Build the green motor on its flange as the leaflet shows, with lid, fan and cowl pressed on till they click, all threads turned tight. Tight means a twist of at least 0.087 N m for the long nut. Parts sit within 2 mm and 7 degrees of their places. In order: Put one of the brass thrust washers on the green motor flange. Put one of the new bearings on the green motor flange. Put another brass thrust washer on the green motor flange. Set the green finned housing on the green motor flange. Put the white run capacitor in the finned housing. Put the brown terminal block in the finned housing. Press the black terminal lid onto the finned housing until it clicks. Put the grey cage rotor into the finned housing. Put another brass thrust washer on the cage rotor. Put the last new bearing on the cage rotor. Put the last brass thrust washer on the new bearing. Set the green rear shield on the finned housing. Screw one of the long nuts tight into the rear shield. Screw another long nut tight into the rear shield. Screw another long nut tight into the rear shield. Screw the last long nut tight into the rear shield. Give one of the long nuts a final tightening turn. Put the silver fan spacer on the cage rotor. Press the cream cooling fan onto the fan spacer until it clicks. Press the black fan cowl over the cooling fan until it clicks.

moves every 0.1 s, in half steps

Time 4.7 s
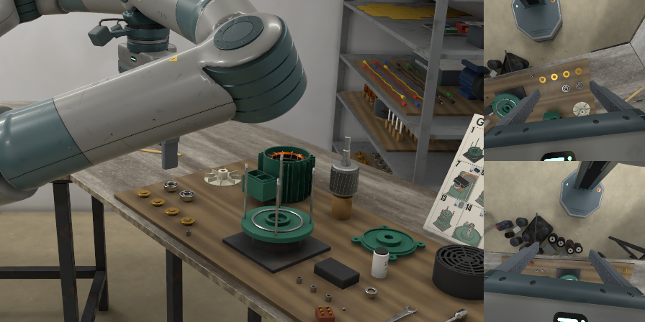C521 R464598501500600500444500583128e503544427 L453616611500600500444500583128e371552635

R498498498 L498498498
B503500502
B510501507
B520503515
B530504522
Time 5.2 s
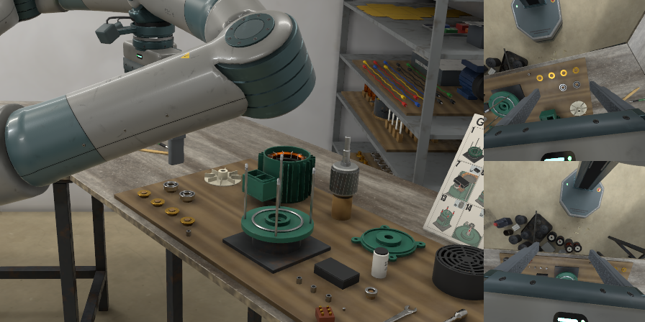C521 R467598507500600501442499581128e507544432 L453616617500600501442499581128e371552638

B539505528
B545506533
B549507536
B551507537
B550507537
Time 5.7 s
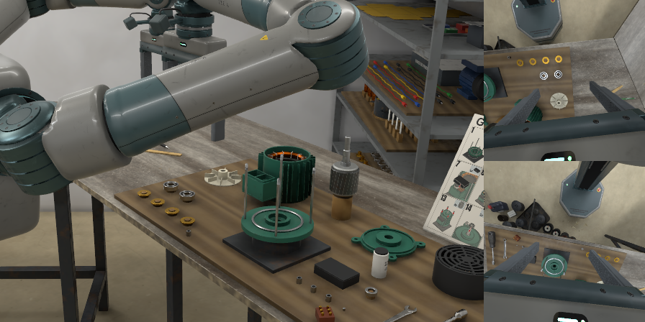C521 R482598538500600500432500574128e529544467 L454616646499600500432500574128e369552654

B547507535
B541506531
B535505526
B526503519
B516502512
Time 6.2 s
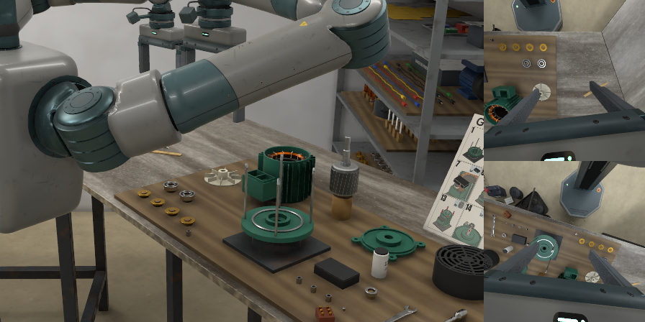C521 R489599563500600500426500567128e544544499 L451617667500600500426500567128e365552669

hold
hold
hold
hold
R503502504
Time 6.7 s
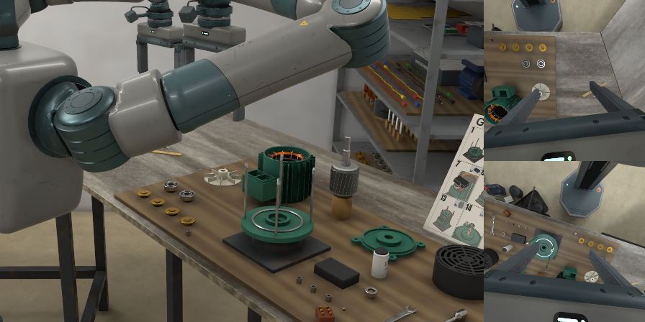C521 R488598563500600500425500567128e545544501 L450616667500600500425500567128e365552670

hold
hold
hold
hold
hold
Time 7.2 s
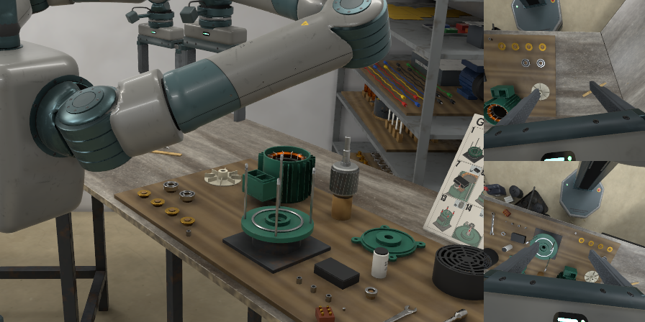C521 R489598563500600500425500567128e545544501 L450616667500600500425500566128e365552670

hold
hold
R492524510500502500460 L488486511
R484552522500504500460 L474470525
R472588536500506500460 L458452545
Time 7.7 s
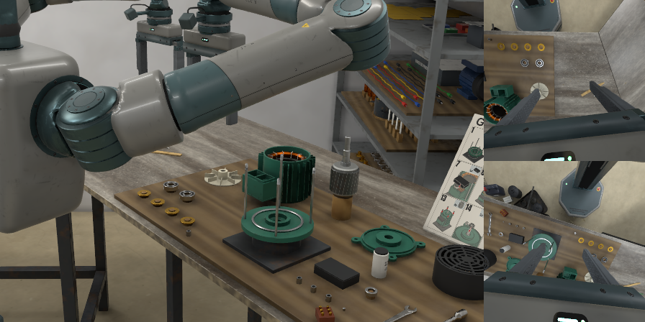C521 R488603565500600500426500567088e545545503 L448614670500600500425500566128e364552670

R466612545500508500460e502548571 L446444559
R463626552500510500462 L440448569
R461632552502510500500 L440458567
R461634552502510500500 L452484554
R463636552502510500500e488580586 L465504538
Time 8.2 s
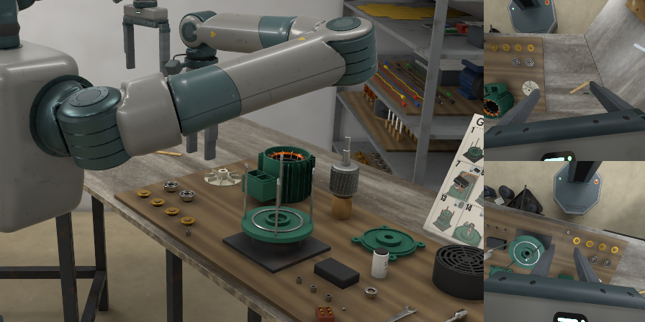C521 R481629576500600499431501572048e545557519 L438606683500600499425500567128e355551670

R465638552502510500500e486582582 L480512520502500500500
R467638551502510500500e481586579
R466638547502510500500e480592573
R470634543502510500500e478594565 L499500496
R476618533e483582548
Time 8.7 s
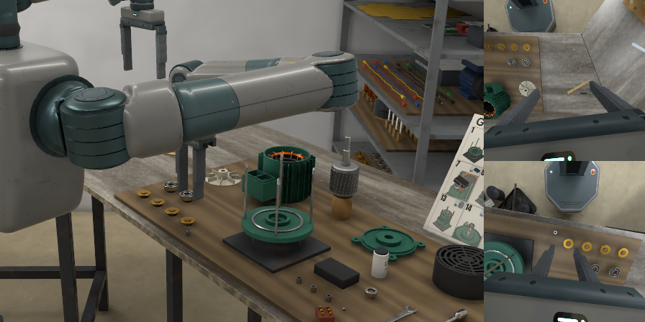C521 R474656586500600499436501577048e542573536 L436608685500600500425500567128e353552670

R484596523
R490562512
R496532503502502500500
hold
R500500498
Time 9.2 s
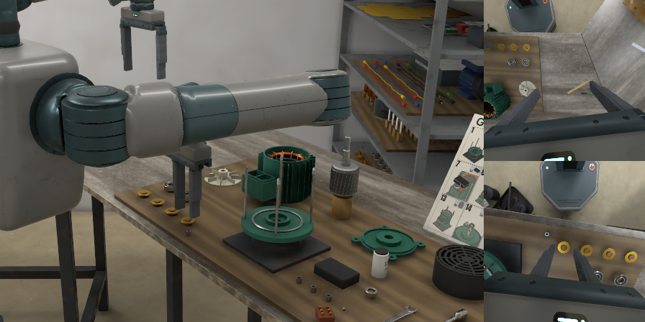C521 R473667589500600500437501578048e540582540 L436608685500600500425500567128e353552670

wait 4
R501496496 L501496494
L501494494
hold
hold
L499498496
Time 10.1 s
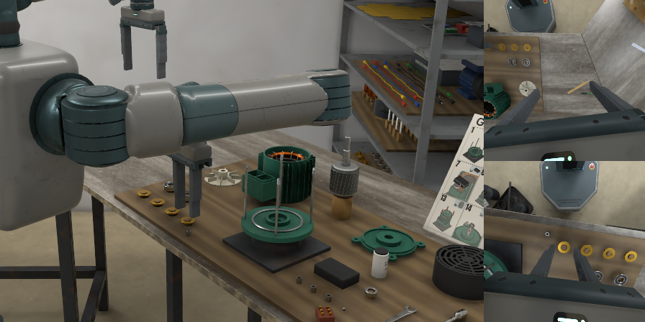C521 R473666589500600500437500578048e540582540 L436608684500600500425500567128e353551670

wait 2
R499512496
R501524496
R501534496
R501534496
R499524496
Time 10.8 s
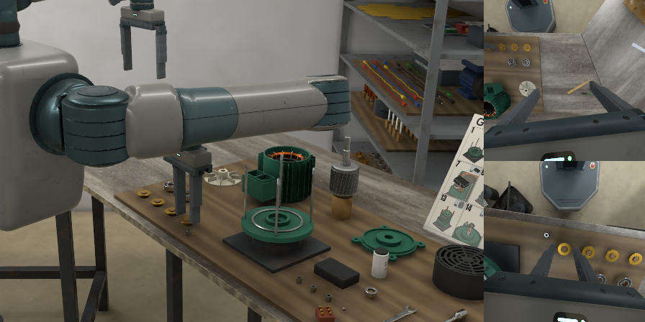C521 R473671589500600500437500578048e540585540 L436608684500600500425500567128e353552670

hold
hold
hold
hold
R500498498500500502460
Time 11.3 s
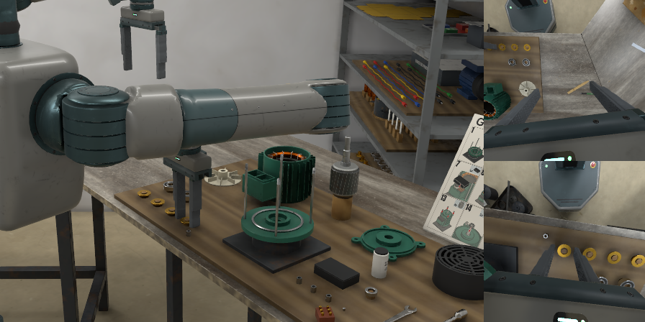C521 R473673589500600500437500578043e540587540 L436608684500600500425500567128e353552670

R500498498500500502460
R502498498500500500466
hold
hold
hold
R500486498
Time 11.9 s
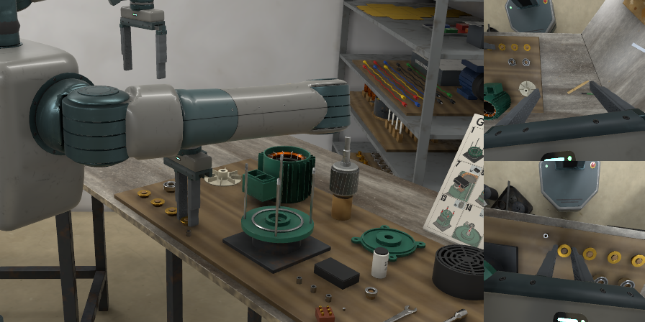C521 R473673589500600500437500578034e540587540 L436608684500600500425500567128e353552670

R502462498
R507428495
R516398489
R527378482
R539368478e522412445
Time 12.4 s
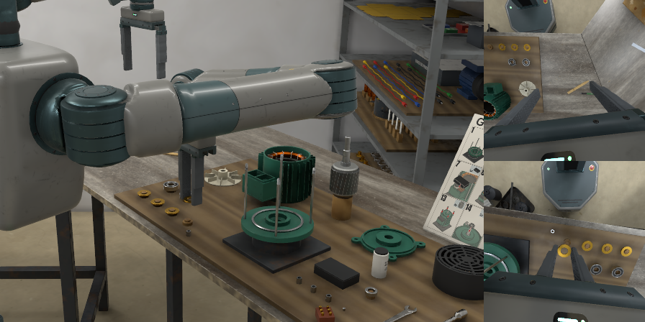C521 R476656587500600500437500578034e541577537 L436608684500600500425500567128e353552670

R546366475e520412437
R553370471e524418424
R561372468500500500500e521428419
R569376466e520436413
R576382463e519446409
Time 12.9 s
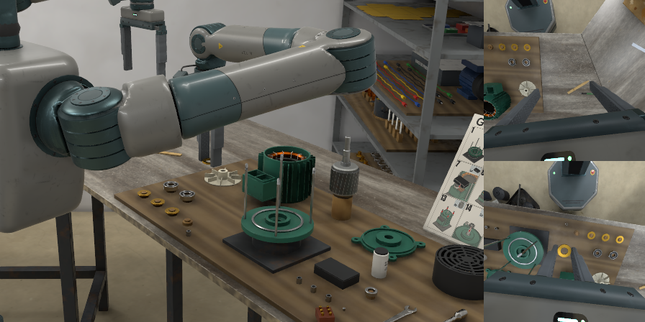C521 R488631582500600501437499578034e546561521 L436608684500600500425500567128e353552670

R582388460e516454407
R589398454e516466403
R598410450e515478399
R604436447e517496399 Le506496499
R608472446e518516403
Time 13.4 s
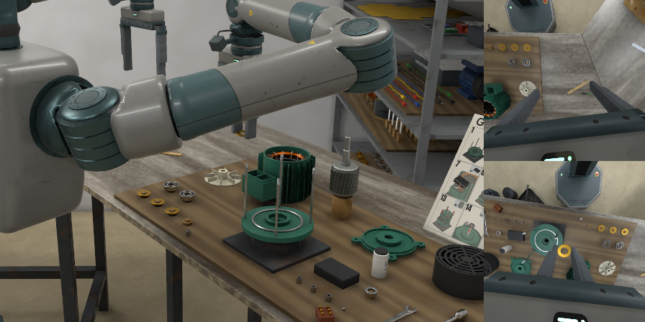C521 R506613572500600501437499578034e548554501 L436608684500600500425500567128e353552670

R600518450e518538415
R587564456e519558429
R569602466e516568448
R548624476e515572462
R531634484e511568475
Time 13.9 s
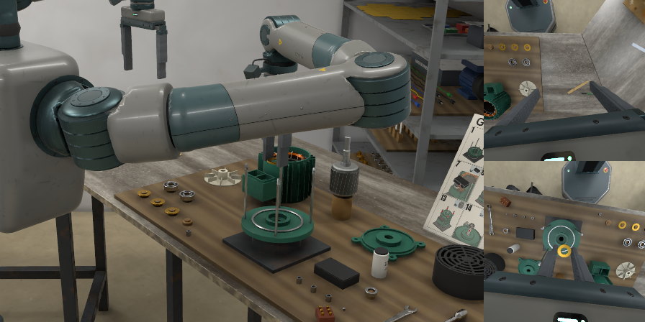C521 R522628565500600500437500578034e552564486 L437608684500600500425500567128e353551670

R518636488
R511624492
R503606495
R501576496
R500542498
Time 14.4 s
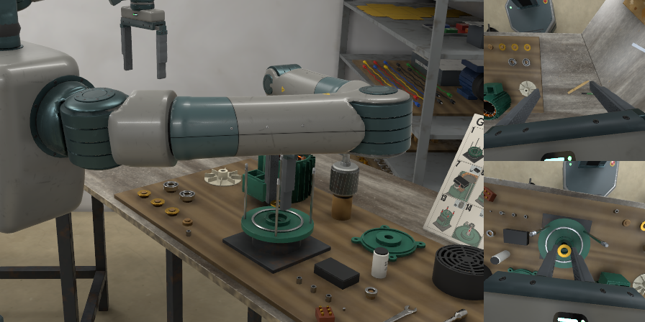C521 R524650564500600500437500578034e553576484 L437608684500600500425500567128e353551670

hold
R498502498
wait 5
R498498500
hold
hold
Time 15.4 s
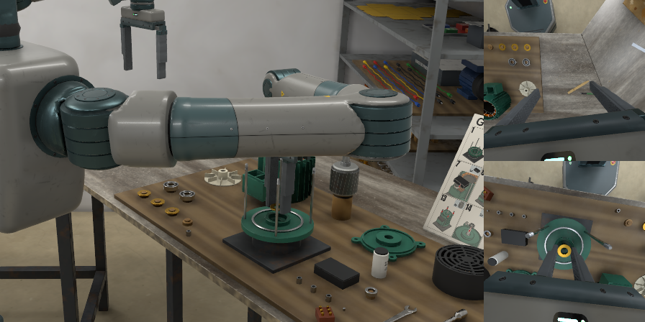C521 R524652564500600500437500578034e553578484 L436608684500600500425500567128e353551670

R498500498
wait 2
R497510496
R497520494
R499526494
R499524496
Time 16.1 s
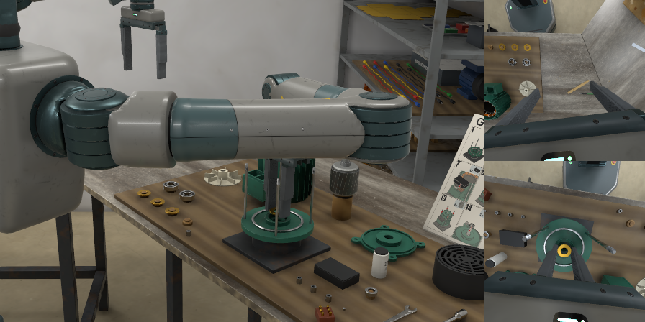C521 R523654563500600500437500578034e553579484 L436608684500600500425500567128e353551670

hold
R500508498
hold
R498502498
hold
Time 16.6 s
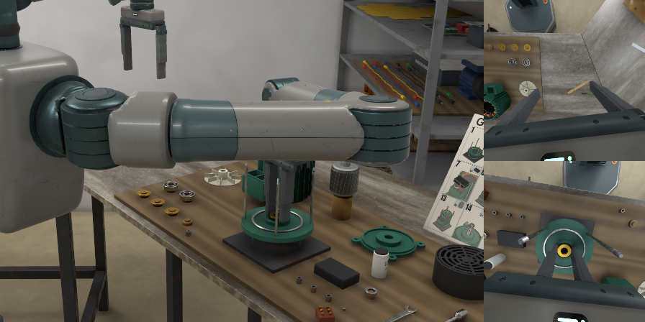C521 R524656563500600500437500578034e553580484 L436608684500600500425500567128e353551670

hold
R498502498500500502518
hold
hold
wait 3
R499488496
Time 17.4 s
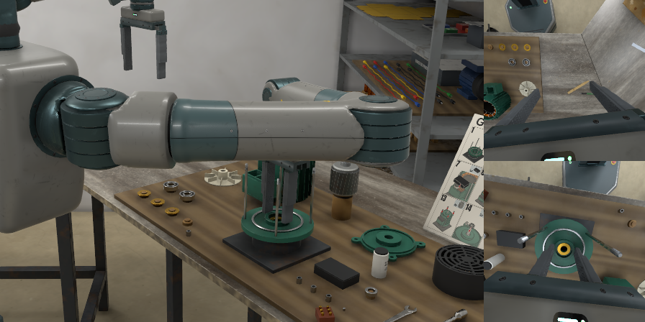C521 R523656564500600500437500578052e553580484 L436608684500600500425500567128e353551670

R499466496
R496432501e498464502
R491398506e496444511
R479376518
R467368531
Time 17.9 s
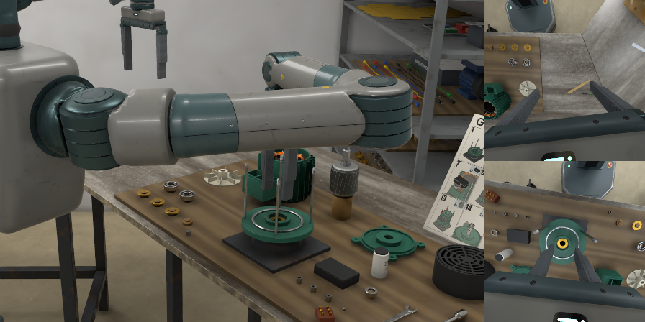C521 R522640565499600501437499578052e553573484 L437608684500600500425500567128e353551670

R449380551
R430404571
R415434586e478450625
R405466596e472460636
R399496599
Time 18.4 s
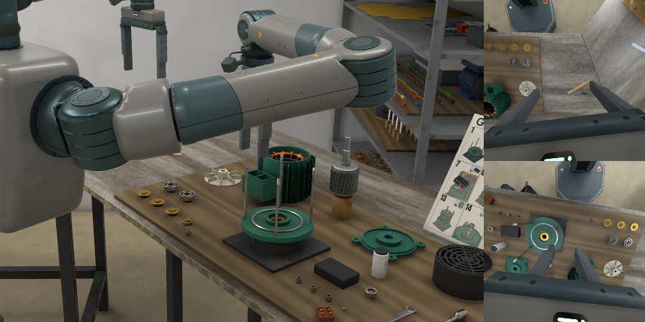C521 R508625581499600500437500578052e550562503 L436608684500600500425500567128e353551670

R400520601
R401538599
R405552596502500500500
R408564593e449528626
R412574591
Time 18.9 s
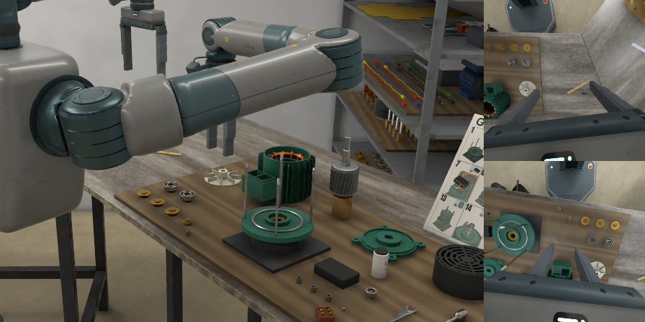C521 R489634601500600499437500578052e542563531 L436608684500600500425500567128e353551670

R413582586
R418590581
R425598574
R432604568
R446602555
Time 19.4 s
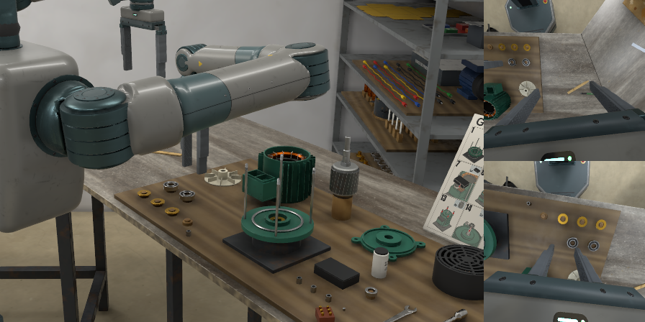C521 R474653618500600499437500578052e531573553 L436608685500600500425500567128e353551670

R461592538
R478570521
R491542508
hold
hold
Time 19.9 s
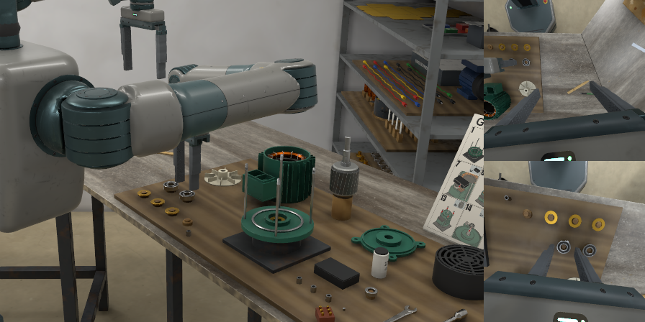C521 R470664622500600500437500578052e526582559 L436608684500600500425500567128e353551670

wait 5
R501498496
hold
hold
R501510496
R501522496
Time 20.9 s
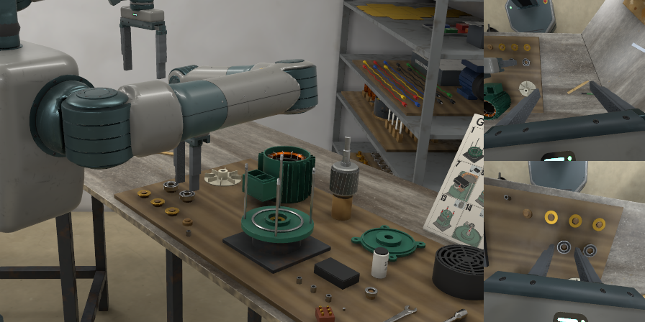C521 R470665622500600500437500578052e526582559 L436608684500600500425500567128e353551670

R501532496
R499532496
R499522496
R499512496500500500500
hold
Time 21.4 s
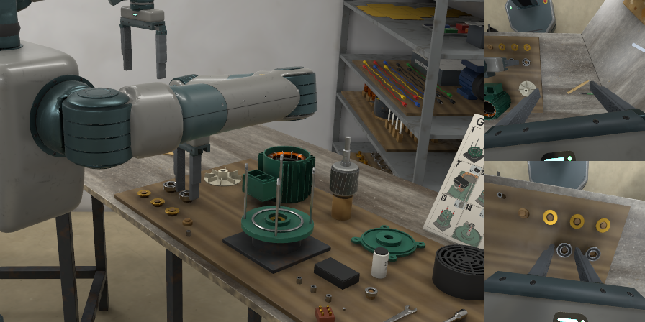C521 R470670622500600500437500578052e526586559 L436608684500600500425500567128e353551670

hold
hold
R500498498500500500460
R500498498500500500460
R500498498500500500461
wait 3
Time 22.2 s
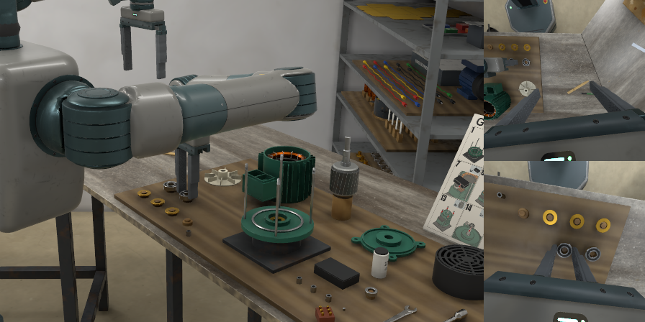C521 R470670622500600500437500578039e526586559 L436608684500600500425500567128e353551670

R501494496
R503472493
R506444491e505462493
R517412480
R528390466
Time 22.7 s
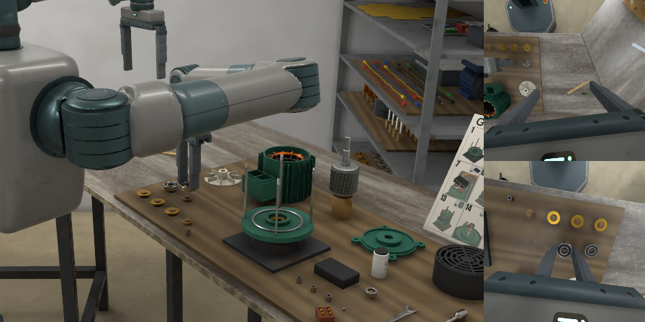C521 R472661620500600500437500578039e527581558 L436608685500600500425500567128e353552670

R543378451
R554378441
R560382433
R565388428
R571394423e545440410
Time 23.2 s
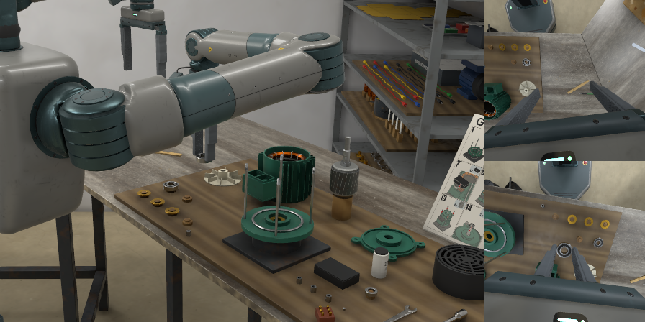C521 R483638608500600501437499578039e536567544 L436608684500600500425500567128e353552670

R574400418e546446401
R579406413e543452396
R582414411e542462390
R587424405e539472384
R591434403e537482379
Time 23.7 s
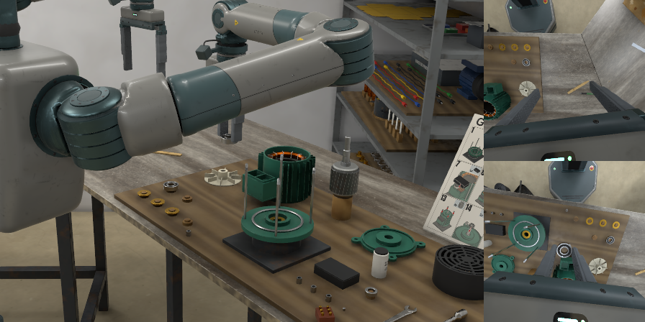C521 R498620591500600501437499578039e544557522 L436608684500600500425500567128e353551670

R594452398e535496375
R596472396e532510371
R594506396e528526374
R589540403
R574578418
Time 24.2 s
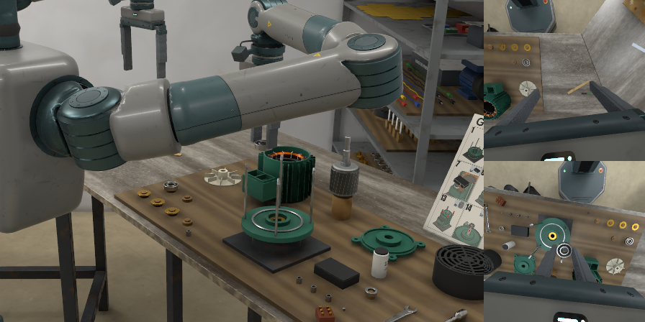C521 R517619571500600501437499578039e550559495 L436608684500600500425500567128e353551670

R557606436
R538624456
R525628471e508566470
R513616483
R506592491
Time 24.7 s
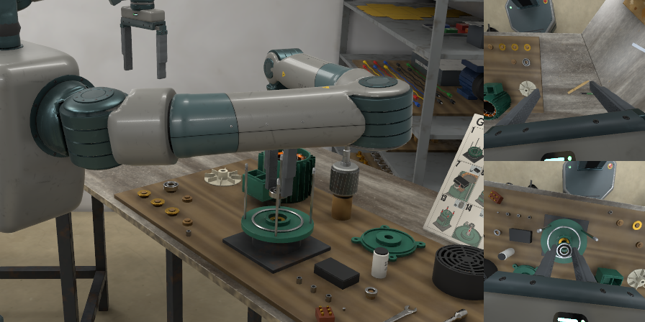C521 R524643564500600500437500578039e553573484 L437608684500600500425500567128e353551670

R501558496
hold
hold
R498500498
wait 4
R498498500
hold
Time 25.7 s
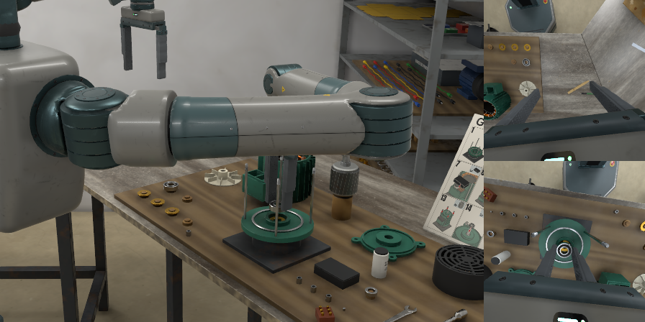C521 R524649563500600500437500578039e553577483 L437608684500600500425500567128e353551670

hold
R498514498
R498530498
R498540498
R498536498
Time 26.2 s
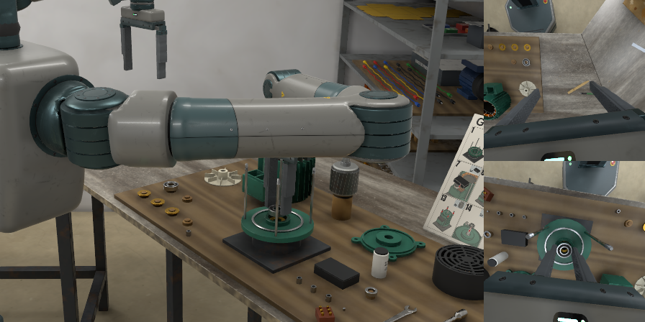C521 R524653563500600500437500578039e553579484 L436608684500600500425500567128e353551670

hold
R498510498
hold
hold
hold
R500498498500500500510
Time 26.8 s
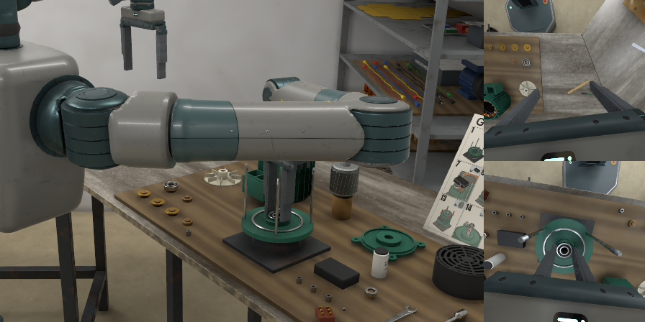C521 R524656564500600500437500578039e553580484 L436608684500600500425500567128e353551670

R500498498500500500509
hold
hold
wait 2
R498486498
R498464498
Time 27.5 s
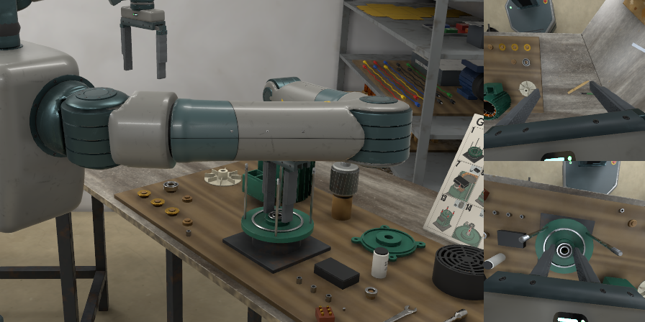C521 R524656563500600500437500578048e553580484 L436608684500600500425500567128e353551670

R496432501
R496400501e497452505
R492376502e495434505
R489362504
R479358508
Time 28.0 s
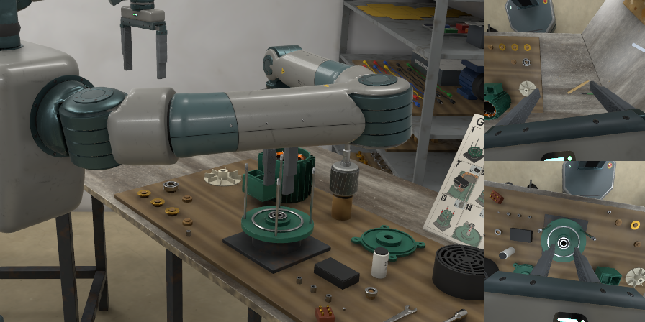C521 R523637564500600500437500578048e552571484 L436608684500600500425500567128e353551670

R472358514
R458366523
R441378532e482428563
R419408542e479432580
R401446554e476446598
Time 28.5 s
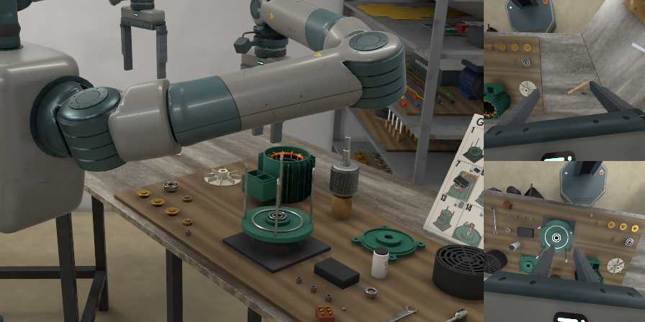C521 R515611569500600500437500578048e550556493 L437608684500600500425500567128e353551670

R390492560e477470611
R388532563e476490617
R392562562e474506617
R399582556
R404592553
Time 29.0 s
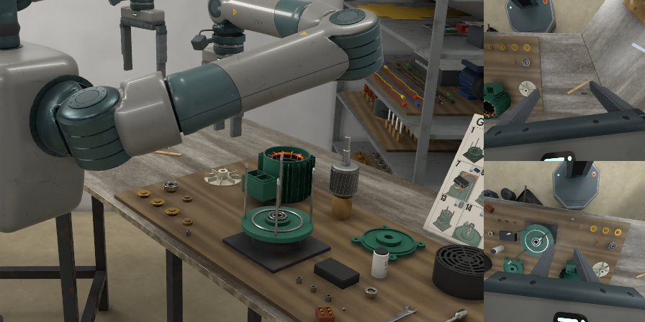C521 R493616583500600499437501578048e545553516 L436608684500600500425500567128e353551670

R410602548
R413606546
R419610544
R423612542e464564595
R426616541e462570589
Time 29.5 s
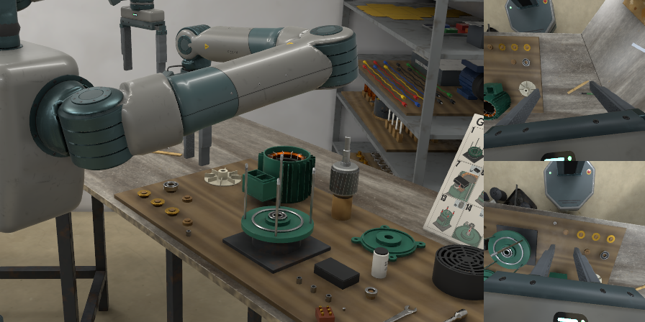C521 R477638593500600499437501578048e539564537 L436608684500600500425500567128e353551670

R430618538e459572583
R434620535
R443610530
R457596521
R474568511
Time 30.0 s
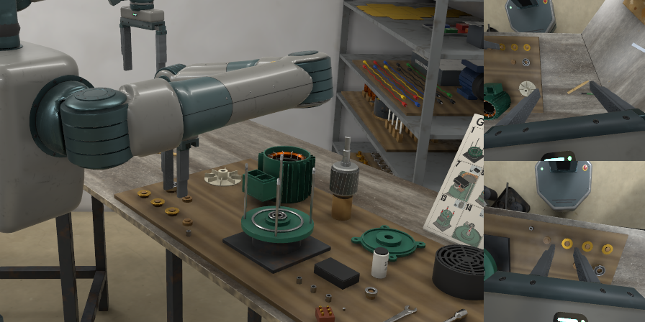C521 R464661601500600499437501578048e532578552 L436608685500600500425500567128e353551670

R487540505
R494516501
hold
hold
hold
hold
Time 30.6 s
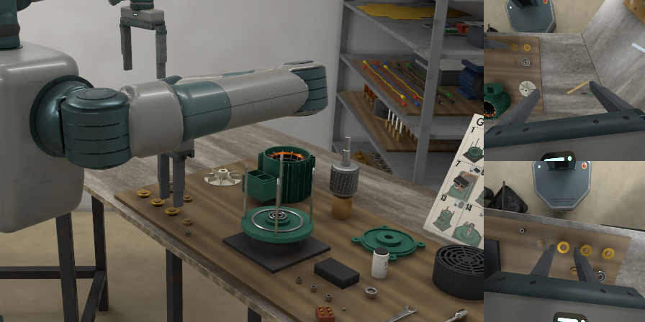C521 R462666602500600500437500578048e531582554 L436608684500600500425500567128e353551670

hold
R501498496
R503498495
hold
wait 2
R501510496
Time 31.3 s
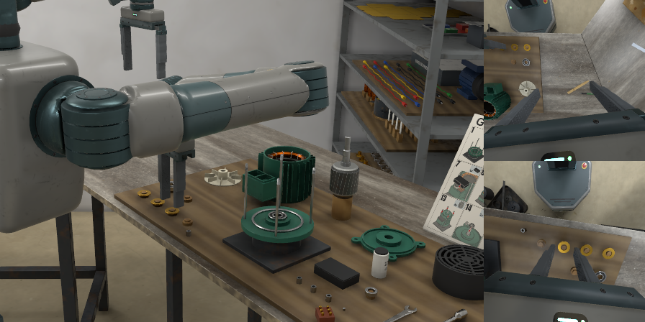C521 R463666601500600500437500578048e531582554 L436608684500600500425500567128e353551670

R501522496
R501532496
R501532496
R499522496
R499512496
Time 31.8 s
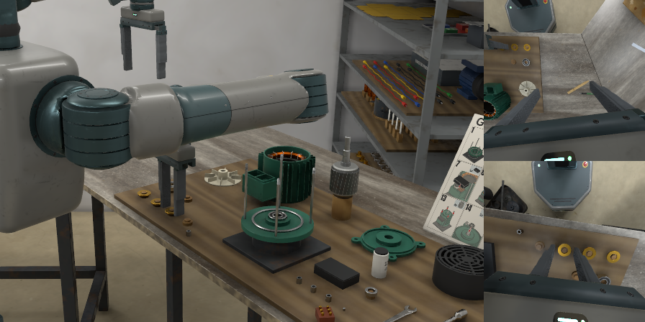C521 R463672601500600500437500578048e531585554 L436608684500600500425500567128e353551670

hold
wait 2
R500498498500500500460
R500498498500500500460
R500498498500500500466
hold
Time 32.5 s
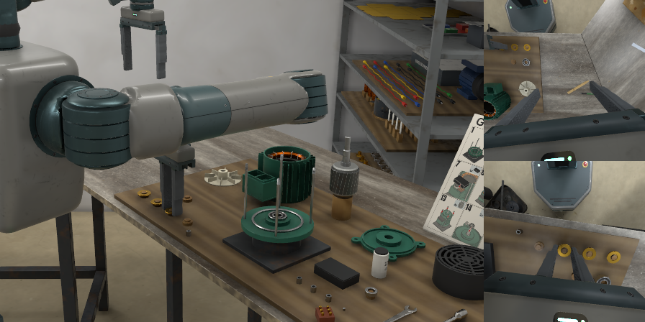C521 R463672601500600500437500578034e531586554 L436608684500600500425500567128e353551670

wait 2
R501494496
R503472495
R507442493
R520408486e514436479
R532384477e523418463
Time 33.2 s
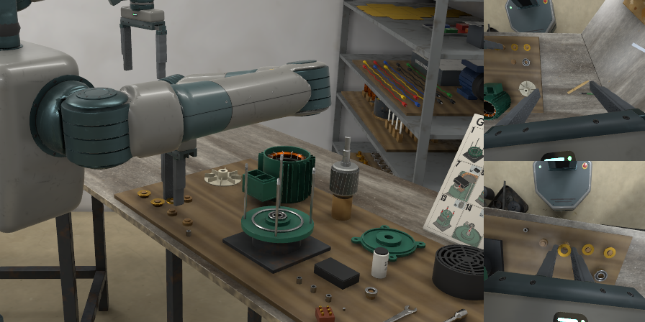C521 R465663600500600500437500578034e532581552 L436608685500600500425500567128e353551670

R549372468
R557370460
R567372456
R572374453
R580380450
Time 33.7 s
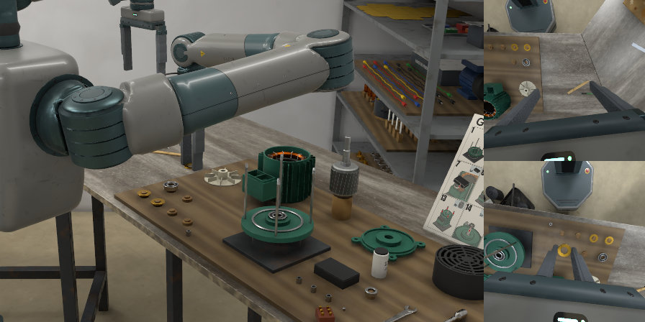C521 R477637593500600500437499578034e539564538 L436608684500600500425500567128e353551670

R585384447e535440397
R591392444e532448392
R594398441e529454388
R601408435
R607420432
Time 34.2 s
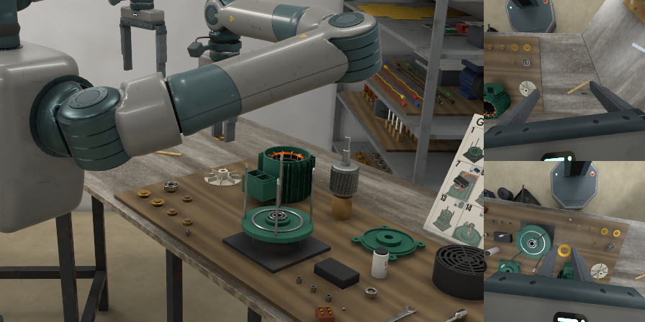C521 R495617581499600500437499578034e546554515 L436608684500600500425500567128e353551670

R616446428
R620476426
R613522431e524540393
R598564440
R576602452
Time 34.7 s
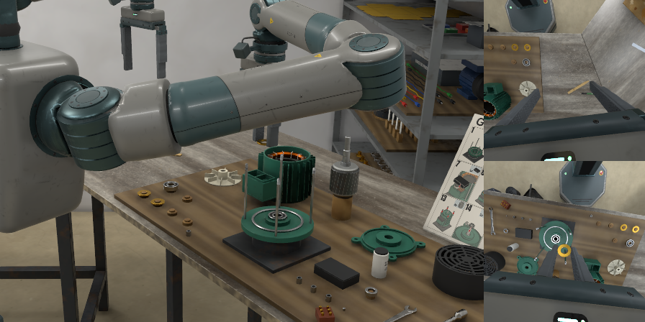C521 R517618568499600500437499578034e550559491 L437608684500600500425500567128e353551670

R554624465
R536638477e512572467
R521638484
R510622490
R503598493
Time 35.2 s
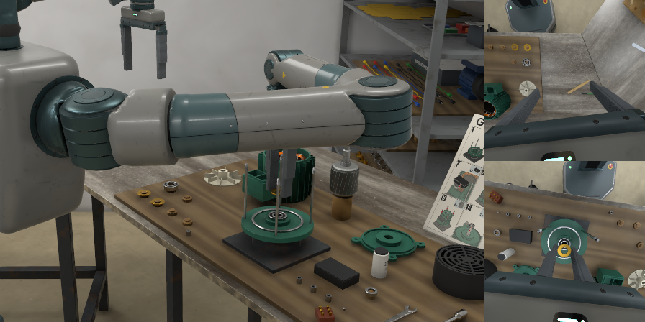C521 R524644563500600499437500578034e553573484 L437608684500600500425500567128e353551670

R499562496
R500530498
hold
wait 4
R498498500
R496498501
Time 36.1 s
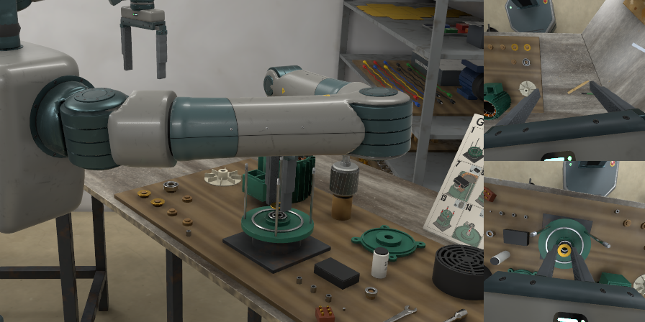C521 R524650563500600500437500578034e553577484 L437608684500600500425500567128e353551670

hold
hold
hold
R498510498
R497520496
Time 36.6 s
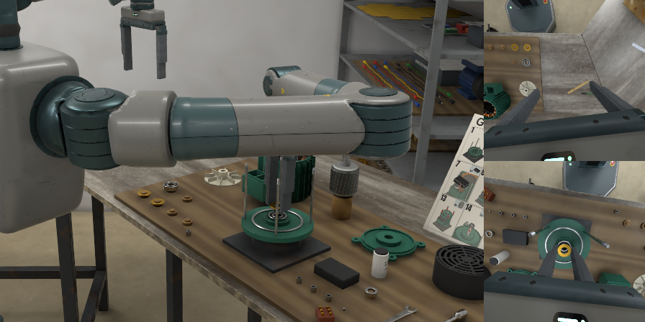C521 R524651564500600500437500578034e553577484 L436608684500600500425500567128e353551670

R497526496
R499526496
hold
R500508498
hold
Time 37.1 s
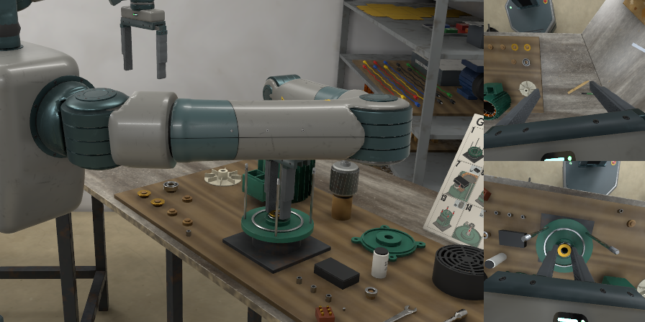C521 R524655563500600500437500578034e553579484 L437608684500600500425500567128e353551670

hold
hold
R498498498500500500510 L513502493498508498460
L530508488495518495460
L549516480492530491460
R500496500 L564522475492540489460
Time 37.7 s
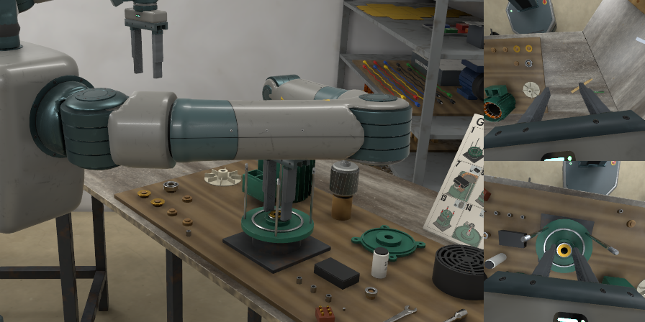C521 R523655563500600500437500578044e553580484 L440609683502600498431503572073e355553670

R500476500 L572524474491544487460
R498450500 L576526471491546487461e558522505
R498416500502502500500e498458498 L576526471491548485500
R500390502502504500500e494444503 L576526471493548485500
R502370508500508500500e495436505 L576526471493548483500
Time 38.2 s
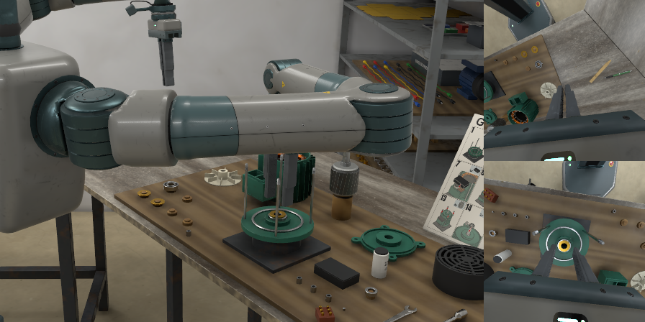C521 R524644564500600501438499578044e553574483 L455614677508599490458513590007e365557671

R503362514500512500500e492434514 L576528471493546483500
R507360525500520502500e489434529 L578528472494546481500
R511364535500528502500e488436535 L576530473494546481500
R515380546501536504500e488442543 L576528473496546480500
R516398552503544504500 L576528471496546480500
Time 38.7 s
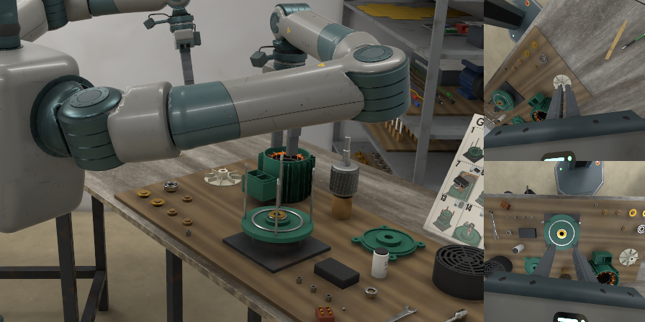C521 R526617569499600501450498587044e551561487 L471620672515597481491521597007e377563671

R517424558503548504500 L576528471498546478500
R520446559503548504500 L578528472498544478500
R520466561503548504500 L576530471500544478500
R520482561503548504500 L576530473499544476500
R520494561503550504500 L576532471499544476500
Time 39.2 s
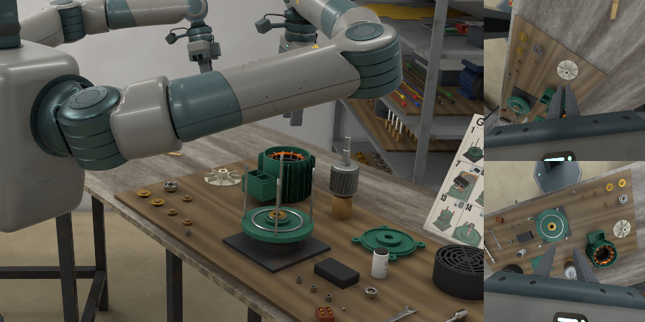C521 R531607581496600503481496598044e549555497 L487627666521594473525522595007e388571669

R520504559503550504500 L576532473499544474500
R520514561503550504500e491498549 L576532471501542473500e564542481
R520522561501548504500 L576532473501542473500e563540478
R520528561501548504500 L576534471503542473500
R520532559501548504500 L576536473503542473500
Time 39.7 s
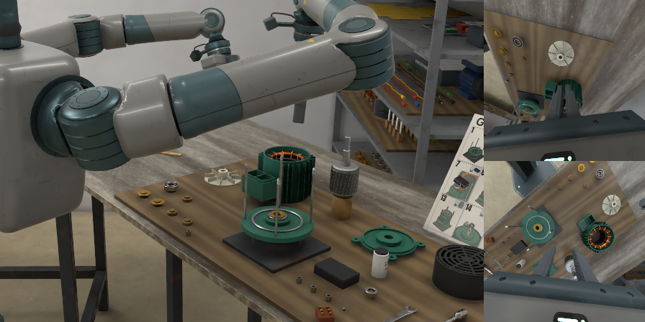C521 R535609593495600505516496599044e548554506 L502633660528589465555515582007e400580666

R520540561503548504500 L574542471504540471500
R522546561503548504500 L572544474505538473500
R520552561503548506500 L561546476503532475500
R520558559501550506500 L548544483502524481500
R520564561501550506500 L526532489502516487500
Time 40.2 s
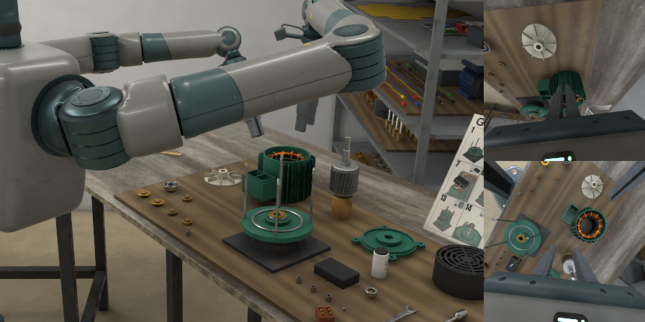C521 R540619606493599508548497588044e547559515 L516642655533585458576503565007e411589660

R520570561501550506500 L511516494
R518578562501548506500
R517586558501544506500
R513586544501536504500
R510576531500526502500
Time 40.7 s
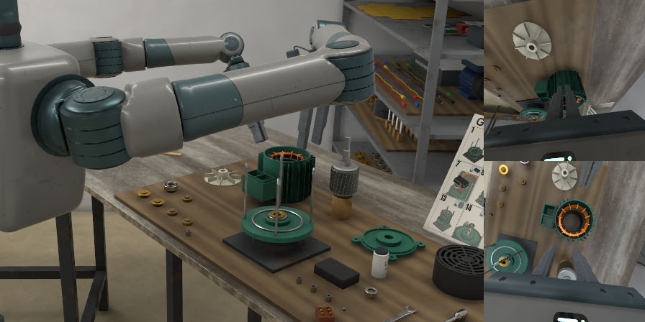C521 R545635618491599510573500568044e545568525 L518645655534584457578500563007e413591659

R505550517
hold
R498506502
hold
hold
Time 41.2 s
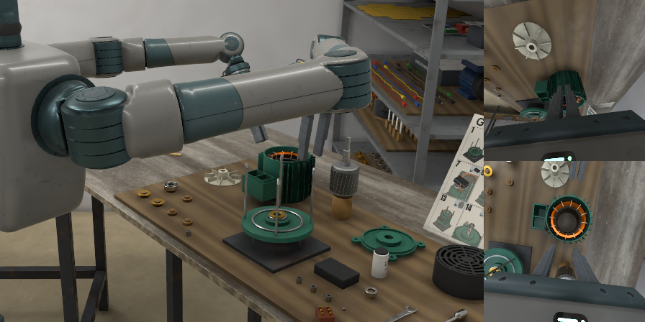C521 R546642620491599511577500563044e545571527 L518645655534584457578500563007e412591659

hold
hold
R498498498500502500500
L494498499
hold
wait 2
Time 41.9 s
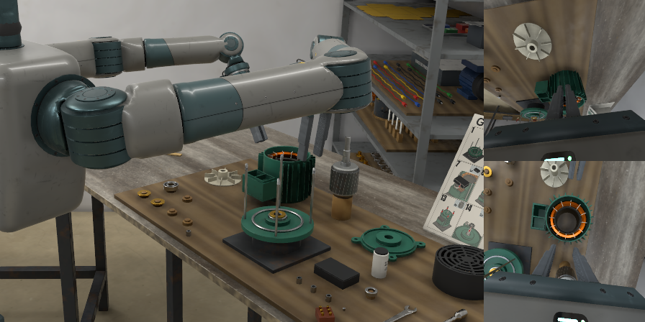C521 R546642620491599511578500563044e545571527 L518645655534584457578500563007e412591659

hold
R498496498500500500464
hold
hold
hold
R496502499 L499502496
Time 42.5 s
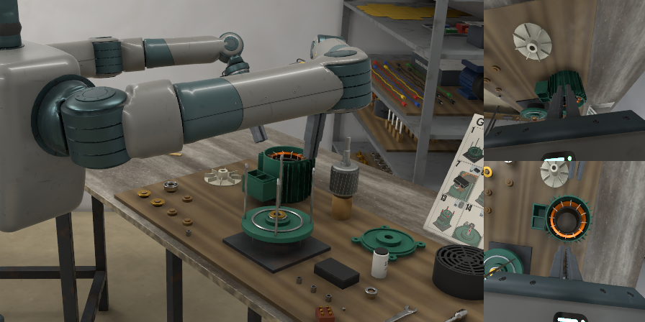C521 R546642620491599511578500563005e545571527 L518645655534584457578500563007e412591659

R496510499 L501508494
R496520499 L504518489
R496530501 L508524486
R494536503 L511530482
R494540503 L513534481e522514486
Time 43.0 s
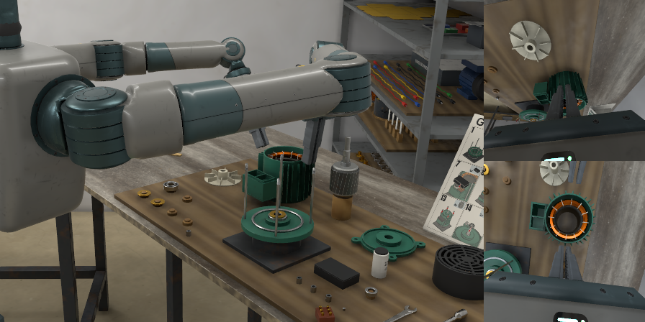C521 R545646620491599511578500563005e545573528 L519649653534584457578500563007e413593658

R493540503e495522517 L512536479
R493542503e495522515 L512536479
R493534503e494516513 L511528482
hold
hold
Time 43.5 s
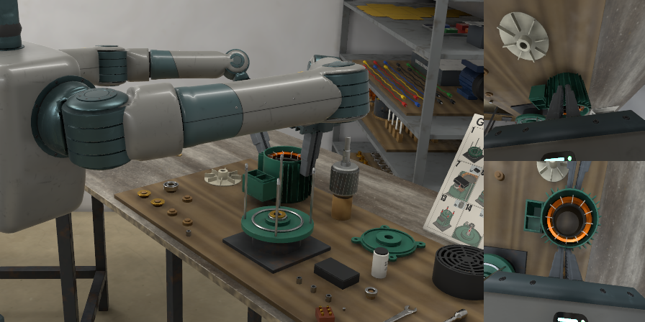C521 R545654621491599511578500563005e545577529 L522655649534584457578500562007e416596656

R498500498
hold
hold
R498498498500500500495 L498498498500500500493
hold
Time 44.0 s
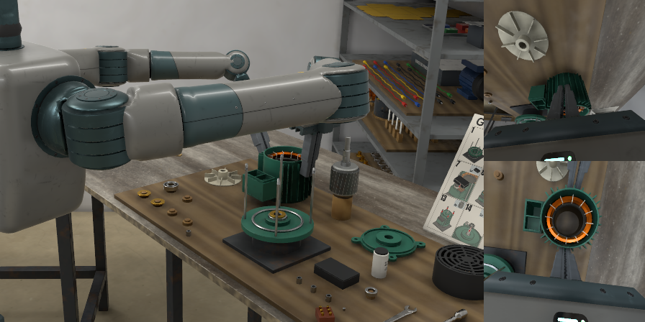C521 R545654621491599511578500563002e545577529 L522656649534584457578500563002e416596656

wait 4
R498490498 L498490498
R498476498 L498478498
R497456496 L497456496
R497430496 L495430497
R494398491 L494398491
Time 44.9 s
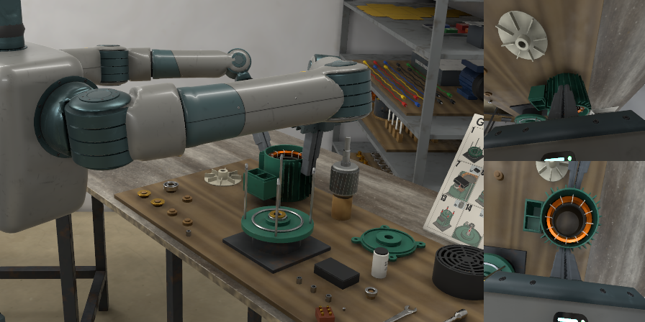C521 R546652621492599510578500563003e545575528 L523653650533584458578500563003e415594657

R490372482 L487364484
R488352472 L487352474499500496500e501428504
R490348461 L487350464
R492356449 L488358451
R490366439 L487368441
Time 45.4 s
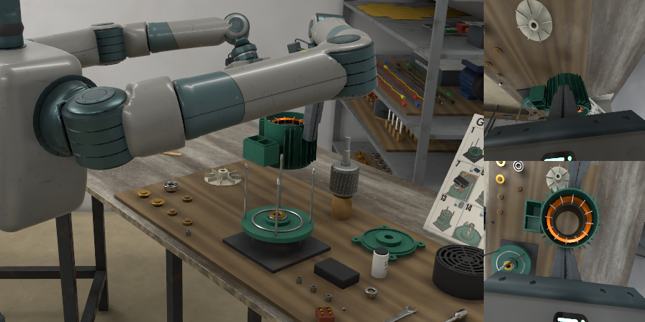C521 R544627616492599511578499563003e545562523 L522628645534585459578499563003e414581658

R488374427 L486374429
R487380415 L483382416e501446496
R485390401 L481390404e501448494
R483400391e508464417 L479400394e501450494
R481412383e509472409 L480412386e504458491
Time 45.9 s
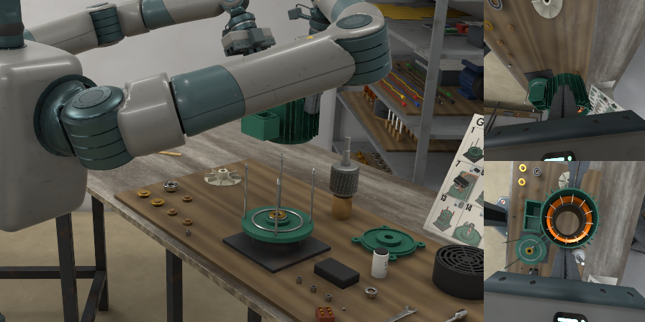C521 R542606600492599511578499563003e547553507 L519608628534585459578499563003e412569658

R482424379e508480405 L479424382e508462488
R482436375e509488398 L478436376e509466486
R481448371e506498395 L477448372e513470485
R480460367e505506389 L479460370e517474482
R479472363e502516385 L478472368e523480481
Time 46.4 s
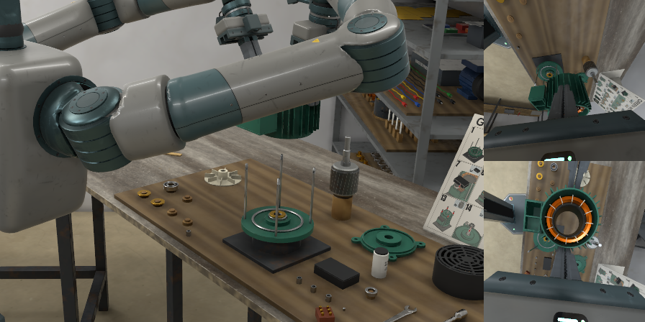C521 R539596576493599511578499563003e548550485 L516597604534585459578499563003e413561656

R480488365e500524386 L478488368e527488481
R481504371e497534389 L479504374e529498482
R483520391e496538405 L481520394e528506484
R487532421e496538429 L483532424e522516490
R491530453e497530456 L487530454e516520497
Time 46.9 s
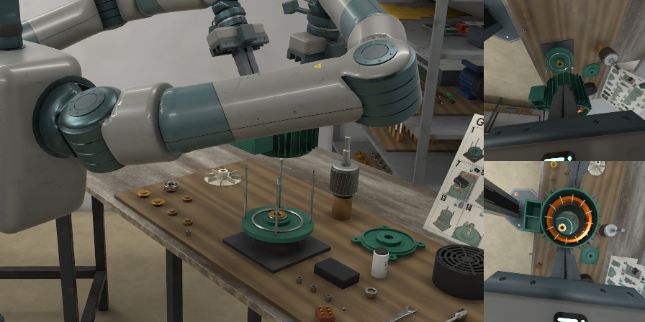C521 R536599552493599512578498563003e547556463 L513600580534585460578499563003e418558652

R491516477e500518480 L490518480e508520500
R495502493e501508494 Le504514501
R493492497498500502500e502504500
Re500502502
hold
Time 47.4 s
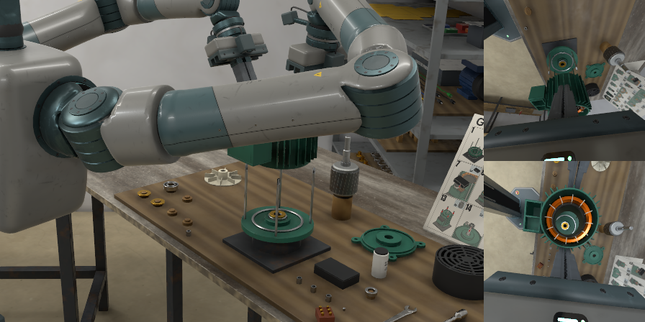C521 R535603549492599511578499563003e547559460 L512604577534585459578499563003e419560652

L494488501
R496494499498502502500 L494496503496502499500
R494504501 L493504505
R492518502499502504500 L493518505
R494532499 L493532503e500534508
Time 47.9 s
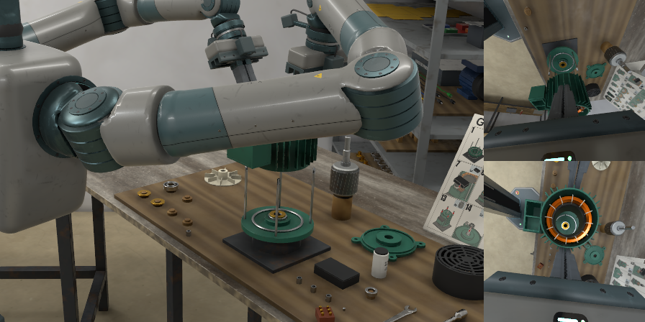C521 R535605549492599511578499563003e547560460 L512606577534585459578500562003e419561652

R493546497 L494546501e503542507
R495558497 L494558501e503546507
R496566499 L494566503e503550507
R496570499 L494570503e502554508
R496570499 L494570503496500499500e502560508
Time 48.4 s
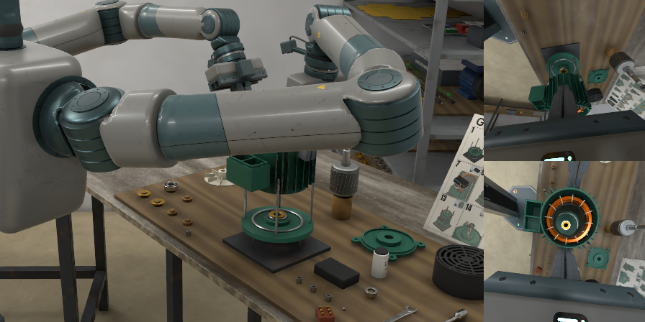C521 R535618549492599511578500562003e548565458 L513619577533585458578500562003e419569654

R494568499 L494570501e503560506
R496566499 L494566501e503552504
R493560497498500502500e505522503 L494562501e498550502
R494548499e503518504 L492548502e505542503
R496534499e503512506 L494534501e501536504
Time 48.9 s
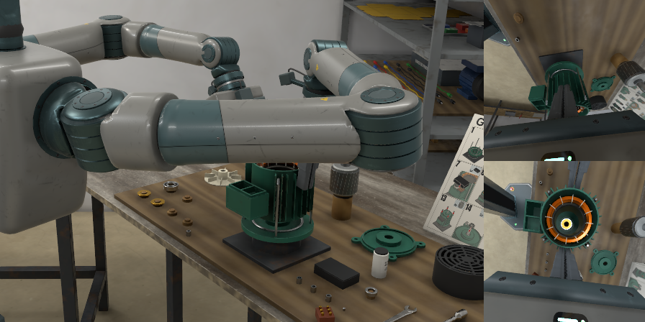C521 R535633549492599511578500562003e548570457 L513635578533584458578500562003e419578654

R494524499e503510506 L492524502e502528500
R493516497e503508504 L494518499e500524498
R493508497e503508504 L494508499e500518498
Re502502508 Le502512502
hold
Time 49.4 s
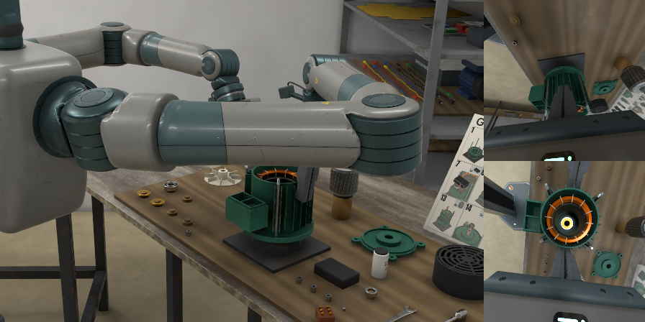C521 R535639549491599511578500562003e548572457 L513640578533584458578500562003e419581655

hold
hold
R496498499500500500510 L496498499500500498510
R498498498500500500506 L498498498500500500506
hold
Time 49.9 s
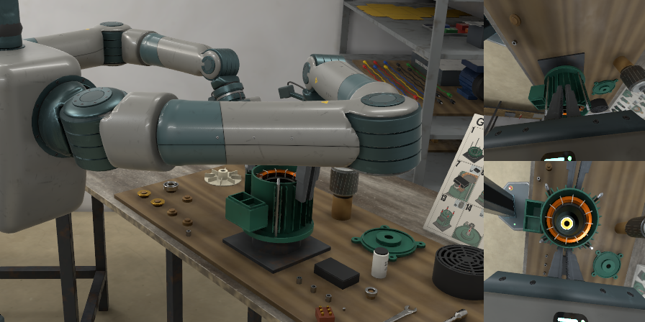C521 R535639549492599511578500562007e548572457 L513640578533584458578500562007e420581654

R499488496500500500497 L496500501
L493494503
R499476494500500500506 L487480509
R501454494 L481462516e480474512
R502432491e498478498 L474446523e474468513
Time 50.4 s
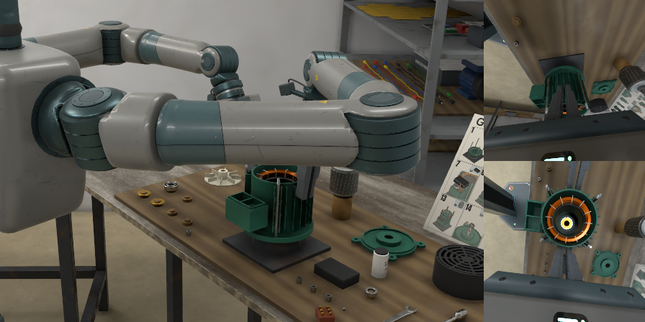C521 R536636549492599511578500562007e548572457 L512638579533584458578501562007e418580655

R502426489e496474501 L471438528
R506426491 L468436535
R524448487498496498500 L460446545501496504500
R544474483495490497500 L448460555502492508500
R571506478495486493500 L428470571505488513500
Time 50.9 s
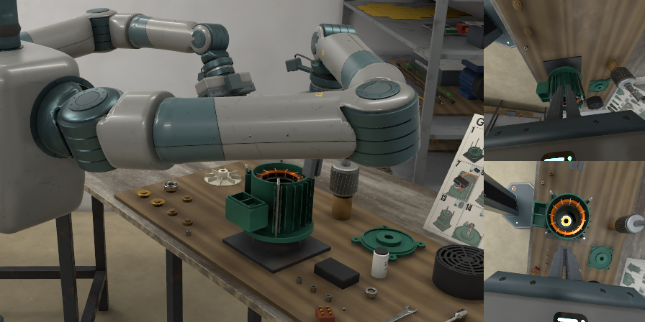C521 R539624547492599510577500564007e547568455 L505627587533585459577501564007e411573660

R590532472492482491500 L413472586505484515500e419468536
R602552468492480491500 L401472599505482517500e409462536
R604564467492478491500 L396470606506480519500e405460533
R602574468492478489500 L395470608506480519500e404466529
R598580469492478489500 L395470608506480519500e405470525
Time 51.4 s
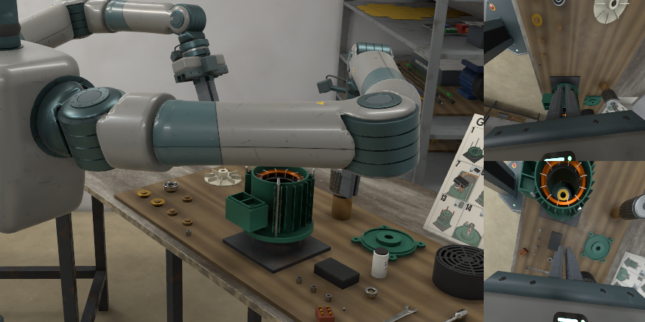C521 R559634540495600504568500574007e547572454 L488621606528590466568507573007e393566667

R590586470494480491500 L394472606508480519500e404472521
R577590475495484493500 L394472606508478519500e405472516
R555584481497488493500 L392474607508478519500e407474512
R537572489 L393472609508478519500
R517546495 L393474609508478519500
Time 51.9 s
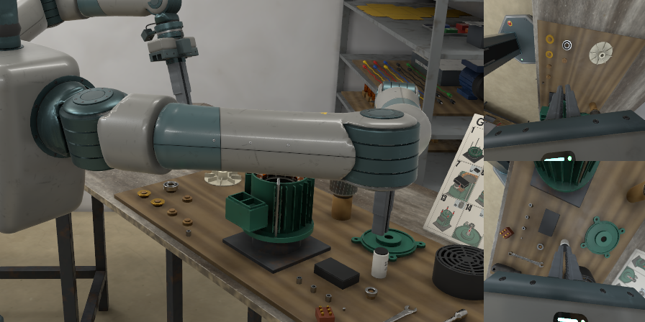C521 R573651536499600500559500581007e548577454 L468616628521594474555510583007e372561671

L393472611510478518500
L393474609509478517500e416484500
R498500498 L393474609511478516500e418480496
L393476609511478516500
L395476608511478516500
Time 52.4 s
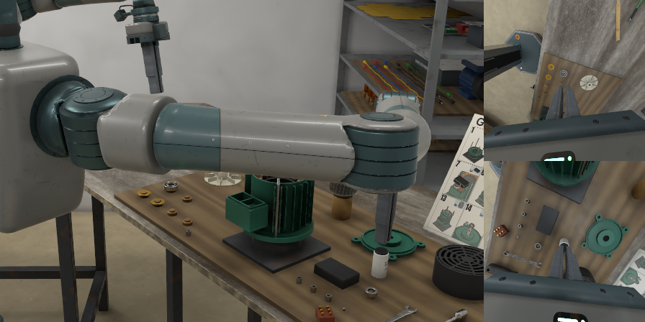C521 R574655535500600500559500581007e548578454 L447611651514598483541510591007e354558672

L395476608511476514500
L395478610511476514500
L393480611511476514500e439494490
L393482609513476514500
L395484608513476514500
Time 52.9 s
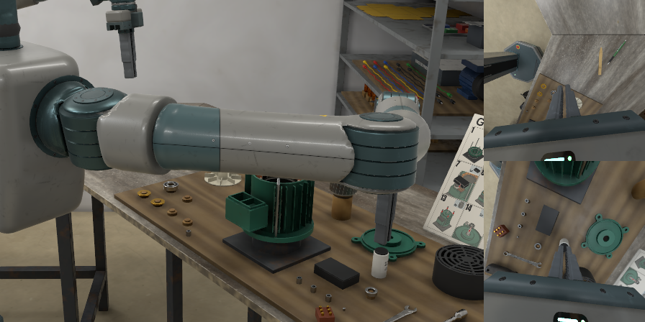C521 R574655535500600500559500581007e548578454 L427607673507599492524506597007e339557670

L398490604513478514500
L413500588512482510500
L432510568510486508500
L457512543
Le496498499
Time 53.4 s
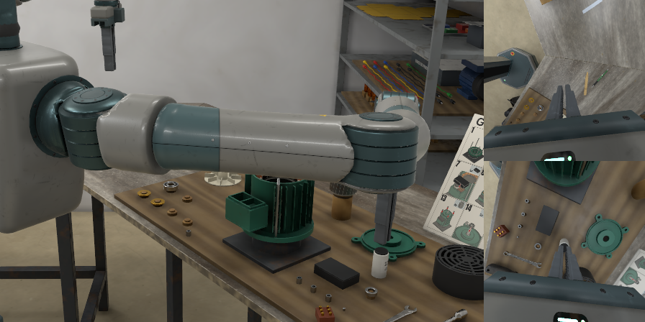C521 R574654535500600500559500581007e548578454 L412607690501600499512501599007e330559669

L491502508502498502500
hold
hold
hold
R498498498500500500537 L498498498
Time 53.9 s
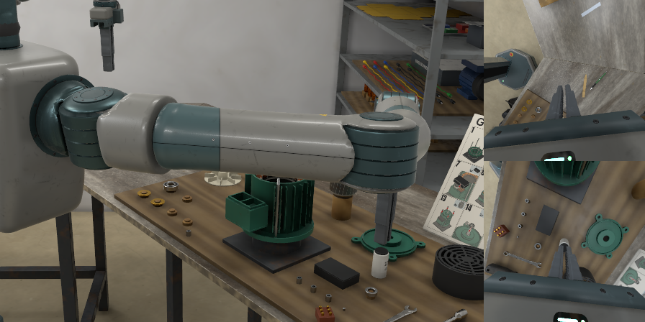C521 R574655535500600500559500581007e548578454 L411608691501600500511500599007e330559669

hold
hold
hold
R498506498
R500520498
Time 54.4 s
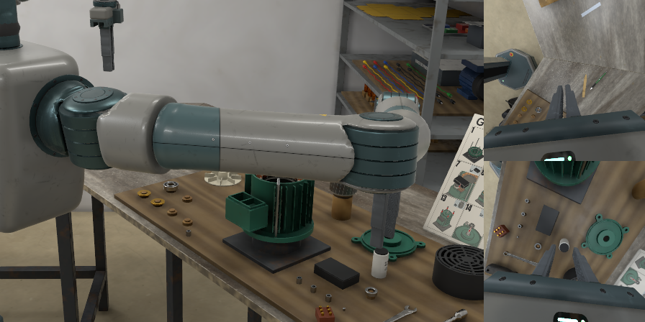C521 R574655535500600500559500581044e548578454 L411608691501600500511500599007e330558669

R500532498
R500540498
R500534498
hold
hold
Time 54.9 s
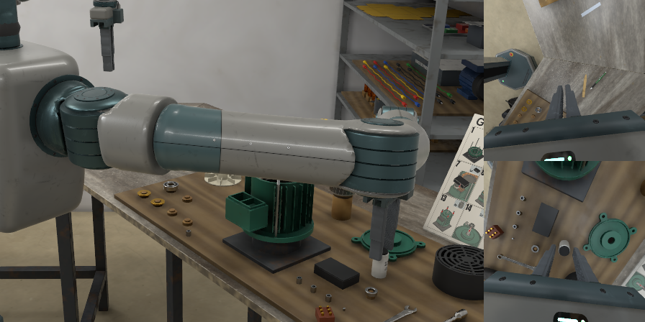C521 R575662535500600500559500581044e548580455 L411608691501600500511500599007e330558669

R498500498
hold
hold
R498498498500500500460
R498498498500500500460
R498498498500500500461
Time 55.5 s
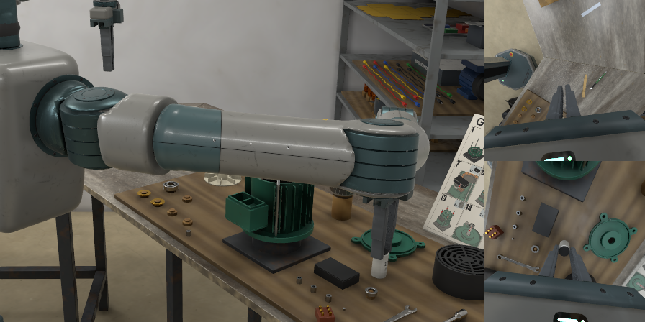C521 R574662535500600500559500581028e548580455 L411608691501600500511500599007e330558669

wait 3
R498484500
R498460500
R492426502500496500500
R484394501500492500500e498466500
R472374503498486500500e499460504
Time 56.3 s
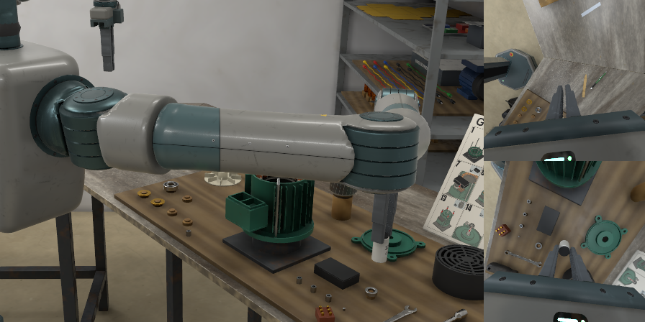C521 R573650535500600501557499582028e548578454 L411608691500600500511500599007e330559669

R458366506498480500500e500458508
R443368511498472500500e500460512
R427374514500464500500e499456515
R416384517500458500500
R410396518500452500500
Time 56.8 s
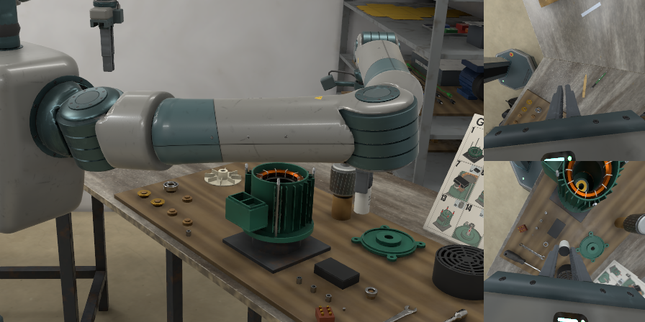C521 R561625538501600500538499593028e547570454 L411608691501600500511500599007e330559669

R406410518498450500500
R404424519498450502500
R402436521498450502500
R402444521498450502500
R402452519498450502500
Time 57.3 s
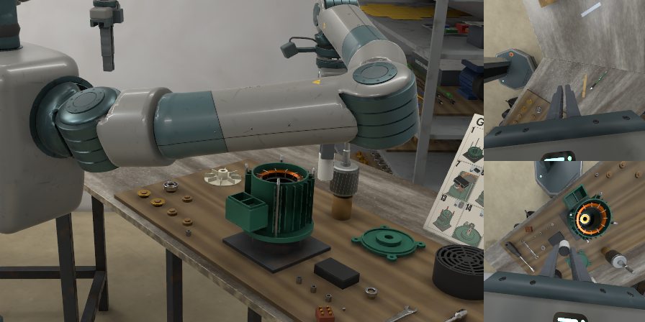C521 R543611543501600500504500600028e547563459 L411608691501600500511500599007e330559669

R402460519500450502500e502466540
R402470519500450502500
R402476519500450500500
R402484519500450500500
R404492521500450502500
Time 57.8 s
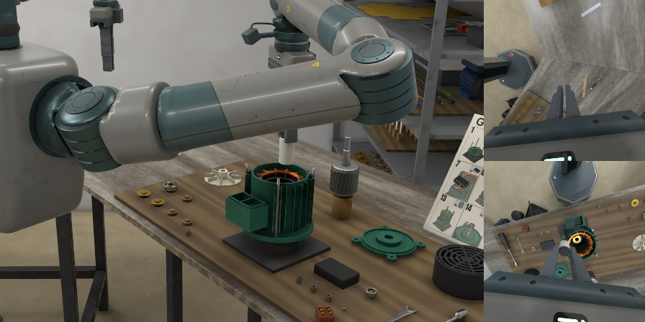C521 R523606548501600500469500595028e548557468 L411608691501600500511500599007e330559669

R404506521500450502500e503482556
R404518519500450502500e502484561
R412540517500454502500e504494560
R423566513500460502500
R445582509500472502500
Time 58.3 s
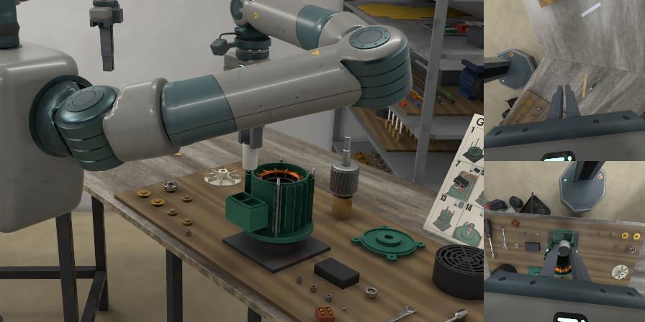C521 R506613552501600500441500581028e549554479 L411608692501600500511500599007e330558669

R468586504500484502500
R486568501
hold
hold
hold
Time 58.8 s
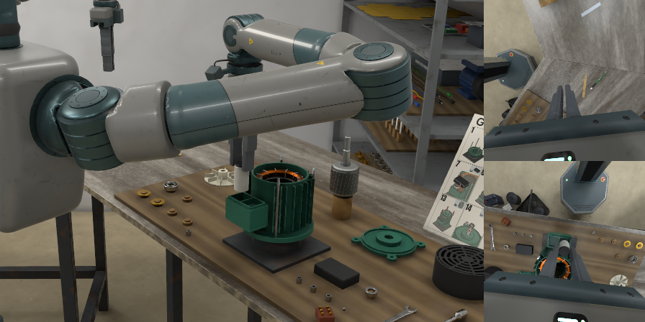C521 R503624553500600500437500578028e551560483 L411608691501600500511500599007e330558669

hold
R500500498
R500502498
R500514498
R500528500
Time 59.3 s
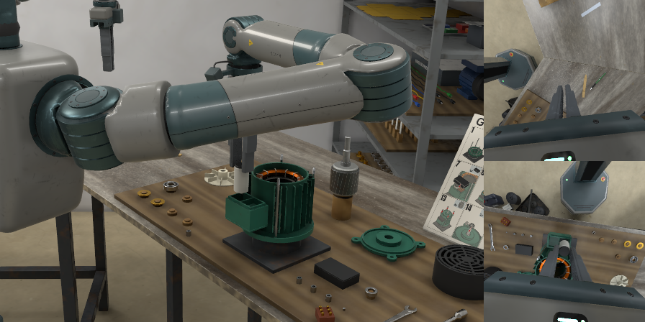C521 R503625553500600500437500578028e551561483 L411608692501600500511500599007e330558669

R500544500e503522507
R500554500e505526505
R500558498e505526503
R498558498
R497548496
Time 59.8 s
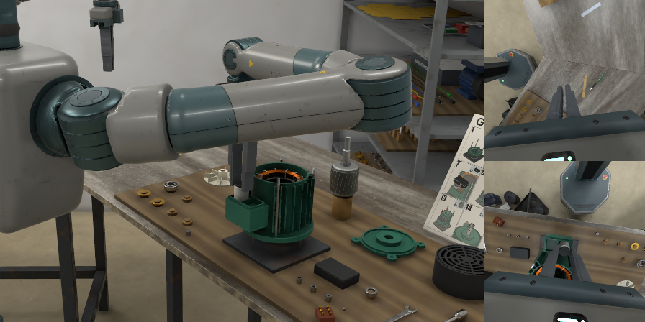C521 R504636553500600500437500578028e552566483 L411608692501600500511500599007e330559669

R498536498
R500522498
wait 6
R500500498
hold
hold
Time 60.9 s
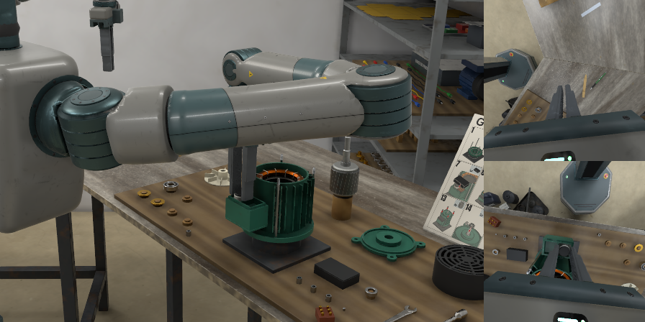C521 R503640553500600500437500578028e552569484 L411608692501600500511500599007e330559669

R500500498500500500512
hold
hold
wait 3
R500488498
R499466496
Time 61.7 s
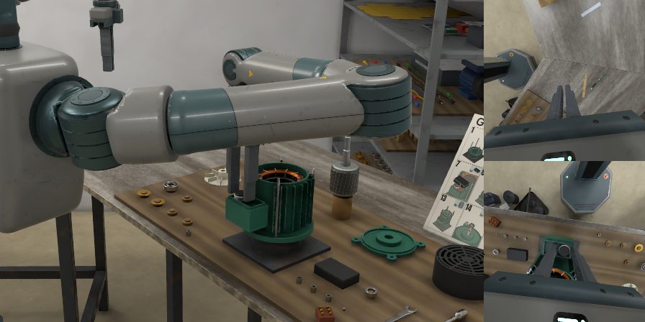C521 R504639553500600500437500578040e552568484 L411608692501600500511500599007e330559669

R506440489502502500500
R515416475500506500500
R531414449500514500500
R548426423500520500500e485482393
R562454402500526500500
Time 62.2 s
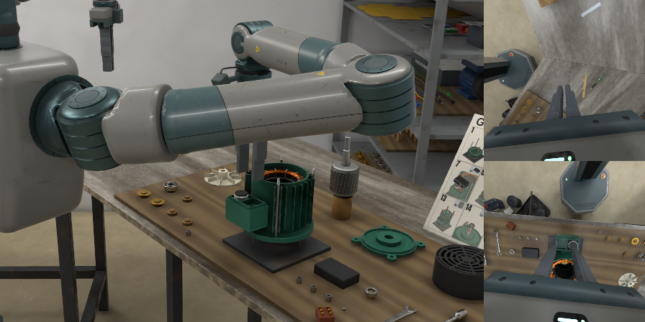C521 R509625545500600500443500582040e550563474 L411608692501600500511500599007e330559669

R574482388500530500500
R577506385498532500500
R577526385498532500500
R574540388498532498500
R573552392498532498500
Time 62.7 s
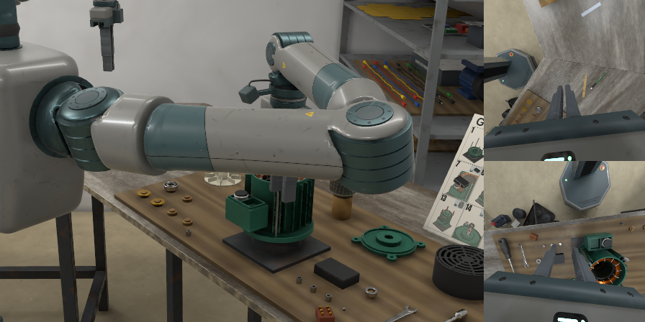C521 R524628523499600500462499593040e543572443 L411608691501600500511500599007e330559669

R569562395498530498500
R566572399500528498500
R563582404500526498500
R558590411500524498500
R552600421498522498500
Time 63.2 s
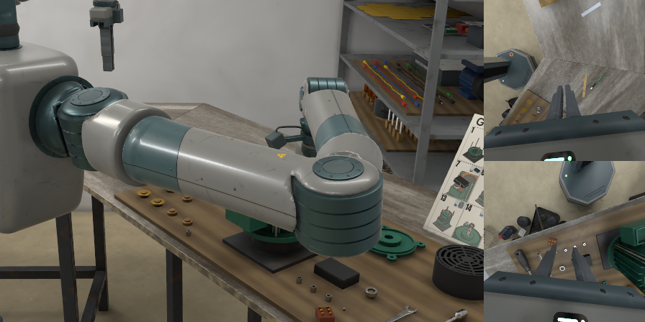C521 R536643503499600500481500598040e530583420 L411608691501600500511500599007e330559669

R542608435500520498500
R531606451500514498500e467518466
R520594468500508498500e480514480
R511568482500504498500
R502538491
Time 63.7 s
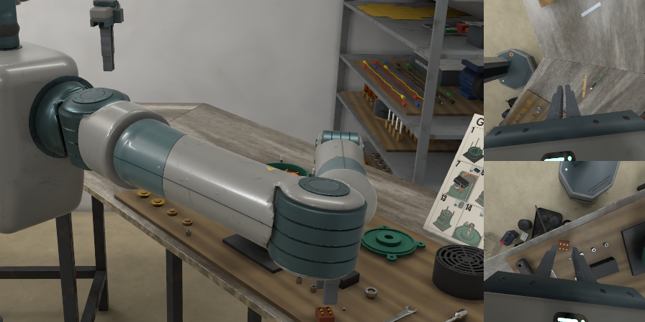C521 R542662495500600500489500599040e523586413 L411607691501600500511500599007e330559669

hold
hold
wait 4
R498496500
hold
hold
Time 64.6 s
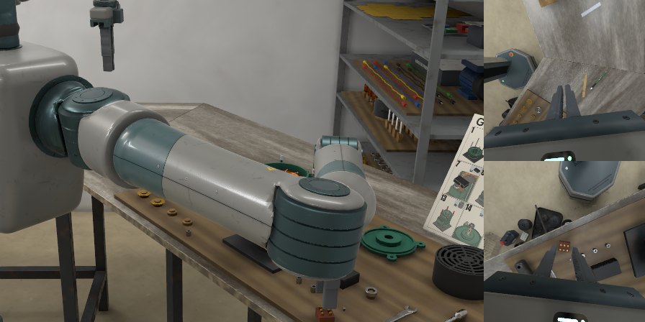C521 R542663495500600500489500599040e523587413 L411608691501600500511500599007e330559669

hold
R500512498
R500524498500502500500
R500536498
R498534498
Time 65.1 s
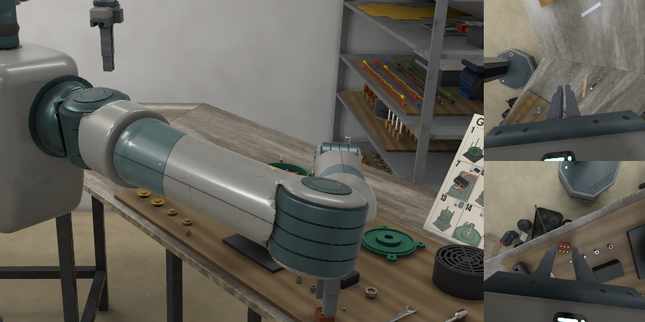C521 R542667495500600500489500599040e523587413 L411608691501600500511500599007e330559669

R498524498
R498512498
hold
hold
hold
R498498498500500500460
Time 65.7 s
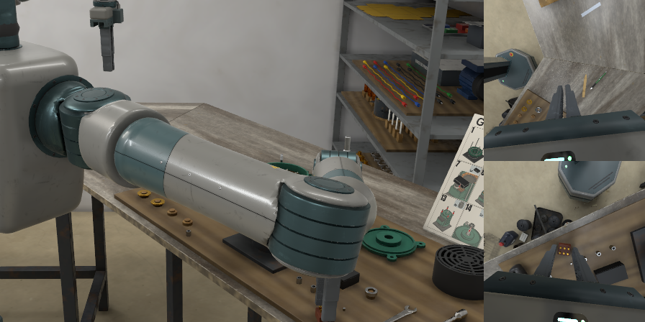C521 R542670495500600500490500599040e523587414 L411608691501600500511500599007e330559669

hold
hold
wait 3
R498484502
R495456505502504500500
R487422517502510500500
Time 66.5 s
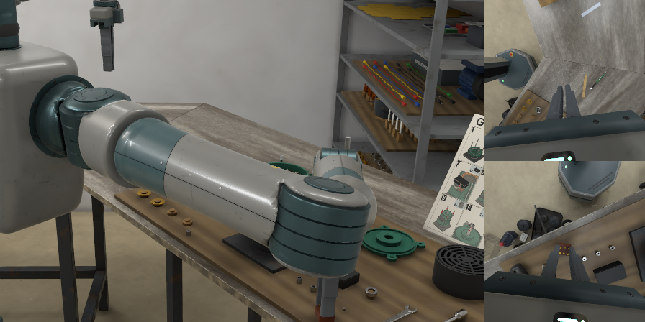C521 R542668495500600500490500599024e523586413 L411608691501600500511500599007e330559669

R476394533500520500500
R463380550500528500500
R455374564498536500500
R449376571498540500500
R444380578500544500500
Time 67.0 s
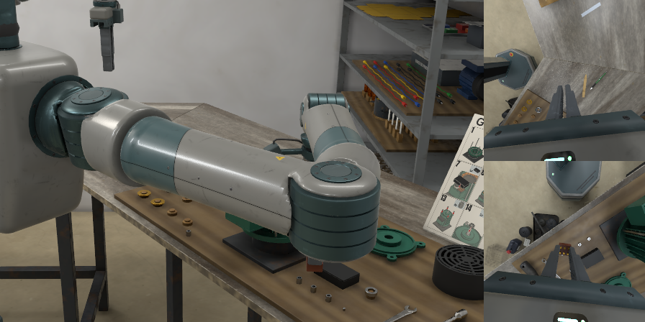C521 R536645505501600500509500600024e529583420 L411608691501600500511500599007e330559669

R441386583500548500500e564450598
R437392586500550502500e562440610
R436398588500552502500e558430617
R434406590500552502500e550424623
R434418590500552500500
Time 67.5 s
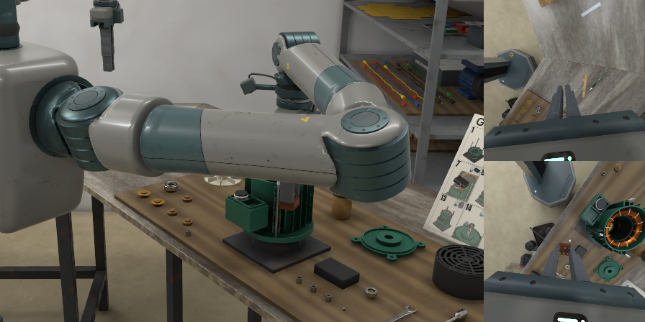C521 R524624523501600500542500591024e542572441 L411608691500600500511500599007e330559669

R434430592500552500500
R436452588500550502500
R439474585500548502500
R447512572502542502500e513468597
R457554559502536500500e513490579
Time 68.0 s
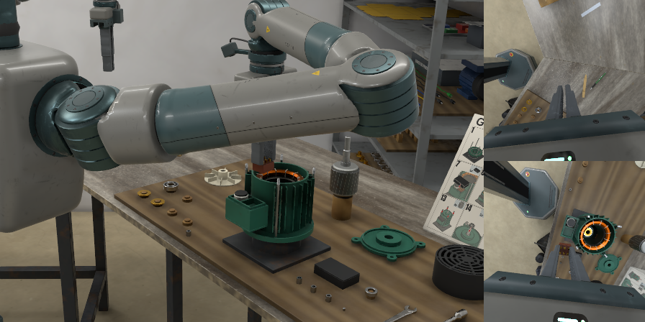C521 R513615541500600499570500571024e548559465 L411608692501600500511500599007e330558669

R471582538502524500500e512514553
R483590520502514502500
R493574507
R496544501
R498520498
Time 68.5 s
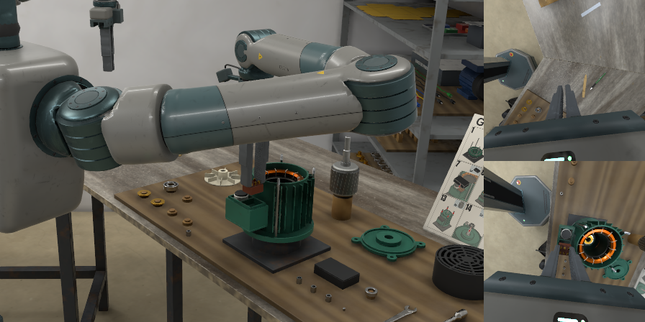C521 R509630546500600500578500563024e550563472 L411608692501600500511500599007e330559669

hold
hold
hold
R500512498
R500526498500502500500
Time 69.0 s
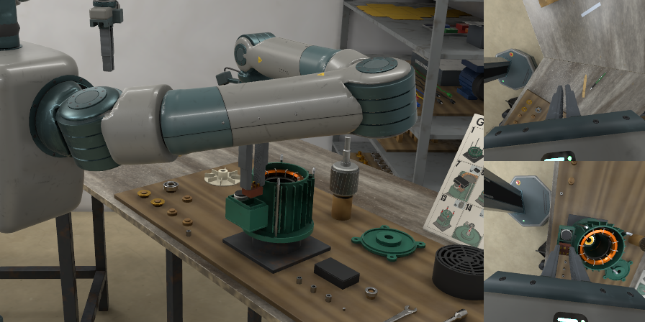C521 R509631547500600500578500563024e550564472 L411608692501600500511500599007e330559669

R500534498
R500530498
R500526498
R498522498
R498516498
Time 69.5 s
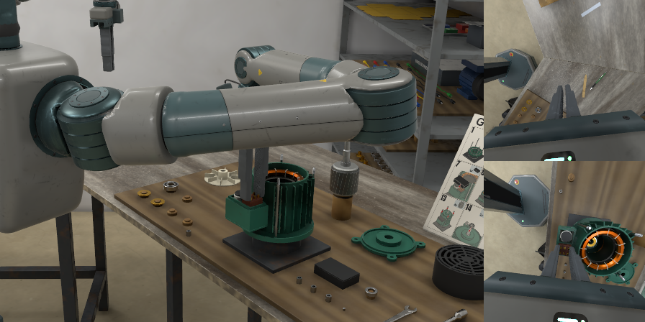C521 R509638547500600500578500562024e551567472 L411608692501600500511500599007e330559669

hold
hold
hold
R500500498500500500510
R500500498500500500505
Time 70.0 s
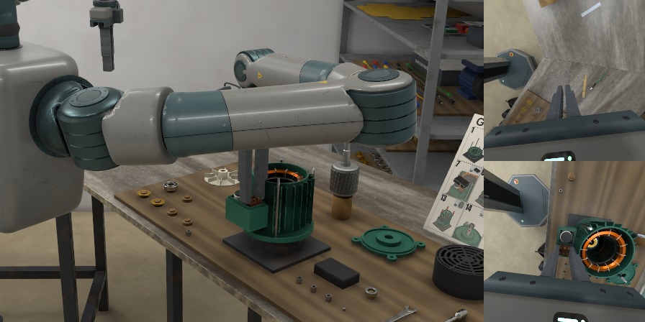C521 R509639547500600500578500562034e551568473 L411608692501600500511500599007e330559669

hold
hold
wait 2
R500486498
R500460498
R502428498500496500500e493460495
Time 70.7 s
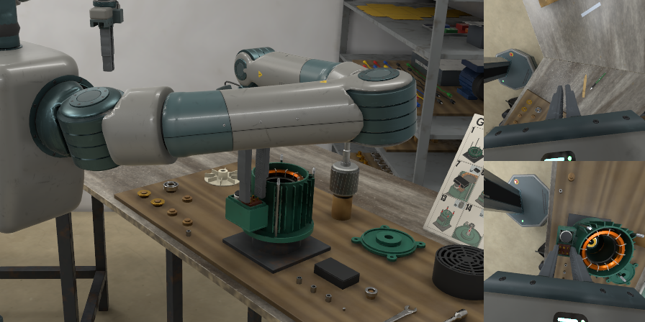C521 R509637547500600500578500562029e551567473 L411608692501600500511500599007e330559669

R507398495500490500500
R519390492500478500500
R530406488500466500500
R540432486500458500500
R546456483500452500500
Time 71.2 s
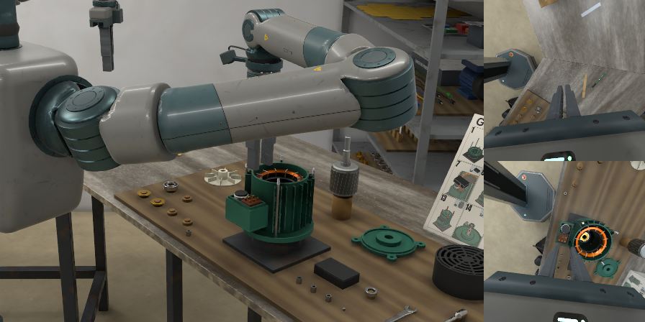C521 R513619545500600500568500574029e549560468 L410608692501600500511500599007e330559669

R548472483500450500500
R548482483500448498500
R548492483500448498500
R548498483500448498500e497514474
R549506482500448500500e497518474
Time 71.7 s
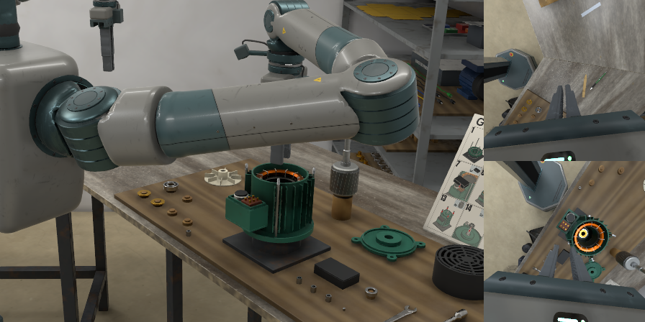C521 R523615542500600500537500593029e548563462 L411608691501600500511500599007e330559669

R550510484500448500500e497516474
R549516482500448498500
R549522482500448498500
R548528483500448498500
R550534484500448498500
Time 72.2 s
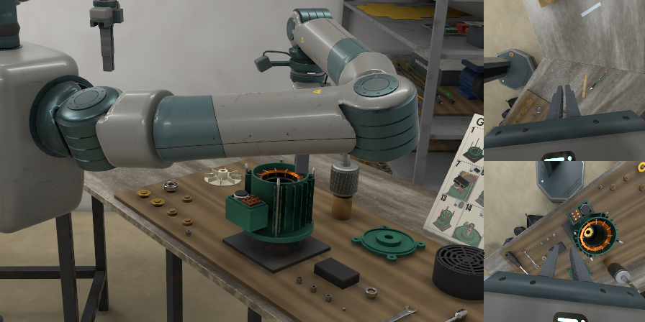C521 R533619539500600500502500600029e547567456 L411608691501600500511500599007e330559669

R548540485500448500500
R549548482500448500500
R549558482500448500500
R549570482500446498500
R548586483502448498500
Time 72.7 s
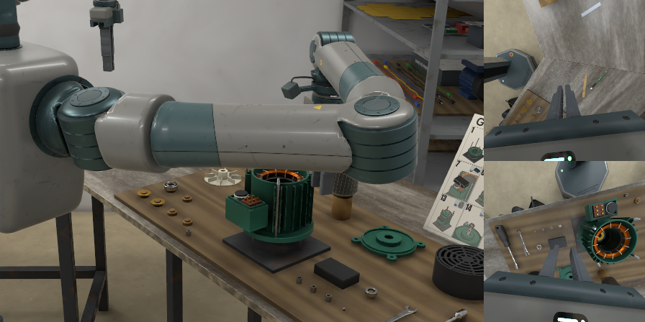C521 R543629535499600500466500594029e546573451 L411608691501600500511500599007e330559669

R546604485502448498500e496534480
R542622486502454498500e497536484
R534634487500464498500e499532494
R523630491500474498500
R513612493
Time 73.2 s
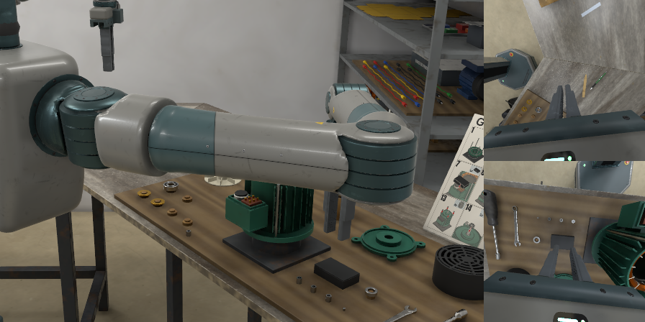C521 R551653533500600499440500580029e546580448 L411608691501600500511500599007e330559669

R506580497502492500500
hold
R498518498
hold
hold
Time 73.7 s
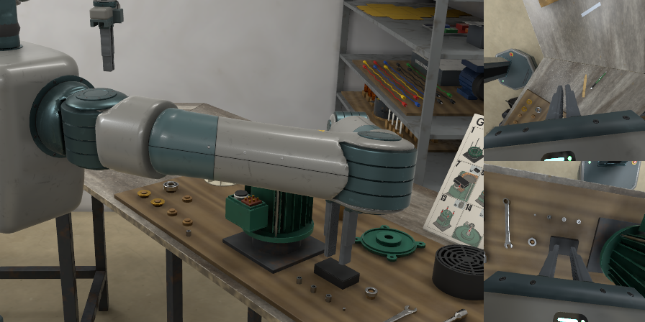C521 R552664532500600500437500578029e546583448 L411608691501600500511500599007e330559669

hold
R500498500500500498540
R500498498500500498540
R498498498500500500540
R498498498500500500525
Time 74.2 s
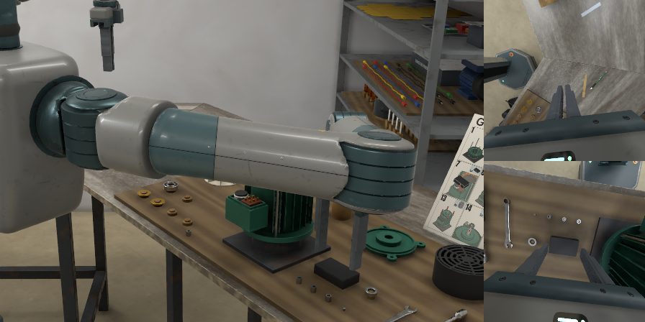C521 R552664533500600500437500578084e546583448 L411608691501600500511500599007e330559669

hold
hold
R498502498
R500516498
R499534496
R501546496
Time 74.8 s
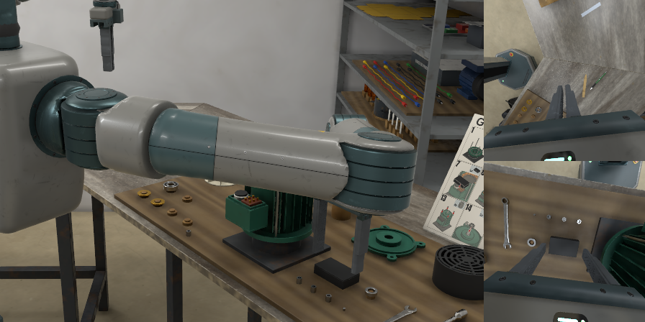C521 R552666532500600500437500578094e546584449 L411608691501600500511500599007e330559669

R499548496
R500534498
hold
hold
hold
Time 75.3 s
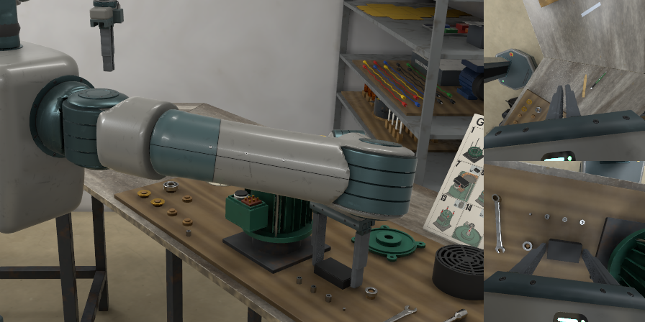C521 R552673532500600500437500578094e546586449 L411608691501600500511500599007e330559669

hold
R498498498500500500460
R498498498500500500460
R498498498500500500460
R498498500500500500490
R500498500500500500490
R500498500500500500490
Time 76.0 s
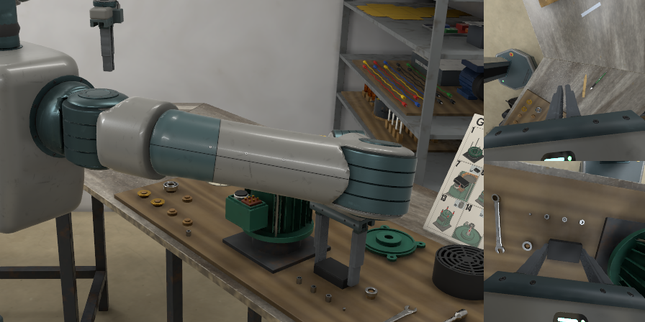C521 R552673532500600500437500578079e546586449 L411608691501600500511500599007e330559669

R500482498
R498456498
R496420499
R496388499
R492368500
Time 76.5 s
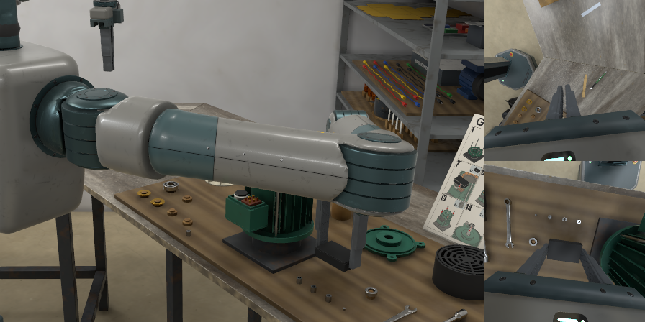C521 R552660532500600500437500578079e546584448 L411608691501600500511500599007e330559669

R490356502e500460500
R484354503e502456510
R481352506e503450518
R473354507
R465356509
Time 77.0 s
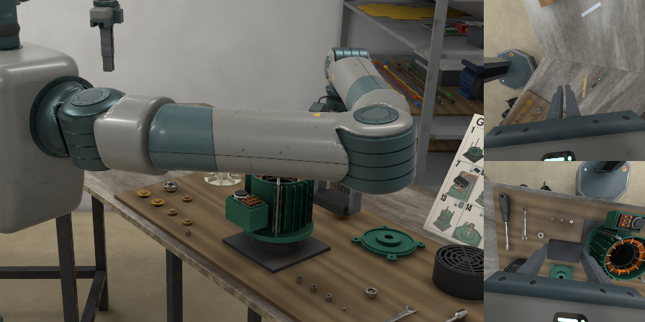C521 R549631534500600500437500578079e545575448 L411608691501600500511500599007e330559669

R454360513
R440366518
R421382526
R401408534e508440562
R383446539
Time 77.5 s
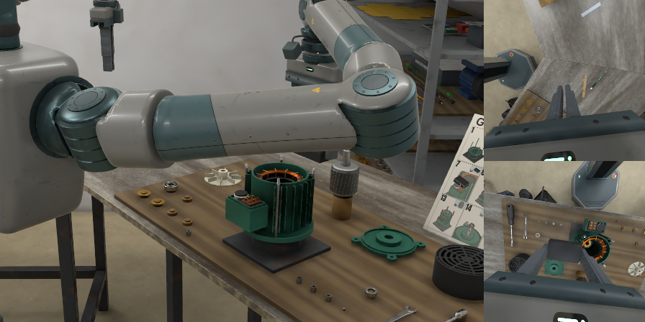C521 R535608539501600500437501578079e547565457 L411608691501600500511500599007e330559669

R374490541
R374532541
R381566540
R399592534e512508573
R416610527
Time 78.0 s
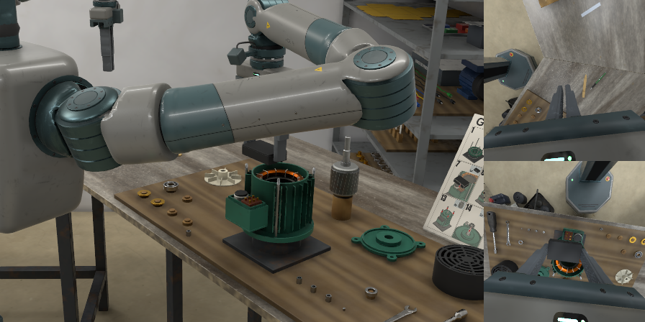C521 R513616548501600499437502578079e550560472 L411608692501600500511500599007e330559669

R436612519
R461604510
R480578504
hold
R497520496
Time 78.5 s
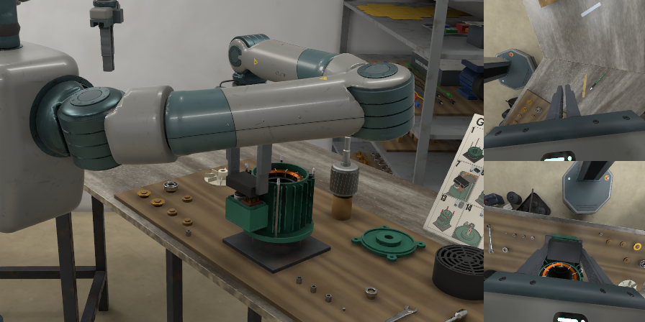C521 R506633550500600499437500578079e552567478 L411608692501600500511500599007e330559669

hold
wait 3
R500498498
hold
R502498498
hold
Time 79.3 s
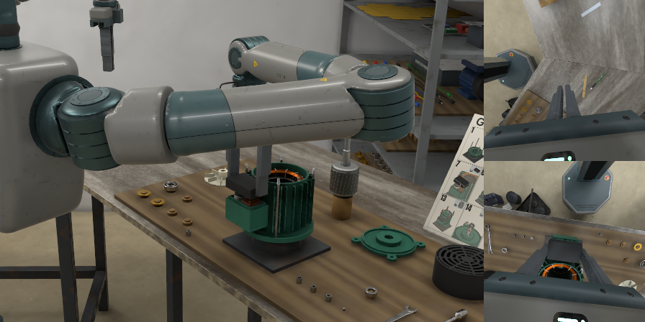C521 R506633550500600500437500578079e552568478 L411608692501600500511500599007e330559669

hold
hold
hold
R500514498
R500528498502502500500
R499536496
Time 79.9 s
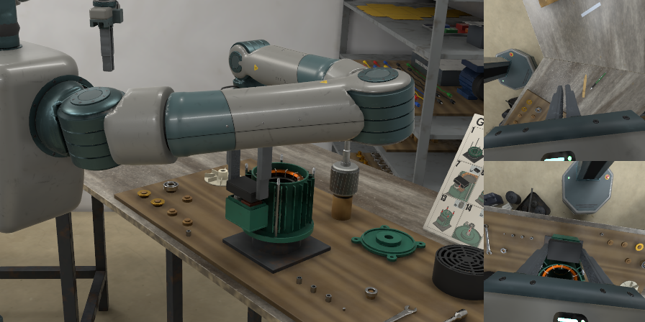C521 R507636550500600500437500578079e552569478 L411608692501600500511500599007e330559669

R499532496
R499528496
R498524498e501506504
R498524498e502506508
hold
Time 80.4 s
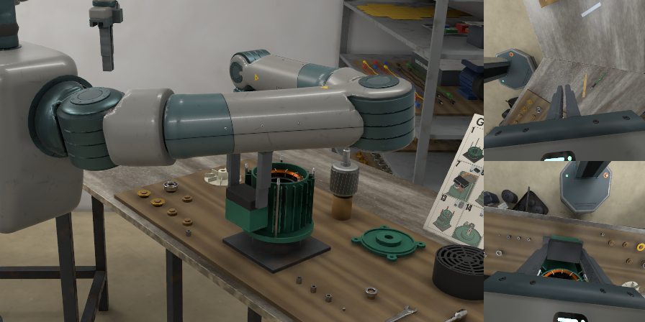C521 R507640550500600501438499578079e552571476 L410607691501600500511500599007e330559669

hold
hold
hold
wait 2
R501504496
R499496496
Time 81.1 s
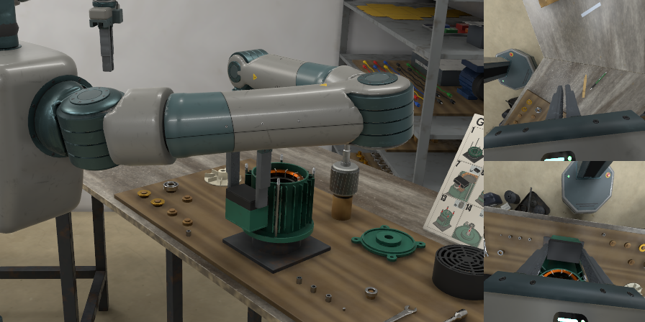C521 R507640550500600500438500578079e552571478 L410608692501600500511500599007e330559669

R499494496
hold
hold
hold
hold
R500494498500498500510
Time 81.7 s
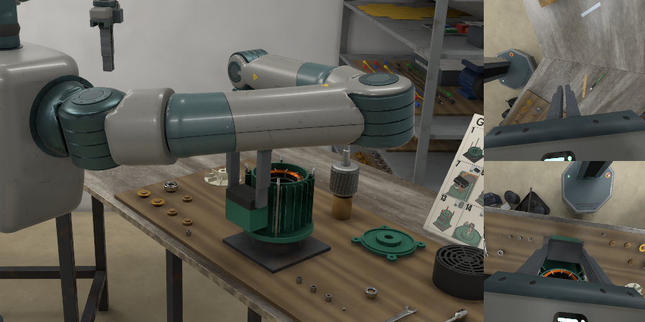C521 R507640550500600500438500578079e552570478 L411608692501600500511500599007e330559669

R500494498500498502509
R500494498
R500498498
R500494498
R500476498
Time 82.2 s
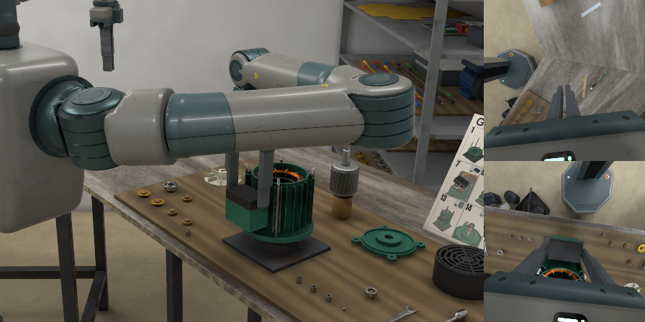C521 R507639550500600500437500578088e552570477 L411608692501600500511500599007e330559669

R500450500
R505418505
R515394513e491446506
R530382529
R547384544
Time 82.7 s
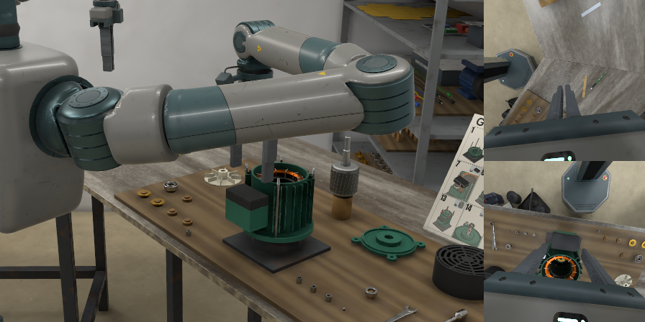C521 R509624552500600500437499578088e551563478 L411608691501600500511500599007e330559669

R563398561
R578416574
R588438585500500498500e495476560
R597456591e495480566
R600472595e494486575
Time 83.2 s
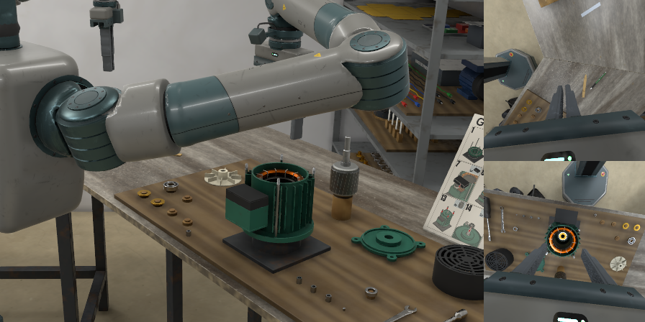C521 R525607566499600500437500578088e550556487 L411608692501600500511500599007e330559669

R603484598e495498578
R603498598e494504583
R605508598e491506589
R605520598e489510590
R602528596
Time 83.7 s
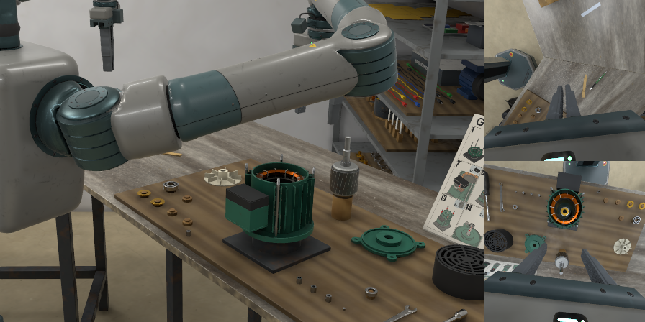C521 R545606586499600499437500578088e549556502 L411608692501600500511500599007e330559669

R600536595
R593546588
R577552571
R557552550
R534538528
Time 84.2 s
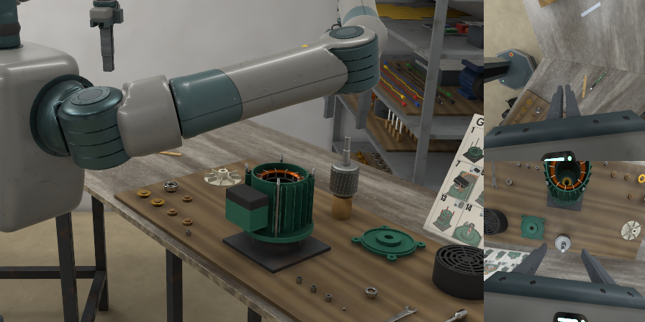C521 R563615602499600499437500578088e546561519 L411608692501600500511500599007e330558668

hold
hold
hold
hold
hold
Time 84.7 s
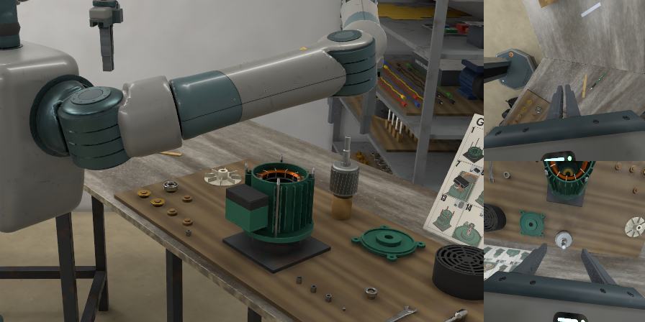C521 R565617604500600500437500578088e546562521 L411608692501600500511500599007e330558668

R500500498500500500460
R500500498500500500460
R500498498500500500464
hold
hold
hold
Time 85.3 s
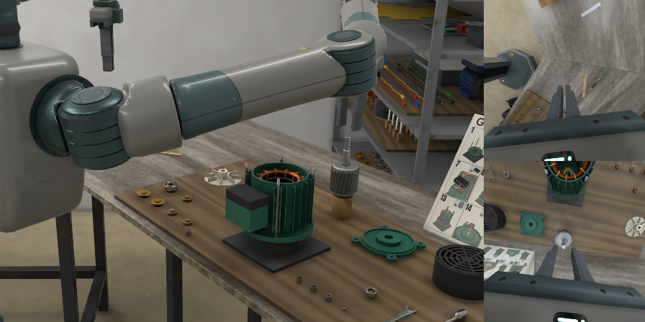C521 R565618604500600500437500578034e546562521 L411608692501600500511500599007e330558668

R499510496
R499532496
R501560494
R501582496
R501588496
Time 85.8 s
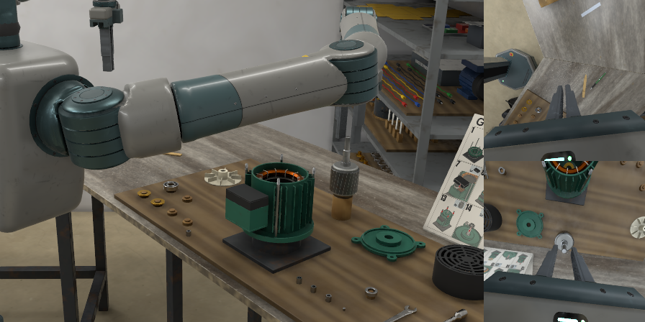C521 R566627604500600500437500578034e547566520 L411608692501600500511500599007e330558668

R500580498
R499558496
R497534496
hold
hold
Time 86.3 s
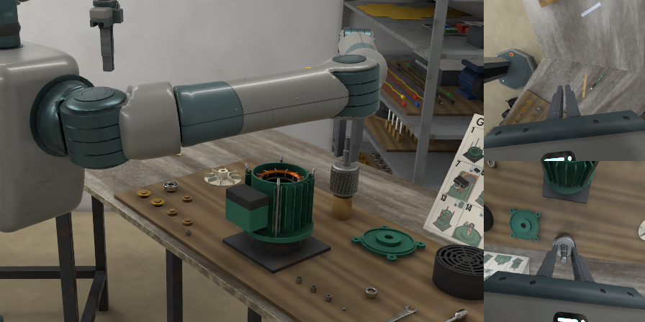C521 R565637604500600500437500578034e548572520 L411608692501600500511500599007e330558668

hold
hold
R499498496500500500466
hold
hold
hold
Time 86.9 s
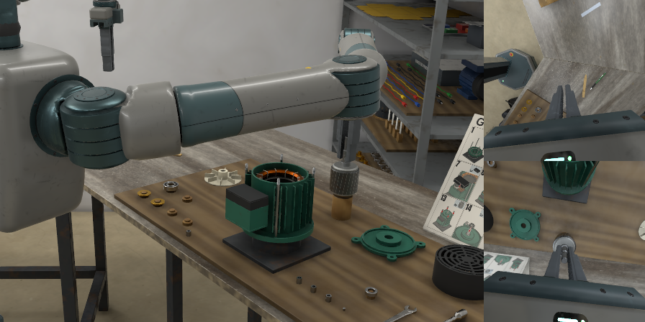C521 R565637604500600500437500578016e548572520 L411608692501600500511500599007e330558668

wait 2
R500486498
R500462498
R500428498
R498386498e485438515
R488356492e483426509
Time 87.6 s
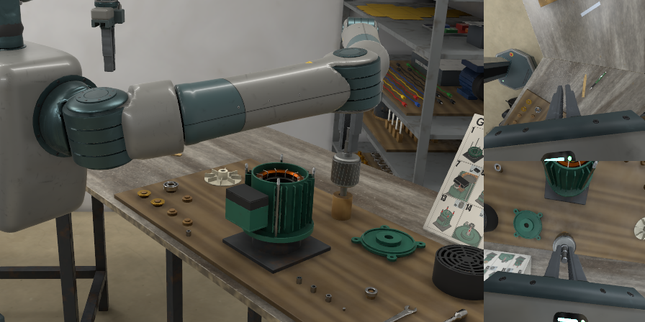C521 R566628604499600499437500578016e547569520 L411608692500600500511500599007e330559668

R478334480
R465340466
R454350452
R442368442
R434380431e493428442
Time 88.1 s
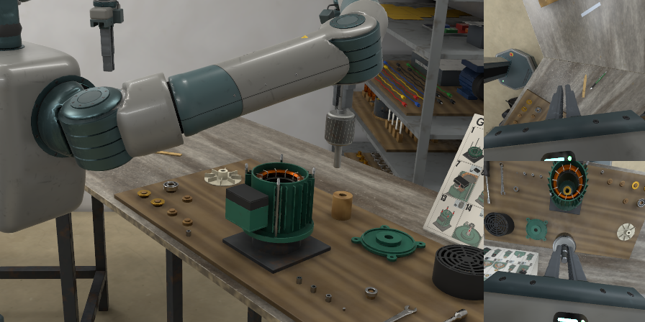C521 R558601597500600499437500578016e546554515 L411608692501600500511500599007e329559668

R424388423e491426434
R418396416e487420423
R411404411e487432425
R409416408e489446425
R406432404e492460426
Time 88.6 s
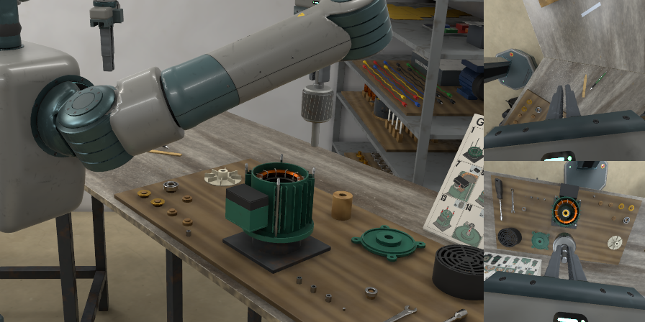C521 R542584580500600500437500578016e544541500 L411608691501600500511500599007e329559668

R404452403e496474425
R408484406e500492429
R419520418e508510437
R439562439e515530450
R462594463e519542470
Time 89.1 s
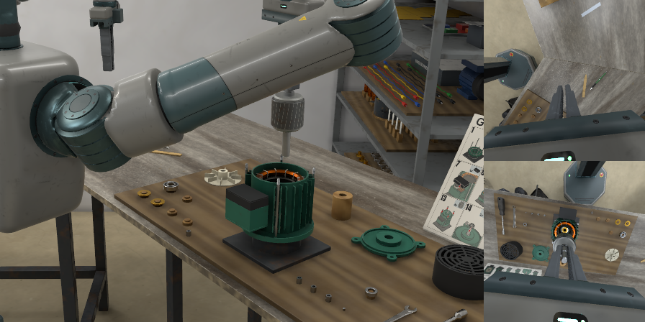C521 R525587565501600501437500578016e544540485 L411607691501600500511500599007e330559668

R480616481e521554484
R490626492e523560493
R495616497e520556500
R495594495e516546501
R495562495e511530502
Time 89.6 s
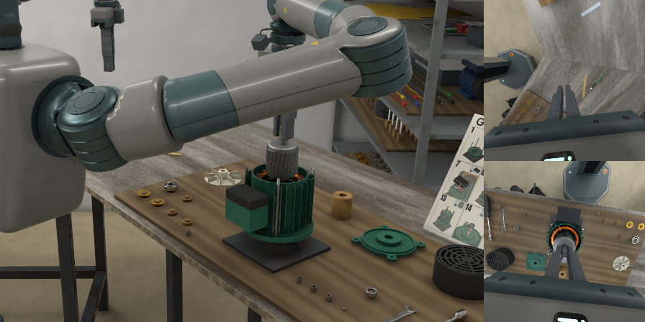C521 R524612564500600500437500578016e548551482 L411608692500600500511500599007e330559668

R493528495e505516505
R495504497e503508506
Re501502506
Re499496506
hold
hold
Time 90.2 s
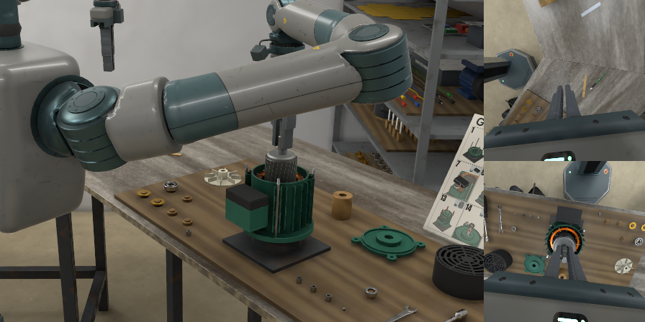C521 R524616563500600500437500578016e549553482 L411608692501600500511500599007e330559668

R496504499
R496522499e503512507
R496538499e507522505
R496544499e507522505
R498544498e505520507
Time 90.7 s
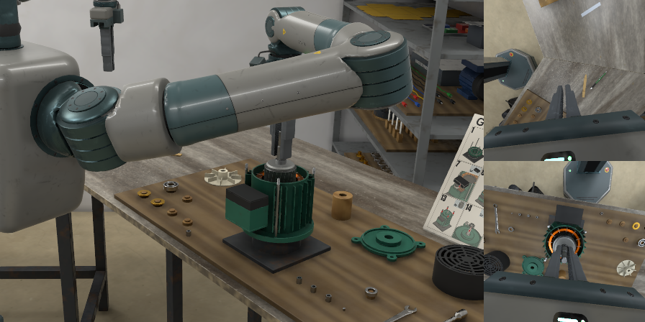C521 R524622564500600500437500578016e550556482 L411608692501600500511500599007e330559668

R498542498e505520507
R497534496e505518505
R496522499e505514503
Re502506508
R496496499
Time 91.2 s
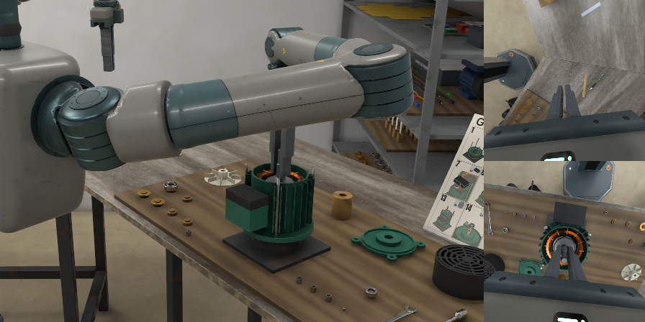C521 R524631564500600500437500578016e551560483 L411608691500600500511500599007e330559668

hold
hold
R498500498502500500532
hold
hold
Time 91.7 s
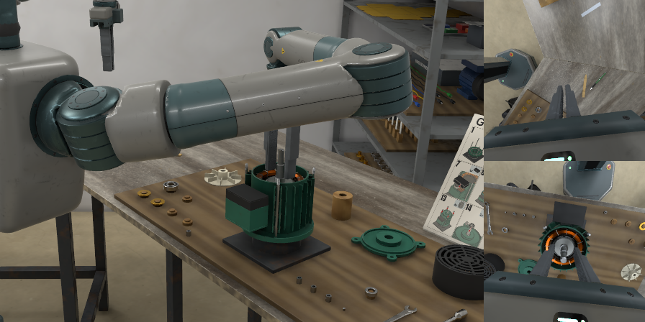C521 R524631564501600501437500578048e551560483 L411608691501600500511500599007e330559668

hold
hold
hold
R499486496
R497460496e494478503
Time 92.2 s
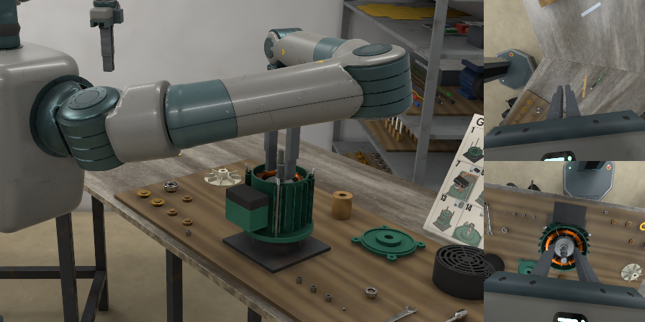C521 R524631564500600500437500578048e551561483 L411608692501600500511500599007e330559669

R497428496e490462502
R496398499e488450500
R485394507e487448515
R465406521e485448538
R436440539e484454566
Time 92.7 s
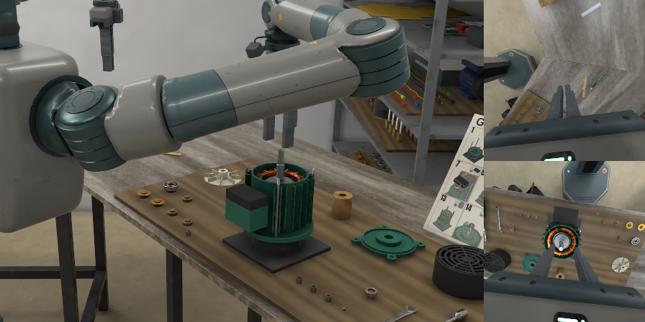C521 R521613566500600501437500578048e549552484 L411608691501600500511500599007e330558669

R409478556e482462595
R393512570e482474616
R386534573e478484627
R384550574e475494631
R386560571e471504632
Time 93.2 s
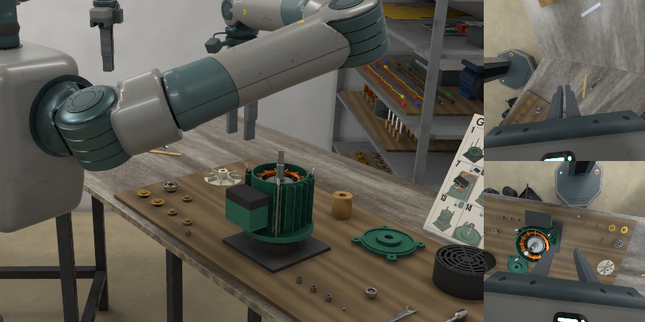C521 R500617580501600500437501578048e545546505 L411608692501600500511500599007e330559669

R389566571e465512633
R391572568500500502500e461520632
R393576568e456524629
R395580567
R399582565
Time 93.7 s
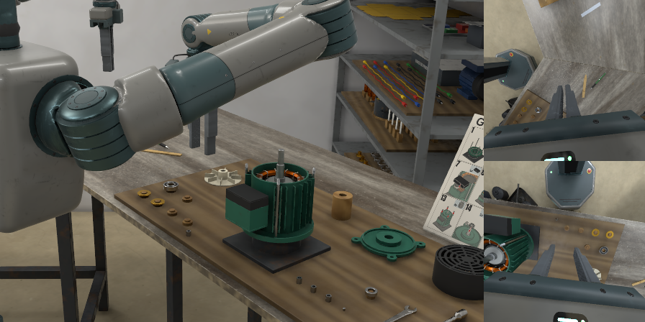C521 R479632595501600499437501578048e537548532 L411608692501600500511500599007e330559669

R400586562
R404590562
R406594561
R411600556e436566600
R416606551e434568592
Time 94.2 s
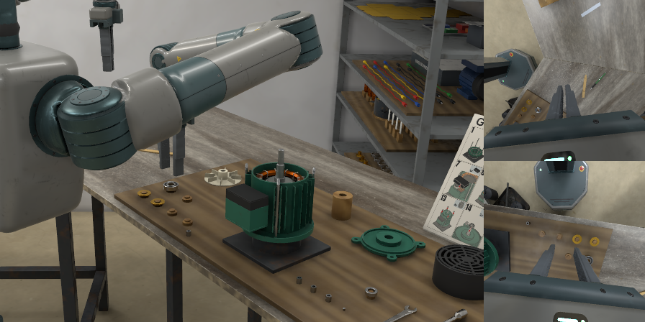C521 R460651608500600499437501578048e525559556 L411608692501600500511500599007e330559669

R433602542
R453592530
R473570518
hold
hold
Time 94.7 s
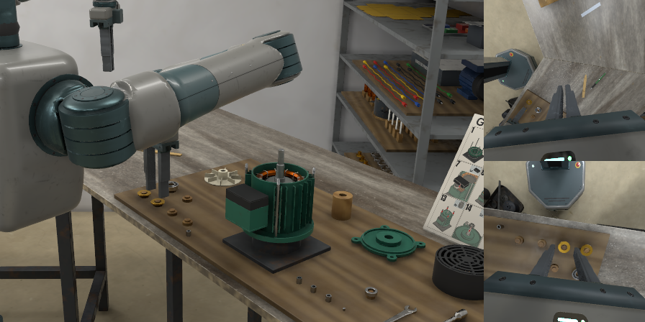C521 R453666614500600499437501578048e517570567 L411608692501600500511500599007e330558669

hold
hold
hold
R500512498
R501524496
R501534496
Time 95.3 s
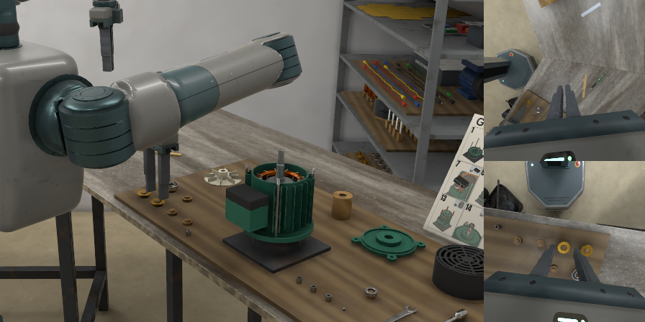C521 R452668614500600500437500578048e517572567 L410608692501600500511500599007e330558669

R501532496
R500522498
hold
hold
R501500496
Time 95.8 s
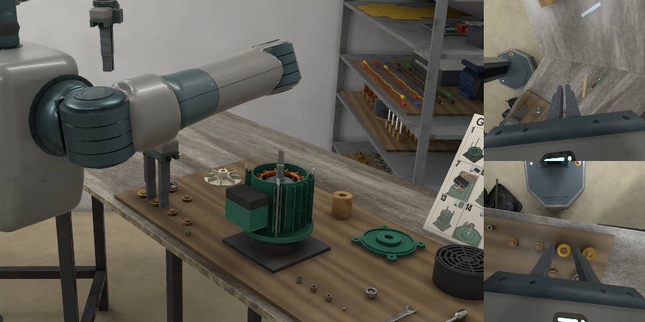C521 R453672614500600500437500578048e517575568 L410608692501600500511500599007e330558669

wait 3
R500498498500500500460
R500498498500500500460
R500498498500500500460
R499498496500500500490
R499498496500500500490
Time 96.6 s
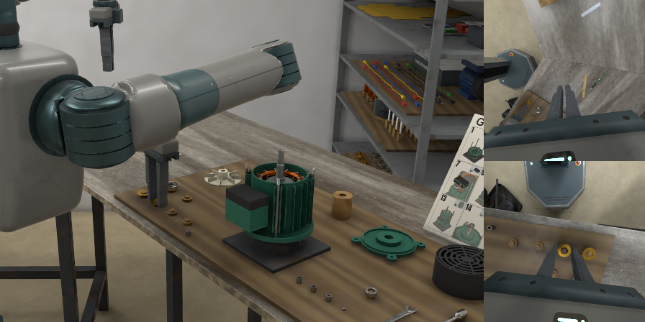C521 R453672614500600500437500578034e517575568 L411608692501600500511500599007e330558669

R499498496500500500490
R502494498
R503472495
R509446492
R523416481
R539396470e537428452
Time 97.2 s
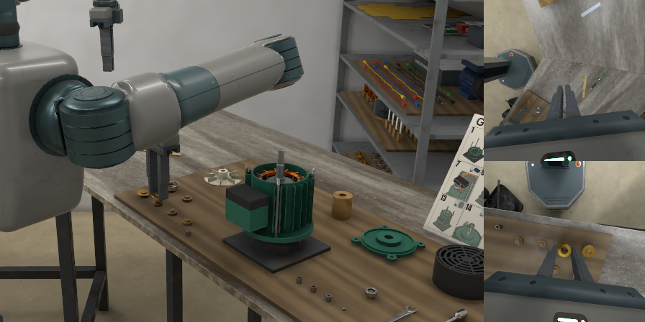C521 R454666613500600500437500578034e519571566 L411608692501600500511500599007e330558669

R559388458
R572386449
R580392442
R586398438
R591404435e559446395
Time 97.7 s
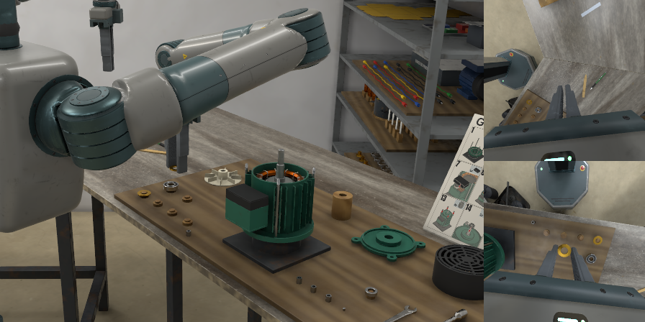C521 R467644604500600500437500578034e530556549 L411608692501600500511500599007e330558669

R593408435e556452389
R597412432e553458384
R598416430e550468380
R600420427e546474379
R602424427e541480378
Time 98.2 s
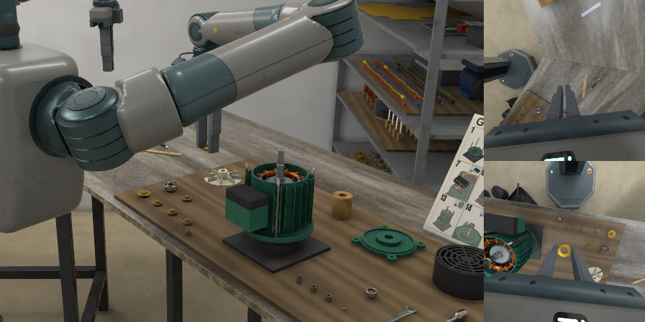C521 R486627590500600500437500578034e540548525 L411608692501600500511500599007e330559668

R604428427e535486379
R606432426e531494378
R607436424e527500379
R609444422e523508379
R611458423e519516388
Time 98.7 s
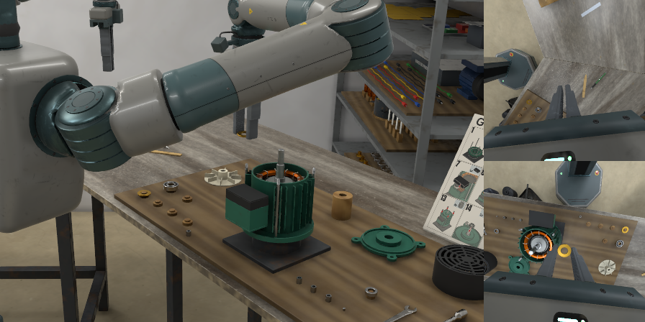C521 R507613575500600500437500578034e546546499 L411608692501600500511500599007e330559669

R605476424e516524395
R586502438
R559522458
R532526475
R514516489
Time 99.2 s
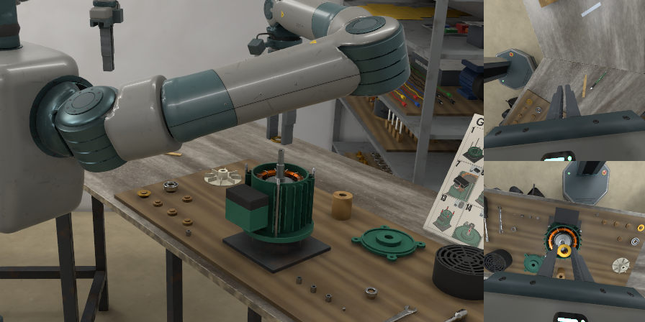C521 R523614564500600500437500578034e548552483 L411608691501600500511500599007e330559669

hold
hold
hold
hold
R500518498
R500536498
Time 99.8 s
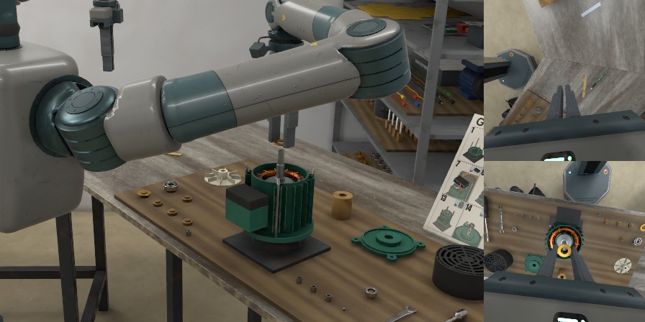C521 R524615564500600500437500578034e549552482 L411608691501600500511500599007e330559669

R500556498
R500564498
R498568498e509528502
R498566498
R498556498
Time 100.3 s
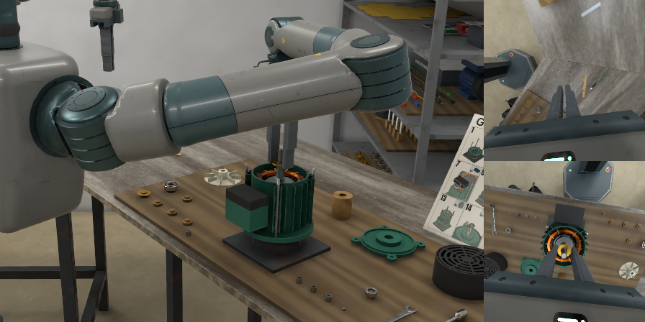C521 R524627564500600499437500578034e550558483 L411608692501600500511500599007e330559669

R497544496
R500526498502500500500
hold
hold
hold
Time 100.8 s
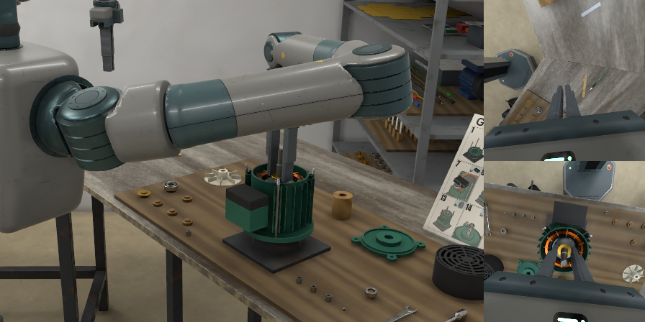C521 R524633564500600500437500578034e551561483 L411608692501600500511500599007e330559669

R498500498500500500518
hold
hold
hold
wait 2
R500494498
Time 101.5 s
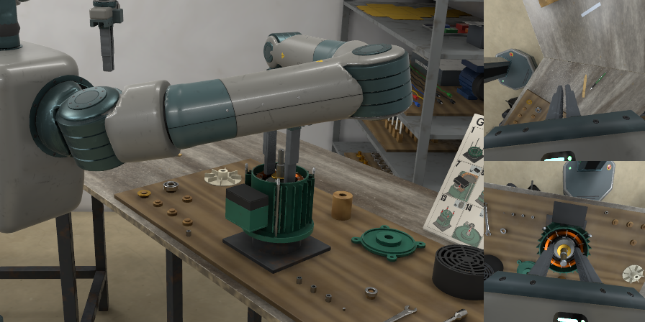C521 R524633564500600500437500578052e551561483 L411608692501600500511500599007e330559669

R500474498
R500446498
R500410498e490458500
R496386501e486446503
R484380511e483440520
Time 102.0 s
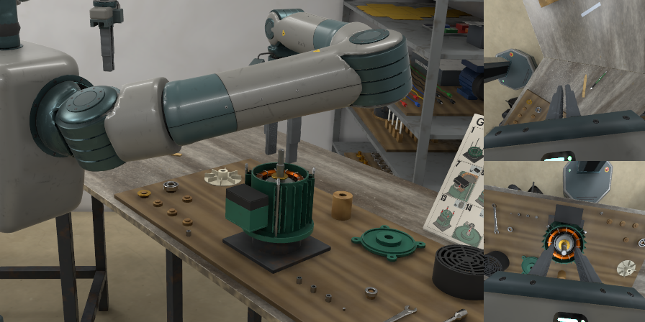C521 R524619564500600500437500578052e549555483 L411608691501600500511500599007e330559669

R469390529e482440542
R445424554e480446575
R426462578e478454604
R410500593e476470627
R405526598e475484633
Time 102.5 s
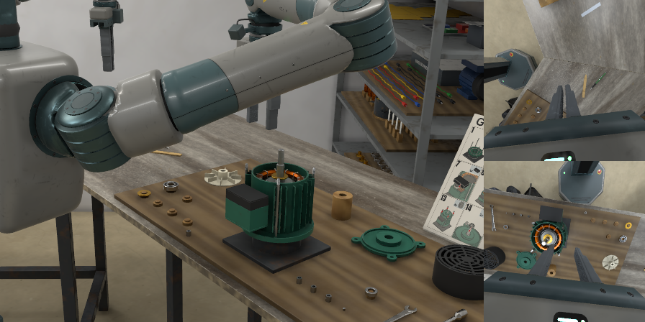C521 R512609577500600500437501578052e546545497 L411608692501600500511500599007e330559669

R403546596e472498636
R406556594e469508632
R408564593e465516631
R410568591e461522626
R412574591e457530625
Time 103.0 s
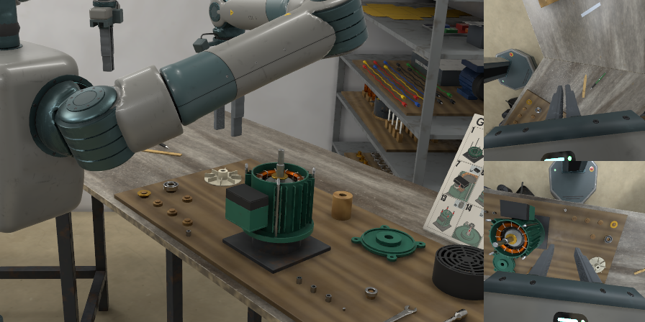C521 R494620597500600499437501578052e540545524 L411608692501600500511500599007e330559669

R413578588e452536621
R415580588
R417582586
R418584583
R420588583
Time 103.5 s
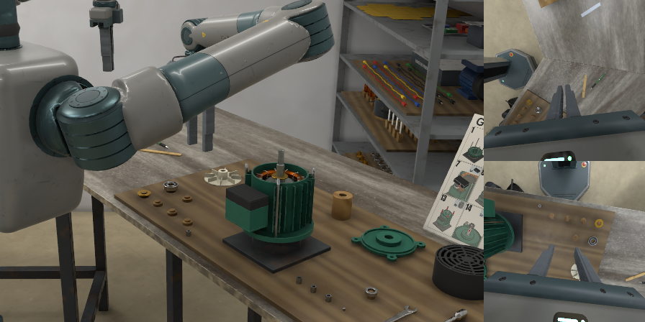C521 R477637616500600499437501578052e530553548 L410608692501600500511500599007e330559668

R422590580e432558601
R422592580
R426594578
R431596573
R444588558
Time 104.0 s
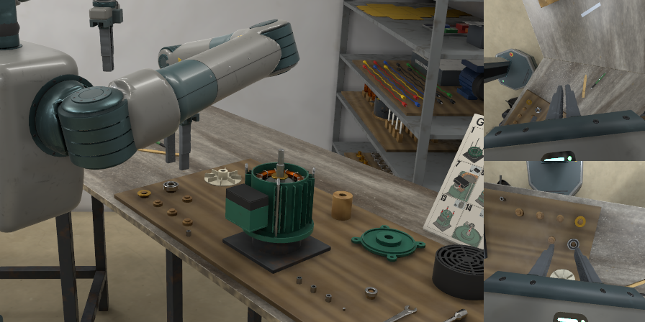C521 R462656632500600499437501578052e516565567 L410608692501600500511500599007e330558669

R459574543
R478548523
hold
R498508500
hold
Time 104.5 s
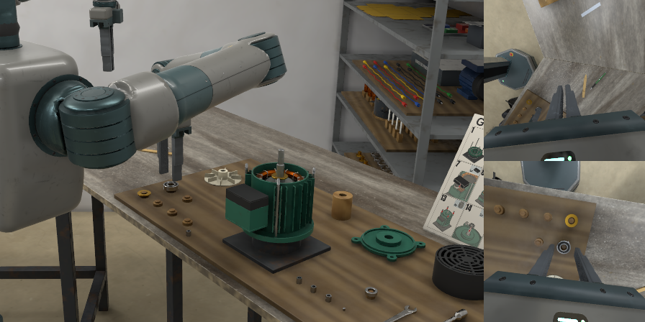C521 R458664637500600500437500578052e510572573 L411608692501600500511500599007e330558669

hold
hold
R502510498
R501522496
R503532495
R501532496
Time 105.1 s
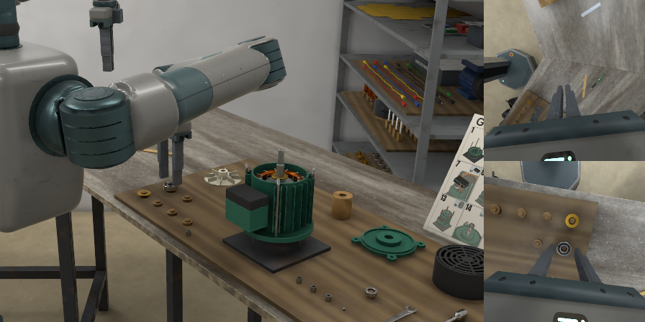C521 R459668636500600500437500578052e510574573 L410608692501600500511500599007e330558669

R501522496
hold
hold
hold
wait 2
R500498498500500500460
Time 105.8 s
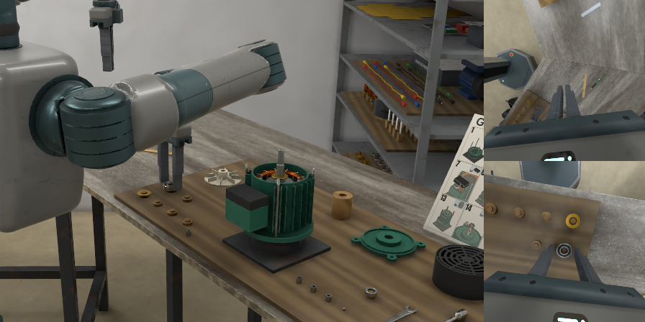C521 R459670636500600500437500578052e510576574 L410608692501600500511500599007e330558669

R500498498500500500460
R500498498500500500460
R500498498502500500490
R500498498502500500490
R501498496500500500490
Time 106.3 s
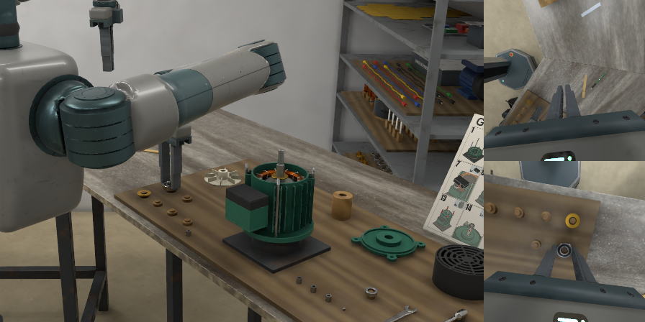C521 R458670636500600500437500578039e510576574 L411608692501600500511500599007e330558669

R501494496
R506472491
R513446483
R530418466
R548402446e553432447
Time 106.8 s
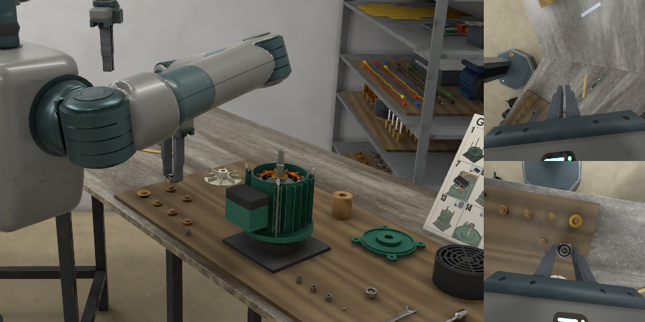C521 R461662634500600500437500578039e513572571 L410608692501600500511500599007e330558669

R565394428e567426428
R575396416e573428414
R578400411e573434406
R582406409
R584408406
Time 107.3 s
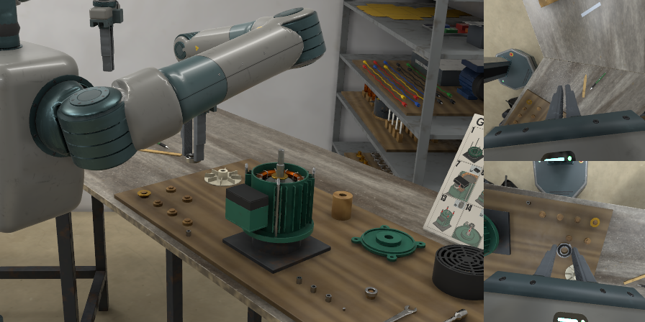C521 R476642617500600501437500578039e527557554 L411608692501600500511500599007e330559668

R585412404
R585414404
R589416403e558462379
R589420401e551464376
R591420401e545470375
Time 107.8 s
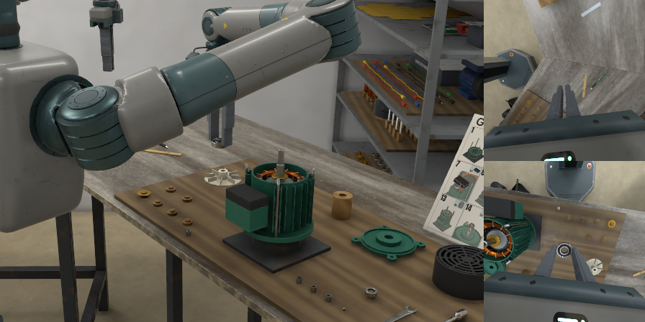C521 R493625598500600501437500578039e539549530 L411608692501600500511500599007e330558669

R590424399e542478370
R592428398e536486371
R594434396e531492368
R595438394e527500366
R595450394e523510369
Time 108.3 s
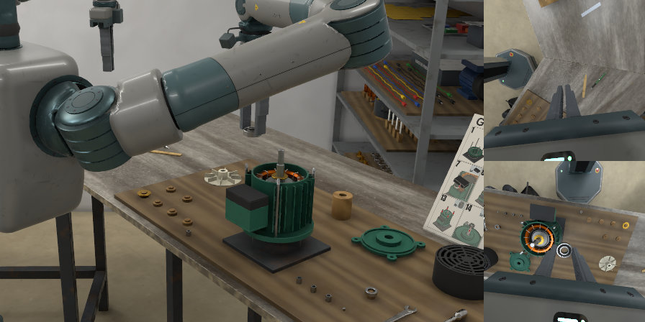C521 R511612578500600501437500578039e545545502 L411608692501600500511500599007e330559669

R592464398e519518376
R575492416
R555516438
R532522463
hold
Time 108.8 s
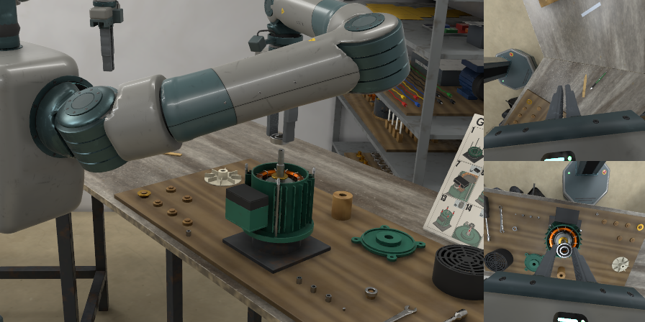C521 R523612564500600500437500578039e548550483 L411608691501600500511500599007e330559669

R505504493500500500500
hold
hold
hold
R500516498
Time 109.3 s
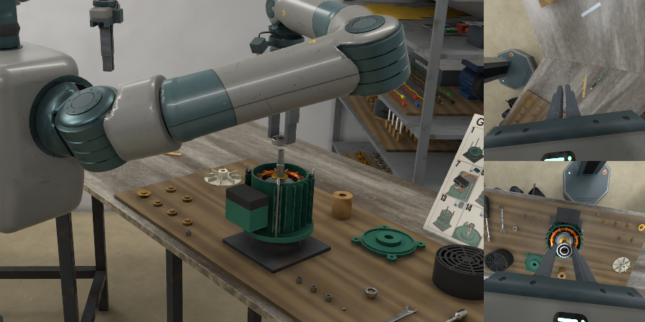C521 R524612564500600500437500578039e548551482 L411608691501600500511500599007e330559669

R500534500
R500554500
R500562498
R500566498e509528502
R500562498e509528502
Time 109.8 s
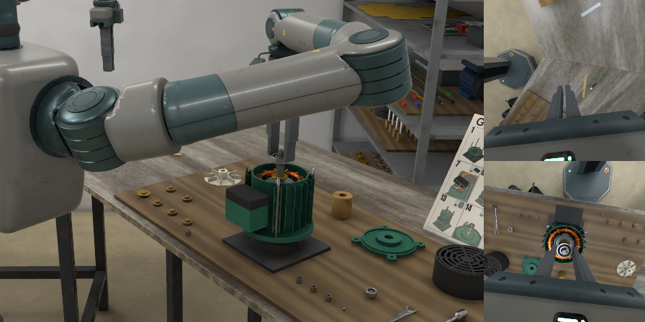C521 R524623564500600500437500578039e549555483 L411608692501600500511500599007e330559669

R500552498e507522503
R500542498e505518505
hold
R498512498
hold
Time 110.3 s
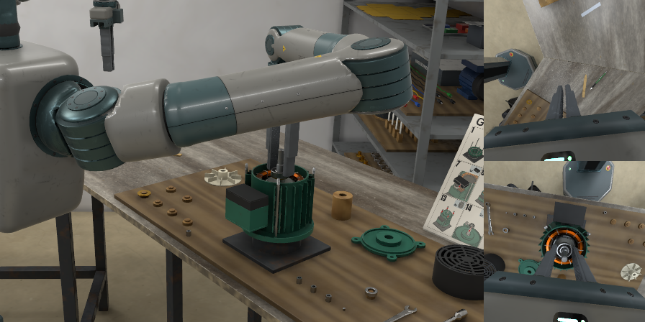C521 R524630564500600500437500578039e550558483 L411608692501600500511500599007e330559669

hold
R500500498500500500510
R500500498500500500509
hold
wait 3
R497494496
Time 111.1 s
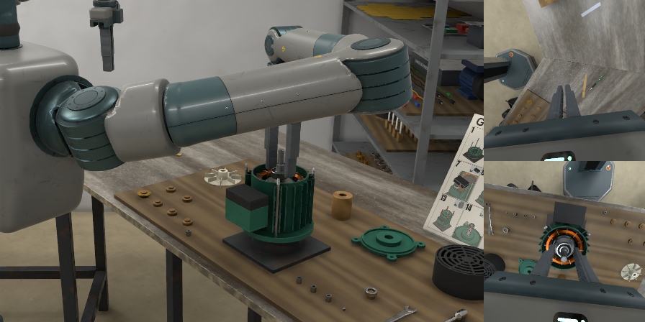C521 R524630564500600500437500578048e550558483 L411608692501600500511500599007e330559669

R500474498
R500448498
R498414500
R491394504
R471400516e485448527
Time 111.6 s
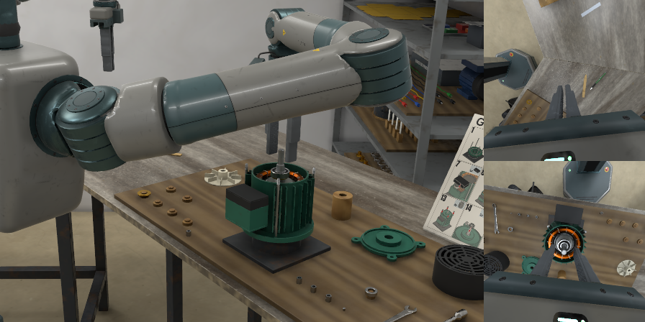C521 R524619564500600500437500578048e549554483 L411608691501600500511500599007e330559669

R448420535e482444552
R419460555500500500500e480450585
R400492573e479462610
R389522579e478476625
R387540581e475490631
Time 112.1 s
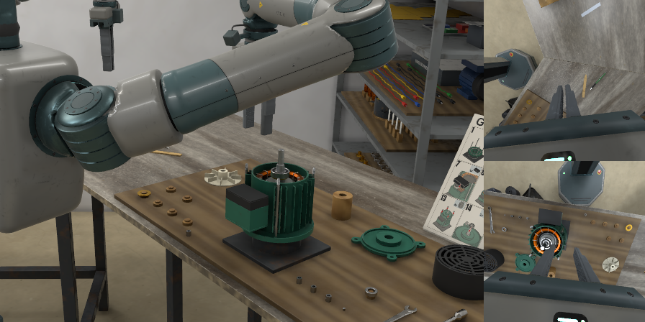C521 R509611575500600500437500578048e546545499 L411608692501600500511500599007e330559669

R389552579e471498632
R391558576e466506631
R390564574e461512632
R392568574e456520631
R394572574e452526628
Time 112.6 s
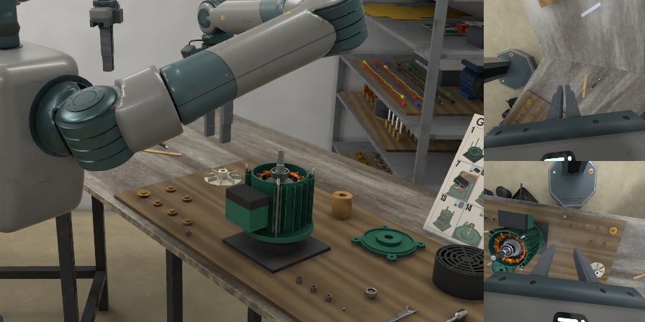C521 R488623592501600500437501578048e539545525 L411608692501600500511500599007e330559669

R396574573e447532625
R398578571e440538622
R400578571
R401580568
R403582568
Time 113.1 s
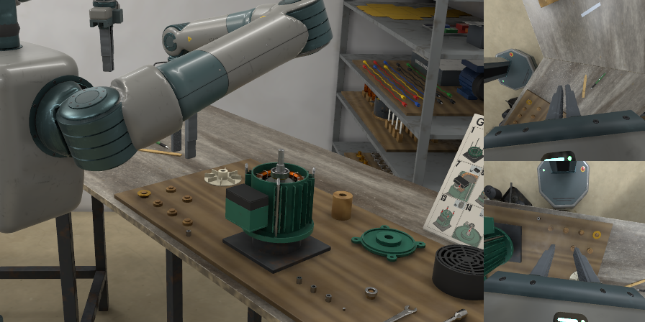C521 R467639607500600499437501578048e527551550 L410608692501600500511500599007e330559668

R403586568
R405588565
R409590565e418566591
R414590560e420566581
R430584550e431560564
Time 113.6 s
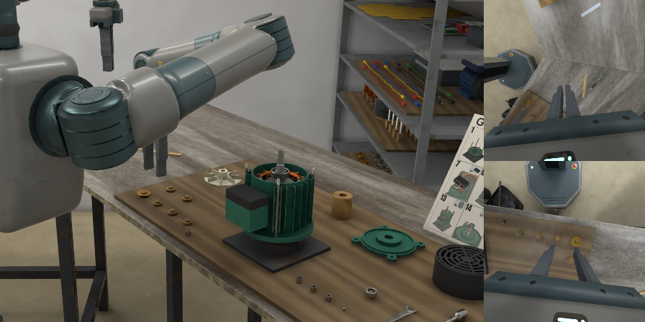C521 R449656622500600499437501578048e512564570 L410608692501600500511500599007e330558669

R448572537
R473548519
hold
R498508500
R500500498
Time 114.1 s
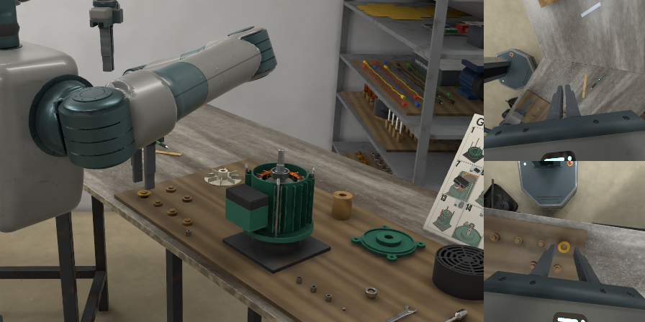C521 R442666627500600500437500578048e505570576 L411608692501600500511500599007e330558669

hold
hold
R499510496
R501522496
R501532494
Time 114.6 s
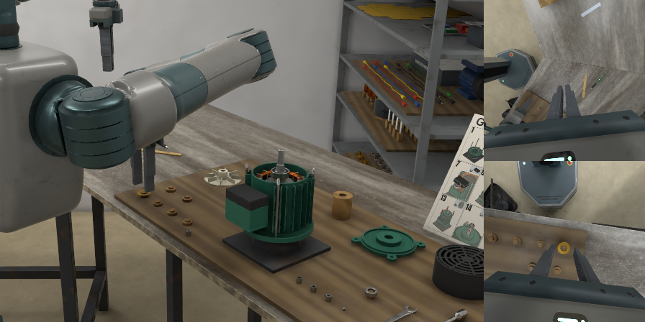C521 R442668627500600500437500578048e505571577 L410608692501600500511500599007e330558669

R501532496
R501522496
hold
hold
R500500498
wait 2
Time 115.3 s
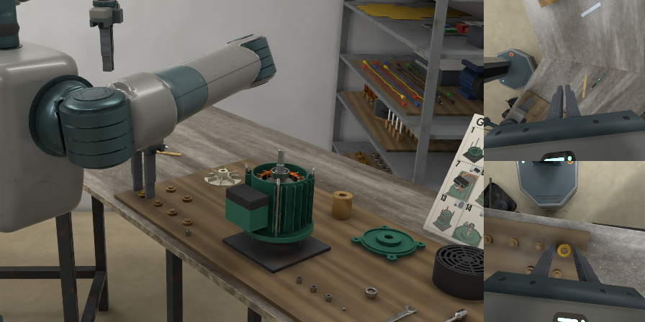C521 R442672627500600500437500578048e505574577 L411608692501600500511500599007e330558669

R500498498500500500460
R501498496500500500460
R501498496500500500464
hold
hold
hold
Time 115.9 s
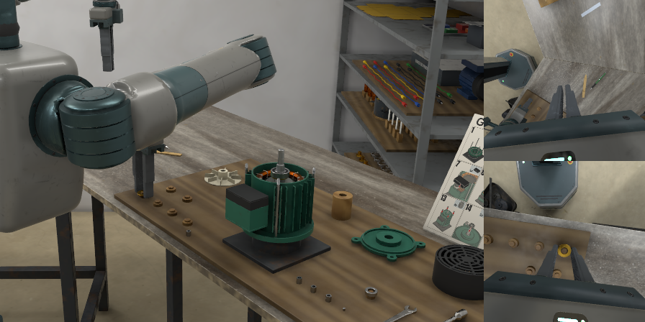C521 R442672626500600500437500578034e505574577 L411608692501600500511500599007e330558669

R500484498
R501458496
R508424490
R521394482
R537378470
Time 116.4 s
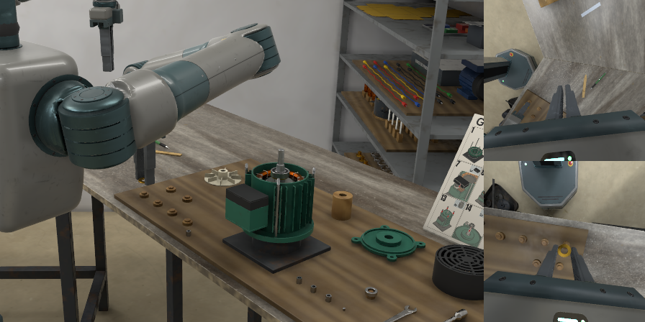C521 R444661625500600501437500578034e507569575 L410608692501600500511500599007e330558669

R553372459e552418443
R567378446e558418432
R578386438
R585396433
R592406429
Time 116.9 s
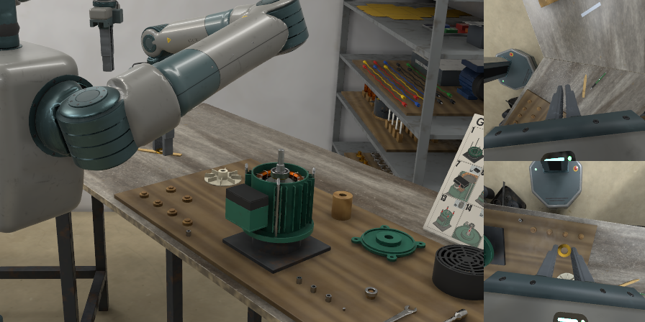C521 R458638614500600501437499578034e519552560 L411608692501600500511500599007e330559669

R598414426
R603420421
R606426418e569468385
R608432416e566474379
R610438415e561480376
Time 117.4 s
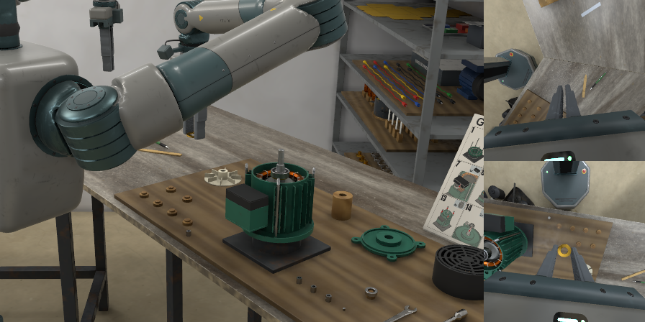C521 R478622599500600501437499578034e533545537 L411608692501600500511500599007e330559669

R611444413e557490373
R613450413e552498372
R615454412e548506370
R617460412e542512372
R619466410e536518371
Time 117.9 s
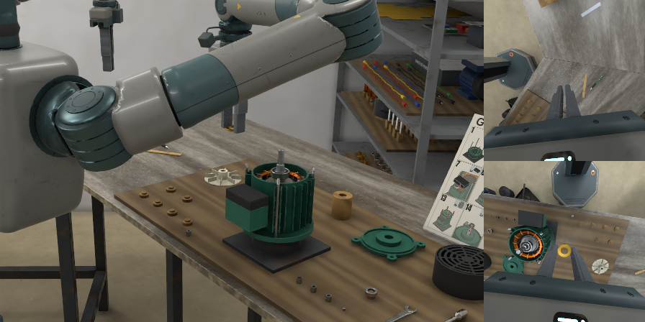C521 R501613582500600501437499578034e543544510 L411608692501600500511500599007e330559669

R619474410e530526374
R617486410e526532375
R604502418
R583520435
R555526457
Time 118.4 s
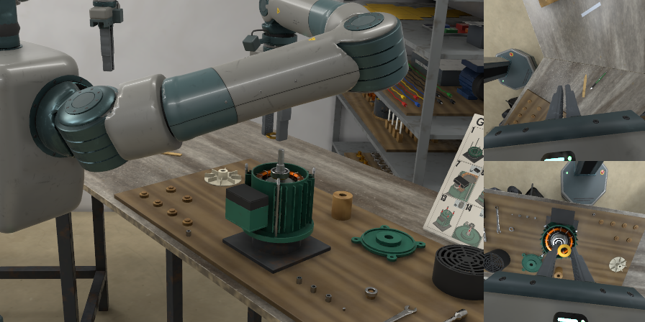C521 R521612565499600501437499578034e548550485 L411608691501600500511500599007e330559669

R528520478
R510510490
hold
hold
hold
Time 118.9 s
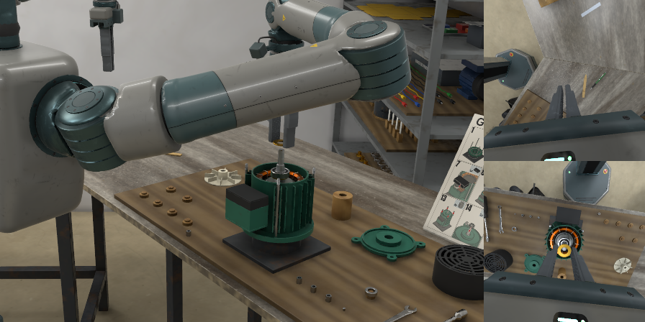C521 R524614564500600500437500578034e549553482 L411608692501600500511500599007e330559669

R500518498
R500540498
R500562498
R500568498e509530502
R498562498e507526505
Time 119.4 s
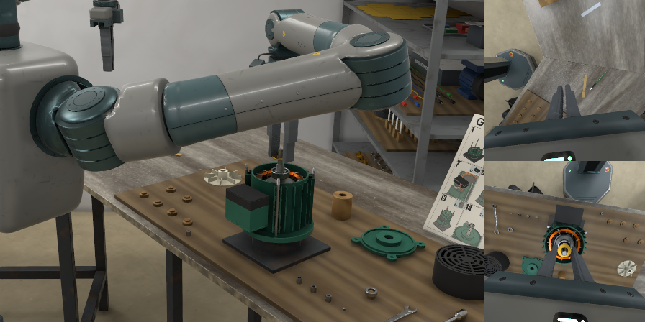C521 R524624564500600500437500578034e550557482 L411608692501600500511500599007e330559669

R497550496e505518503
R497530496e503514506
hold
hold
hold
hold
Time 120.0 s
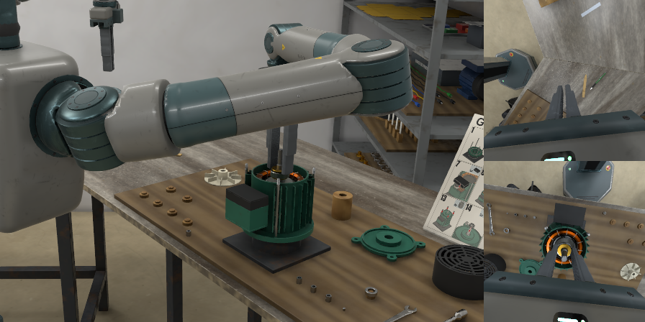C521 R524629563500600500437500578034e550559482 L411608692501600500511500599007e330559669

R500500498500500500534
hold
hold
R498498498
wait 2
R500484498
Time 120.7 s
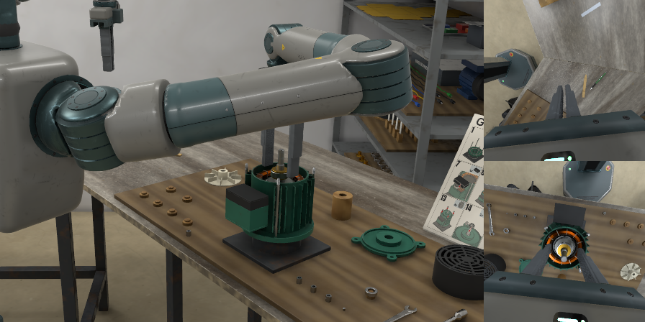C521 R524629564500600500437500578068e550559483 L411608692501600500511500599007e330559669

R500460498
R502428498
R504398497
R518394500e487456498
R543414502e491468494
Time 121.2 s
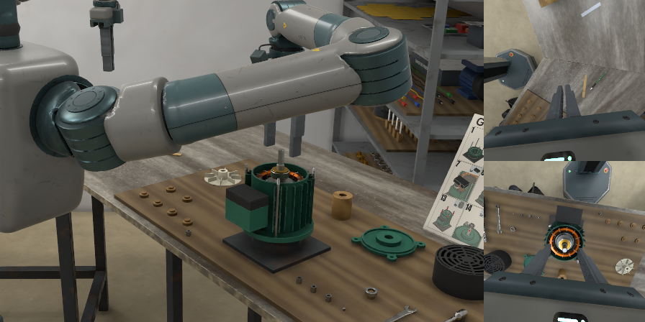C521 R525616564500600500437500578068e549554482 L411608692501600500511500599007e330559669

R572456504e497490493
R601502505e504516491
R617542506
R624570506
R621588505
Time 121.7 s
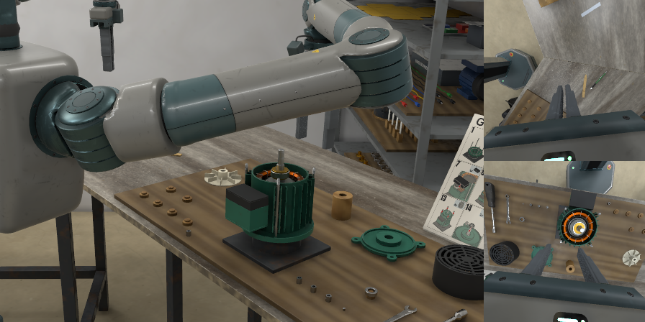C521 R543615565499600500437499578068e549556480 L411608692501600500511500599007e330559669

R615596506
R611602505
R607606506e510546518
R605610506
R601612507
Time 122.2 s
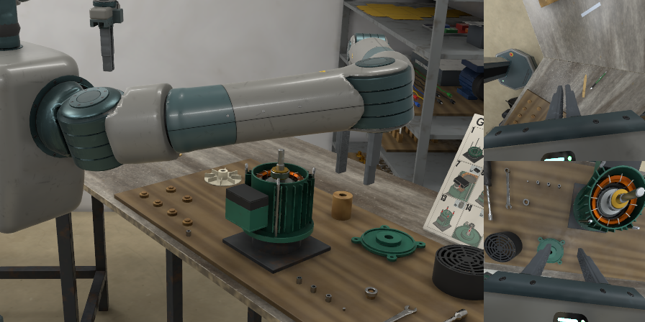C521 R566635566499600500437500578068e552566482 L411608691501600500511500599007e330559668

R599616505
R593618506
R578612505
R560598505
R537572501
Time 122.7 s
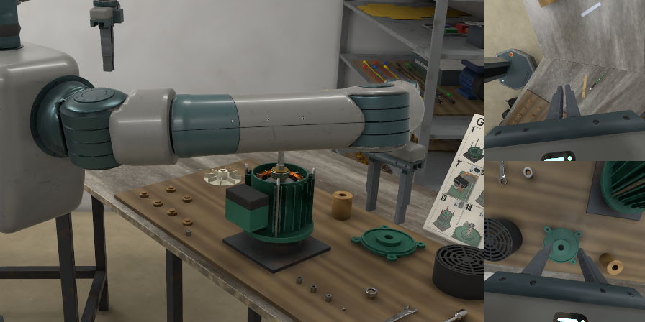C521 R584658567499600500437500578068e553577488 L411608692501600500511500599007e330559668

R518542500
hold
hold
hold
hold
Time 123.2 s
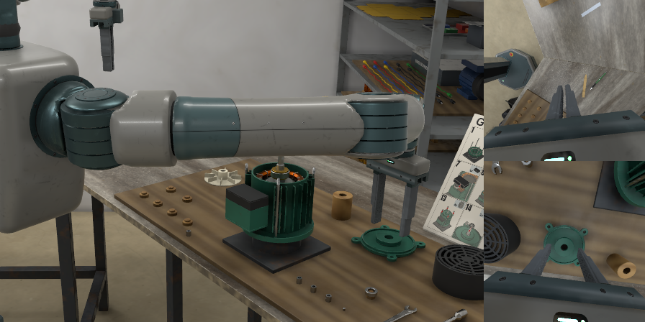C521 R586663567500600500437500578068e553580489 L411608691501600500511500599007e330559668

hold
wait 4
R498512498
R498526498
R498538498
R500540500
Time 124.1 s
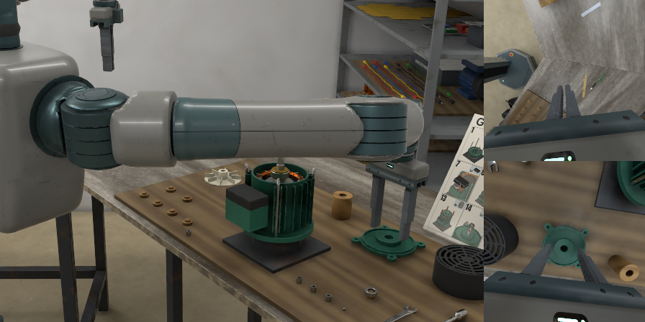C521 R586667567500600500437500578068e553581490 L411608691501600500511500599007e330559668

R500530498
hold
hold
hold
hold
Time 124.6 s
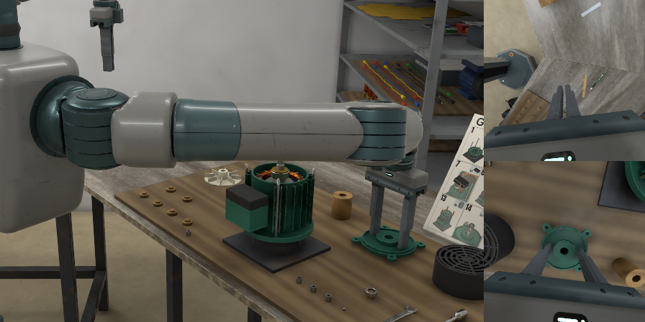C521 R586671567500600500437500578068e553583490 L411608691501600500511500599007e330559668

R500498498500500500460
R500498498500500500460
R498498498500500500460
R498498498500500500490
R498498498500500500490
R498498498500500500490
R498482498e500488508 Le507502503
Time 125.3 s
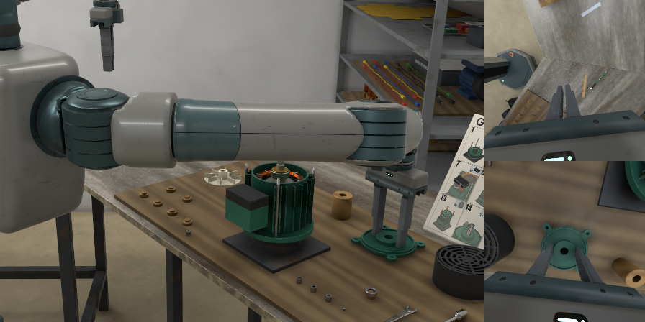C521 R586671567500600500437500578056e553583490 L411608691501600500511500599007e330559668

R498456498
R496418499
R490384500
R481362498
R475352497
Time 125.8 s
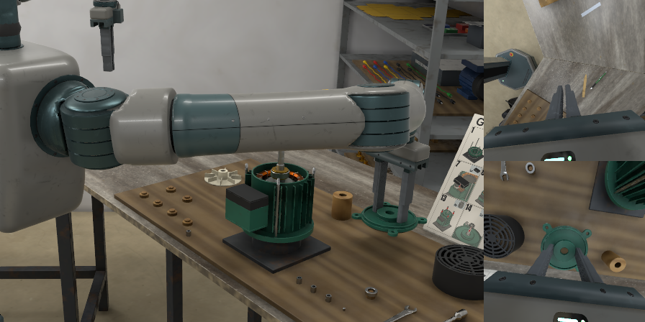C521 R585653567500600500437500578056e553576488 L411608691501600500511500599007e330559669

R464352495e494438491
R454354495e492436491
R442360495e490436490
R429366493e488438490
R415374492
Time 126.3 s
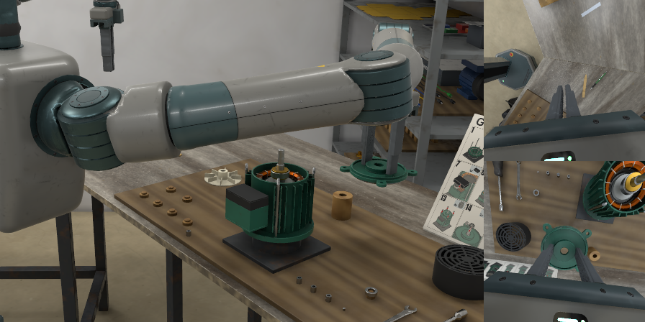C521 R575625566500600500437500578056e551563484 L411608691500600500511500599007e330559669

R400384491
R388398489
R376414490
R367432487
R359450487e490464500
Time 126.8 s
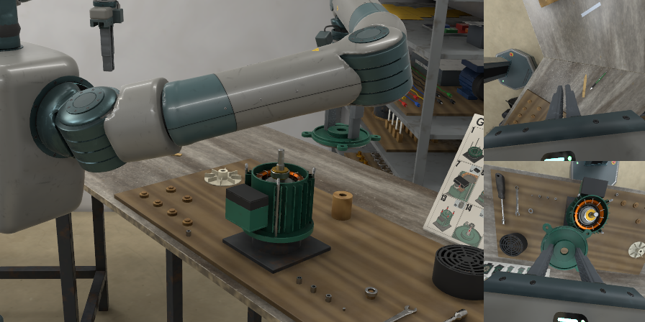C521 R552607565501600500437500578056e549554481 L411608691501600500511500599007e330559669

R355470486
R353492488
R369512489
R396530490
R431534493
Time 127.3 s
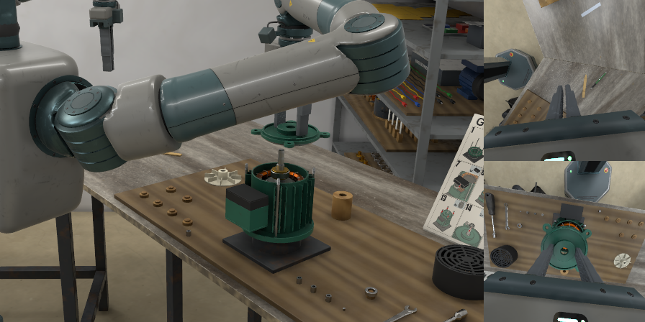C521 R527608564501600500437500578056e548550482 L411608692501600500511500599007e330559669

R462524495
hold
hold
R495498497
hold
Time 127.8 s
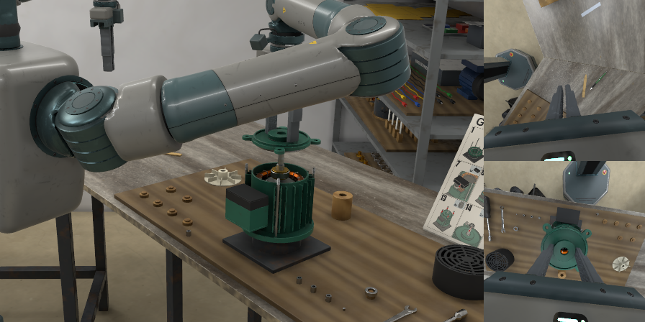C521 R524611564500600500437500578056e548551482 L411608692501600500511500599007e330559669

R498500498
R500514498
R502532498e504512501
R502548498e506520501
R500556498e508524500
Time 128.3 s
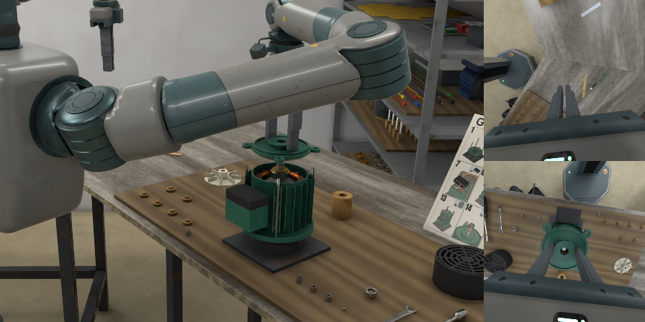C521 R524616564500600500437500578056e549553482 L411608692501600500511500599007e330559669

R498560498e509528502
R497558496e509528502
R497550496e509528502
R500536498e505518505
R500522498
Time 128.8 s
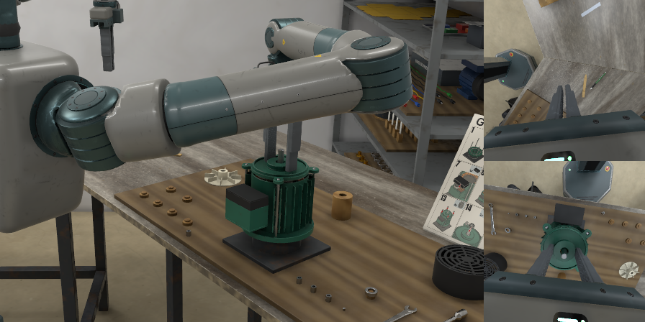C521 R524627564500600500437500578056e550558483 L411608692501600500511500599007e330559669

hold
hold
hold
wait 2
R498500498502500500510
R498500498502500500507
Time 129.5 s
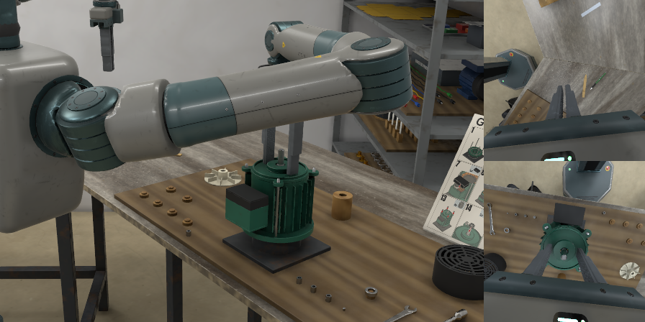C521 R524628564500600500437500578065e550558483 L411608692501600500511500599007e330559669

hold
hold
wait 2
R500484498
R500460498
R500428498
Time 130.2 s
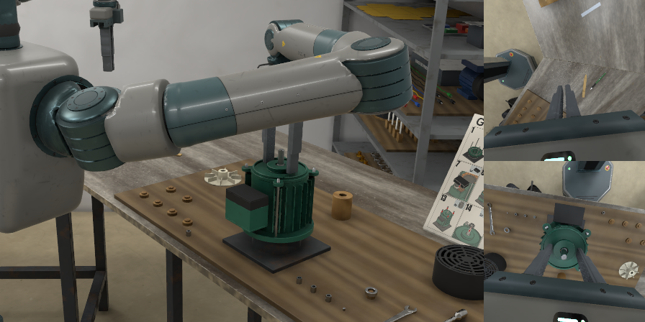C521 R524626564500600501437499578063e550558482 L411608692501600500511500599007e330559669

R499396496e488454500
R500374490500506500500e483444497
R502362479498514500500e481440487
R506370466498524500500e481446475
R510392455498534500500
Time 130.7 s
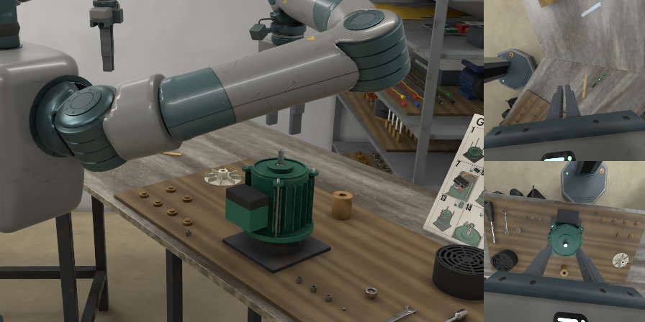C521 R524603562500600501442499582063e547548480 L411608692501600500511500599007e330559669

R512422449500540500500
R512452449500542500500
R512476449500540500500
R511496451498540500500
R512512447498542500500
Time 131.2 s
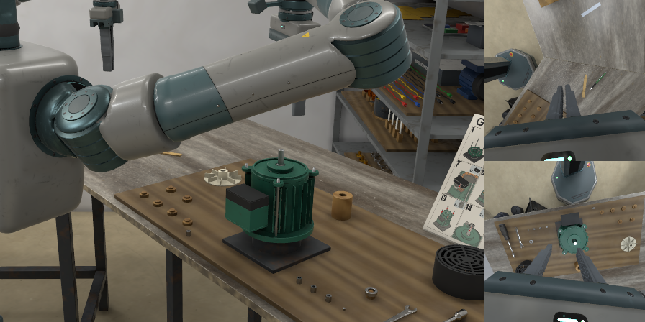C521 R527593552500600501467499594063e545545471 L411608691501600500511500599007e330559669

R514526444498546500500
R515542440500550500500e498530439
R514560438500550500500e498536435
R514578438500550500500
R514598438500550500500
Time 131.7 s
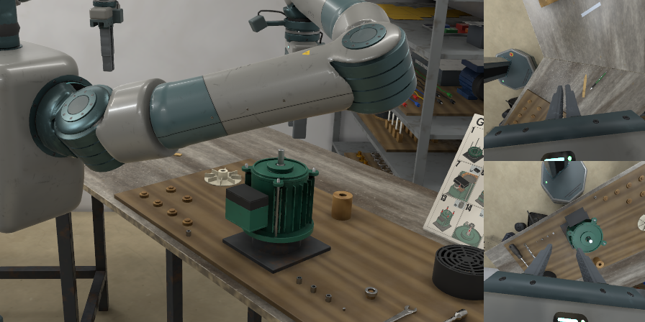C521 R529602541500600500500500600063e544551458 L411608691501600500511500599007e330559669

R513614442500548500500
R512628447500544500500
R509634453500538500500
R508638460500532500500e496564458
R506640468500526500500e496554470
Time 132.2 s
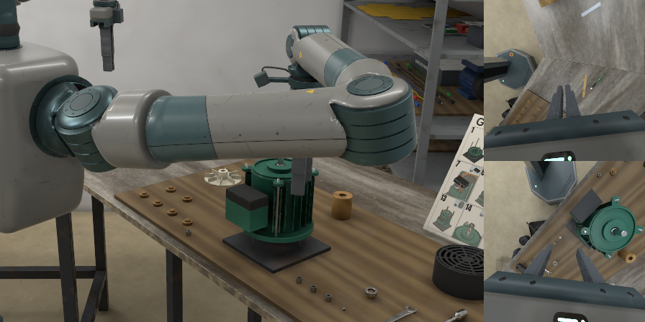C521 R532627531500600500529500596063e544566446 L411608691501600500511500599007e330559669

R503642475500520500500e498546478
R502642479500514500500
R501640484500510500500
R500628488502508500500
R500608492
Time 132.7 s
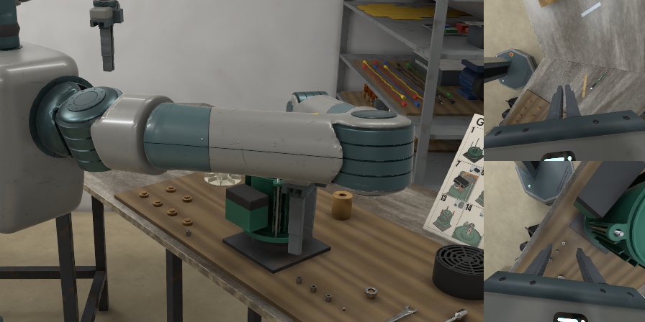C521 R533656527500600499540501592063e543575444 L411608691501600500511500599007e330559669

R499576494
R500542498
hold
R498504498
hold
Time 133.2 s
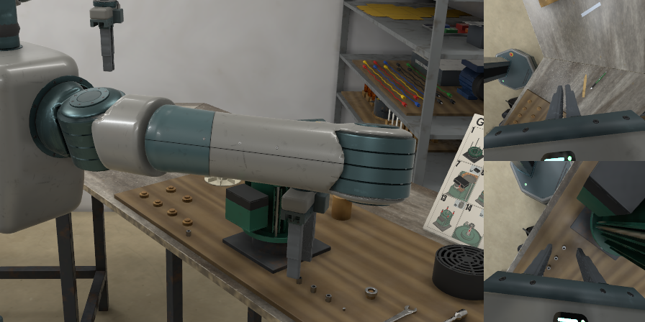C521 R533666526500600500541500591063e544579444 L411608691501600500511500599007e330559669

hold
R498498498500500500462
hold
hold
hold
R500506498500498500500
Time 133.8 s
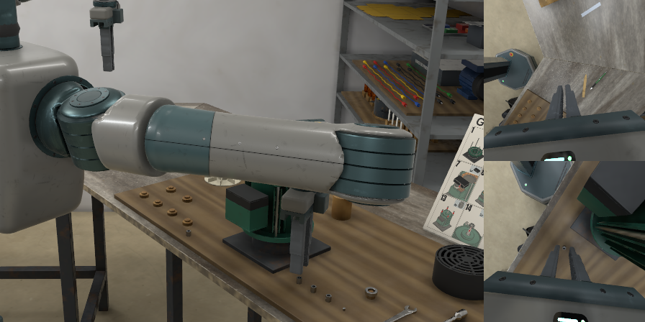C521 R533666526500600500541500591025e544579444 L411608691501600500511500599007e330559669

R500518498500492500500
R502530498
R500536498500492500500
R500530498
R500518498
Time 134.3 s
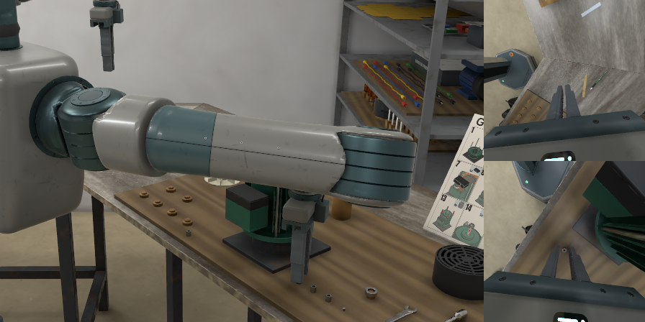C521 R533671526500600500537500593025e544580445 L411608691501600500511500599007e330559669

hold
hold
hold
R498498498500500498475
hold
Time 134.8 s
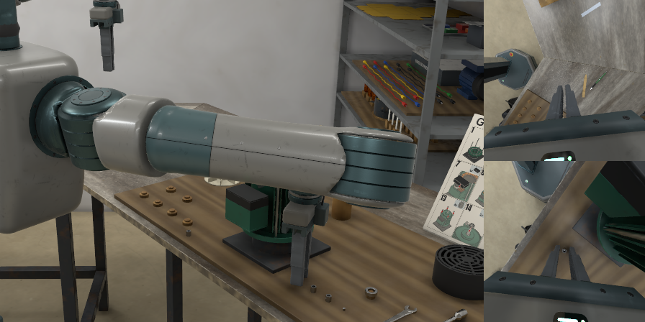C521 R533672526500600500536500593010e544580445 L411608691501600500511500599007e330559669

hold
R498498498500500500500
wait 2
R500494500
R500472500
R500442500e497482493
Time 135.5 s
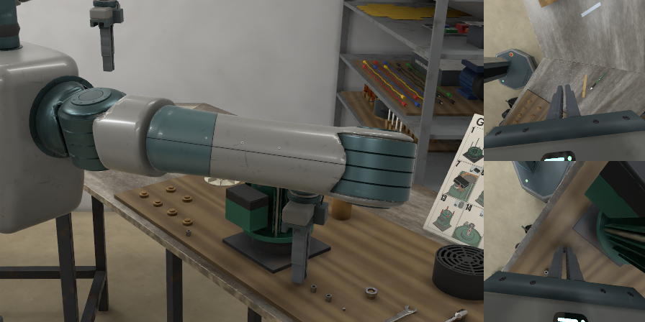C521 R533672526500600500536500593009e544580445 L411608691501600500511500599007e330559669

R498406502500498500500e495470493
R496378503500494500500e494464491
R496362509500490500500e496456501
R495354515498484500500
R492354524498478500500
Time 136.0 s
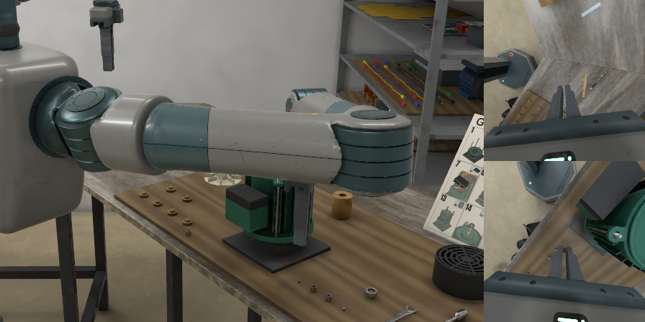C521 R533649528500600501532499595009e543573443 L411608691501600500511500599007e330559669

R492354532498470500500
R492362542498462500500
R489370549500454500500e510434561
R488388555500450500500e509434568
R489406557500450500500e507438568
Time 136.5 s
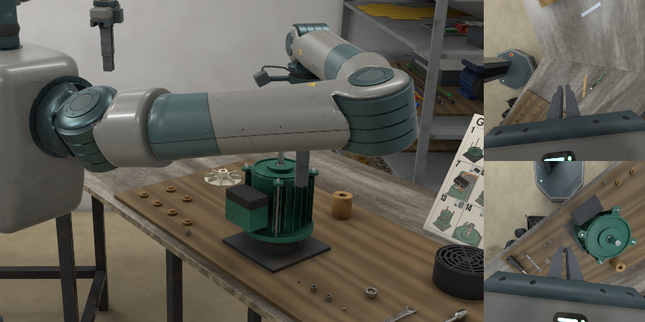C521 R532622536500600500506500600009e545561452 L411608691501600500511500599007e330559669

R489426557500450500500
R489440557500448500500
R489452557500448500500
R488462555500448500500
R489470557500448500500
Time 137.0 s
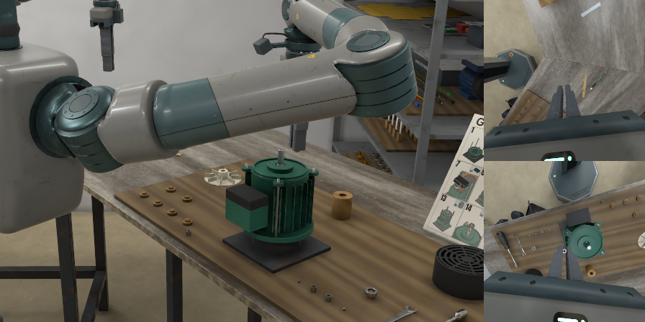C521 R530610548500600500471500596009e546553465 L411608692501600500511500599007e330559669

R489478557500448500500e504476564
R489484557500448500500e502478565
R489490557502448500500
R489496557502450500500
R489500557502450500500
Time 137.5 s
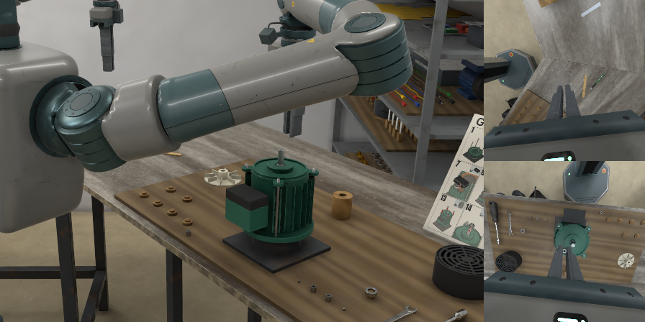C521 R528607560500600500439500579009e547549477 L411608692501600500511500599007e330559669

R491504557500450500500
R488510555500448500500
R488514555500448500500
R488520555502448500500e500506561
R491528557502450500500e500508561
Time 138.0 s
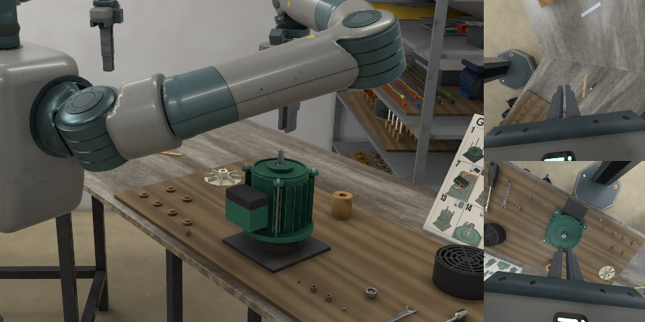C521 R527609572500600499415500552009e548550490 L411608692501600500511500599007e330559669

R490534555502452500500
R492540544502458500500
R492542534502466500500
R496532521
R498518509500490500500
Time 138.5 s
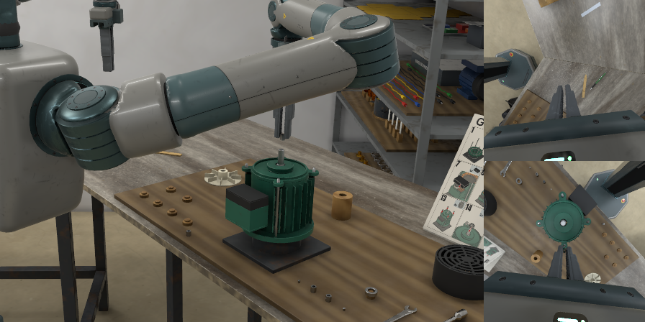C521 R525617581500600500404500527009e548553499 L411608692501600500511500599007e330559669

hold
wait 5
R499500496
hold
hold
R501512496
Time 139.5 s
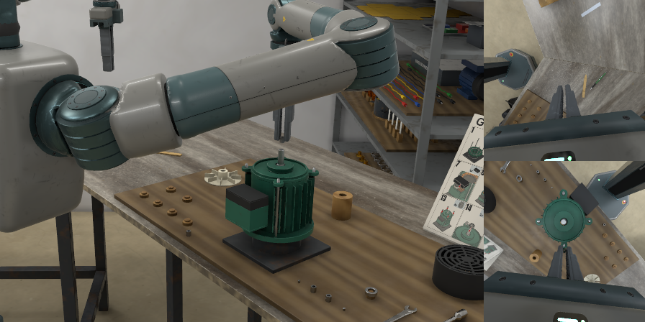C521 R525618581500600500403500526009e549554499 L411608692501600500511500599007e330559669

R502526498
R499534496
R500534498
R500528498
R500524498
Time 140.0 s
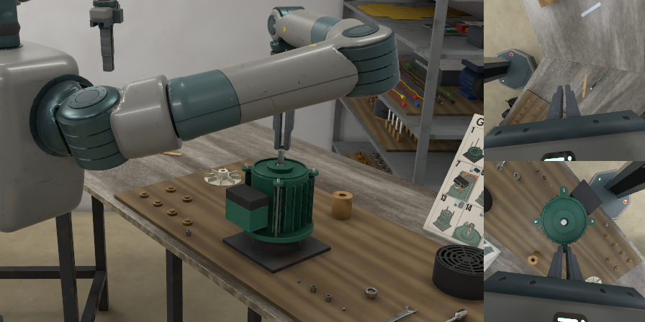C521 R526624581500600500403500526009e549557499 L411608692501600500511500599007e330559669

R499516496
hold
hold
R500502498500546500500e497492505
R500502498500592500500
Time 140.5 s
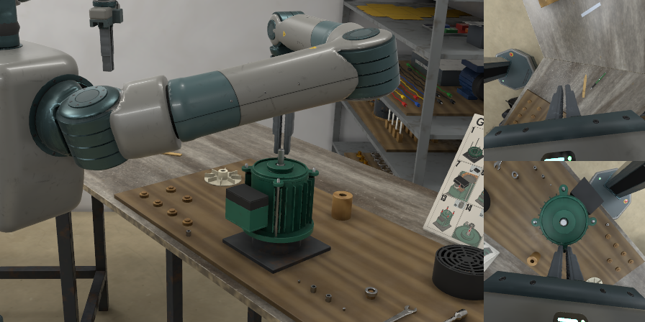C521 R526625581500600500405500530009e550557499 L411608692501600500511500599007e330559669

R500502498500630500500
R500502498500642500500e494480501
R500502498500648500500
R500502498500648500500
R500502498500650500500e493476503
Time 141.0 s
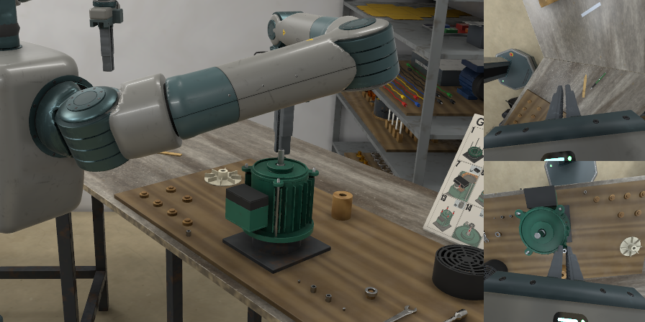C521 R526626581500600500468500595009e548553499 L411608692501600500511500599007e330559669

R500502498500650500500
R499502496500650500500
R499502496500650500500
R499502496500650500500e493480503
R499502496500650500500
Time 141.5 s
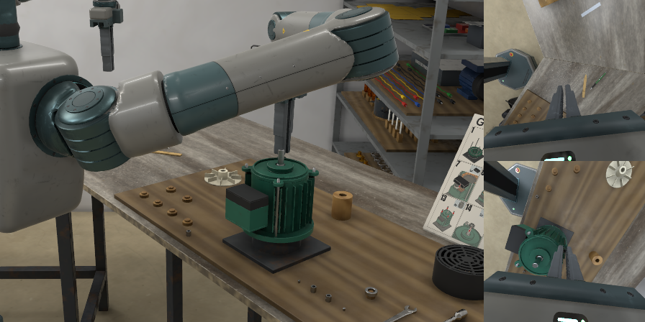C521 R526626581500600500565500576009e547549499 L411608692501600500511500599007e330559669

R499502496500648500500e489472506
R499502496500648500500
R499502496500648500500
R499502496500650500500e487470507
R499502496500650500500
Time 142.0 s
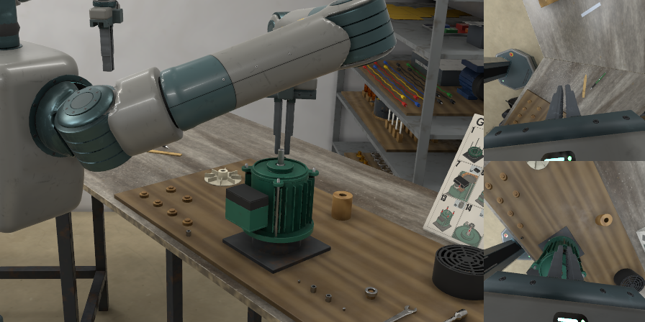C521 R526626581500600501599500484009e545544499 L411608692501600500511500599007e330559669

R499502496498650500500
R499502496498650500500e484468511
R499502496498650500500
R499502496500650500500
R499502496500648500500e480464512
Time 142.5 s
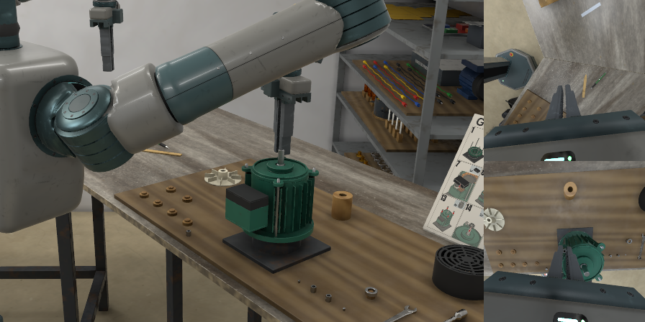C521 R526626581500600500537500407009e542537500 L411608692501600500511500599007e330559669

R499502496500648500500
R499502496500648500500
R499502496500650500500
R499502496500642500500e475462519
R500502498500604500500
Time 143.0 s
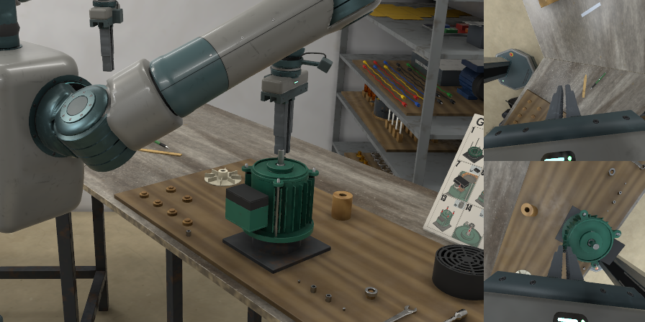C521 R526626581500600500440501420009e538529501 L411608692501600500511500599007e330559669

R500502498500560500500
hold
hold
hold
hold
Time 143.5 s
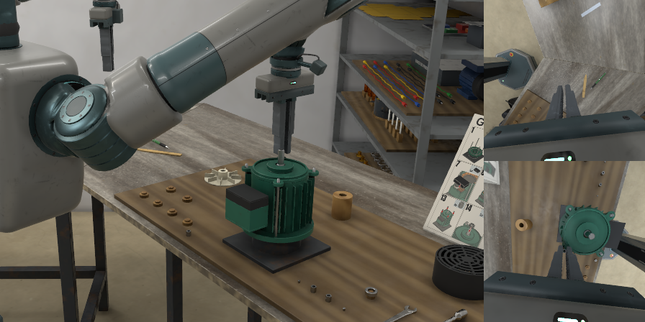C521 R526626581500600500421501438009e536526502 L411608692501600500511500599007e330559669

R500502498500454500510e524542497
R500502498498410500507e543576492
R499500496498372500500
R501498496500360500500
R501496496500356500500
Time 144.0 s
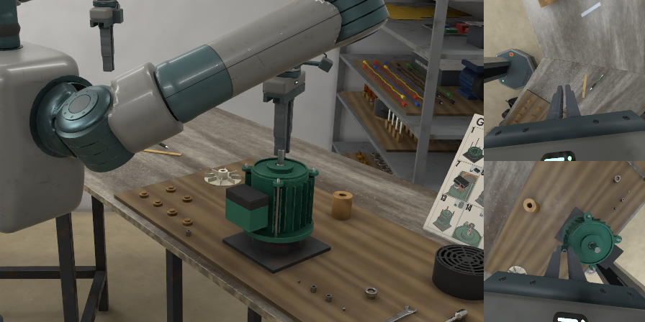C521 R526626581500600500467500406016e542537500 L411608692501600500511500599007e330559669

R499498496500356500500
R498498498500356500500
R500498498500356500500e515532501
R500500498500356500500
R500498498500354502500
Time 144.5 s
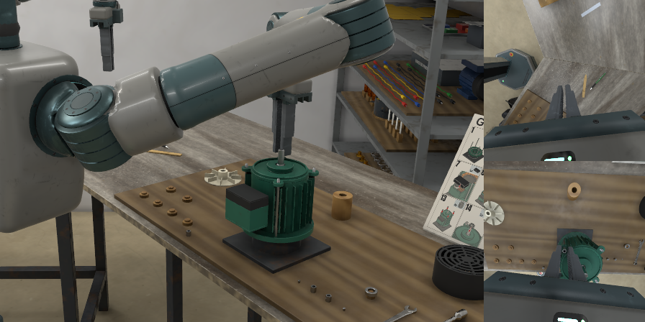C521 R526626581500600500562500421016e545544499 L411608692501600500511500599007e330559669

R499500496500354502500e510528500
R500498498500354502500
R499498496500356500500
R500498498500356500500e507524505
R500500498500356500500
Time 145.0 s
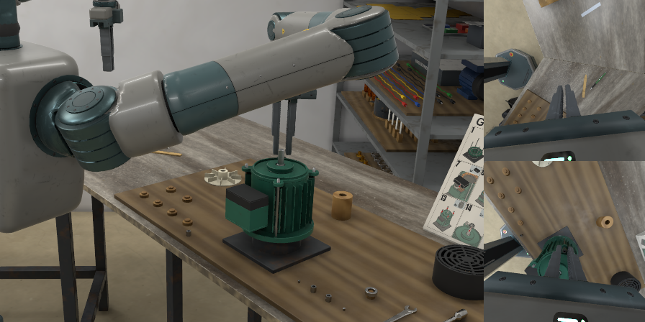C521 R526626581500600500599500510016e547550499 L411608692501600500511500599007e330559669

R500498498500354500500
R500498498500354500500e507524505
R499498496500354500500
R499500496500356500500
R497500496500356500500e505520505
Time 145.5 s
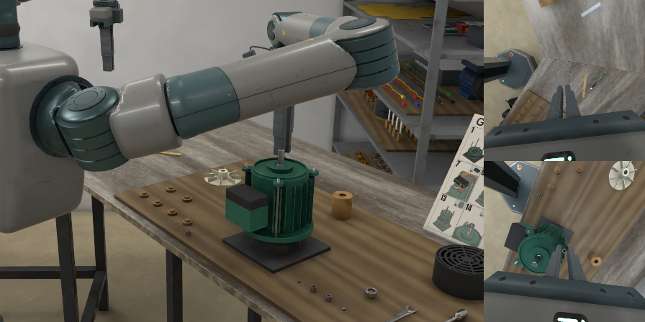C521 R526626581500600500544500590016e549554499 L411608692501600500511500599007e330559669

R500498498500356500500
R500498498500354500500
R500498498500354500500e505520505
R500498498500354500500
R499498496500356500500
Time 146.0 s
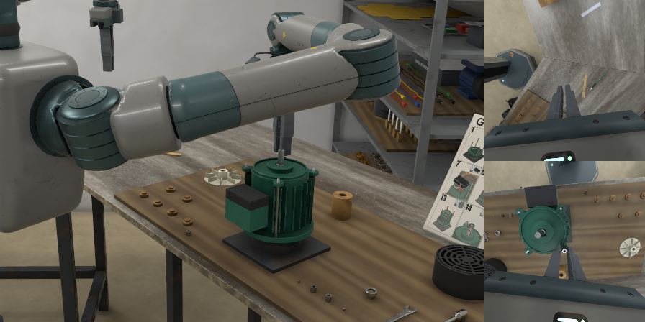C521 R526626581500600500448500585016e550558499 L411608692501600500511500599007e330559669

R500498498500362500500e503516506
R499500496500400500500
R500498498500442500500
hold
hold
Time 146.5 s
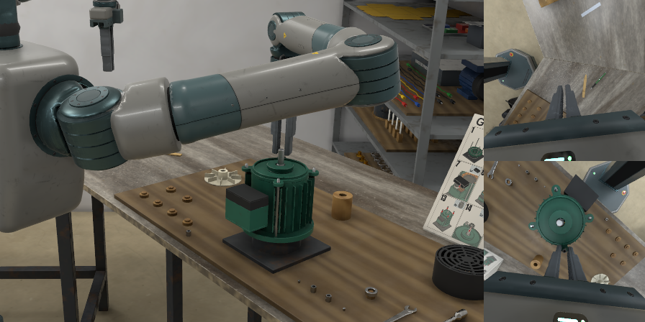C521 R526626581500600500407500537016e550560499 L411608692501600500511500599007e330559669

hold
hold
R499500496500546500484
R499500496500590500500
R499500496500626500500e496486503
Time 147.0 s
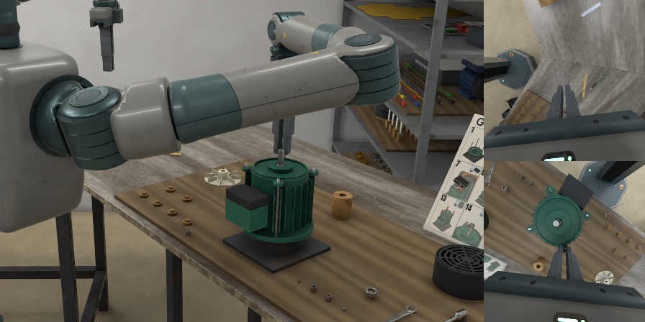C521 R526626581500600500415500553009e550560499 L411608692501600500511500599007e330559669

R499500496500640500500
R499500496500644500500
R500500498500646500500e493478505
R500500498500644500500
R500500498500644500500
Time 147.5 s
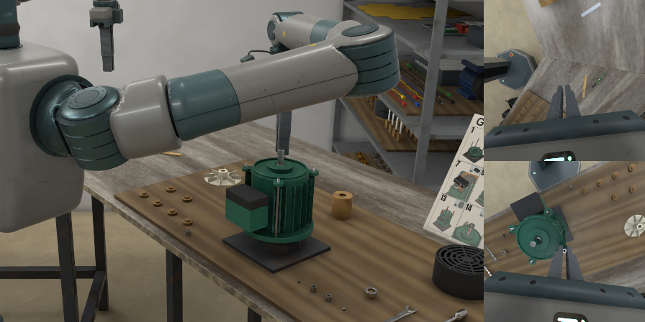C521 R526626581500600500497500600009e549556499 L411608692501600500511500599007e330559669

R500500498500644500500
R500500498500646500500e494480503
R500500498500646500500
R500500498500646500500
R500500498500646500500e493478503
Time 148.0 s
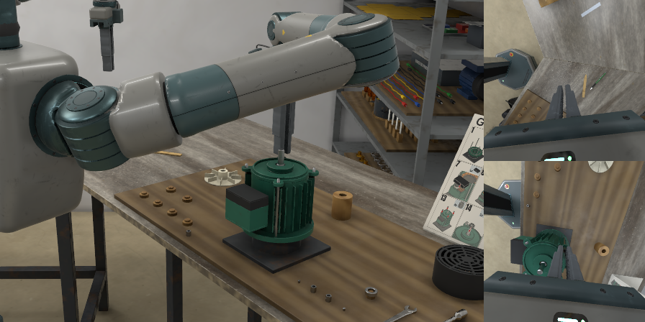C521 R526626581500600500583500556009e548552499 L411608692501600500511500599007e330559669

R500500498502644500500
R500500498502644500500
R500500498500644500500e491476504
R500500498500646500500
R500500498500646500500
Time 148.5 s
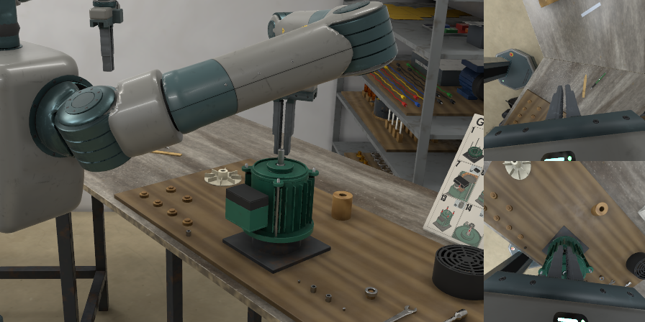C521 R526626581500600500592500460009e546547499 L411608692501600500511500599007e330559669

R500500498500646500500
R500500498500644500500e489472506
R500500498500644500500
R500500498500644498500
R500500498500646498500
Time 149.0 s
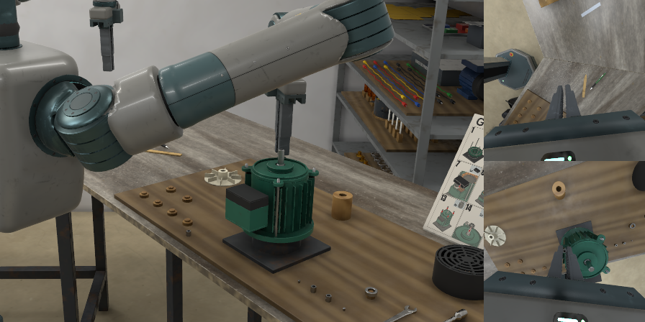C521 R526626581500600500515500401009e544541499 L411608691501600500511500599007e330559669

R500500498500646500500e483468509
R500500498500646500500
R500500498500638500500
R499500496500600500500
R499500496500556500500
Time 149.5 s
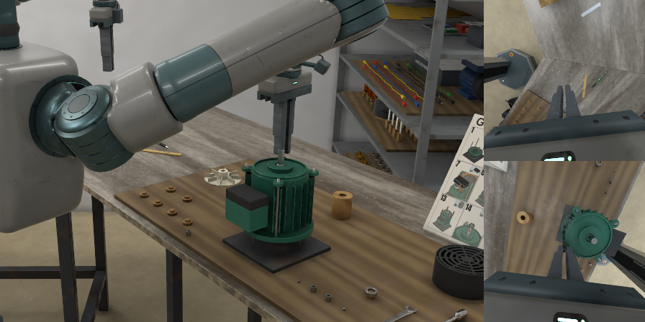C521 R526626581500600500428500430009e541535500 L411608692501600500511500599007e330559669

hold
hold
hold
hold
R500498498500456500510
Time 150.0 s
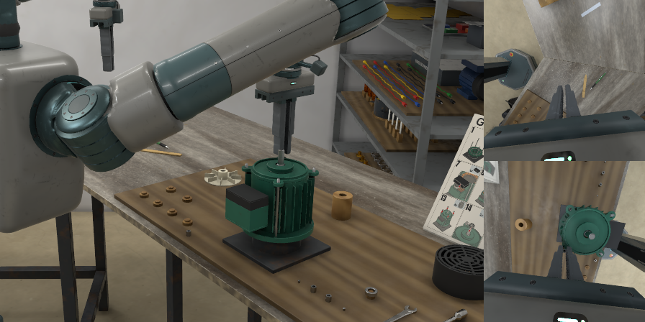C521 R526626581500600500422500438009e541535500 L411608692501600500511500599007e330559669

R500498498500410500507e511522504
R500498498500374500500
R500500498500360500500
R499500496500356500500e515534501
R499500496500354500500
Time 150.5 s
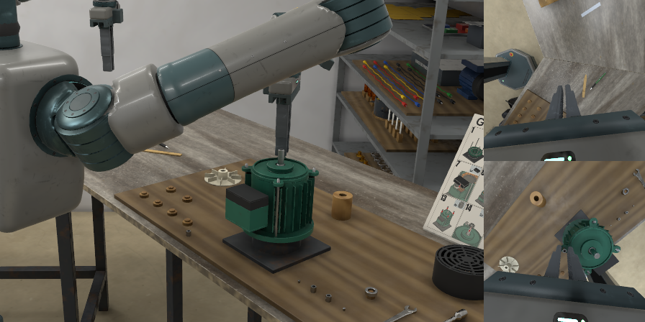C521 R526626581500600500486500401016e543540500 L411608692501600500511500599007e330559669

R499498496500354500500
R500498498502354500500e513530502
R500498498500356500500
R500498498500356500500
R499498496500356500500
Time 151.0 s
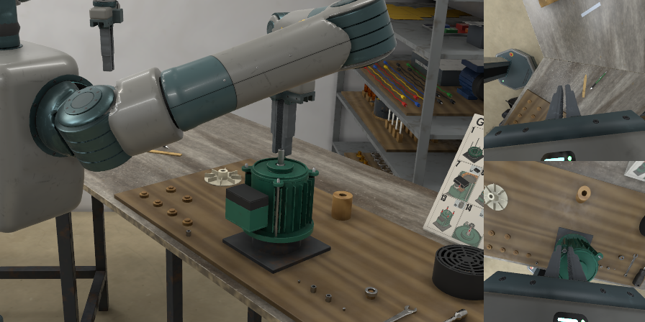C521 R526626581500600500577499436016e546545499 L411608692501600500511500599007e330559669

R500498498500356500500e509528504
R499500496500354500500
R500500498500354500500e507522503
R500500498500354500500
R500498498500356502500
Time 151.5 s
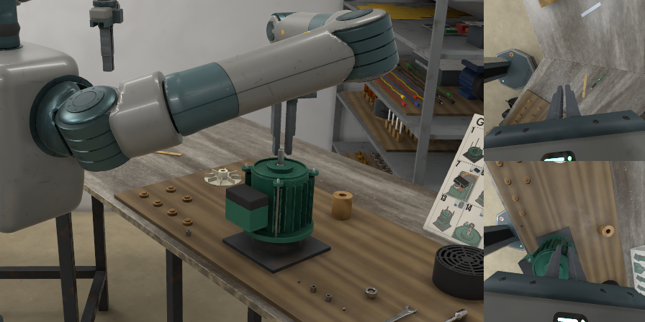C521 R526626581501600500595499531016e548551499 L411608692501600500511500599007e330559669

R500498498500356502500e507524505
R499498496500356500500
R499500496500354500500
R499498496500354500500e505520505
R500498498500354500500
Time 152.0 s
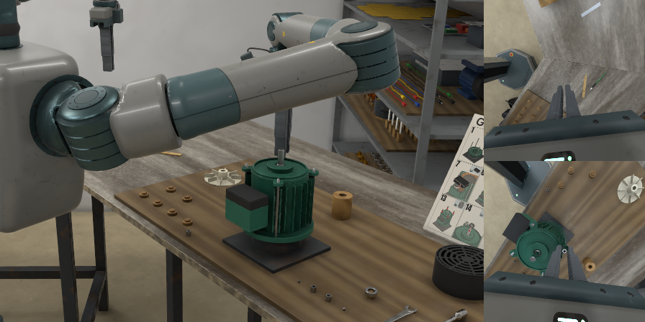C521 R526626581500600500525500597016e549555499 L411608692501600500511500599007e330559669

R500498498500356500500
R498500498500356500500e503520507
R500500498500356500500
R500498498500354500500
R500498498500362500500e503516506
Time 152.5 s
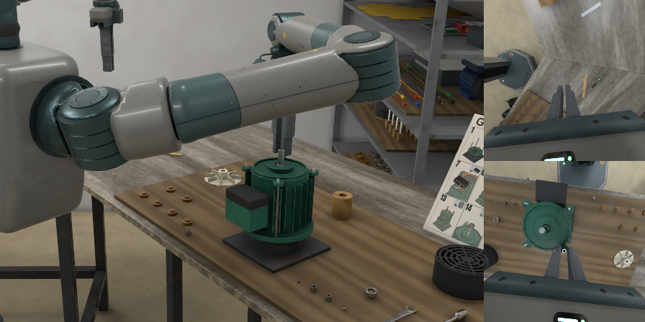C521 R526626581500600500432500573016e550559499 L411608692501600500511500599007e330559669

R499498496500398500500
hold
hold
hold
hold
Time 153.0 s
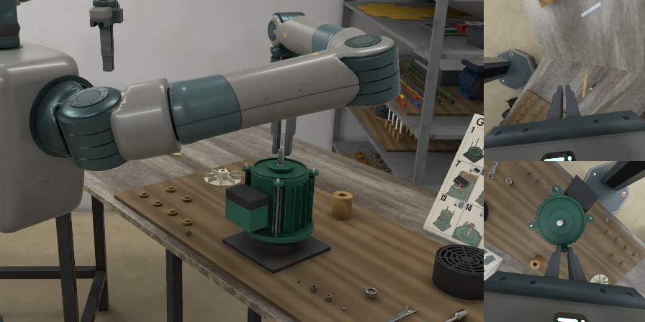C521 R526626581500600500407500537016e550560499 L411608692501600500511500599007e330559669

hold
R500500498500544500484
R500500498500590500500
R500498498500626500500e496486503
R500498498500640500500
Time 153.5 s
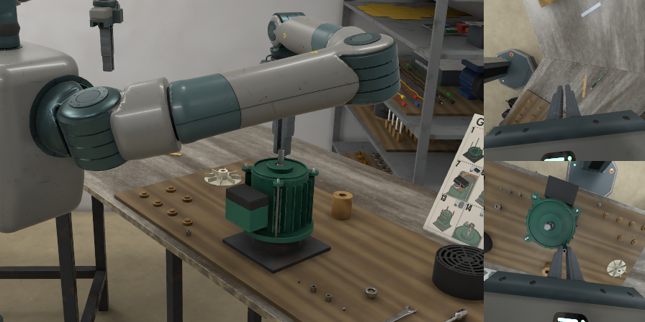C521 R526626581500600500433500574009e550560499 L411608692501600500511500599007e330559669

R500498498500644500500
R500498498500644500500e494480503
R500498498500644500500
R500498498500644500500
R500498498500646500500e494480503
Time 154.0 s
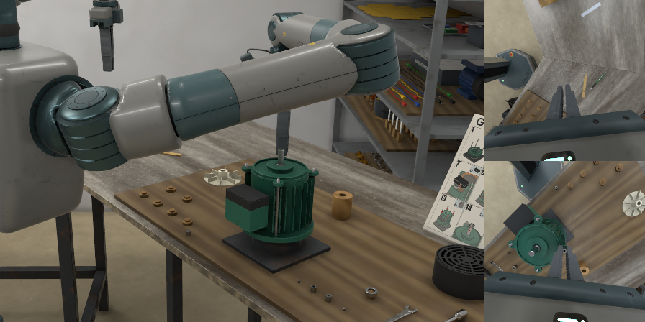C521 R526626581500600500527500596009e549556499 L411608692501600500511500599007e330559669

R500498498500646500500
R499498496500646500500
R499498496500644500500e493478503
R499498496500644498500
R499498496500644498500
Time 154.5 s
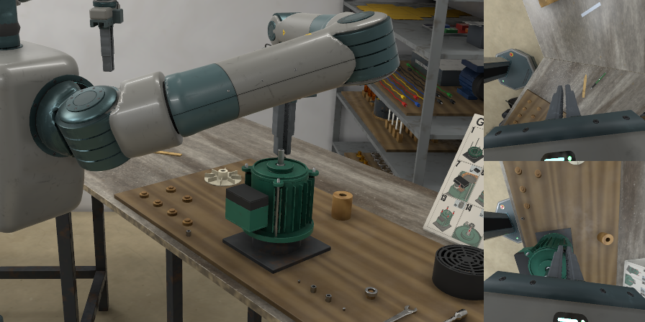C521 R526626581500600500596500529009e548551499 L411608692501600500511500599007e330559669

R499498496500646500500e491476506
R499498496500646500500
R499498496500646500500
R499498496500644500500e489474508
R499498496500644500500
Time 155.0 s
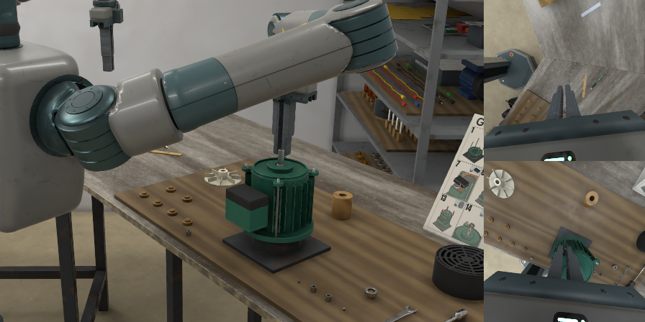C521 R526626581500600500576500435009e546546499 L411608692501600500511500599007e330559669

R499498496500644500500
R499498496500646500500e487472509
R499498496500646500500
R500498498500646500500
R500498498500644500500e484470511
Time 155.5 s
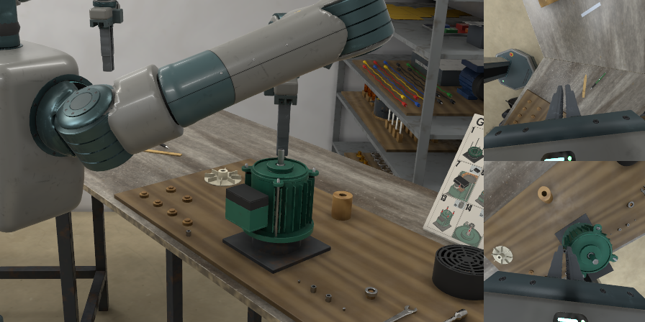C521 R526626581500600500485500401009e544541499 L411608692501600500511500599007e330559669

R500498498500644500500
R500498498500638500500
R500498498500600500500
R500498498500558500500
hold
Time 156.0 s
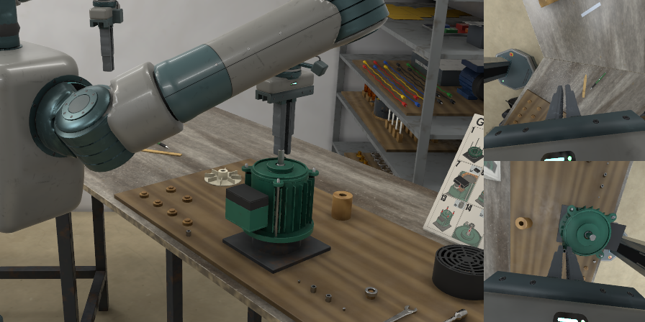C521 R526626581500600500423500436009e541536500 L411608692501600500511500599007e330559669

hold
hold
hold
R500498498500454500510e503508504
R500498498500410500507
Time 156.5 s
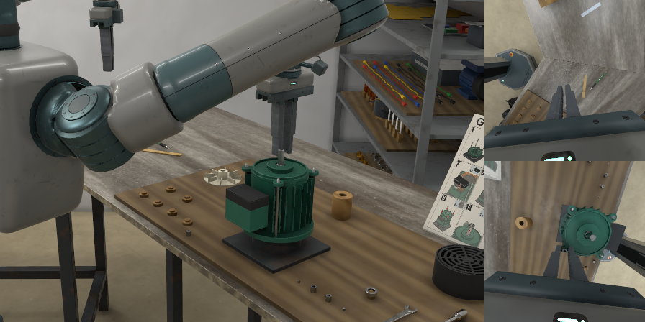C521 R526626581500600500429500430019e541535500 L411608692501600500511500599007e330559669

R499500496500374500500
R499500496500360500500
R499500496500356500500e516532499
R499498496500354500500
R500498498500356500500
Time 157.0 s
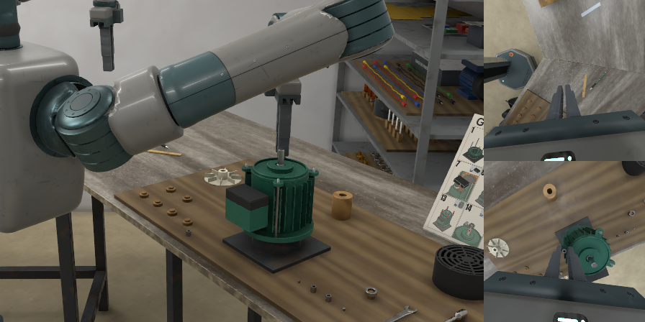C521 R526626581500600500517500402016e544541499 L411608692501600500511500599007e330559669

R500500498500356500500
R500498498500356500500e511530504
R500500498500354500500
R499498496500354500500
R497500496500354500500e509526502
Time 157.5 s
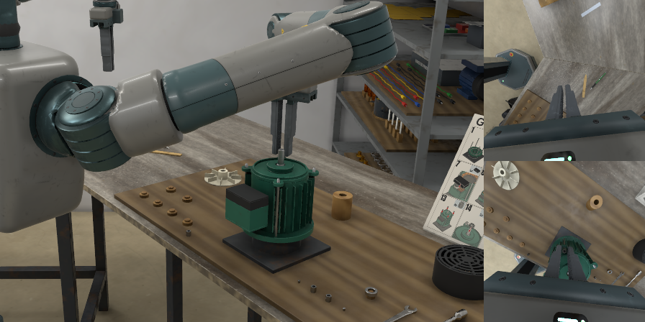C521 R526626581500600500592500462016e546547499 L411608692501600500511500599007e330559669

R499498496500356500500
R500498498500356500500
R500498498500356500500e507522503
R500498498500354502500
R500500498500354502500
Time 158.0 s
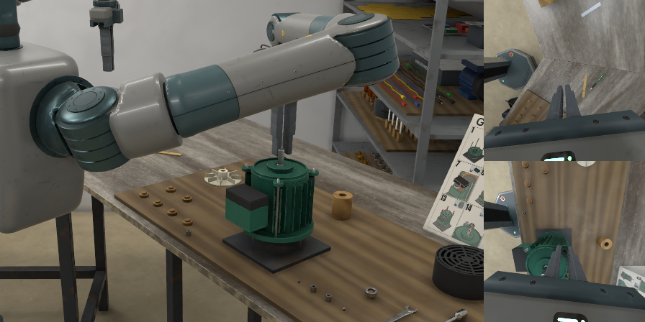C521 R526626581500600500582500558016e548552499 L411608692501600500511500599007e330559669

R500498498500354500500e507524505
R499500496500356500500
R499498496500356500500e505516503
R499500496500356500500
R500498498500354500500
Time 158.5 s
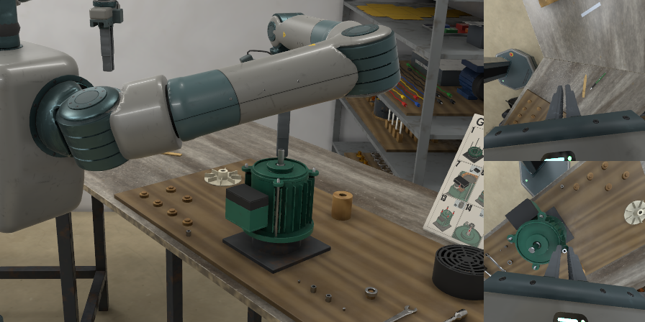C521 R526626581500600500495500600016e549556499 L411608692501600500511500599007e330559669

R500498498500354500500e503520507
R500498498500354500500
R500498498500356500500
R498498498500362500500e503516507
R499500496500400500500
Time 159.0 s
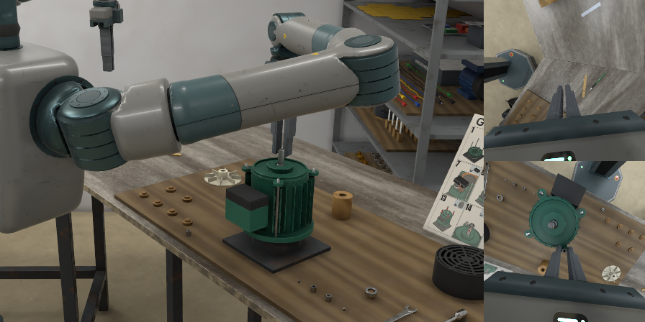C521 R526626581500600500414500551016e550560499 L411608692501600500511500599007e330559669

R499498496500442498500
hold
R498498498
hold
hold
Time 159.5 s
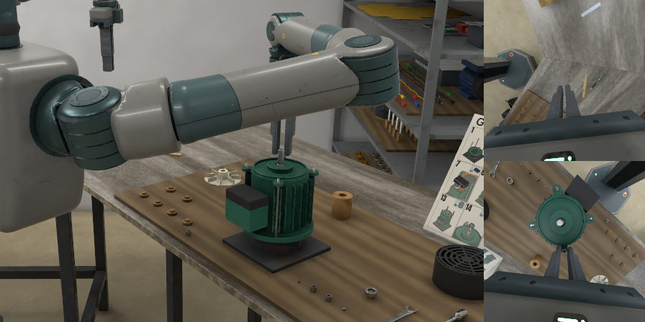C521 R526626581500600500407501536016e550560500 L411608692501600500511500599007e330559669

hold
R500500498500546502484
R500500498500590502500
R500498498502626500500e496486501
R500498498500640500500
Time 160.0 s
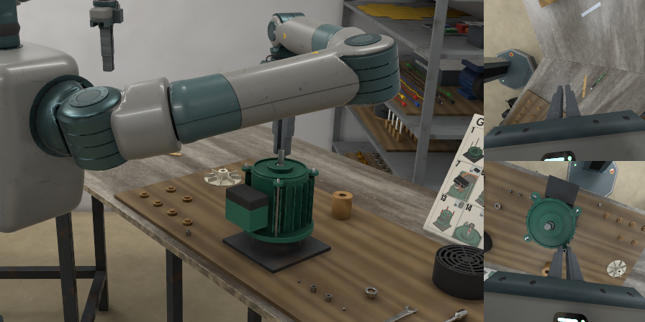C521 R526626581500600500433500574009e550560500 L411608691501600500511500599007e330559669

R499498496500644500500
R499498496500644500500e494480503
R500498498500644500500
R500498498500644500500
R500498498500646500500e494480503
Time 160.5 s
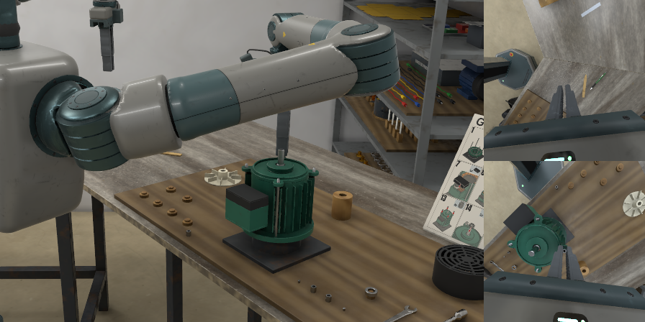C521 R526626581500600500526500597009e549556499 L411608692501600500511500599007e330559669

R500498498500646500500
R500498498500646500500
R500498498500644498500e493478503
R500498498500644498500
R500498498500644498500
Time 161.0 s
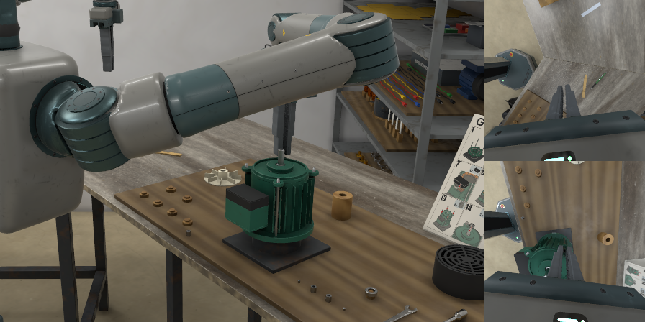C521 R526626581500600500596500530009e548552499 L411608692501600500511500599007e330559669

R500498498502646500500e492476502
R500498498502646500500
R500498498502646500500
R500498498500644500500e489474506
R500498498500644500500
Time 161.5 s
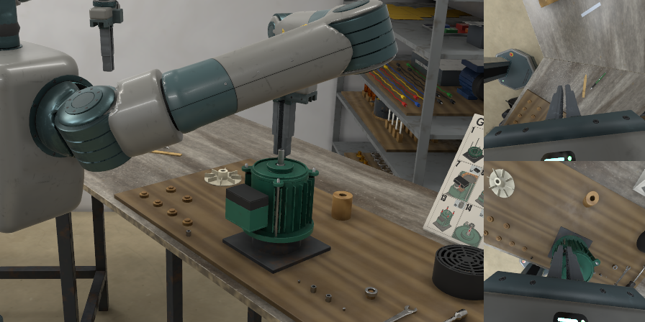C521 R526626581500600500576500435009e546547499 L411608692501600500511500599007e330559669

R500498498500644500500
R500498498500646500500
R500498498500646500500e487470509
R500498498500646500500
R500498498500644500500
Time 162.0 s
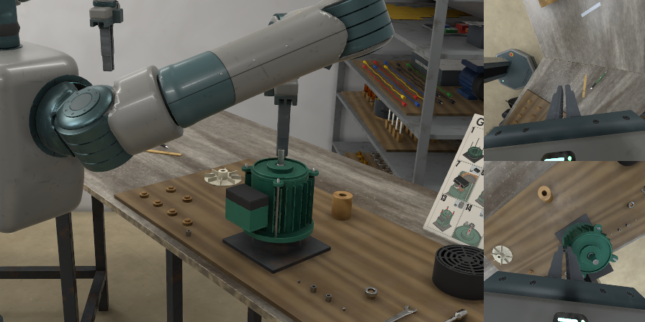C521 R526626581500600500486500401009e544541499 L411608692501600500511500599007e330559669

R500498498500644500500e484468511
R500498498500638500500
R500498498500602500500
hold
hold
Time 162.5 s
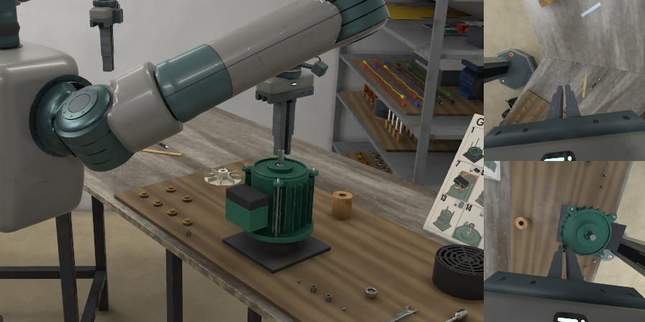C521 R526626581500600500423500436009e541536500 L411608692501600500511500599007e330559669

hold
hold
hold
R500498498500456500510
R500498498500410500507
R499500496500374500500e513530502
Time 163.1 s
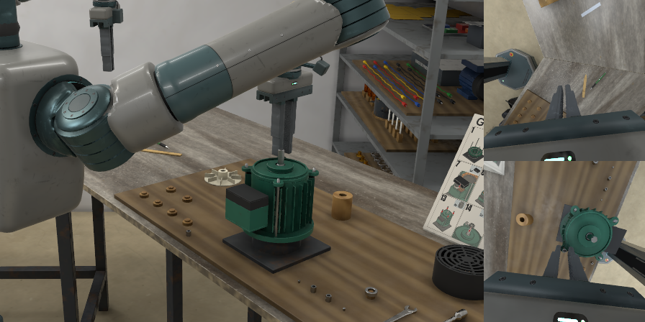C521 R526626581500600500435500424016e542537500 L411608692501600500511500599007e330559669

R499500496500360500500
R499500496500358500500
R499498496500356500500
R500498498500356500500e513530502
R499498496500354500500
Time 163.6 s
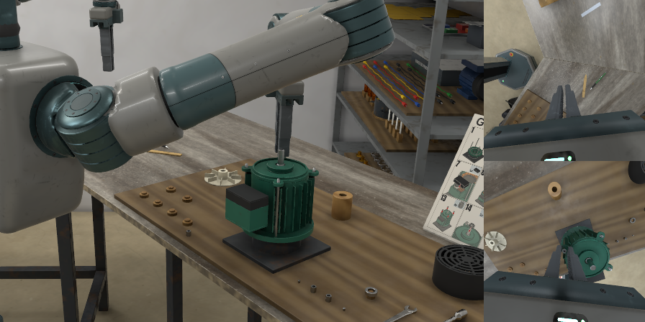C521 R526626581500600500527500404016e545543499 L411608692501600500511500599007e330559669

R500500498502354500500
R499498496502354500500e510526500
R500498498502356500500
R499498496500356500500
R500500498500356500500e507526507
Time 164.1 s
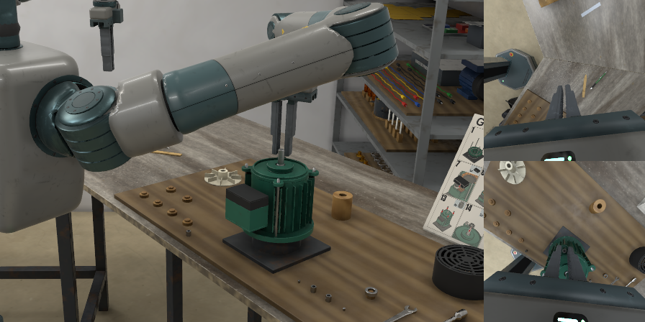C521 R526626581500600500596500471016e547548499 L411608692501600500511500599007e330559669

R500500498500354500500
R500498498500354500500
R499498496500354500500e507522505
R499498496500356500500
R499500496500356500500
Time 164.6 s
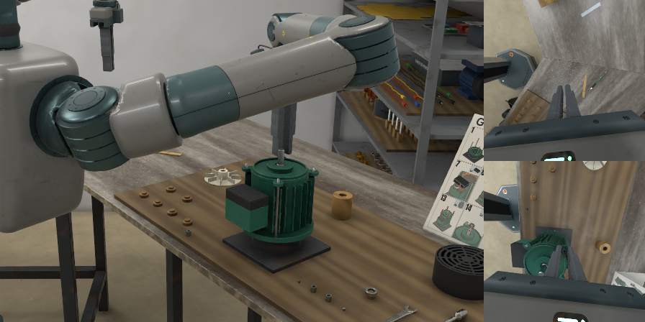C521 R526626581500600500575500566016e548553499 L411608692501600500511500599007e330559669

R500500498500356500500e505524507
R500500498500354500500
R500498498500354500500e503518507
R498498498500354500500
R498498498500354500500
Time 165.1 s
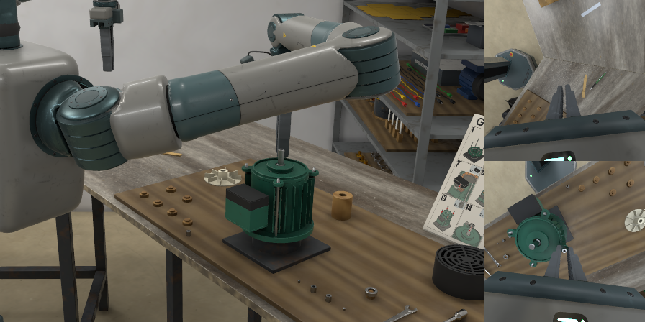C521 R526626581500600500484500599016e550557499 L411608692501600500511500599007e330559669

R499500496500356500500e503518506
R500498498500356500500
R500498498500362500500
R500498498500400500500
R499498496500442500500
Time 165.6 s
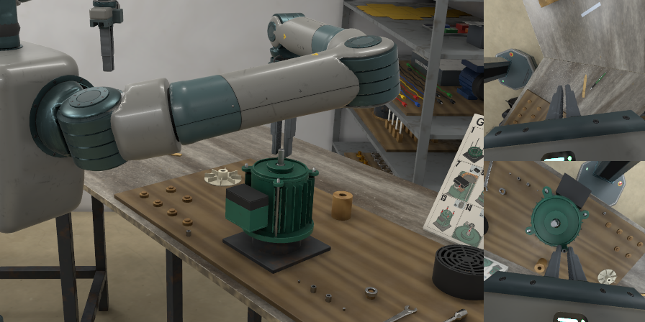C521 R526626581500600500411500545016e550561499 L411608692501600500511500599007e330559669

hold
hold
hold
hold
R500500498500546500484e497492507
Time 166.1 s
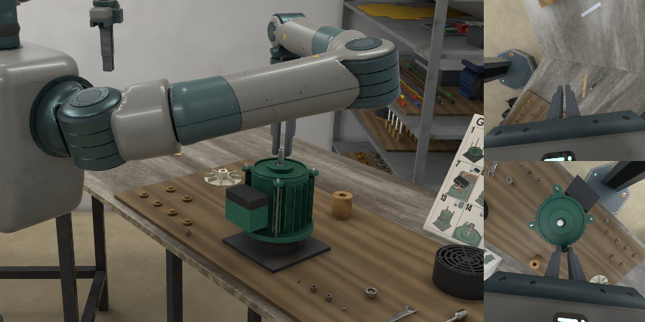C521 R526626581500600500407500536016e550561499 L411608692501600500511500599007e330559669

R500500498500590500500
R500498498500626500500
R500498498500640500500e495482505
R500498498500644500500
R500498498500646498500
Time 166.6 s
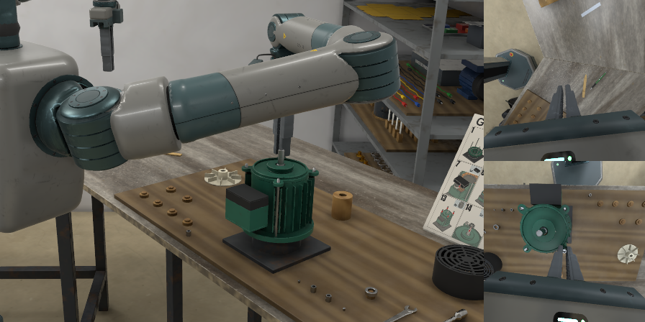C521 R526626581500600500457500590009e550558499 L411608692501600500511500599007e330559669

R500498498500646498500e494480503
R500498498500644500500
R500498498500644500500
R500498498500644500500e494480501
R499498496500646500500
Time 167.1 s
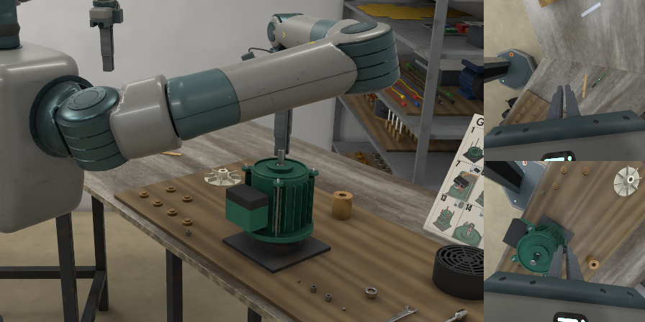C521 R526627581500600500553500585009e549555499 L411608692501600500511500599007e330559669

R499498496500646500500
R499498496500646500500e493476503
R499498496500646500500
R499498496500646500500
R499498496500646500500
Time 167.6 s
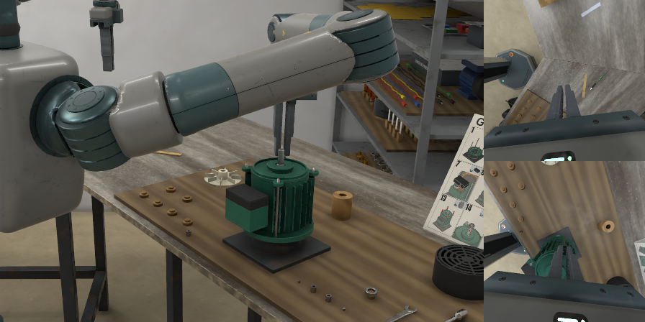C521 R526627581500600500600500499009e547550499 L411608692501600500511500599007e330559669

R499498496500644500500e491476506
R499498496500644500500
R499498496500644500500
R499498496500646500500e487472509
R497498496500646500500
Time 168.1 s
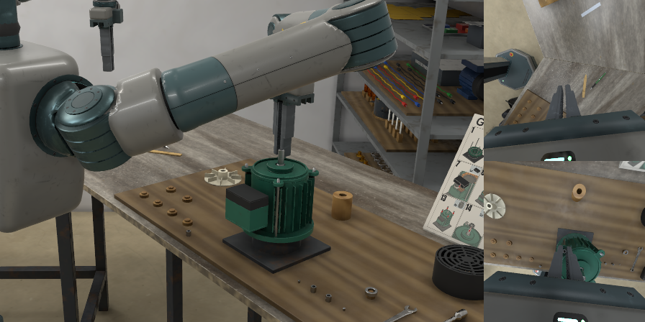C521 R526627581500600500553500415009e546545499 L411608692501600500511500599007e330559669

R497498496500646500500
R497498496500644500500e485470509
R497498496500644500500
R497498496500644500500
R498498498500638500500
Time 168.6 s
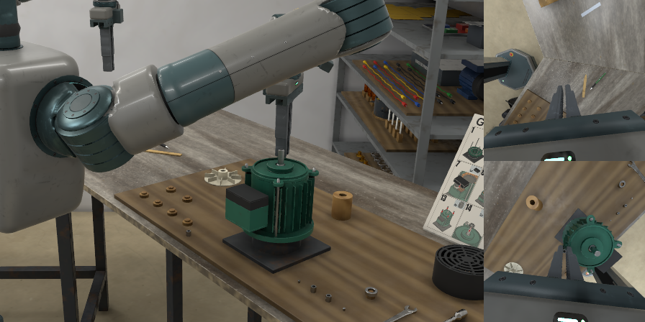C521 R526627581501600500457500410009e543539500 L411608692501600500511500599007e330559669

R498498498500602502500
hold
hold
hold
R498498498500502500500
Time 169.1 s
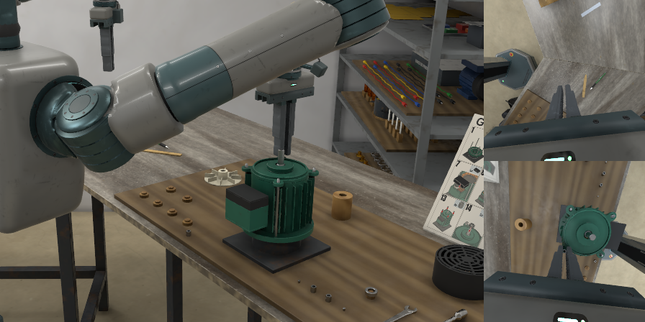C521 R526627581500600500422500437009e542537500 L411608692501600500511500599007e330559669

hold
hold
hold
R498498498500454500510e505508503
R498498498500410500507
R500498498500374500500
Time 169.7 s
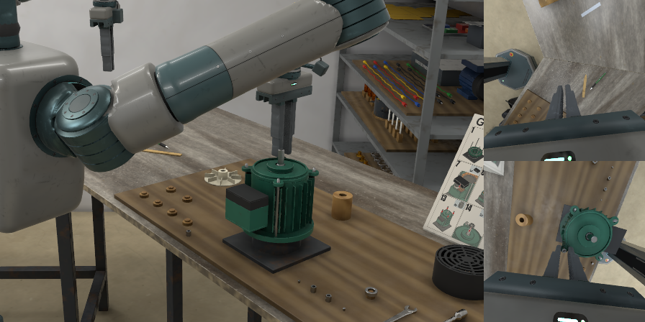C521 R525627581500600500435500424016e542537500 L411608692501600500511500599007e330559669

R501498496500360500500e514532499
R501500496500356500500
R501498496500354500500
R500498498500354500500e513530502
R500498498500356500500
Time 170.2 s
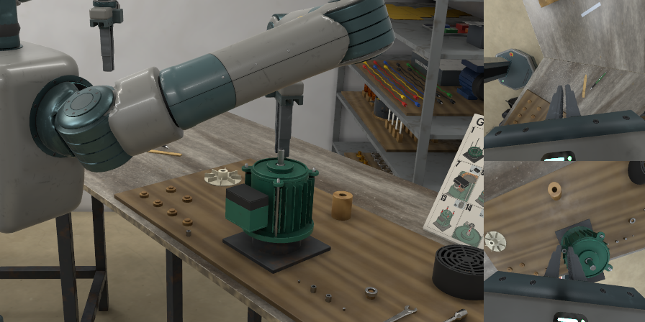C521 R526626581500600500527500404016e545544499 L411608692501600500511500599007e330559669

R500500498500356500500
R499500496500356500500e511528502
R499500496500354502500
R500498498500354500500
R500498498500354500500e507524505
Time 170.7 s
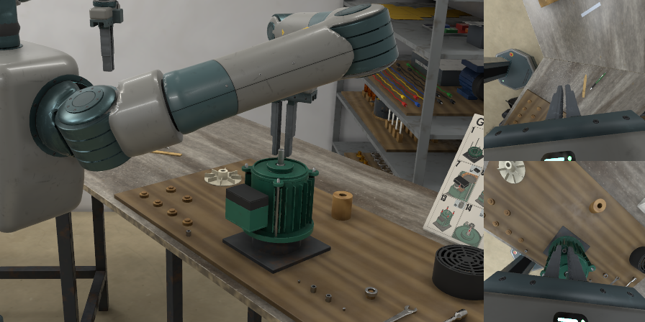C521 R526627581500600500596500471016e547549499 L411608692501600500511500599007e330559669

R500498498500356500500
R499498496500356500500
R498498498500356500500e507524505
R500498498500354500500
R500500498500354500500e505520505
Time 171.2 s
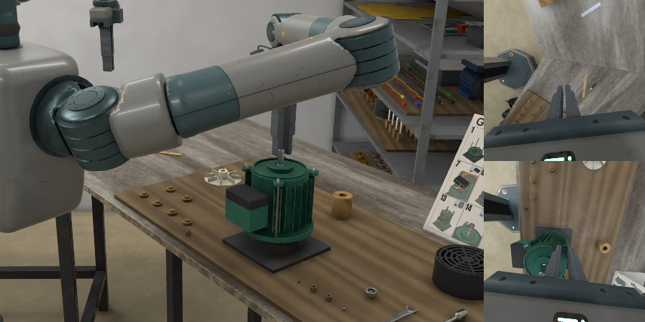C521 R526626581500600500575500566016e548553499 L411608692501600500511500599007e330559669

R500500498500354500500
R499500496500356500500
R499498496500356500500e505520503
R499498496500356500500
R500498498500354500500
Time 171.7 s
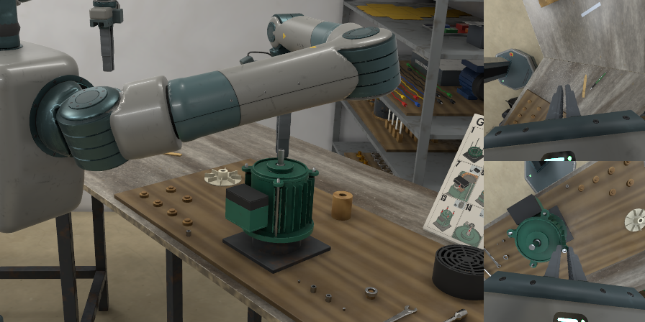C521 R526626581500600500485500599016e550557499 L411608692501600500511500599007e330559669

R500500498500354500500e503518507
R500498498500354500500
R500498498500362500500
R498498498500400498500
R499498496500444498500
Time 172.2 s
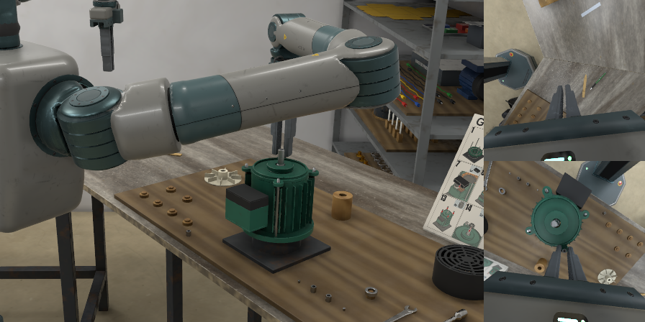C521 R526626581500600500411500545016e550561499 L411608692501600500511500599007e330559669

hold
R500498498500494500500
hold
hold
hold
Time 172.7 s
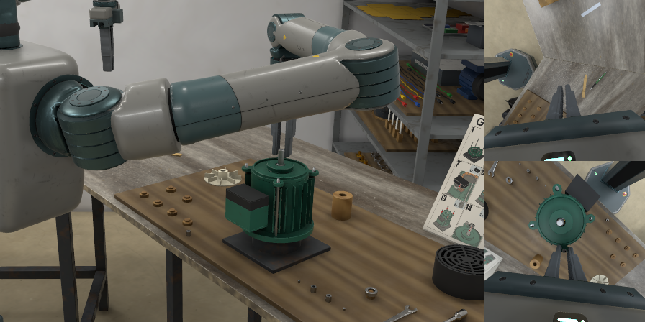C521 R526626581500600500407500536016e550562500 L411608692501600500511500599007e330559669

R497500496500544500484e498494502
R497500496500588500500
R499498496500624500500
R499498496500636500500e496482501
R499498496500640500500
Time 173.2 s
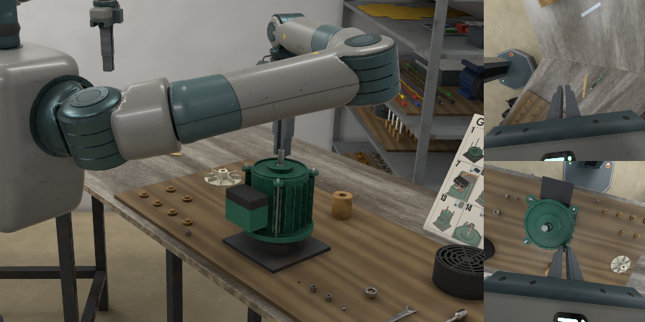C521 R526627581500600500440500580009e550560499 L411608692501600500511500599007e330559669

R499498496500642500500
R497498496500642500500e494482503
R497498496500642500500
R498498498500642500500
R498498498500642500500e494480503
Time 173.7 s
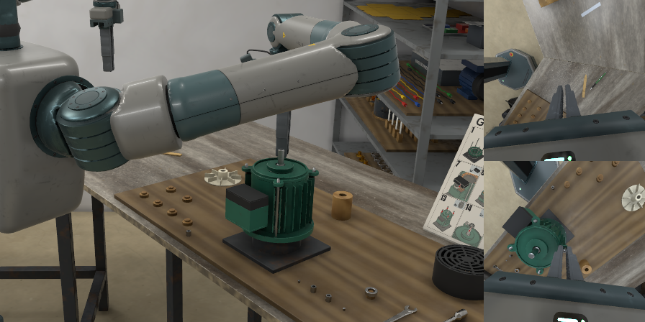C521 R526627581500600500533500594009e549556499 L411608692501600500511500599007e330559669

R498498498500642500500
R498498498502642500500
R500498498502642500500e494480501
R500498498502642500500
R500498498500642500500
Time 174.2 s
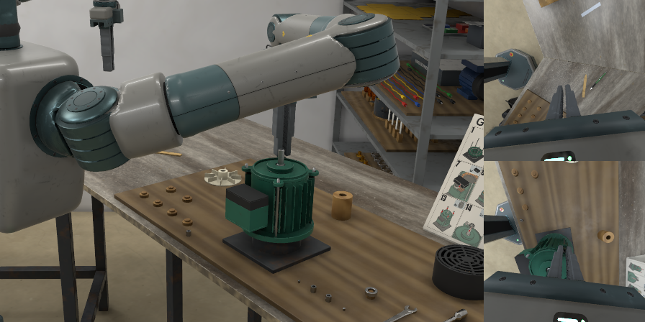C521 R526627581500600500597500525009e548552499 L411608691501600500511500599007e330559669

R500498498500642500500e493476503
R500498498500642500500
R500498498500642500500
R500498498500642500500e489474506
R500498498500642500500
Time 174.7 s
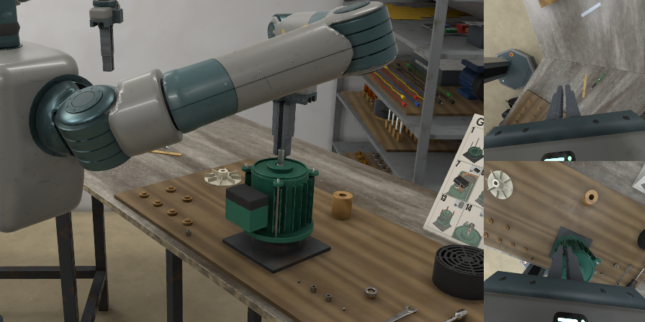C521 R526627581500600500574500433009e546547499 L411608692501600500511500599007e330559669

R500498498500642498500
R500498498500642498500
R500498498500642498500e487470507
R500498498500642500500
R500498498500644500500
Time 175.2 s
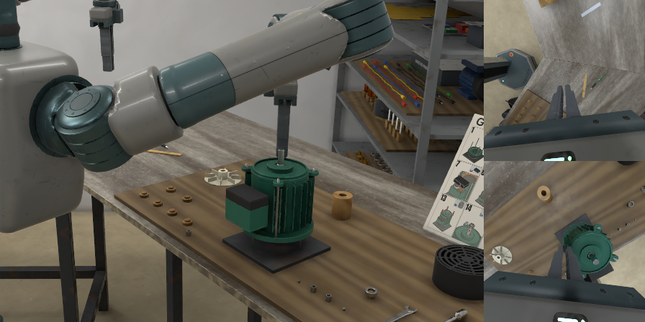C521 R526627581500600500485500401009e544541500 L411608692501600500511500599007e330559669

R500498498500636500500
R500498498500598500500e487476509
R499498496500556500500
hold
hold
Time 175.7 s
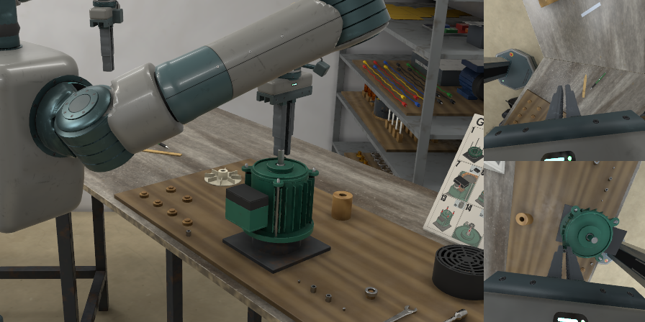C521 R526627581500600500430500429009e542537500 L411608692501600500511500599007e330559669

hold
hold
R499498496500500500515
hold
hold
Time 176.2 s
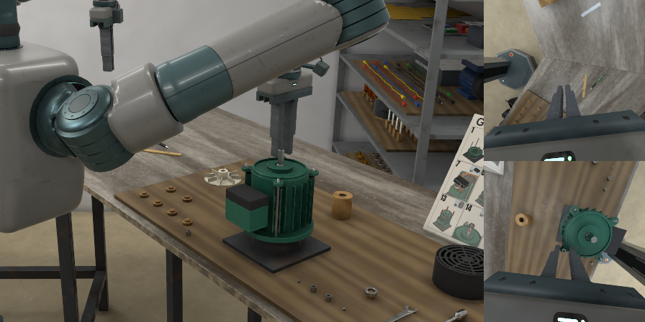C521 R526627581500600500429500429024e542537500 L411608692501600500511500599007e330559669

R500498498
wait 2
R499484496
R501458494500498500500
R503426483500490500500
R508404466500478500500
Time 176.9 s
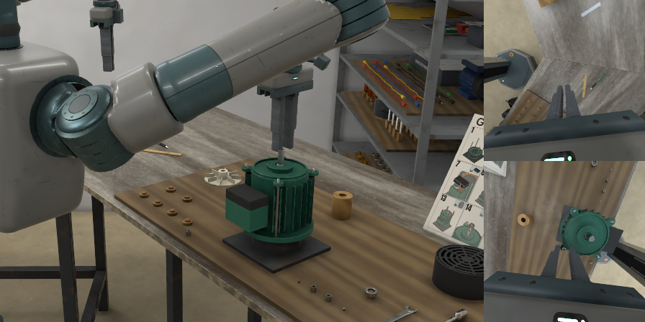C521 R526622581500600500430500429024e541535499 L411608692501600500511500599007e330559669

R510404447500466500500
R515422432500458500500
R518450423500452500500
R519474421500448500500
R519492421500448500500
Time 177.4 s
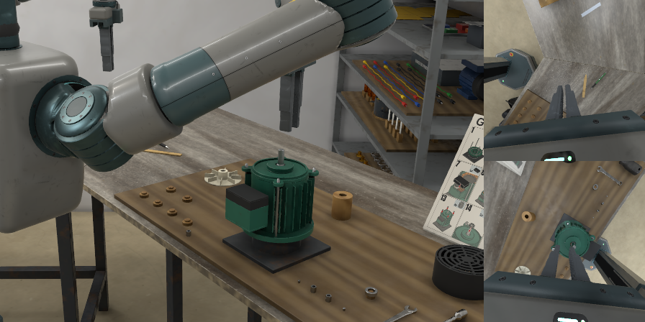C521 R528608568500600500453500412024e541534484 L411608691501600500511500599007e330559669

R517504421500448500500
R517512419498448498500e510536429
R517520419498448498500e509538429
R517528419498448500500e509546429
R517538421500448500500e506550427
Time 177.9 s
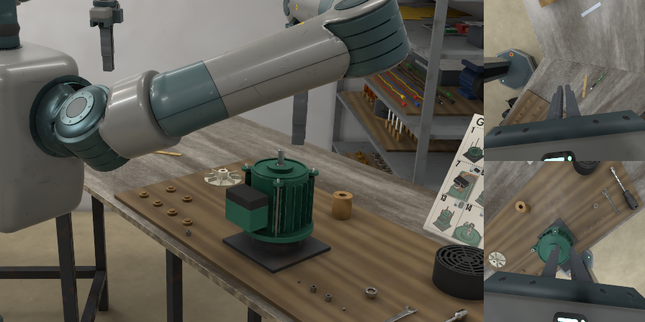C521 R532610553500600500488500401024e543542468 L411608691501600500511500599007e330559669

R517546421500448500500e506558425
R519554419500448500500
R517564419498448500500
R517572419498448500500
R517586421500448498500
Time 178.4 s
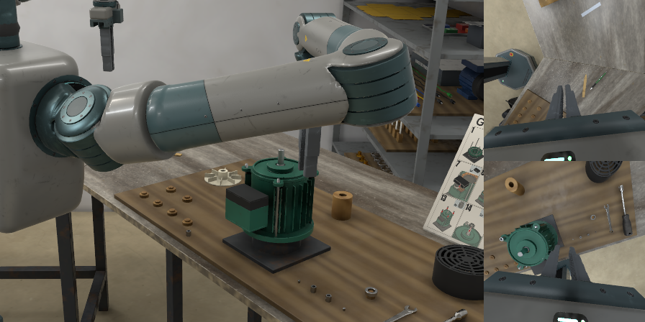C521 R535622537500600500524500403024e543555452 L411608691501600500511500599007e330559669

R517598421500448500500
R516612426500450500500
R513624432500454500500
R511634443500462498500
R509638453500470498500
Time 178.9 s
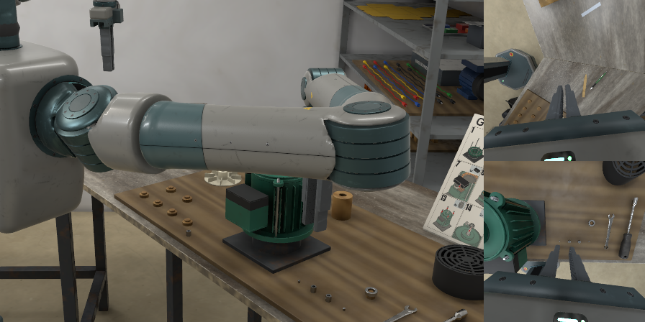C521 R538644523500600500555500416024e540572438 L411608691501600500511500599007e330559669

R506630466500480498500
R502612479500488500500
R500580488
R499544494
hold
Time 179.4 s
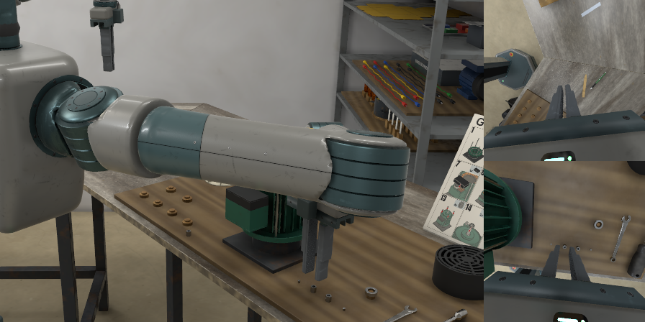C521 R539666518500600499562500422024e540579436 L411608691501600500511500599007e330559669

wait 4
R498498500
hold
hold
R498512498
R500524498
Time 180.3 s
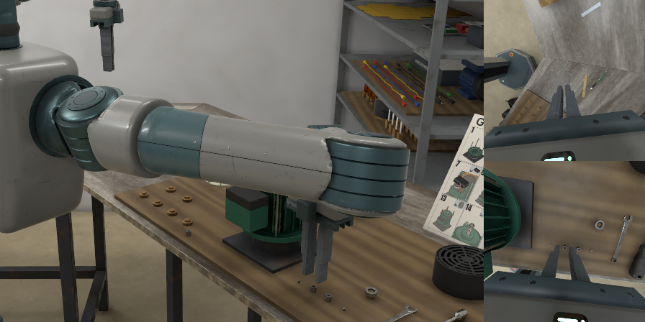C521 R539666519500600500562500422024e540579436 L411608691501600500511500599007e330559669

R499534496
R499534496
R498524498
R498514498
hold
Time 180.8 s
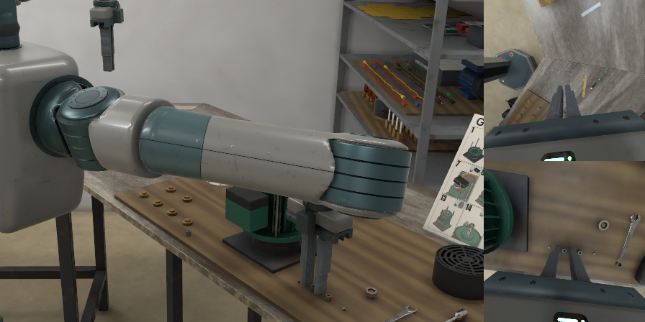C521 R539672518500600500562500422024e540580437 L411608691501600500511500599007e330559669

hold
hold
R500498498500498500476
hold
hold
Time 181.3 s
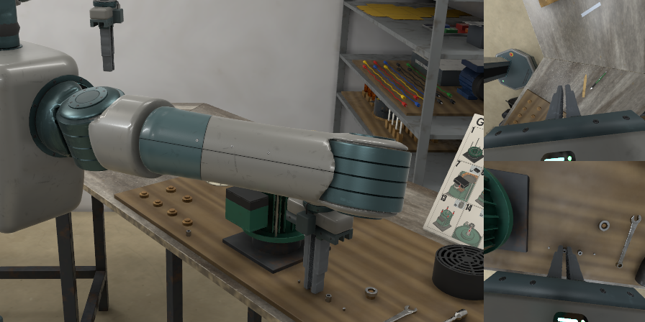C521 R539673518500600500563500422009e540580437 L411608691501600500511500599007e330559669

R498498498
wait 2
R498494498
R498472500
R498442500502498500500
R495406505502492500500
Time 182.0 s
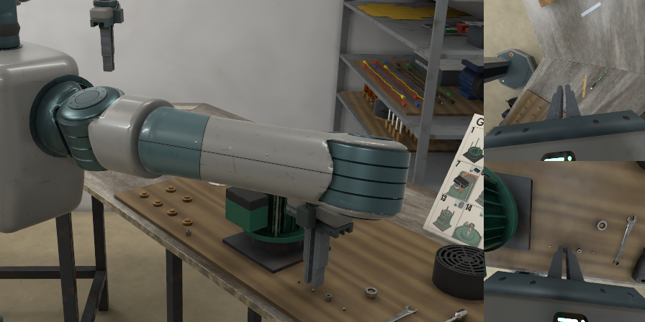C521 R539668518500600500563500423009e540580436 L411608691501600500511500599007e330559669

R491382508500484500500
R487370515498472500500
R482370522498460500500
R481382526498454500500
R479396529498450500500
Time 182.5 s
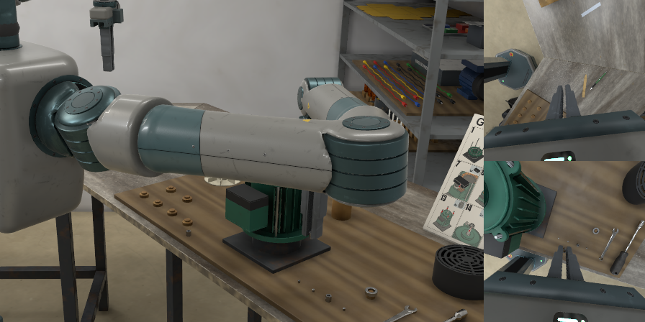C521 R537643522500600500579500439009e540575436 L411608691501600500511500599007e330559669

R477412529500450500500
R477424529500448500500
R477434529500448500500
R477440529500448500500e510456541
R477446529500450500500e510460539
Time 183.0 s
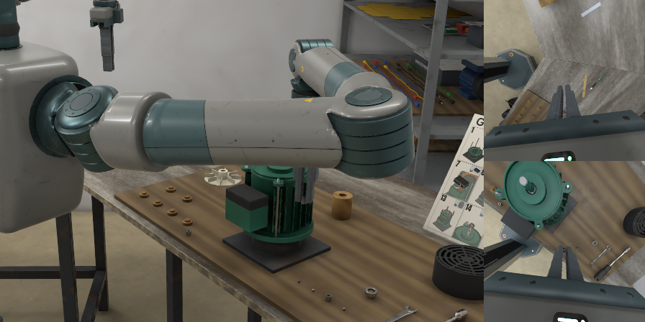C521 R533629529500600500596500470009e542568443 L411608691501600500511500599007e330559669

R479452529500450500500e508460541
R479456529500450500500
R479458529500450500500
R477464529500450500500
R477466529500450500500
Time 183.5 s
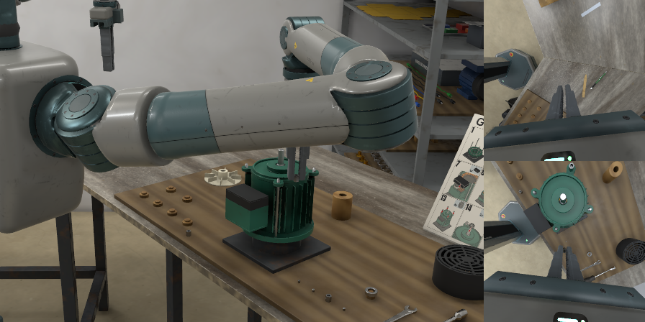C521 R529621535500600500600499505009e544561450 L411608691501600500511500599007e330559669

R477470529500448500500
R479474529500448500500
R479478527500450500500
R479480527500452500500
R480484524500454500500
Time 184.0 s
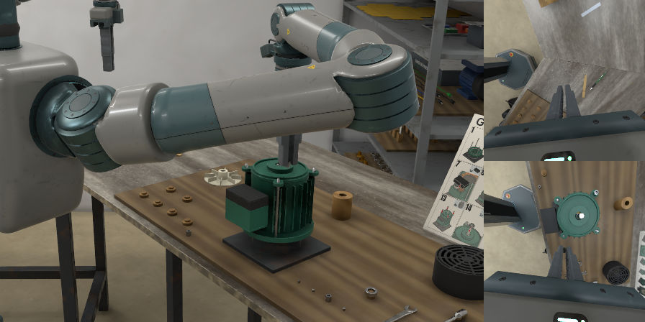C521 R525616541501600500592499539009e546557458 L411608691501600500511500599007e330559669

R482490524500458500500e505484534
R483496520500464502500e503488528
R485500517500468500500e503488526
R487510515500472500500
R488516513500476500500
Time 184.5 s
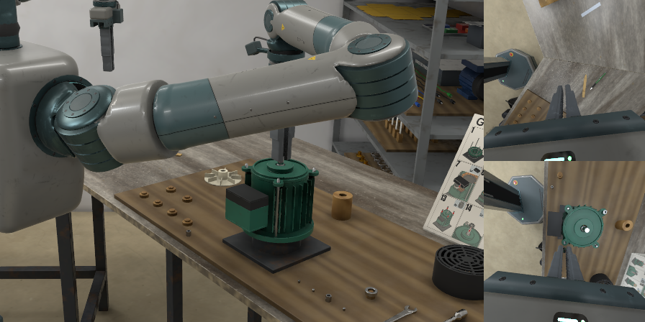C521 R522616545500600500580500560009e546554463 L411608691501600500511500599007e330559669

R491516508500484500500
hold
hold
hold
hold
hold
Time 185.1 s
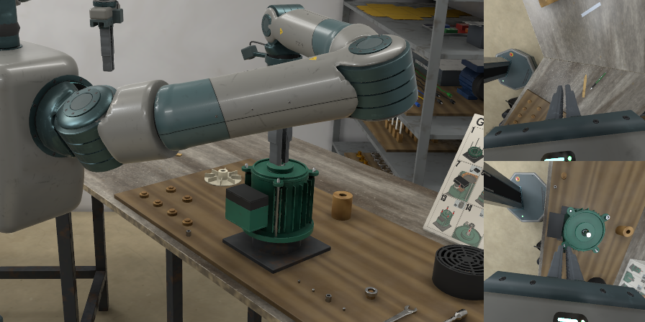C521 R522618546500600500577500564009e547555465 L411608691501600500511500599007e330559669

R500514498
R502528498
R502538498
R502536498
R500532498
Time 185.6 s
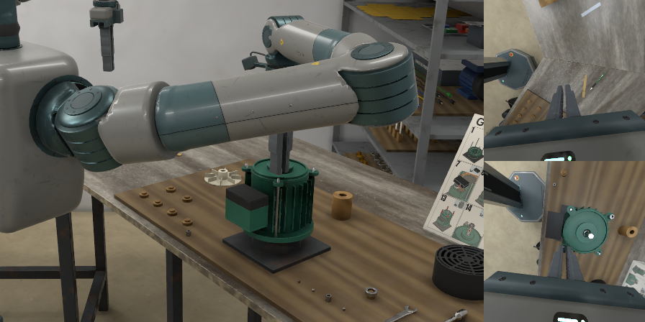C521 R522623546500600500577500564009e548557465 L411608692501600500511500599007e330559669

R500526498
hold
R500508498
R500504498
hold
hold
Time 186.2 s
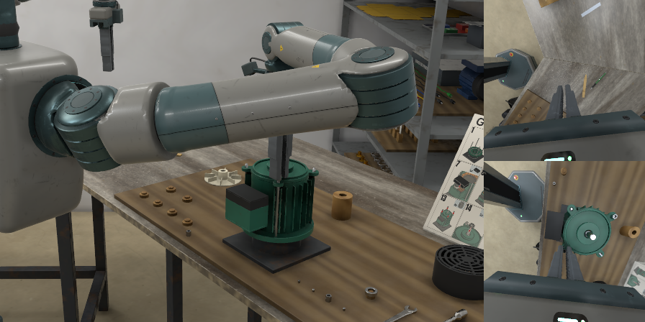C521 R522626546500600500577500564009e548559465 L411608691501600500511500599007e330559669

R500504498502542500500e498494500
R500504498502586500500
R500504498502624500500
R500504498500636500500e498488502
R500504498500642500500
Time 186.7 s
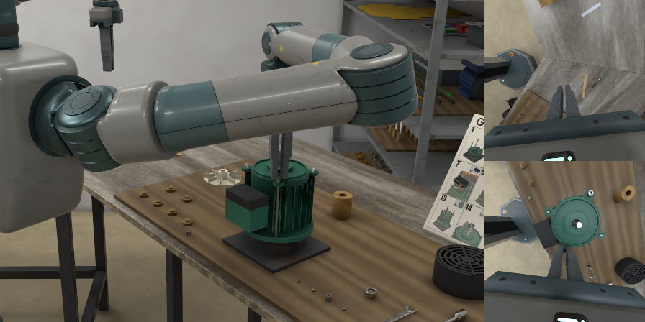C521 R522626546500600500600500506009e548557465 L411608691501600500511500599007e330559669

R500504498500642500500
R500504498502642500500e496490503
R500504498502642500500
R500504498502642500500e494484503
R500504498500644500500
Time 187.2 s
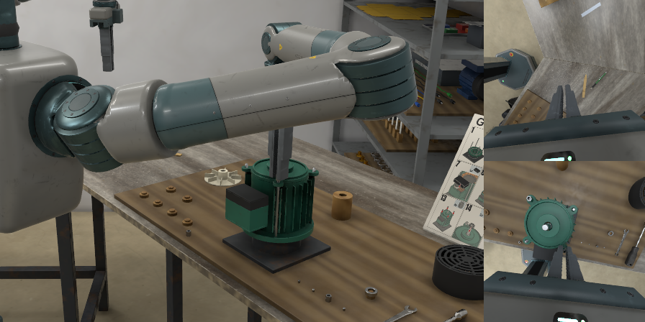C521 R522626546500600500561500420009e547555464 L411608691501600500511500599007e330559669

R500504498500644500500
R500504498500644500500e497486505
R500504498502642500500
R500504498502642500500e494482503
R500504498502642500500
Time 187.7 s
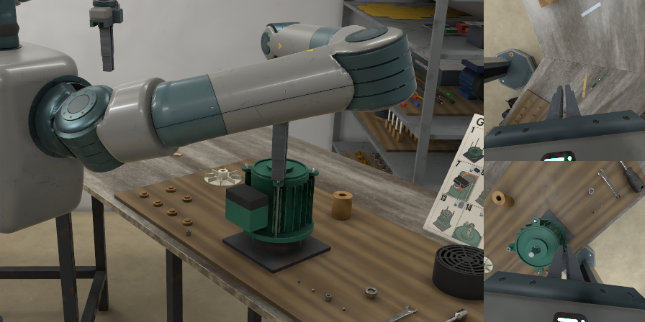C521 R522626546501600500467501405009e546552464 L411608691501600500511500599007e330559669

R500504498500636502500
R500504498500600502500
R500504498500558500500
hold
hold
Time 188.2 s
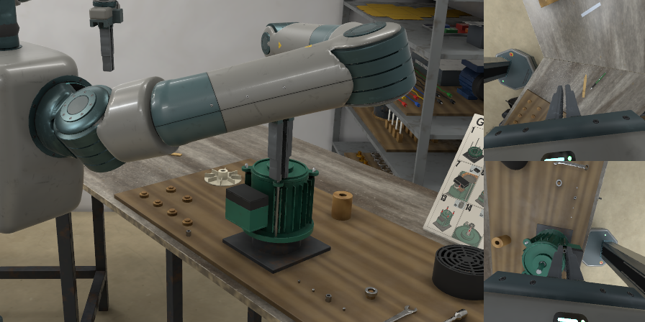C521 R522626546501600500424501435009e545550464 L411608691501600500511500599007e330559669

hold
hold
R500504498500456500510e502502502
R500504498500410500507
R500504498500374500500
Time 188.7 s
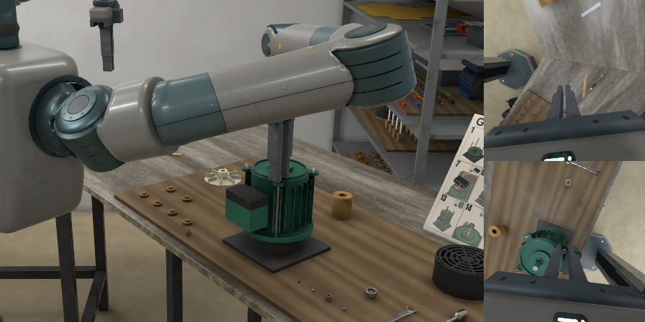C521 R522627546500600500443500418016e546551464 L411608692501600500511500599007e330559669

R500498498500360500500e505512503
R500496498500356500500
R498496498500354500500
R498498498500354498500e505512505
R498498498500356498500
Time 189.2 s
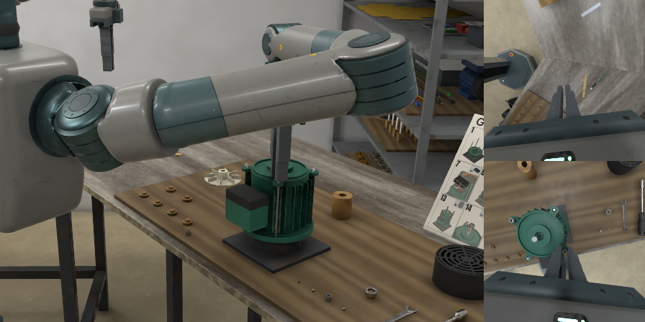C521 R522626546500600500539500408016e547554464 L411608691501600500511500599007e330559669

R500498498500356500500
R500498498500356500500e504514501
R500498498500354500500
R499498496500354500500
R498498498500354500500e503510506
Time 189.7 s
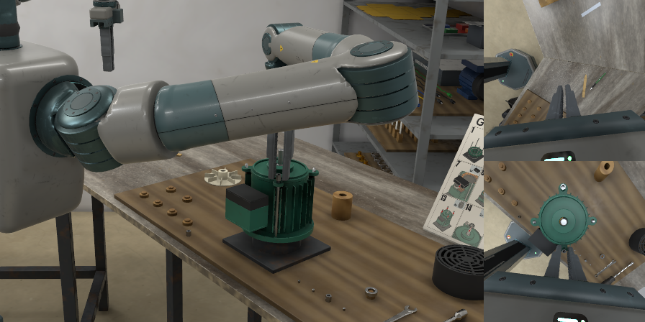C521 R522626546500600500599500483016e547557464 L411608691501600500511500599007e330559669

R498498498500356500500
R498498498500356498500
R498498498500356498500e503510507
R500498498500354498500
R500498498498354500500
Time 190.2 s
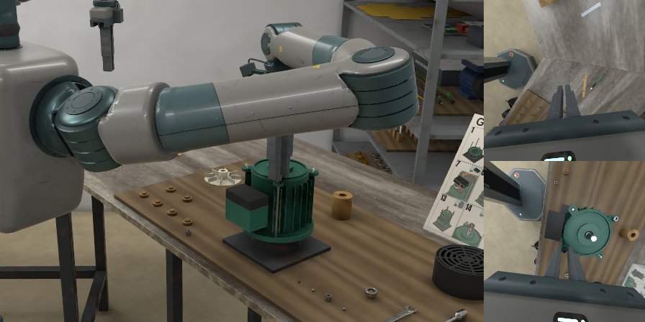C521 R522626546501600500567499574016e548559465 L411608692501600500511500599007e330559669

R500496498498354500500e503510507
R500498498498356500500
R498498498500356500500
R498498498500354500500e503510506
R498498498500354500500
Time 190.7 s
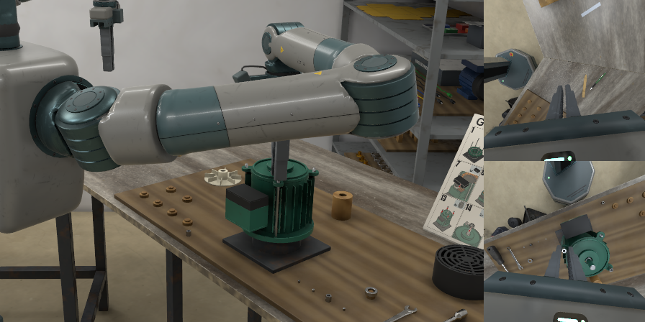C521 R522626546500600500473500596016e549562465 L411608692501600500511500599007e330559669

R498498498500354500500
R498498498500356498500e503508506
R500498498500362498500
R500498498500400498500
R500498498500442500500
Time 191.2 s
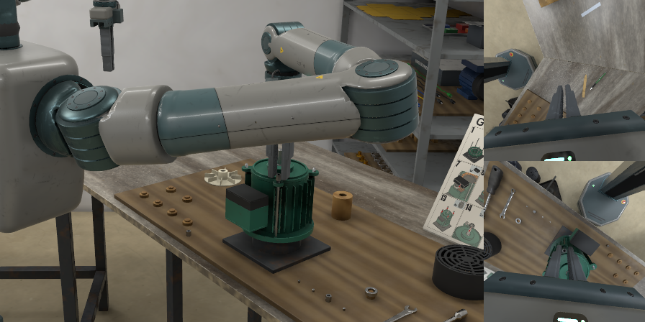C521 R522626546501600500408500539016e549563465 L411608692501600500511500599007e330559669

hold
hold
hold
hold
R497498496500546500484
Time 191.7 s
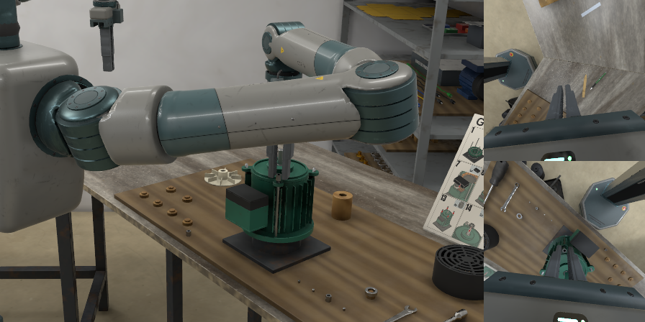C521 R522626546500600501406500534015e549564465 L411608691501600500511500599007e330559669

R497498496500590500500e498490502
R497498496500626500500
R498498498500640500500
R498498498500644500500e499488504
R498498498500644500500
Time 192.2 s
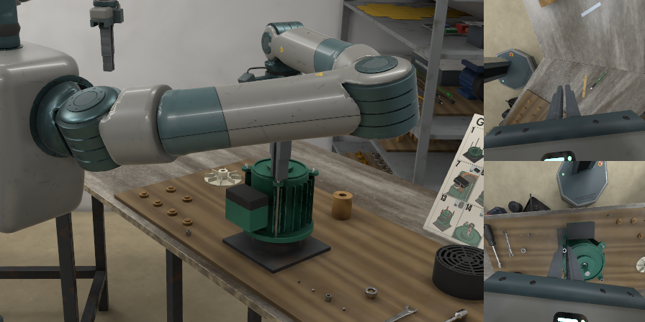C521 R522626546501600500465500594009e549562465 L411608691501600500511500599007e330559669

R498498498502644502500e496484499
R498498498502644502500
R498498498502646502500
R498498498502646500500e496486503
R496498501502644500500
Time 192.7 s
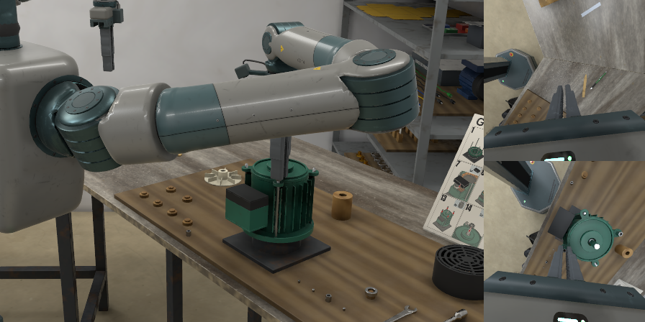C521 R522626546500600500560500580009e548559465 L411608691501600500511500599007e330559669

R498498500502644500500
R498498500502644500500e496486503
R498498500502646500500
R498498500502646500500
R498498500502646500500e496486503
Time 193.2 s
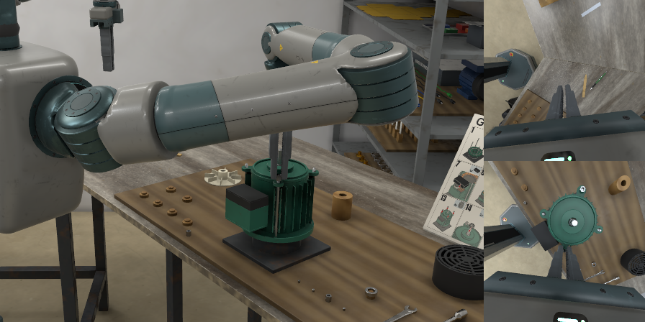C521 R522626546500600500600500492009e547557465 L411608691501600500511500599007e330559669

R498498500502644500500
R498498500502644500500
R500498500502644500500e496486501
R500498500502644500500
R500498500502646500500e494480501
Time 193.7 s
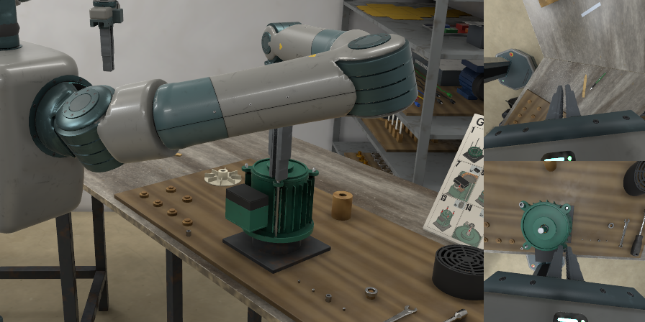C521 R522626546500600500547500412009e547554465 L411608691501600500511500599007e330559669

R500498500502646500500
R500498500502646500500
R500498500502644500500e494482503
R500498500500644500500
R500498500500638500500
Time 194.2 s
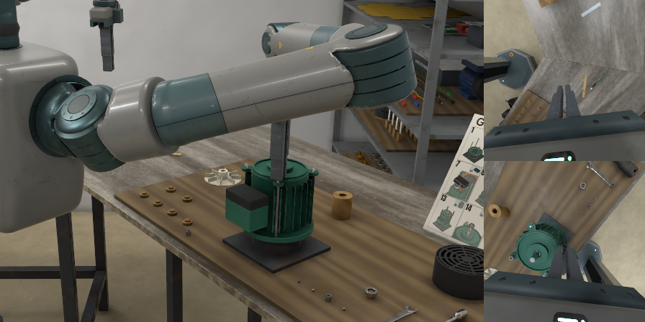C521 R522626546500600500451500413009e546551464 L411608691501600500511500599007e330559669

R500498498500600500500
R500498498500558500500
hold
hold
hold
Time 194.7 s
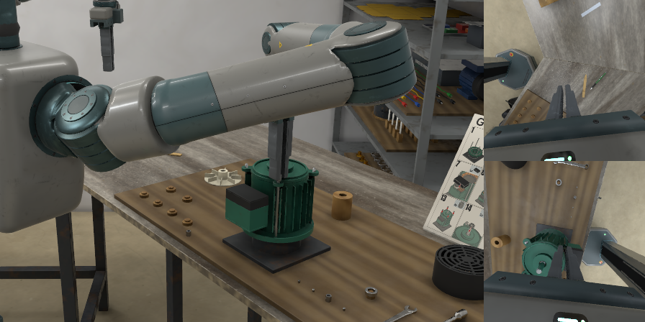C521 R522626546500600500424500435009e545550464 L411608692501600500511500599007e330559669

hold
R500498498500454498510e501500506
R500498498500410498507
R500498498500372498500
R500500498500360500500e505514503
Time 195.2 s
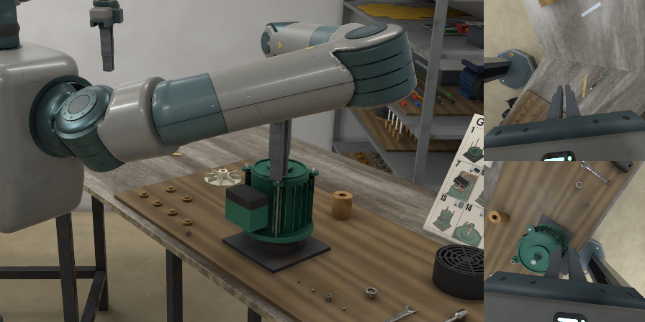C521 R522626546501600500461500408016e546551465 L411608692501600500511500599007e330559669

R500500498500356500500
R500498498500356500500
R497498496500356500500e505514503
R498498498500356500500
R498498498500354500500
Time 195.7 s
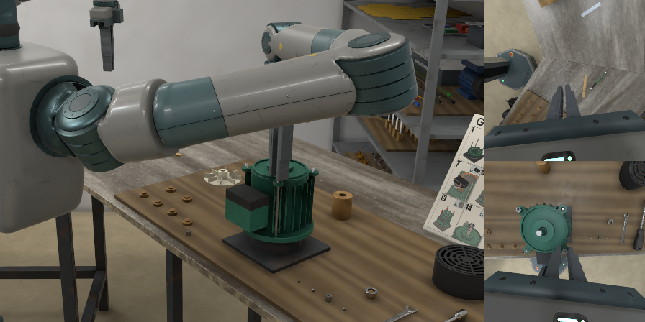C521 R522626546500600500557500418016e547554464 L411608691501600500511500599007e330559669

R498500498500354500500e505512503
R500498498500354498500
R500498498500356498500
R500498498500356500500e503512506
R500498498498356500500
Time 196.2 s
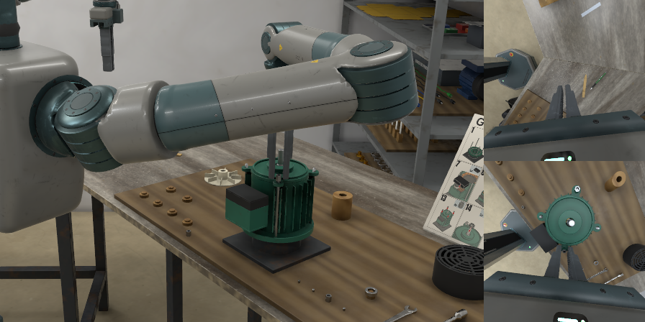C521 R522626546501600500600499504016e547557465 L411608691501600500511500599007e330559669

R500500498498354500500
R497500496500354500500e503512506
R498498498500354500500
R498498498500356500500
R500498498500356500500e503512506
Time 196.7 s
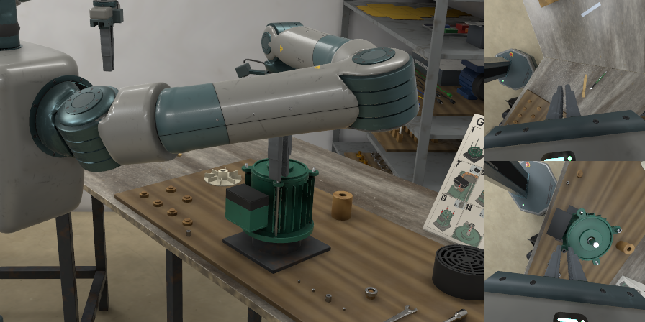C521 R522626546500600500550500587016e548559465 L411608691501600500511500599007e330559669

R500498498500356500500
R500500498500354500500
R498498498500354498500e503510507
R498498498500354498500
R498498498500354498500
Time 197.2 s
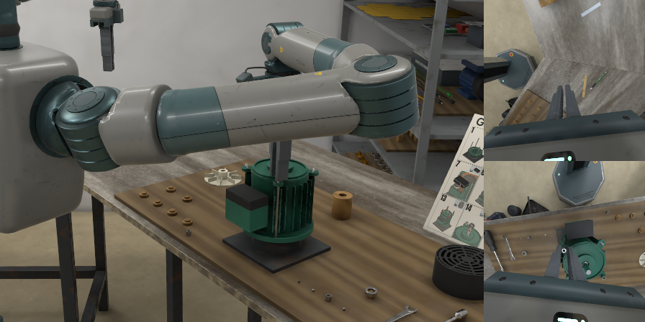C521 R522626546501600501453500588016e549562465 L411608691501600500511500599007e330559669

R500500498498356500500e503510507
R499500496498362500500
R499498496498400500500
R498498498500442500500
hold
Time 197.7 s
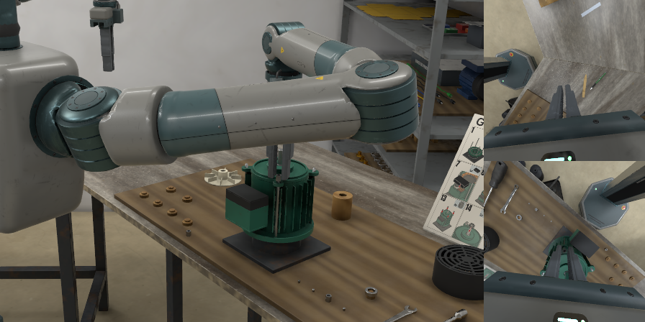C521 R522626546500600500406500534016e549564466 L411608692501600500511500599007e330559669

hold
hold
hold
R500498498500546500484
R500498498500590500500e500490498
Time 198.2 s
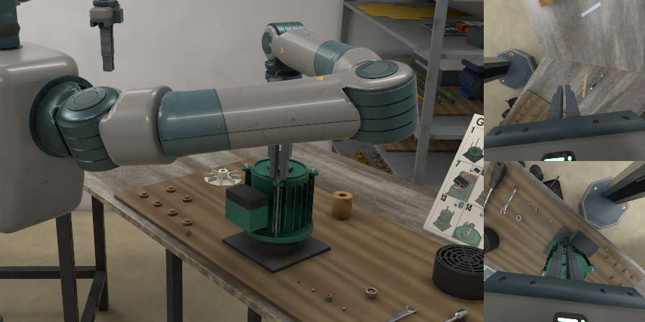C521 R522626546500600500410500543009e549564466 L411608691501600500511500599007e330559669

R498498498502626500500
R498498498502640500500
R498498498500644500500e498488502
R498498498500646500500
R498498498500644500500e498484500
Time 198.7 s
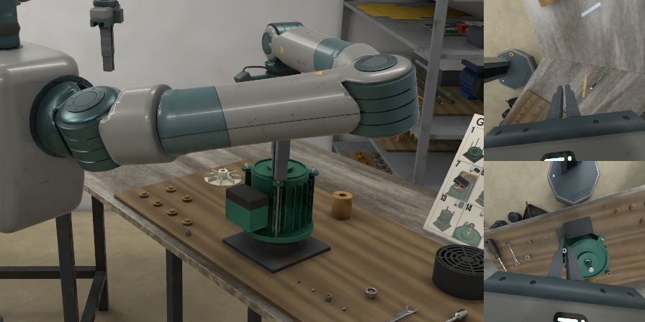C521 R522626546501600500483500599009e549561465 L411608691501600500511500599007e330559669

R498498498502644500500
R498498498502644500500
R498498498502646500500e496484501
R498498500502646500500
R498498500502646500500
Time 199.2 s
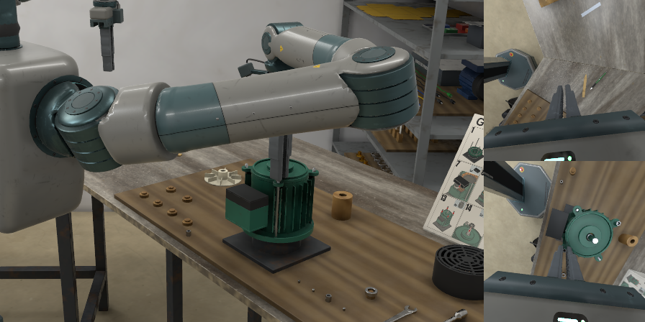C521 R522626546501600499574500567009e548559465 L411608691501600500511500599007e330559669

R498498500502644500500e498488500
R498498500502644500500
R498498500502644500500
R498498500502646500500e496486501
R498498500502646500500
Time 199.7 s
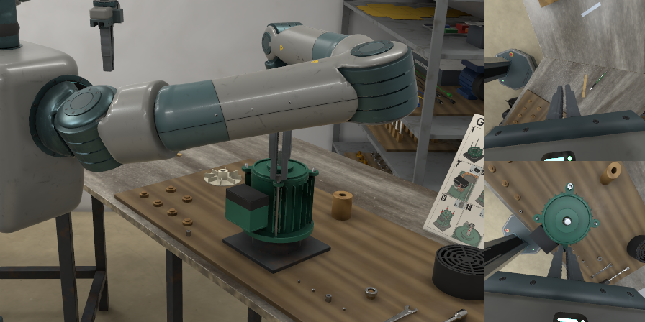C521 R522626546500600499596500473009e547557465 L411608691501600500511500599007e330559669

R498498500502646500500
R500498500502646498500e496484501
R500498500502646498500
R500498500502644498500
R500498500502644500500e494482503
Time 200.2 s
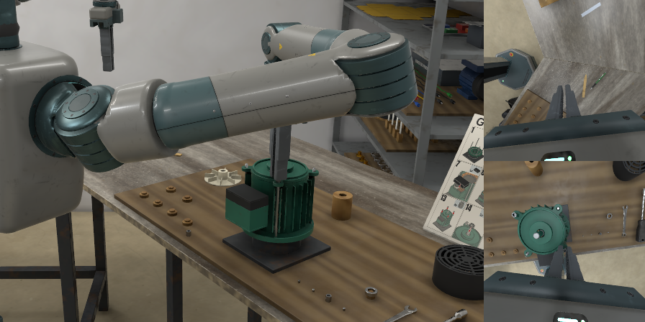C521 R522626546500600500529500404009e547554465 L411608691501600500511500599007e330559669

R500498500502644500500
R500498500502646500500
R500498500500646500500e495482505
R500498500500638500500
R500498498500600500500
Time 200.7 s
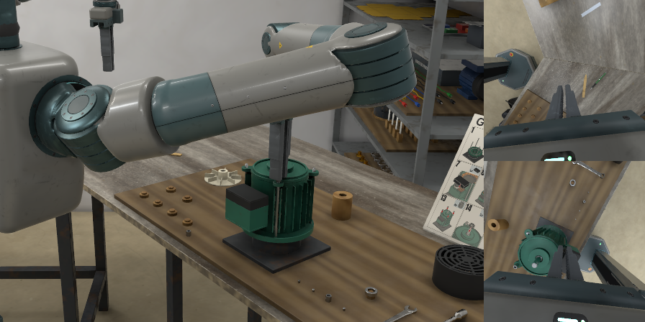C521 R522626546500600500436500423009e545551465 L411608691501600500511500599007e330559669

R500498498500558500500
hold
hold
hold
hold
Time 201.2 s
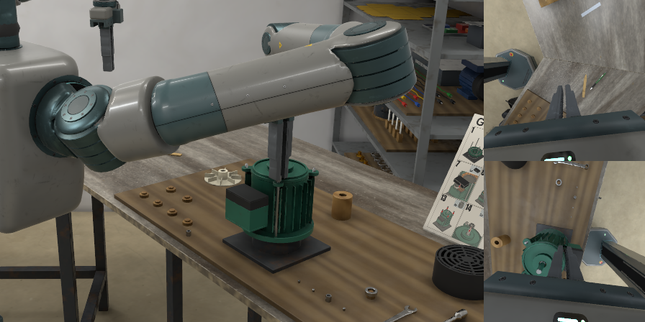C521 R522626546500600500424500435009e545550464 L411608692501600500511500599007e330559669

R500498498500454498510
R500498498500410498507e503506506
R500498498500372500500
R500500498500360500500
R500500498500356500500e505514503
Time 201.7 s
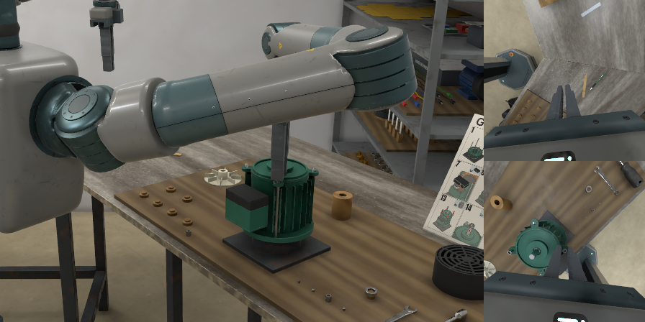C521 R522626546500600500481500402016e546552465 L411608692501600500511500599007e330559669

R500498498500356500500
R498498498500356500500
R498498498500356500500e505512503
R498500498500354500500
R499498496500354498500
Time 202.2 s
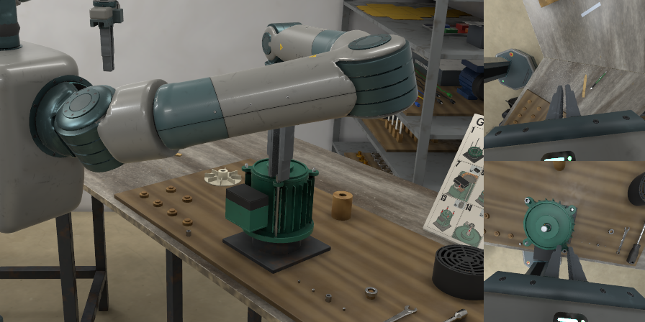C521 R522626546500600500572500431016e547554465 L411608692501600500511500599007e330559669

R499498496500354498500e505514503
R499498496500356500500
R498498498500356500500
R498500498500356500500e503512506
R498500498500354500500
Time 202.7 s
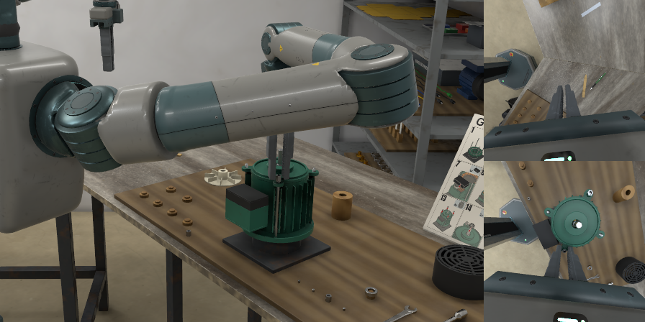C521 R522626546500600500597499524016e548558465 L411608691501600500511500599007e330559669

R500498498500354500500
R500498498500354500500e502510510
R500498498500356498500
R500498498500356498500
R498498498500354498500e503510507
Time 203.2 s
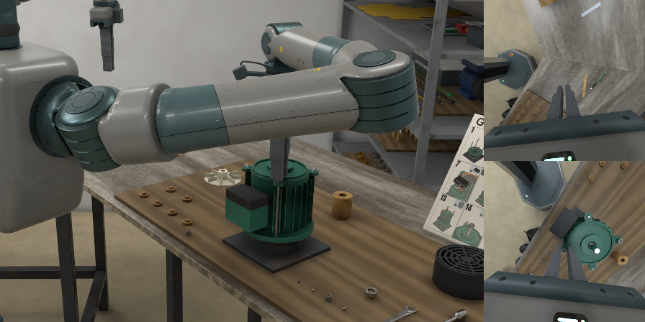C521 R522626546501600501531499595016e548560465 L411608691501600500511500599007e330559669

R498500498498354500500
R498498498498354500500
R500500498498356500500e503510507
R500498498500356500500
R500498498500356500500
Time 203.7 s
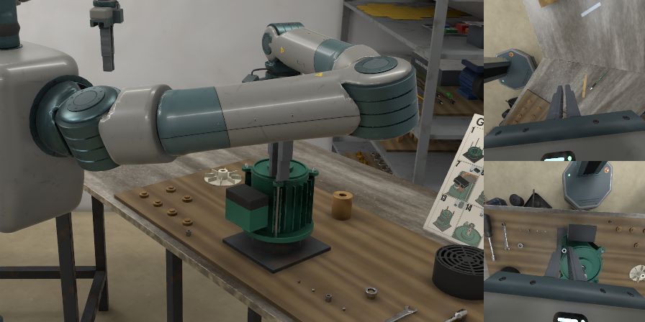C521 R522626546500600500437500577016e549562465 L411608692501600500511500599007e330559669

R498498498500362500500e503508504
R498500498500398498500
hold
hold
R500498498500494500500
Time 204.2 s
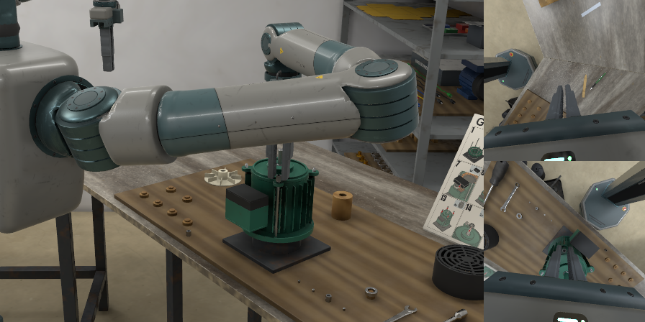C521 R522626546501600500406501533016e549563466 L411608692501600500511500599007e330559669

hold
hold
hold
R498498498500544500484
R498498498500590500500
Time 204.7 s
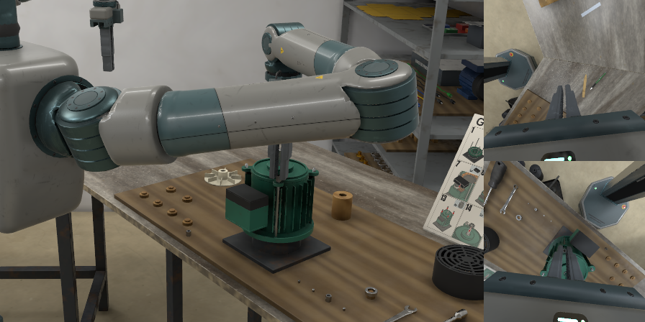C521 R522626546500600500409500542009e549563465 L411608691501600500511500599007e330559669

R498498498500626500500e499490504
R498498498502640500500
R498498498502644500500
R498498498502644500500e498488500
R498498498500644502500
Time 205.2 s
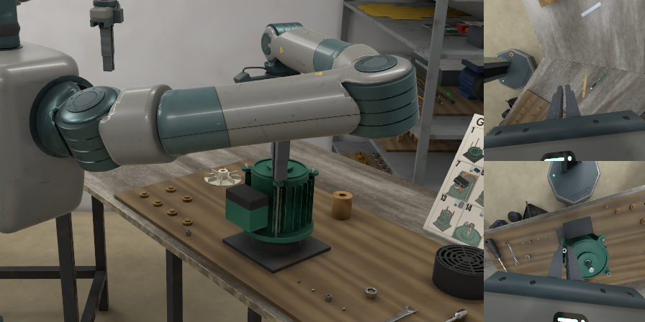C521 R522626546501600500483500599009e549562465 L411608691501600500511500599007e330559669

R498498498502644502500e496486501
R498498498502646502500
R498498498502646500500e496486501
R498498500502646500500
R498498500502646500500
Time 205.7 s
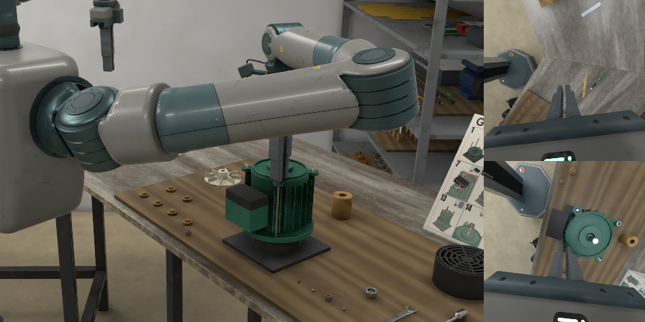C521 R522626546501600500574500567009e548559465 L411608691501600500511500599007e330559669

R498498500502644500500e496486503
R498498500502644500500
R498498500502644500500
R498498500502646500500e498486498
R498498500502646500500
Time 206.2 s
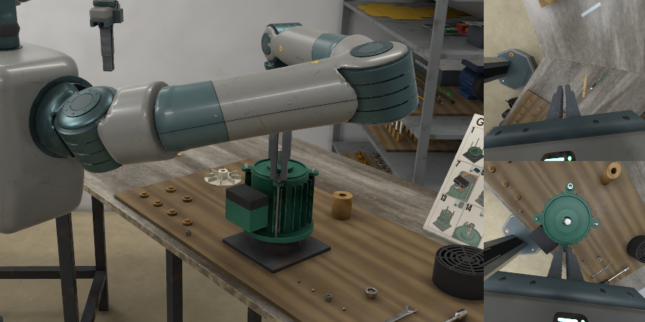C521 R522626546500600500596499473009e547557465 L411608691501600500511500599007e330559669

R498498500502646500500
R500498500502646500500e496484501
R500498500502646500500
R500498500502644500500
R500498500502644500500e494484503
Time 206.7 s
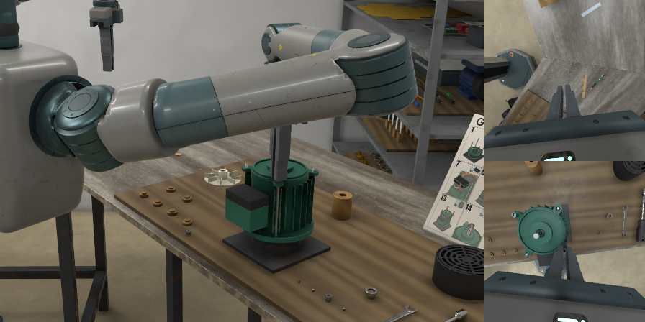C521 R522626546500600500529500404009e547554465 L411608691501600500511500599007e330559669

R500498500502644500500
R500498500502646500500
R500498500502646500500e493482507
R500498500500638500500
R500498498500600500500
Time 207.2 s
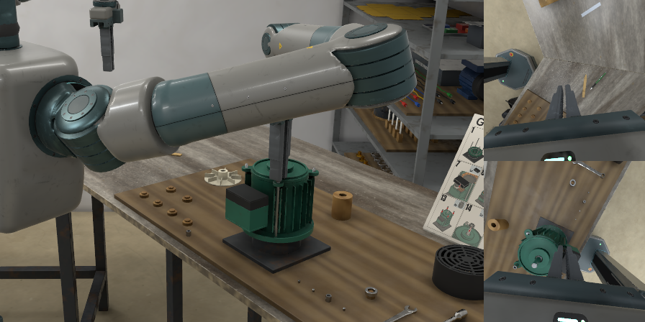C521 R522626546500600500436500423009e546551464 L411608691501600500511500599007e330559669

R500498498500556500500
hold
hold
hold
hold
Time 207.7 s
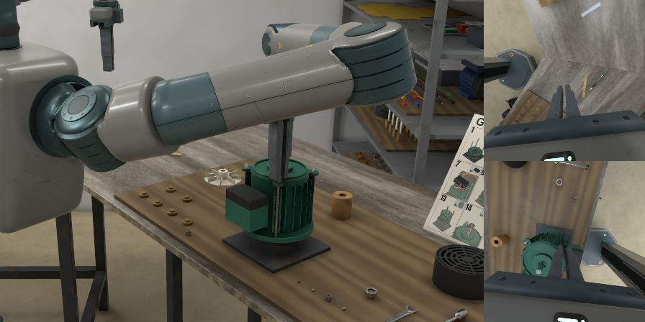C521 R522626546500600500425500434009e545550464 L411608692501600500511500599007e330559669

R500498498500456498510
R500498498500412498507e503506506
R500498498500374500500
R500498498500360500500
R498498498500356500500e505514503
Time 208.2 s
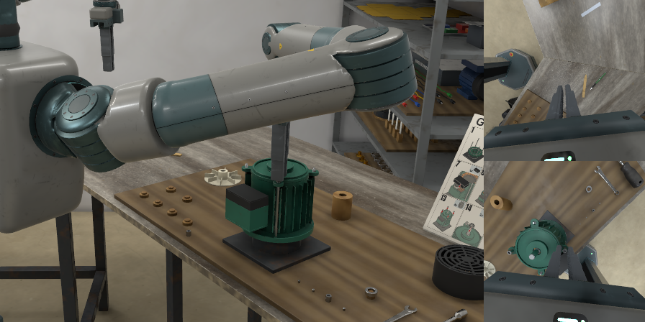C521 R522626546500600500481500402016e546552465 L411608692501600500511500599007e330559669

R498500498500356500500
R498500498500356500500
R500498498500356500500e505512503
R500498498500354500500
R500498498500354500500
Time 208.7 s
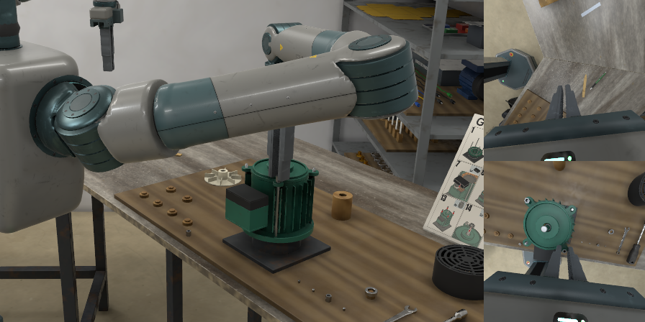C521 R522626546500600500573500431016e547555465 L411608692501600500511500599007e330559669

R497500496500354500500e505514503
R497500496500356500500
R498498498500356500500
R500498498500356500500e503510506
R500498498500354500500
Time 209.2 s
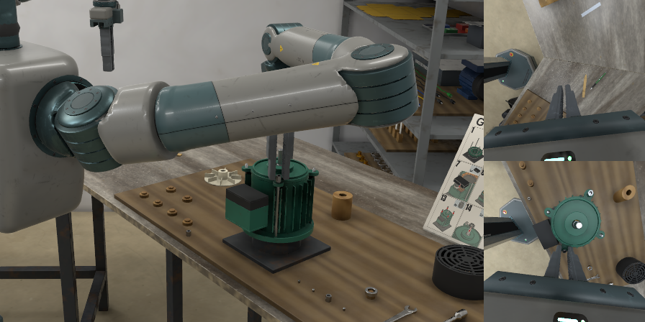C521 R522626546500600500597500524016e548558465 L411608691501600500511500599007e330559669

R500498498500354500500
R500498498500354500500e503512506
R500500498500354500500
R500498498500356498500
R498498498500356498500e505510503
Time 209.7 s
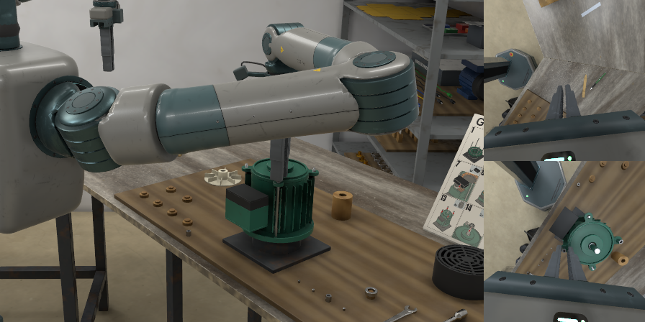C521 R522626546500600500531500595016e548560465 L411608692501600500511500599007e330559669

R498498498500356498500
R498498498500354500500
R498500498498354500500e505510503
R500500498498354500500
R500500498498356500500
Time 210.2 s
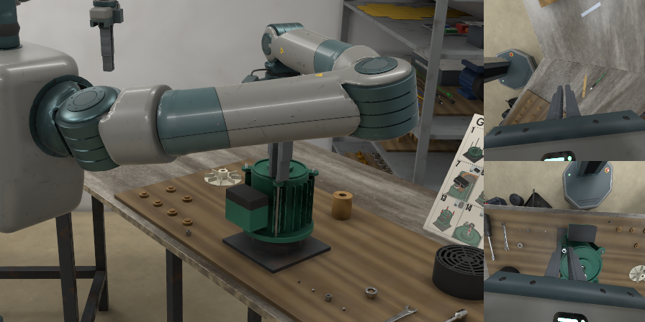C521 R522626546500600500436500577016e549562465 L411608691501600500511500599007e330559669

R498498498500362500500e502508508
R498498498500400500500
R498498498500442500500
hold
hold
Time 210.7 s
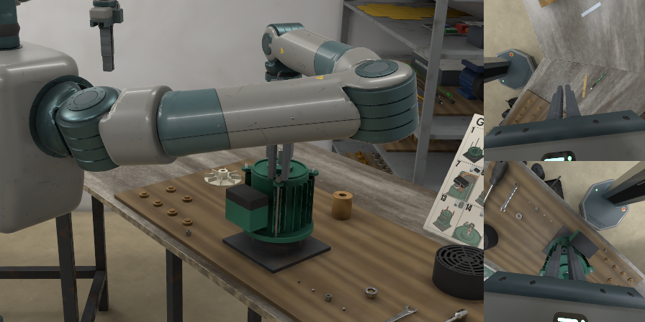C521 R522626546500600500405500533016e549563466 L411608691501600500511500599007e330559669

hold
hold
R500498498502546500484
R499498496502590500500
R498498498502626500500e498490500
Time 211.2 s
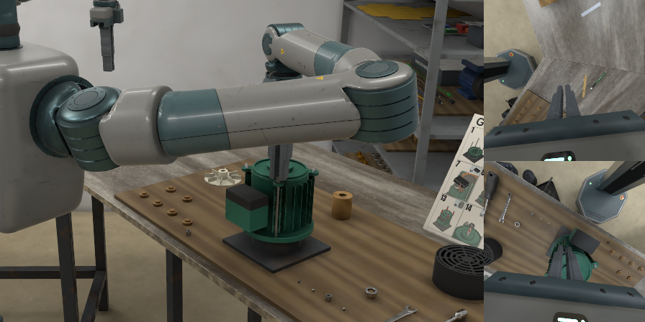C521 R522626546500600500418500557009e549564465 L411608691501600500511500599007e330559669

R498498498500640500500
R498498498500644500500
R498498498500646500500e498486502
R498498498500646500500
R498498498502646500500
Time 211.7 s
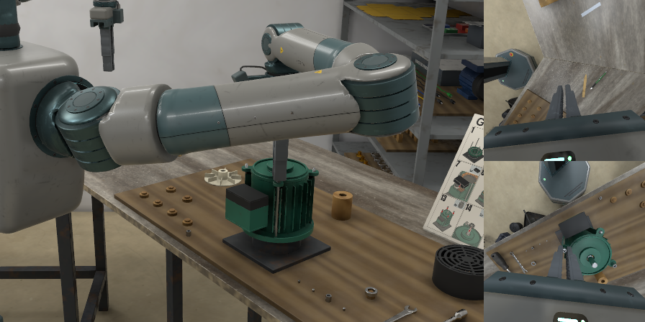C521 R522626546501600500503500600009e549561465 L411608691501600500511500599007e330559669

R498498498502644500500e498488500
R496498499502644500500
R498498500502644500500e498484498
R498498500502646500500
R498498500502646500500
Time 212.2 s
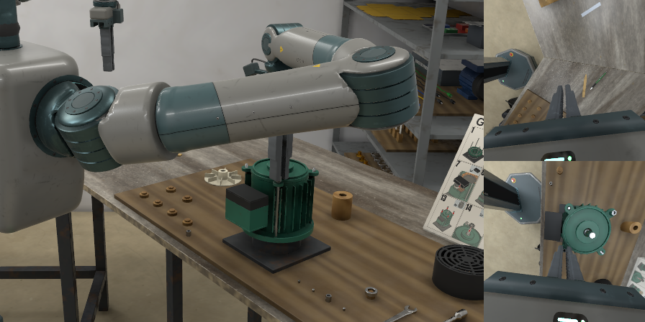C521 R522626546500600499586500551009e548558465 L411608691501600500511500599007e330559669

R498498500502646500500e498488498
R498498500502646500500
R498498500502644500500e496484499
R498498500502644500500
R498498500502644500500
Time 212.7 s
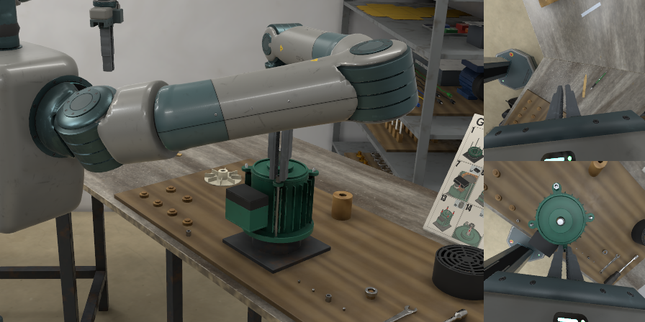C521 R522626546500600499589500455009e547556465 L411608691501600500511500599007e330559669

R500498500502646498500e496484501
R500498500502646498500
R500498500502646498500
R500498500502646498500e496484503
R500498500502646500500
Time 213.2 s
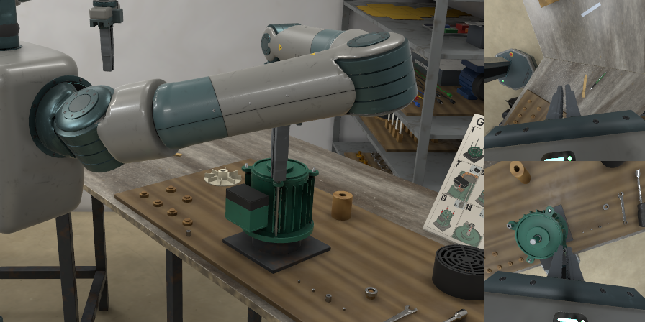C521 R522626546500600500509500400009e546554465 L411608692501600500511500599007e330559669

R500498500502646500500e494480503
R500498500502644500500
R500498500500638500500
R500498498500600500500
R500498498500558500500
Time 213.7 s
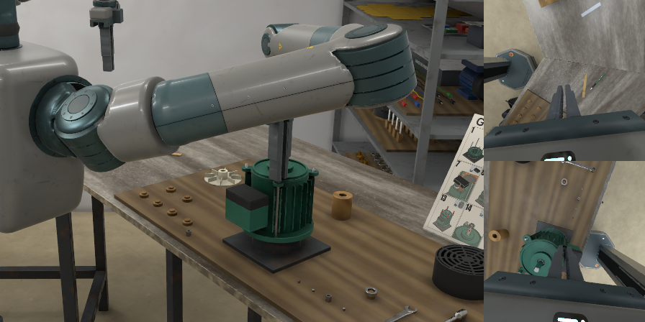C521 R522626546500600500428500431009e546551465 L411608691501600500511500599007e330559669

hold
hold
hold
hold
R500498498500454500510e501498504
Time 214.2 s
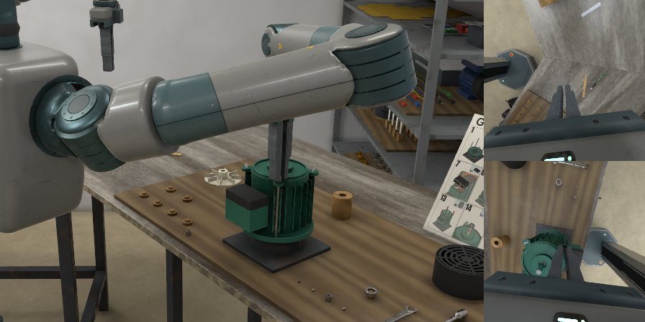C521 R522626546500600500424500435014e546551465 L411608692501600500511500599007e330559669

R500498498500410500507
R500498498500374500500
R500500498500360498500e505514503
R500500498500356498500
R498498498500354500500
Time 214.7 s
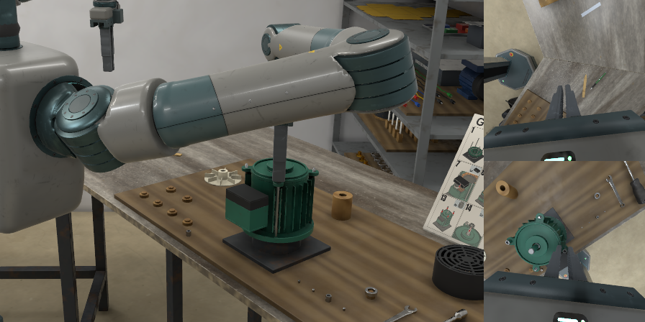C521 R522626546501600500500500400016e546553465 L411608691501600500511500599007e330559669

R497498496500356500500e504512501
R498498498500356500500
R499500496500356500500
R500498498500354500500e505514503
R500498498500354500500
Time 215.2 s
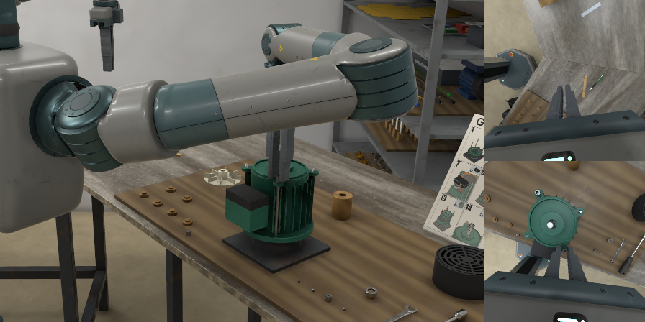C521 R522626546500600500585500447016e547556465 L411608691501600500511500599007e330559669

R500498498500354500500
R498498498500356500500e503512507
R498500498500356500500
R500498498500356498500e503508506
R500500498500354498500
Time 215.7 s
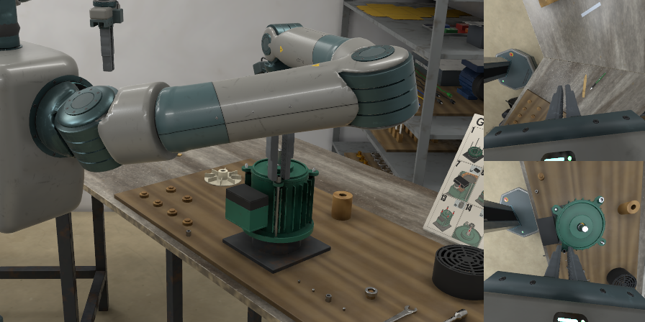C521 R522626546501600500590499543016e548558465 L411608692501600500511500599007e330559669

R500498498500354500500
R498500498498354500500e503508507
R498498498498354500500
R498498498500356500500
R500498498500356500500e503512504
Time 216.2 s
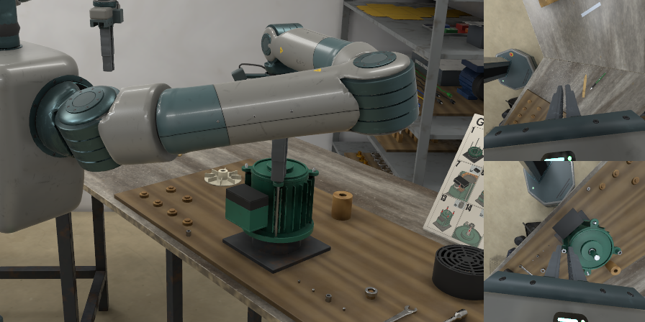C521 R522626546500600500512500599016e548560465 L411608692501600500511500599007e330559669

R500498498500356500500
R499500496500354498500
R498498498500354498500e503510507
R498498498500354500500
R498498498498362500500
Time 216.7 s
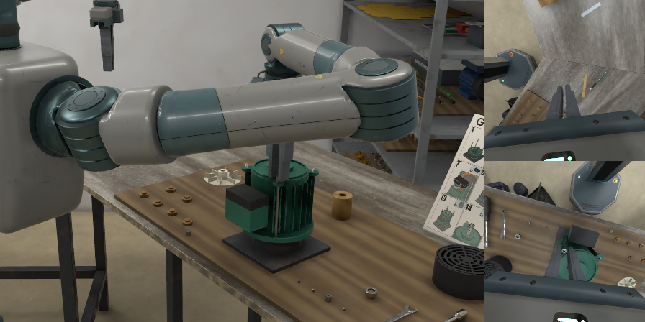C521 R522626546500600501422500563016e549563465 L411608691501600500511500599007e330559669

R500500498498400500500e502502508
hold
R500498498500478500500
hold
hold
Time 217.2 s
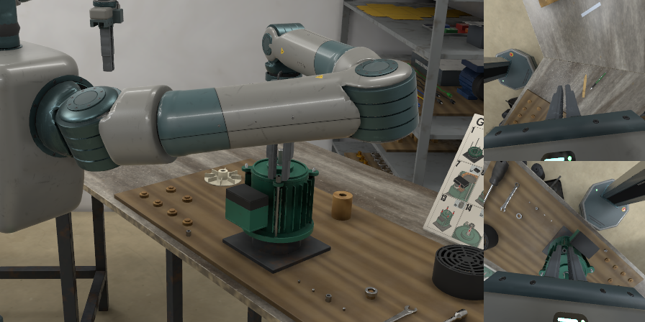C521 R522626546500600500406500533016e549563466 L411608691501600500511500599007e330559669

hold
hold
R498500498500544500484
R498500498500590500500
R498498498502626500500
R498498498502640500500e498490500
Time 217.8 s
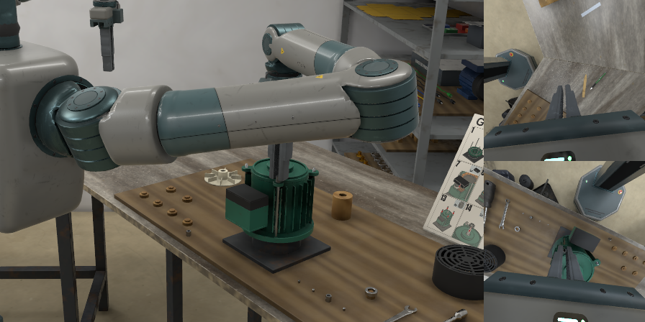C521 R522626546500600500424500565009e549563465 L411608691501600500511500599007e330559669

R498498498500644500500
R498498498500644500500
R498498498500644500500e498486502
R498498498502644500500
R498498498502646500500
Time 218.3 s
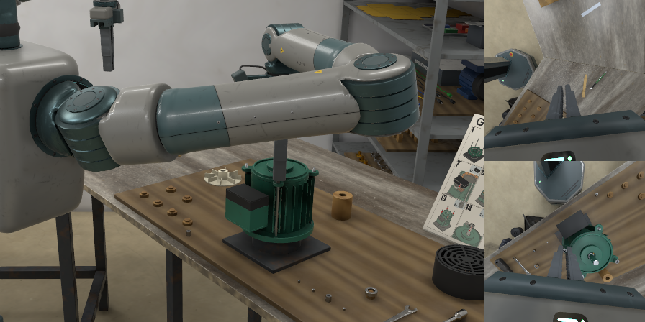C521 R522626546501600500513500599009e548561465 L411608691501600500511500599007e330559669

R498498498502646500500e496486501
R498498500502646500500
R498498500502646500500
R498498500502644500500e498488500
R498498500502644500500
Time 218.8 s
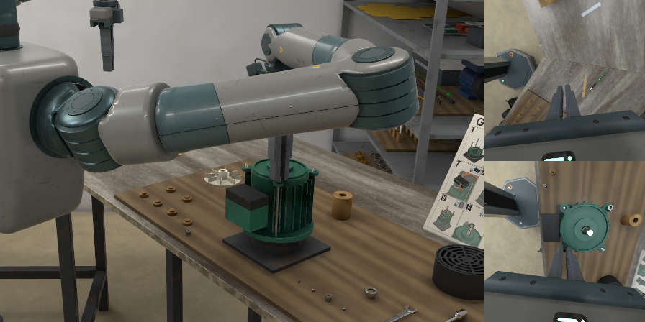C521 R522626546501600500591500542009e548558465 L411608691501600500511500599007e330559669

R498498500502644500500e496482501
R498498500502646500500
R498498500502646500500
R498498500502646500500e496488503
R500498500502646500500
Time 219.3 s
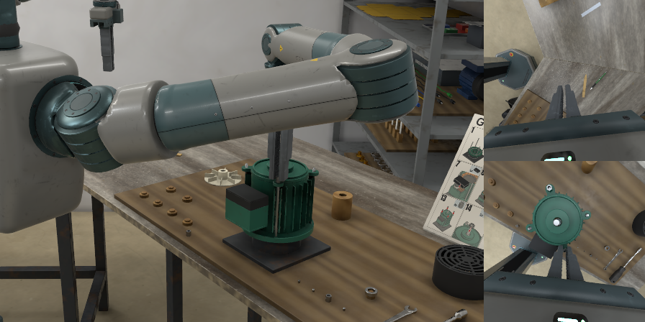C521 R522626546500600499584500446009e547556465 L411608691501600500511500599007e330559669

R500498500502646500500
R500498500502644500500e496484499
R500498500502644498500
R500498500502644498500
R500498500502646498500e495482505
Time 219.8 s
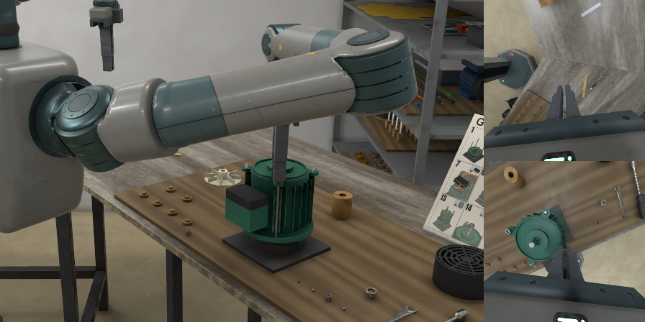C521 R522626546500600500499500400009e546553465 L411608691501600500511500599007e330559669

R500498500502646500500
R500498500502638500500
R500498498500600500500
R500498498500556500500
hold
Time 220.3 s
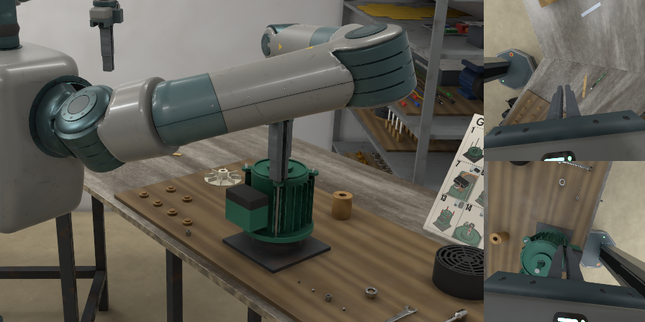C521 R522626546500600500426500432009e546551465 L411608692501600500511500599007e330559669

hold
hold
hold
R500498498500458500510e501498504
R500498498500414500507
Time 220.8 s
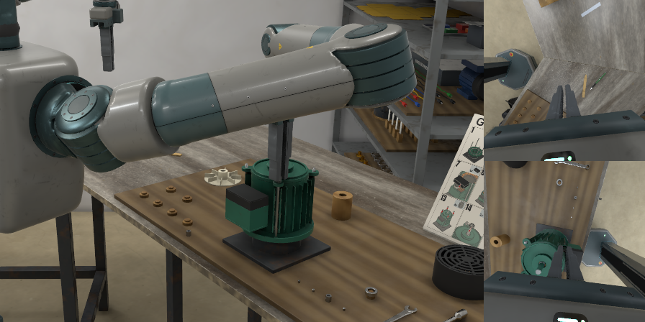C521 R522626546500600500427500432011e546551465 L411608692501600500511500599007e330559669

R500498498500378500500
R500498498500364500500e505512503
R500500498500360500500
R498498498500358500500
R497500496500358500500e505514503
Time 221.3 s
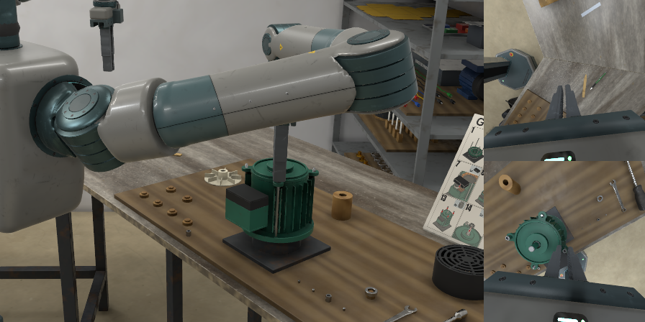C521 R522626546500600500508500400016e546553465 L411608691501600500511500599007e330559669

R498498498500358500500
R500498498500358500500
R500498498500358500500e505514503
R500500498500360500500
R498498498500360500500e503510506
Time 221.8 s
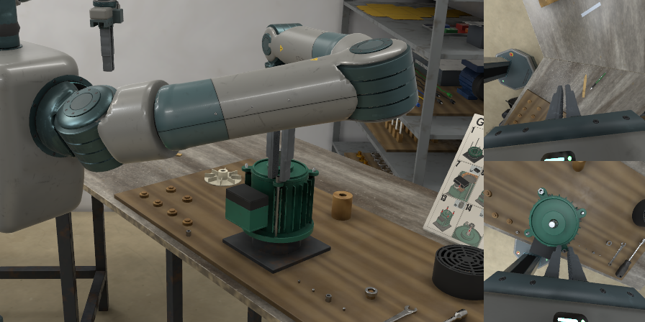C521 R522626546500600500588500452016e547556465 L411608692501600500511500599007e330559669

R498498498500360500500
R498498498500358500500e503510506
R500500498500358500500
R500500498500366500500
R499500496500402500500
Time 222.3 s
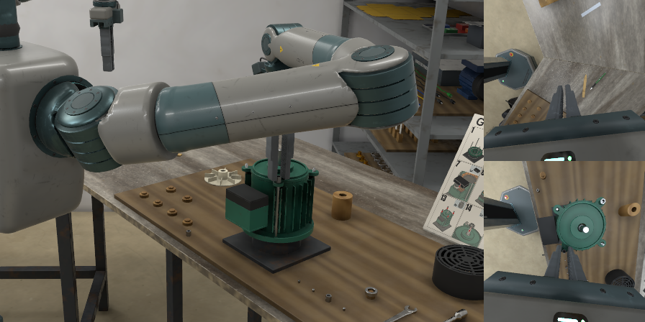C521 R522626546500600500589500545016e548559465 L411608692501600500511500599007e330559669

R500498498500444500500
Re500496502
R498498498
hold
hold
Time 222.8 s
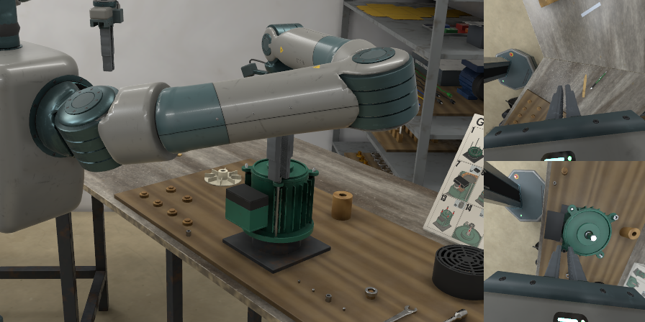C521 R522626546500600500576500565016e548559465 L411608691501600500511500599007e330559669

hold
R500498498500540500484
R500498498500580500500
R500498498502614500500e496488503
R500498498502624500500
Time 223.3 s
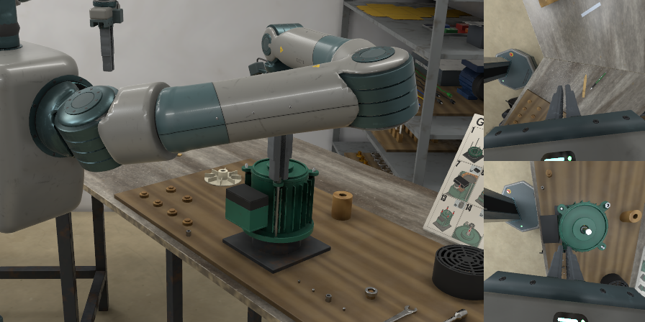C521 R522626546500600500593500537009e548558465 L411608691501600500511500599007e330559669

R500498498502628500500
R500498498500628500500
R500498498500630500500e497486505
R498498498500630500500
R498498498500630500500
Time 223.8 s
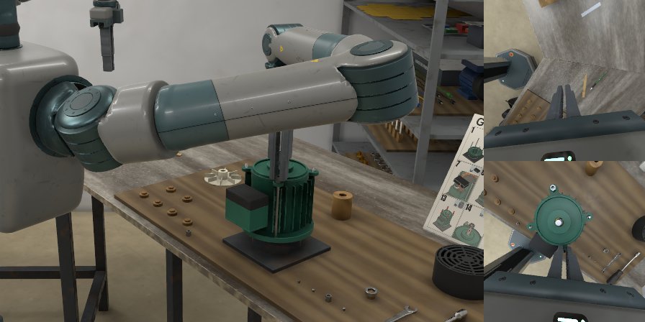C521 R522626546500600500587500451009e547556465 L411608691501600500511500599007e330559669

R498498498500630500500e497486505
R498498498500630500500
R498498498500622500500
R498498498500590500500
hold
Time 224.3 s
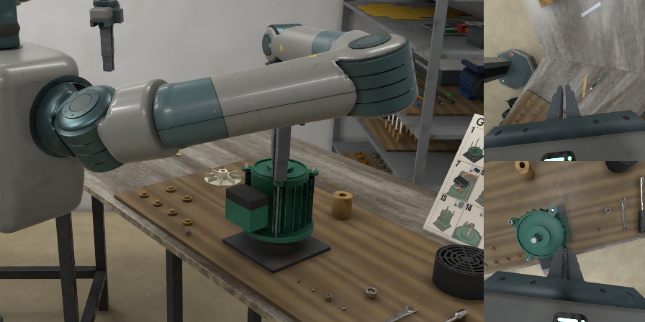C521 R522626546500600500521500402009e547554465 L411608691501600500511500599007e330559669

hold
hold
hold
hold
R498498498500536500500e497490507
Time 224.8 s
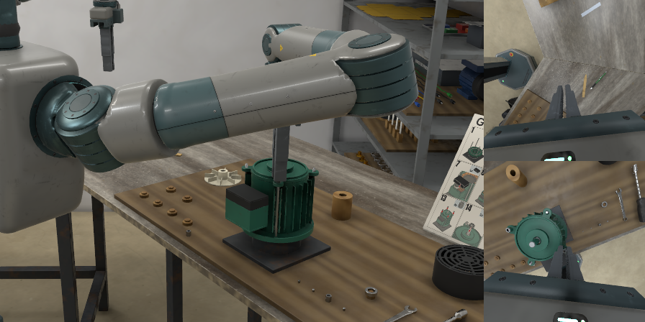C521 R522626546500600500512500401009e547554465 L411608691501600500511500599007e330559669

R498498498500570500500
R498498498502598500500
R498498498502610500500e496486501
R498498498500614500500
R498498500500608500500
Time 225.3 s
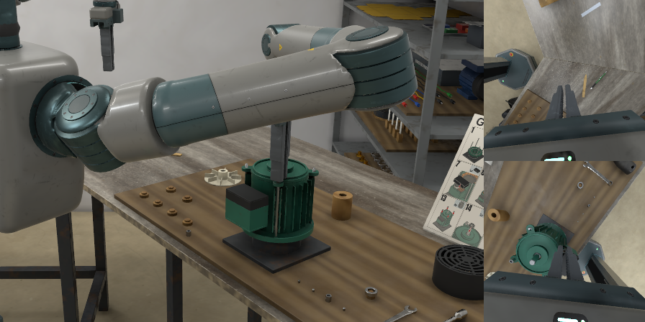C521 R522627546500600500448500414010e546552464 L411608691501600500511500599007e330559669

R498498500500580500500
hold
hold
hold
R500498498
hold
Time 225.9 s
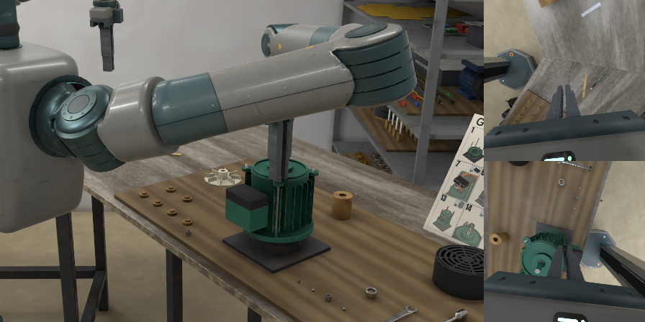C521 R522627546500600500427500431010e546551465 L411608691501600500511500599007e330559669

R500498498500502500514
hold
hold
hold
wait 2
R499484496500498500500
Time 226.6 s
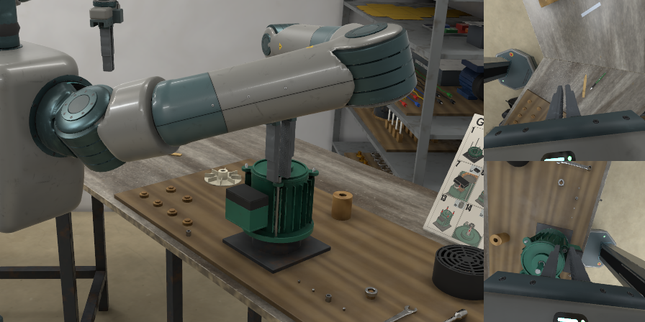C521 R522626546500600500427500432024e546551465 L411608691501600500511500599007e330559669

R501460496500496500500
R504444491502490500500e489480488
R509446482500482500500
R513458475500474500500
R517476472500470500500
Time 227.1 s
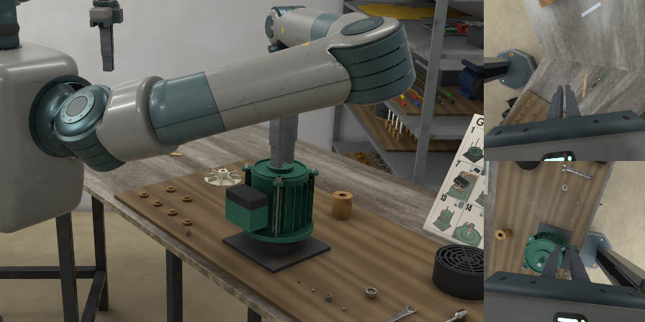C521 R523618543500600500434500424024e544548461 L411608691501600500511500599007e330559669

R521490469500466500500
R522502465500462500500
R525510460500456500500
R526518458500454500500
R526526456500452498500
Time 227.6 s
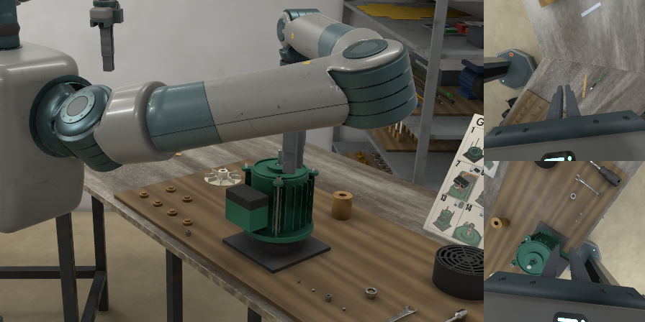C521 R528619536500600500458500409024e543554453 L411608691501600500511500599007e330559669

R526532458500450498500
R528536458500450498500
R528540456498450500500
R528544456500452500500
R528548456500452500500
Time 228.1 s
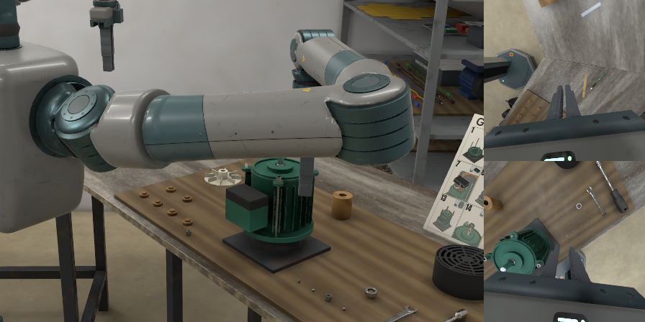C521 R534627528500600500492500400024e542564444 L411608691501600500511500599007e330559669

R526552458500452500500e488536460
R528556458500450498500
R526562458500450498500
R526566456500450498500
R526574456500450500500
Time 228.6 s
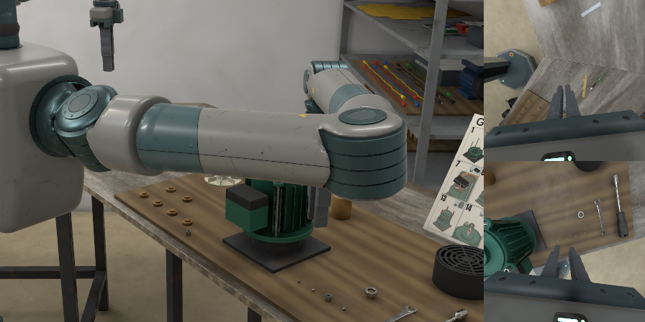C521 R540639520500600500526500403024e539572435 L411608691501600500511500599007e330559669

R528580456500450500500
R528592458500452500500
R527604460500454498500
R522606467500462498500
R513596475502472498500
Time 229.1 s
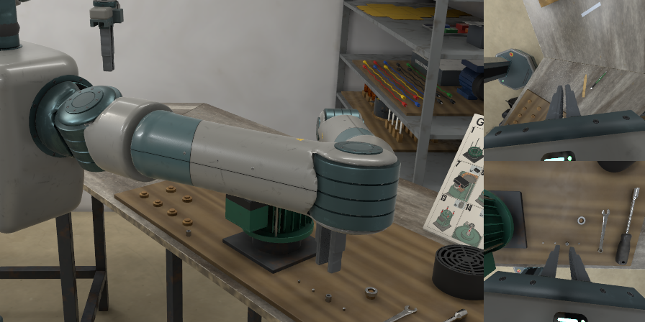C521 R545659512500600500555500416024e535580428 L411608691501600500511500599007e330559669

R507570484
hold
hold
R498502500
R498500500500500500500
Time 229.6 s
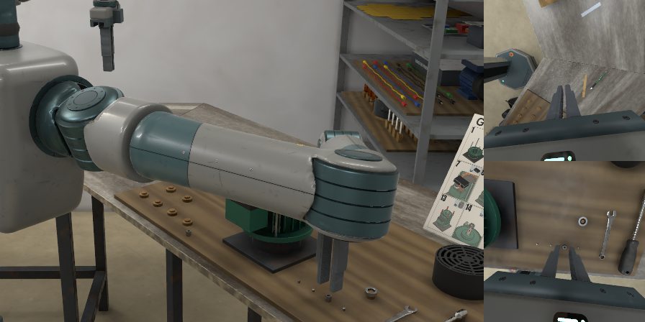C521 R546666511500600500558500419024e535583427 L411608691501600500511500599007e330559669

hold
R498500498500498500500
R500508498500494500500
R500520498500488500500
R500532498500488500500
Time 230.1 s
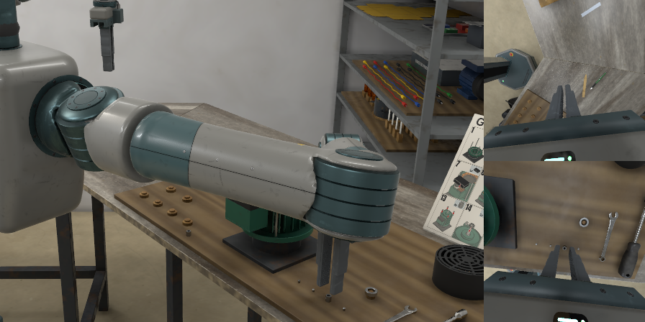C521 R546668511500600500561500421024e535583428 L411608691501600500511500599007e330559669

R498536498
R498528498500496500500
hold
hold
hold
hold
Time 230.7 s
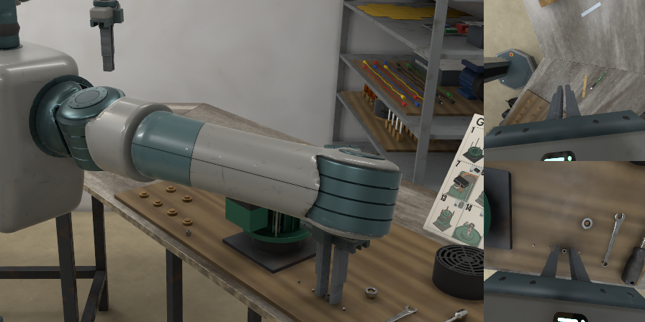C521 R546672511500600500563500423024e536583429 L411608691501600500511500599007e330559669

R498498500500500500476
hold
hold
hold
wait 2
R500484498
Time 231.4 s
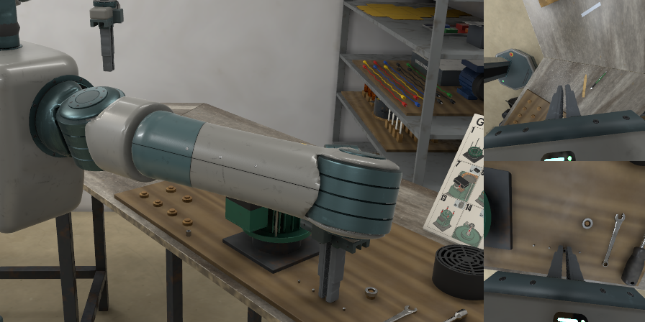C521 R546672511500600500563500423009e536583429 L411608691501600500511500599007e330559669

R498460500500498500500
R497428507500494500500
R495398515500486500500
R494380530500476500500
R494372542500466500500
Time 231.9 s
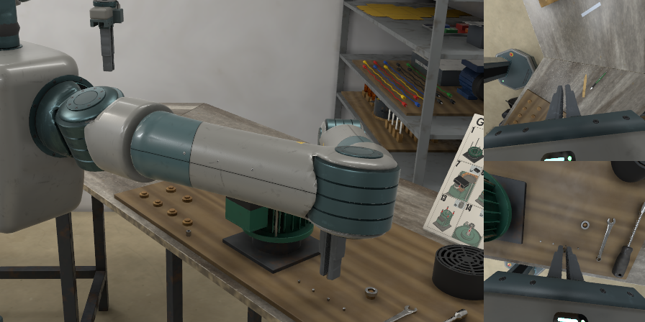C521 R546659513500600501568500427009e535581428 L411608691501600500511500599007e330559669

R492378554498458500500
R491392559498454500500
R490406563498452500500
R490416563500450500500
R490424563500450500500
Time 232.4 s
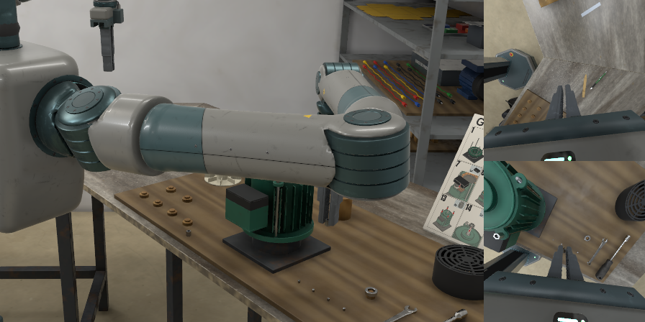C521 R545637525500600500587500451009e541572440 L411608692500600500511500599007e330559669

R490432563500450500500
R492440563500450500500
R492444565502450500500
R492450563502450500500
R490452563502450500500
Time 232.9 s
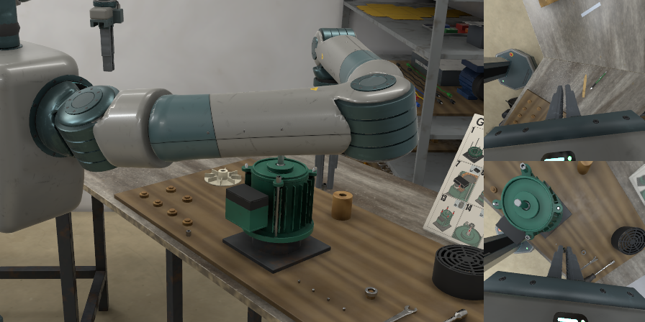C521 R544625538500600500599500484009e546565453 L411608692501600500511500599007e330559669

R490456563500450500500e512460571
R490460563500452500500
R492464565500452500500
R492470565502452500500
R492476563502452500500
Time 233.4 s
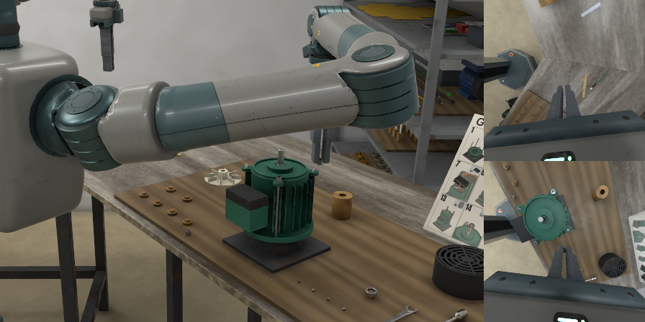C521 R542618551500600500598500518009e548558466 L411608692501600500511500599007e330559669

R493482558502454500500
R492494551500460500500
R494506540500466500500
R495514527500476500500
hold
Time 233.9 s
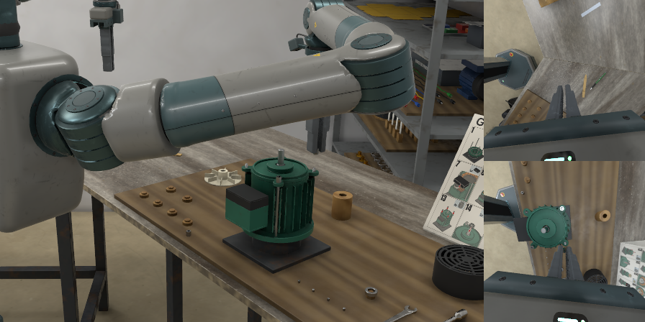C521 R541617561500600500590500544009e549556476 L411608692501600500511500599007e330559669

hold
hold
hold
hold
R498512498
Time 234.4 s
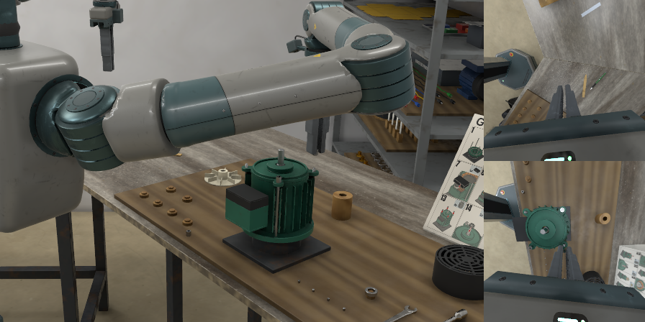C521 R541618562500600500589500546009e549556477 L411608691501600500511500599007e330559669

R498526498e501504504
R498536498
R500534498
R500528498
R499524496
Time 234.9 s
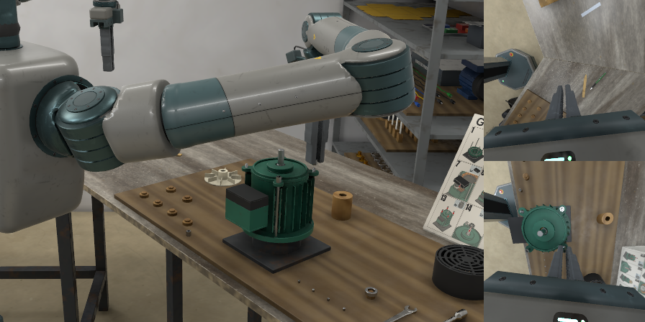C521 R541624562500600500589500546009e550558477 L411608692501600500511500599007e330559669

hold
R498508498
R498502498
hold
hold
R498500498500544500500
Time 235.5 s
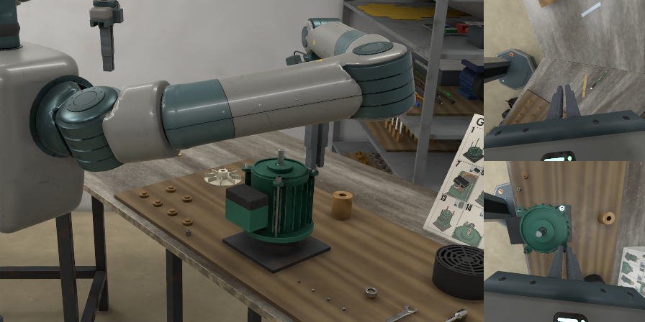C521 R541626562500600500589500546009e550559477 L411608691501600500511500599007e330559669

R498500498500586500500
R498500498500622500500e498490502
R498500498500636500500
R498500498502640500500
R498500498502642500500e496486503
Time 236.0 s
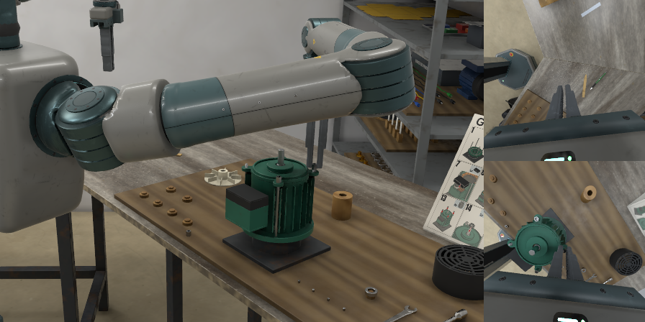C521 R541626562500600500597500474009e550557477 L411608691501600500511500599007e330559669

R498500498502642500500
R498500498500642500500
R498500498500640500500e497486505
R498500498500640502500
R498500498500640502500e495482505
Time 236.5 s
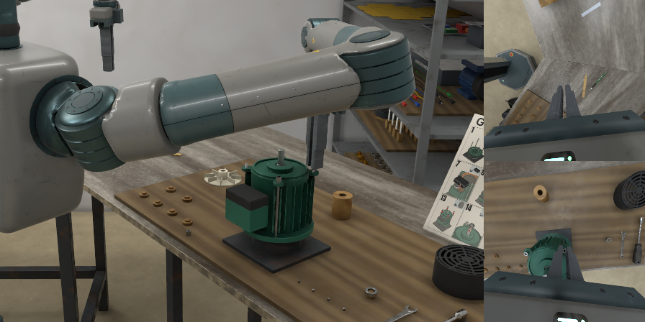C521 R541626562500600500533500405009e549555476 L411608691501600500511500599007e330559669

R498500498500642500500
R498500498500642500500
R498500498500642500500e495484507
R498500498500640500500
R498500498500634500500
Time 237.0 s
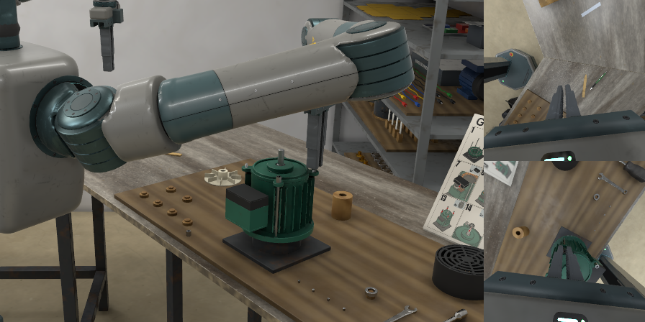C521 R541626562500600500439500420009e548551477 L411608691501600500511500599007e330559669

R498500498500598500500
hold
hold
hold
hold
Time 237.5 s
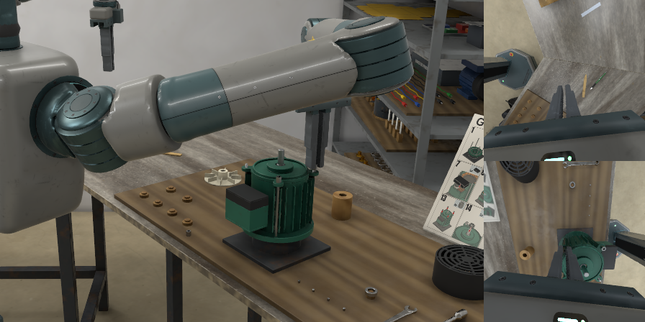C521 R541626562501600500412500453009e547550477 L411608691501600500511500599007e330559669

hold
R498500498500456500510e501500506
R498500498500410500507
R498500498500374500500
R500498498500360500500
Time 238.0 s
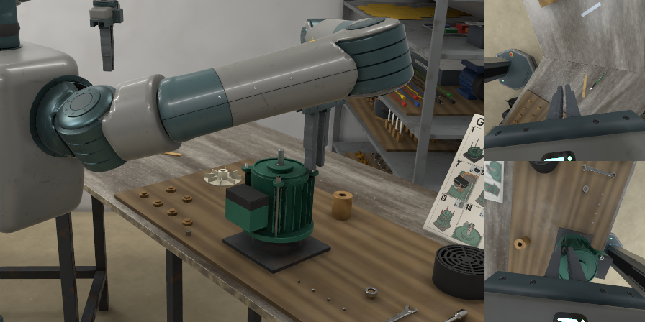C521 R541626562500600500434500425016e548551477 L411608692501600500511500599007e330559669

R500498498500356500500e505516503
R500498498500356500500
R500498498500354500500
R500498498500354500500e505514503
R500498498500354500500
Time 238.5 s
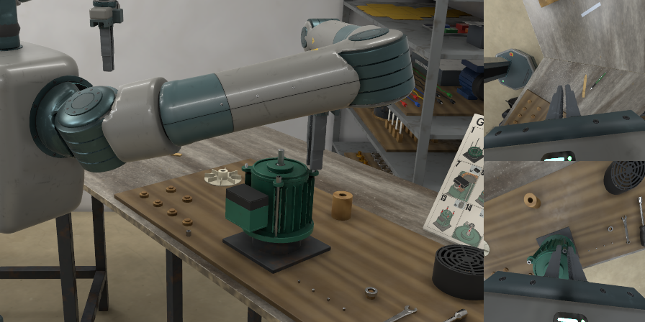C521 R541626562500600500528500404016e549554477 L411608692501600500511500599007e330559669

R500498498500356500500
R498498498500356500500
R498498498500356500500e505514503
R498498498500354500500
R500498498500354500500
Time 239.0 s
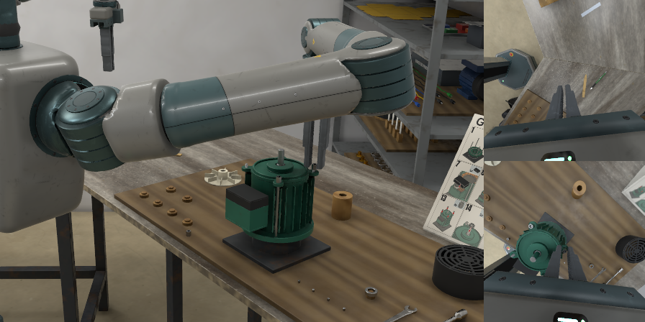C521 R541626562500600500596500472016e550557477 L411608692501600500511500599007e330559669

R500498498500354500500e503512504
R500498498500356500500
R500498498500356500500
R499498496500356500500e503512506
R499498496500354500500
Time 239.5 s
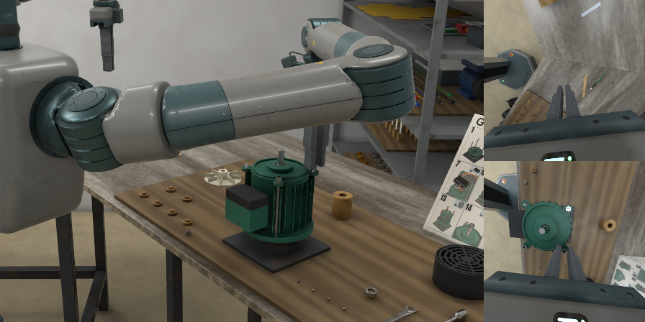C521 R541626562500600500575500566016e550560477 L411608692501600500511500599007e330559669

R498498498500354500500
R498498498500354500500e503510506
R498500498500354500500
R500498498500356500500
R500498498500356500500e503512504
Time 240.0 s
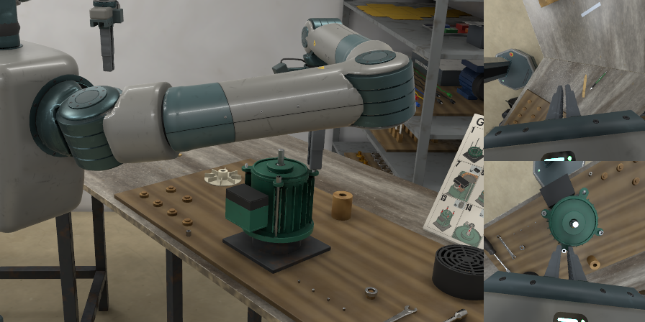C521 R541626562500600500483500599016e551562477 L411608692501600500511500599007e330559669

R500498498500356500500
R500498498500362498500
R498498498500398498500
hold
hold
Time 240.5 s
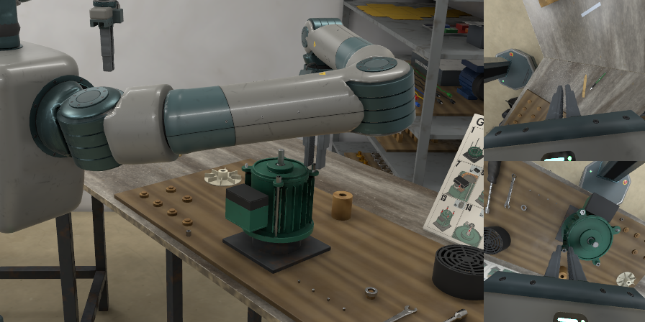C521 R541626562500600500417500555016e551565477 L411608692501600500511500599007e330559669

R500498498500494500500
hold
hold
hold
R498498498500544500484e499490504
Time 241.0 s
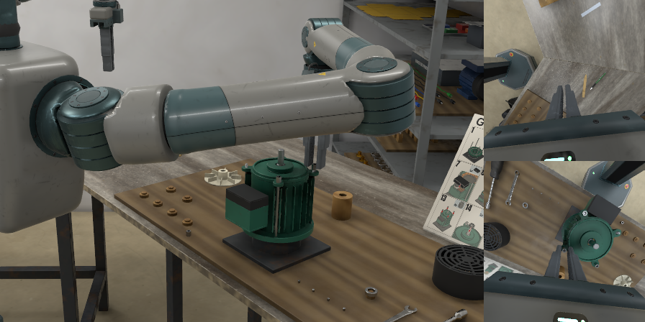C521 R542626562500600500415500553016e551565477 L411608692501600500511500599007e330559669

R498498498500590500500
R498498498500626500500
R498498498500640500500e498488502
R498498498500644500500
R498498498500644500500
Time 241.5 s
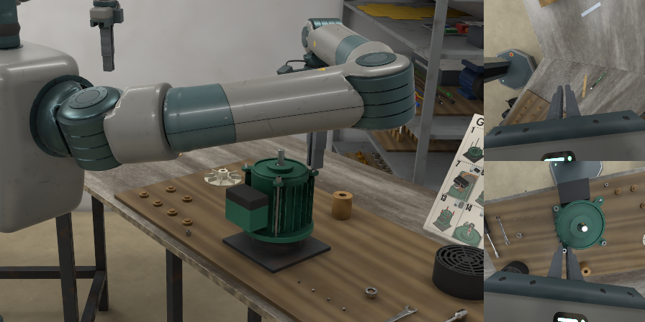C521 R542626562500600500475500597009e551562477 L411608691501600500511500599007e330559669

R498498498502644500500e498490500
R498498498502644500500
R498498498502644500500e496484501
R498498498500646500500
R498498498500646500500
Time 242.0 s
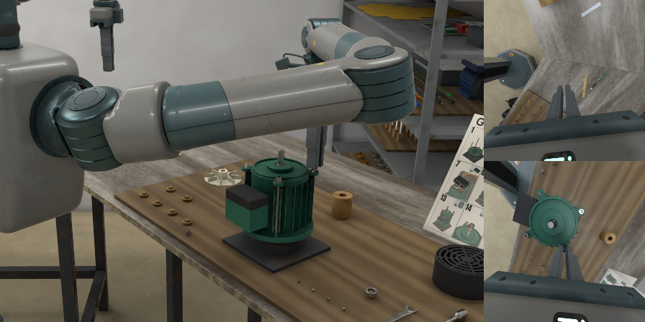C521 R542626562500600500568500573009e550560477 L411608691501600500511500599007e330559669

R498498500502646500500e497486505
R498498500502644500500
R498498500502644500500
R498498500502644500500e496486503
R498498500502644500500
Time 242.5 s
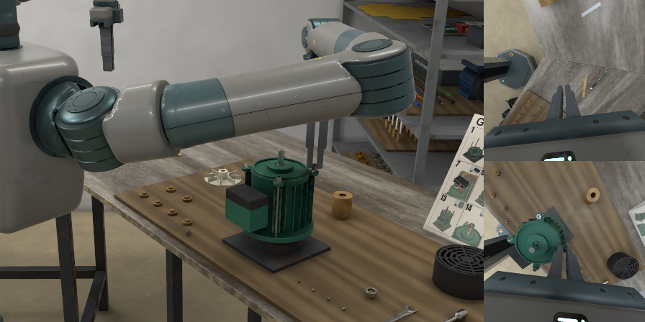C521 R541626562500600500598500481009e550558477 L411608691501600500511500599007e330559669

R498498500500644500500
R498498500500644500500e497484505
R498498500502646500500
R500498500502646500500
R500498500502646500500e495482505
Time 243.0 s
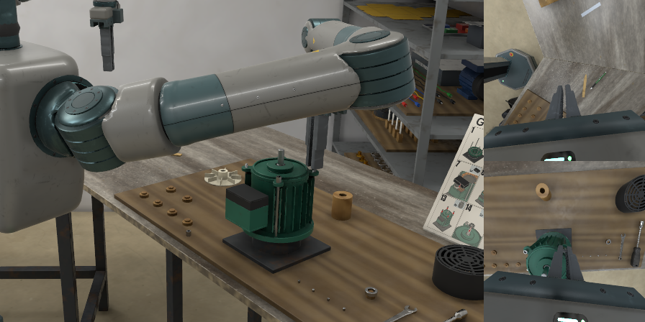C521 R541626562500600500537500407009e549555477 L411608691501600500511500599007e330559669

R500498500500644500500
R500498498500644500500
R500498498500644500500
R500498498500644500500e495482505
R500498498500638500500
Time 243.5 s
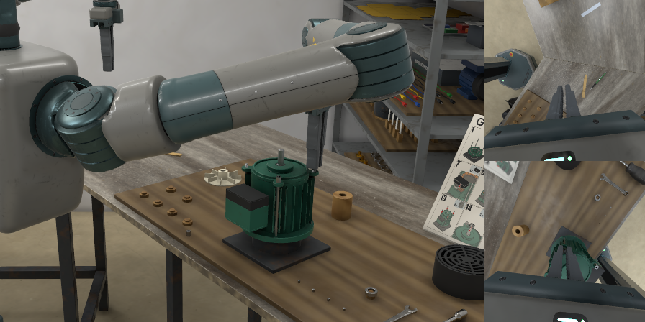C521 R541626562500600500442500419009e548552477 L411608692501600500511500599007e330559669

R500498498500600500500
R500498498500558500500
hold
hold
hold
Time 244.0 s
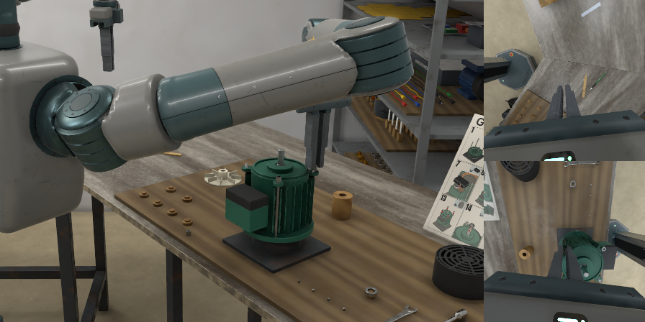C521 R541626562500600500412500452009e547550477 L411608692501600500511500599007e330559669

hold
R500498498500456498510
R500498498500410498507
R498498498500374500500e505514505
R498498498500360500500
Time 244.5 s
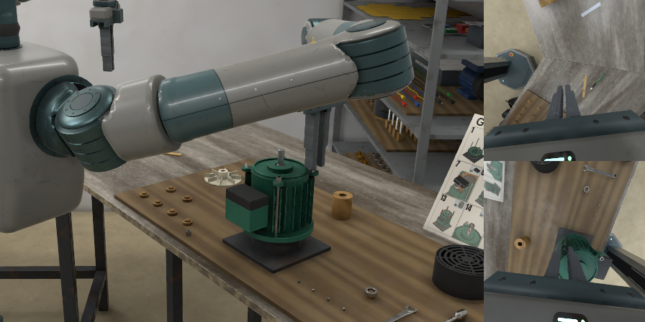C521 R541626562500600500435500424016e548551477 L411608692501600500511500599007e330559669

R498498498500356500500
R499500496500354500500e505516503
R500498498500354500500
R500498498500356500500
R498498498500356500500e505514505
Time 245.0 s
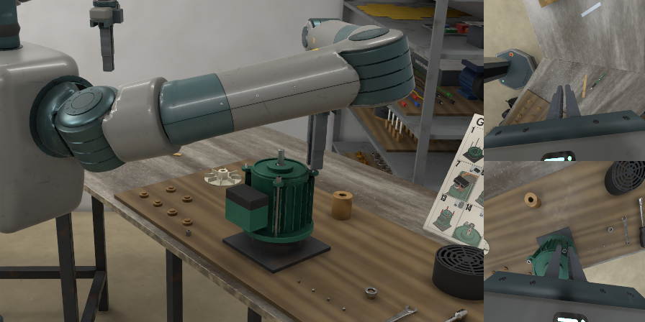C521 R541626562500600500530500404016e549554477 L411608691501600500511500599007e330559669

R498500498500356500500
R498498498502354500500
R497500496500354500500e504514501
R499498496500354500500
R500498498500356500500
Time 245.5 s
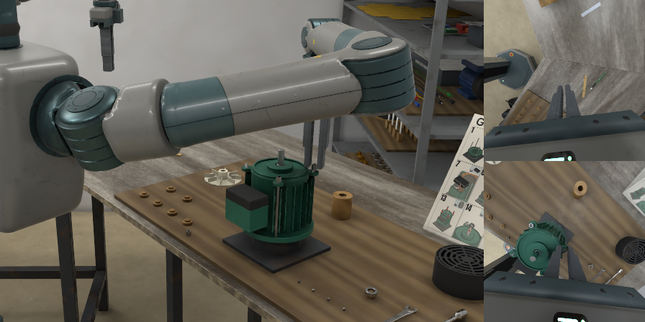C521 R541626562500600500597500474016e550557477 L411608691501600500511500599007e330559669

R500498498500356500500e503512506
R500498498500356500500
R500498498500354500500
R498498498500354500500e503512506
R500500498500354500500
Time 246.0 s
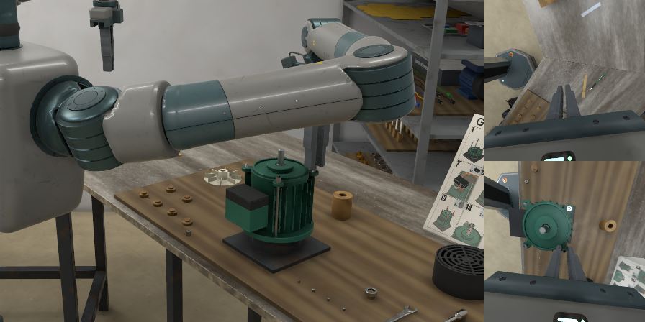C521 R541626562500600500574500568016e550560477 L411608692501600500511500599007e330559669

R498498498500356500500
R498500498500356500500e503512506
R498498498500356500500
R500498498500354500500
R499498496500354500500e503512504
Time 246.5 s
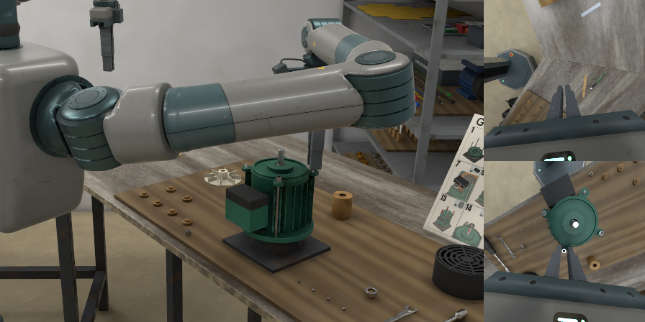C521 R541626562500600500483500598016e551563477 L411608692501600500511500599007e330559669

R500498498500354500500
R500498498500362500500
R498498498500400500500
R498500498500444498500
hold
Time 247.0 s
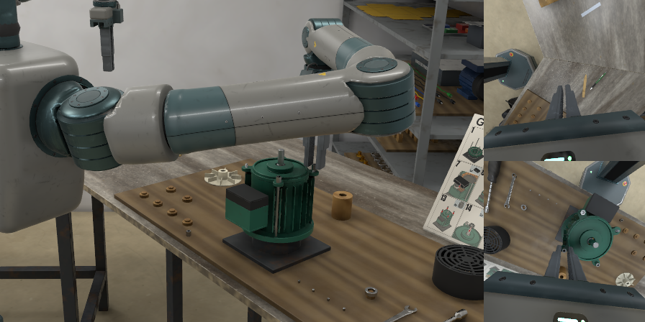C521 R541626562500600500416500554016e551565477 L411608692501600500511500599007e330559669

R500498498
R500498498500498500500
hold
hold
hold
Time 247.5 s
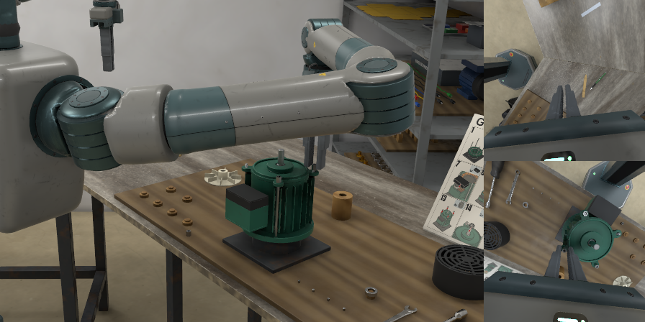C521 R541626562500600500414500552016e551565477 L411608691501600500511500599007e330559669

R498498498500544500484e498490502
R498498498500590500500
R498498498500626500500
R498498498500640500500e498488502
R498498498500644500500
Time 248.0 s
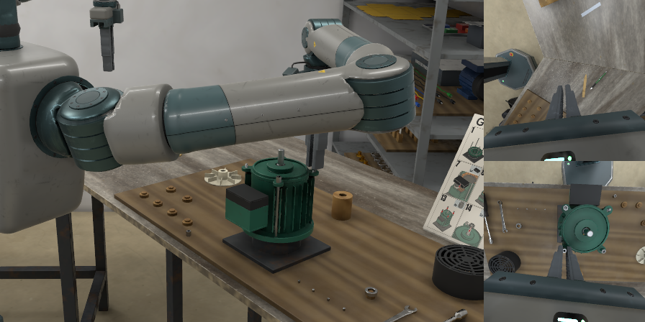C521 R542626562500600500455500589009e551563477 L411608691501600500511500599007e330559669

R498498498502646500500
R498498498502644500500e498488500
R498498498502644500500
R498498498500644500500
R498498498500646500500e497484505
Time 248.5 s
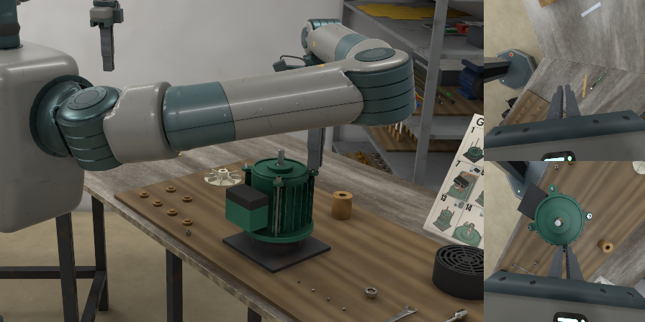C521 R542626562500600500551500586009e550561477 L411608691501600500511500599007e330559669

R498498498500646500500
R498498500502646500500
R498498500502644500500
R498498500502644500500e496486503
R498498500502644500500
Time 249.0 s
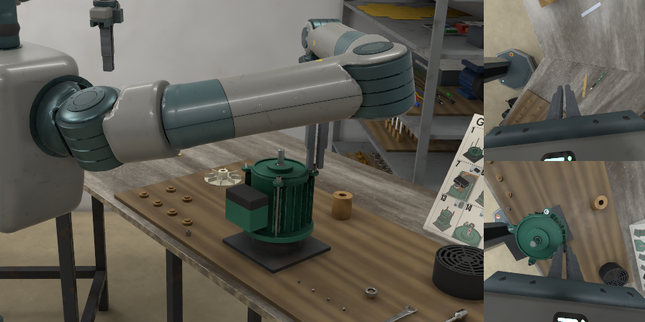C521 R541626562500600500600500502009e550559477 L411608691501600500511500599007e330559669

R498498500502646500500
R498498500502646500500e496484503
R498498500500646500500
R498498500500646500500
R500498500500644500500
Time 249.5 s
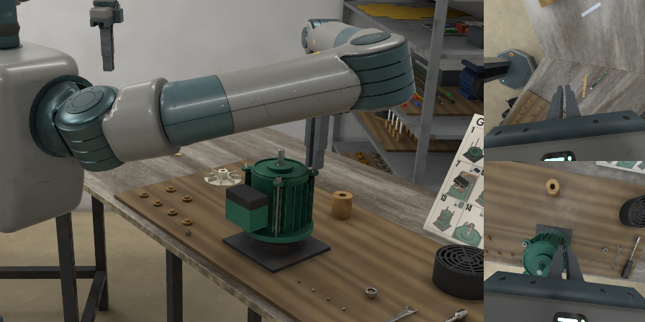C521 R541626562500600500555500417009e549555477 L411608691501600500511500599007e330559669

R500498500502644500500e494482503
R500498498500644500500
R500498498500646498500
R500498498500646500500
R500498498500646500500e495482507
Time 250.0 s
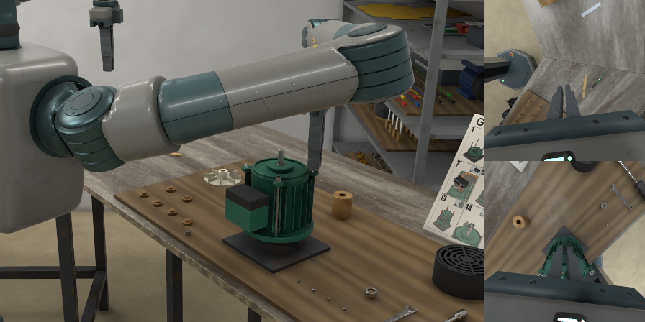C521 R541626562500600500459500409009e548552477 L411608692501600500511500599007e330559669

R500498498500638500500
R500498498500600500500
R500498498500556500500
hold
hold
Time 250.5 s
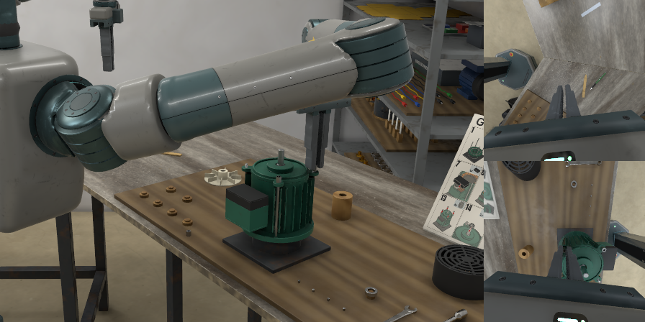C521 R541626562500600500413500451009e548550477 L411608692501600500511500599007e330559669

hold
hold
R500498498500456500510
R500498498500412498507e503508506
R498498498500374498500
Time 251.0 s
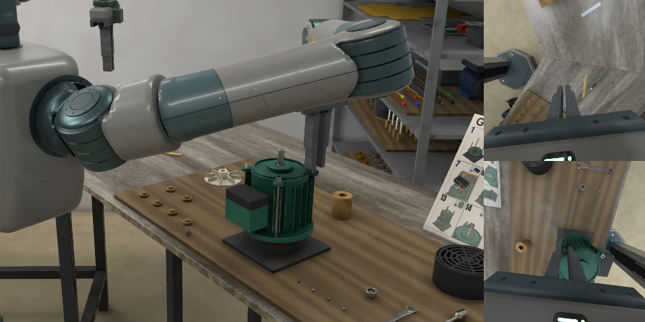C521 R542626562500600500429500430016e548551477 L411608692501600500511500599007e330559669

R498498498500360500500
R498498498500356500500e505516505
R499498496500356500500
R500498498500356500500
R498498498500354500500e505516505
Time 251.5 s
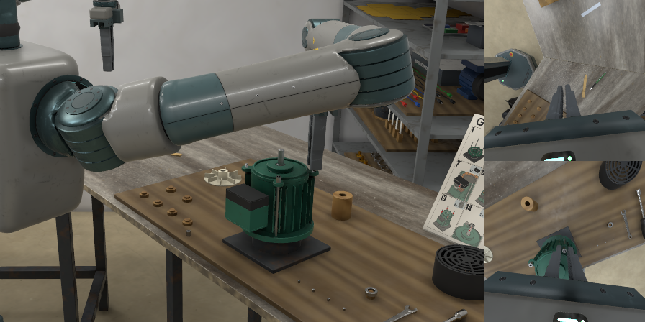C521 R541626562500600500520500402016e549554477 L411608691501600500511500599007e330559669

R498498498500354500500
R500498498500354500500
R500498498500356500500e504514501
R500500498500356500500
R498498498500356500500
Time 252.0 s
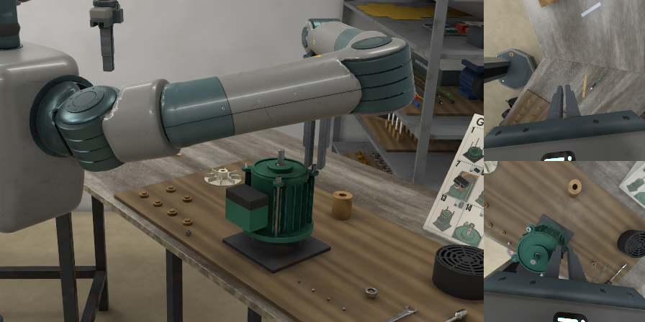C521 R542626562500600500593500464016e549557477 L411608692501600500511500599007e330559669

R497500496500354500500e503512506
R498498498500354500500
R500498498500354500500
R500498498500356500500e503512506
R500498498500356500500
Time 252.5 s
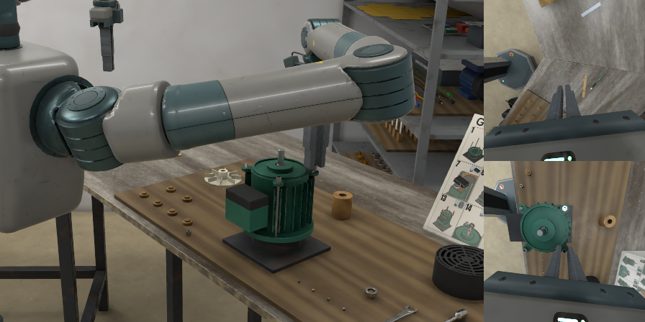C521 R541626562500600500580500560016e550560477 L411608692501600500511500599007e330559669

R500498498500356500500
R498498498500354500500e503510504
R497500496500354500500
R497498496500354500500
R500498498500356500500e503512506
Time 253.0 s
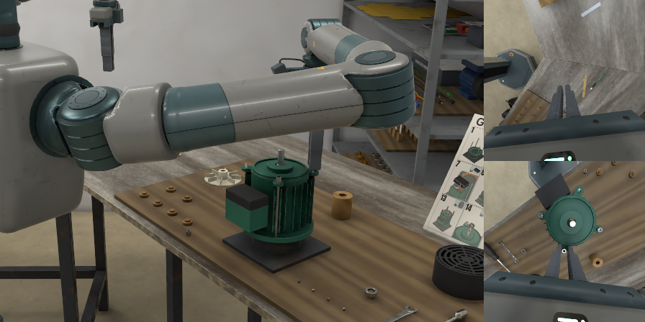C521 R541626562500600500492500600016e551562477 L411608692501600500511500599007e330559669

R500498498500356500500
R500500498500356500500
R498500498500362500500e502508508
R498498498500398500500
hold
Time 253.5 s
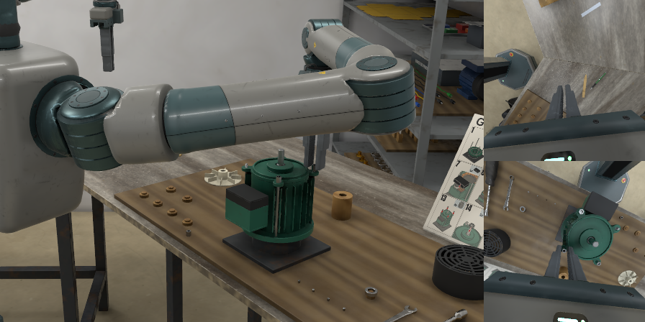C521 R541626562500600500417500556016e551564477 L411608692501600500511500599007e330559669

hold
R500498498
hold
hold
R500500498500544500484
R498500498500590500500
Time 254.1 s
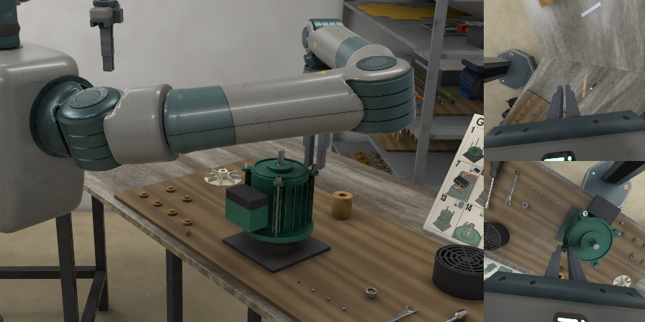C521 R541626562500600500417500555011e551564477 L411608692501600500511500599007e330559669

R498498498500626500500e499492504
R498498498500640500500
R498498498500642500500
R498498498500644500500e498488502
R498498498500646500500
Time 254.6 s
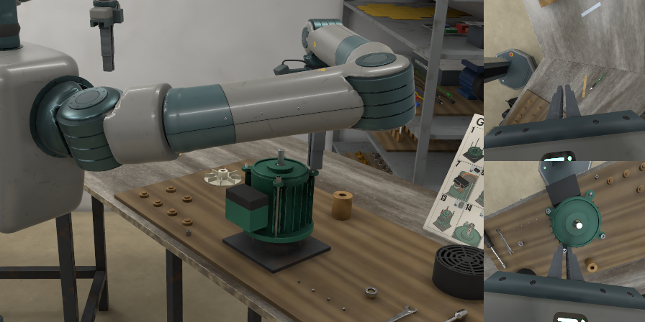C521 R542626562500600500494500600009e551563477 L411608691501600500511500599007e330559669

R498500498500646500500
R498498498500646500500e497484505
R498498498502644500500
R498498498502644500500
R498498498502646500500
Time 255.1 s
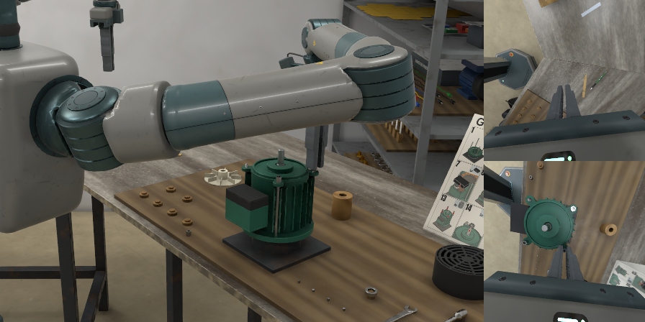C521 R542626562500600500581500559009e550560477 L411608691501600500511500599007e330559669

R498498500500646500500e497486507
R498498500500646500500
R498498500500644500500
R498498500502644500500e496486503
R498498500502646500500
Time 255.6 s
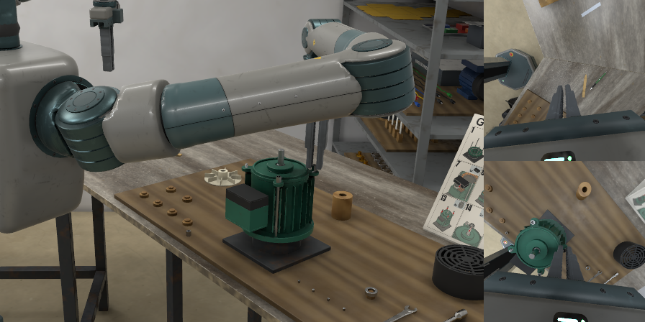C521 R541626562500600500593500463009e550558477 L411608691501600500511500599007e330559669

R498498500502646500500
R498498500500646500500e497484505
R500498500500644500500
R500498500500644500500
R500498498500646500500e495482505
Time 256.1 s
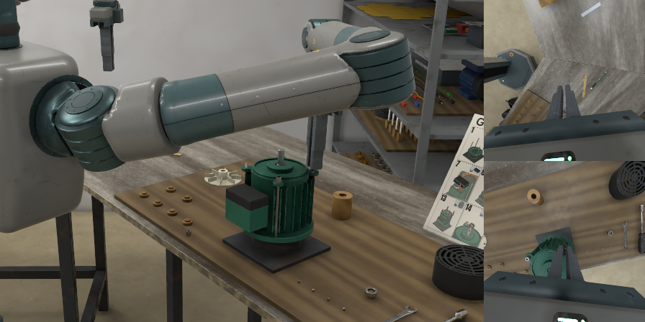C521 R541626562500600500518500402009e549555477 L411608691501600500511500599007e330559669

R500498498500646500500
R500498498500646498500
R500498498500644498500e495482507
R500498498500638500500
R500498498500600500500
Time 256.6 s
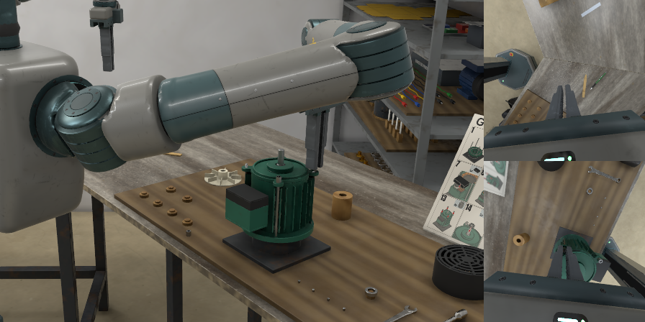C521 R541626562500600500427500432009e548551477 L411608692501600500511500599007e330559669

R500498498500558500500
hold
hold
hold
hold
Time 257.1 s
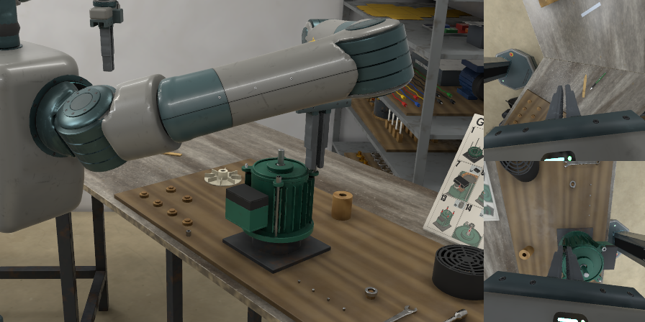C521 R541626562500600500412500452009e548551477 L411608692501600500511500599007e330559669

R500498498500456500510
R500498498500410500507e503508506
R500498498500374500500
R498500498500360500500
R497500496500356500500e505516503
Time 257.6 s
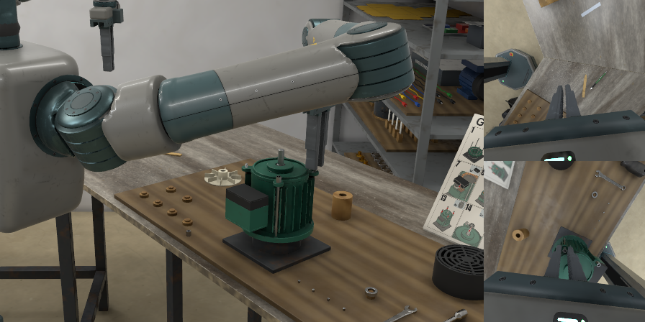C521 R541626562500600500451500413016e548552477 L411608692501600500511500599007e330559669

R498500498502354500500
R500498498502354500500
R500498498502356500500e505516503
R500498498500356498500
R498498498500356498500
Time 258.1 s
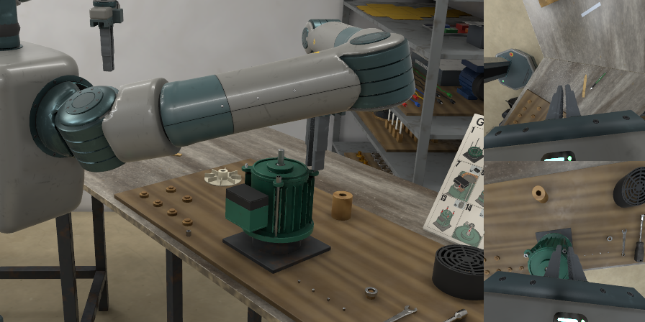C521 R542626562500600500548500412016e549556477 L411608691501600500511500599007e330559669

R498498498500354500500e503512507
R498498498500354500500
R500498498500354500500
R499500496500356500500e503512506
R499500496500356500500
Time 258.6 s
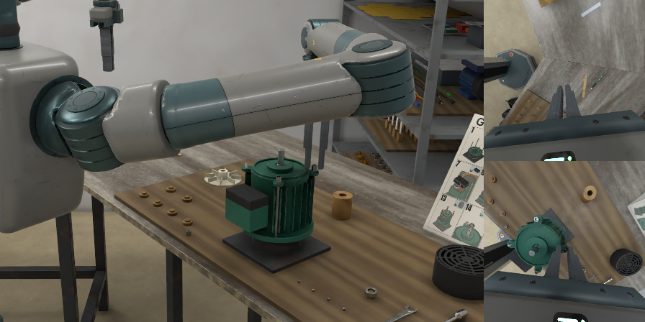C521 R541626562500600500600500494016e550558477 L411608692501600500511500599007e330559669

R500498498500356500500
R498498498500354500500e503512506
R498498498500354500500
R500498498500354500500
R500498498500354500500e503512506
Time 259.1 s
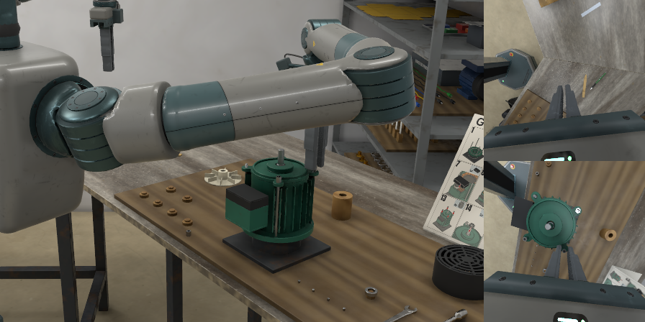C521 R541626562500600500559500581016e550561477 L411608692501600500511500599007e330559669

R500500498500356500500
R498498498500356500500
R498498498500356500500e503512506
R497498496500354500500
R500498498500354500500
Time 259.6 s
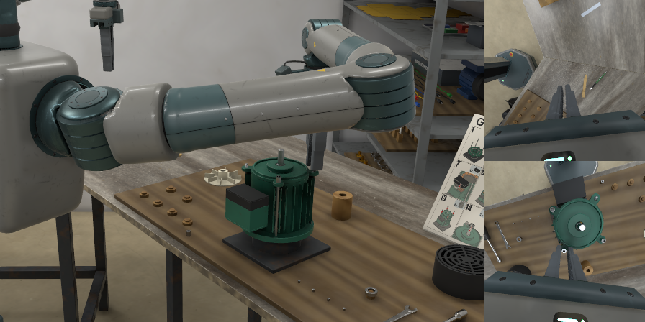C521 R541626562500600500463500593016e551563477 L411608692501600500511500599007e330559669

R500498498500362498500e502506508
R500498498500400498500
R498500498500442498500
R498500498500478500500
hold
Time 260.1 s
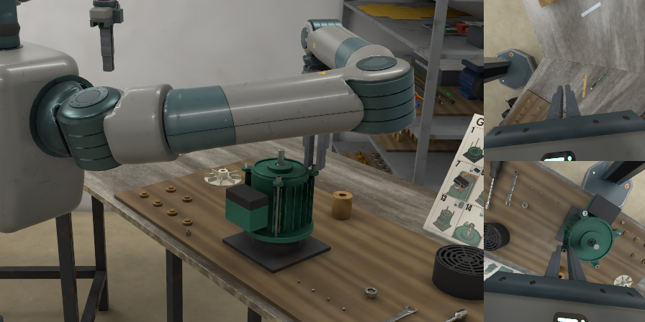C521 R541626562500600500415500552016e551564477 L411608692501600500511500599007e330559669

R500498498
hold
R499498496500524500484
R497498496500566500500
R498498498500608500500
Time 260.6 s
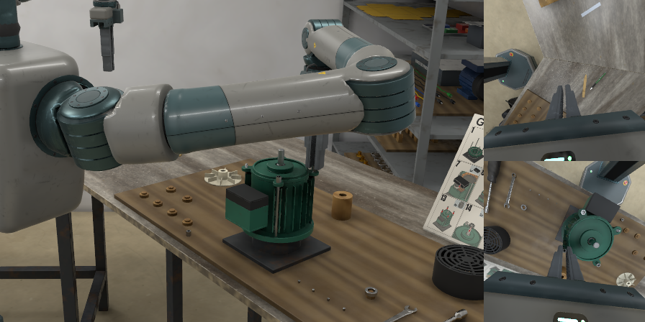C521 R542626562500600500421500561009e551564477 L411608692501600500511500599007e330559669

R498498498500632500500e498488502
R498498498500642500500
R498498498500644500500
R498498498500644500500e498488502
R498498498502644500500
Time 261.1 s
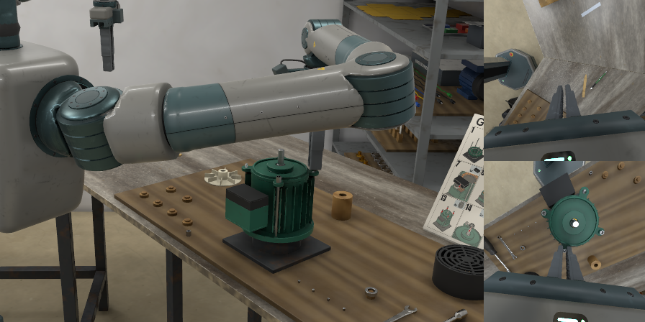C521 R542626562500600500504500600009e551562477 L411608691501600500511500599007e330559669

R498498498502644500500
R498498498502646500500e497488505
R498498498502646500500
R498498498502646500500
R498498498502644500500e496486503
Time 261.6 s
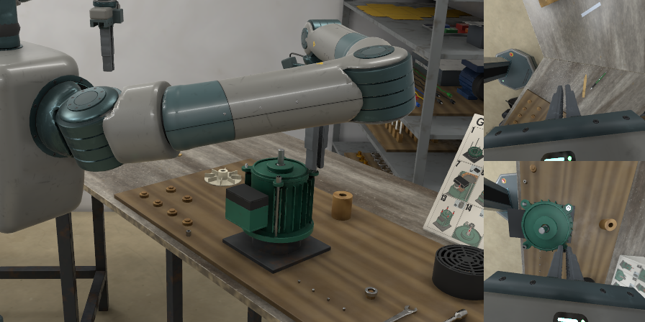C521 R541626562500600500587500550009e550560477 L411608691501600500511500599007e330559669

R498498500500644500500
R498498500500644500500
R498498500500646500500e497484507
R498498500502646500500
R498498500502646500500
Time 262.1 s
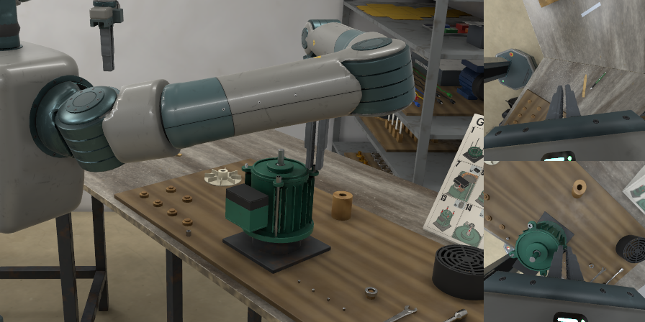C521 R541626562500600500589500454009e549557477 L411607691501600500511500599007e330559669

R498498500502644500500e496486503
R500498498500644500500
R500498498500644500500
R500498498500646500500e495482505
R500498498500646500500
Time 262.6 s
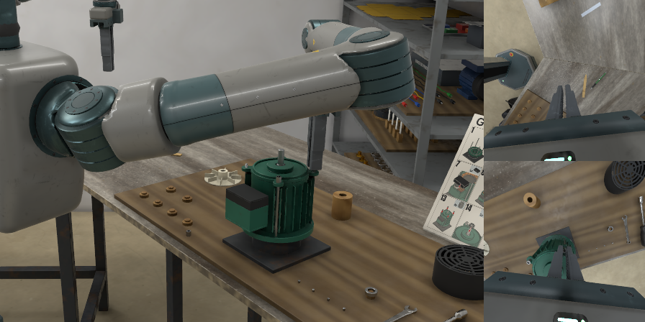C521 R541626562500600500508500400009e549555477 L411608692501600500511500599007e330559669

R500498498500646500500
R500498498500646500500
R500498498500644500500e495482507
R500498498500620500500
R500498498500578500500
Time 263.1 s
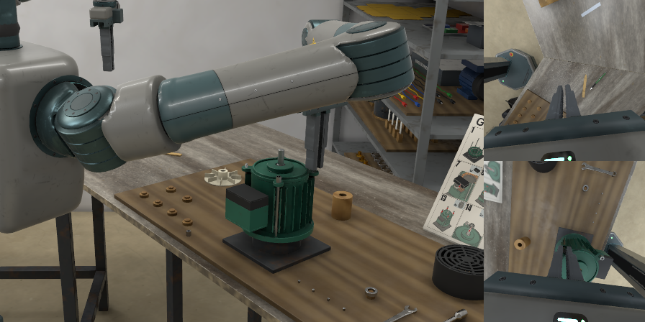C521 R541626562500600500422500438009e548551477 L411608692501600500511500599007e330559669

hold
hold
hold
hold
R500498498500456500510
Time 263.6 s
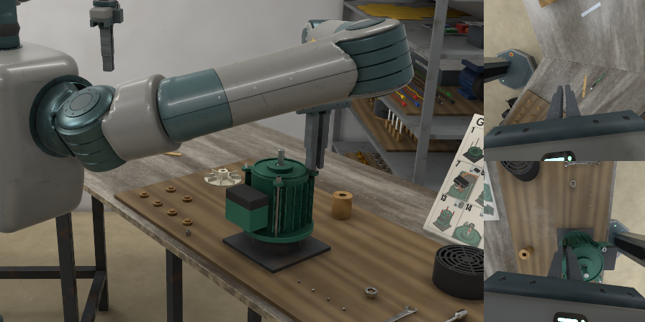C521 R541626562500600500412500452009e548551477 L411608692501600500511500599007e330559669

R500498498500412500507
R498498498500374500500e505516507
R498498498500360500500
R497500496500356498500e503510506
R500498498500356498500
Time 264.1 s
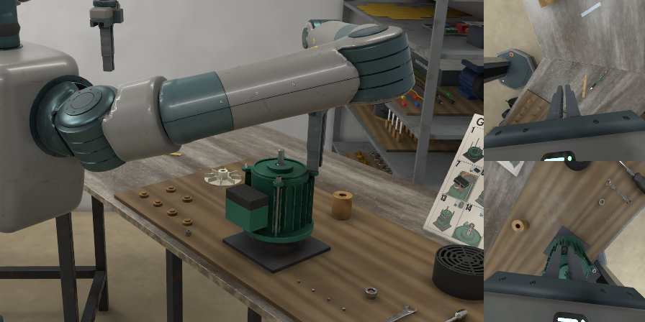C521 R541626562500600500470500405016e548553477 L411608692501600500511500599007e330559669

R500498498500354500500
R500498498500354500500
R498500498500354500500e505516503
R498500498502356500500
R498500498500356500500
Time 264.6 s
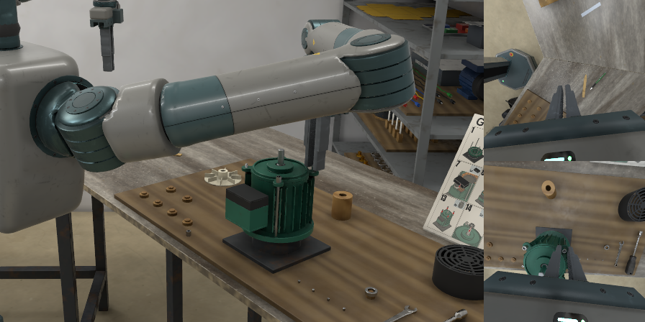C521 R541626562500600500565500424016e549556477 L411608692501600500511500599007e330559669

R498498498500356500500e504512501
R500498498500354500500
R500498498500354500500
R500498498500354500500e503512506
R500498498500356500500
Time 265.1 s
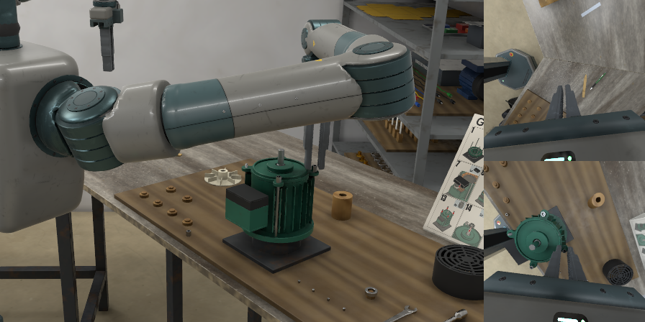C521 R541626562500600500599500514016e550559477 L411608692501600500511500599007e330559669

R499498496500356500500
R497498496500356500500e503512504
R497498496500354500500
R498498498500354500500
R500500498500354500500e503512506
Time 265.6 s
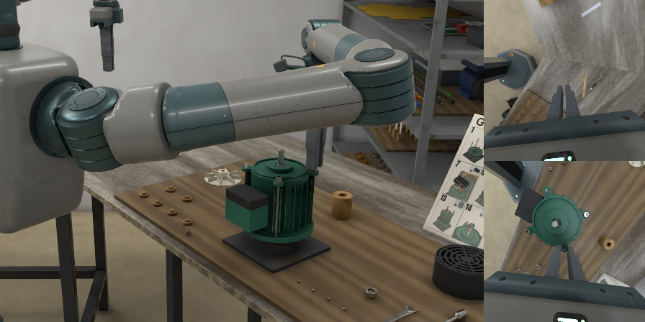C521 R541626562500600500541500591016e550562477 L411608691501600500511500599007e330559669

R500500498500356500500
R500498498500356500500
R498498498500356500500e503512506
R498498498500354500500
R500498498500362498500
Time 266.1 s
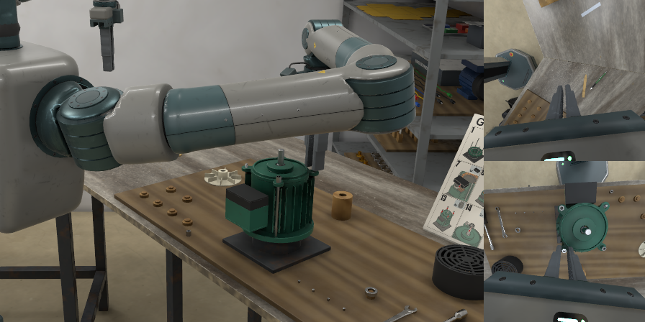C521 R541626562500600500445500584016e551564477 L411608691501600500511500599007e330559669

R500498498500398498500e501504506
hold
hold
R498498498500494500500
hold
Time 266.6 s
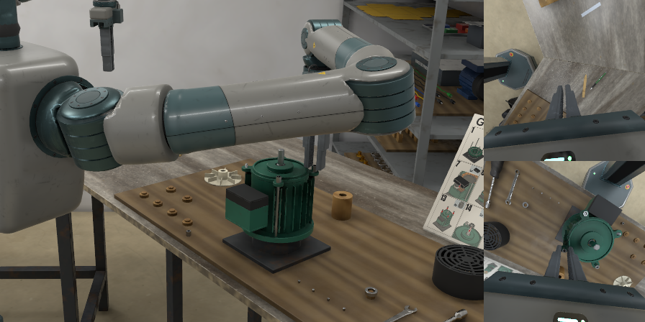C521 R541626562500600500415500552016e551564477 L411608692501600500511500599007e330559669

hold
hold
R500500498500544500484
R500498498500590500500
R500498498500626500500e499490504
R498498498500640500500
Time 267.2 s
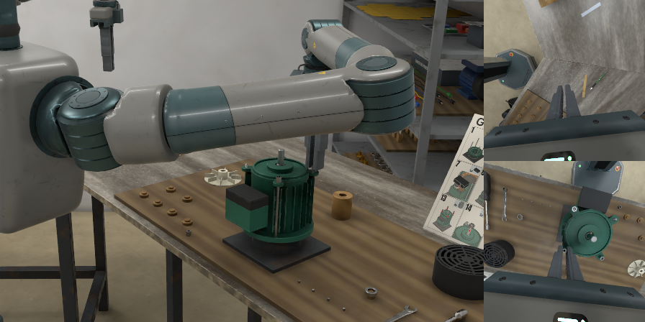C521 R542626562500600500439500579009e551564477 L411608691501600500511500599007e330559669

R498498498500644500500
R498498498502646500500e498488500
R498498498502646500500
R498498498502644500500
R498498498500644500500e497486507
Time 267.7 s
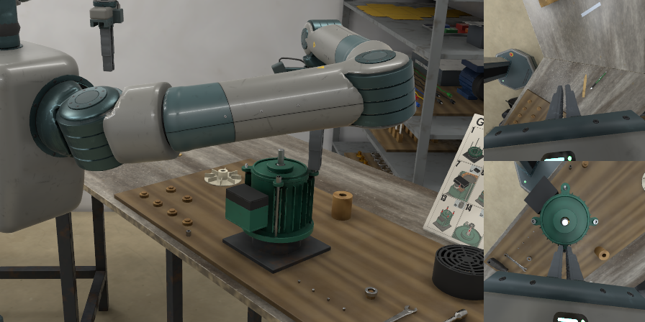C521 R542626562500600500534500594009e551562477 L411608691501600500511500599007e330559669

R498498498500644500500
R498498498500646500500
R498498498502646500500e498490500
R498498498502646500500
R498498500502644500500e496484503
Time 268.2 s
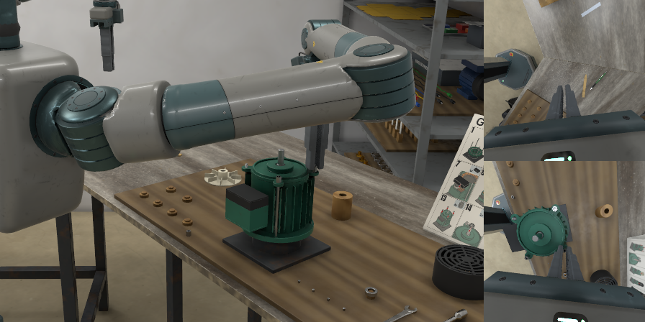C521 R541626562500600500598500522009e550559477 L411608691501600500511500599007e330559669

R498498500502644500500
R498498500500646500500
R498498500500646500500e497486505
R498498500500646500500
R498498500502644500500
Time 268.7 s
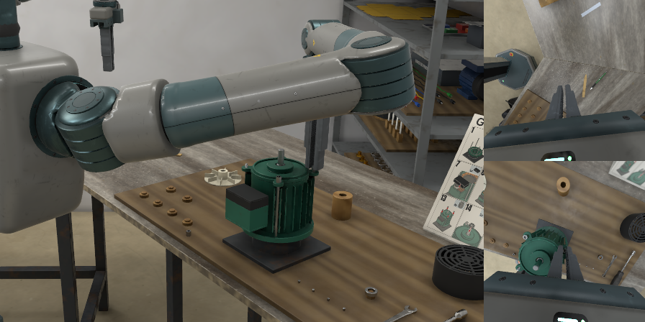C521 R541626562500600500571500429009e549557477 L411608691501600500511500599007e330559669

R500498498502644500500e496486503
R500498498502644500500
R500498498500646500500
R500498498500646500500e495482507
R500498498500646500500
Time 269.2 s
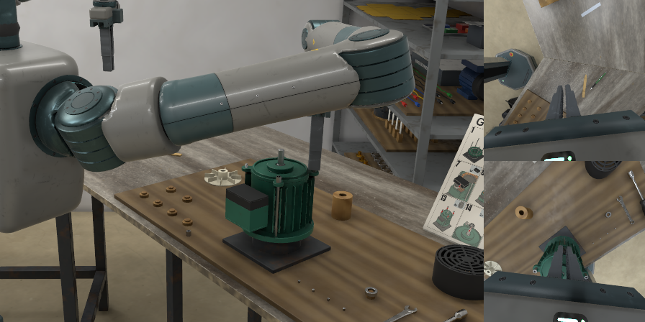C521 R541626562500600500478500402009e549554477 L411608692501600500511500599007e330559669

R500498498500646500500
R500498498500638500500e495482505
R500498498500600500500
R500498498500556500500
hold
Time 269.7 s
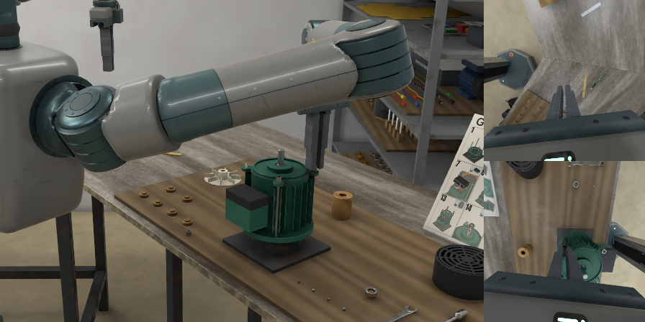C521 R541626562500600500414500449009e548551477 L411608692501600500511500599007e330559669

hold
hold
hold
R500498498500458500510
R500498498500414500507
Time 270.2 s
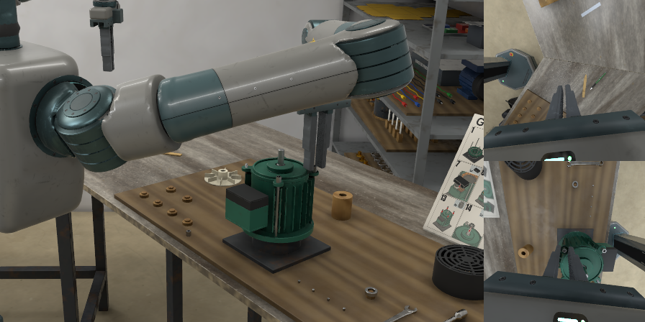C521 R541626562500600500418500443019e548551477 L411608692501600500511500599007e330559669

R498498498500378500500e505514505
R498498498500364500500
R497498496500360498500
R498498498500358498500e505514505
R500498498500358500500
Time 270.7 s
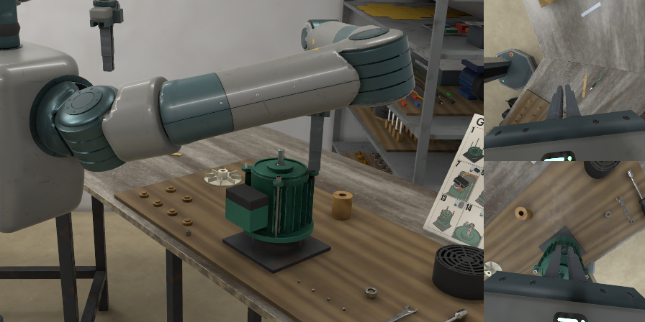C521 R541626562500600500497500400016e549554477 L411608691501600500511500599007e330559669

R500500498500358500500
R500500498500358500500e504514501
R498500498500358500500
R498498498500358500500
R498498498500358500500e503512506
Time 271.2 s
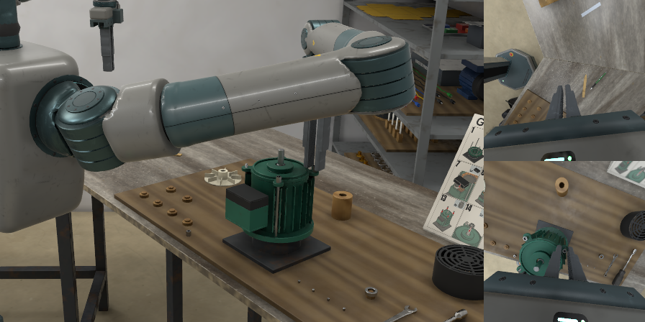C521 R541626562500600500582500442016e549557477 L411608691501600500511500599007e330559669

R500498498500360500500
R499498496500360500500
R500498498500360500500e503512506
R500498498500366500500
R500498498500402500500
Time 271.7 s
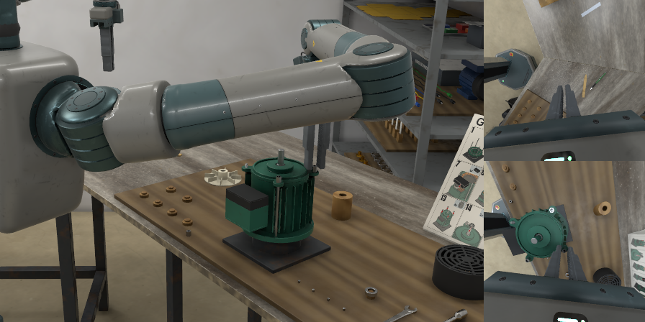C521 R541626562500600500594500533016e550559477 L411608691501600500511500599007e330559669

R498498498500444500500
hold
hold
hold
hold
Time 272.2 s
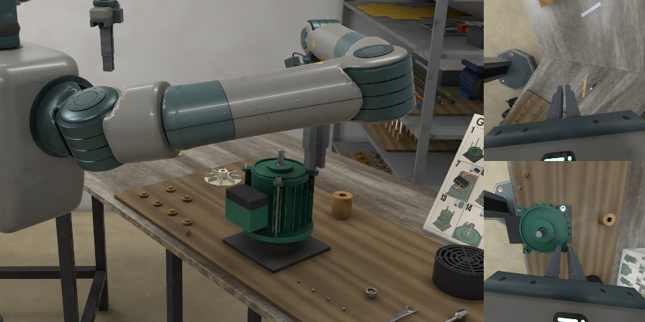C521 R541626562500600500588500548016e550560477 L411608692501600500511500599007e330559669

R500498498500540500484
R500498498500580500500e499492504
R500498498500614500500
R499498496502626500500
R499498496502628500500e496488503
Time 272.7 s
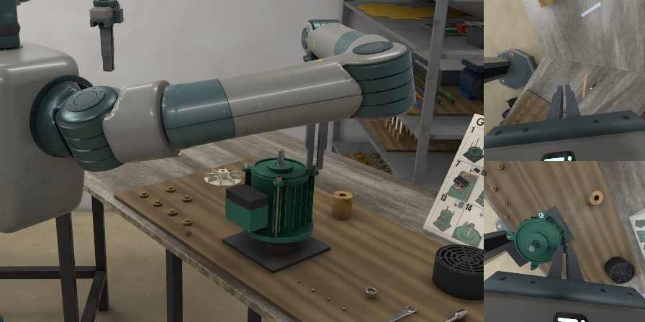C521 R541626562500600500600500490009e550559477 L411608692501600500511500599007e330559669

R497498496502630500500
R497498496500630500500
R497498496500630500500e497486507
R497498496500630500500
R497498496500630500500
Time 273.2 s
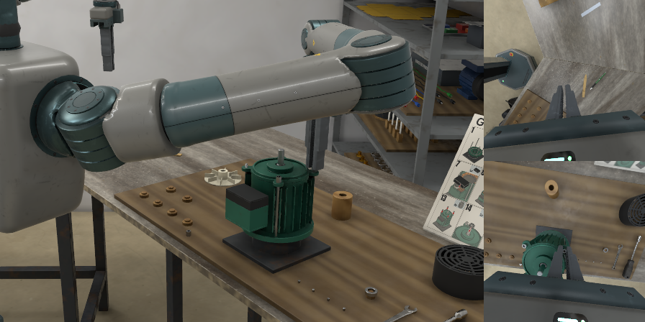C521 R542626562501600500554500416009e549556476 L411608692501600500511500599007e330559669

R498498498500630502500e497486505
R498498498500622502500
R498498498500590502500
hold
R496498499500520500500
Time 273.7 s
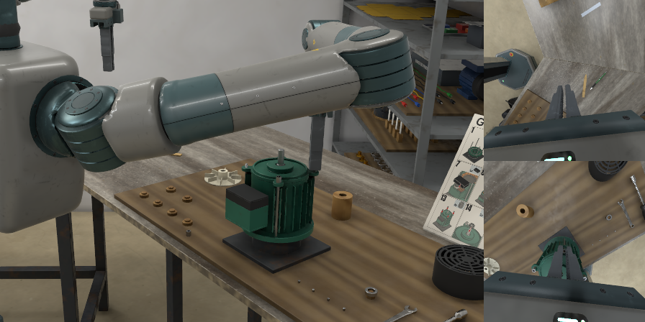C521 R542626562500600500492500400009e549554476 L411608691501600500511500599007e330559669

hold
hold
hold
hold
R496498499500534500500
R496498499500570500500e497490507
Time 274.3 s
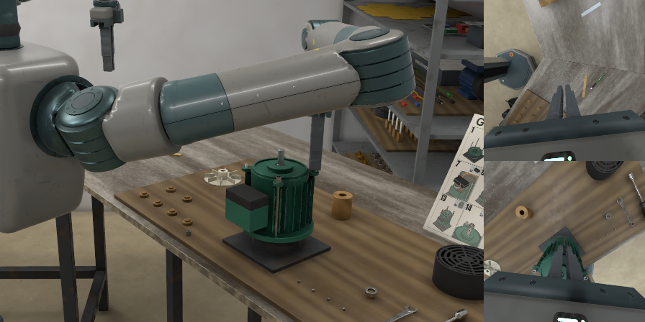C521 R542626562500600500487500401009e549554477 L411608691501600500511500599007e330559669

R496498499500598500500
R496498499500608502500
R496498499500612502500
R498498498502608502500e497488505
R498498498502580500500
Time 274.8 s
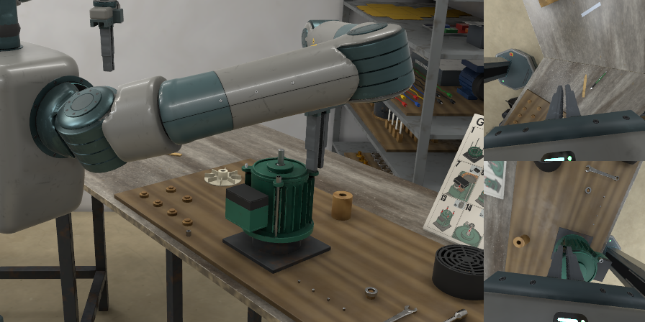C521 R541626562500600500426500433010e548552477 L411608691501600500511500599007e330559669

R498498498500548500500
hold
hold
hold
hold
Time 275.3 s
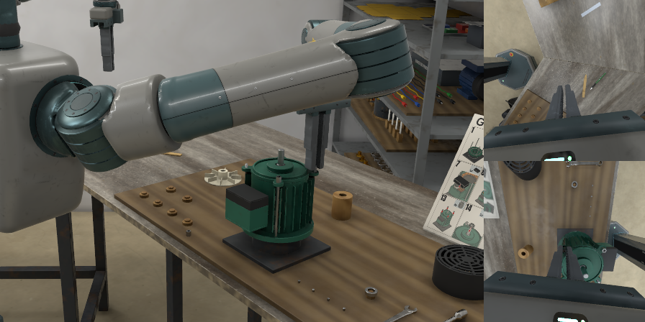C521 R541626562500600500414500449010e548551477 L411608692501600500511500599007e330559669

R500498498500500500514
hold
hold
hold
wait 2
R498484498
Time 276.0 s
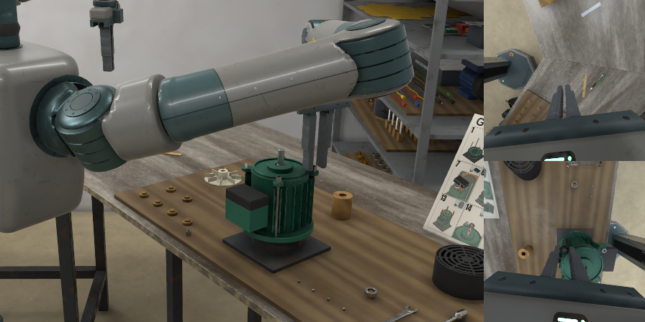C521 R541626562500600500414500449024e548551477 L411608692501600500511500599007e330559669

R496460499500498500500
R486434501502488500500
R470418502500476500500
R454418505500464500500
R444432507500456500500
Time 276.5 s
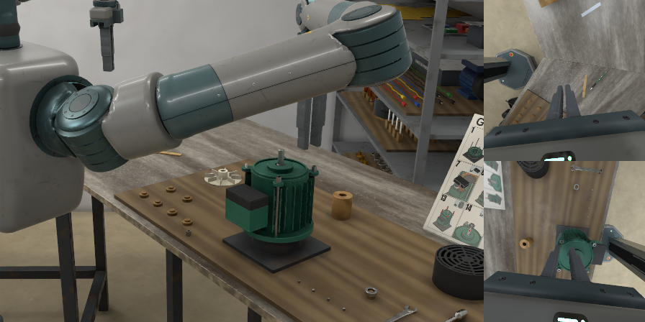C521 R537614563500600500421500438024e546546477 L411608691501600500511500599007e330559669

R440450508500452500500e490470522
R440466508500450500500
R440476508500450500500
R440486508500450500500
R440490506500450500500
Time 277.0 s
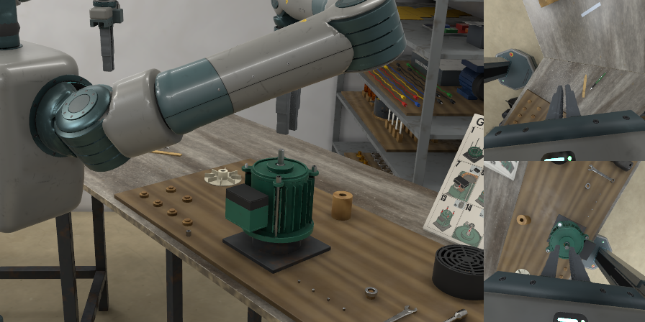C521 R525608565500600500447501415024e545542481 L411608692501600500511500599007e330559669

R440496506500450500500
R440500508500450500500
R440506508500450500500
R440510508500450502500
R440512508500450502500e497496537
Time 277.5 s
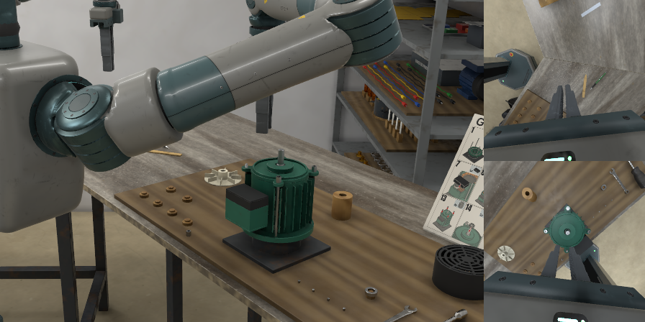C521 R513608567501600500479500402024e545541487 L411608692501600500511500599007e330559669

R440516506500450502500
R440520506500450500500
R440524506500450500500
R440528508500450500500
R440532508500450500500
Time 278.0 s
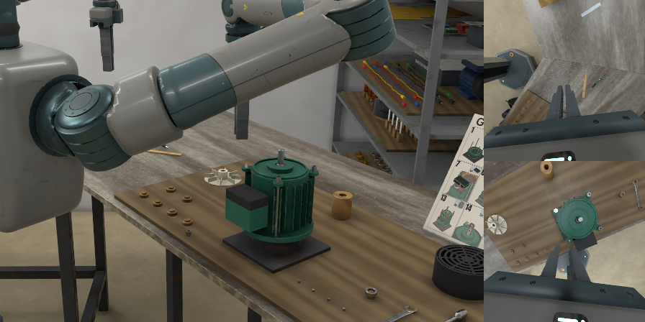C521 R502613569501600500514500401024e544540495 L411608692501600500511500599007e330559669

R440538508500450502500
R440542508500450500500
R440548508500450502500
R440556508500450500500e496522562
R440564506500450502500e496530564
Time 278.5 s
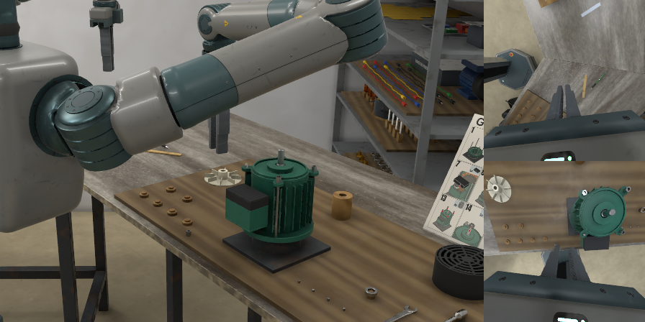C521 R490623572501600500547500412024e544544506 L411608692501600500511500599007e330559669

R440576506500450500500e495534570
R442588505500450500500e497548576
R444604505500452500500e495560580
R448618506500456502500e495574580
R454628505500464502500
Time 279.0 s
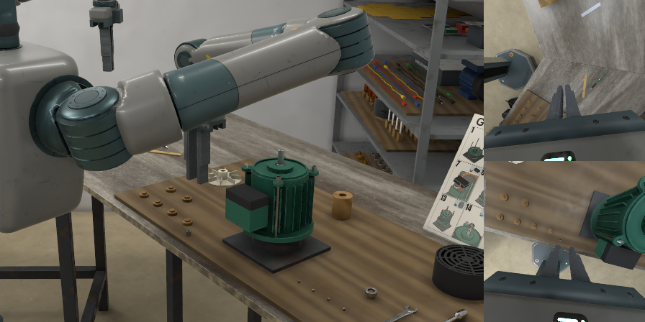C521 R479643574501600499574499432024e543553522 L411608692501600500511500599007e330559669

R464632503502472502500
R475624499502480502500
R485606497
R493576497502494500500e500556520
hold
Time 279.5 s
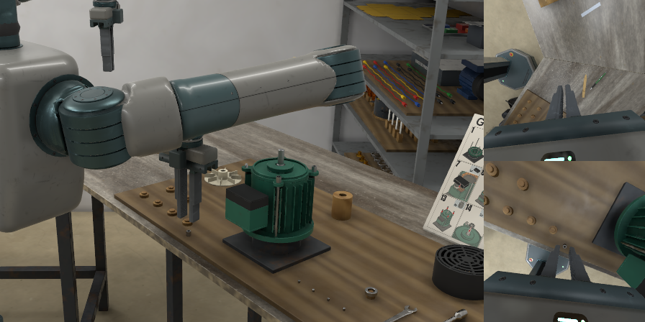C521 R475665574500600500581500441024e543570532 L411608692501600500511500599007e330559669

hold
R500504498
R499500496
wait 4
R501498496
hold
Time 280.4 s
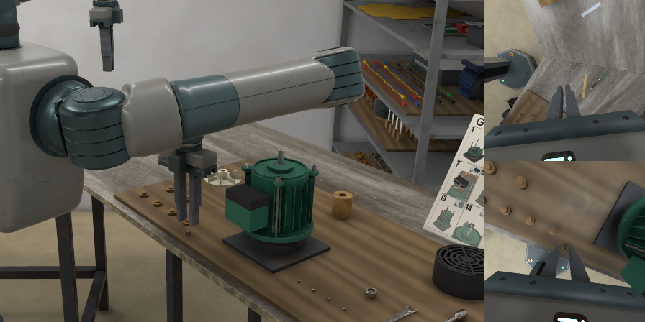C521 R474666574500600500581500441024e543571533 L411608692501600500511500599007e330559669

hold
hold
R501514496500498500500
R501526496
R501538496
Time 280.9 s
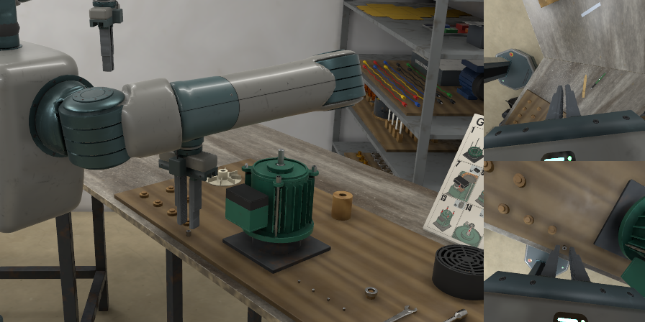C521 R475668574500600500581500442024e543572532 L410608692501600500511500599007e330559669

R502536498
R502526498
hold
hold
R499500496
hold
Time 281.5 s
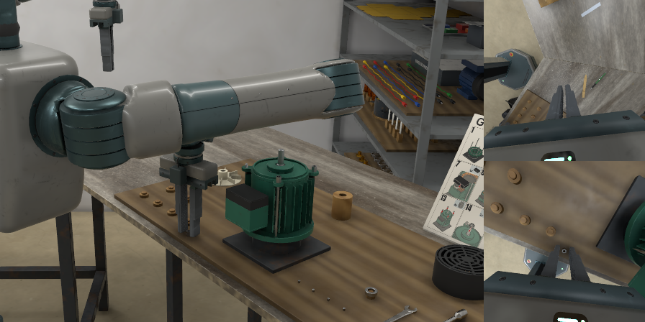C521 R475672574500600500582500442024e543576533 L410608692501600500511500599007e330559669

hold
R500498498500500500476
hold
hold
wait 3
R501486496
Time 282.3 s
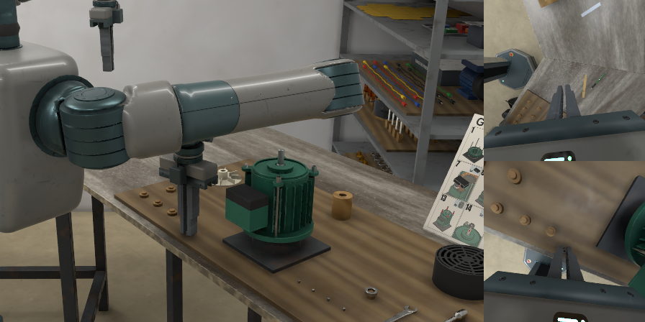C521 R475672574500600500581500442009e543576533 L411608692501600500511500599007e330559669

R501460496500498500500
R503426495500496500500e503442483
R506394497500490500500e503414473
R511372494500482500500
R519362492500472500500
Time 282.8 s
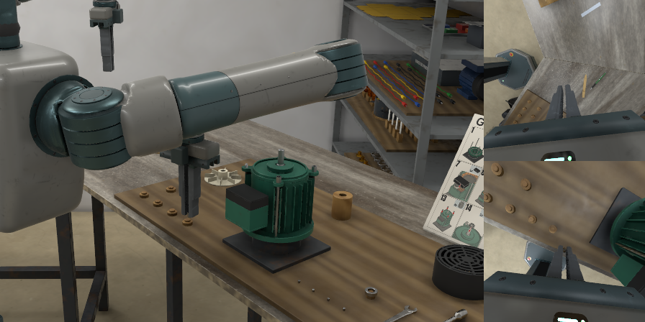C521 R476658574501600500584500446009e543565529 L411608692501600500511500599007e330559669

R526366489498462500500
R532378488498456500500
R534394487498452500500e506444438
R534410487498450500500
R537422489500450500500
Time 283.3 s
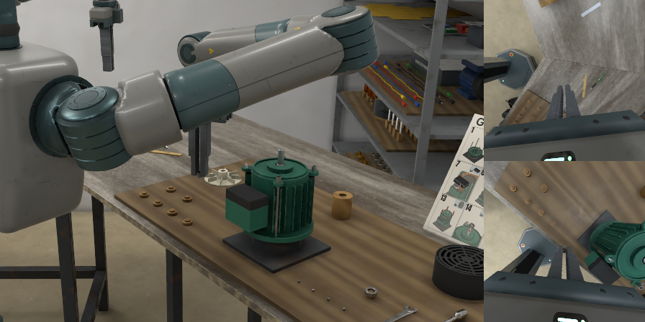C521 R482634572500600500596500473009e544551517 L411608692501600500511500599007e330559669

R535432489500450500500
R537442489500450500500
R536450487500450500500
R537456489500450500500
R536460487500450500500
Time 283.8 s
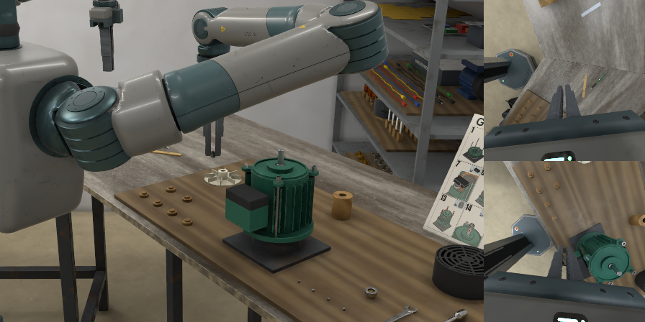C521 R489623570500600500600500507009e546549507 L411608692501600500511500599007e330559669

R535464489500448500500e506500468
R535468489500448500500
R537472489500450498500
R537476489500450498500
R537480489500450500500
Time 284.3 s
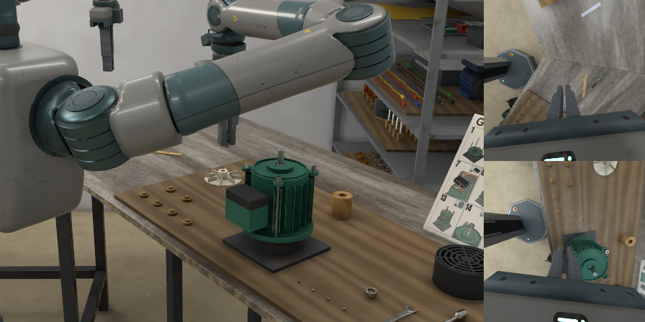C521 R496616568500600500591500542009e547549500 L411608692501600500511500599007e330559669

R534484487500450500500
R532490488500454500500
R528494488500458500500
R527498491500462498500
R525502491500466498500
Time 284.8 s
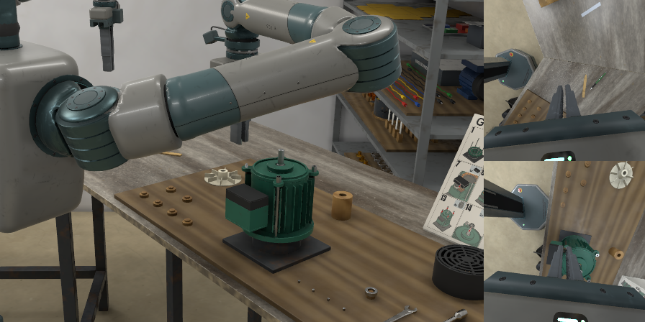C521 R503614566500600500573500568009e549553495 L411608692501600500511500599007e330559669

R521508494500470498500
R519518492500474500500
R513520493500480500500
hold
R503506495500494500500
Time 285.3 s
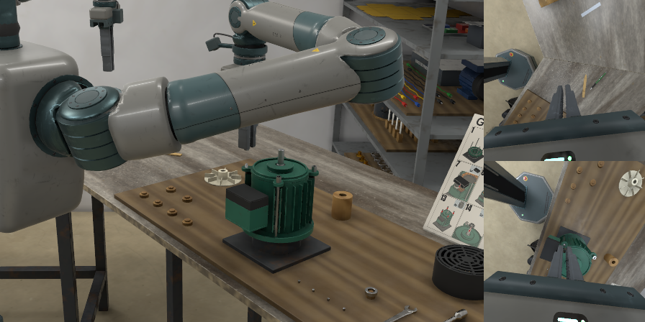C521 R506617565500600500561500580009e550557493 L411608692501600500511500599007e330559669

hold
R500500498
hold
hold
hold
R500512498e500502502
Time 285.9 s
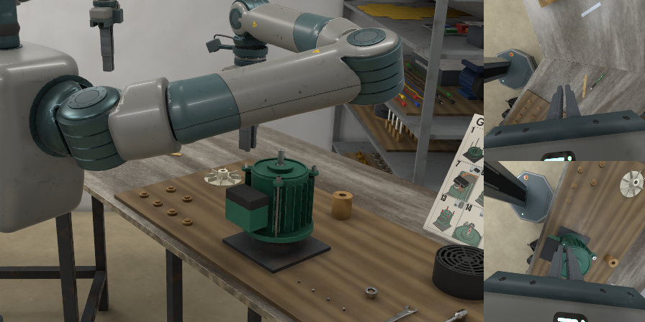C521 R506618565500600500560500580009e550557493 L411608692501600500511500599007e330559669

R498526498
R497534496
R497534496
R499528496
R500524498
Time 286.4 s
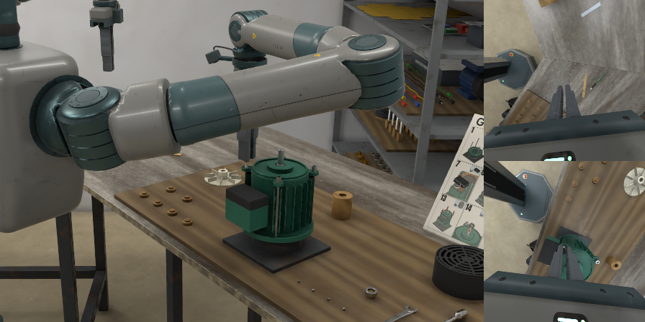C521 R506624565500600500560500580009e550559493 L411608692501600500511500599007e330559669

hold
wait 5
R498500498
hold
hold
R498500498500544500500
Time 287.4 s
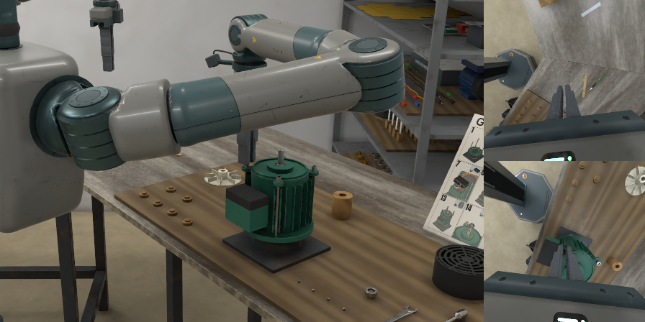C521 R506626565500600500560500580009e551560493 L411608692501600500511500599007e330559669

R498500498500586500500e498486498
R498500498500622500500
R498500498500636500500
R498500498500640500500e496480499
R498500498502640500500
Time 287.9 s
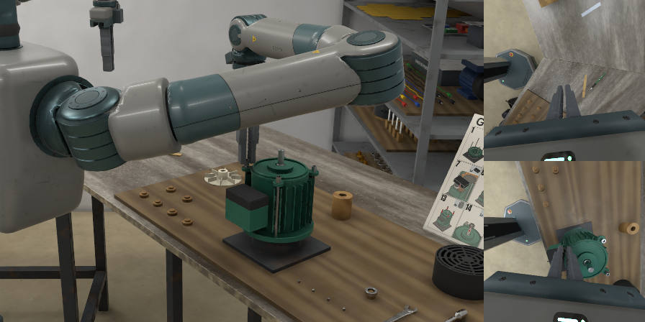C521 R506626565500600499598500519009e550557493 L411608691501600500511500599007e330559669

R498500498502640500500
R498500498502640500500e494480499
R498500498500642500500
R498500498500642500500
R498500498500642500500e492478502
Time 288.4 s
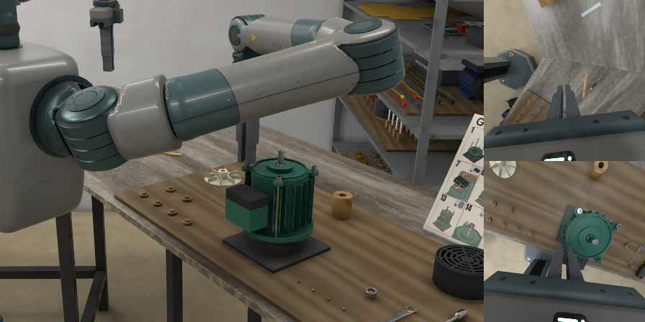C521 R506626565500600500570500429009e549553492 L411608691501600500511500599007e330559669

R498500498500640500500
R498500498500640500500
R498500498500640500500e492476502
R498500498500642500500
R498500498500634500500
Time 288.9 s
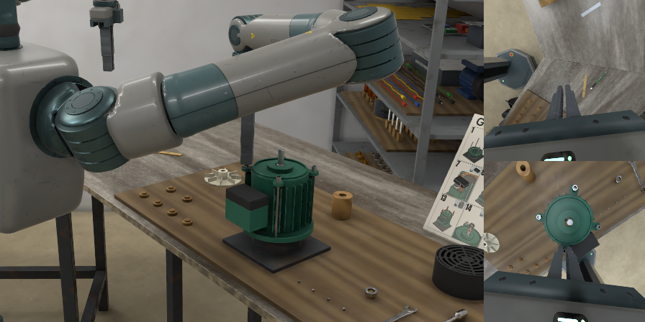C521 R506626565500600500481500402009e547548492 L411608691501600500511500599007e330559669

R498500498500598500500
hold
R498500498500522500500
hold
hold
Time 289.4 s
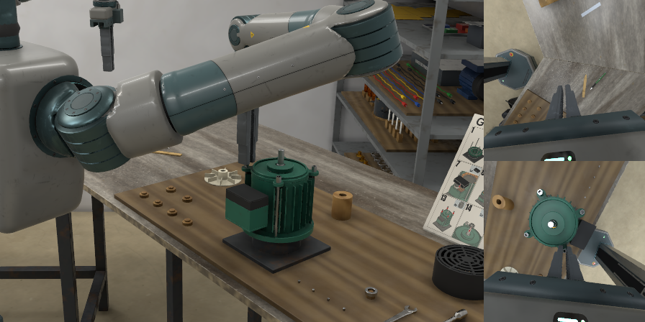C521 R506626565500600500441500419009e547546492 L411608691501600500511500599007e330559669

hold
hold
R498500498500454500510
R498500498500410500507e505514505
R500500498500372500500
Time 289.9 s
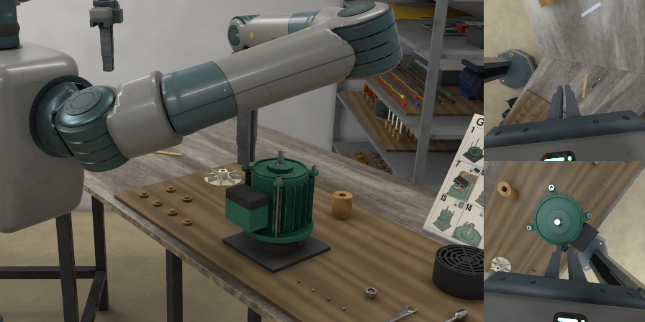C521 R506626566500600499465500406016e547547492 L411608692501600500511500599007e330559669

R499498496500360500500
R499498496500356502500e509526502
R499498496500356500500
R500498498500354500500
R500498498500354500500e507524505
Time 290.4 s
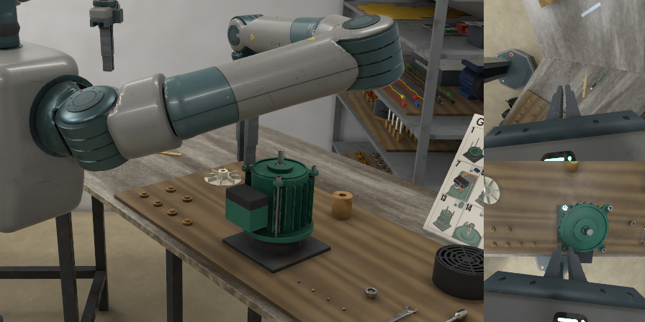C521 R506626566500600500560499420016e548552493 L411608692501600500511500599007e330559669

R500500498500354500500
R500498498500356502500
R499500496500356502500e507526503
R500498498500356500500
R500498498500354500500
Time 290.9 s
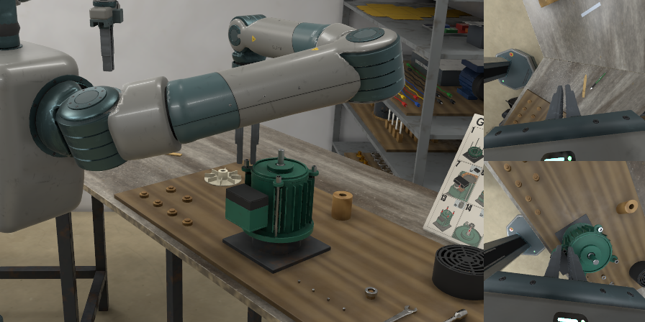C521 R506626566500600500600500507016e550557493 L411608692501600500511500599007e330559669

R500498498500354500500e505520505
R500498498500354500500
R500498498500356500500
R499498496500356500500e505520503
R499500496500356500500
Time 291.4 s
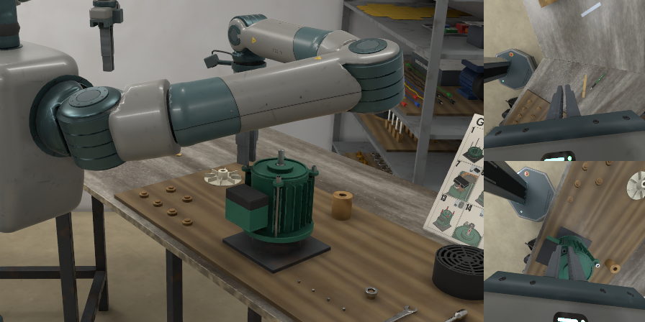C521 R506626566500600500547500588016e551561494 L411608692501600500511500599007e330559669

R500498498500354500500
R500500498500354500500e503520506
R500498498500354500500
R500498498500354500500
R499498496500356500500e502520508
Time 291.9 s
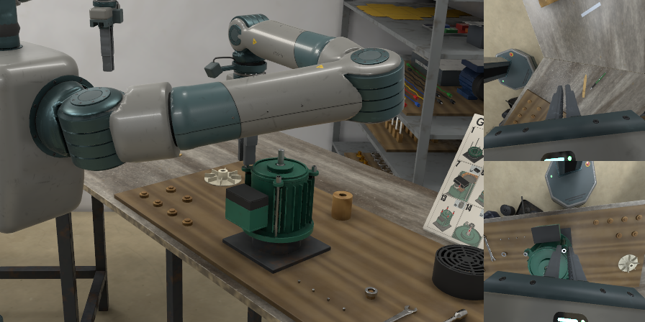C521 R506625566500600500450500587016e552565494 L411608692501600500511500599007e330559669

R499500496500356500500
R500498498500356500500
R500500498500362500500e502516508
R500498498500398498500
hold
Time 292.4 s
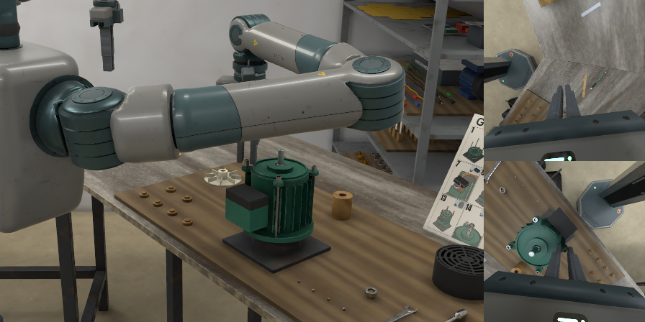C521 R506626566500600500401500516016e552568495 L411608692501600500511500599007e330559669

hold
R500498498500494500500
hold
hold
hold
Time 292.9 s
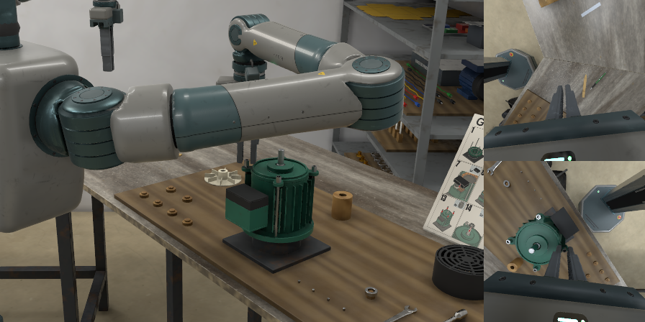C521 R506625566500600500401500510016e552568495 L411608692501600500511500599007e330559669

R499500496500544500484
R499500496500590500500
R499498496500626500500
R499498496500640500500e497482496
R497498496500642500500
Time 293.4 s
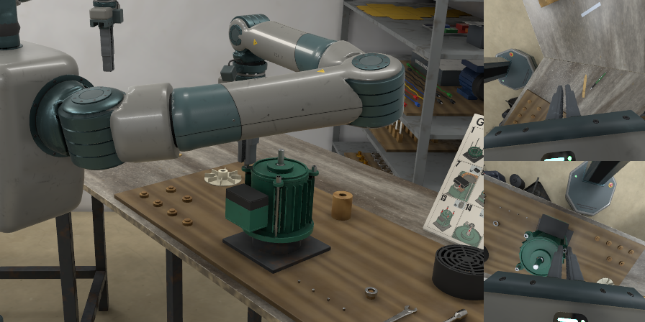C521 R506626566500600500428500569009e552567495 L411608692501600500511500599007e330559669

R497498496500644500500
R497498496500644500500e496482501
R498498498500644500500
R498498498500644500500e496476499
R498498498500644500500
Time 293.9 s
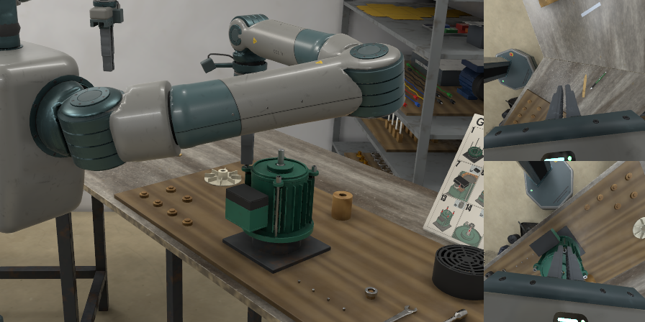C521 R506626565500600499519501598009e551563494 L411608691501600500511500599007e330559669

R498498498502644500500
R498498498502644500500
R498498498502644500500e495480497
R498498498500646500500
R498498498500646500500
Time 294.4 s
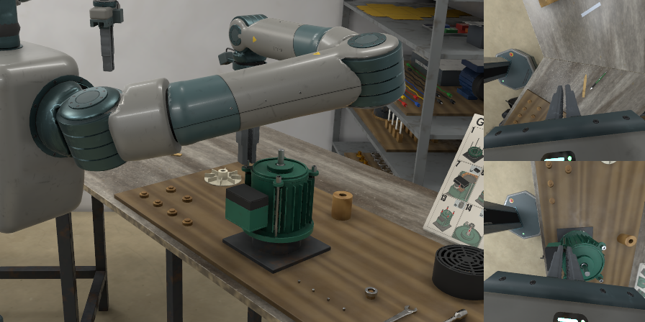C521 R506626565500600500593500536009e550559493 L411608691501600500511500599007e330559669

R498498498500646500500e494476499
R498498498500644500500
R500498500500644500500
R500498500500644498500
R500498500502644498500e494478501
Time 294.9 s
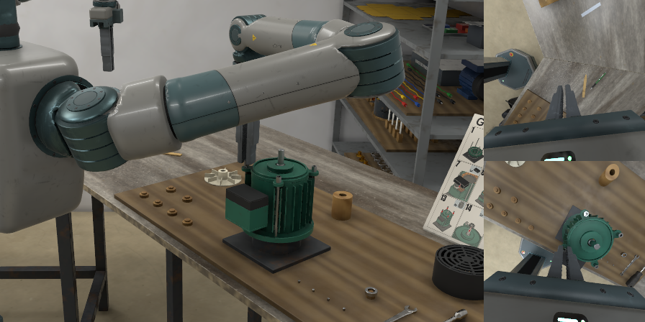C521 R506626565500600499581500441009e549554492 L411608691501600500511500599007e330559669

R500498500502644498500
R500498498502644498500e492474500
R500498498500644500500
R500498498500644500500
R500498498500646500500e490474502
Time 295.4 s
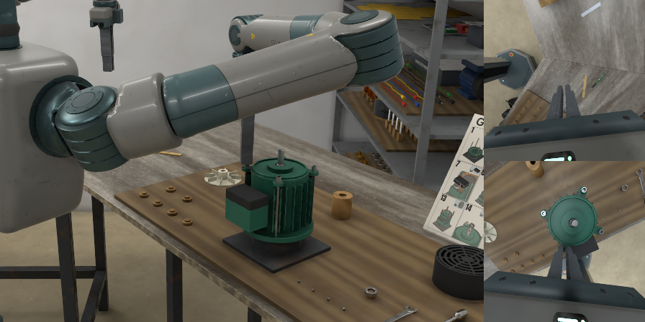C521 R506626565500600500494500400009e548550492 L411608692501600500511500599007e330559669

R500498498500638500500
R500498498500600500500
R500498498500556500500
hold
hold
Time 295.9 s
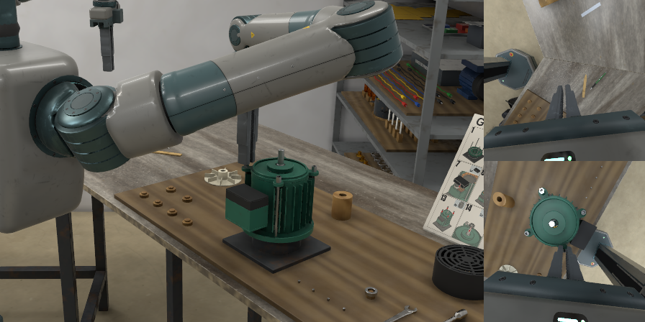C521 R506626566500600500444500417009e547547492 L411608692501600500511500599007e330559669

hold
hold
R500498498500456498510
R500498498500412498507e505514507
R499500496500374500500
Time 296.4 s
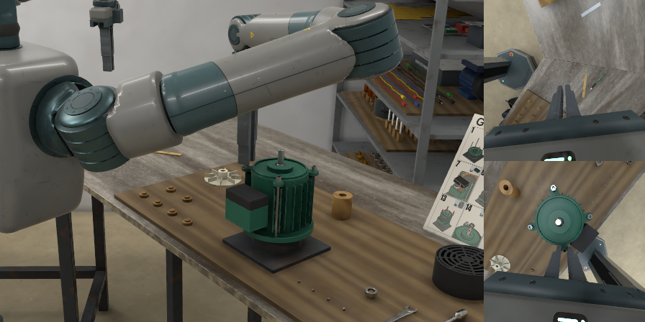C521 R506626566500600500467500405016e547547492 L411608692501600500511500599007e330559669

R499500496500360500500e509524502
R499500496500356500500
R500498498500356500500
R500500498500356500500e507524505
R500498498500356500500
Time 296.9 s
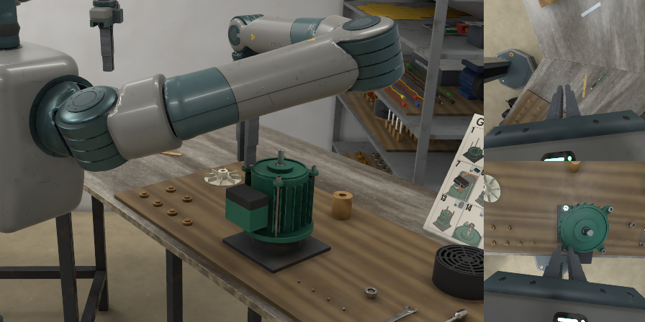C521 R506626566500600500561500421016e549552492 L411608692501600500511500599007e330559669

R500500498500354500500
R500498498500354500500e507524505
R499500496500354500500
R500498498500356500500
R499500496500356500500e505522505
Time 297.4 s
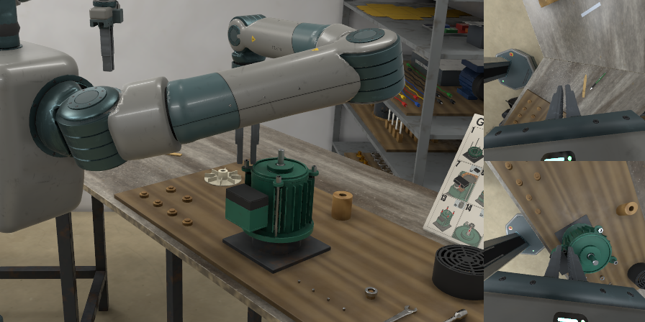C521 R506626566500600500600500510016e550557493 L411608692501600500511500599007e330559669

R500498498500356500500
R500498498500354500500
R500498498500354500500e503524507
R500498498498354500500
R500500498498356500500e503518507
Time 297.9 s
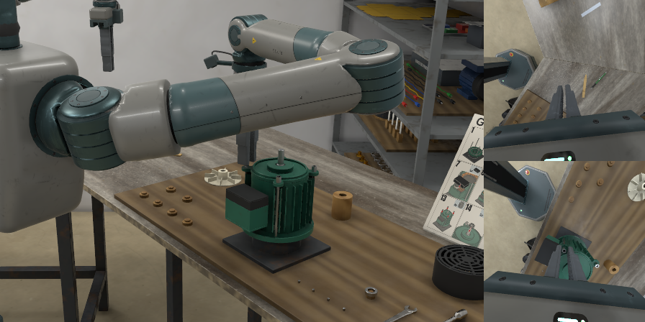C521 R506626566500600500545500589016e551561493 L411608692501600500511500599007e330559669

R498498498500356500500
R499500496500356500500
R499498496500354500500e503520506
R499500496500354500500
R500498498500354500500
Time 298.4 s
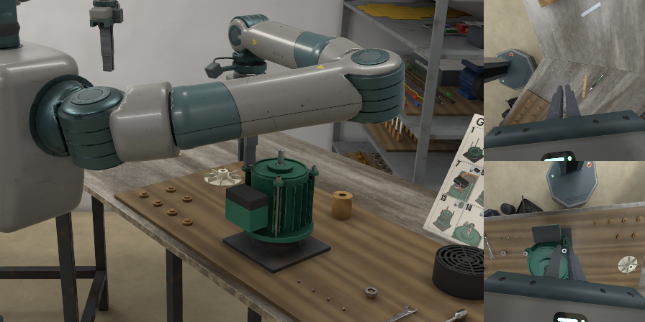C521 R506626565500600500449500586016e552565494 L411608692501600500511500599007e330559669

R500500498500354500500e502520508
R500498498500356500500
R500498498500362500500
R499498496500400500500
hold
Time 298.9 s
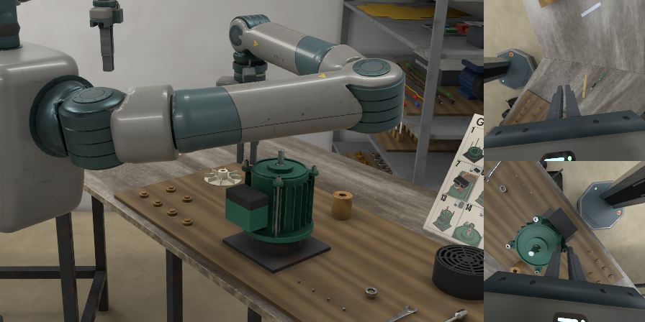C521 R506626566500600500401500514016e552569495 L411608692501600500511500599007e330559669

R500500498500478498500
hold
hold
R500498498500500500500
hold
hold
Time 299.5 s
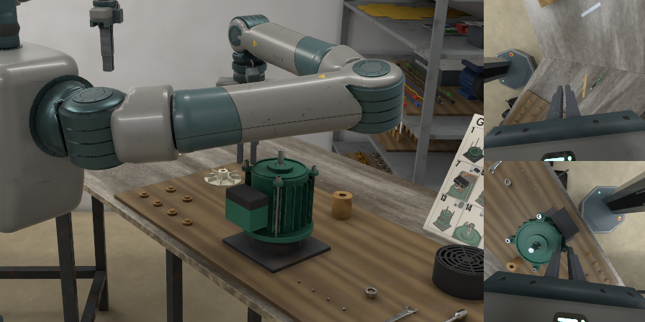C521 R506626566500600500400500508016e552570495 L411608692501600500511500599007e330559669

R499498496500544500484e500492498
R499498496500590500500
R499498496500626500500e497480496
R499498496500640500500
R499498496500644500500
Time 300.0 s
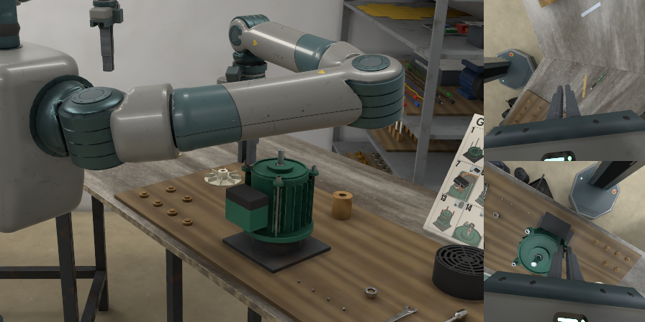C521 R506626566500600500420500560009e552567495 L411608692501600500511500599007e330559669

R498498498500644500500e498482498
R498498498500644500500
R498498498500644500500e496476499
R498498498500646500500
R498498498500646500500
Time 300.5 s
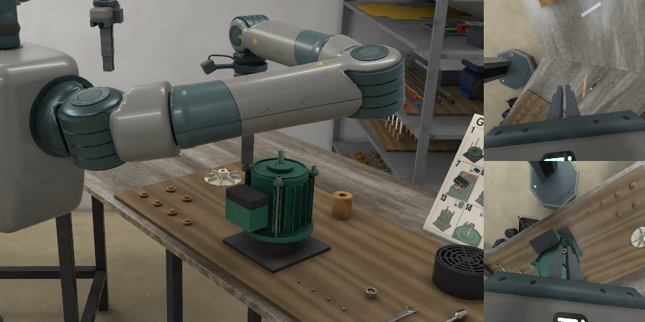C521 R506626565500600500508500600009e551563494 L411608691501600500511500599007e330559669

R498498498500646500500e496480499
R498498498500644500500
R498498498500644500500
R498498498502644498500e496480499
R498498498500644500500
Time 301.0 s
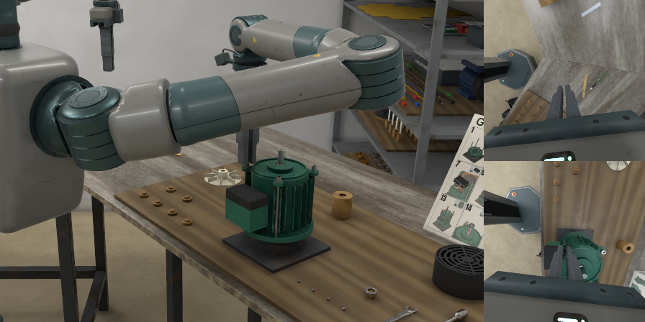C521 R506626565500600500588500547009e550559493 L411608691501600500511500599007e330559669

R498498498500646500500e494476499
R498498498500646500500
R500498498500646500500
R500498498500644500500e494478499
R500498498500644498500
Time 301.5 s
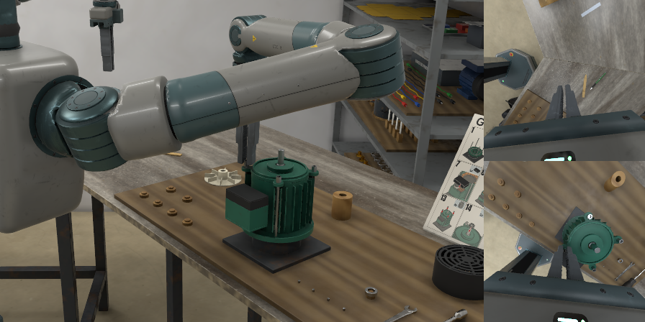C521 R506626565499600500587500450009e549555492 L411608692501600500511500599007e330559669

R500498498500644498500
R500498498500646498500e492474502
R500498498500646498500
R500498498500646500500
R500498498500644500500
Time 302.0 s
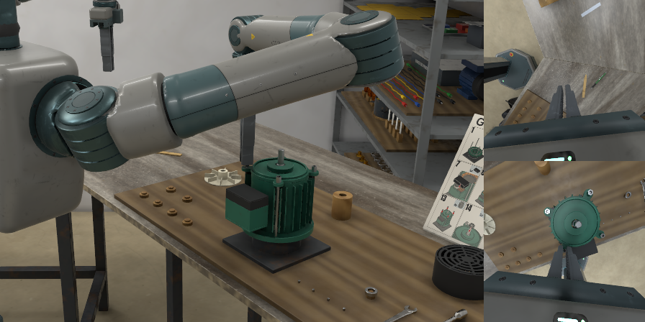C521 R506626565500600500504500400009e548550492 L411608692501600500511500599007e330559669

R500498498500638500500e492476502
R500498498500600498500
hold
R500498498500522500500
hold
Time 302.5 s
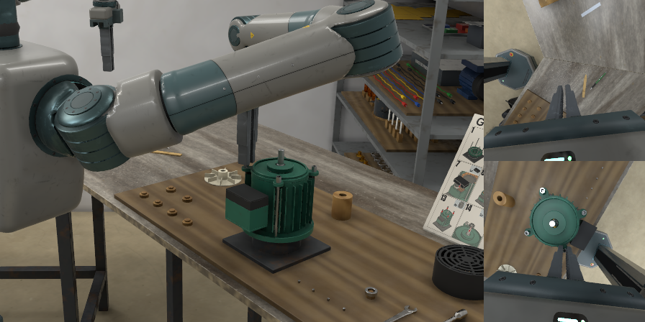C521 R506626566500600500444500417009e547546492 L411608692501600500511500599007e330559669

hold
hold
R500498498500456500510
R500498498500410500507
R500498498500374500500e509522502
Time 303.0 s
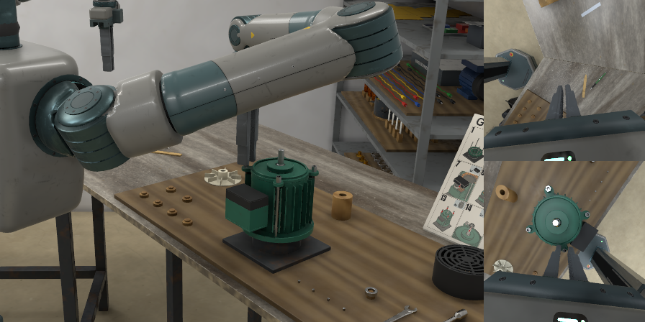C521 R506626566500600500459500409016e547547492 L411608692501600500511500599007e330559669

R499500496500360500500
R499500496502356500500
R499500496500354500500e509526502
R500500498500354500500
R500498498500356500500
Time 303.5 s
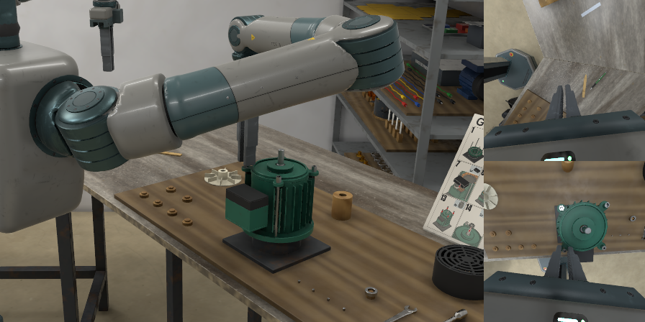C521 R506626565500600500554500416016e549552492 L411608692501600500511500599007e330559669

R500498498500356500500e507524505
R500498498500356502500
R499500496500354500500e505520505
R499500496500354500500
R500498498500354500500
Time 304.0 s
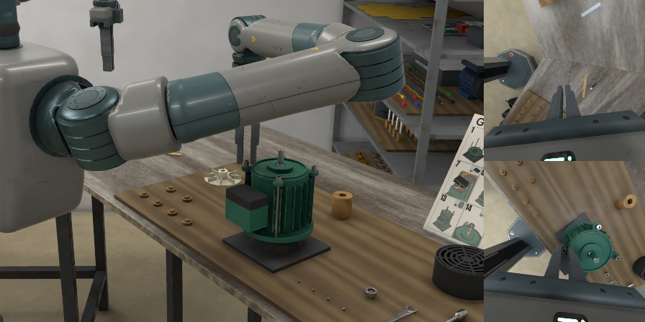C521 R506626565500600500600500500016e550557493 L411608692501600500511500599007e330559669

R500498498500356500500e505522505
R500498498500356500500
R500500498500356500500
R500498498500354500500e503522507
R500500498500354500500
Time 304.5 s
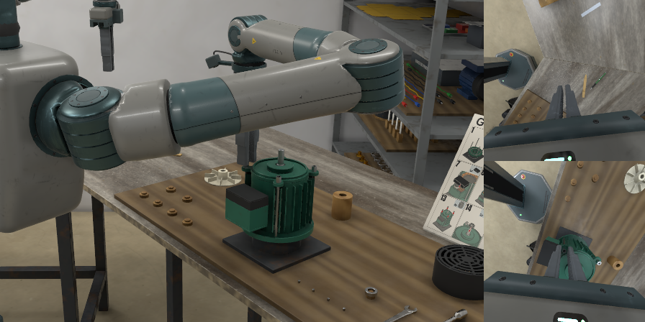C521 R506626566500600500553500585016e551561493 L411608692501600500511500599007e330559669

R500498498500354500500
R499500496498356500500e503522507
R497498496498356500500
R497498496500356500500e501514506
R498498498500354500500
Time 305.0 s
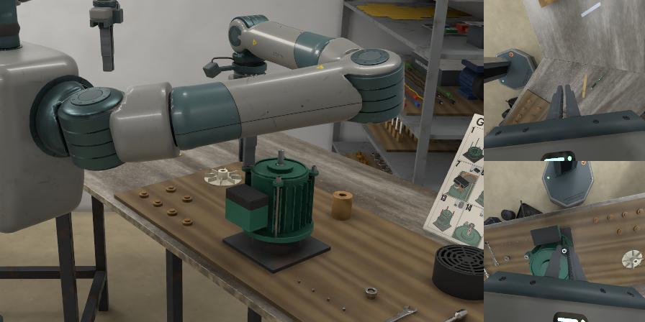C521 R506626566500600500457500590016e552565494 L411608692501600500511500599007e330559669

R500498498500354500500
R500500498500354500500e503520506
R500500498500362500500
R500500498500400500500
R499498496500444500500
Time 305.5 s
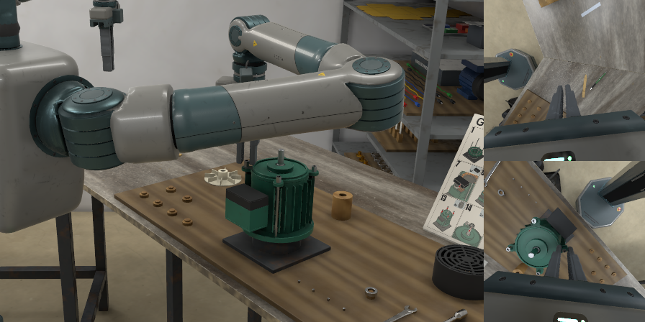C521 R506626566500600500401500517016e552569495 L411608692501600500511500599007e330559669

R500498498
hold
hold
hold
R499498496500544500484
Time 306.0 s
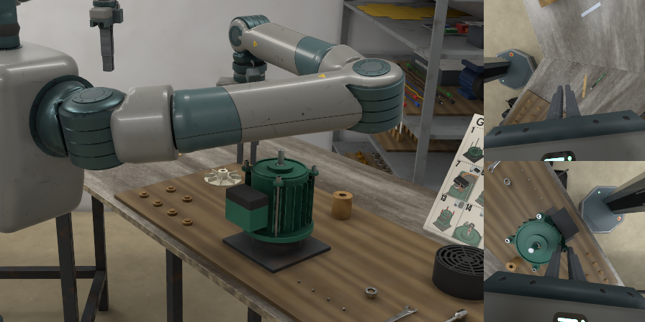C521 R506626566500600500400500508016e552569495 L411608692501600500511500599007e330559669

R499498496500590500500e498490500
R499498496500626500500
R500498498500640500500e497478496
R500498498500644500500
R500498498500644500500
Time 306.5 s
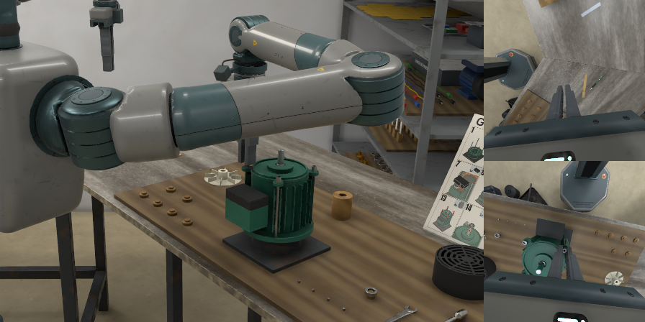C521 R506626566500600500441500581009e552566494 L411608692501600500511500599007e330559669

R498498498500644500500e498482498
R498498498500644500500
R498498498500646500500
R498498498500646500500e496480499
R498498498502646500500
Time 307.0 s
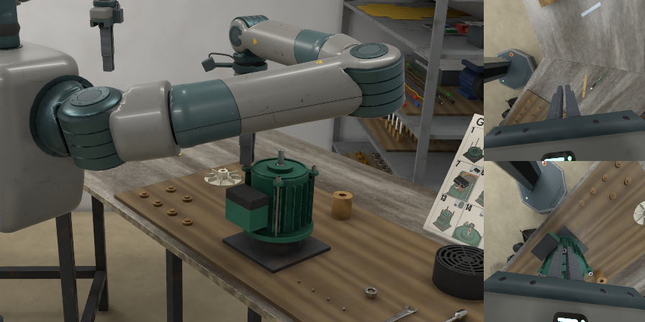C521 R506626565500600499537501593009e551563494 L411608691501600500511500599007e330559669

R498498498502644500500
R498498498500644500500e496480499
R498498498500644500500
R498498498500646500500
R498498498500646498500e496476499
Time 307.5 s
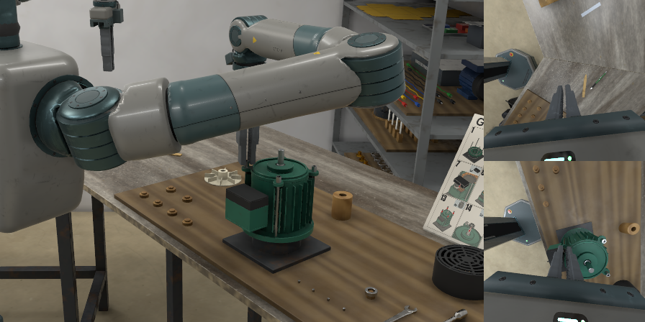C521 R506626565500600500598500519009e550558493 L411608691501600500511500599007e330559669

R500498498500646498500
R500498498500644500500
R500498498502646500500e493478497
R500498498502646500500
R500498498500646498500
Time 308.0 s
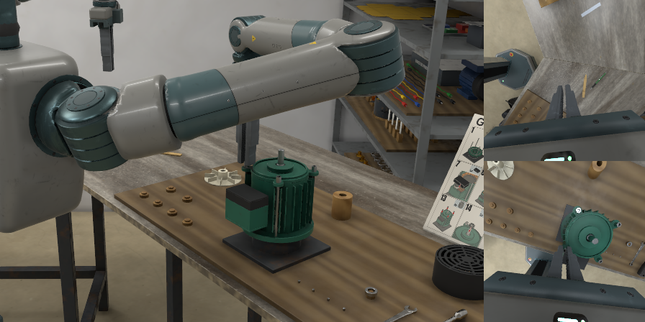C521 R506626565500600500568500427009e549554492 L411608692501600500511500599007e330559669

R500498498500644500500e492476502
R500498498500644500500
R500498498500644500500
R500498498500646500500
R500498498500638500500e490474502
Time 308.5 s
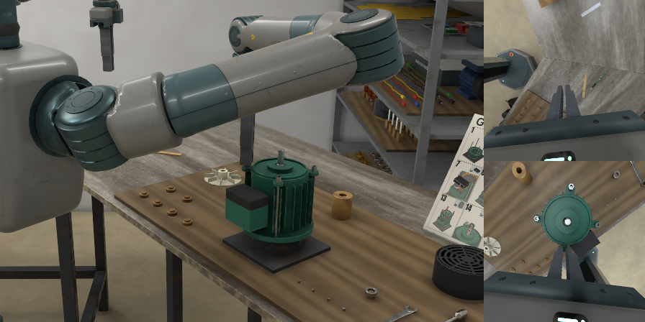C521 R506626565500600500475500403009e548549492 L411608692501600500511500599007e330559669

R500498498500600500500
R500498498500558498500
hold
hold
hold
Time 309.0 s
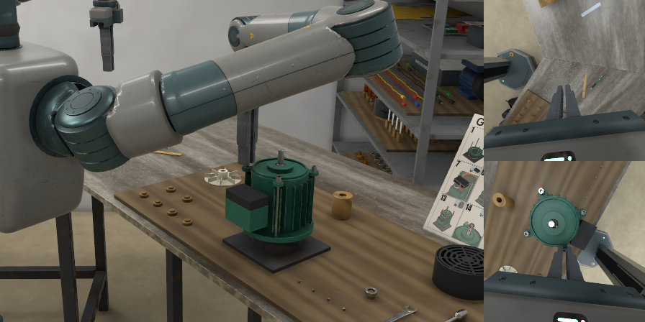C521 R506626566500600500443500418009e547546492 L411608692501600500511500599007e330559669

hold
R500498498500454500510
R500498498500410500507
R500498498500374500500
R499500496500360500500e509526502
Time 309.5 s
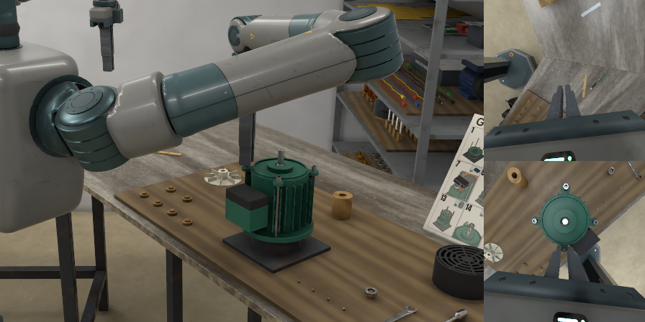C521 R506626566500600500486500401016e547549492 L411608692501600500511500599007e330559669

R499500496500356500500
R499500496500354500500
R500498498500356500500e507524505
R500498498500356500500
R500498498500356502500
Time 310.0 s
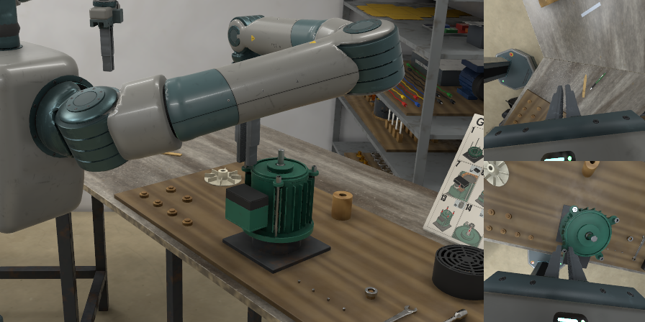C521 R506626566501600500576500435016e549553492 L411608692501600500511500599007e330559669

R500500498500354502500e507524503
R499500496500354500500
R500500498500354500500
R498498498500354500500e505522507
R500498498500356500500
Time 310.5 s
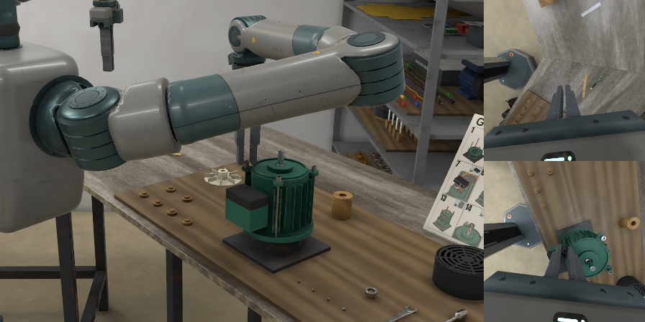C521 R506626566500600500595500530016e550558493 L411608692501600500511500599007e330559669

R500498498500356500500
R499500496500356500500e505520503
R499500496500354500500
R500498498500354500500
R500498498500354500500e503522507
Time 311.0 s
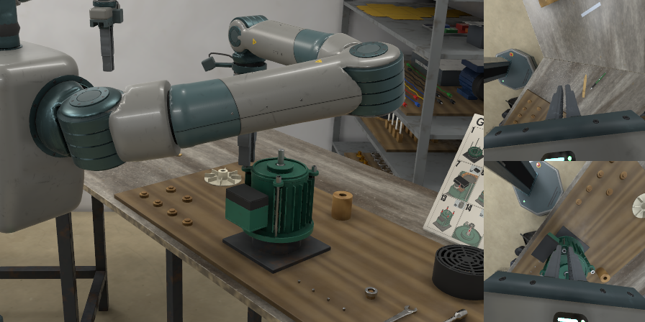C521 R506626566500600500526500597016e551562493 L411608692501600500511500599007e330559669

R500500498500356500500
R500498498500356500500e503518506
R499500496500356500500
R499498496500354500500
R499500496500354500500e502520508
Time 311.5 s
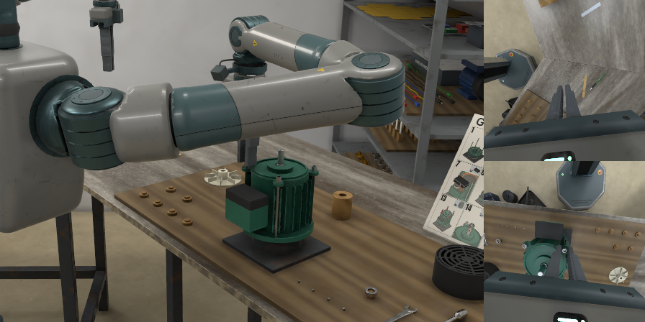C521 R506626565500600500432500573016e552566494 L411608692501600500511500599007e330559669

R498498498500354500500
R500498498500362500500
R500498498500400498500
R500500498500444498500
hold
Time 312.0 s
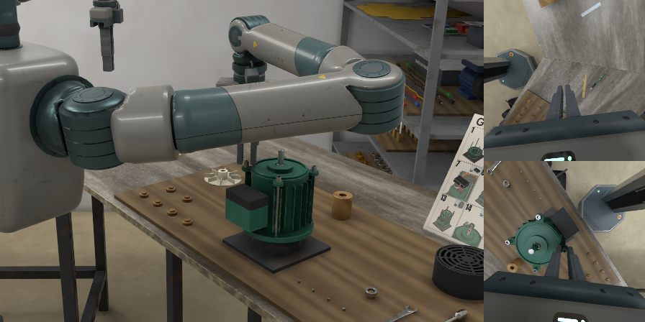C521 R506626566500600500400500509016e552570495 L411608692501600500511500599007e330559669

R499500496500494500500
R499498496
hold
R500498498
R500498498500524500484e498494502
R500500498500566500500
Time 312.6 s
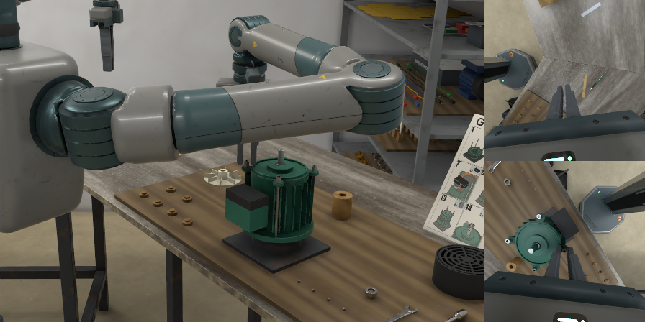C521 R506626565500600500400500510011e552570495 L411608692501600500511500599007e330559669

R500498498500608500500e498482498
R500498498500632500500
R500498498500642500500
R500498498500644500500e497480496
R500498498500644500500
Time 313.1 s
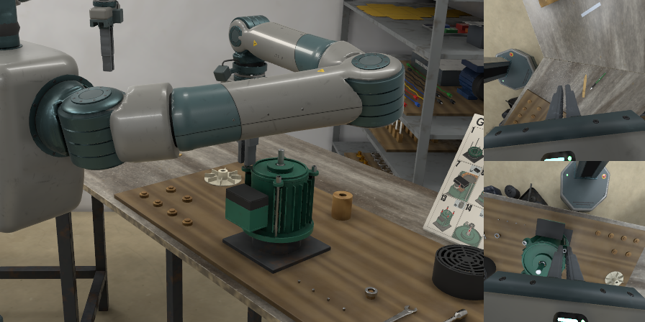C521 R506626566500600500441500581009e552566494 L411608692501600500511500599007e330559669

R500500498500644500500
R500500498500646500500e496480499
R500498498500646498500
R498498498500646498500
R498498498502644498500e496482501
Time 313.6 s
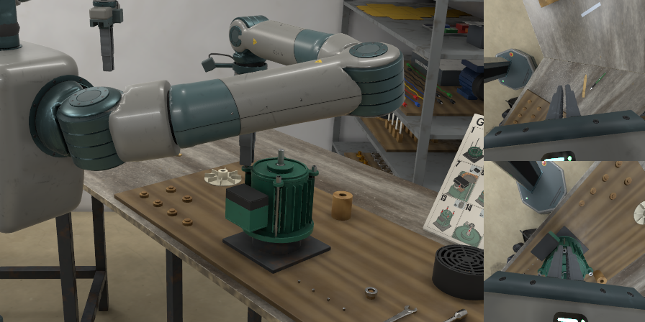C521 R506626565500600499537501593009e551562494 L411608691501600500511500599007e330559669

R498498498502644500500
R498498498502644500500e495476495
R500498498502646500500
R500498498502646500500
R500498498500646500500
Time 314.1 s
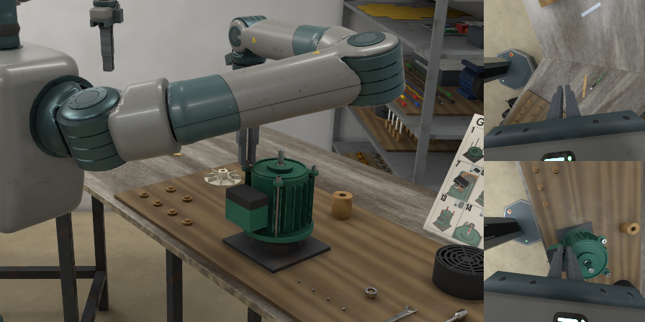C521 R506626565500600500598500519009e550558493 L411608692501600500511500599007e330559669

R500498498500644500500e494480501
R500498498500644500500
R500498498500644500500
R500498498500646498500e494476501
R500498498500646498500
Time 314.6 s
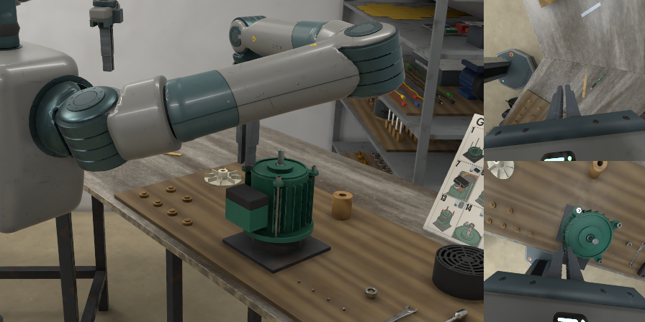C521 R506626565500600500569500427009e549554492 L411608692501600500511500599007e330559669

R500498498500646498500
R500500498500644498500e492474502
R500498498500644500500
R500498498500644500500
R500498498500622500500
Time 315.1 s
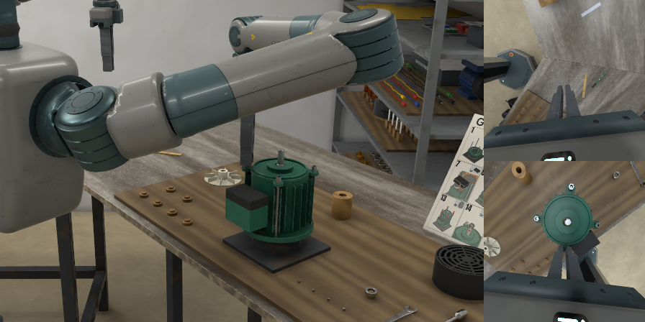C521 R506626565500600500475500403009e548549492 L411608692501600500511500599007e330559669

R500498498500580498500
hold
hold
hold
hold
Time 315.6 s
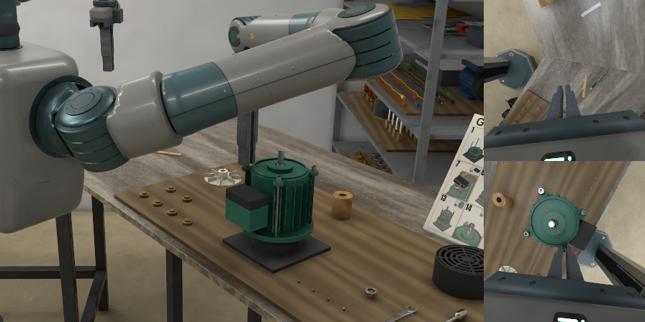C521 R506626565500600499443500418009e547548492 L411608692501600500511500599007e330559669

R500498498502454500510e502504500
R500498498500410500507
R500498498500374500500
R500500498500360500500e507522505
R500500498500356500500
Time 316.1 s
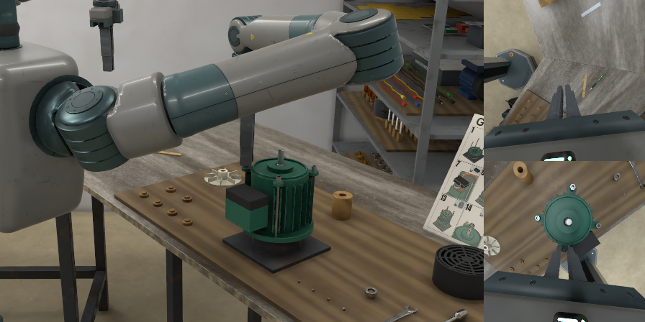C521 R506626566500600500496500400016e548550492 L411608692501600500511500599007e330559669

R499500496500354500500
R499498496500356500500
R499498496500356502500e507526503
R500498498500356502500
R500500498500354500500
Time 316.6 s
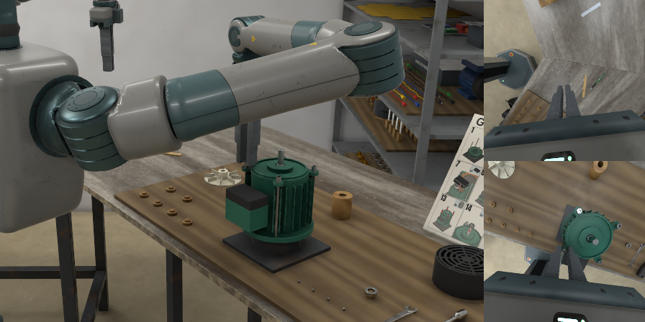C521 R506626566500600500582500443016e549555492 L411608692501600500511500599007e330559669

R500500498500354500500e505522507
R499500496500354500500
R500498498500356500500
R499498496500356500500e505524505
R498498498500356500500
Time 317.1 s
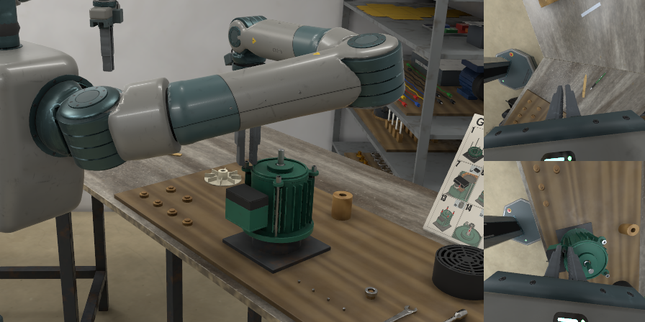C521 R506626566500600500592500539016e550559493 L411608692501600500511500599007e330559669

R500498498500354500500e503518506
R500500498500354500500
R500498498500354500500
R499498496500356500500e503520506
R499500496500356500500
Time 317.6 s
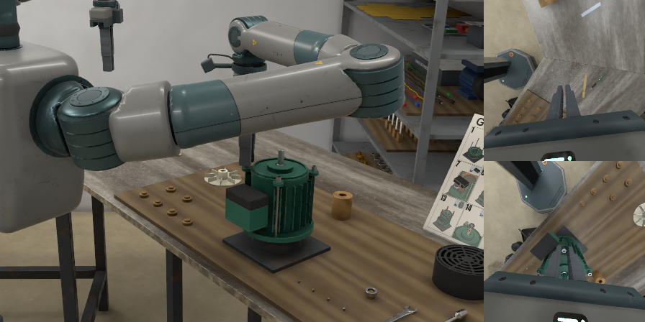C521 R506626566500600500516500599016e551563494 L411608692501600500511500599007e330559669

R500500498500356500500
R498500498498354500500e503518507
R500498498500354500500
R500498498500354500500
R500498498500356500500e502518508
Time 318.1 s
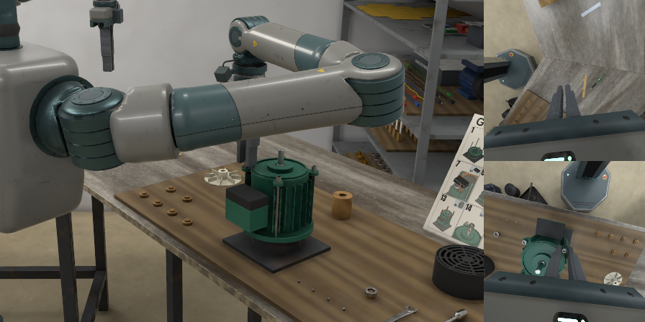C521 R506626566500600500425500566016e552567494 L411608692501600500511500599007e330559669

R499498496500362500500
R499498496500400498500
R499500496500442500500
hold
hold
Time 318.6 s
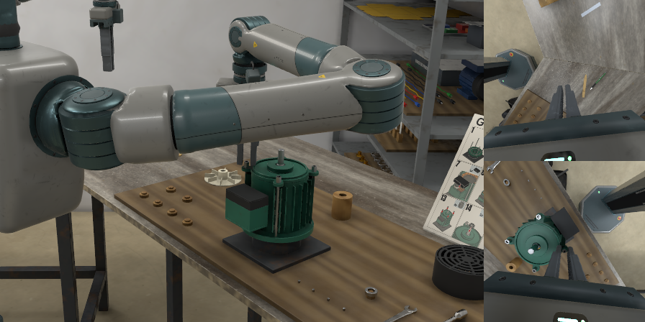C521 R506626565500600500400500508016e552570495 L411608692501600500511500599007e330559669

hold
hold
R498498498500546500484
R498498498500590498500e498484502
R500498498500628498500
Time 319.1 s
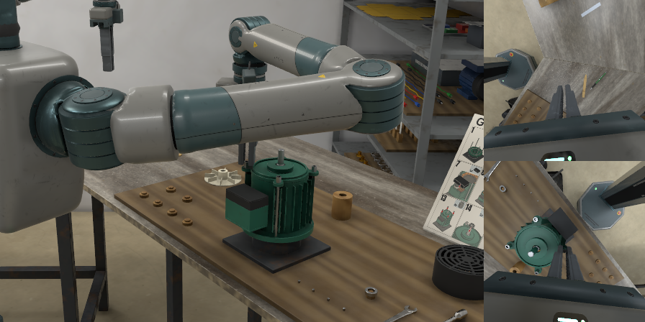C521 R506626565500600500403500526009e552569495 L411608692501600500511500599007e330559669

R500498498500640500500
R500498498500644500500e497480496
R500498498500644500500
R500498498500646500500
R500498498500646500500
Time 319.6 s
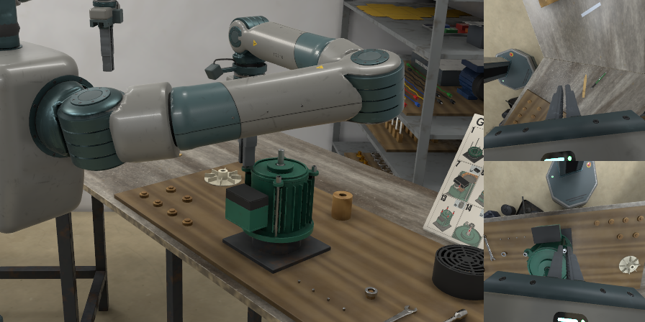C521 R506626565500600500468500595009e552565494 L411608692501600500511500599007e330559669

R500498498500646500500e497480496
R500498498500644498500
R500498498500644498500
R500498498500646498500
R500498498502646500500e495480497
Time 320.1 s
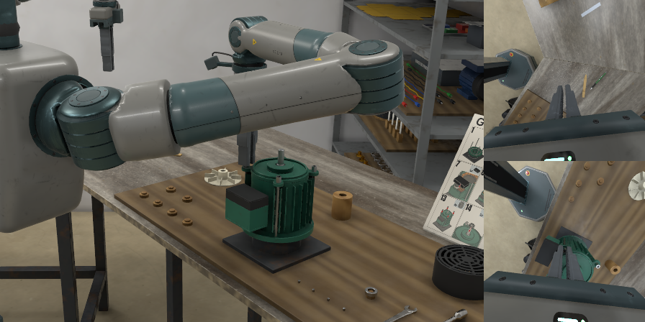C521 R506626565500600499563500578009e551561494 L411608692501600500511500599007e330559669

R500498498502646500500
R500498498502646500500
R500498498500646500500e494478499
R500498498500646500500
R500498498500644498500
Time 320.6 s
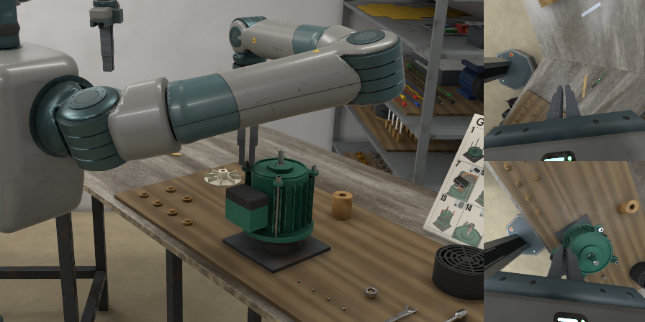C521 R506626566500600500599500488009e550557493 L411608692501600500511500599007e330559669

R500498498500644498500e494476501
R500498498500644498500
R500498498500646500500
R500498498500646500500e494476499
R500498498500646500500
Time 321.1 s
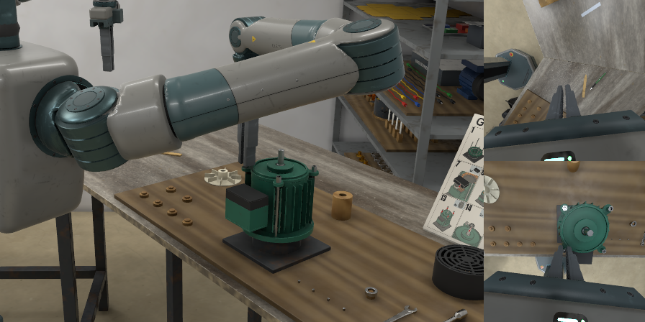C521 R506627565500600500543500410009e549553492 L411608692501600500511500599007e330559669

R500498498500646498500
R500498498500646498500
R500498498500638498500e492476502
R500498498500600500500
R500498498500556500500
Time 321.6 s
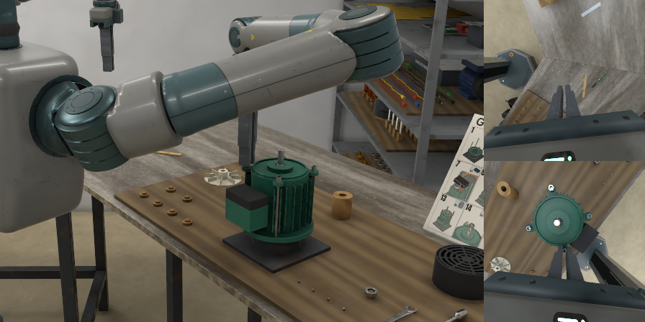C521 R506627565500600500451500413009e547548492 L411608692501600500511500599007e330559669

hold
hold
hold
hold
R498498498500458500510
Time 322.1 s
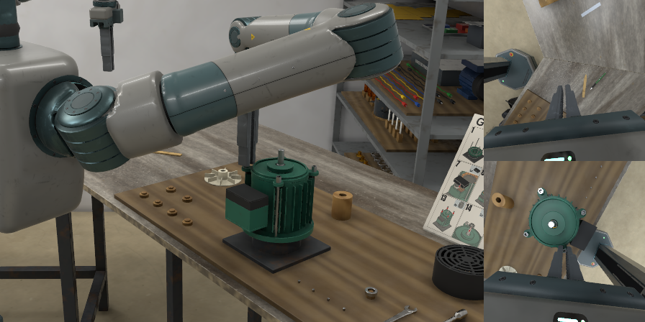C521 R506627565500600500443500418009e547547492 L411608692501600500511500599007e330559669

R498498498500414500507
R500498498500378500500e507520505
R500498498500364500500
R499498496500360500500
R499498496500358500500e507524505
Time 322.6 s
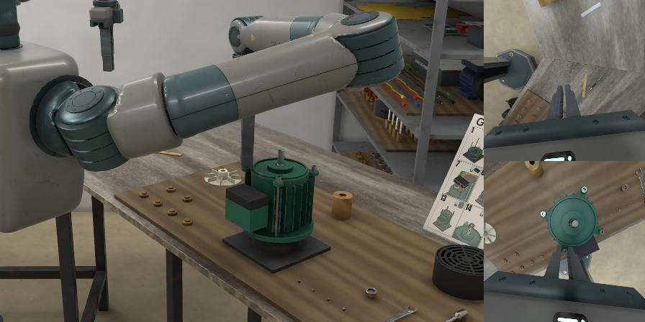C521 R506626566500600499513499401016e548551492 L411608692501600500511500599007e330559669

R499498496500358500500
R500500498500358500500
R500500498500358500500e507522503
R500500498500358502500
R500498498500358502500
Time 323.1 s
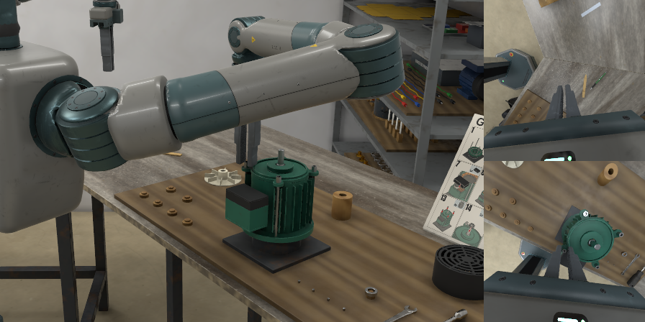C521 R506626566500600500590499456016e549555493 L411608692501600500511500599007e330559669

R499498496500360500500e505522505
R499498496500360500500
R499498496500360500500e505518503
R498500498500358500500
R500500498500366500500
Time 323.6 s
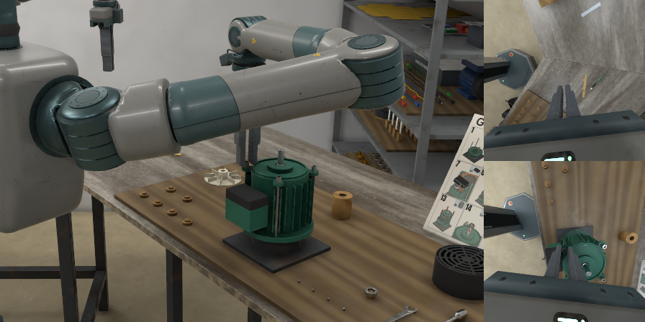C521 R506626565500600500586500550016e551560493 L411608692501600500511500599007e330559669

R500500498500402500500
R500498498500444500500
hold
hold
hold
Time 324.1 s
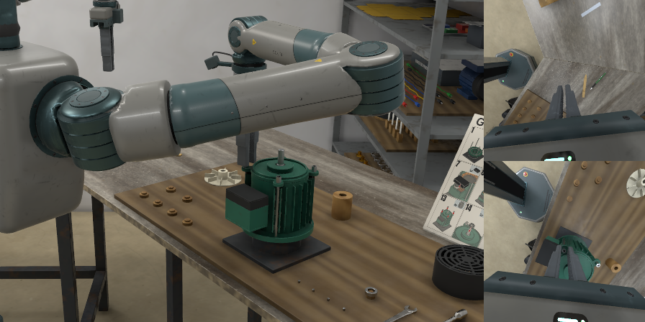C521 R506626566500600500557500582016e551562494 L411608692501600500511500599007e330559669

hold
R499500496500540500484e498490500
R499500496500582500500
R499498496500614500500
R500498498500626500500e496482501
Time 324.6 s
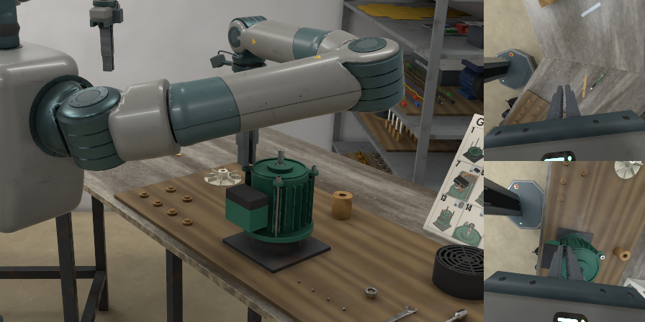C521 R506626565500600500581500559009e551560493 L411608692501600500511500599007e330559669

R500498498500628500500
R500498498502630500500
R500498498502630500500e495480497
R500498498502632500500
R500498498500632500500
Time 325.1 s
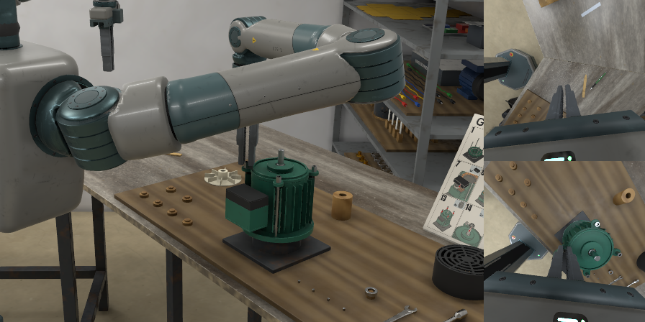C521 R506626566500600500596500473009e550556493 L411608692501600500511500599007e330559669

R500498498500632500500e494480501
R500498498500630500500
R500498498500624500500
R500498498500590500500
hold
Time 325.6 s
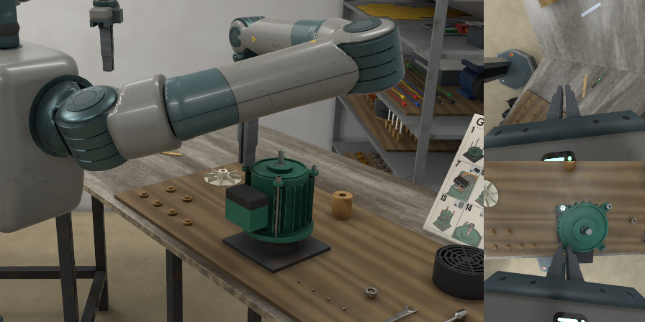C521 R506626565500600500543500410009e549553492 L411608692501600500511500599007e330559669

R500498498500520500500
hold
hold
hold
R500498498500536498500e496488503
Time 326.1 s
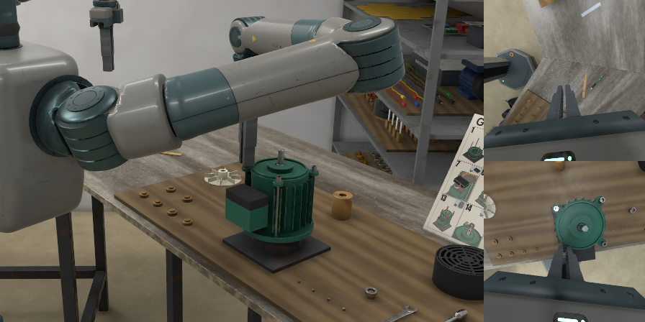C521 R506626565500600500535500406009e549553492 L411608692501600500511500599007e330559669

R500498498500570498500
R500498498500598498500
R500498498500608500500
R500498498500612500500e494480501
R498498498500608500500
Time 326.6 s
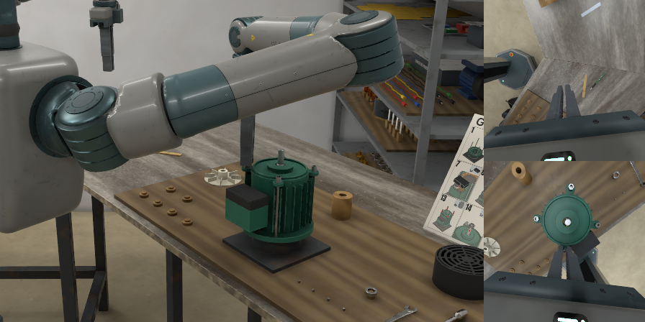C521 R506626565500600500477500403009e548550492 L411608692501600500511500599007e330559669

R498498498500580500500
R498498498500546500500
hold
hold
hold
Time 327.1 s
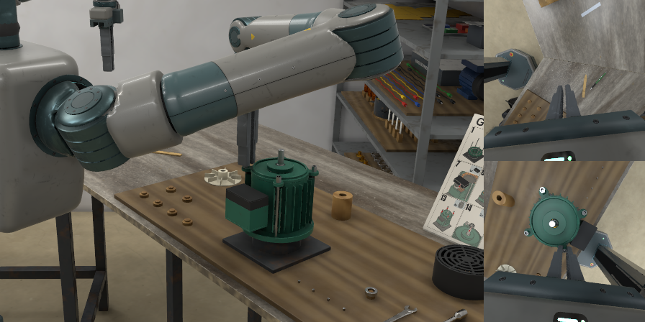C521 R506626566500600500445500416010e547548492 L411608692501600500511500599007e330559669

hold
R500498498500502500510
hold
hold
hold
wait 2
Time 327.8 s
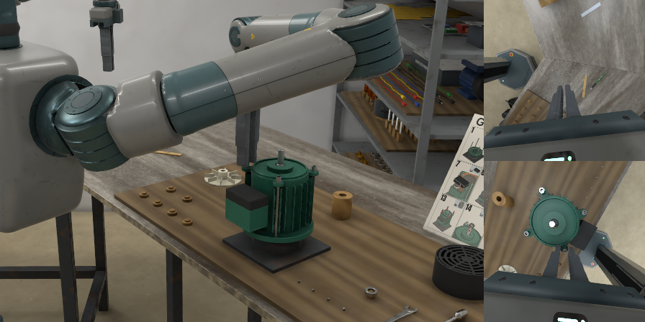C521 R506626566500600500444500417020e547548492 L411608692501600500511500599007e330559669

R500484498500498500500
R502462498500494500500
R504442501502484500500
R509434504502472500500
R512440510500460500500
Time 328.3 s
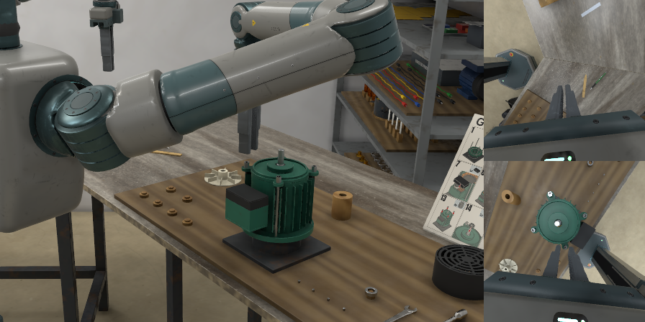C521 R507618566500600500453500412020e546545491 L411608692501600500511500599007e330559669

R514452511500454500500
R517464513500452500500e496492509
R517472513500452500500
R517476513500452498500
R516480511500452500500
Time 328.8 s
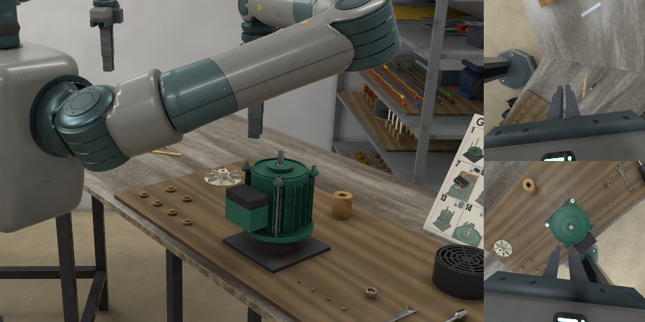C521 R510611569500600500484500401020e546544491 L411608692501600500511500599007e330559669

R516484511500452500500
R516488511500452500500
R516490511502452500500
R516492511502452500500
R516492511500454500500
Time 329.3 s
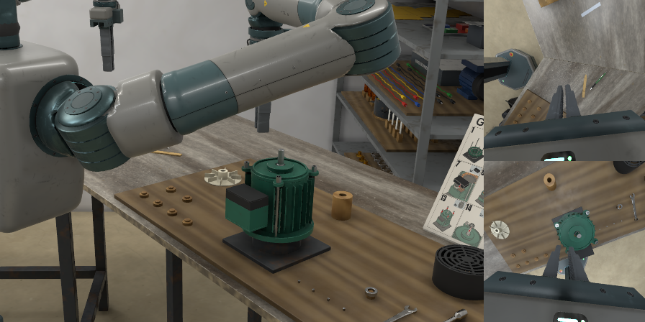C521 R514609572500600500518500402020e546546493 L411608692501600500511500599007e330559669

R516494511500454500500
R514496511500454498500
R516498511500454500500
R514500511502454500500
R514502511502454500500e502510510
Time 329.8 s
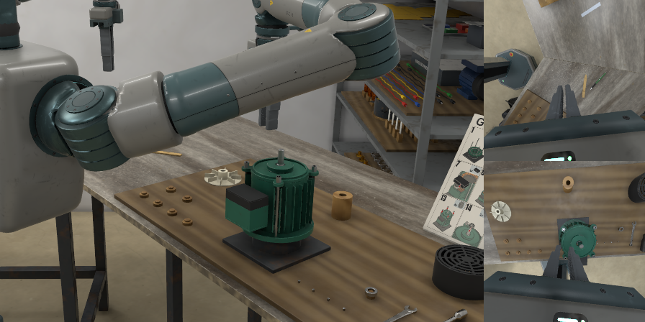C521 R517609575500600500548500412020e547548495 L411608692501600500511500599007e330559669

R516504511502454500500
R516504511500454500500
R516506511500454500500
R514508511500454500500
R514512511500454500500
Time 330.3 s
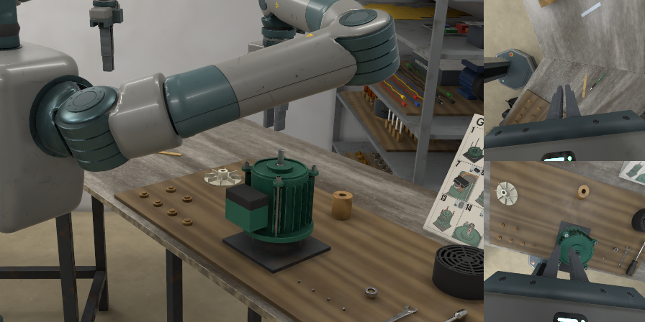C521 R521610577500600500573500432020e548550497 L411608692501600500511500599007e330559669

R514514509500454500500
R516518511500454500500
R516522511502454500500
R516532511502454500500
R514546511502454500500e506528511
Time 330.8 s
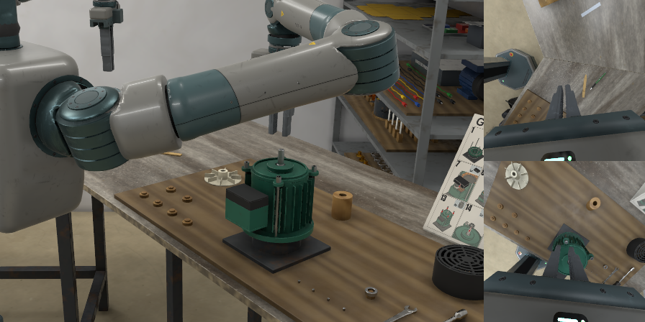C521 R524615580500600500591500459020e549555499 L411608692501600500511500599007e330559669

R514558509500460498500
R509566506500472498500
R504558501500484500500
R500538500
hold
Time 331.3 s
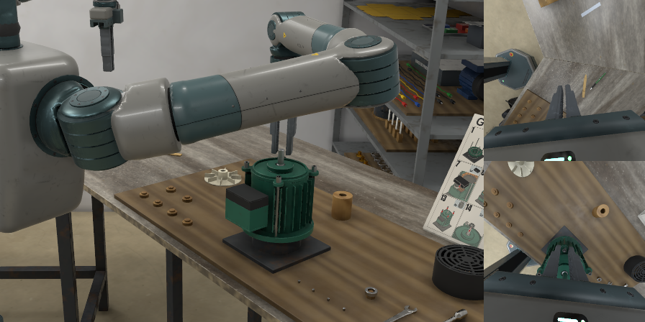C521 R526626581500600500597500474020e550561500 L411608692501600500511500599007e330559669

hold
hold
R499498496
R499498496500500500480
hold
hold
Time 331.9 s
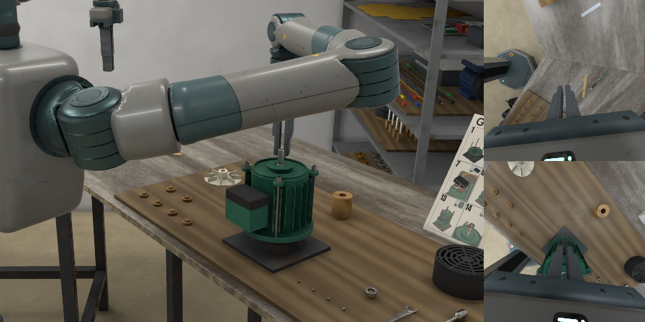C521 R526626581500600500597500474009e550561500 L411608692501600500511500599007e330559669

hold
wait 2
R500498498500538500500
R500498498500574500500
R500498498500604500500e496486503
R500498498502616500500
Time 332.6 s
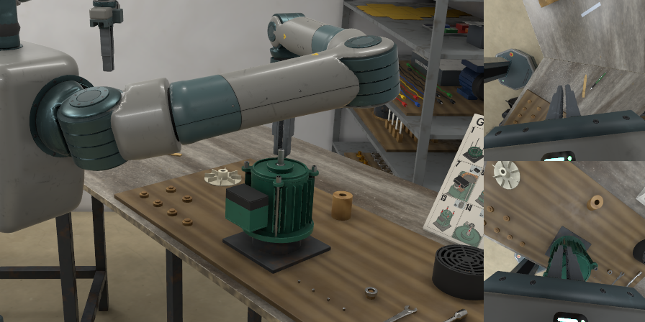C521 R526626581500600500585500447009e550560500 L411608692501600500511500599007e330559669

R500498498502620498500
R500498498500614498500
R500498498500584500500
hold
R500498498500520500500
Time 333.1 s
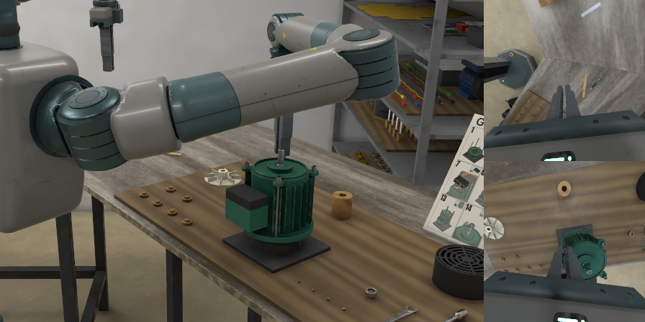C521 R526626581500600500534500406010e550558499 L411608692501600500511500599007e330559669

hold
hold
hold
R498498498500500500528
hold
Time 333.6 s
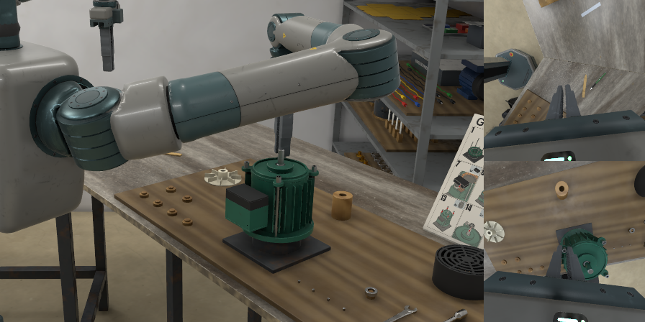C521 R526626581500600500531500405028e550558499 L411608692501600500511500599007e330559669

hold
hold
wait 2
R501486496
R501460494
R507434484500494500500
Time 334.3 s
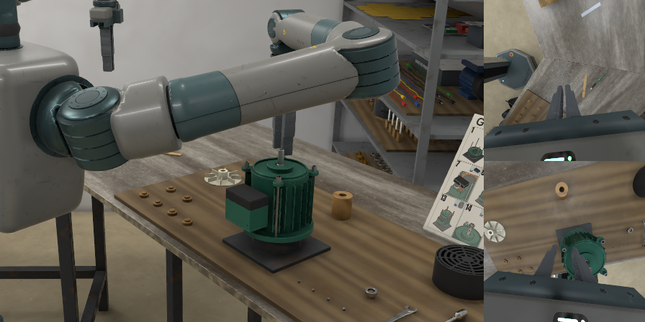C521 R526623581500600500531500405038e549557499 L411608692501600500511500599007e330559669

R516412468500482500500e494464469
R531416449500470500500
R542432433500460500500
R548460421500454500500
R551484417500452500500
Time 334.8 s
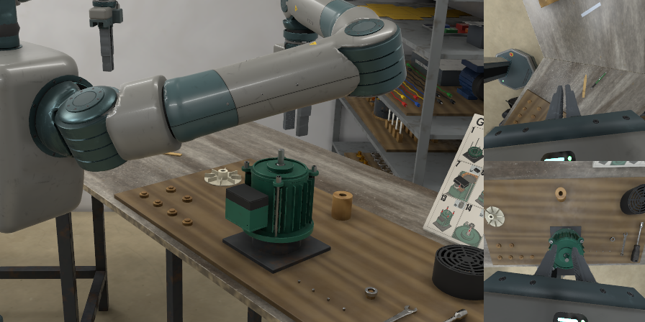C521 R532610570500600500552500415038e549553489 L410608692501600500511500599007e330559669

R551500417500452500500
R551512419500450500500
R549522417498450500500
R549530417498450500500e499534423
R551536417500452500500
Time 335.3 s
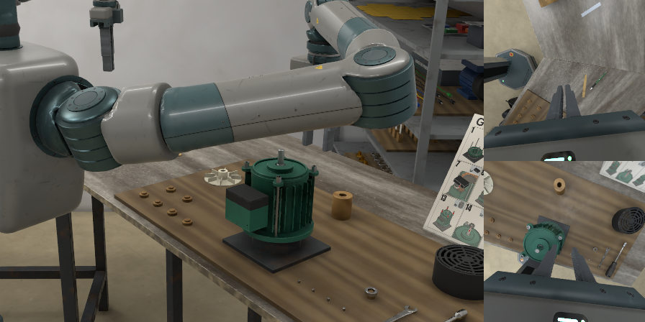C521 R542614554500600500578500438038e549560472 L411608691501600500511500599007e330559669

R551542417500450500500
R551548417500450498500
R551556419500450498500
R549562419500452498500
R549570419500452500500
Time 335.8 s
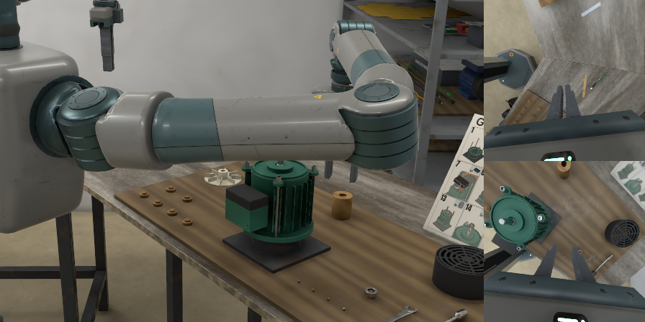C521 R553624538500600500595500468038e547569455 L411608691501600500511500599007e330559669

R549576419500450500500
R549586419500450500500
R547596419500452498500
R546606424500454498500
R541614431500460498500
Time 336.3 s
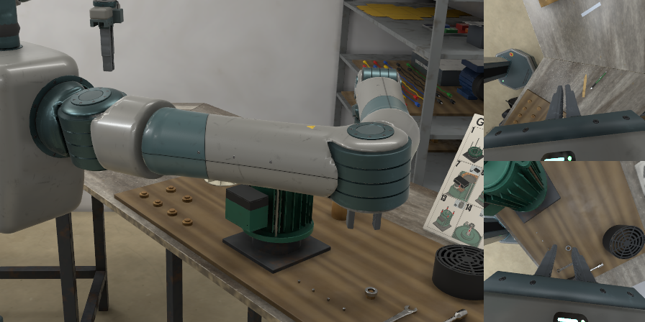C521 R562643522500600500600500501038e542578440 L411608691501600500511500599007e330559669

R534620442500466500500
R524614457500474500500
R515600473e498516492
R507572484500492498500e502508500
Re505502503
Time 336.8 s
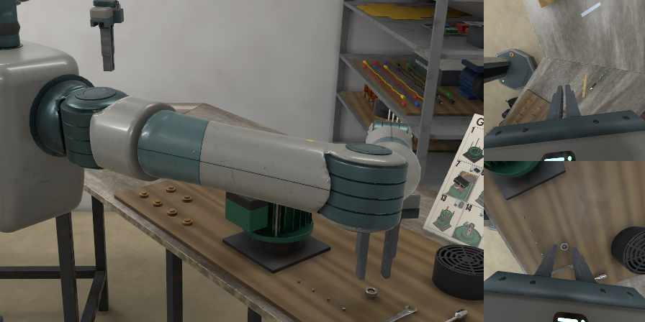C521 R567664515499600500599501515038e539583435 L411608691500600500511500599007e330559669

hold
R498502498
hold
hold
R498512498
R500526498
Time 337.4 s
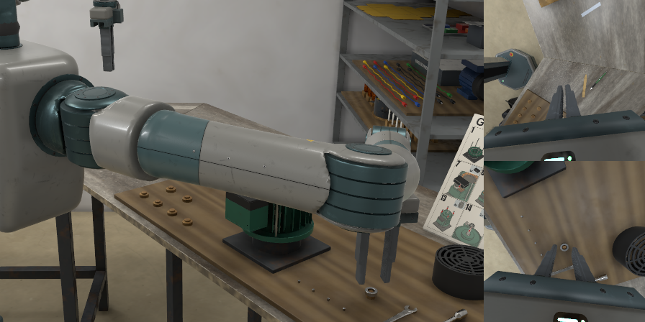C521 R567665514500600500599500515038e539583435 L411608691501600500511500599007e330559669

R500536498
R500536498
R498526498
hold
hold
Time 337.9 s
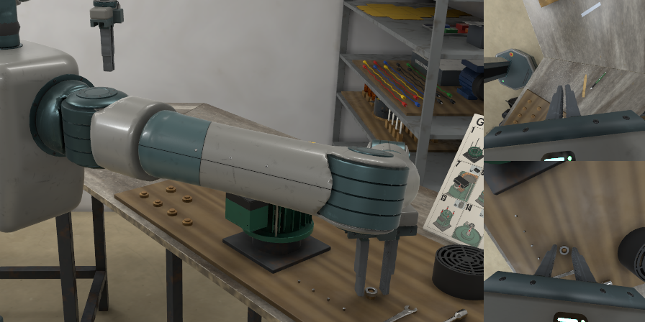C521 R567672514500600500599500515038e540584436 L411608691501600500511500599007e330559669

hold
hold
hold
R498498500500500500462
hold
hold
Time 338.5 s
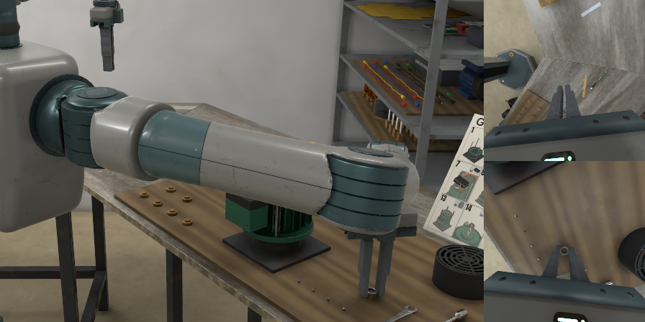C521 R567672514500600500599500515021e540584436 L411608691501600500511500599007e330559669

hold
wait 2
R498494498
R498474500500498500500
R494446503500496500500
R484416513500488500500
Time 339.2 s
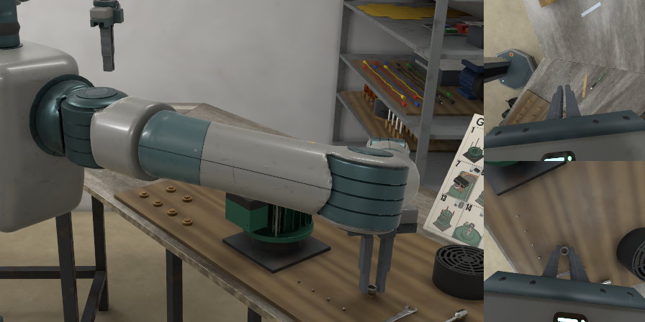C521 R567669515500600500599500516021e540584435 L411608691501600500511500599007e330559669

R472394526500480500500
R461384538500468500500
R453382550500460500500e515466536
R446388555500456500500
R442396560498454500500
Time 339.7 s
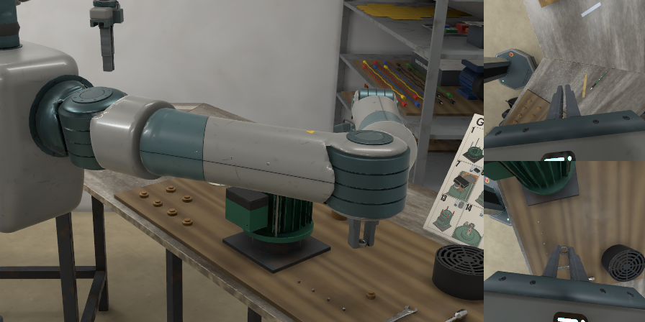C521 R560647523501600500593499536021e541579439 L411608691501600500511500599007e330559669

R442404558498452502500
R442410560498452502500
R442416560500452502500
R441420561500452500500
R440426559500452500500
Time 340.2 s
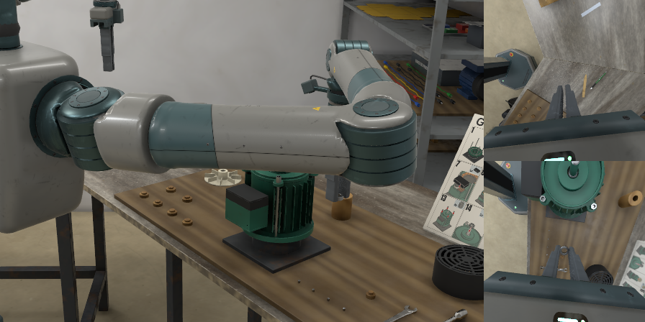C521 R549629535500600500576500565021e546572450 L411608691501600500511500599007e330559669

R441430561500452500500
R442434558500452500500e513454575
R442438560500452500500
R442442558500452502500
R442448560500452502500
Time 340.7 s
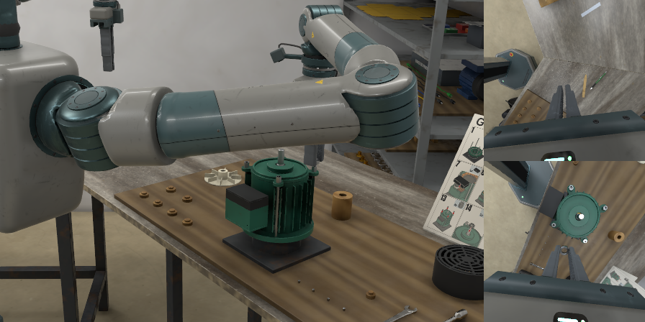C521 R538616548500600500551500586021e549564465 L411608691501600500511500599007e330559669

R442454560500452502500
R442462560500452500500
R446474555500456500500
R450490548500460500500
R462510536502468500500e501494547
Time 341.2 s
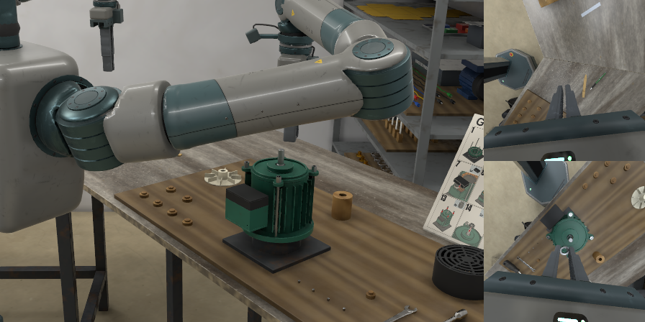C521 R527610560500600499521501598021e550558480 L411608692501600500511500599007e330559669

R472526526502476500500
R484526513
hold
hold
hold
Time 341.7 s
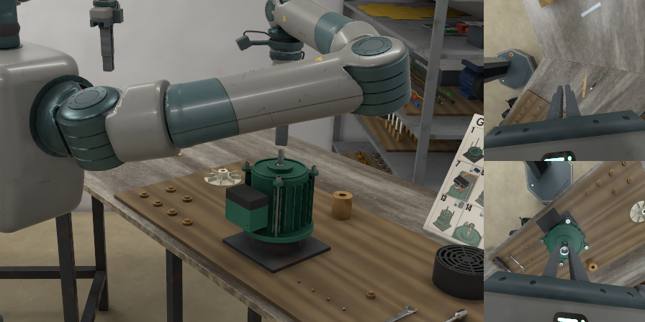C521 R524614564500600500511500599021e550559484 L411608692501600500511500599007e330559669

hold
R500514498
R502532500
R502548500
R502554498
R500548498
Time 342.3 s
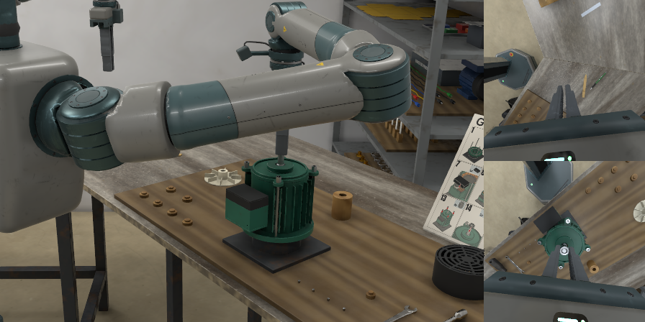C521 R524620564500600500511500599021e551562484 L411608692501600500511500599007e330559669

R497538496
R498522498
hold
hold
hold
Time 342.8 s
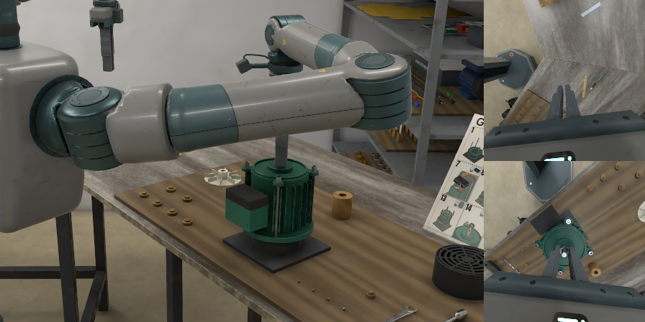C521 R524625564500600500511500599021e552565484 L411608692501600500511500599007e330559669

hold
R499498496500500500519
hold
hold
hold
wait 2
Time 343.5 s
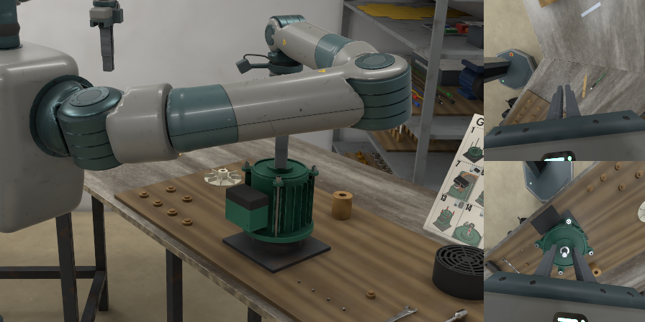C521 R524625564500600500511500599040e552565483 L411608692501600500511500599007e330559669

R498484498
R498460498
R497436505500498500500e494468511
R493420518500496500500e491456526
R482426544500488500500
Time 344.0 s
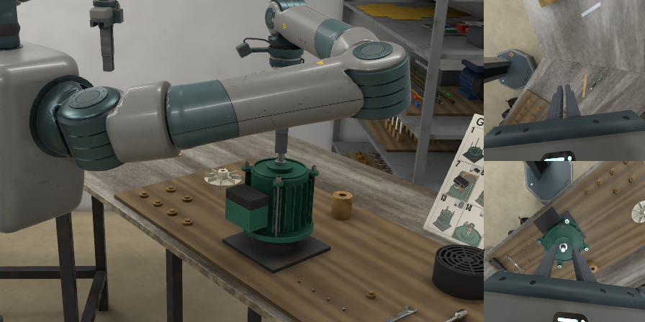C521 R524615565500600500509500600040e551561485 L411608691501600500511500599007e330559669

R468450578500480500500
R460482606500474500500
R453510625500470500500
R450530632500470500500e476506639
R450542630502468500500e470512638
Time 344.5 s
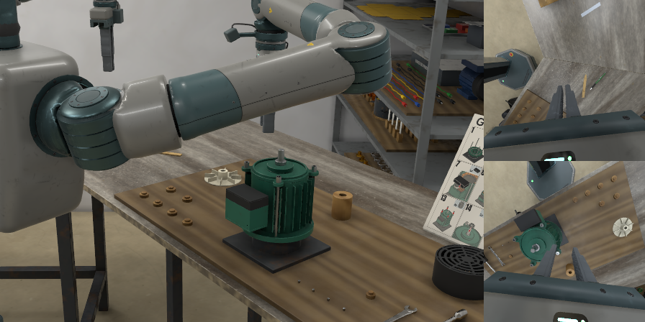C521 R516614588500600499491501600040e548557507 L411608692501600500511500599007e330559669

R450550628502468500500e465518633
R451556626502468500500
R453562625502470500500
R455566625502470500500
R455570623502470500500
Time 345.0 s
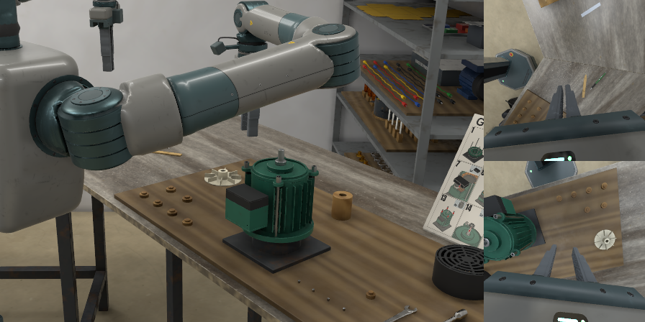C521 R507626614500600499470501595040e541561533 L411608692501600500511500599007e330559669

R456572621504470499500
R456574619504472499500
R458576616504472499500
R457580614502472500500
R459584614502472500500
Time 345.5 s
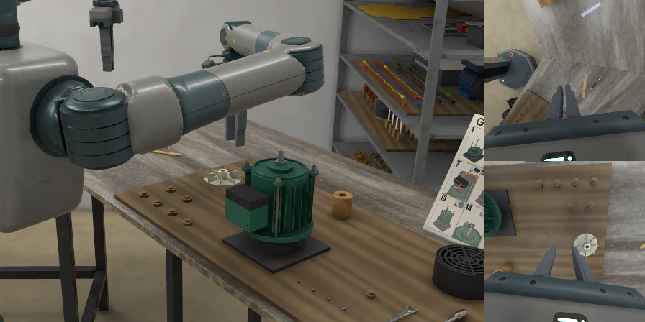C521 R499641638499600499452501588040e528571556 L410608692501600500511500599007e330559669

R460588610502472500500
R463592605504474499500
R468590588504478497500
R478584565504484497500
R486564542504490497500
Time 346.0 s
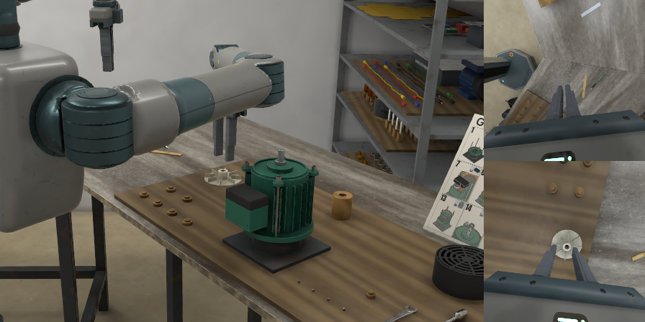C521 R492659657500600499439501579040e511583573 L410608692501600500511500599007e330559669

R496538519
hold
hold
hold
hold
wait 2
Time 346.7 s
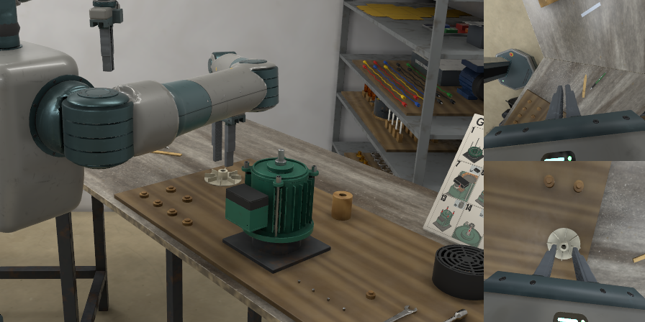C521 R492662659500600500437500578040e508586575 L410608692501600500511500599007e330559669

hold
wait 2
R501512494
R501526494
R501540494
R501540496
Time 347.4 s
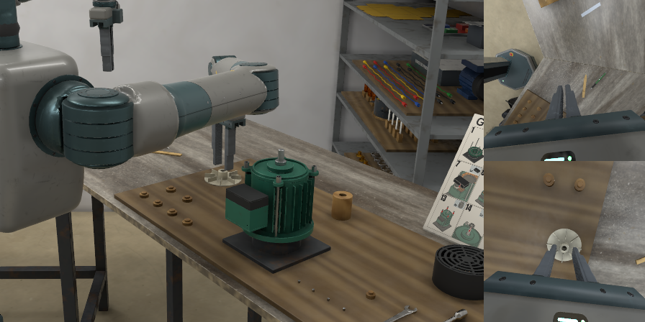C521 R492666659500600500438500578040e509588575 L410608692501600500511500599007e330559669

R501528496
hold
hold
hold
hold
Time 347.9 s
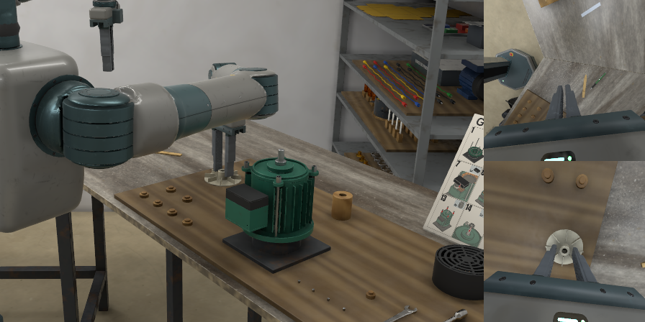C521 R492670658500600500437500578040e508590575 L411608692501600500511500599007e330559669

R500498498500500502460
hold
hold
R499498496
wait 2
R500484492
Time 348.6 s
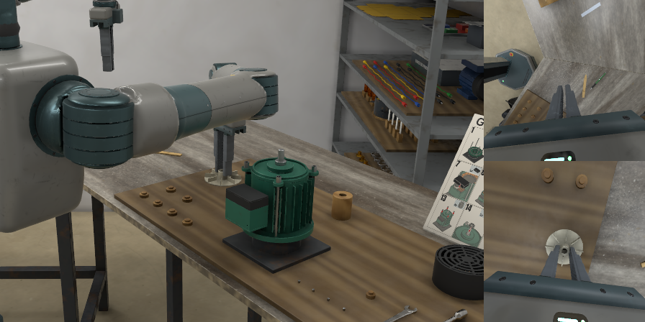C521 R492670659500600500437500578025e508591575 L411608692501600500511500599007e330559669

R504460487500500500500
R511430471
R519406449
R526394426
R531392408e575430434
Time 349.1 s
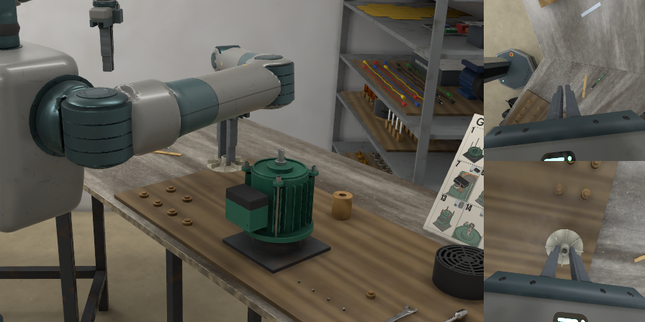C521 R495655651500600501437500578025e516583569 L410608692501600500511500599007e330559669

R533396400
R535400395
R536404391
R537408389
R540410384
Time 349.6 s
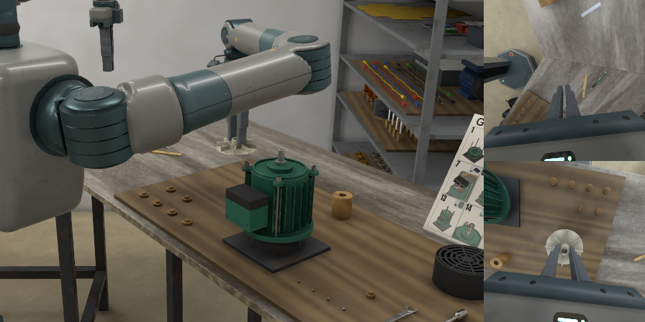C521 R502636630500600501437499578025e531570552 L410608692501600500511500599007e330559669

R540414382
R542416380
R542420380
R542422380
R541424378e538462393
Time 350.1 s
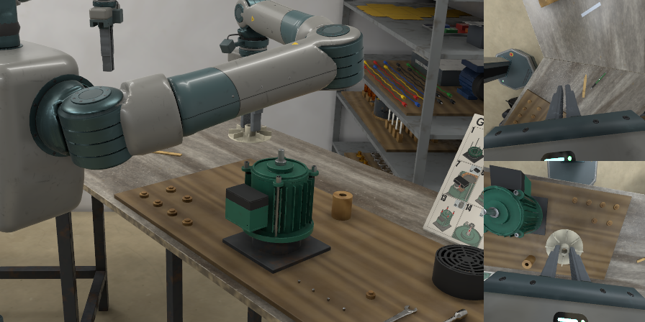C521 R510620607500600501437499578025e542561530 L411608692501600500511500599007e330559669

R543428375
R544430373
R544438371
R546444369
R546456369e521494376
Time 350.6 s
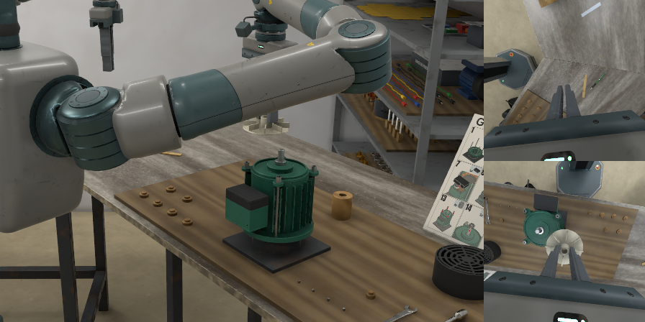C521 R518607582500600501437499578025e548556506 L411608692501600500511500599007e330559669

R544472371
R537498389
R527524417
R517534450
R508526476
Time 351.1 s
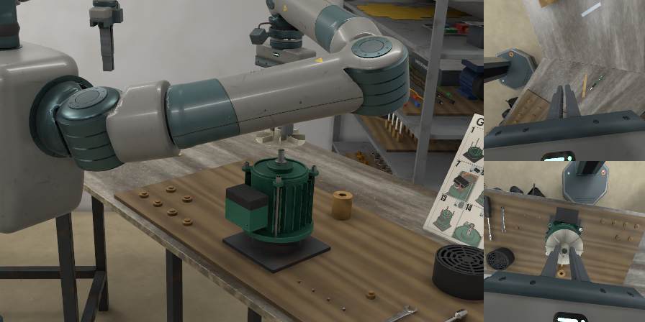C521 R524609564500600500437500578025e551559486 L411608691501600500511500599007e330559669

hold
R499502496
hold
hold
R500516498
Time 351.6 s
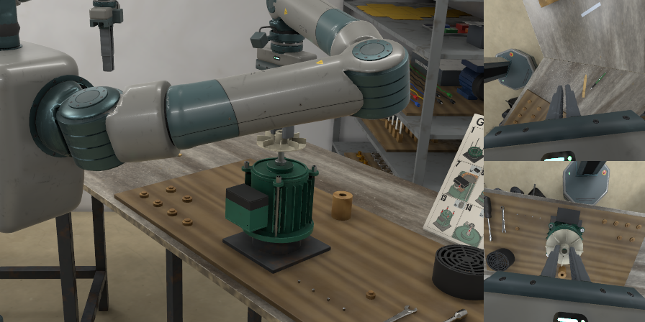C521 R524610563500600500437500578025e551560485 L411608691501600500511500599007e330559669

R502534500
R502546500
R500546498
R500538498
R497532496
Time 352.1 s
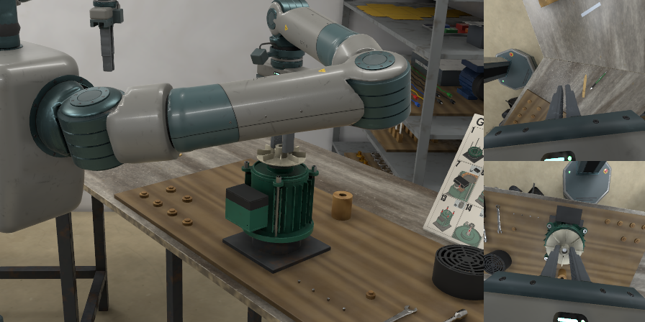C521 R524618564500600500437500578025e552564484 L411608692501600500511500599007e330559669

R500526498e502510500
R500524498e502506498
R500526498
hold
hold
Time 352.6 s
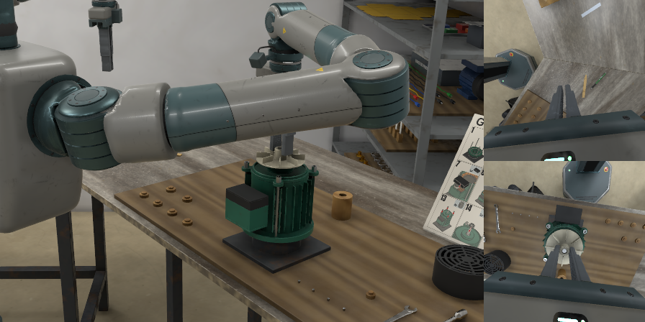C521 R524619564500600501438500578025e552564484 L410608691501600500511500599007e330559669

hold
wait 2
R499514496
R499506496
R499498496
R499492496
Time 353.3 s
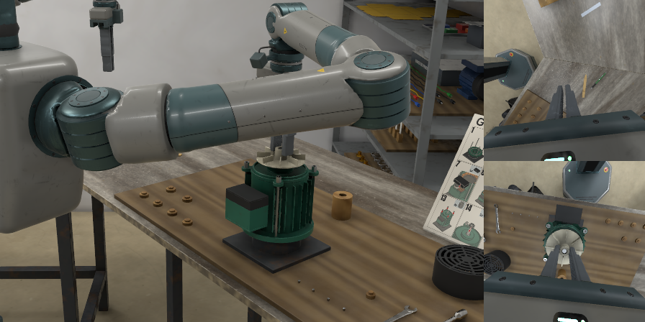C521 R524619564500600500437500578025e551564484 L411608692501600500511500599007e330559669

R499490496
hold
hold
hold
hold
R499490496500500498540
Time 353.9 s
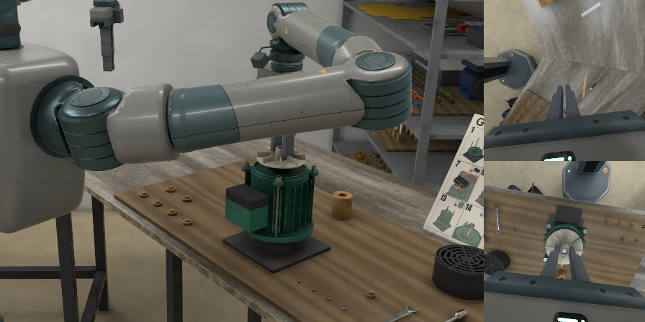C521 R524619564500600500437499578025e552564484 L411608692501600500511500599007e330559669

R499490496500500498540
R499492496500500500540
R497500496498500500540
R500502498500500500540
R500502498500500500531
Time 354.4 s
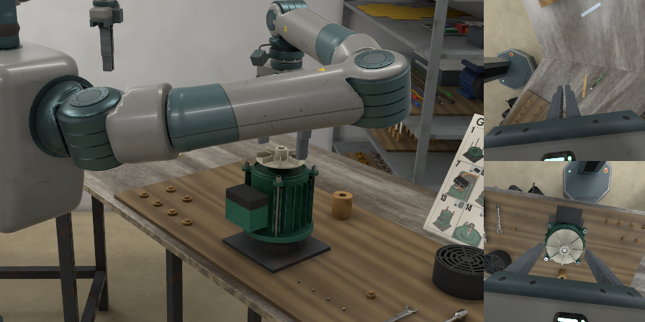C521 R524618564500600500437500578121e551564484 L411608692501600500511500599007e330559669

hold
hold
hold
R498498498
R500486498
R504466497
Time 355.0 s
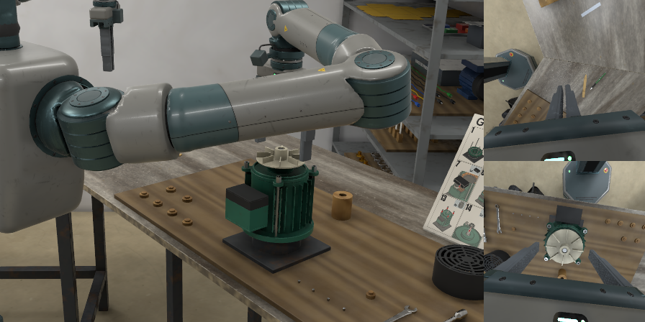C521 R524617564500600500437500578128e551564484 L411608692501600500511500599007e330559669

R520450490500504500500
R547444481500512500500
R579454468500520500500
R606472459500526500500e497502445
R623492451500530500500
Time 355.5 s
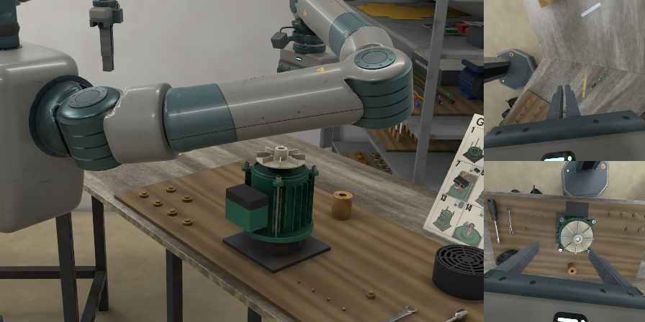C521 R537609559499600500446499584128e551562478 L411608692501600500511500599007e330559669

R629508450500532500500
R629518450500532498500
R629526452500532498500
R627534453500532498500
R627538453500530498500e499522474
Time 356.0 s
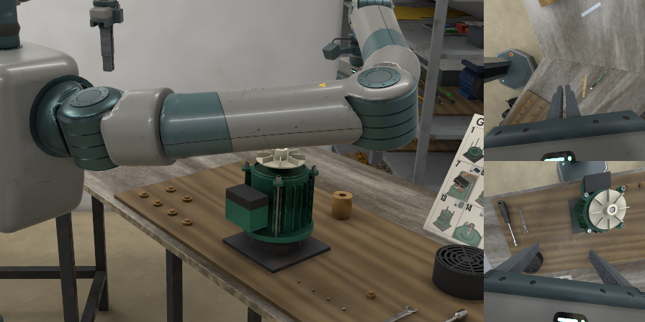C521 R563613549499600500466499594128e550567468 L411608691501600500511500599007e330559669

R625544451500530498500e500520482
R623548453500530498500e499516486
R621552454500530498500
R621558454499530496500
R618562457499528496500
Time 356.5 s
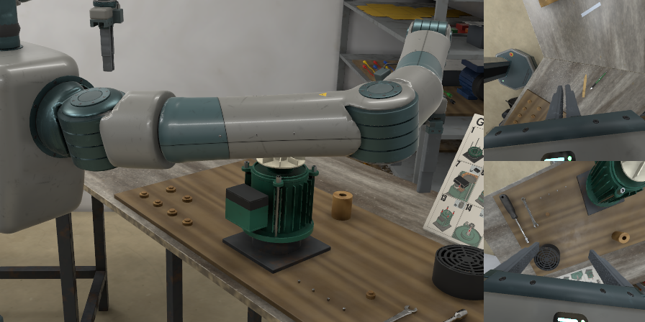C521 R587623539499600500486500599128e550570464 L411608691501600500511500599007e330559669

R614568457499528496500
R610574460500528498500
R605582463500526498500
R595590467500524498500
R584600469499520496500
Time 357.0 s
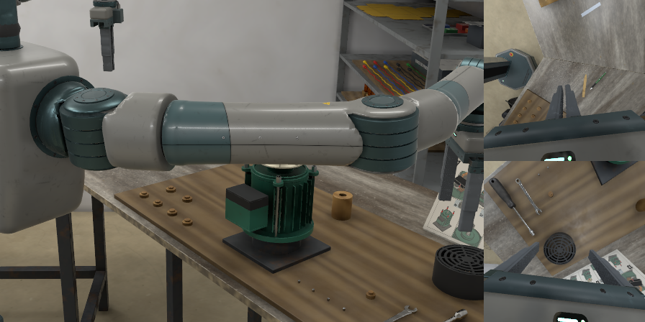C521 R609639531498600500504500600128e551576468 L411608691501600500511500599007e330559669

R564600475499516496500
R544592483
R523568491502506498500
hold
hold
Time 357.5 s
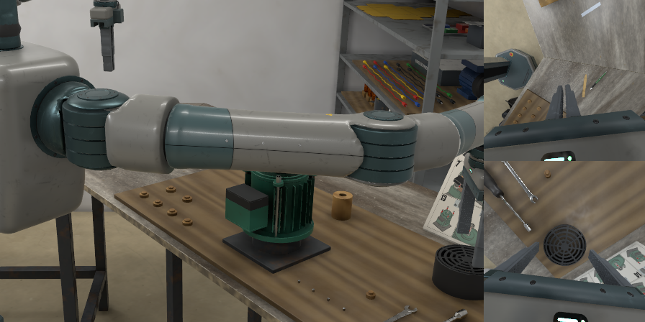C521 R616655528499600500511500599128e552583472 L411608691501600500511500599007e330559669

R498502500500500498500
hold
hold
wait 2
R496498501
R494498501
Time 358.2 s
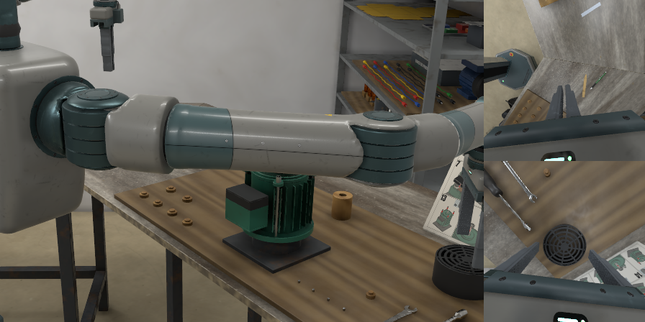C521 R616655529500600500511500599128e552583472 L411608691501600500511500599007e330559669

hold
R496496501
hold
hold
R498518498
R498540498
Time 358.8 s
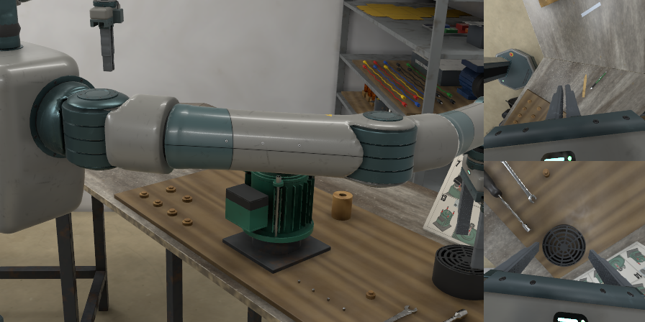C521 R616656529500600500511500599128e552583472 L411608691501600500511500599007e330559669

R498558498
R498558498
R498542498
hold
hold
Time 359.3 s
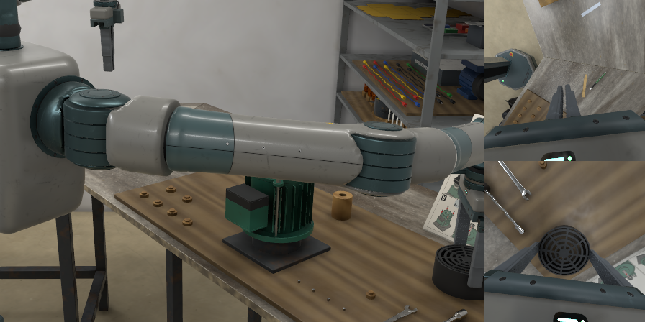C521 R616665529500600500511500599128e552587473 L411608691501600500511500599007e330559669

hold
hold
hold
R498498498500500500460
R498498498500500500460
R498498498500500500460
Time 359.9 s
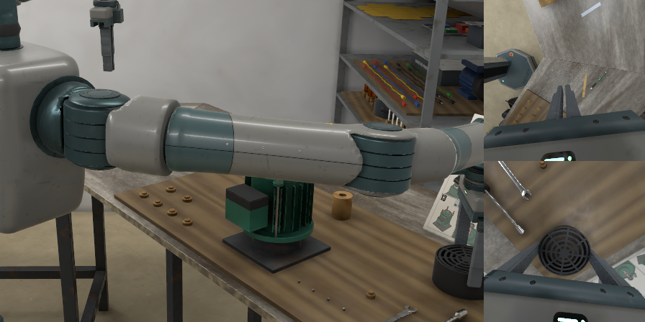C521 R616665529500600500511500599122e552587473 L411608691501600500511500599007e330559669

R498496498500500500490
R498496498500500500490
R498496500500500500490
R496482501e499488504
R494454501
R488418502
R477386507
R460368512
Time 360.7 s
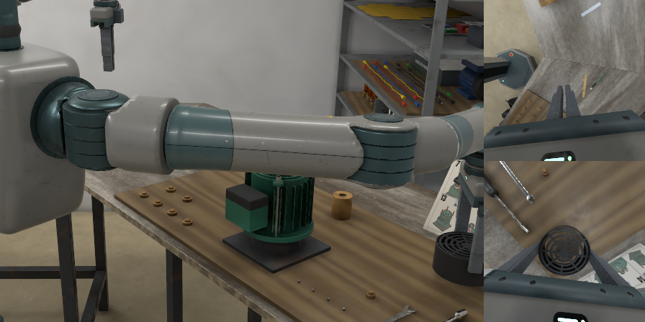C521 R615656529500600500511500599122e552583471 L411608691500600500511500599007e330559669

R444364517
R429368522
R416376527
R404384531
R394392533e495458493
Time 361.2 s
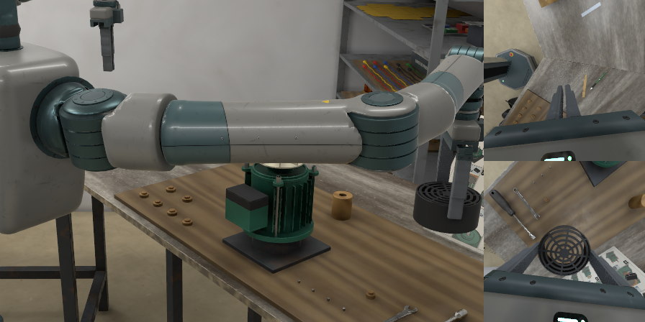C521 R602630534501600500511500599122e551574466 L411608691501600500511500599007e330559669

R387400536
R381406540
R375416541
R374422543
R370430544
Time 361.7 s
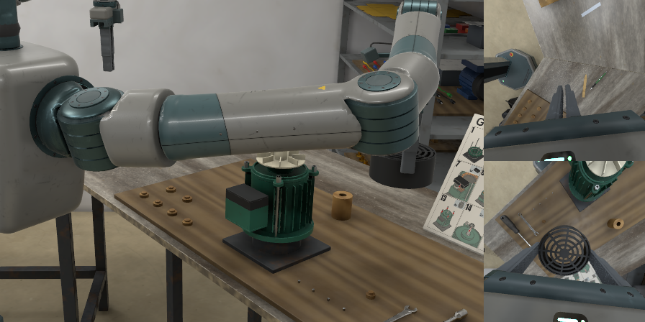C521 R579612543501600500511500599122e550567466 L411608691500600500511500599007e330559669

R366434545e500468531
R362442545e499464537
R360448546e498460543
R359458548
R357466548
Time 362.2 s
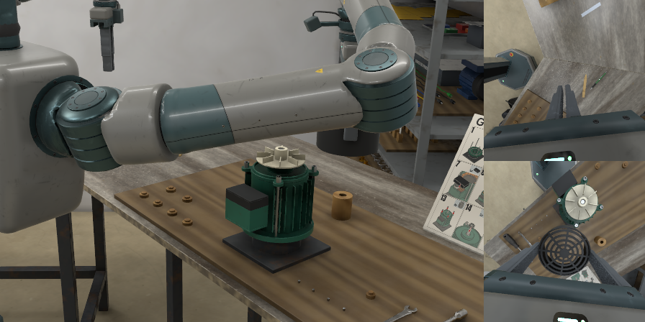C521 R553601553501600500511500599122e549560472 L411608691500600500511500599007e330559669

R357480548
R359496548500500502500
R374516541e498480562
R402536531
R438540518
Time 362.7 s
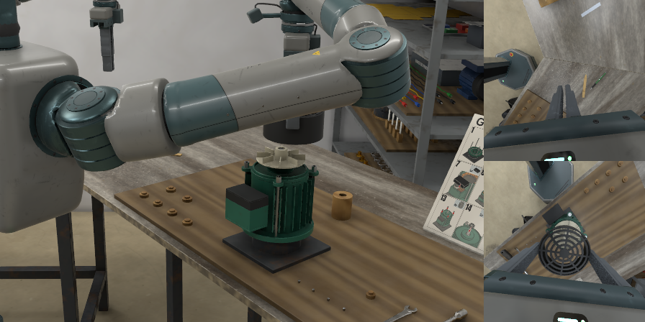C521 R527601562501600500511500599122e549555483 L411608692501600500511500599007e330559669

R467530508
hold
hold
hold
hold
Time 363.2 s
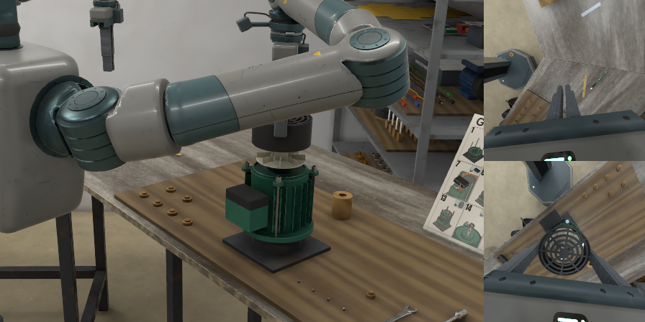C521 R523605564500600500511500599122e550556485 L411608691501600500511500599007e330559669

hold
hold
hold
R501500496
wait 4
R500514500
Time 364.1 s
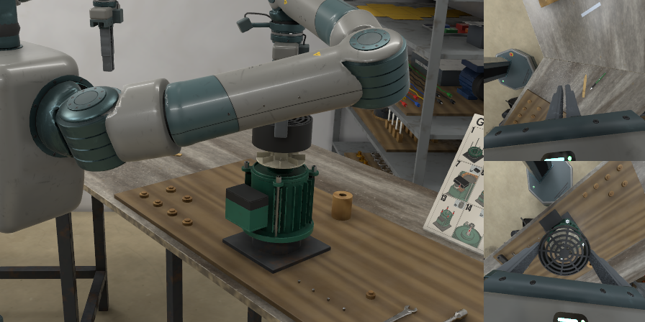C521 R524605564500600500511500599122e550556485 L411608692501600500511500599007e330559669

R498534500
R498552500
R500560498
R500558498
R499552496
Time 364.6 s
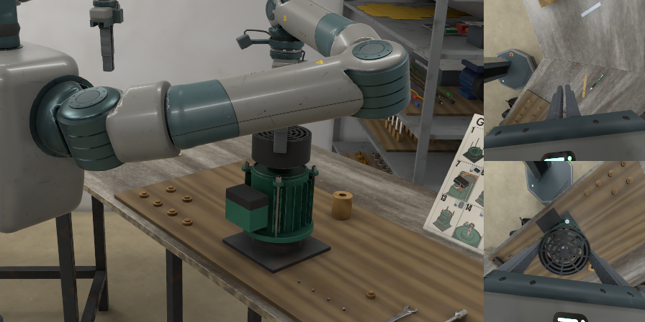C521 R524614564500600500511500599122e551561485 L411608692501600500511500599007e330559669

R499540496
R498532498
R498526498e502510502
R498526498e502508500
hold
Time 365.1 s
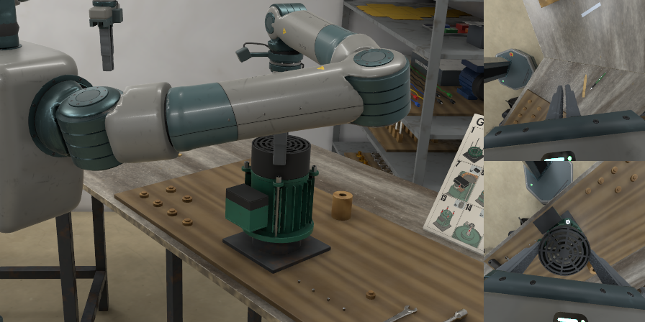C521 R524619564500600500511500599122e551563484 L410607691501600500511500599007e330559669

R500526498
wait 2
R500516498
R500508498
R500500498
R500492498
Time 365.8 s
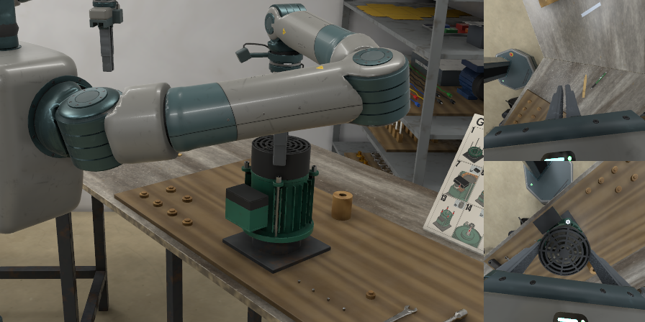C521 R524620564500600500511500599122e551563484 L411608692501600500511500599007e330559669

R498490498
hold
hold
hold
R498490500500500500510
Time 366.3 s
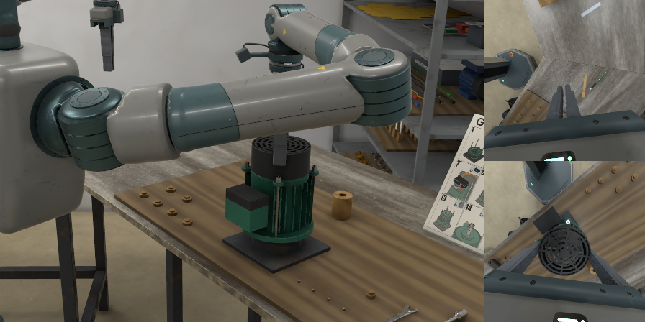C521 R524620564500600500511500599122e551563484 L411608692501600500511500599007e330559669

hold
hold
hold
R499502496
hold
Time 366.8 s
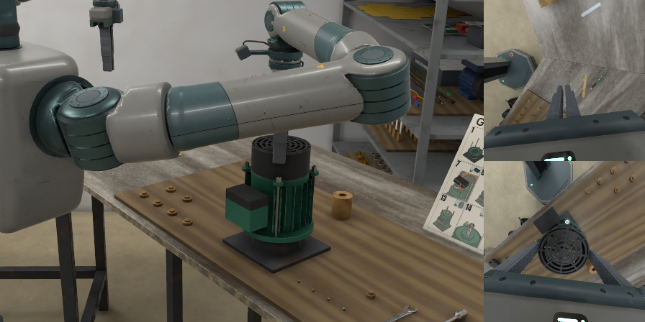C521 R524618564500600500511500599128e551562484 L411608692501600500511500599007e330559669

R499496496
R499476496
R500454498
R501434496
R507424493
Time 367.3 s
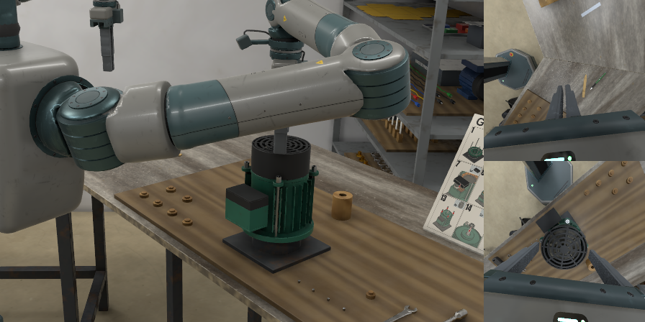C521 R524612564500600500511500599128e551560484 L411608692501600500511500599007e330559669

R528426476e494474479
R551436457e495484456
R572448441e496494436
R583456433
R578466438
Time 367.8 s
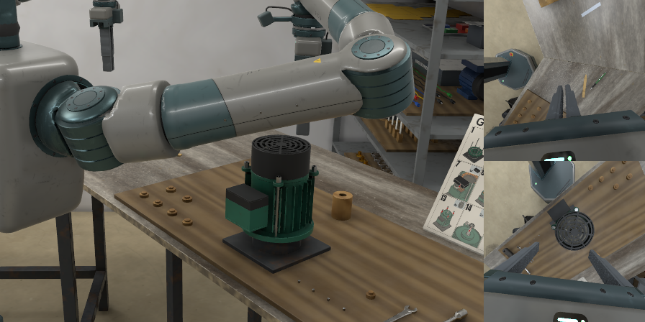C521 R535600555500600500511500599128e549557476 L411608691501600500511500599007e330559669

R561474449500500500500
R538484466
hold
R505494493
hold
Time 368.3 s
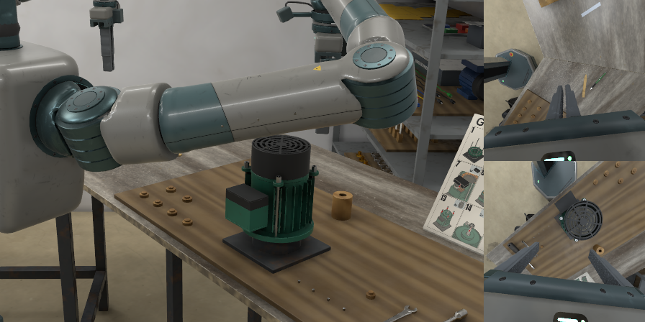C521 R542597549500600500511500599128e549558469 L411608691501600500511500599007e330559669

hold
hold
hold
hold
hold
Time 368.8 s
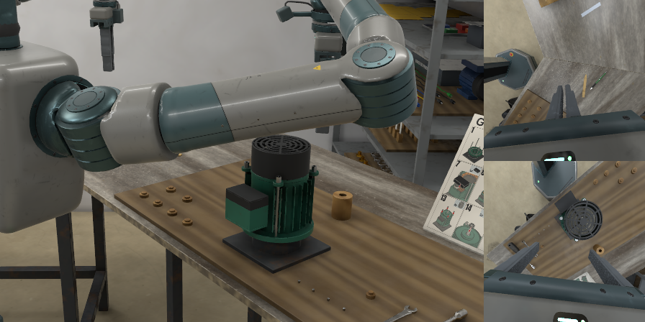C521 R542597550500600500511500599128e549558469 L411608691501600500511500599007e330559669

hold
hold
hold
hold
hold
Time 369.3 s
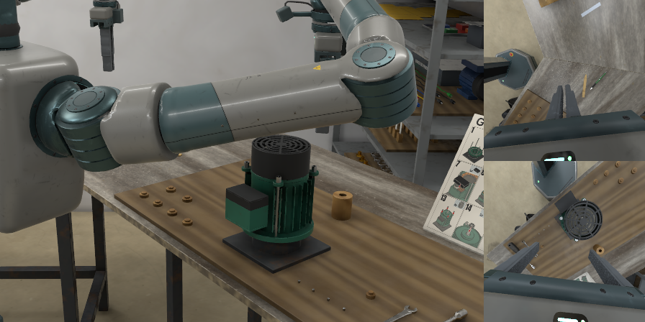C521 R542597550500600500511500599128e549558469 L411608691501600500511500599007e330559669

done
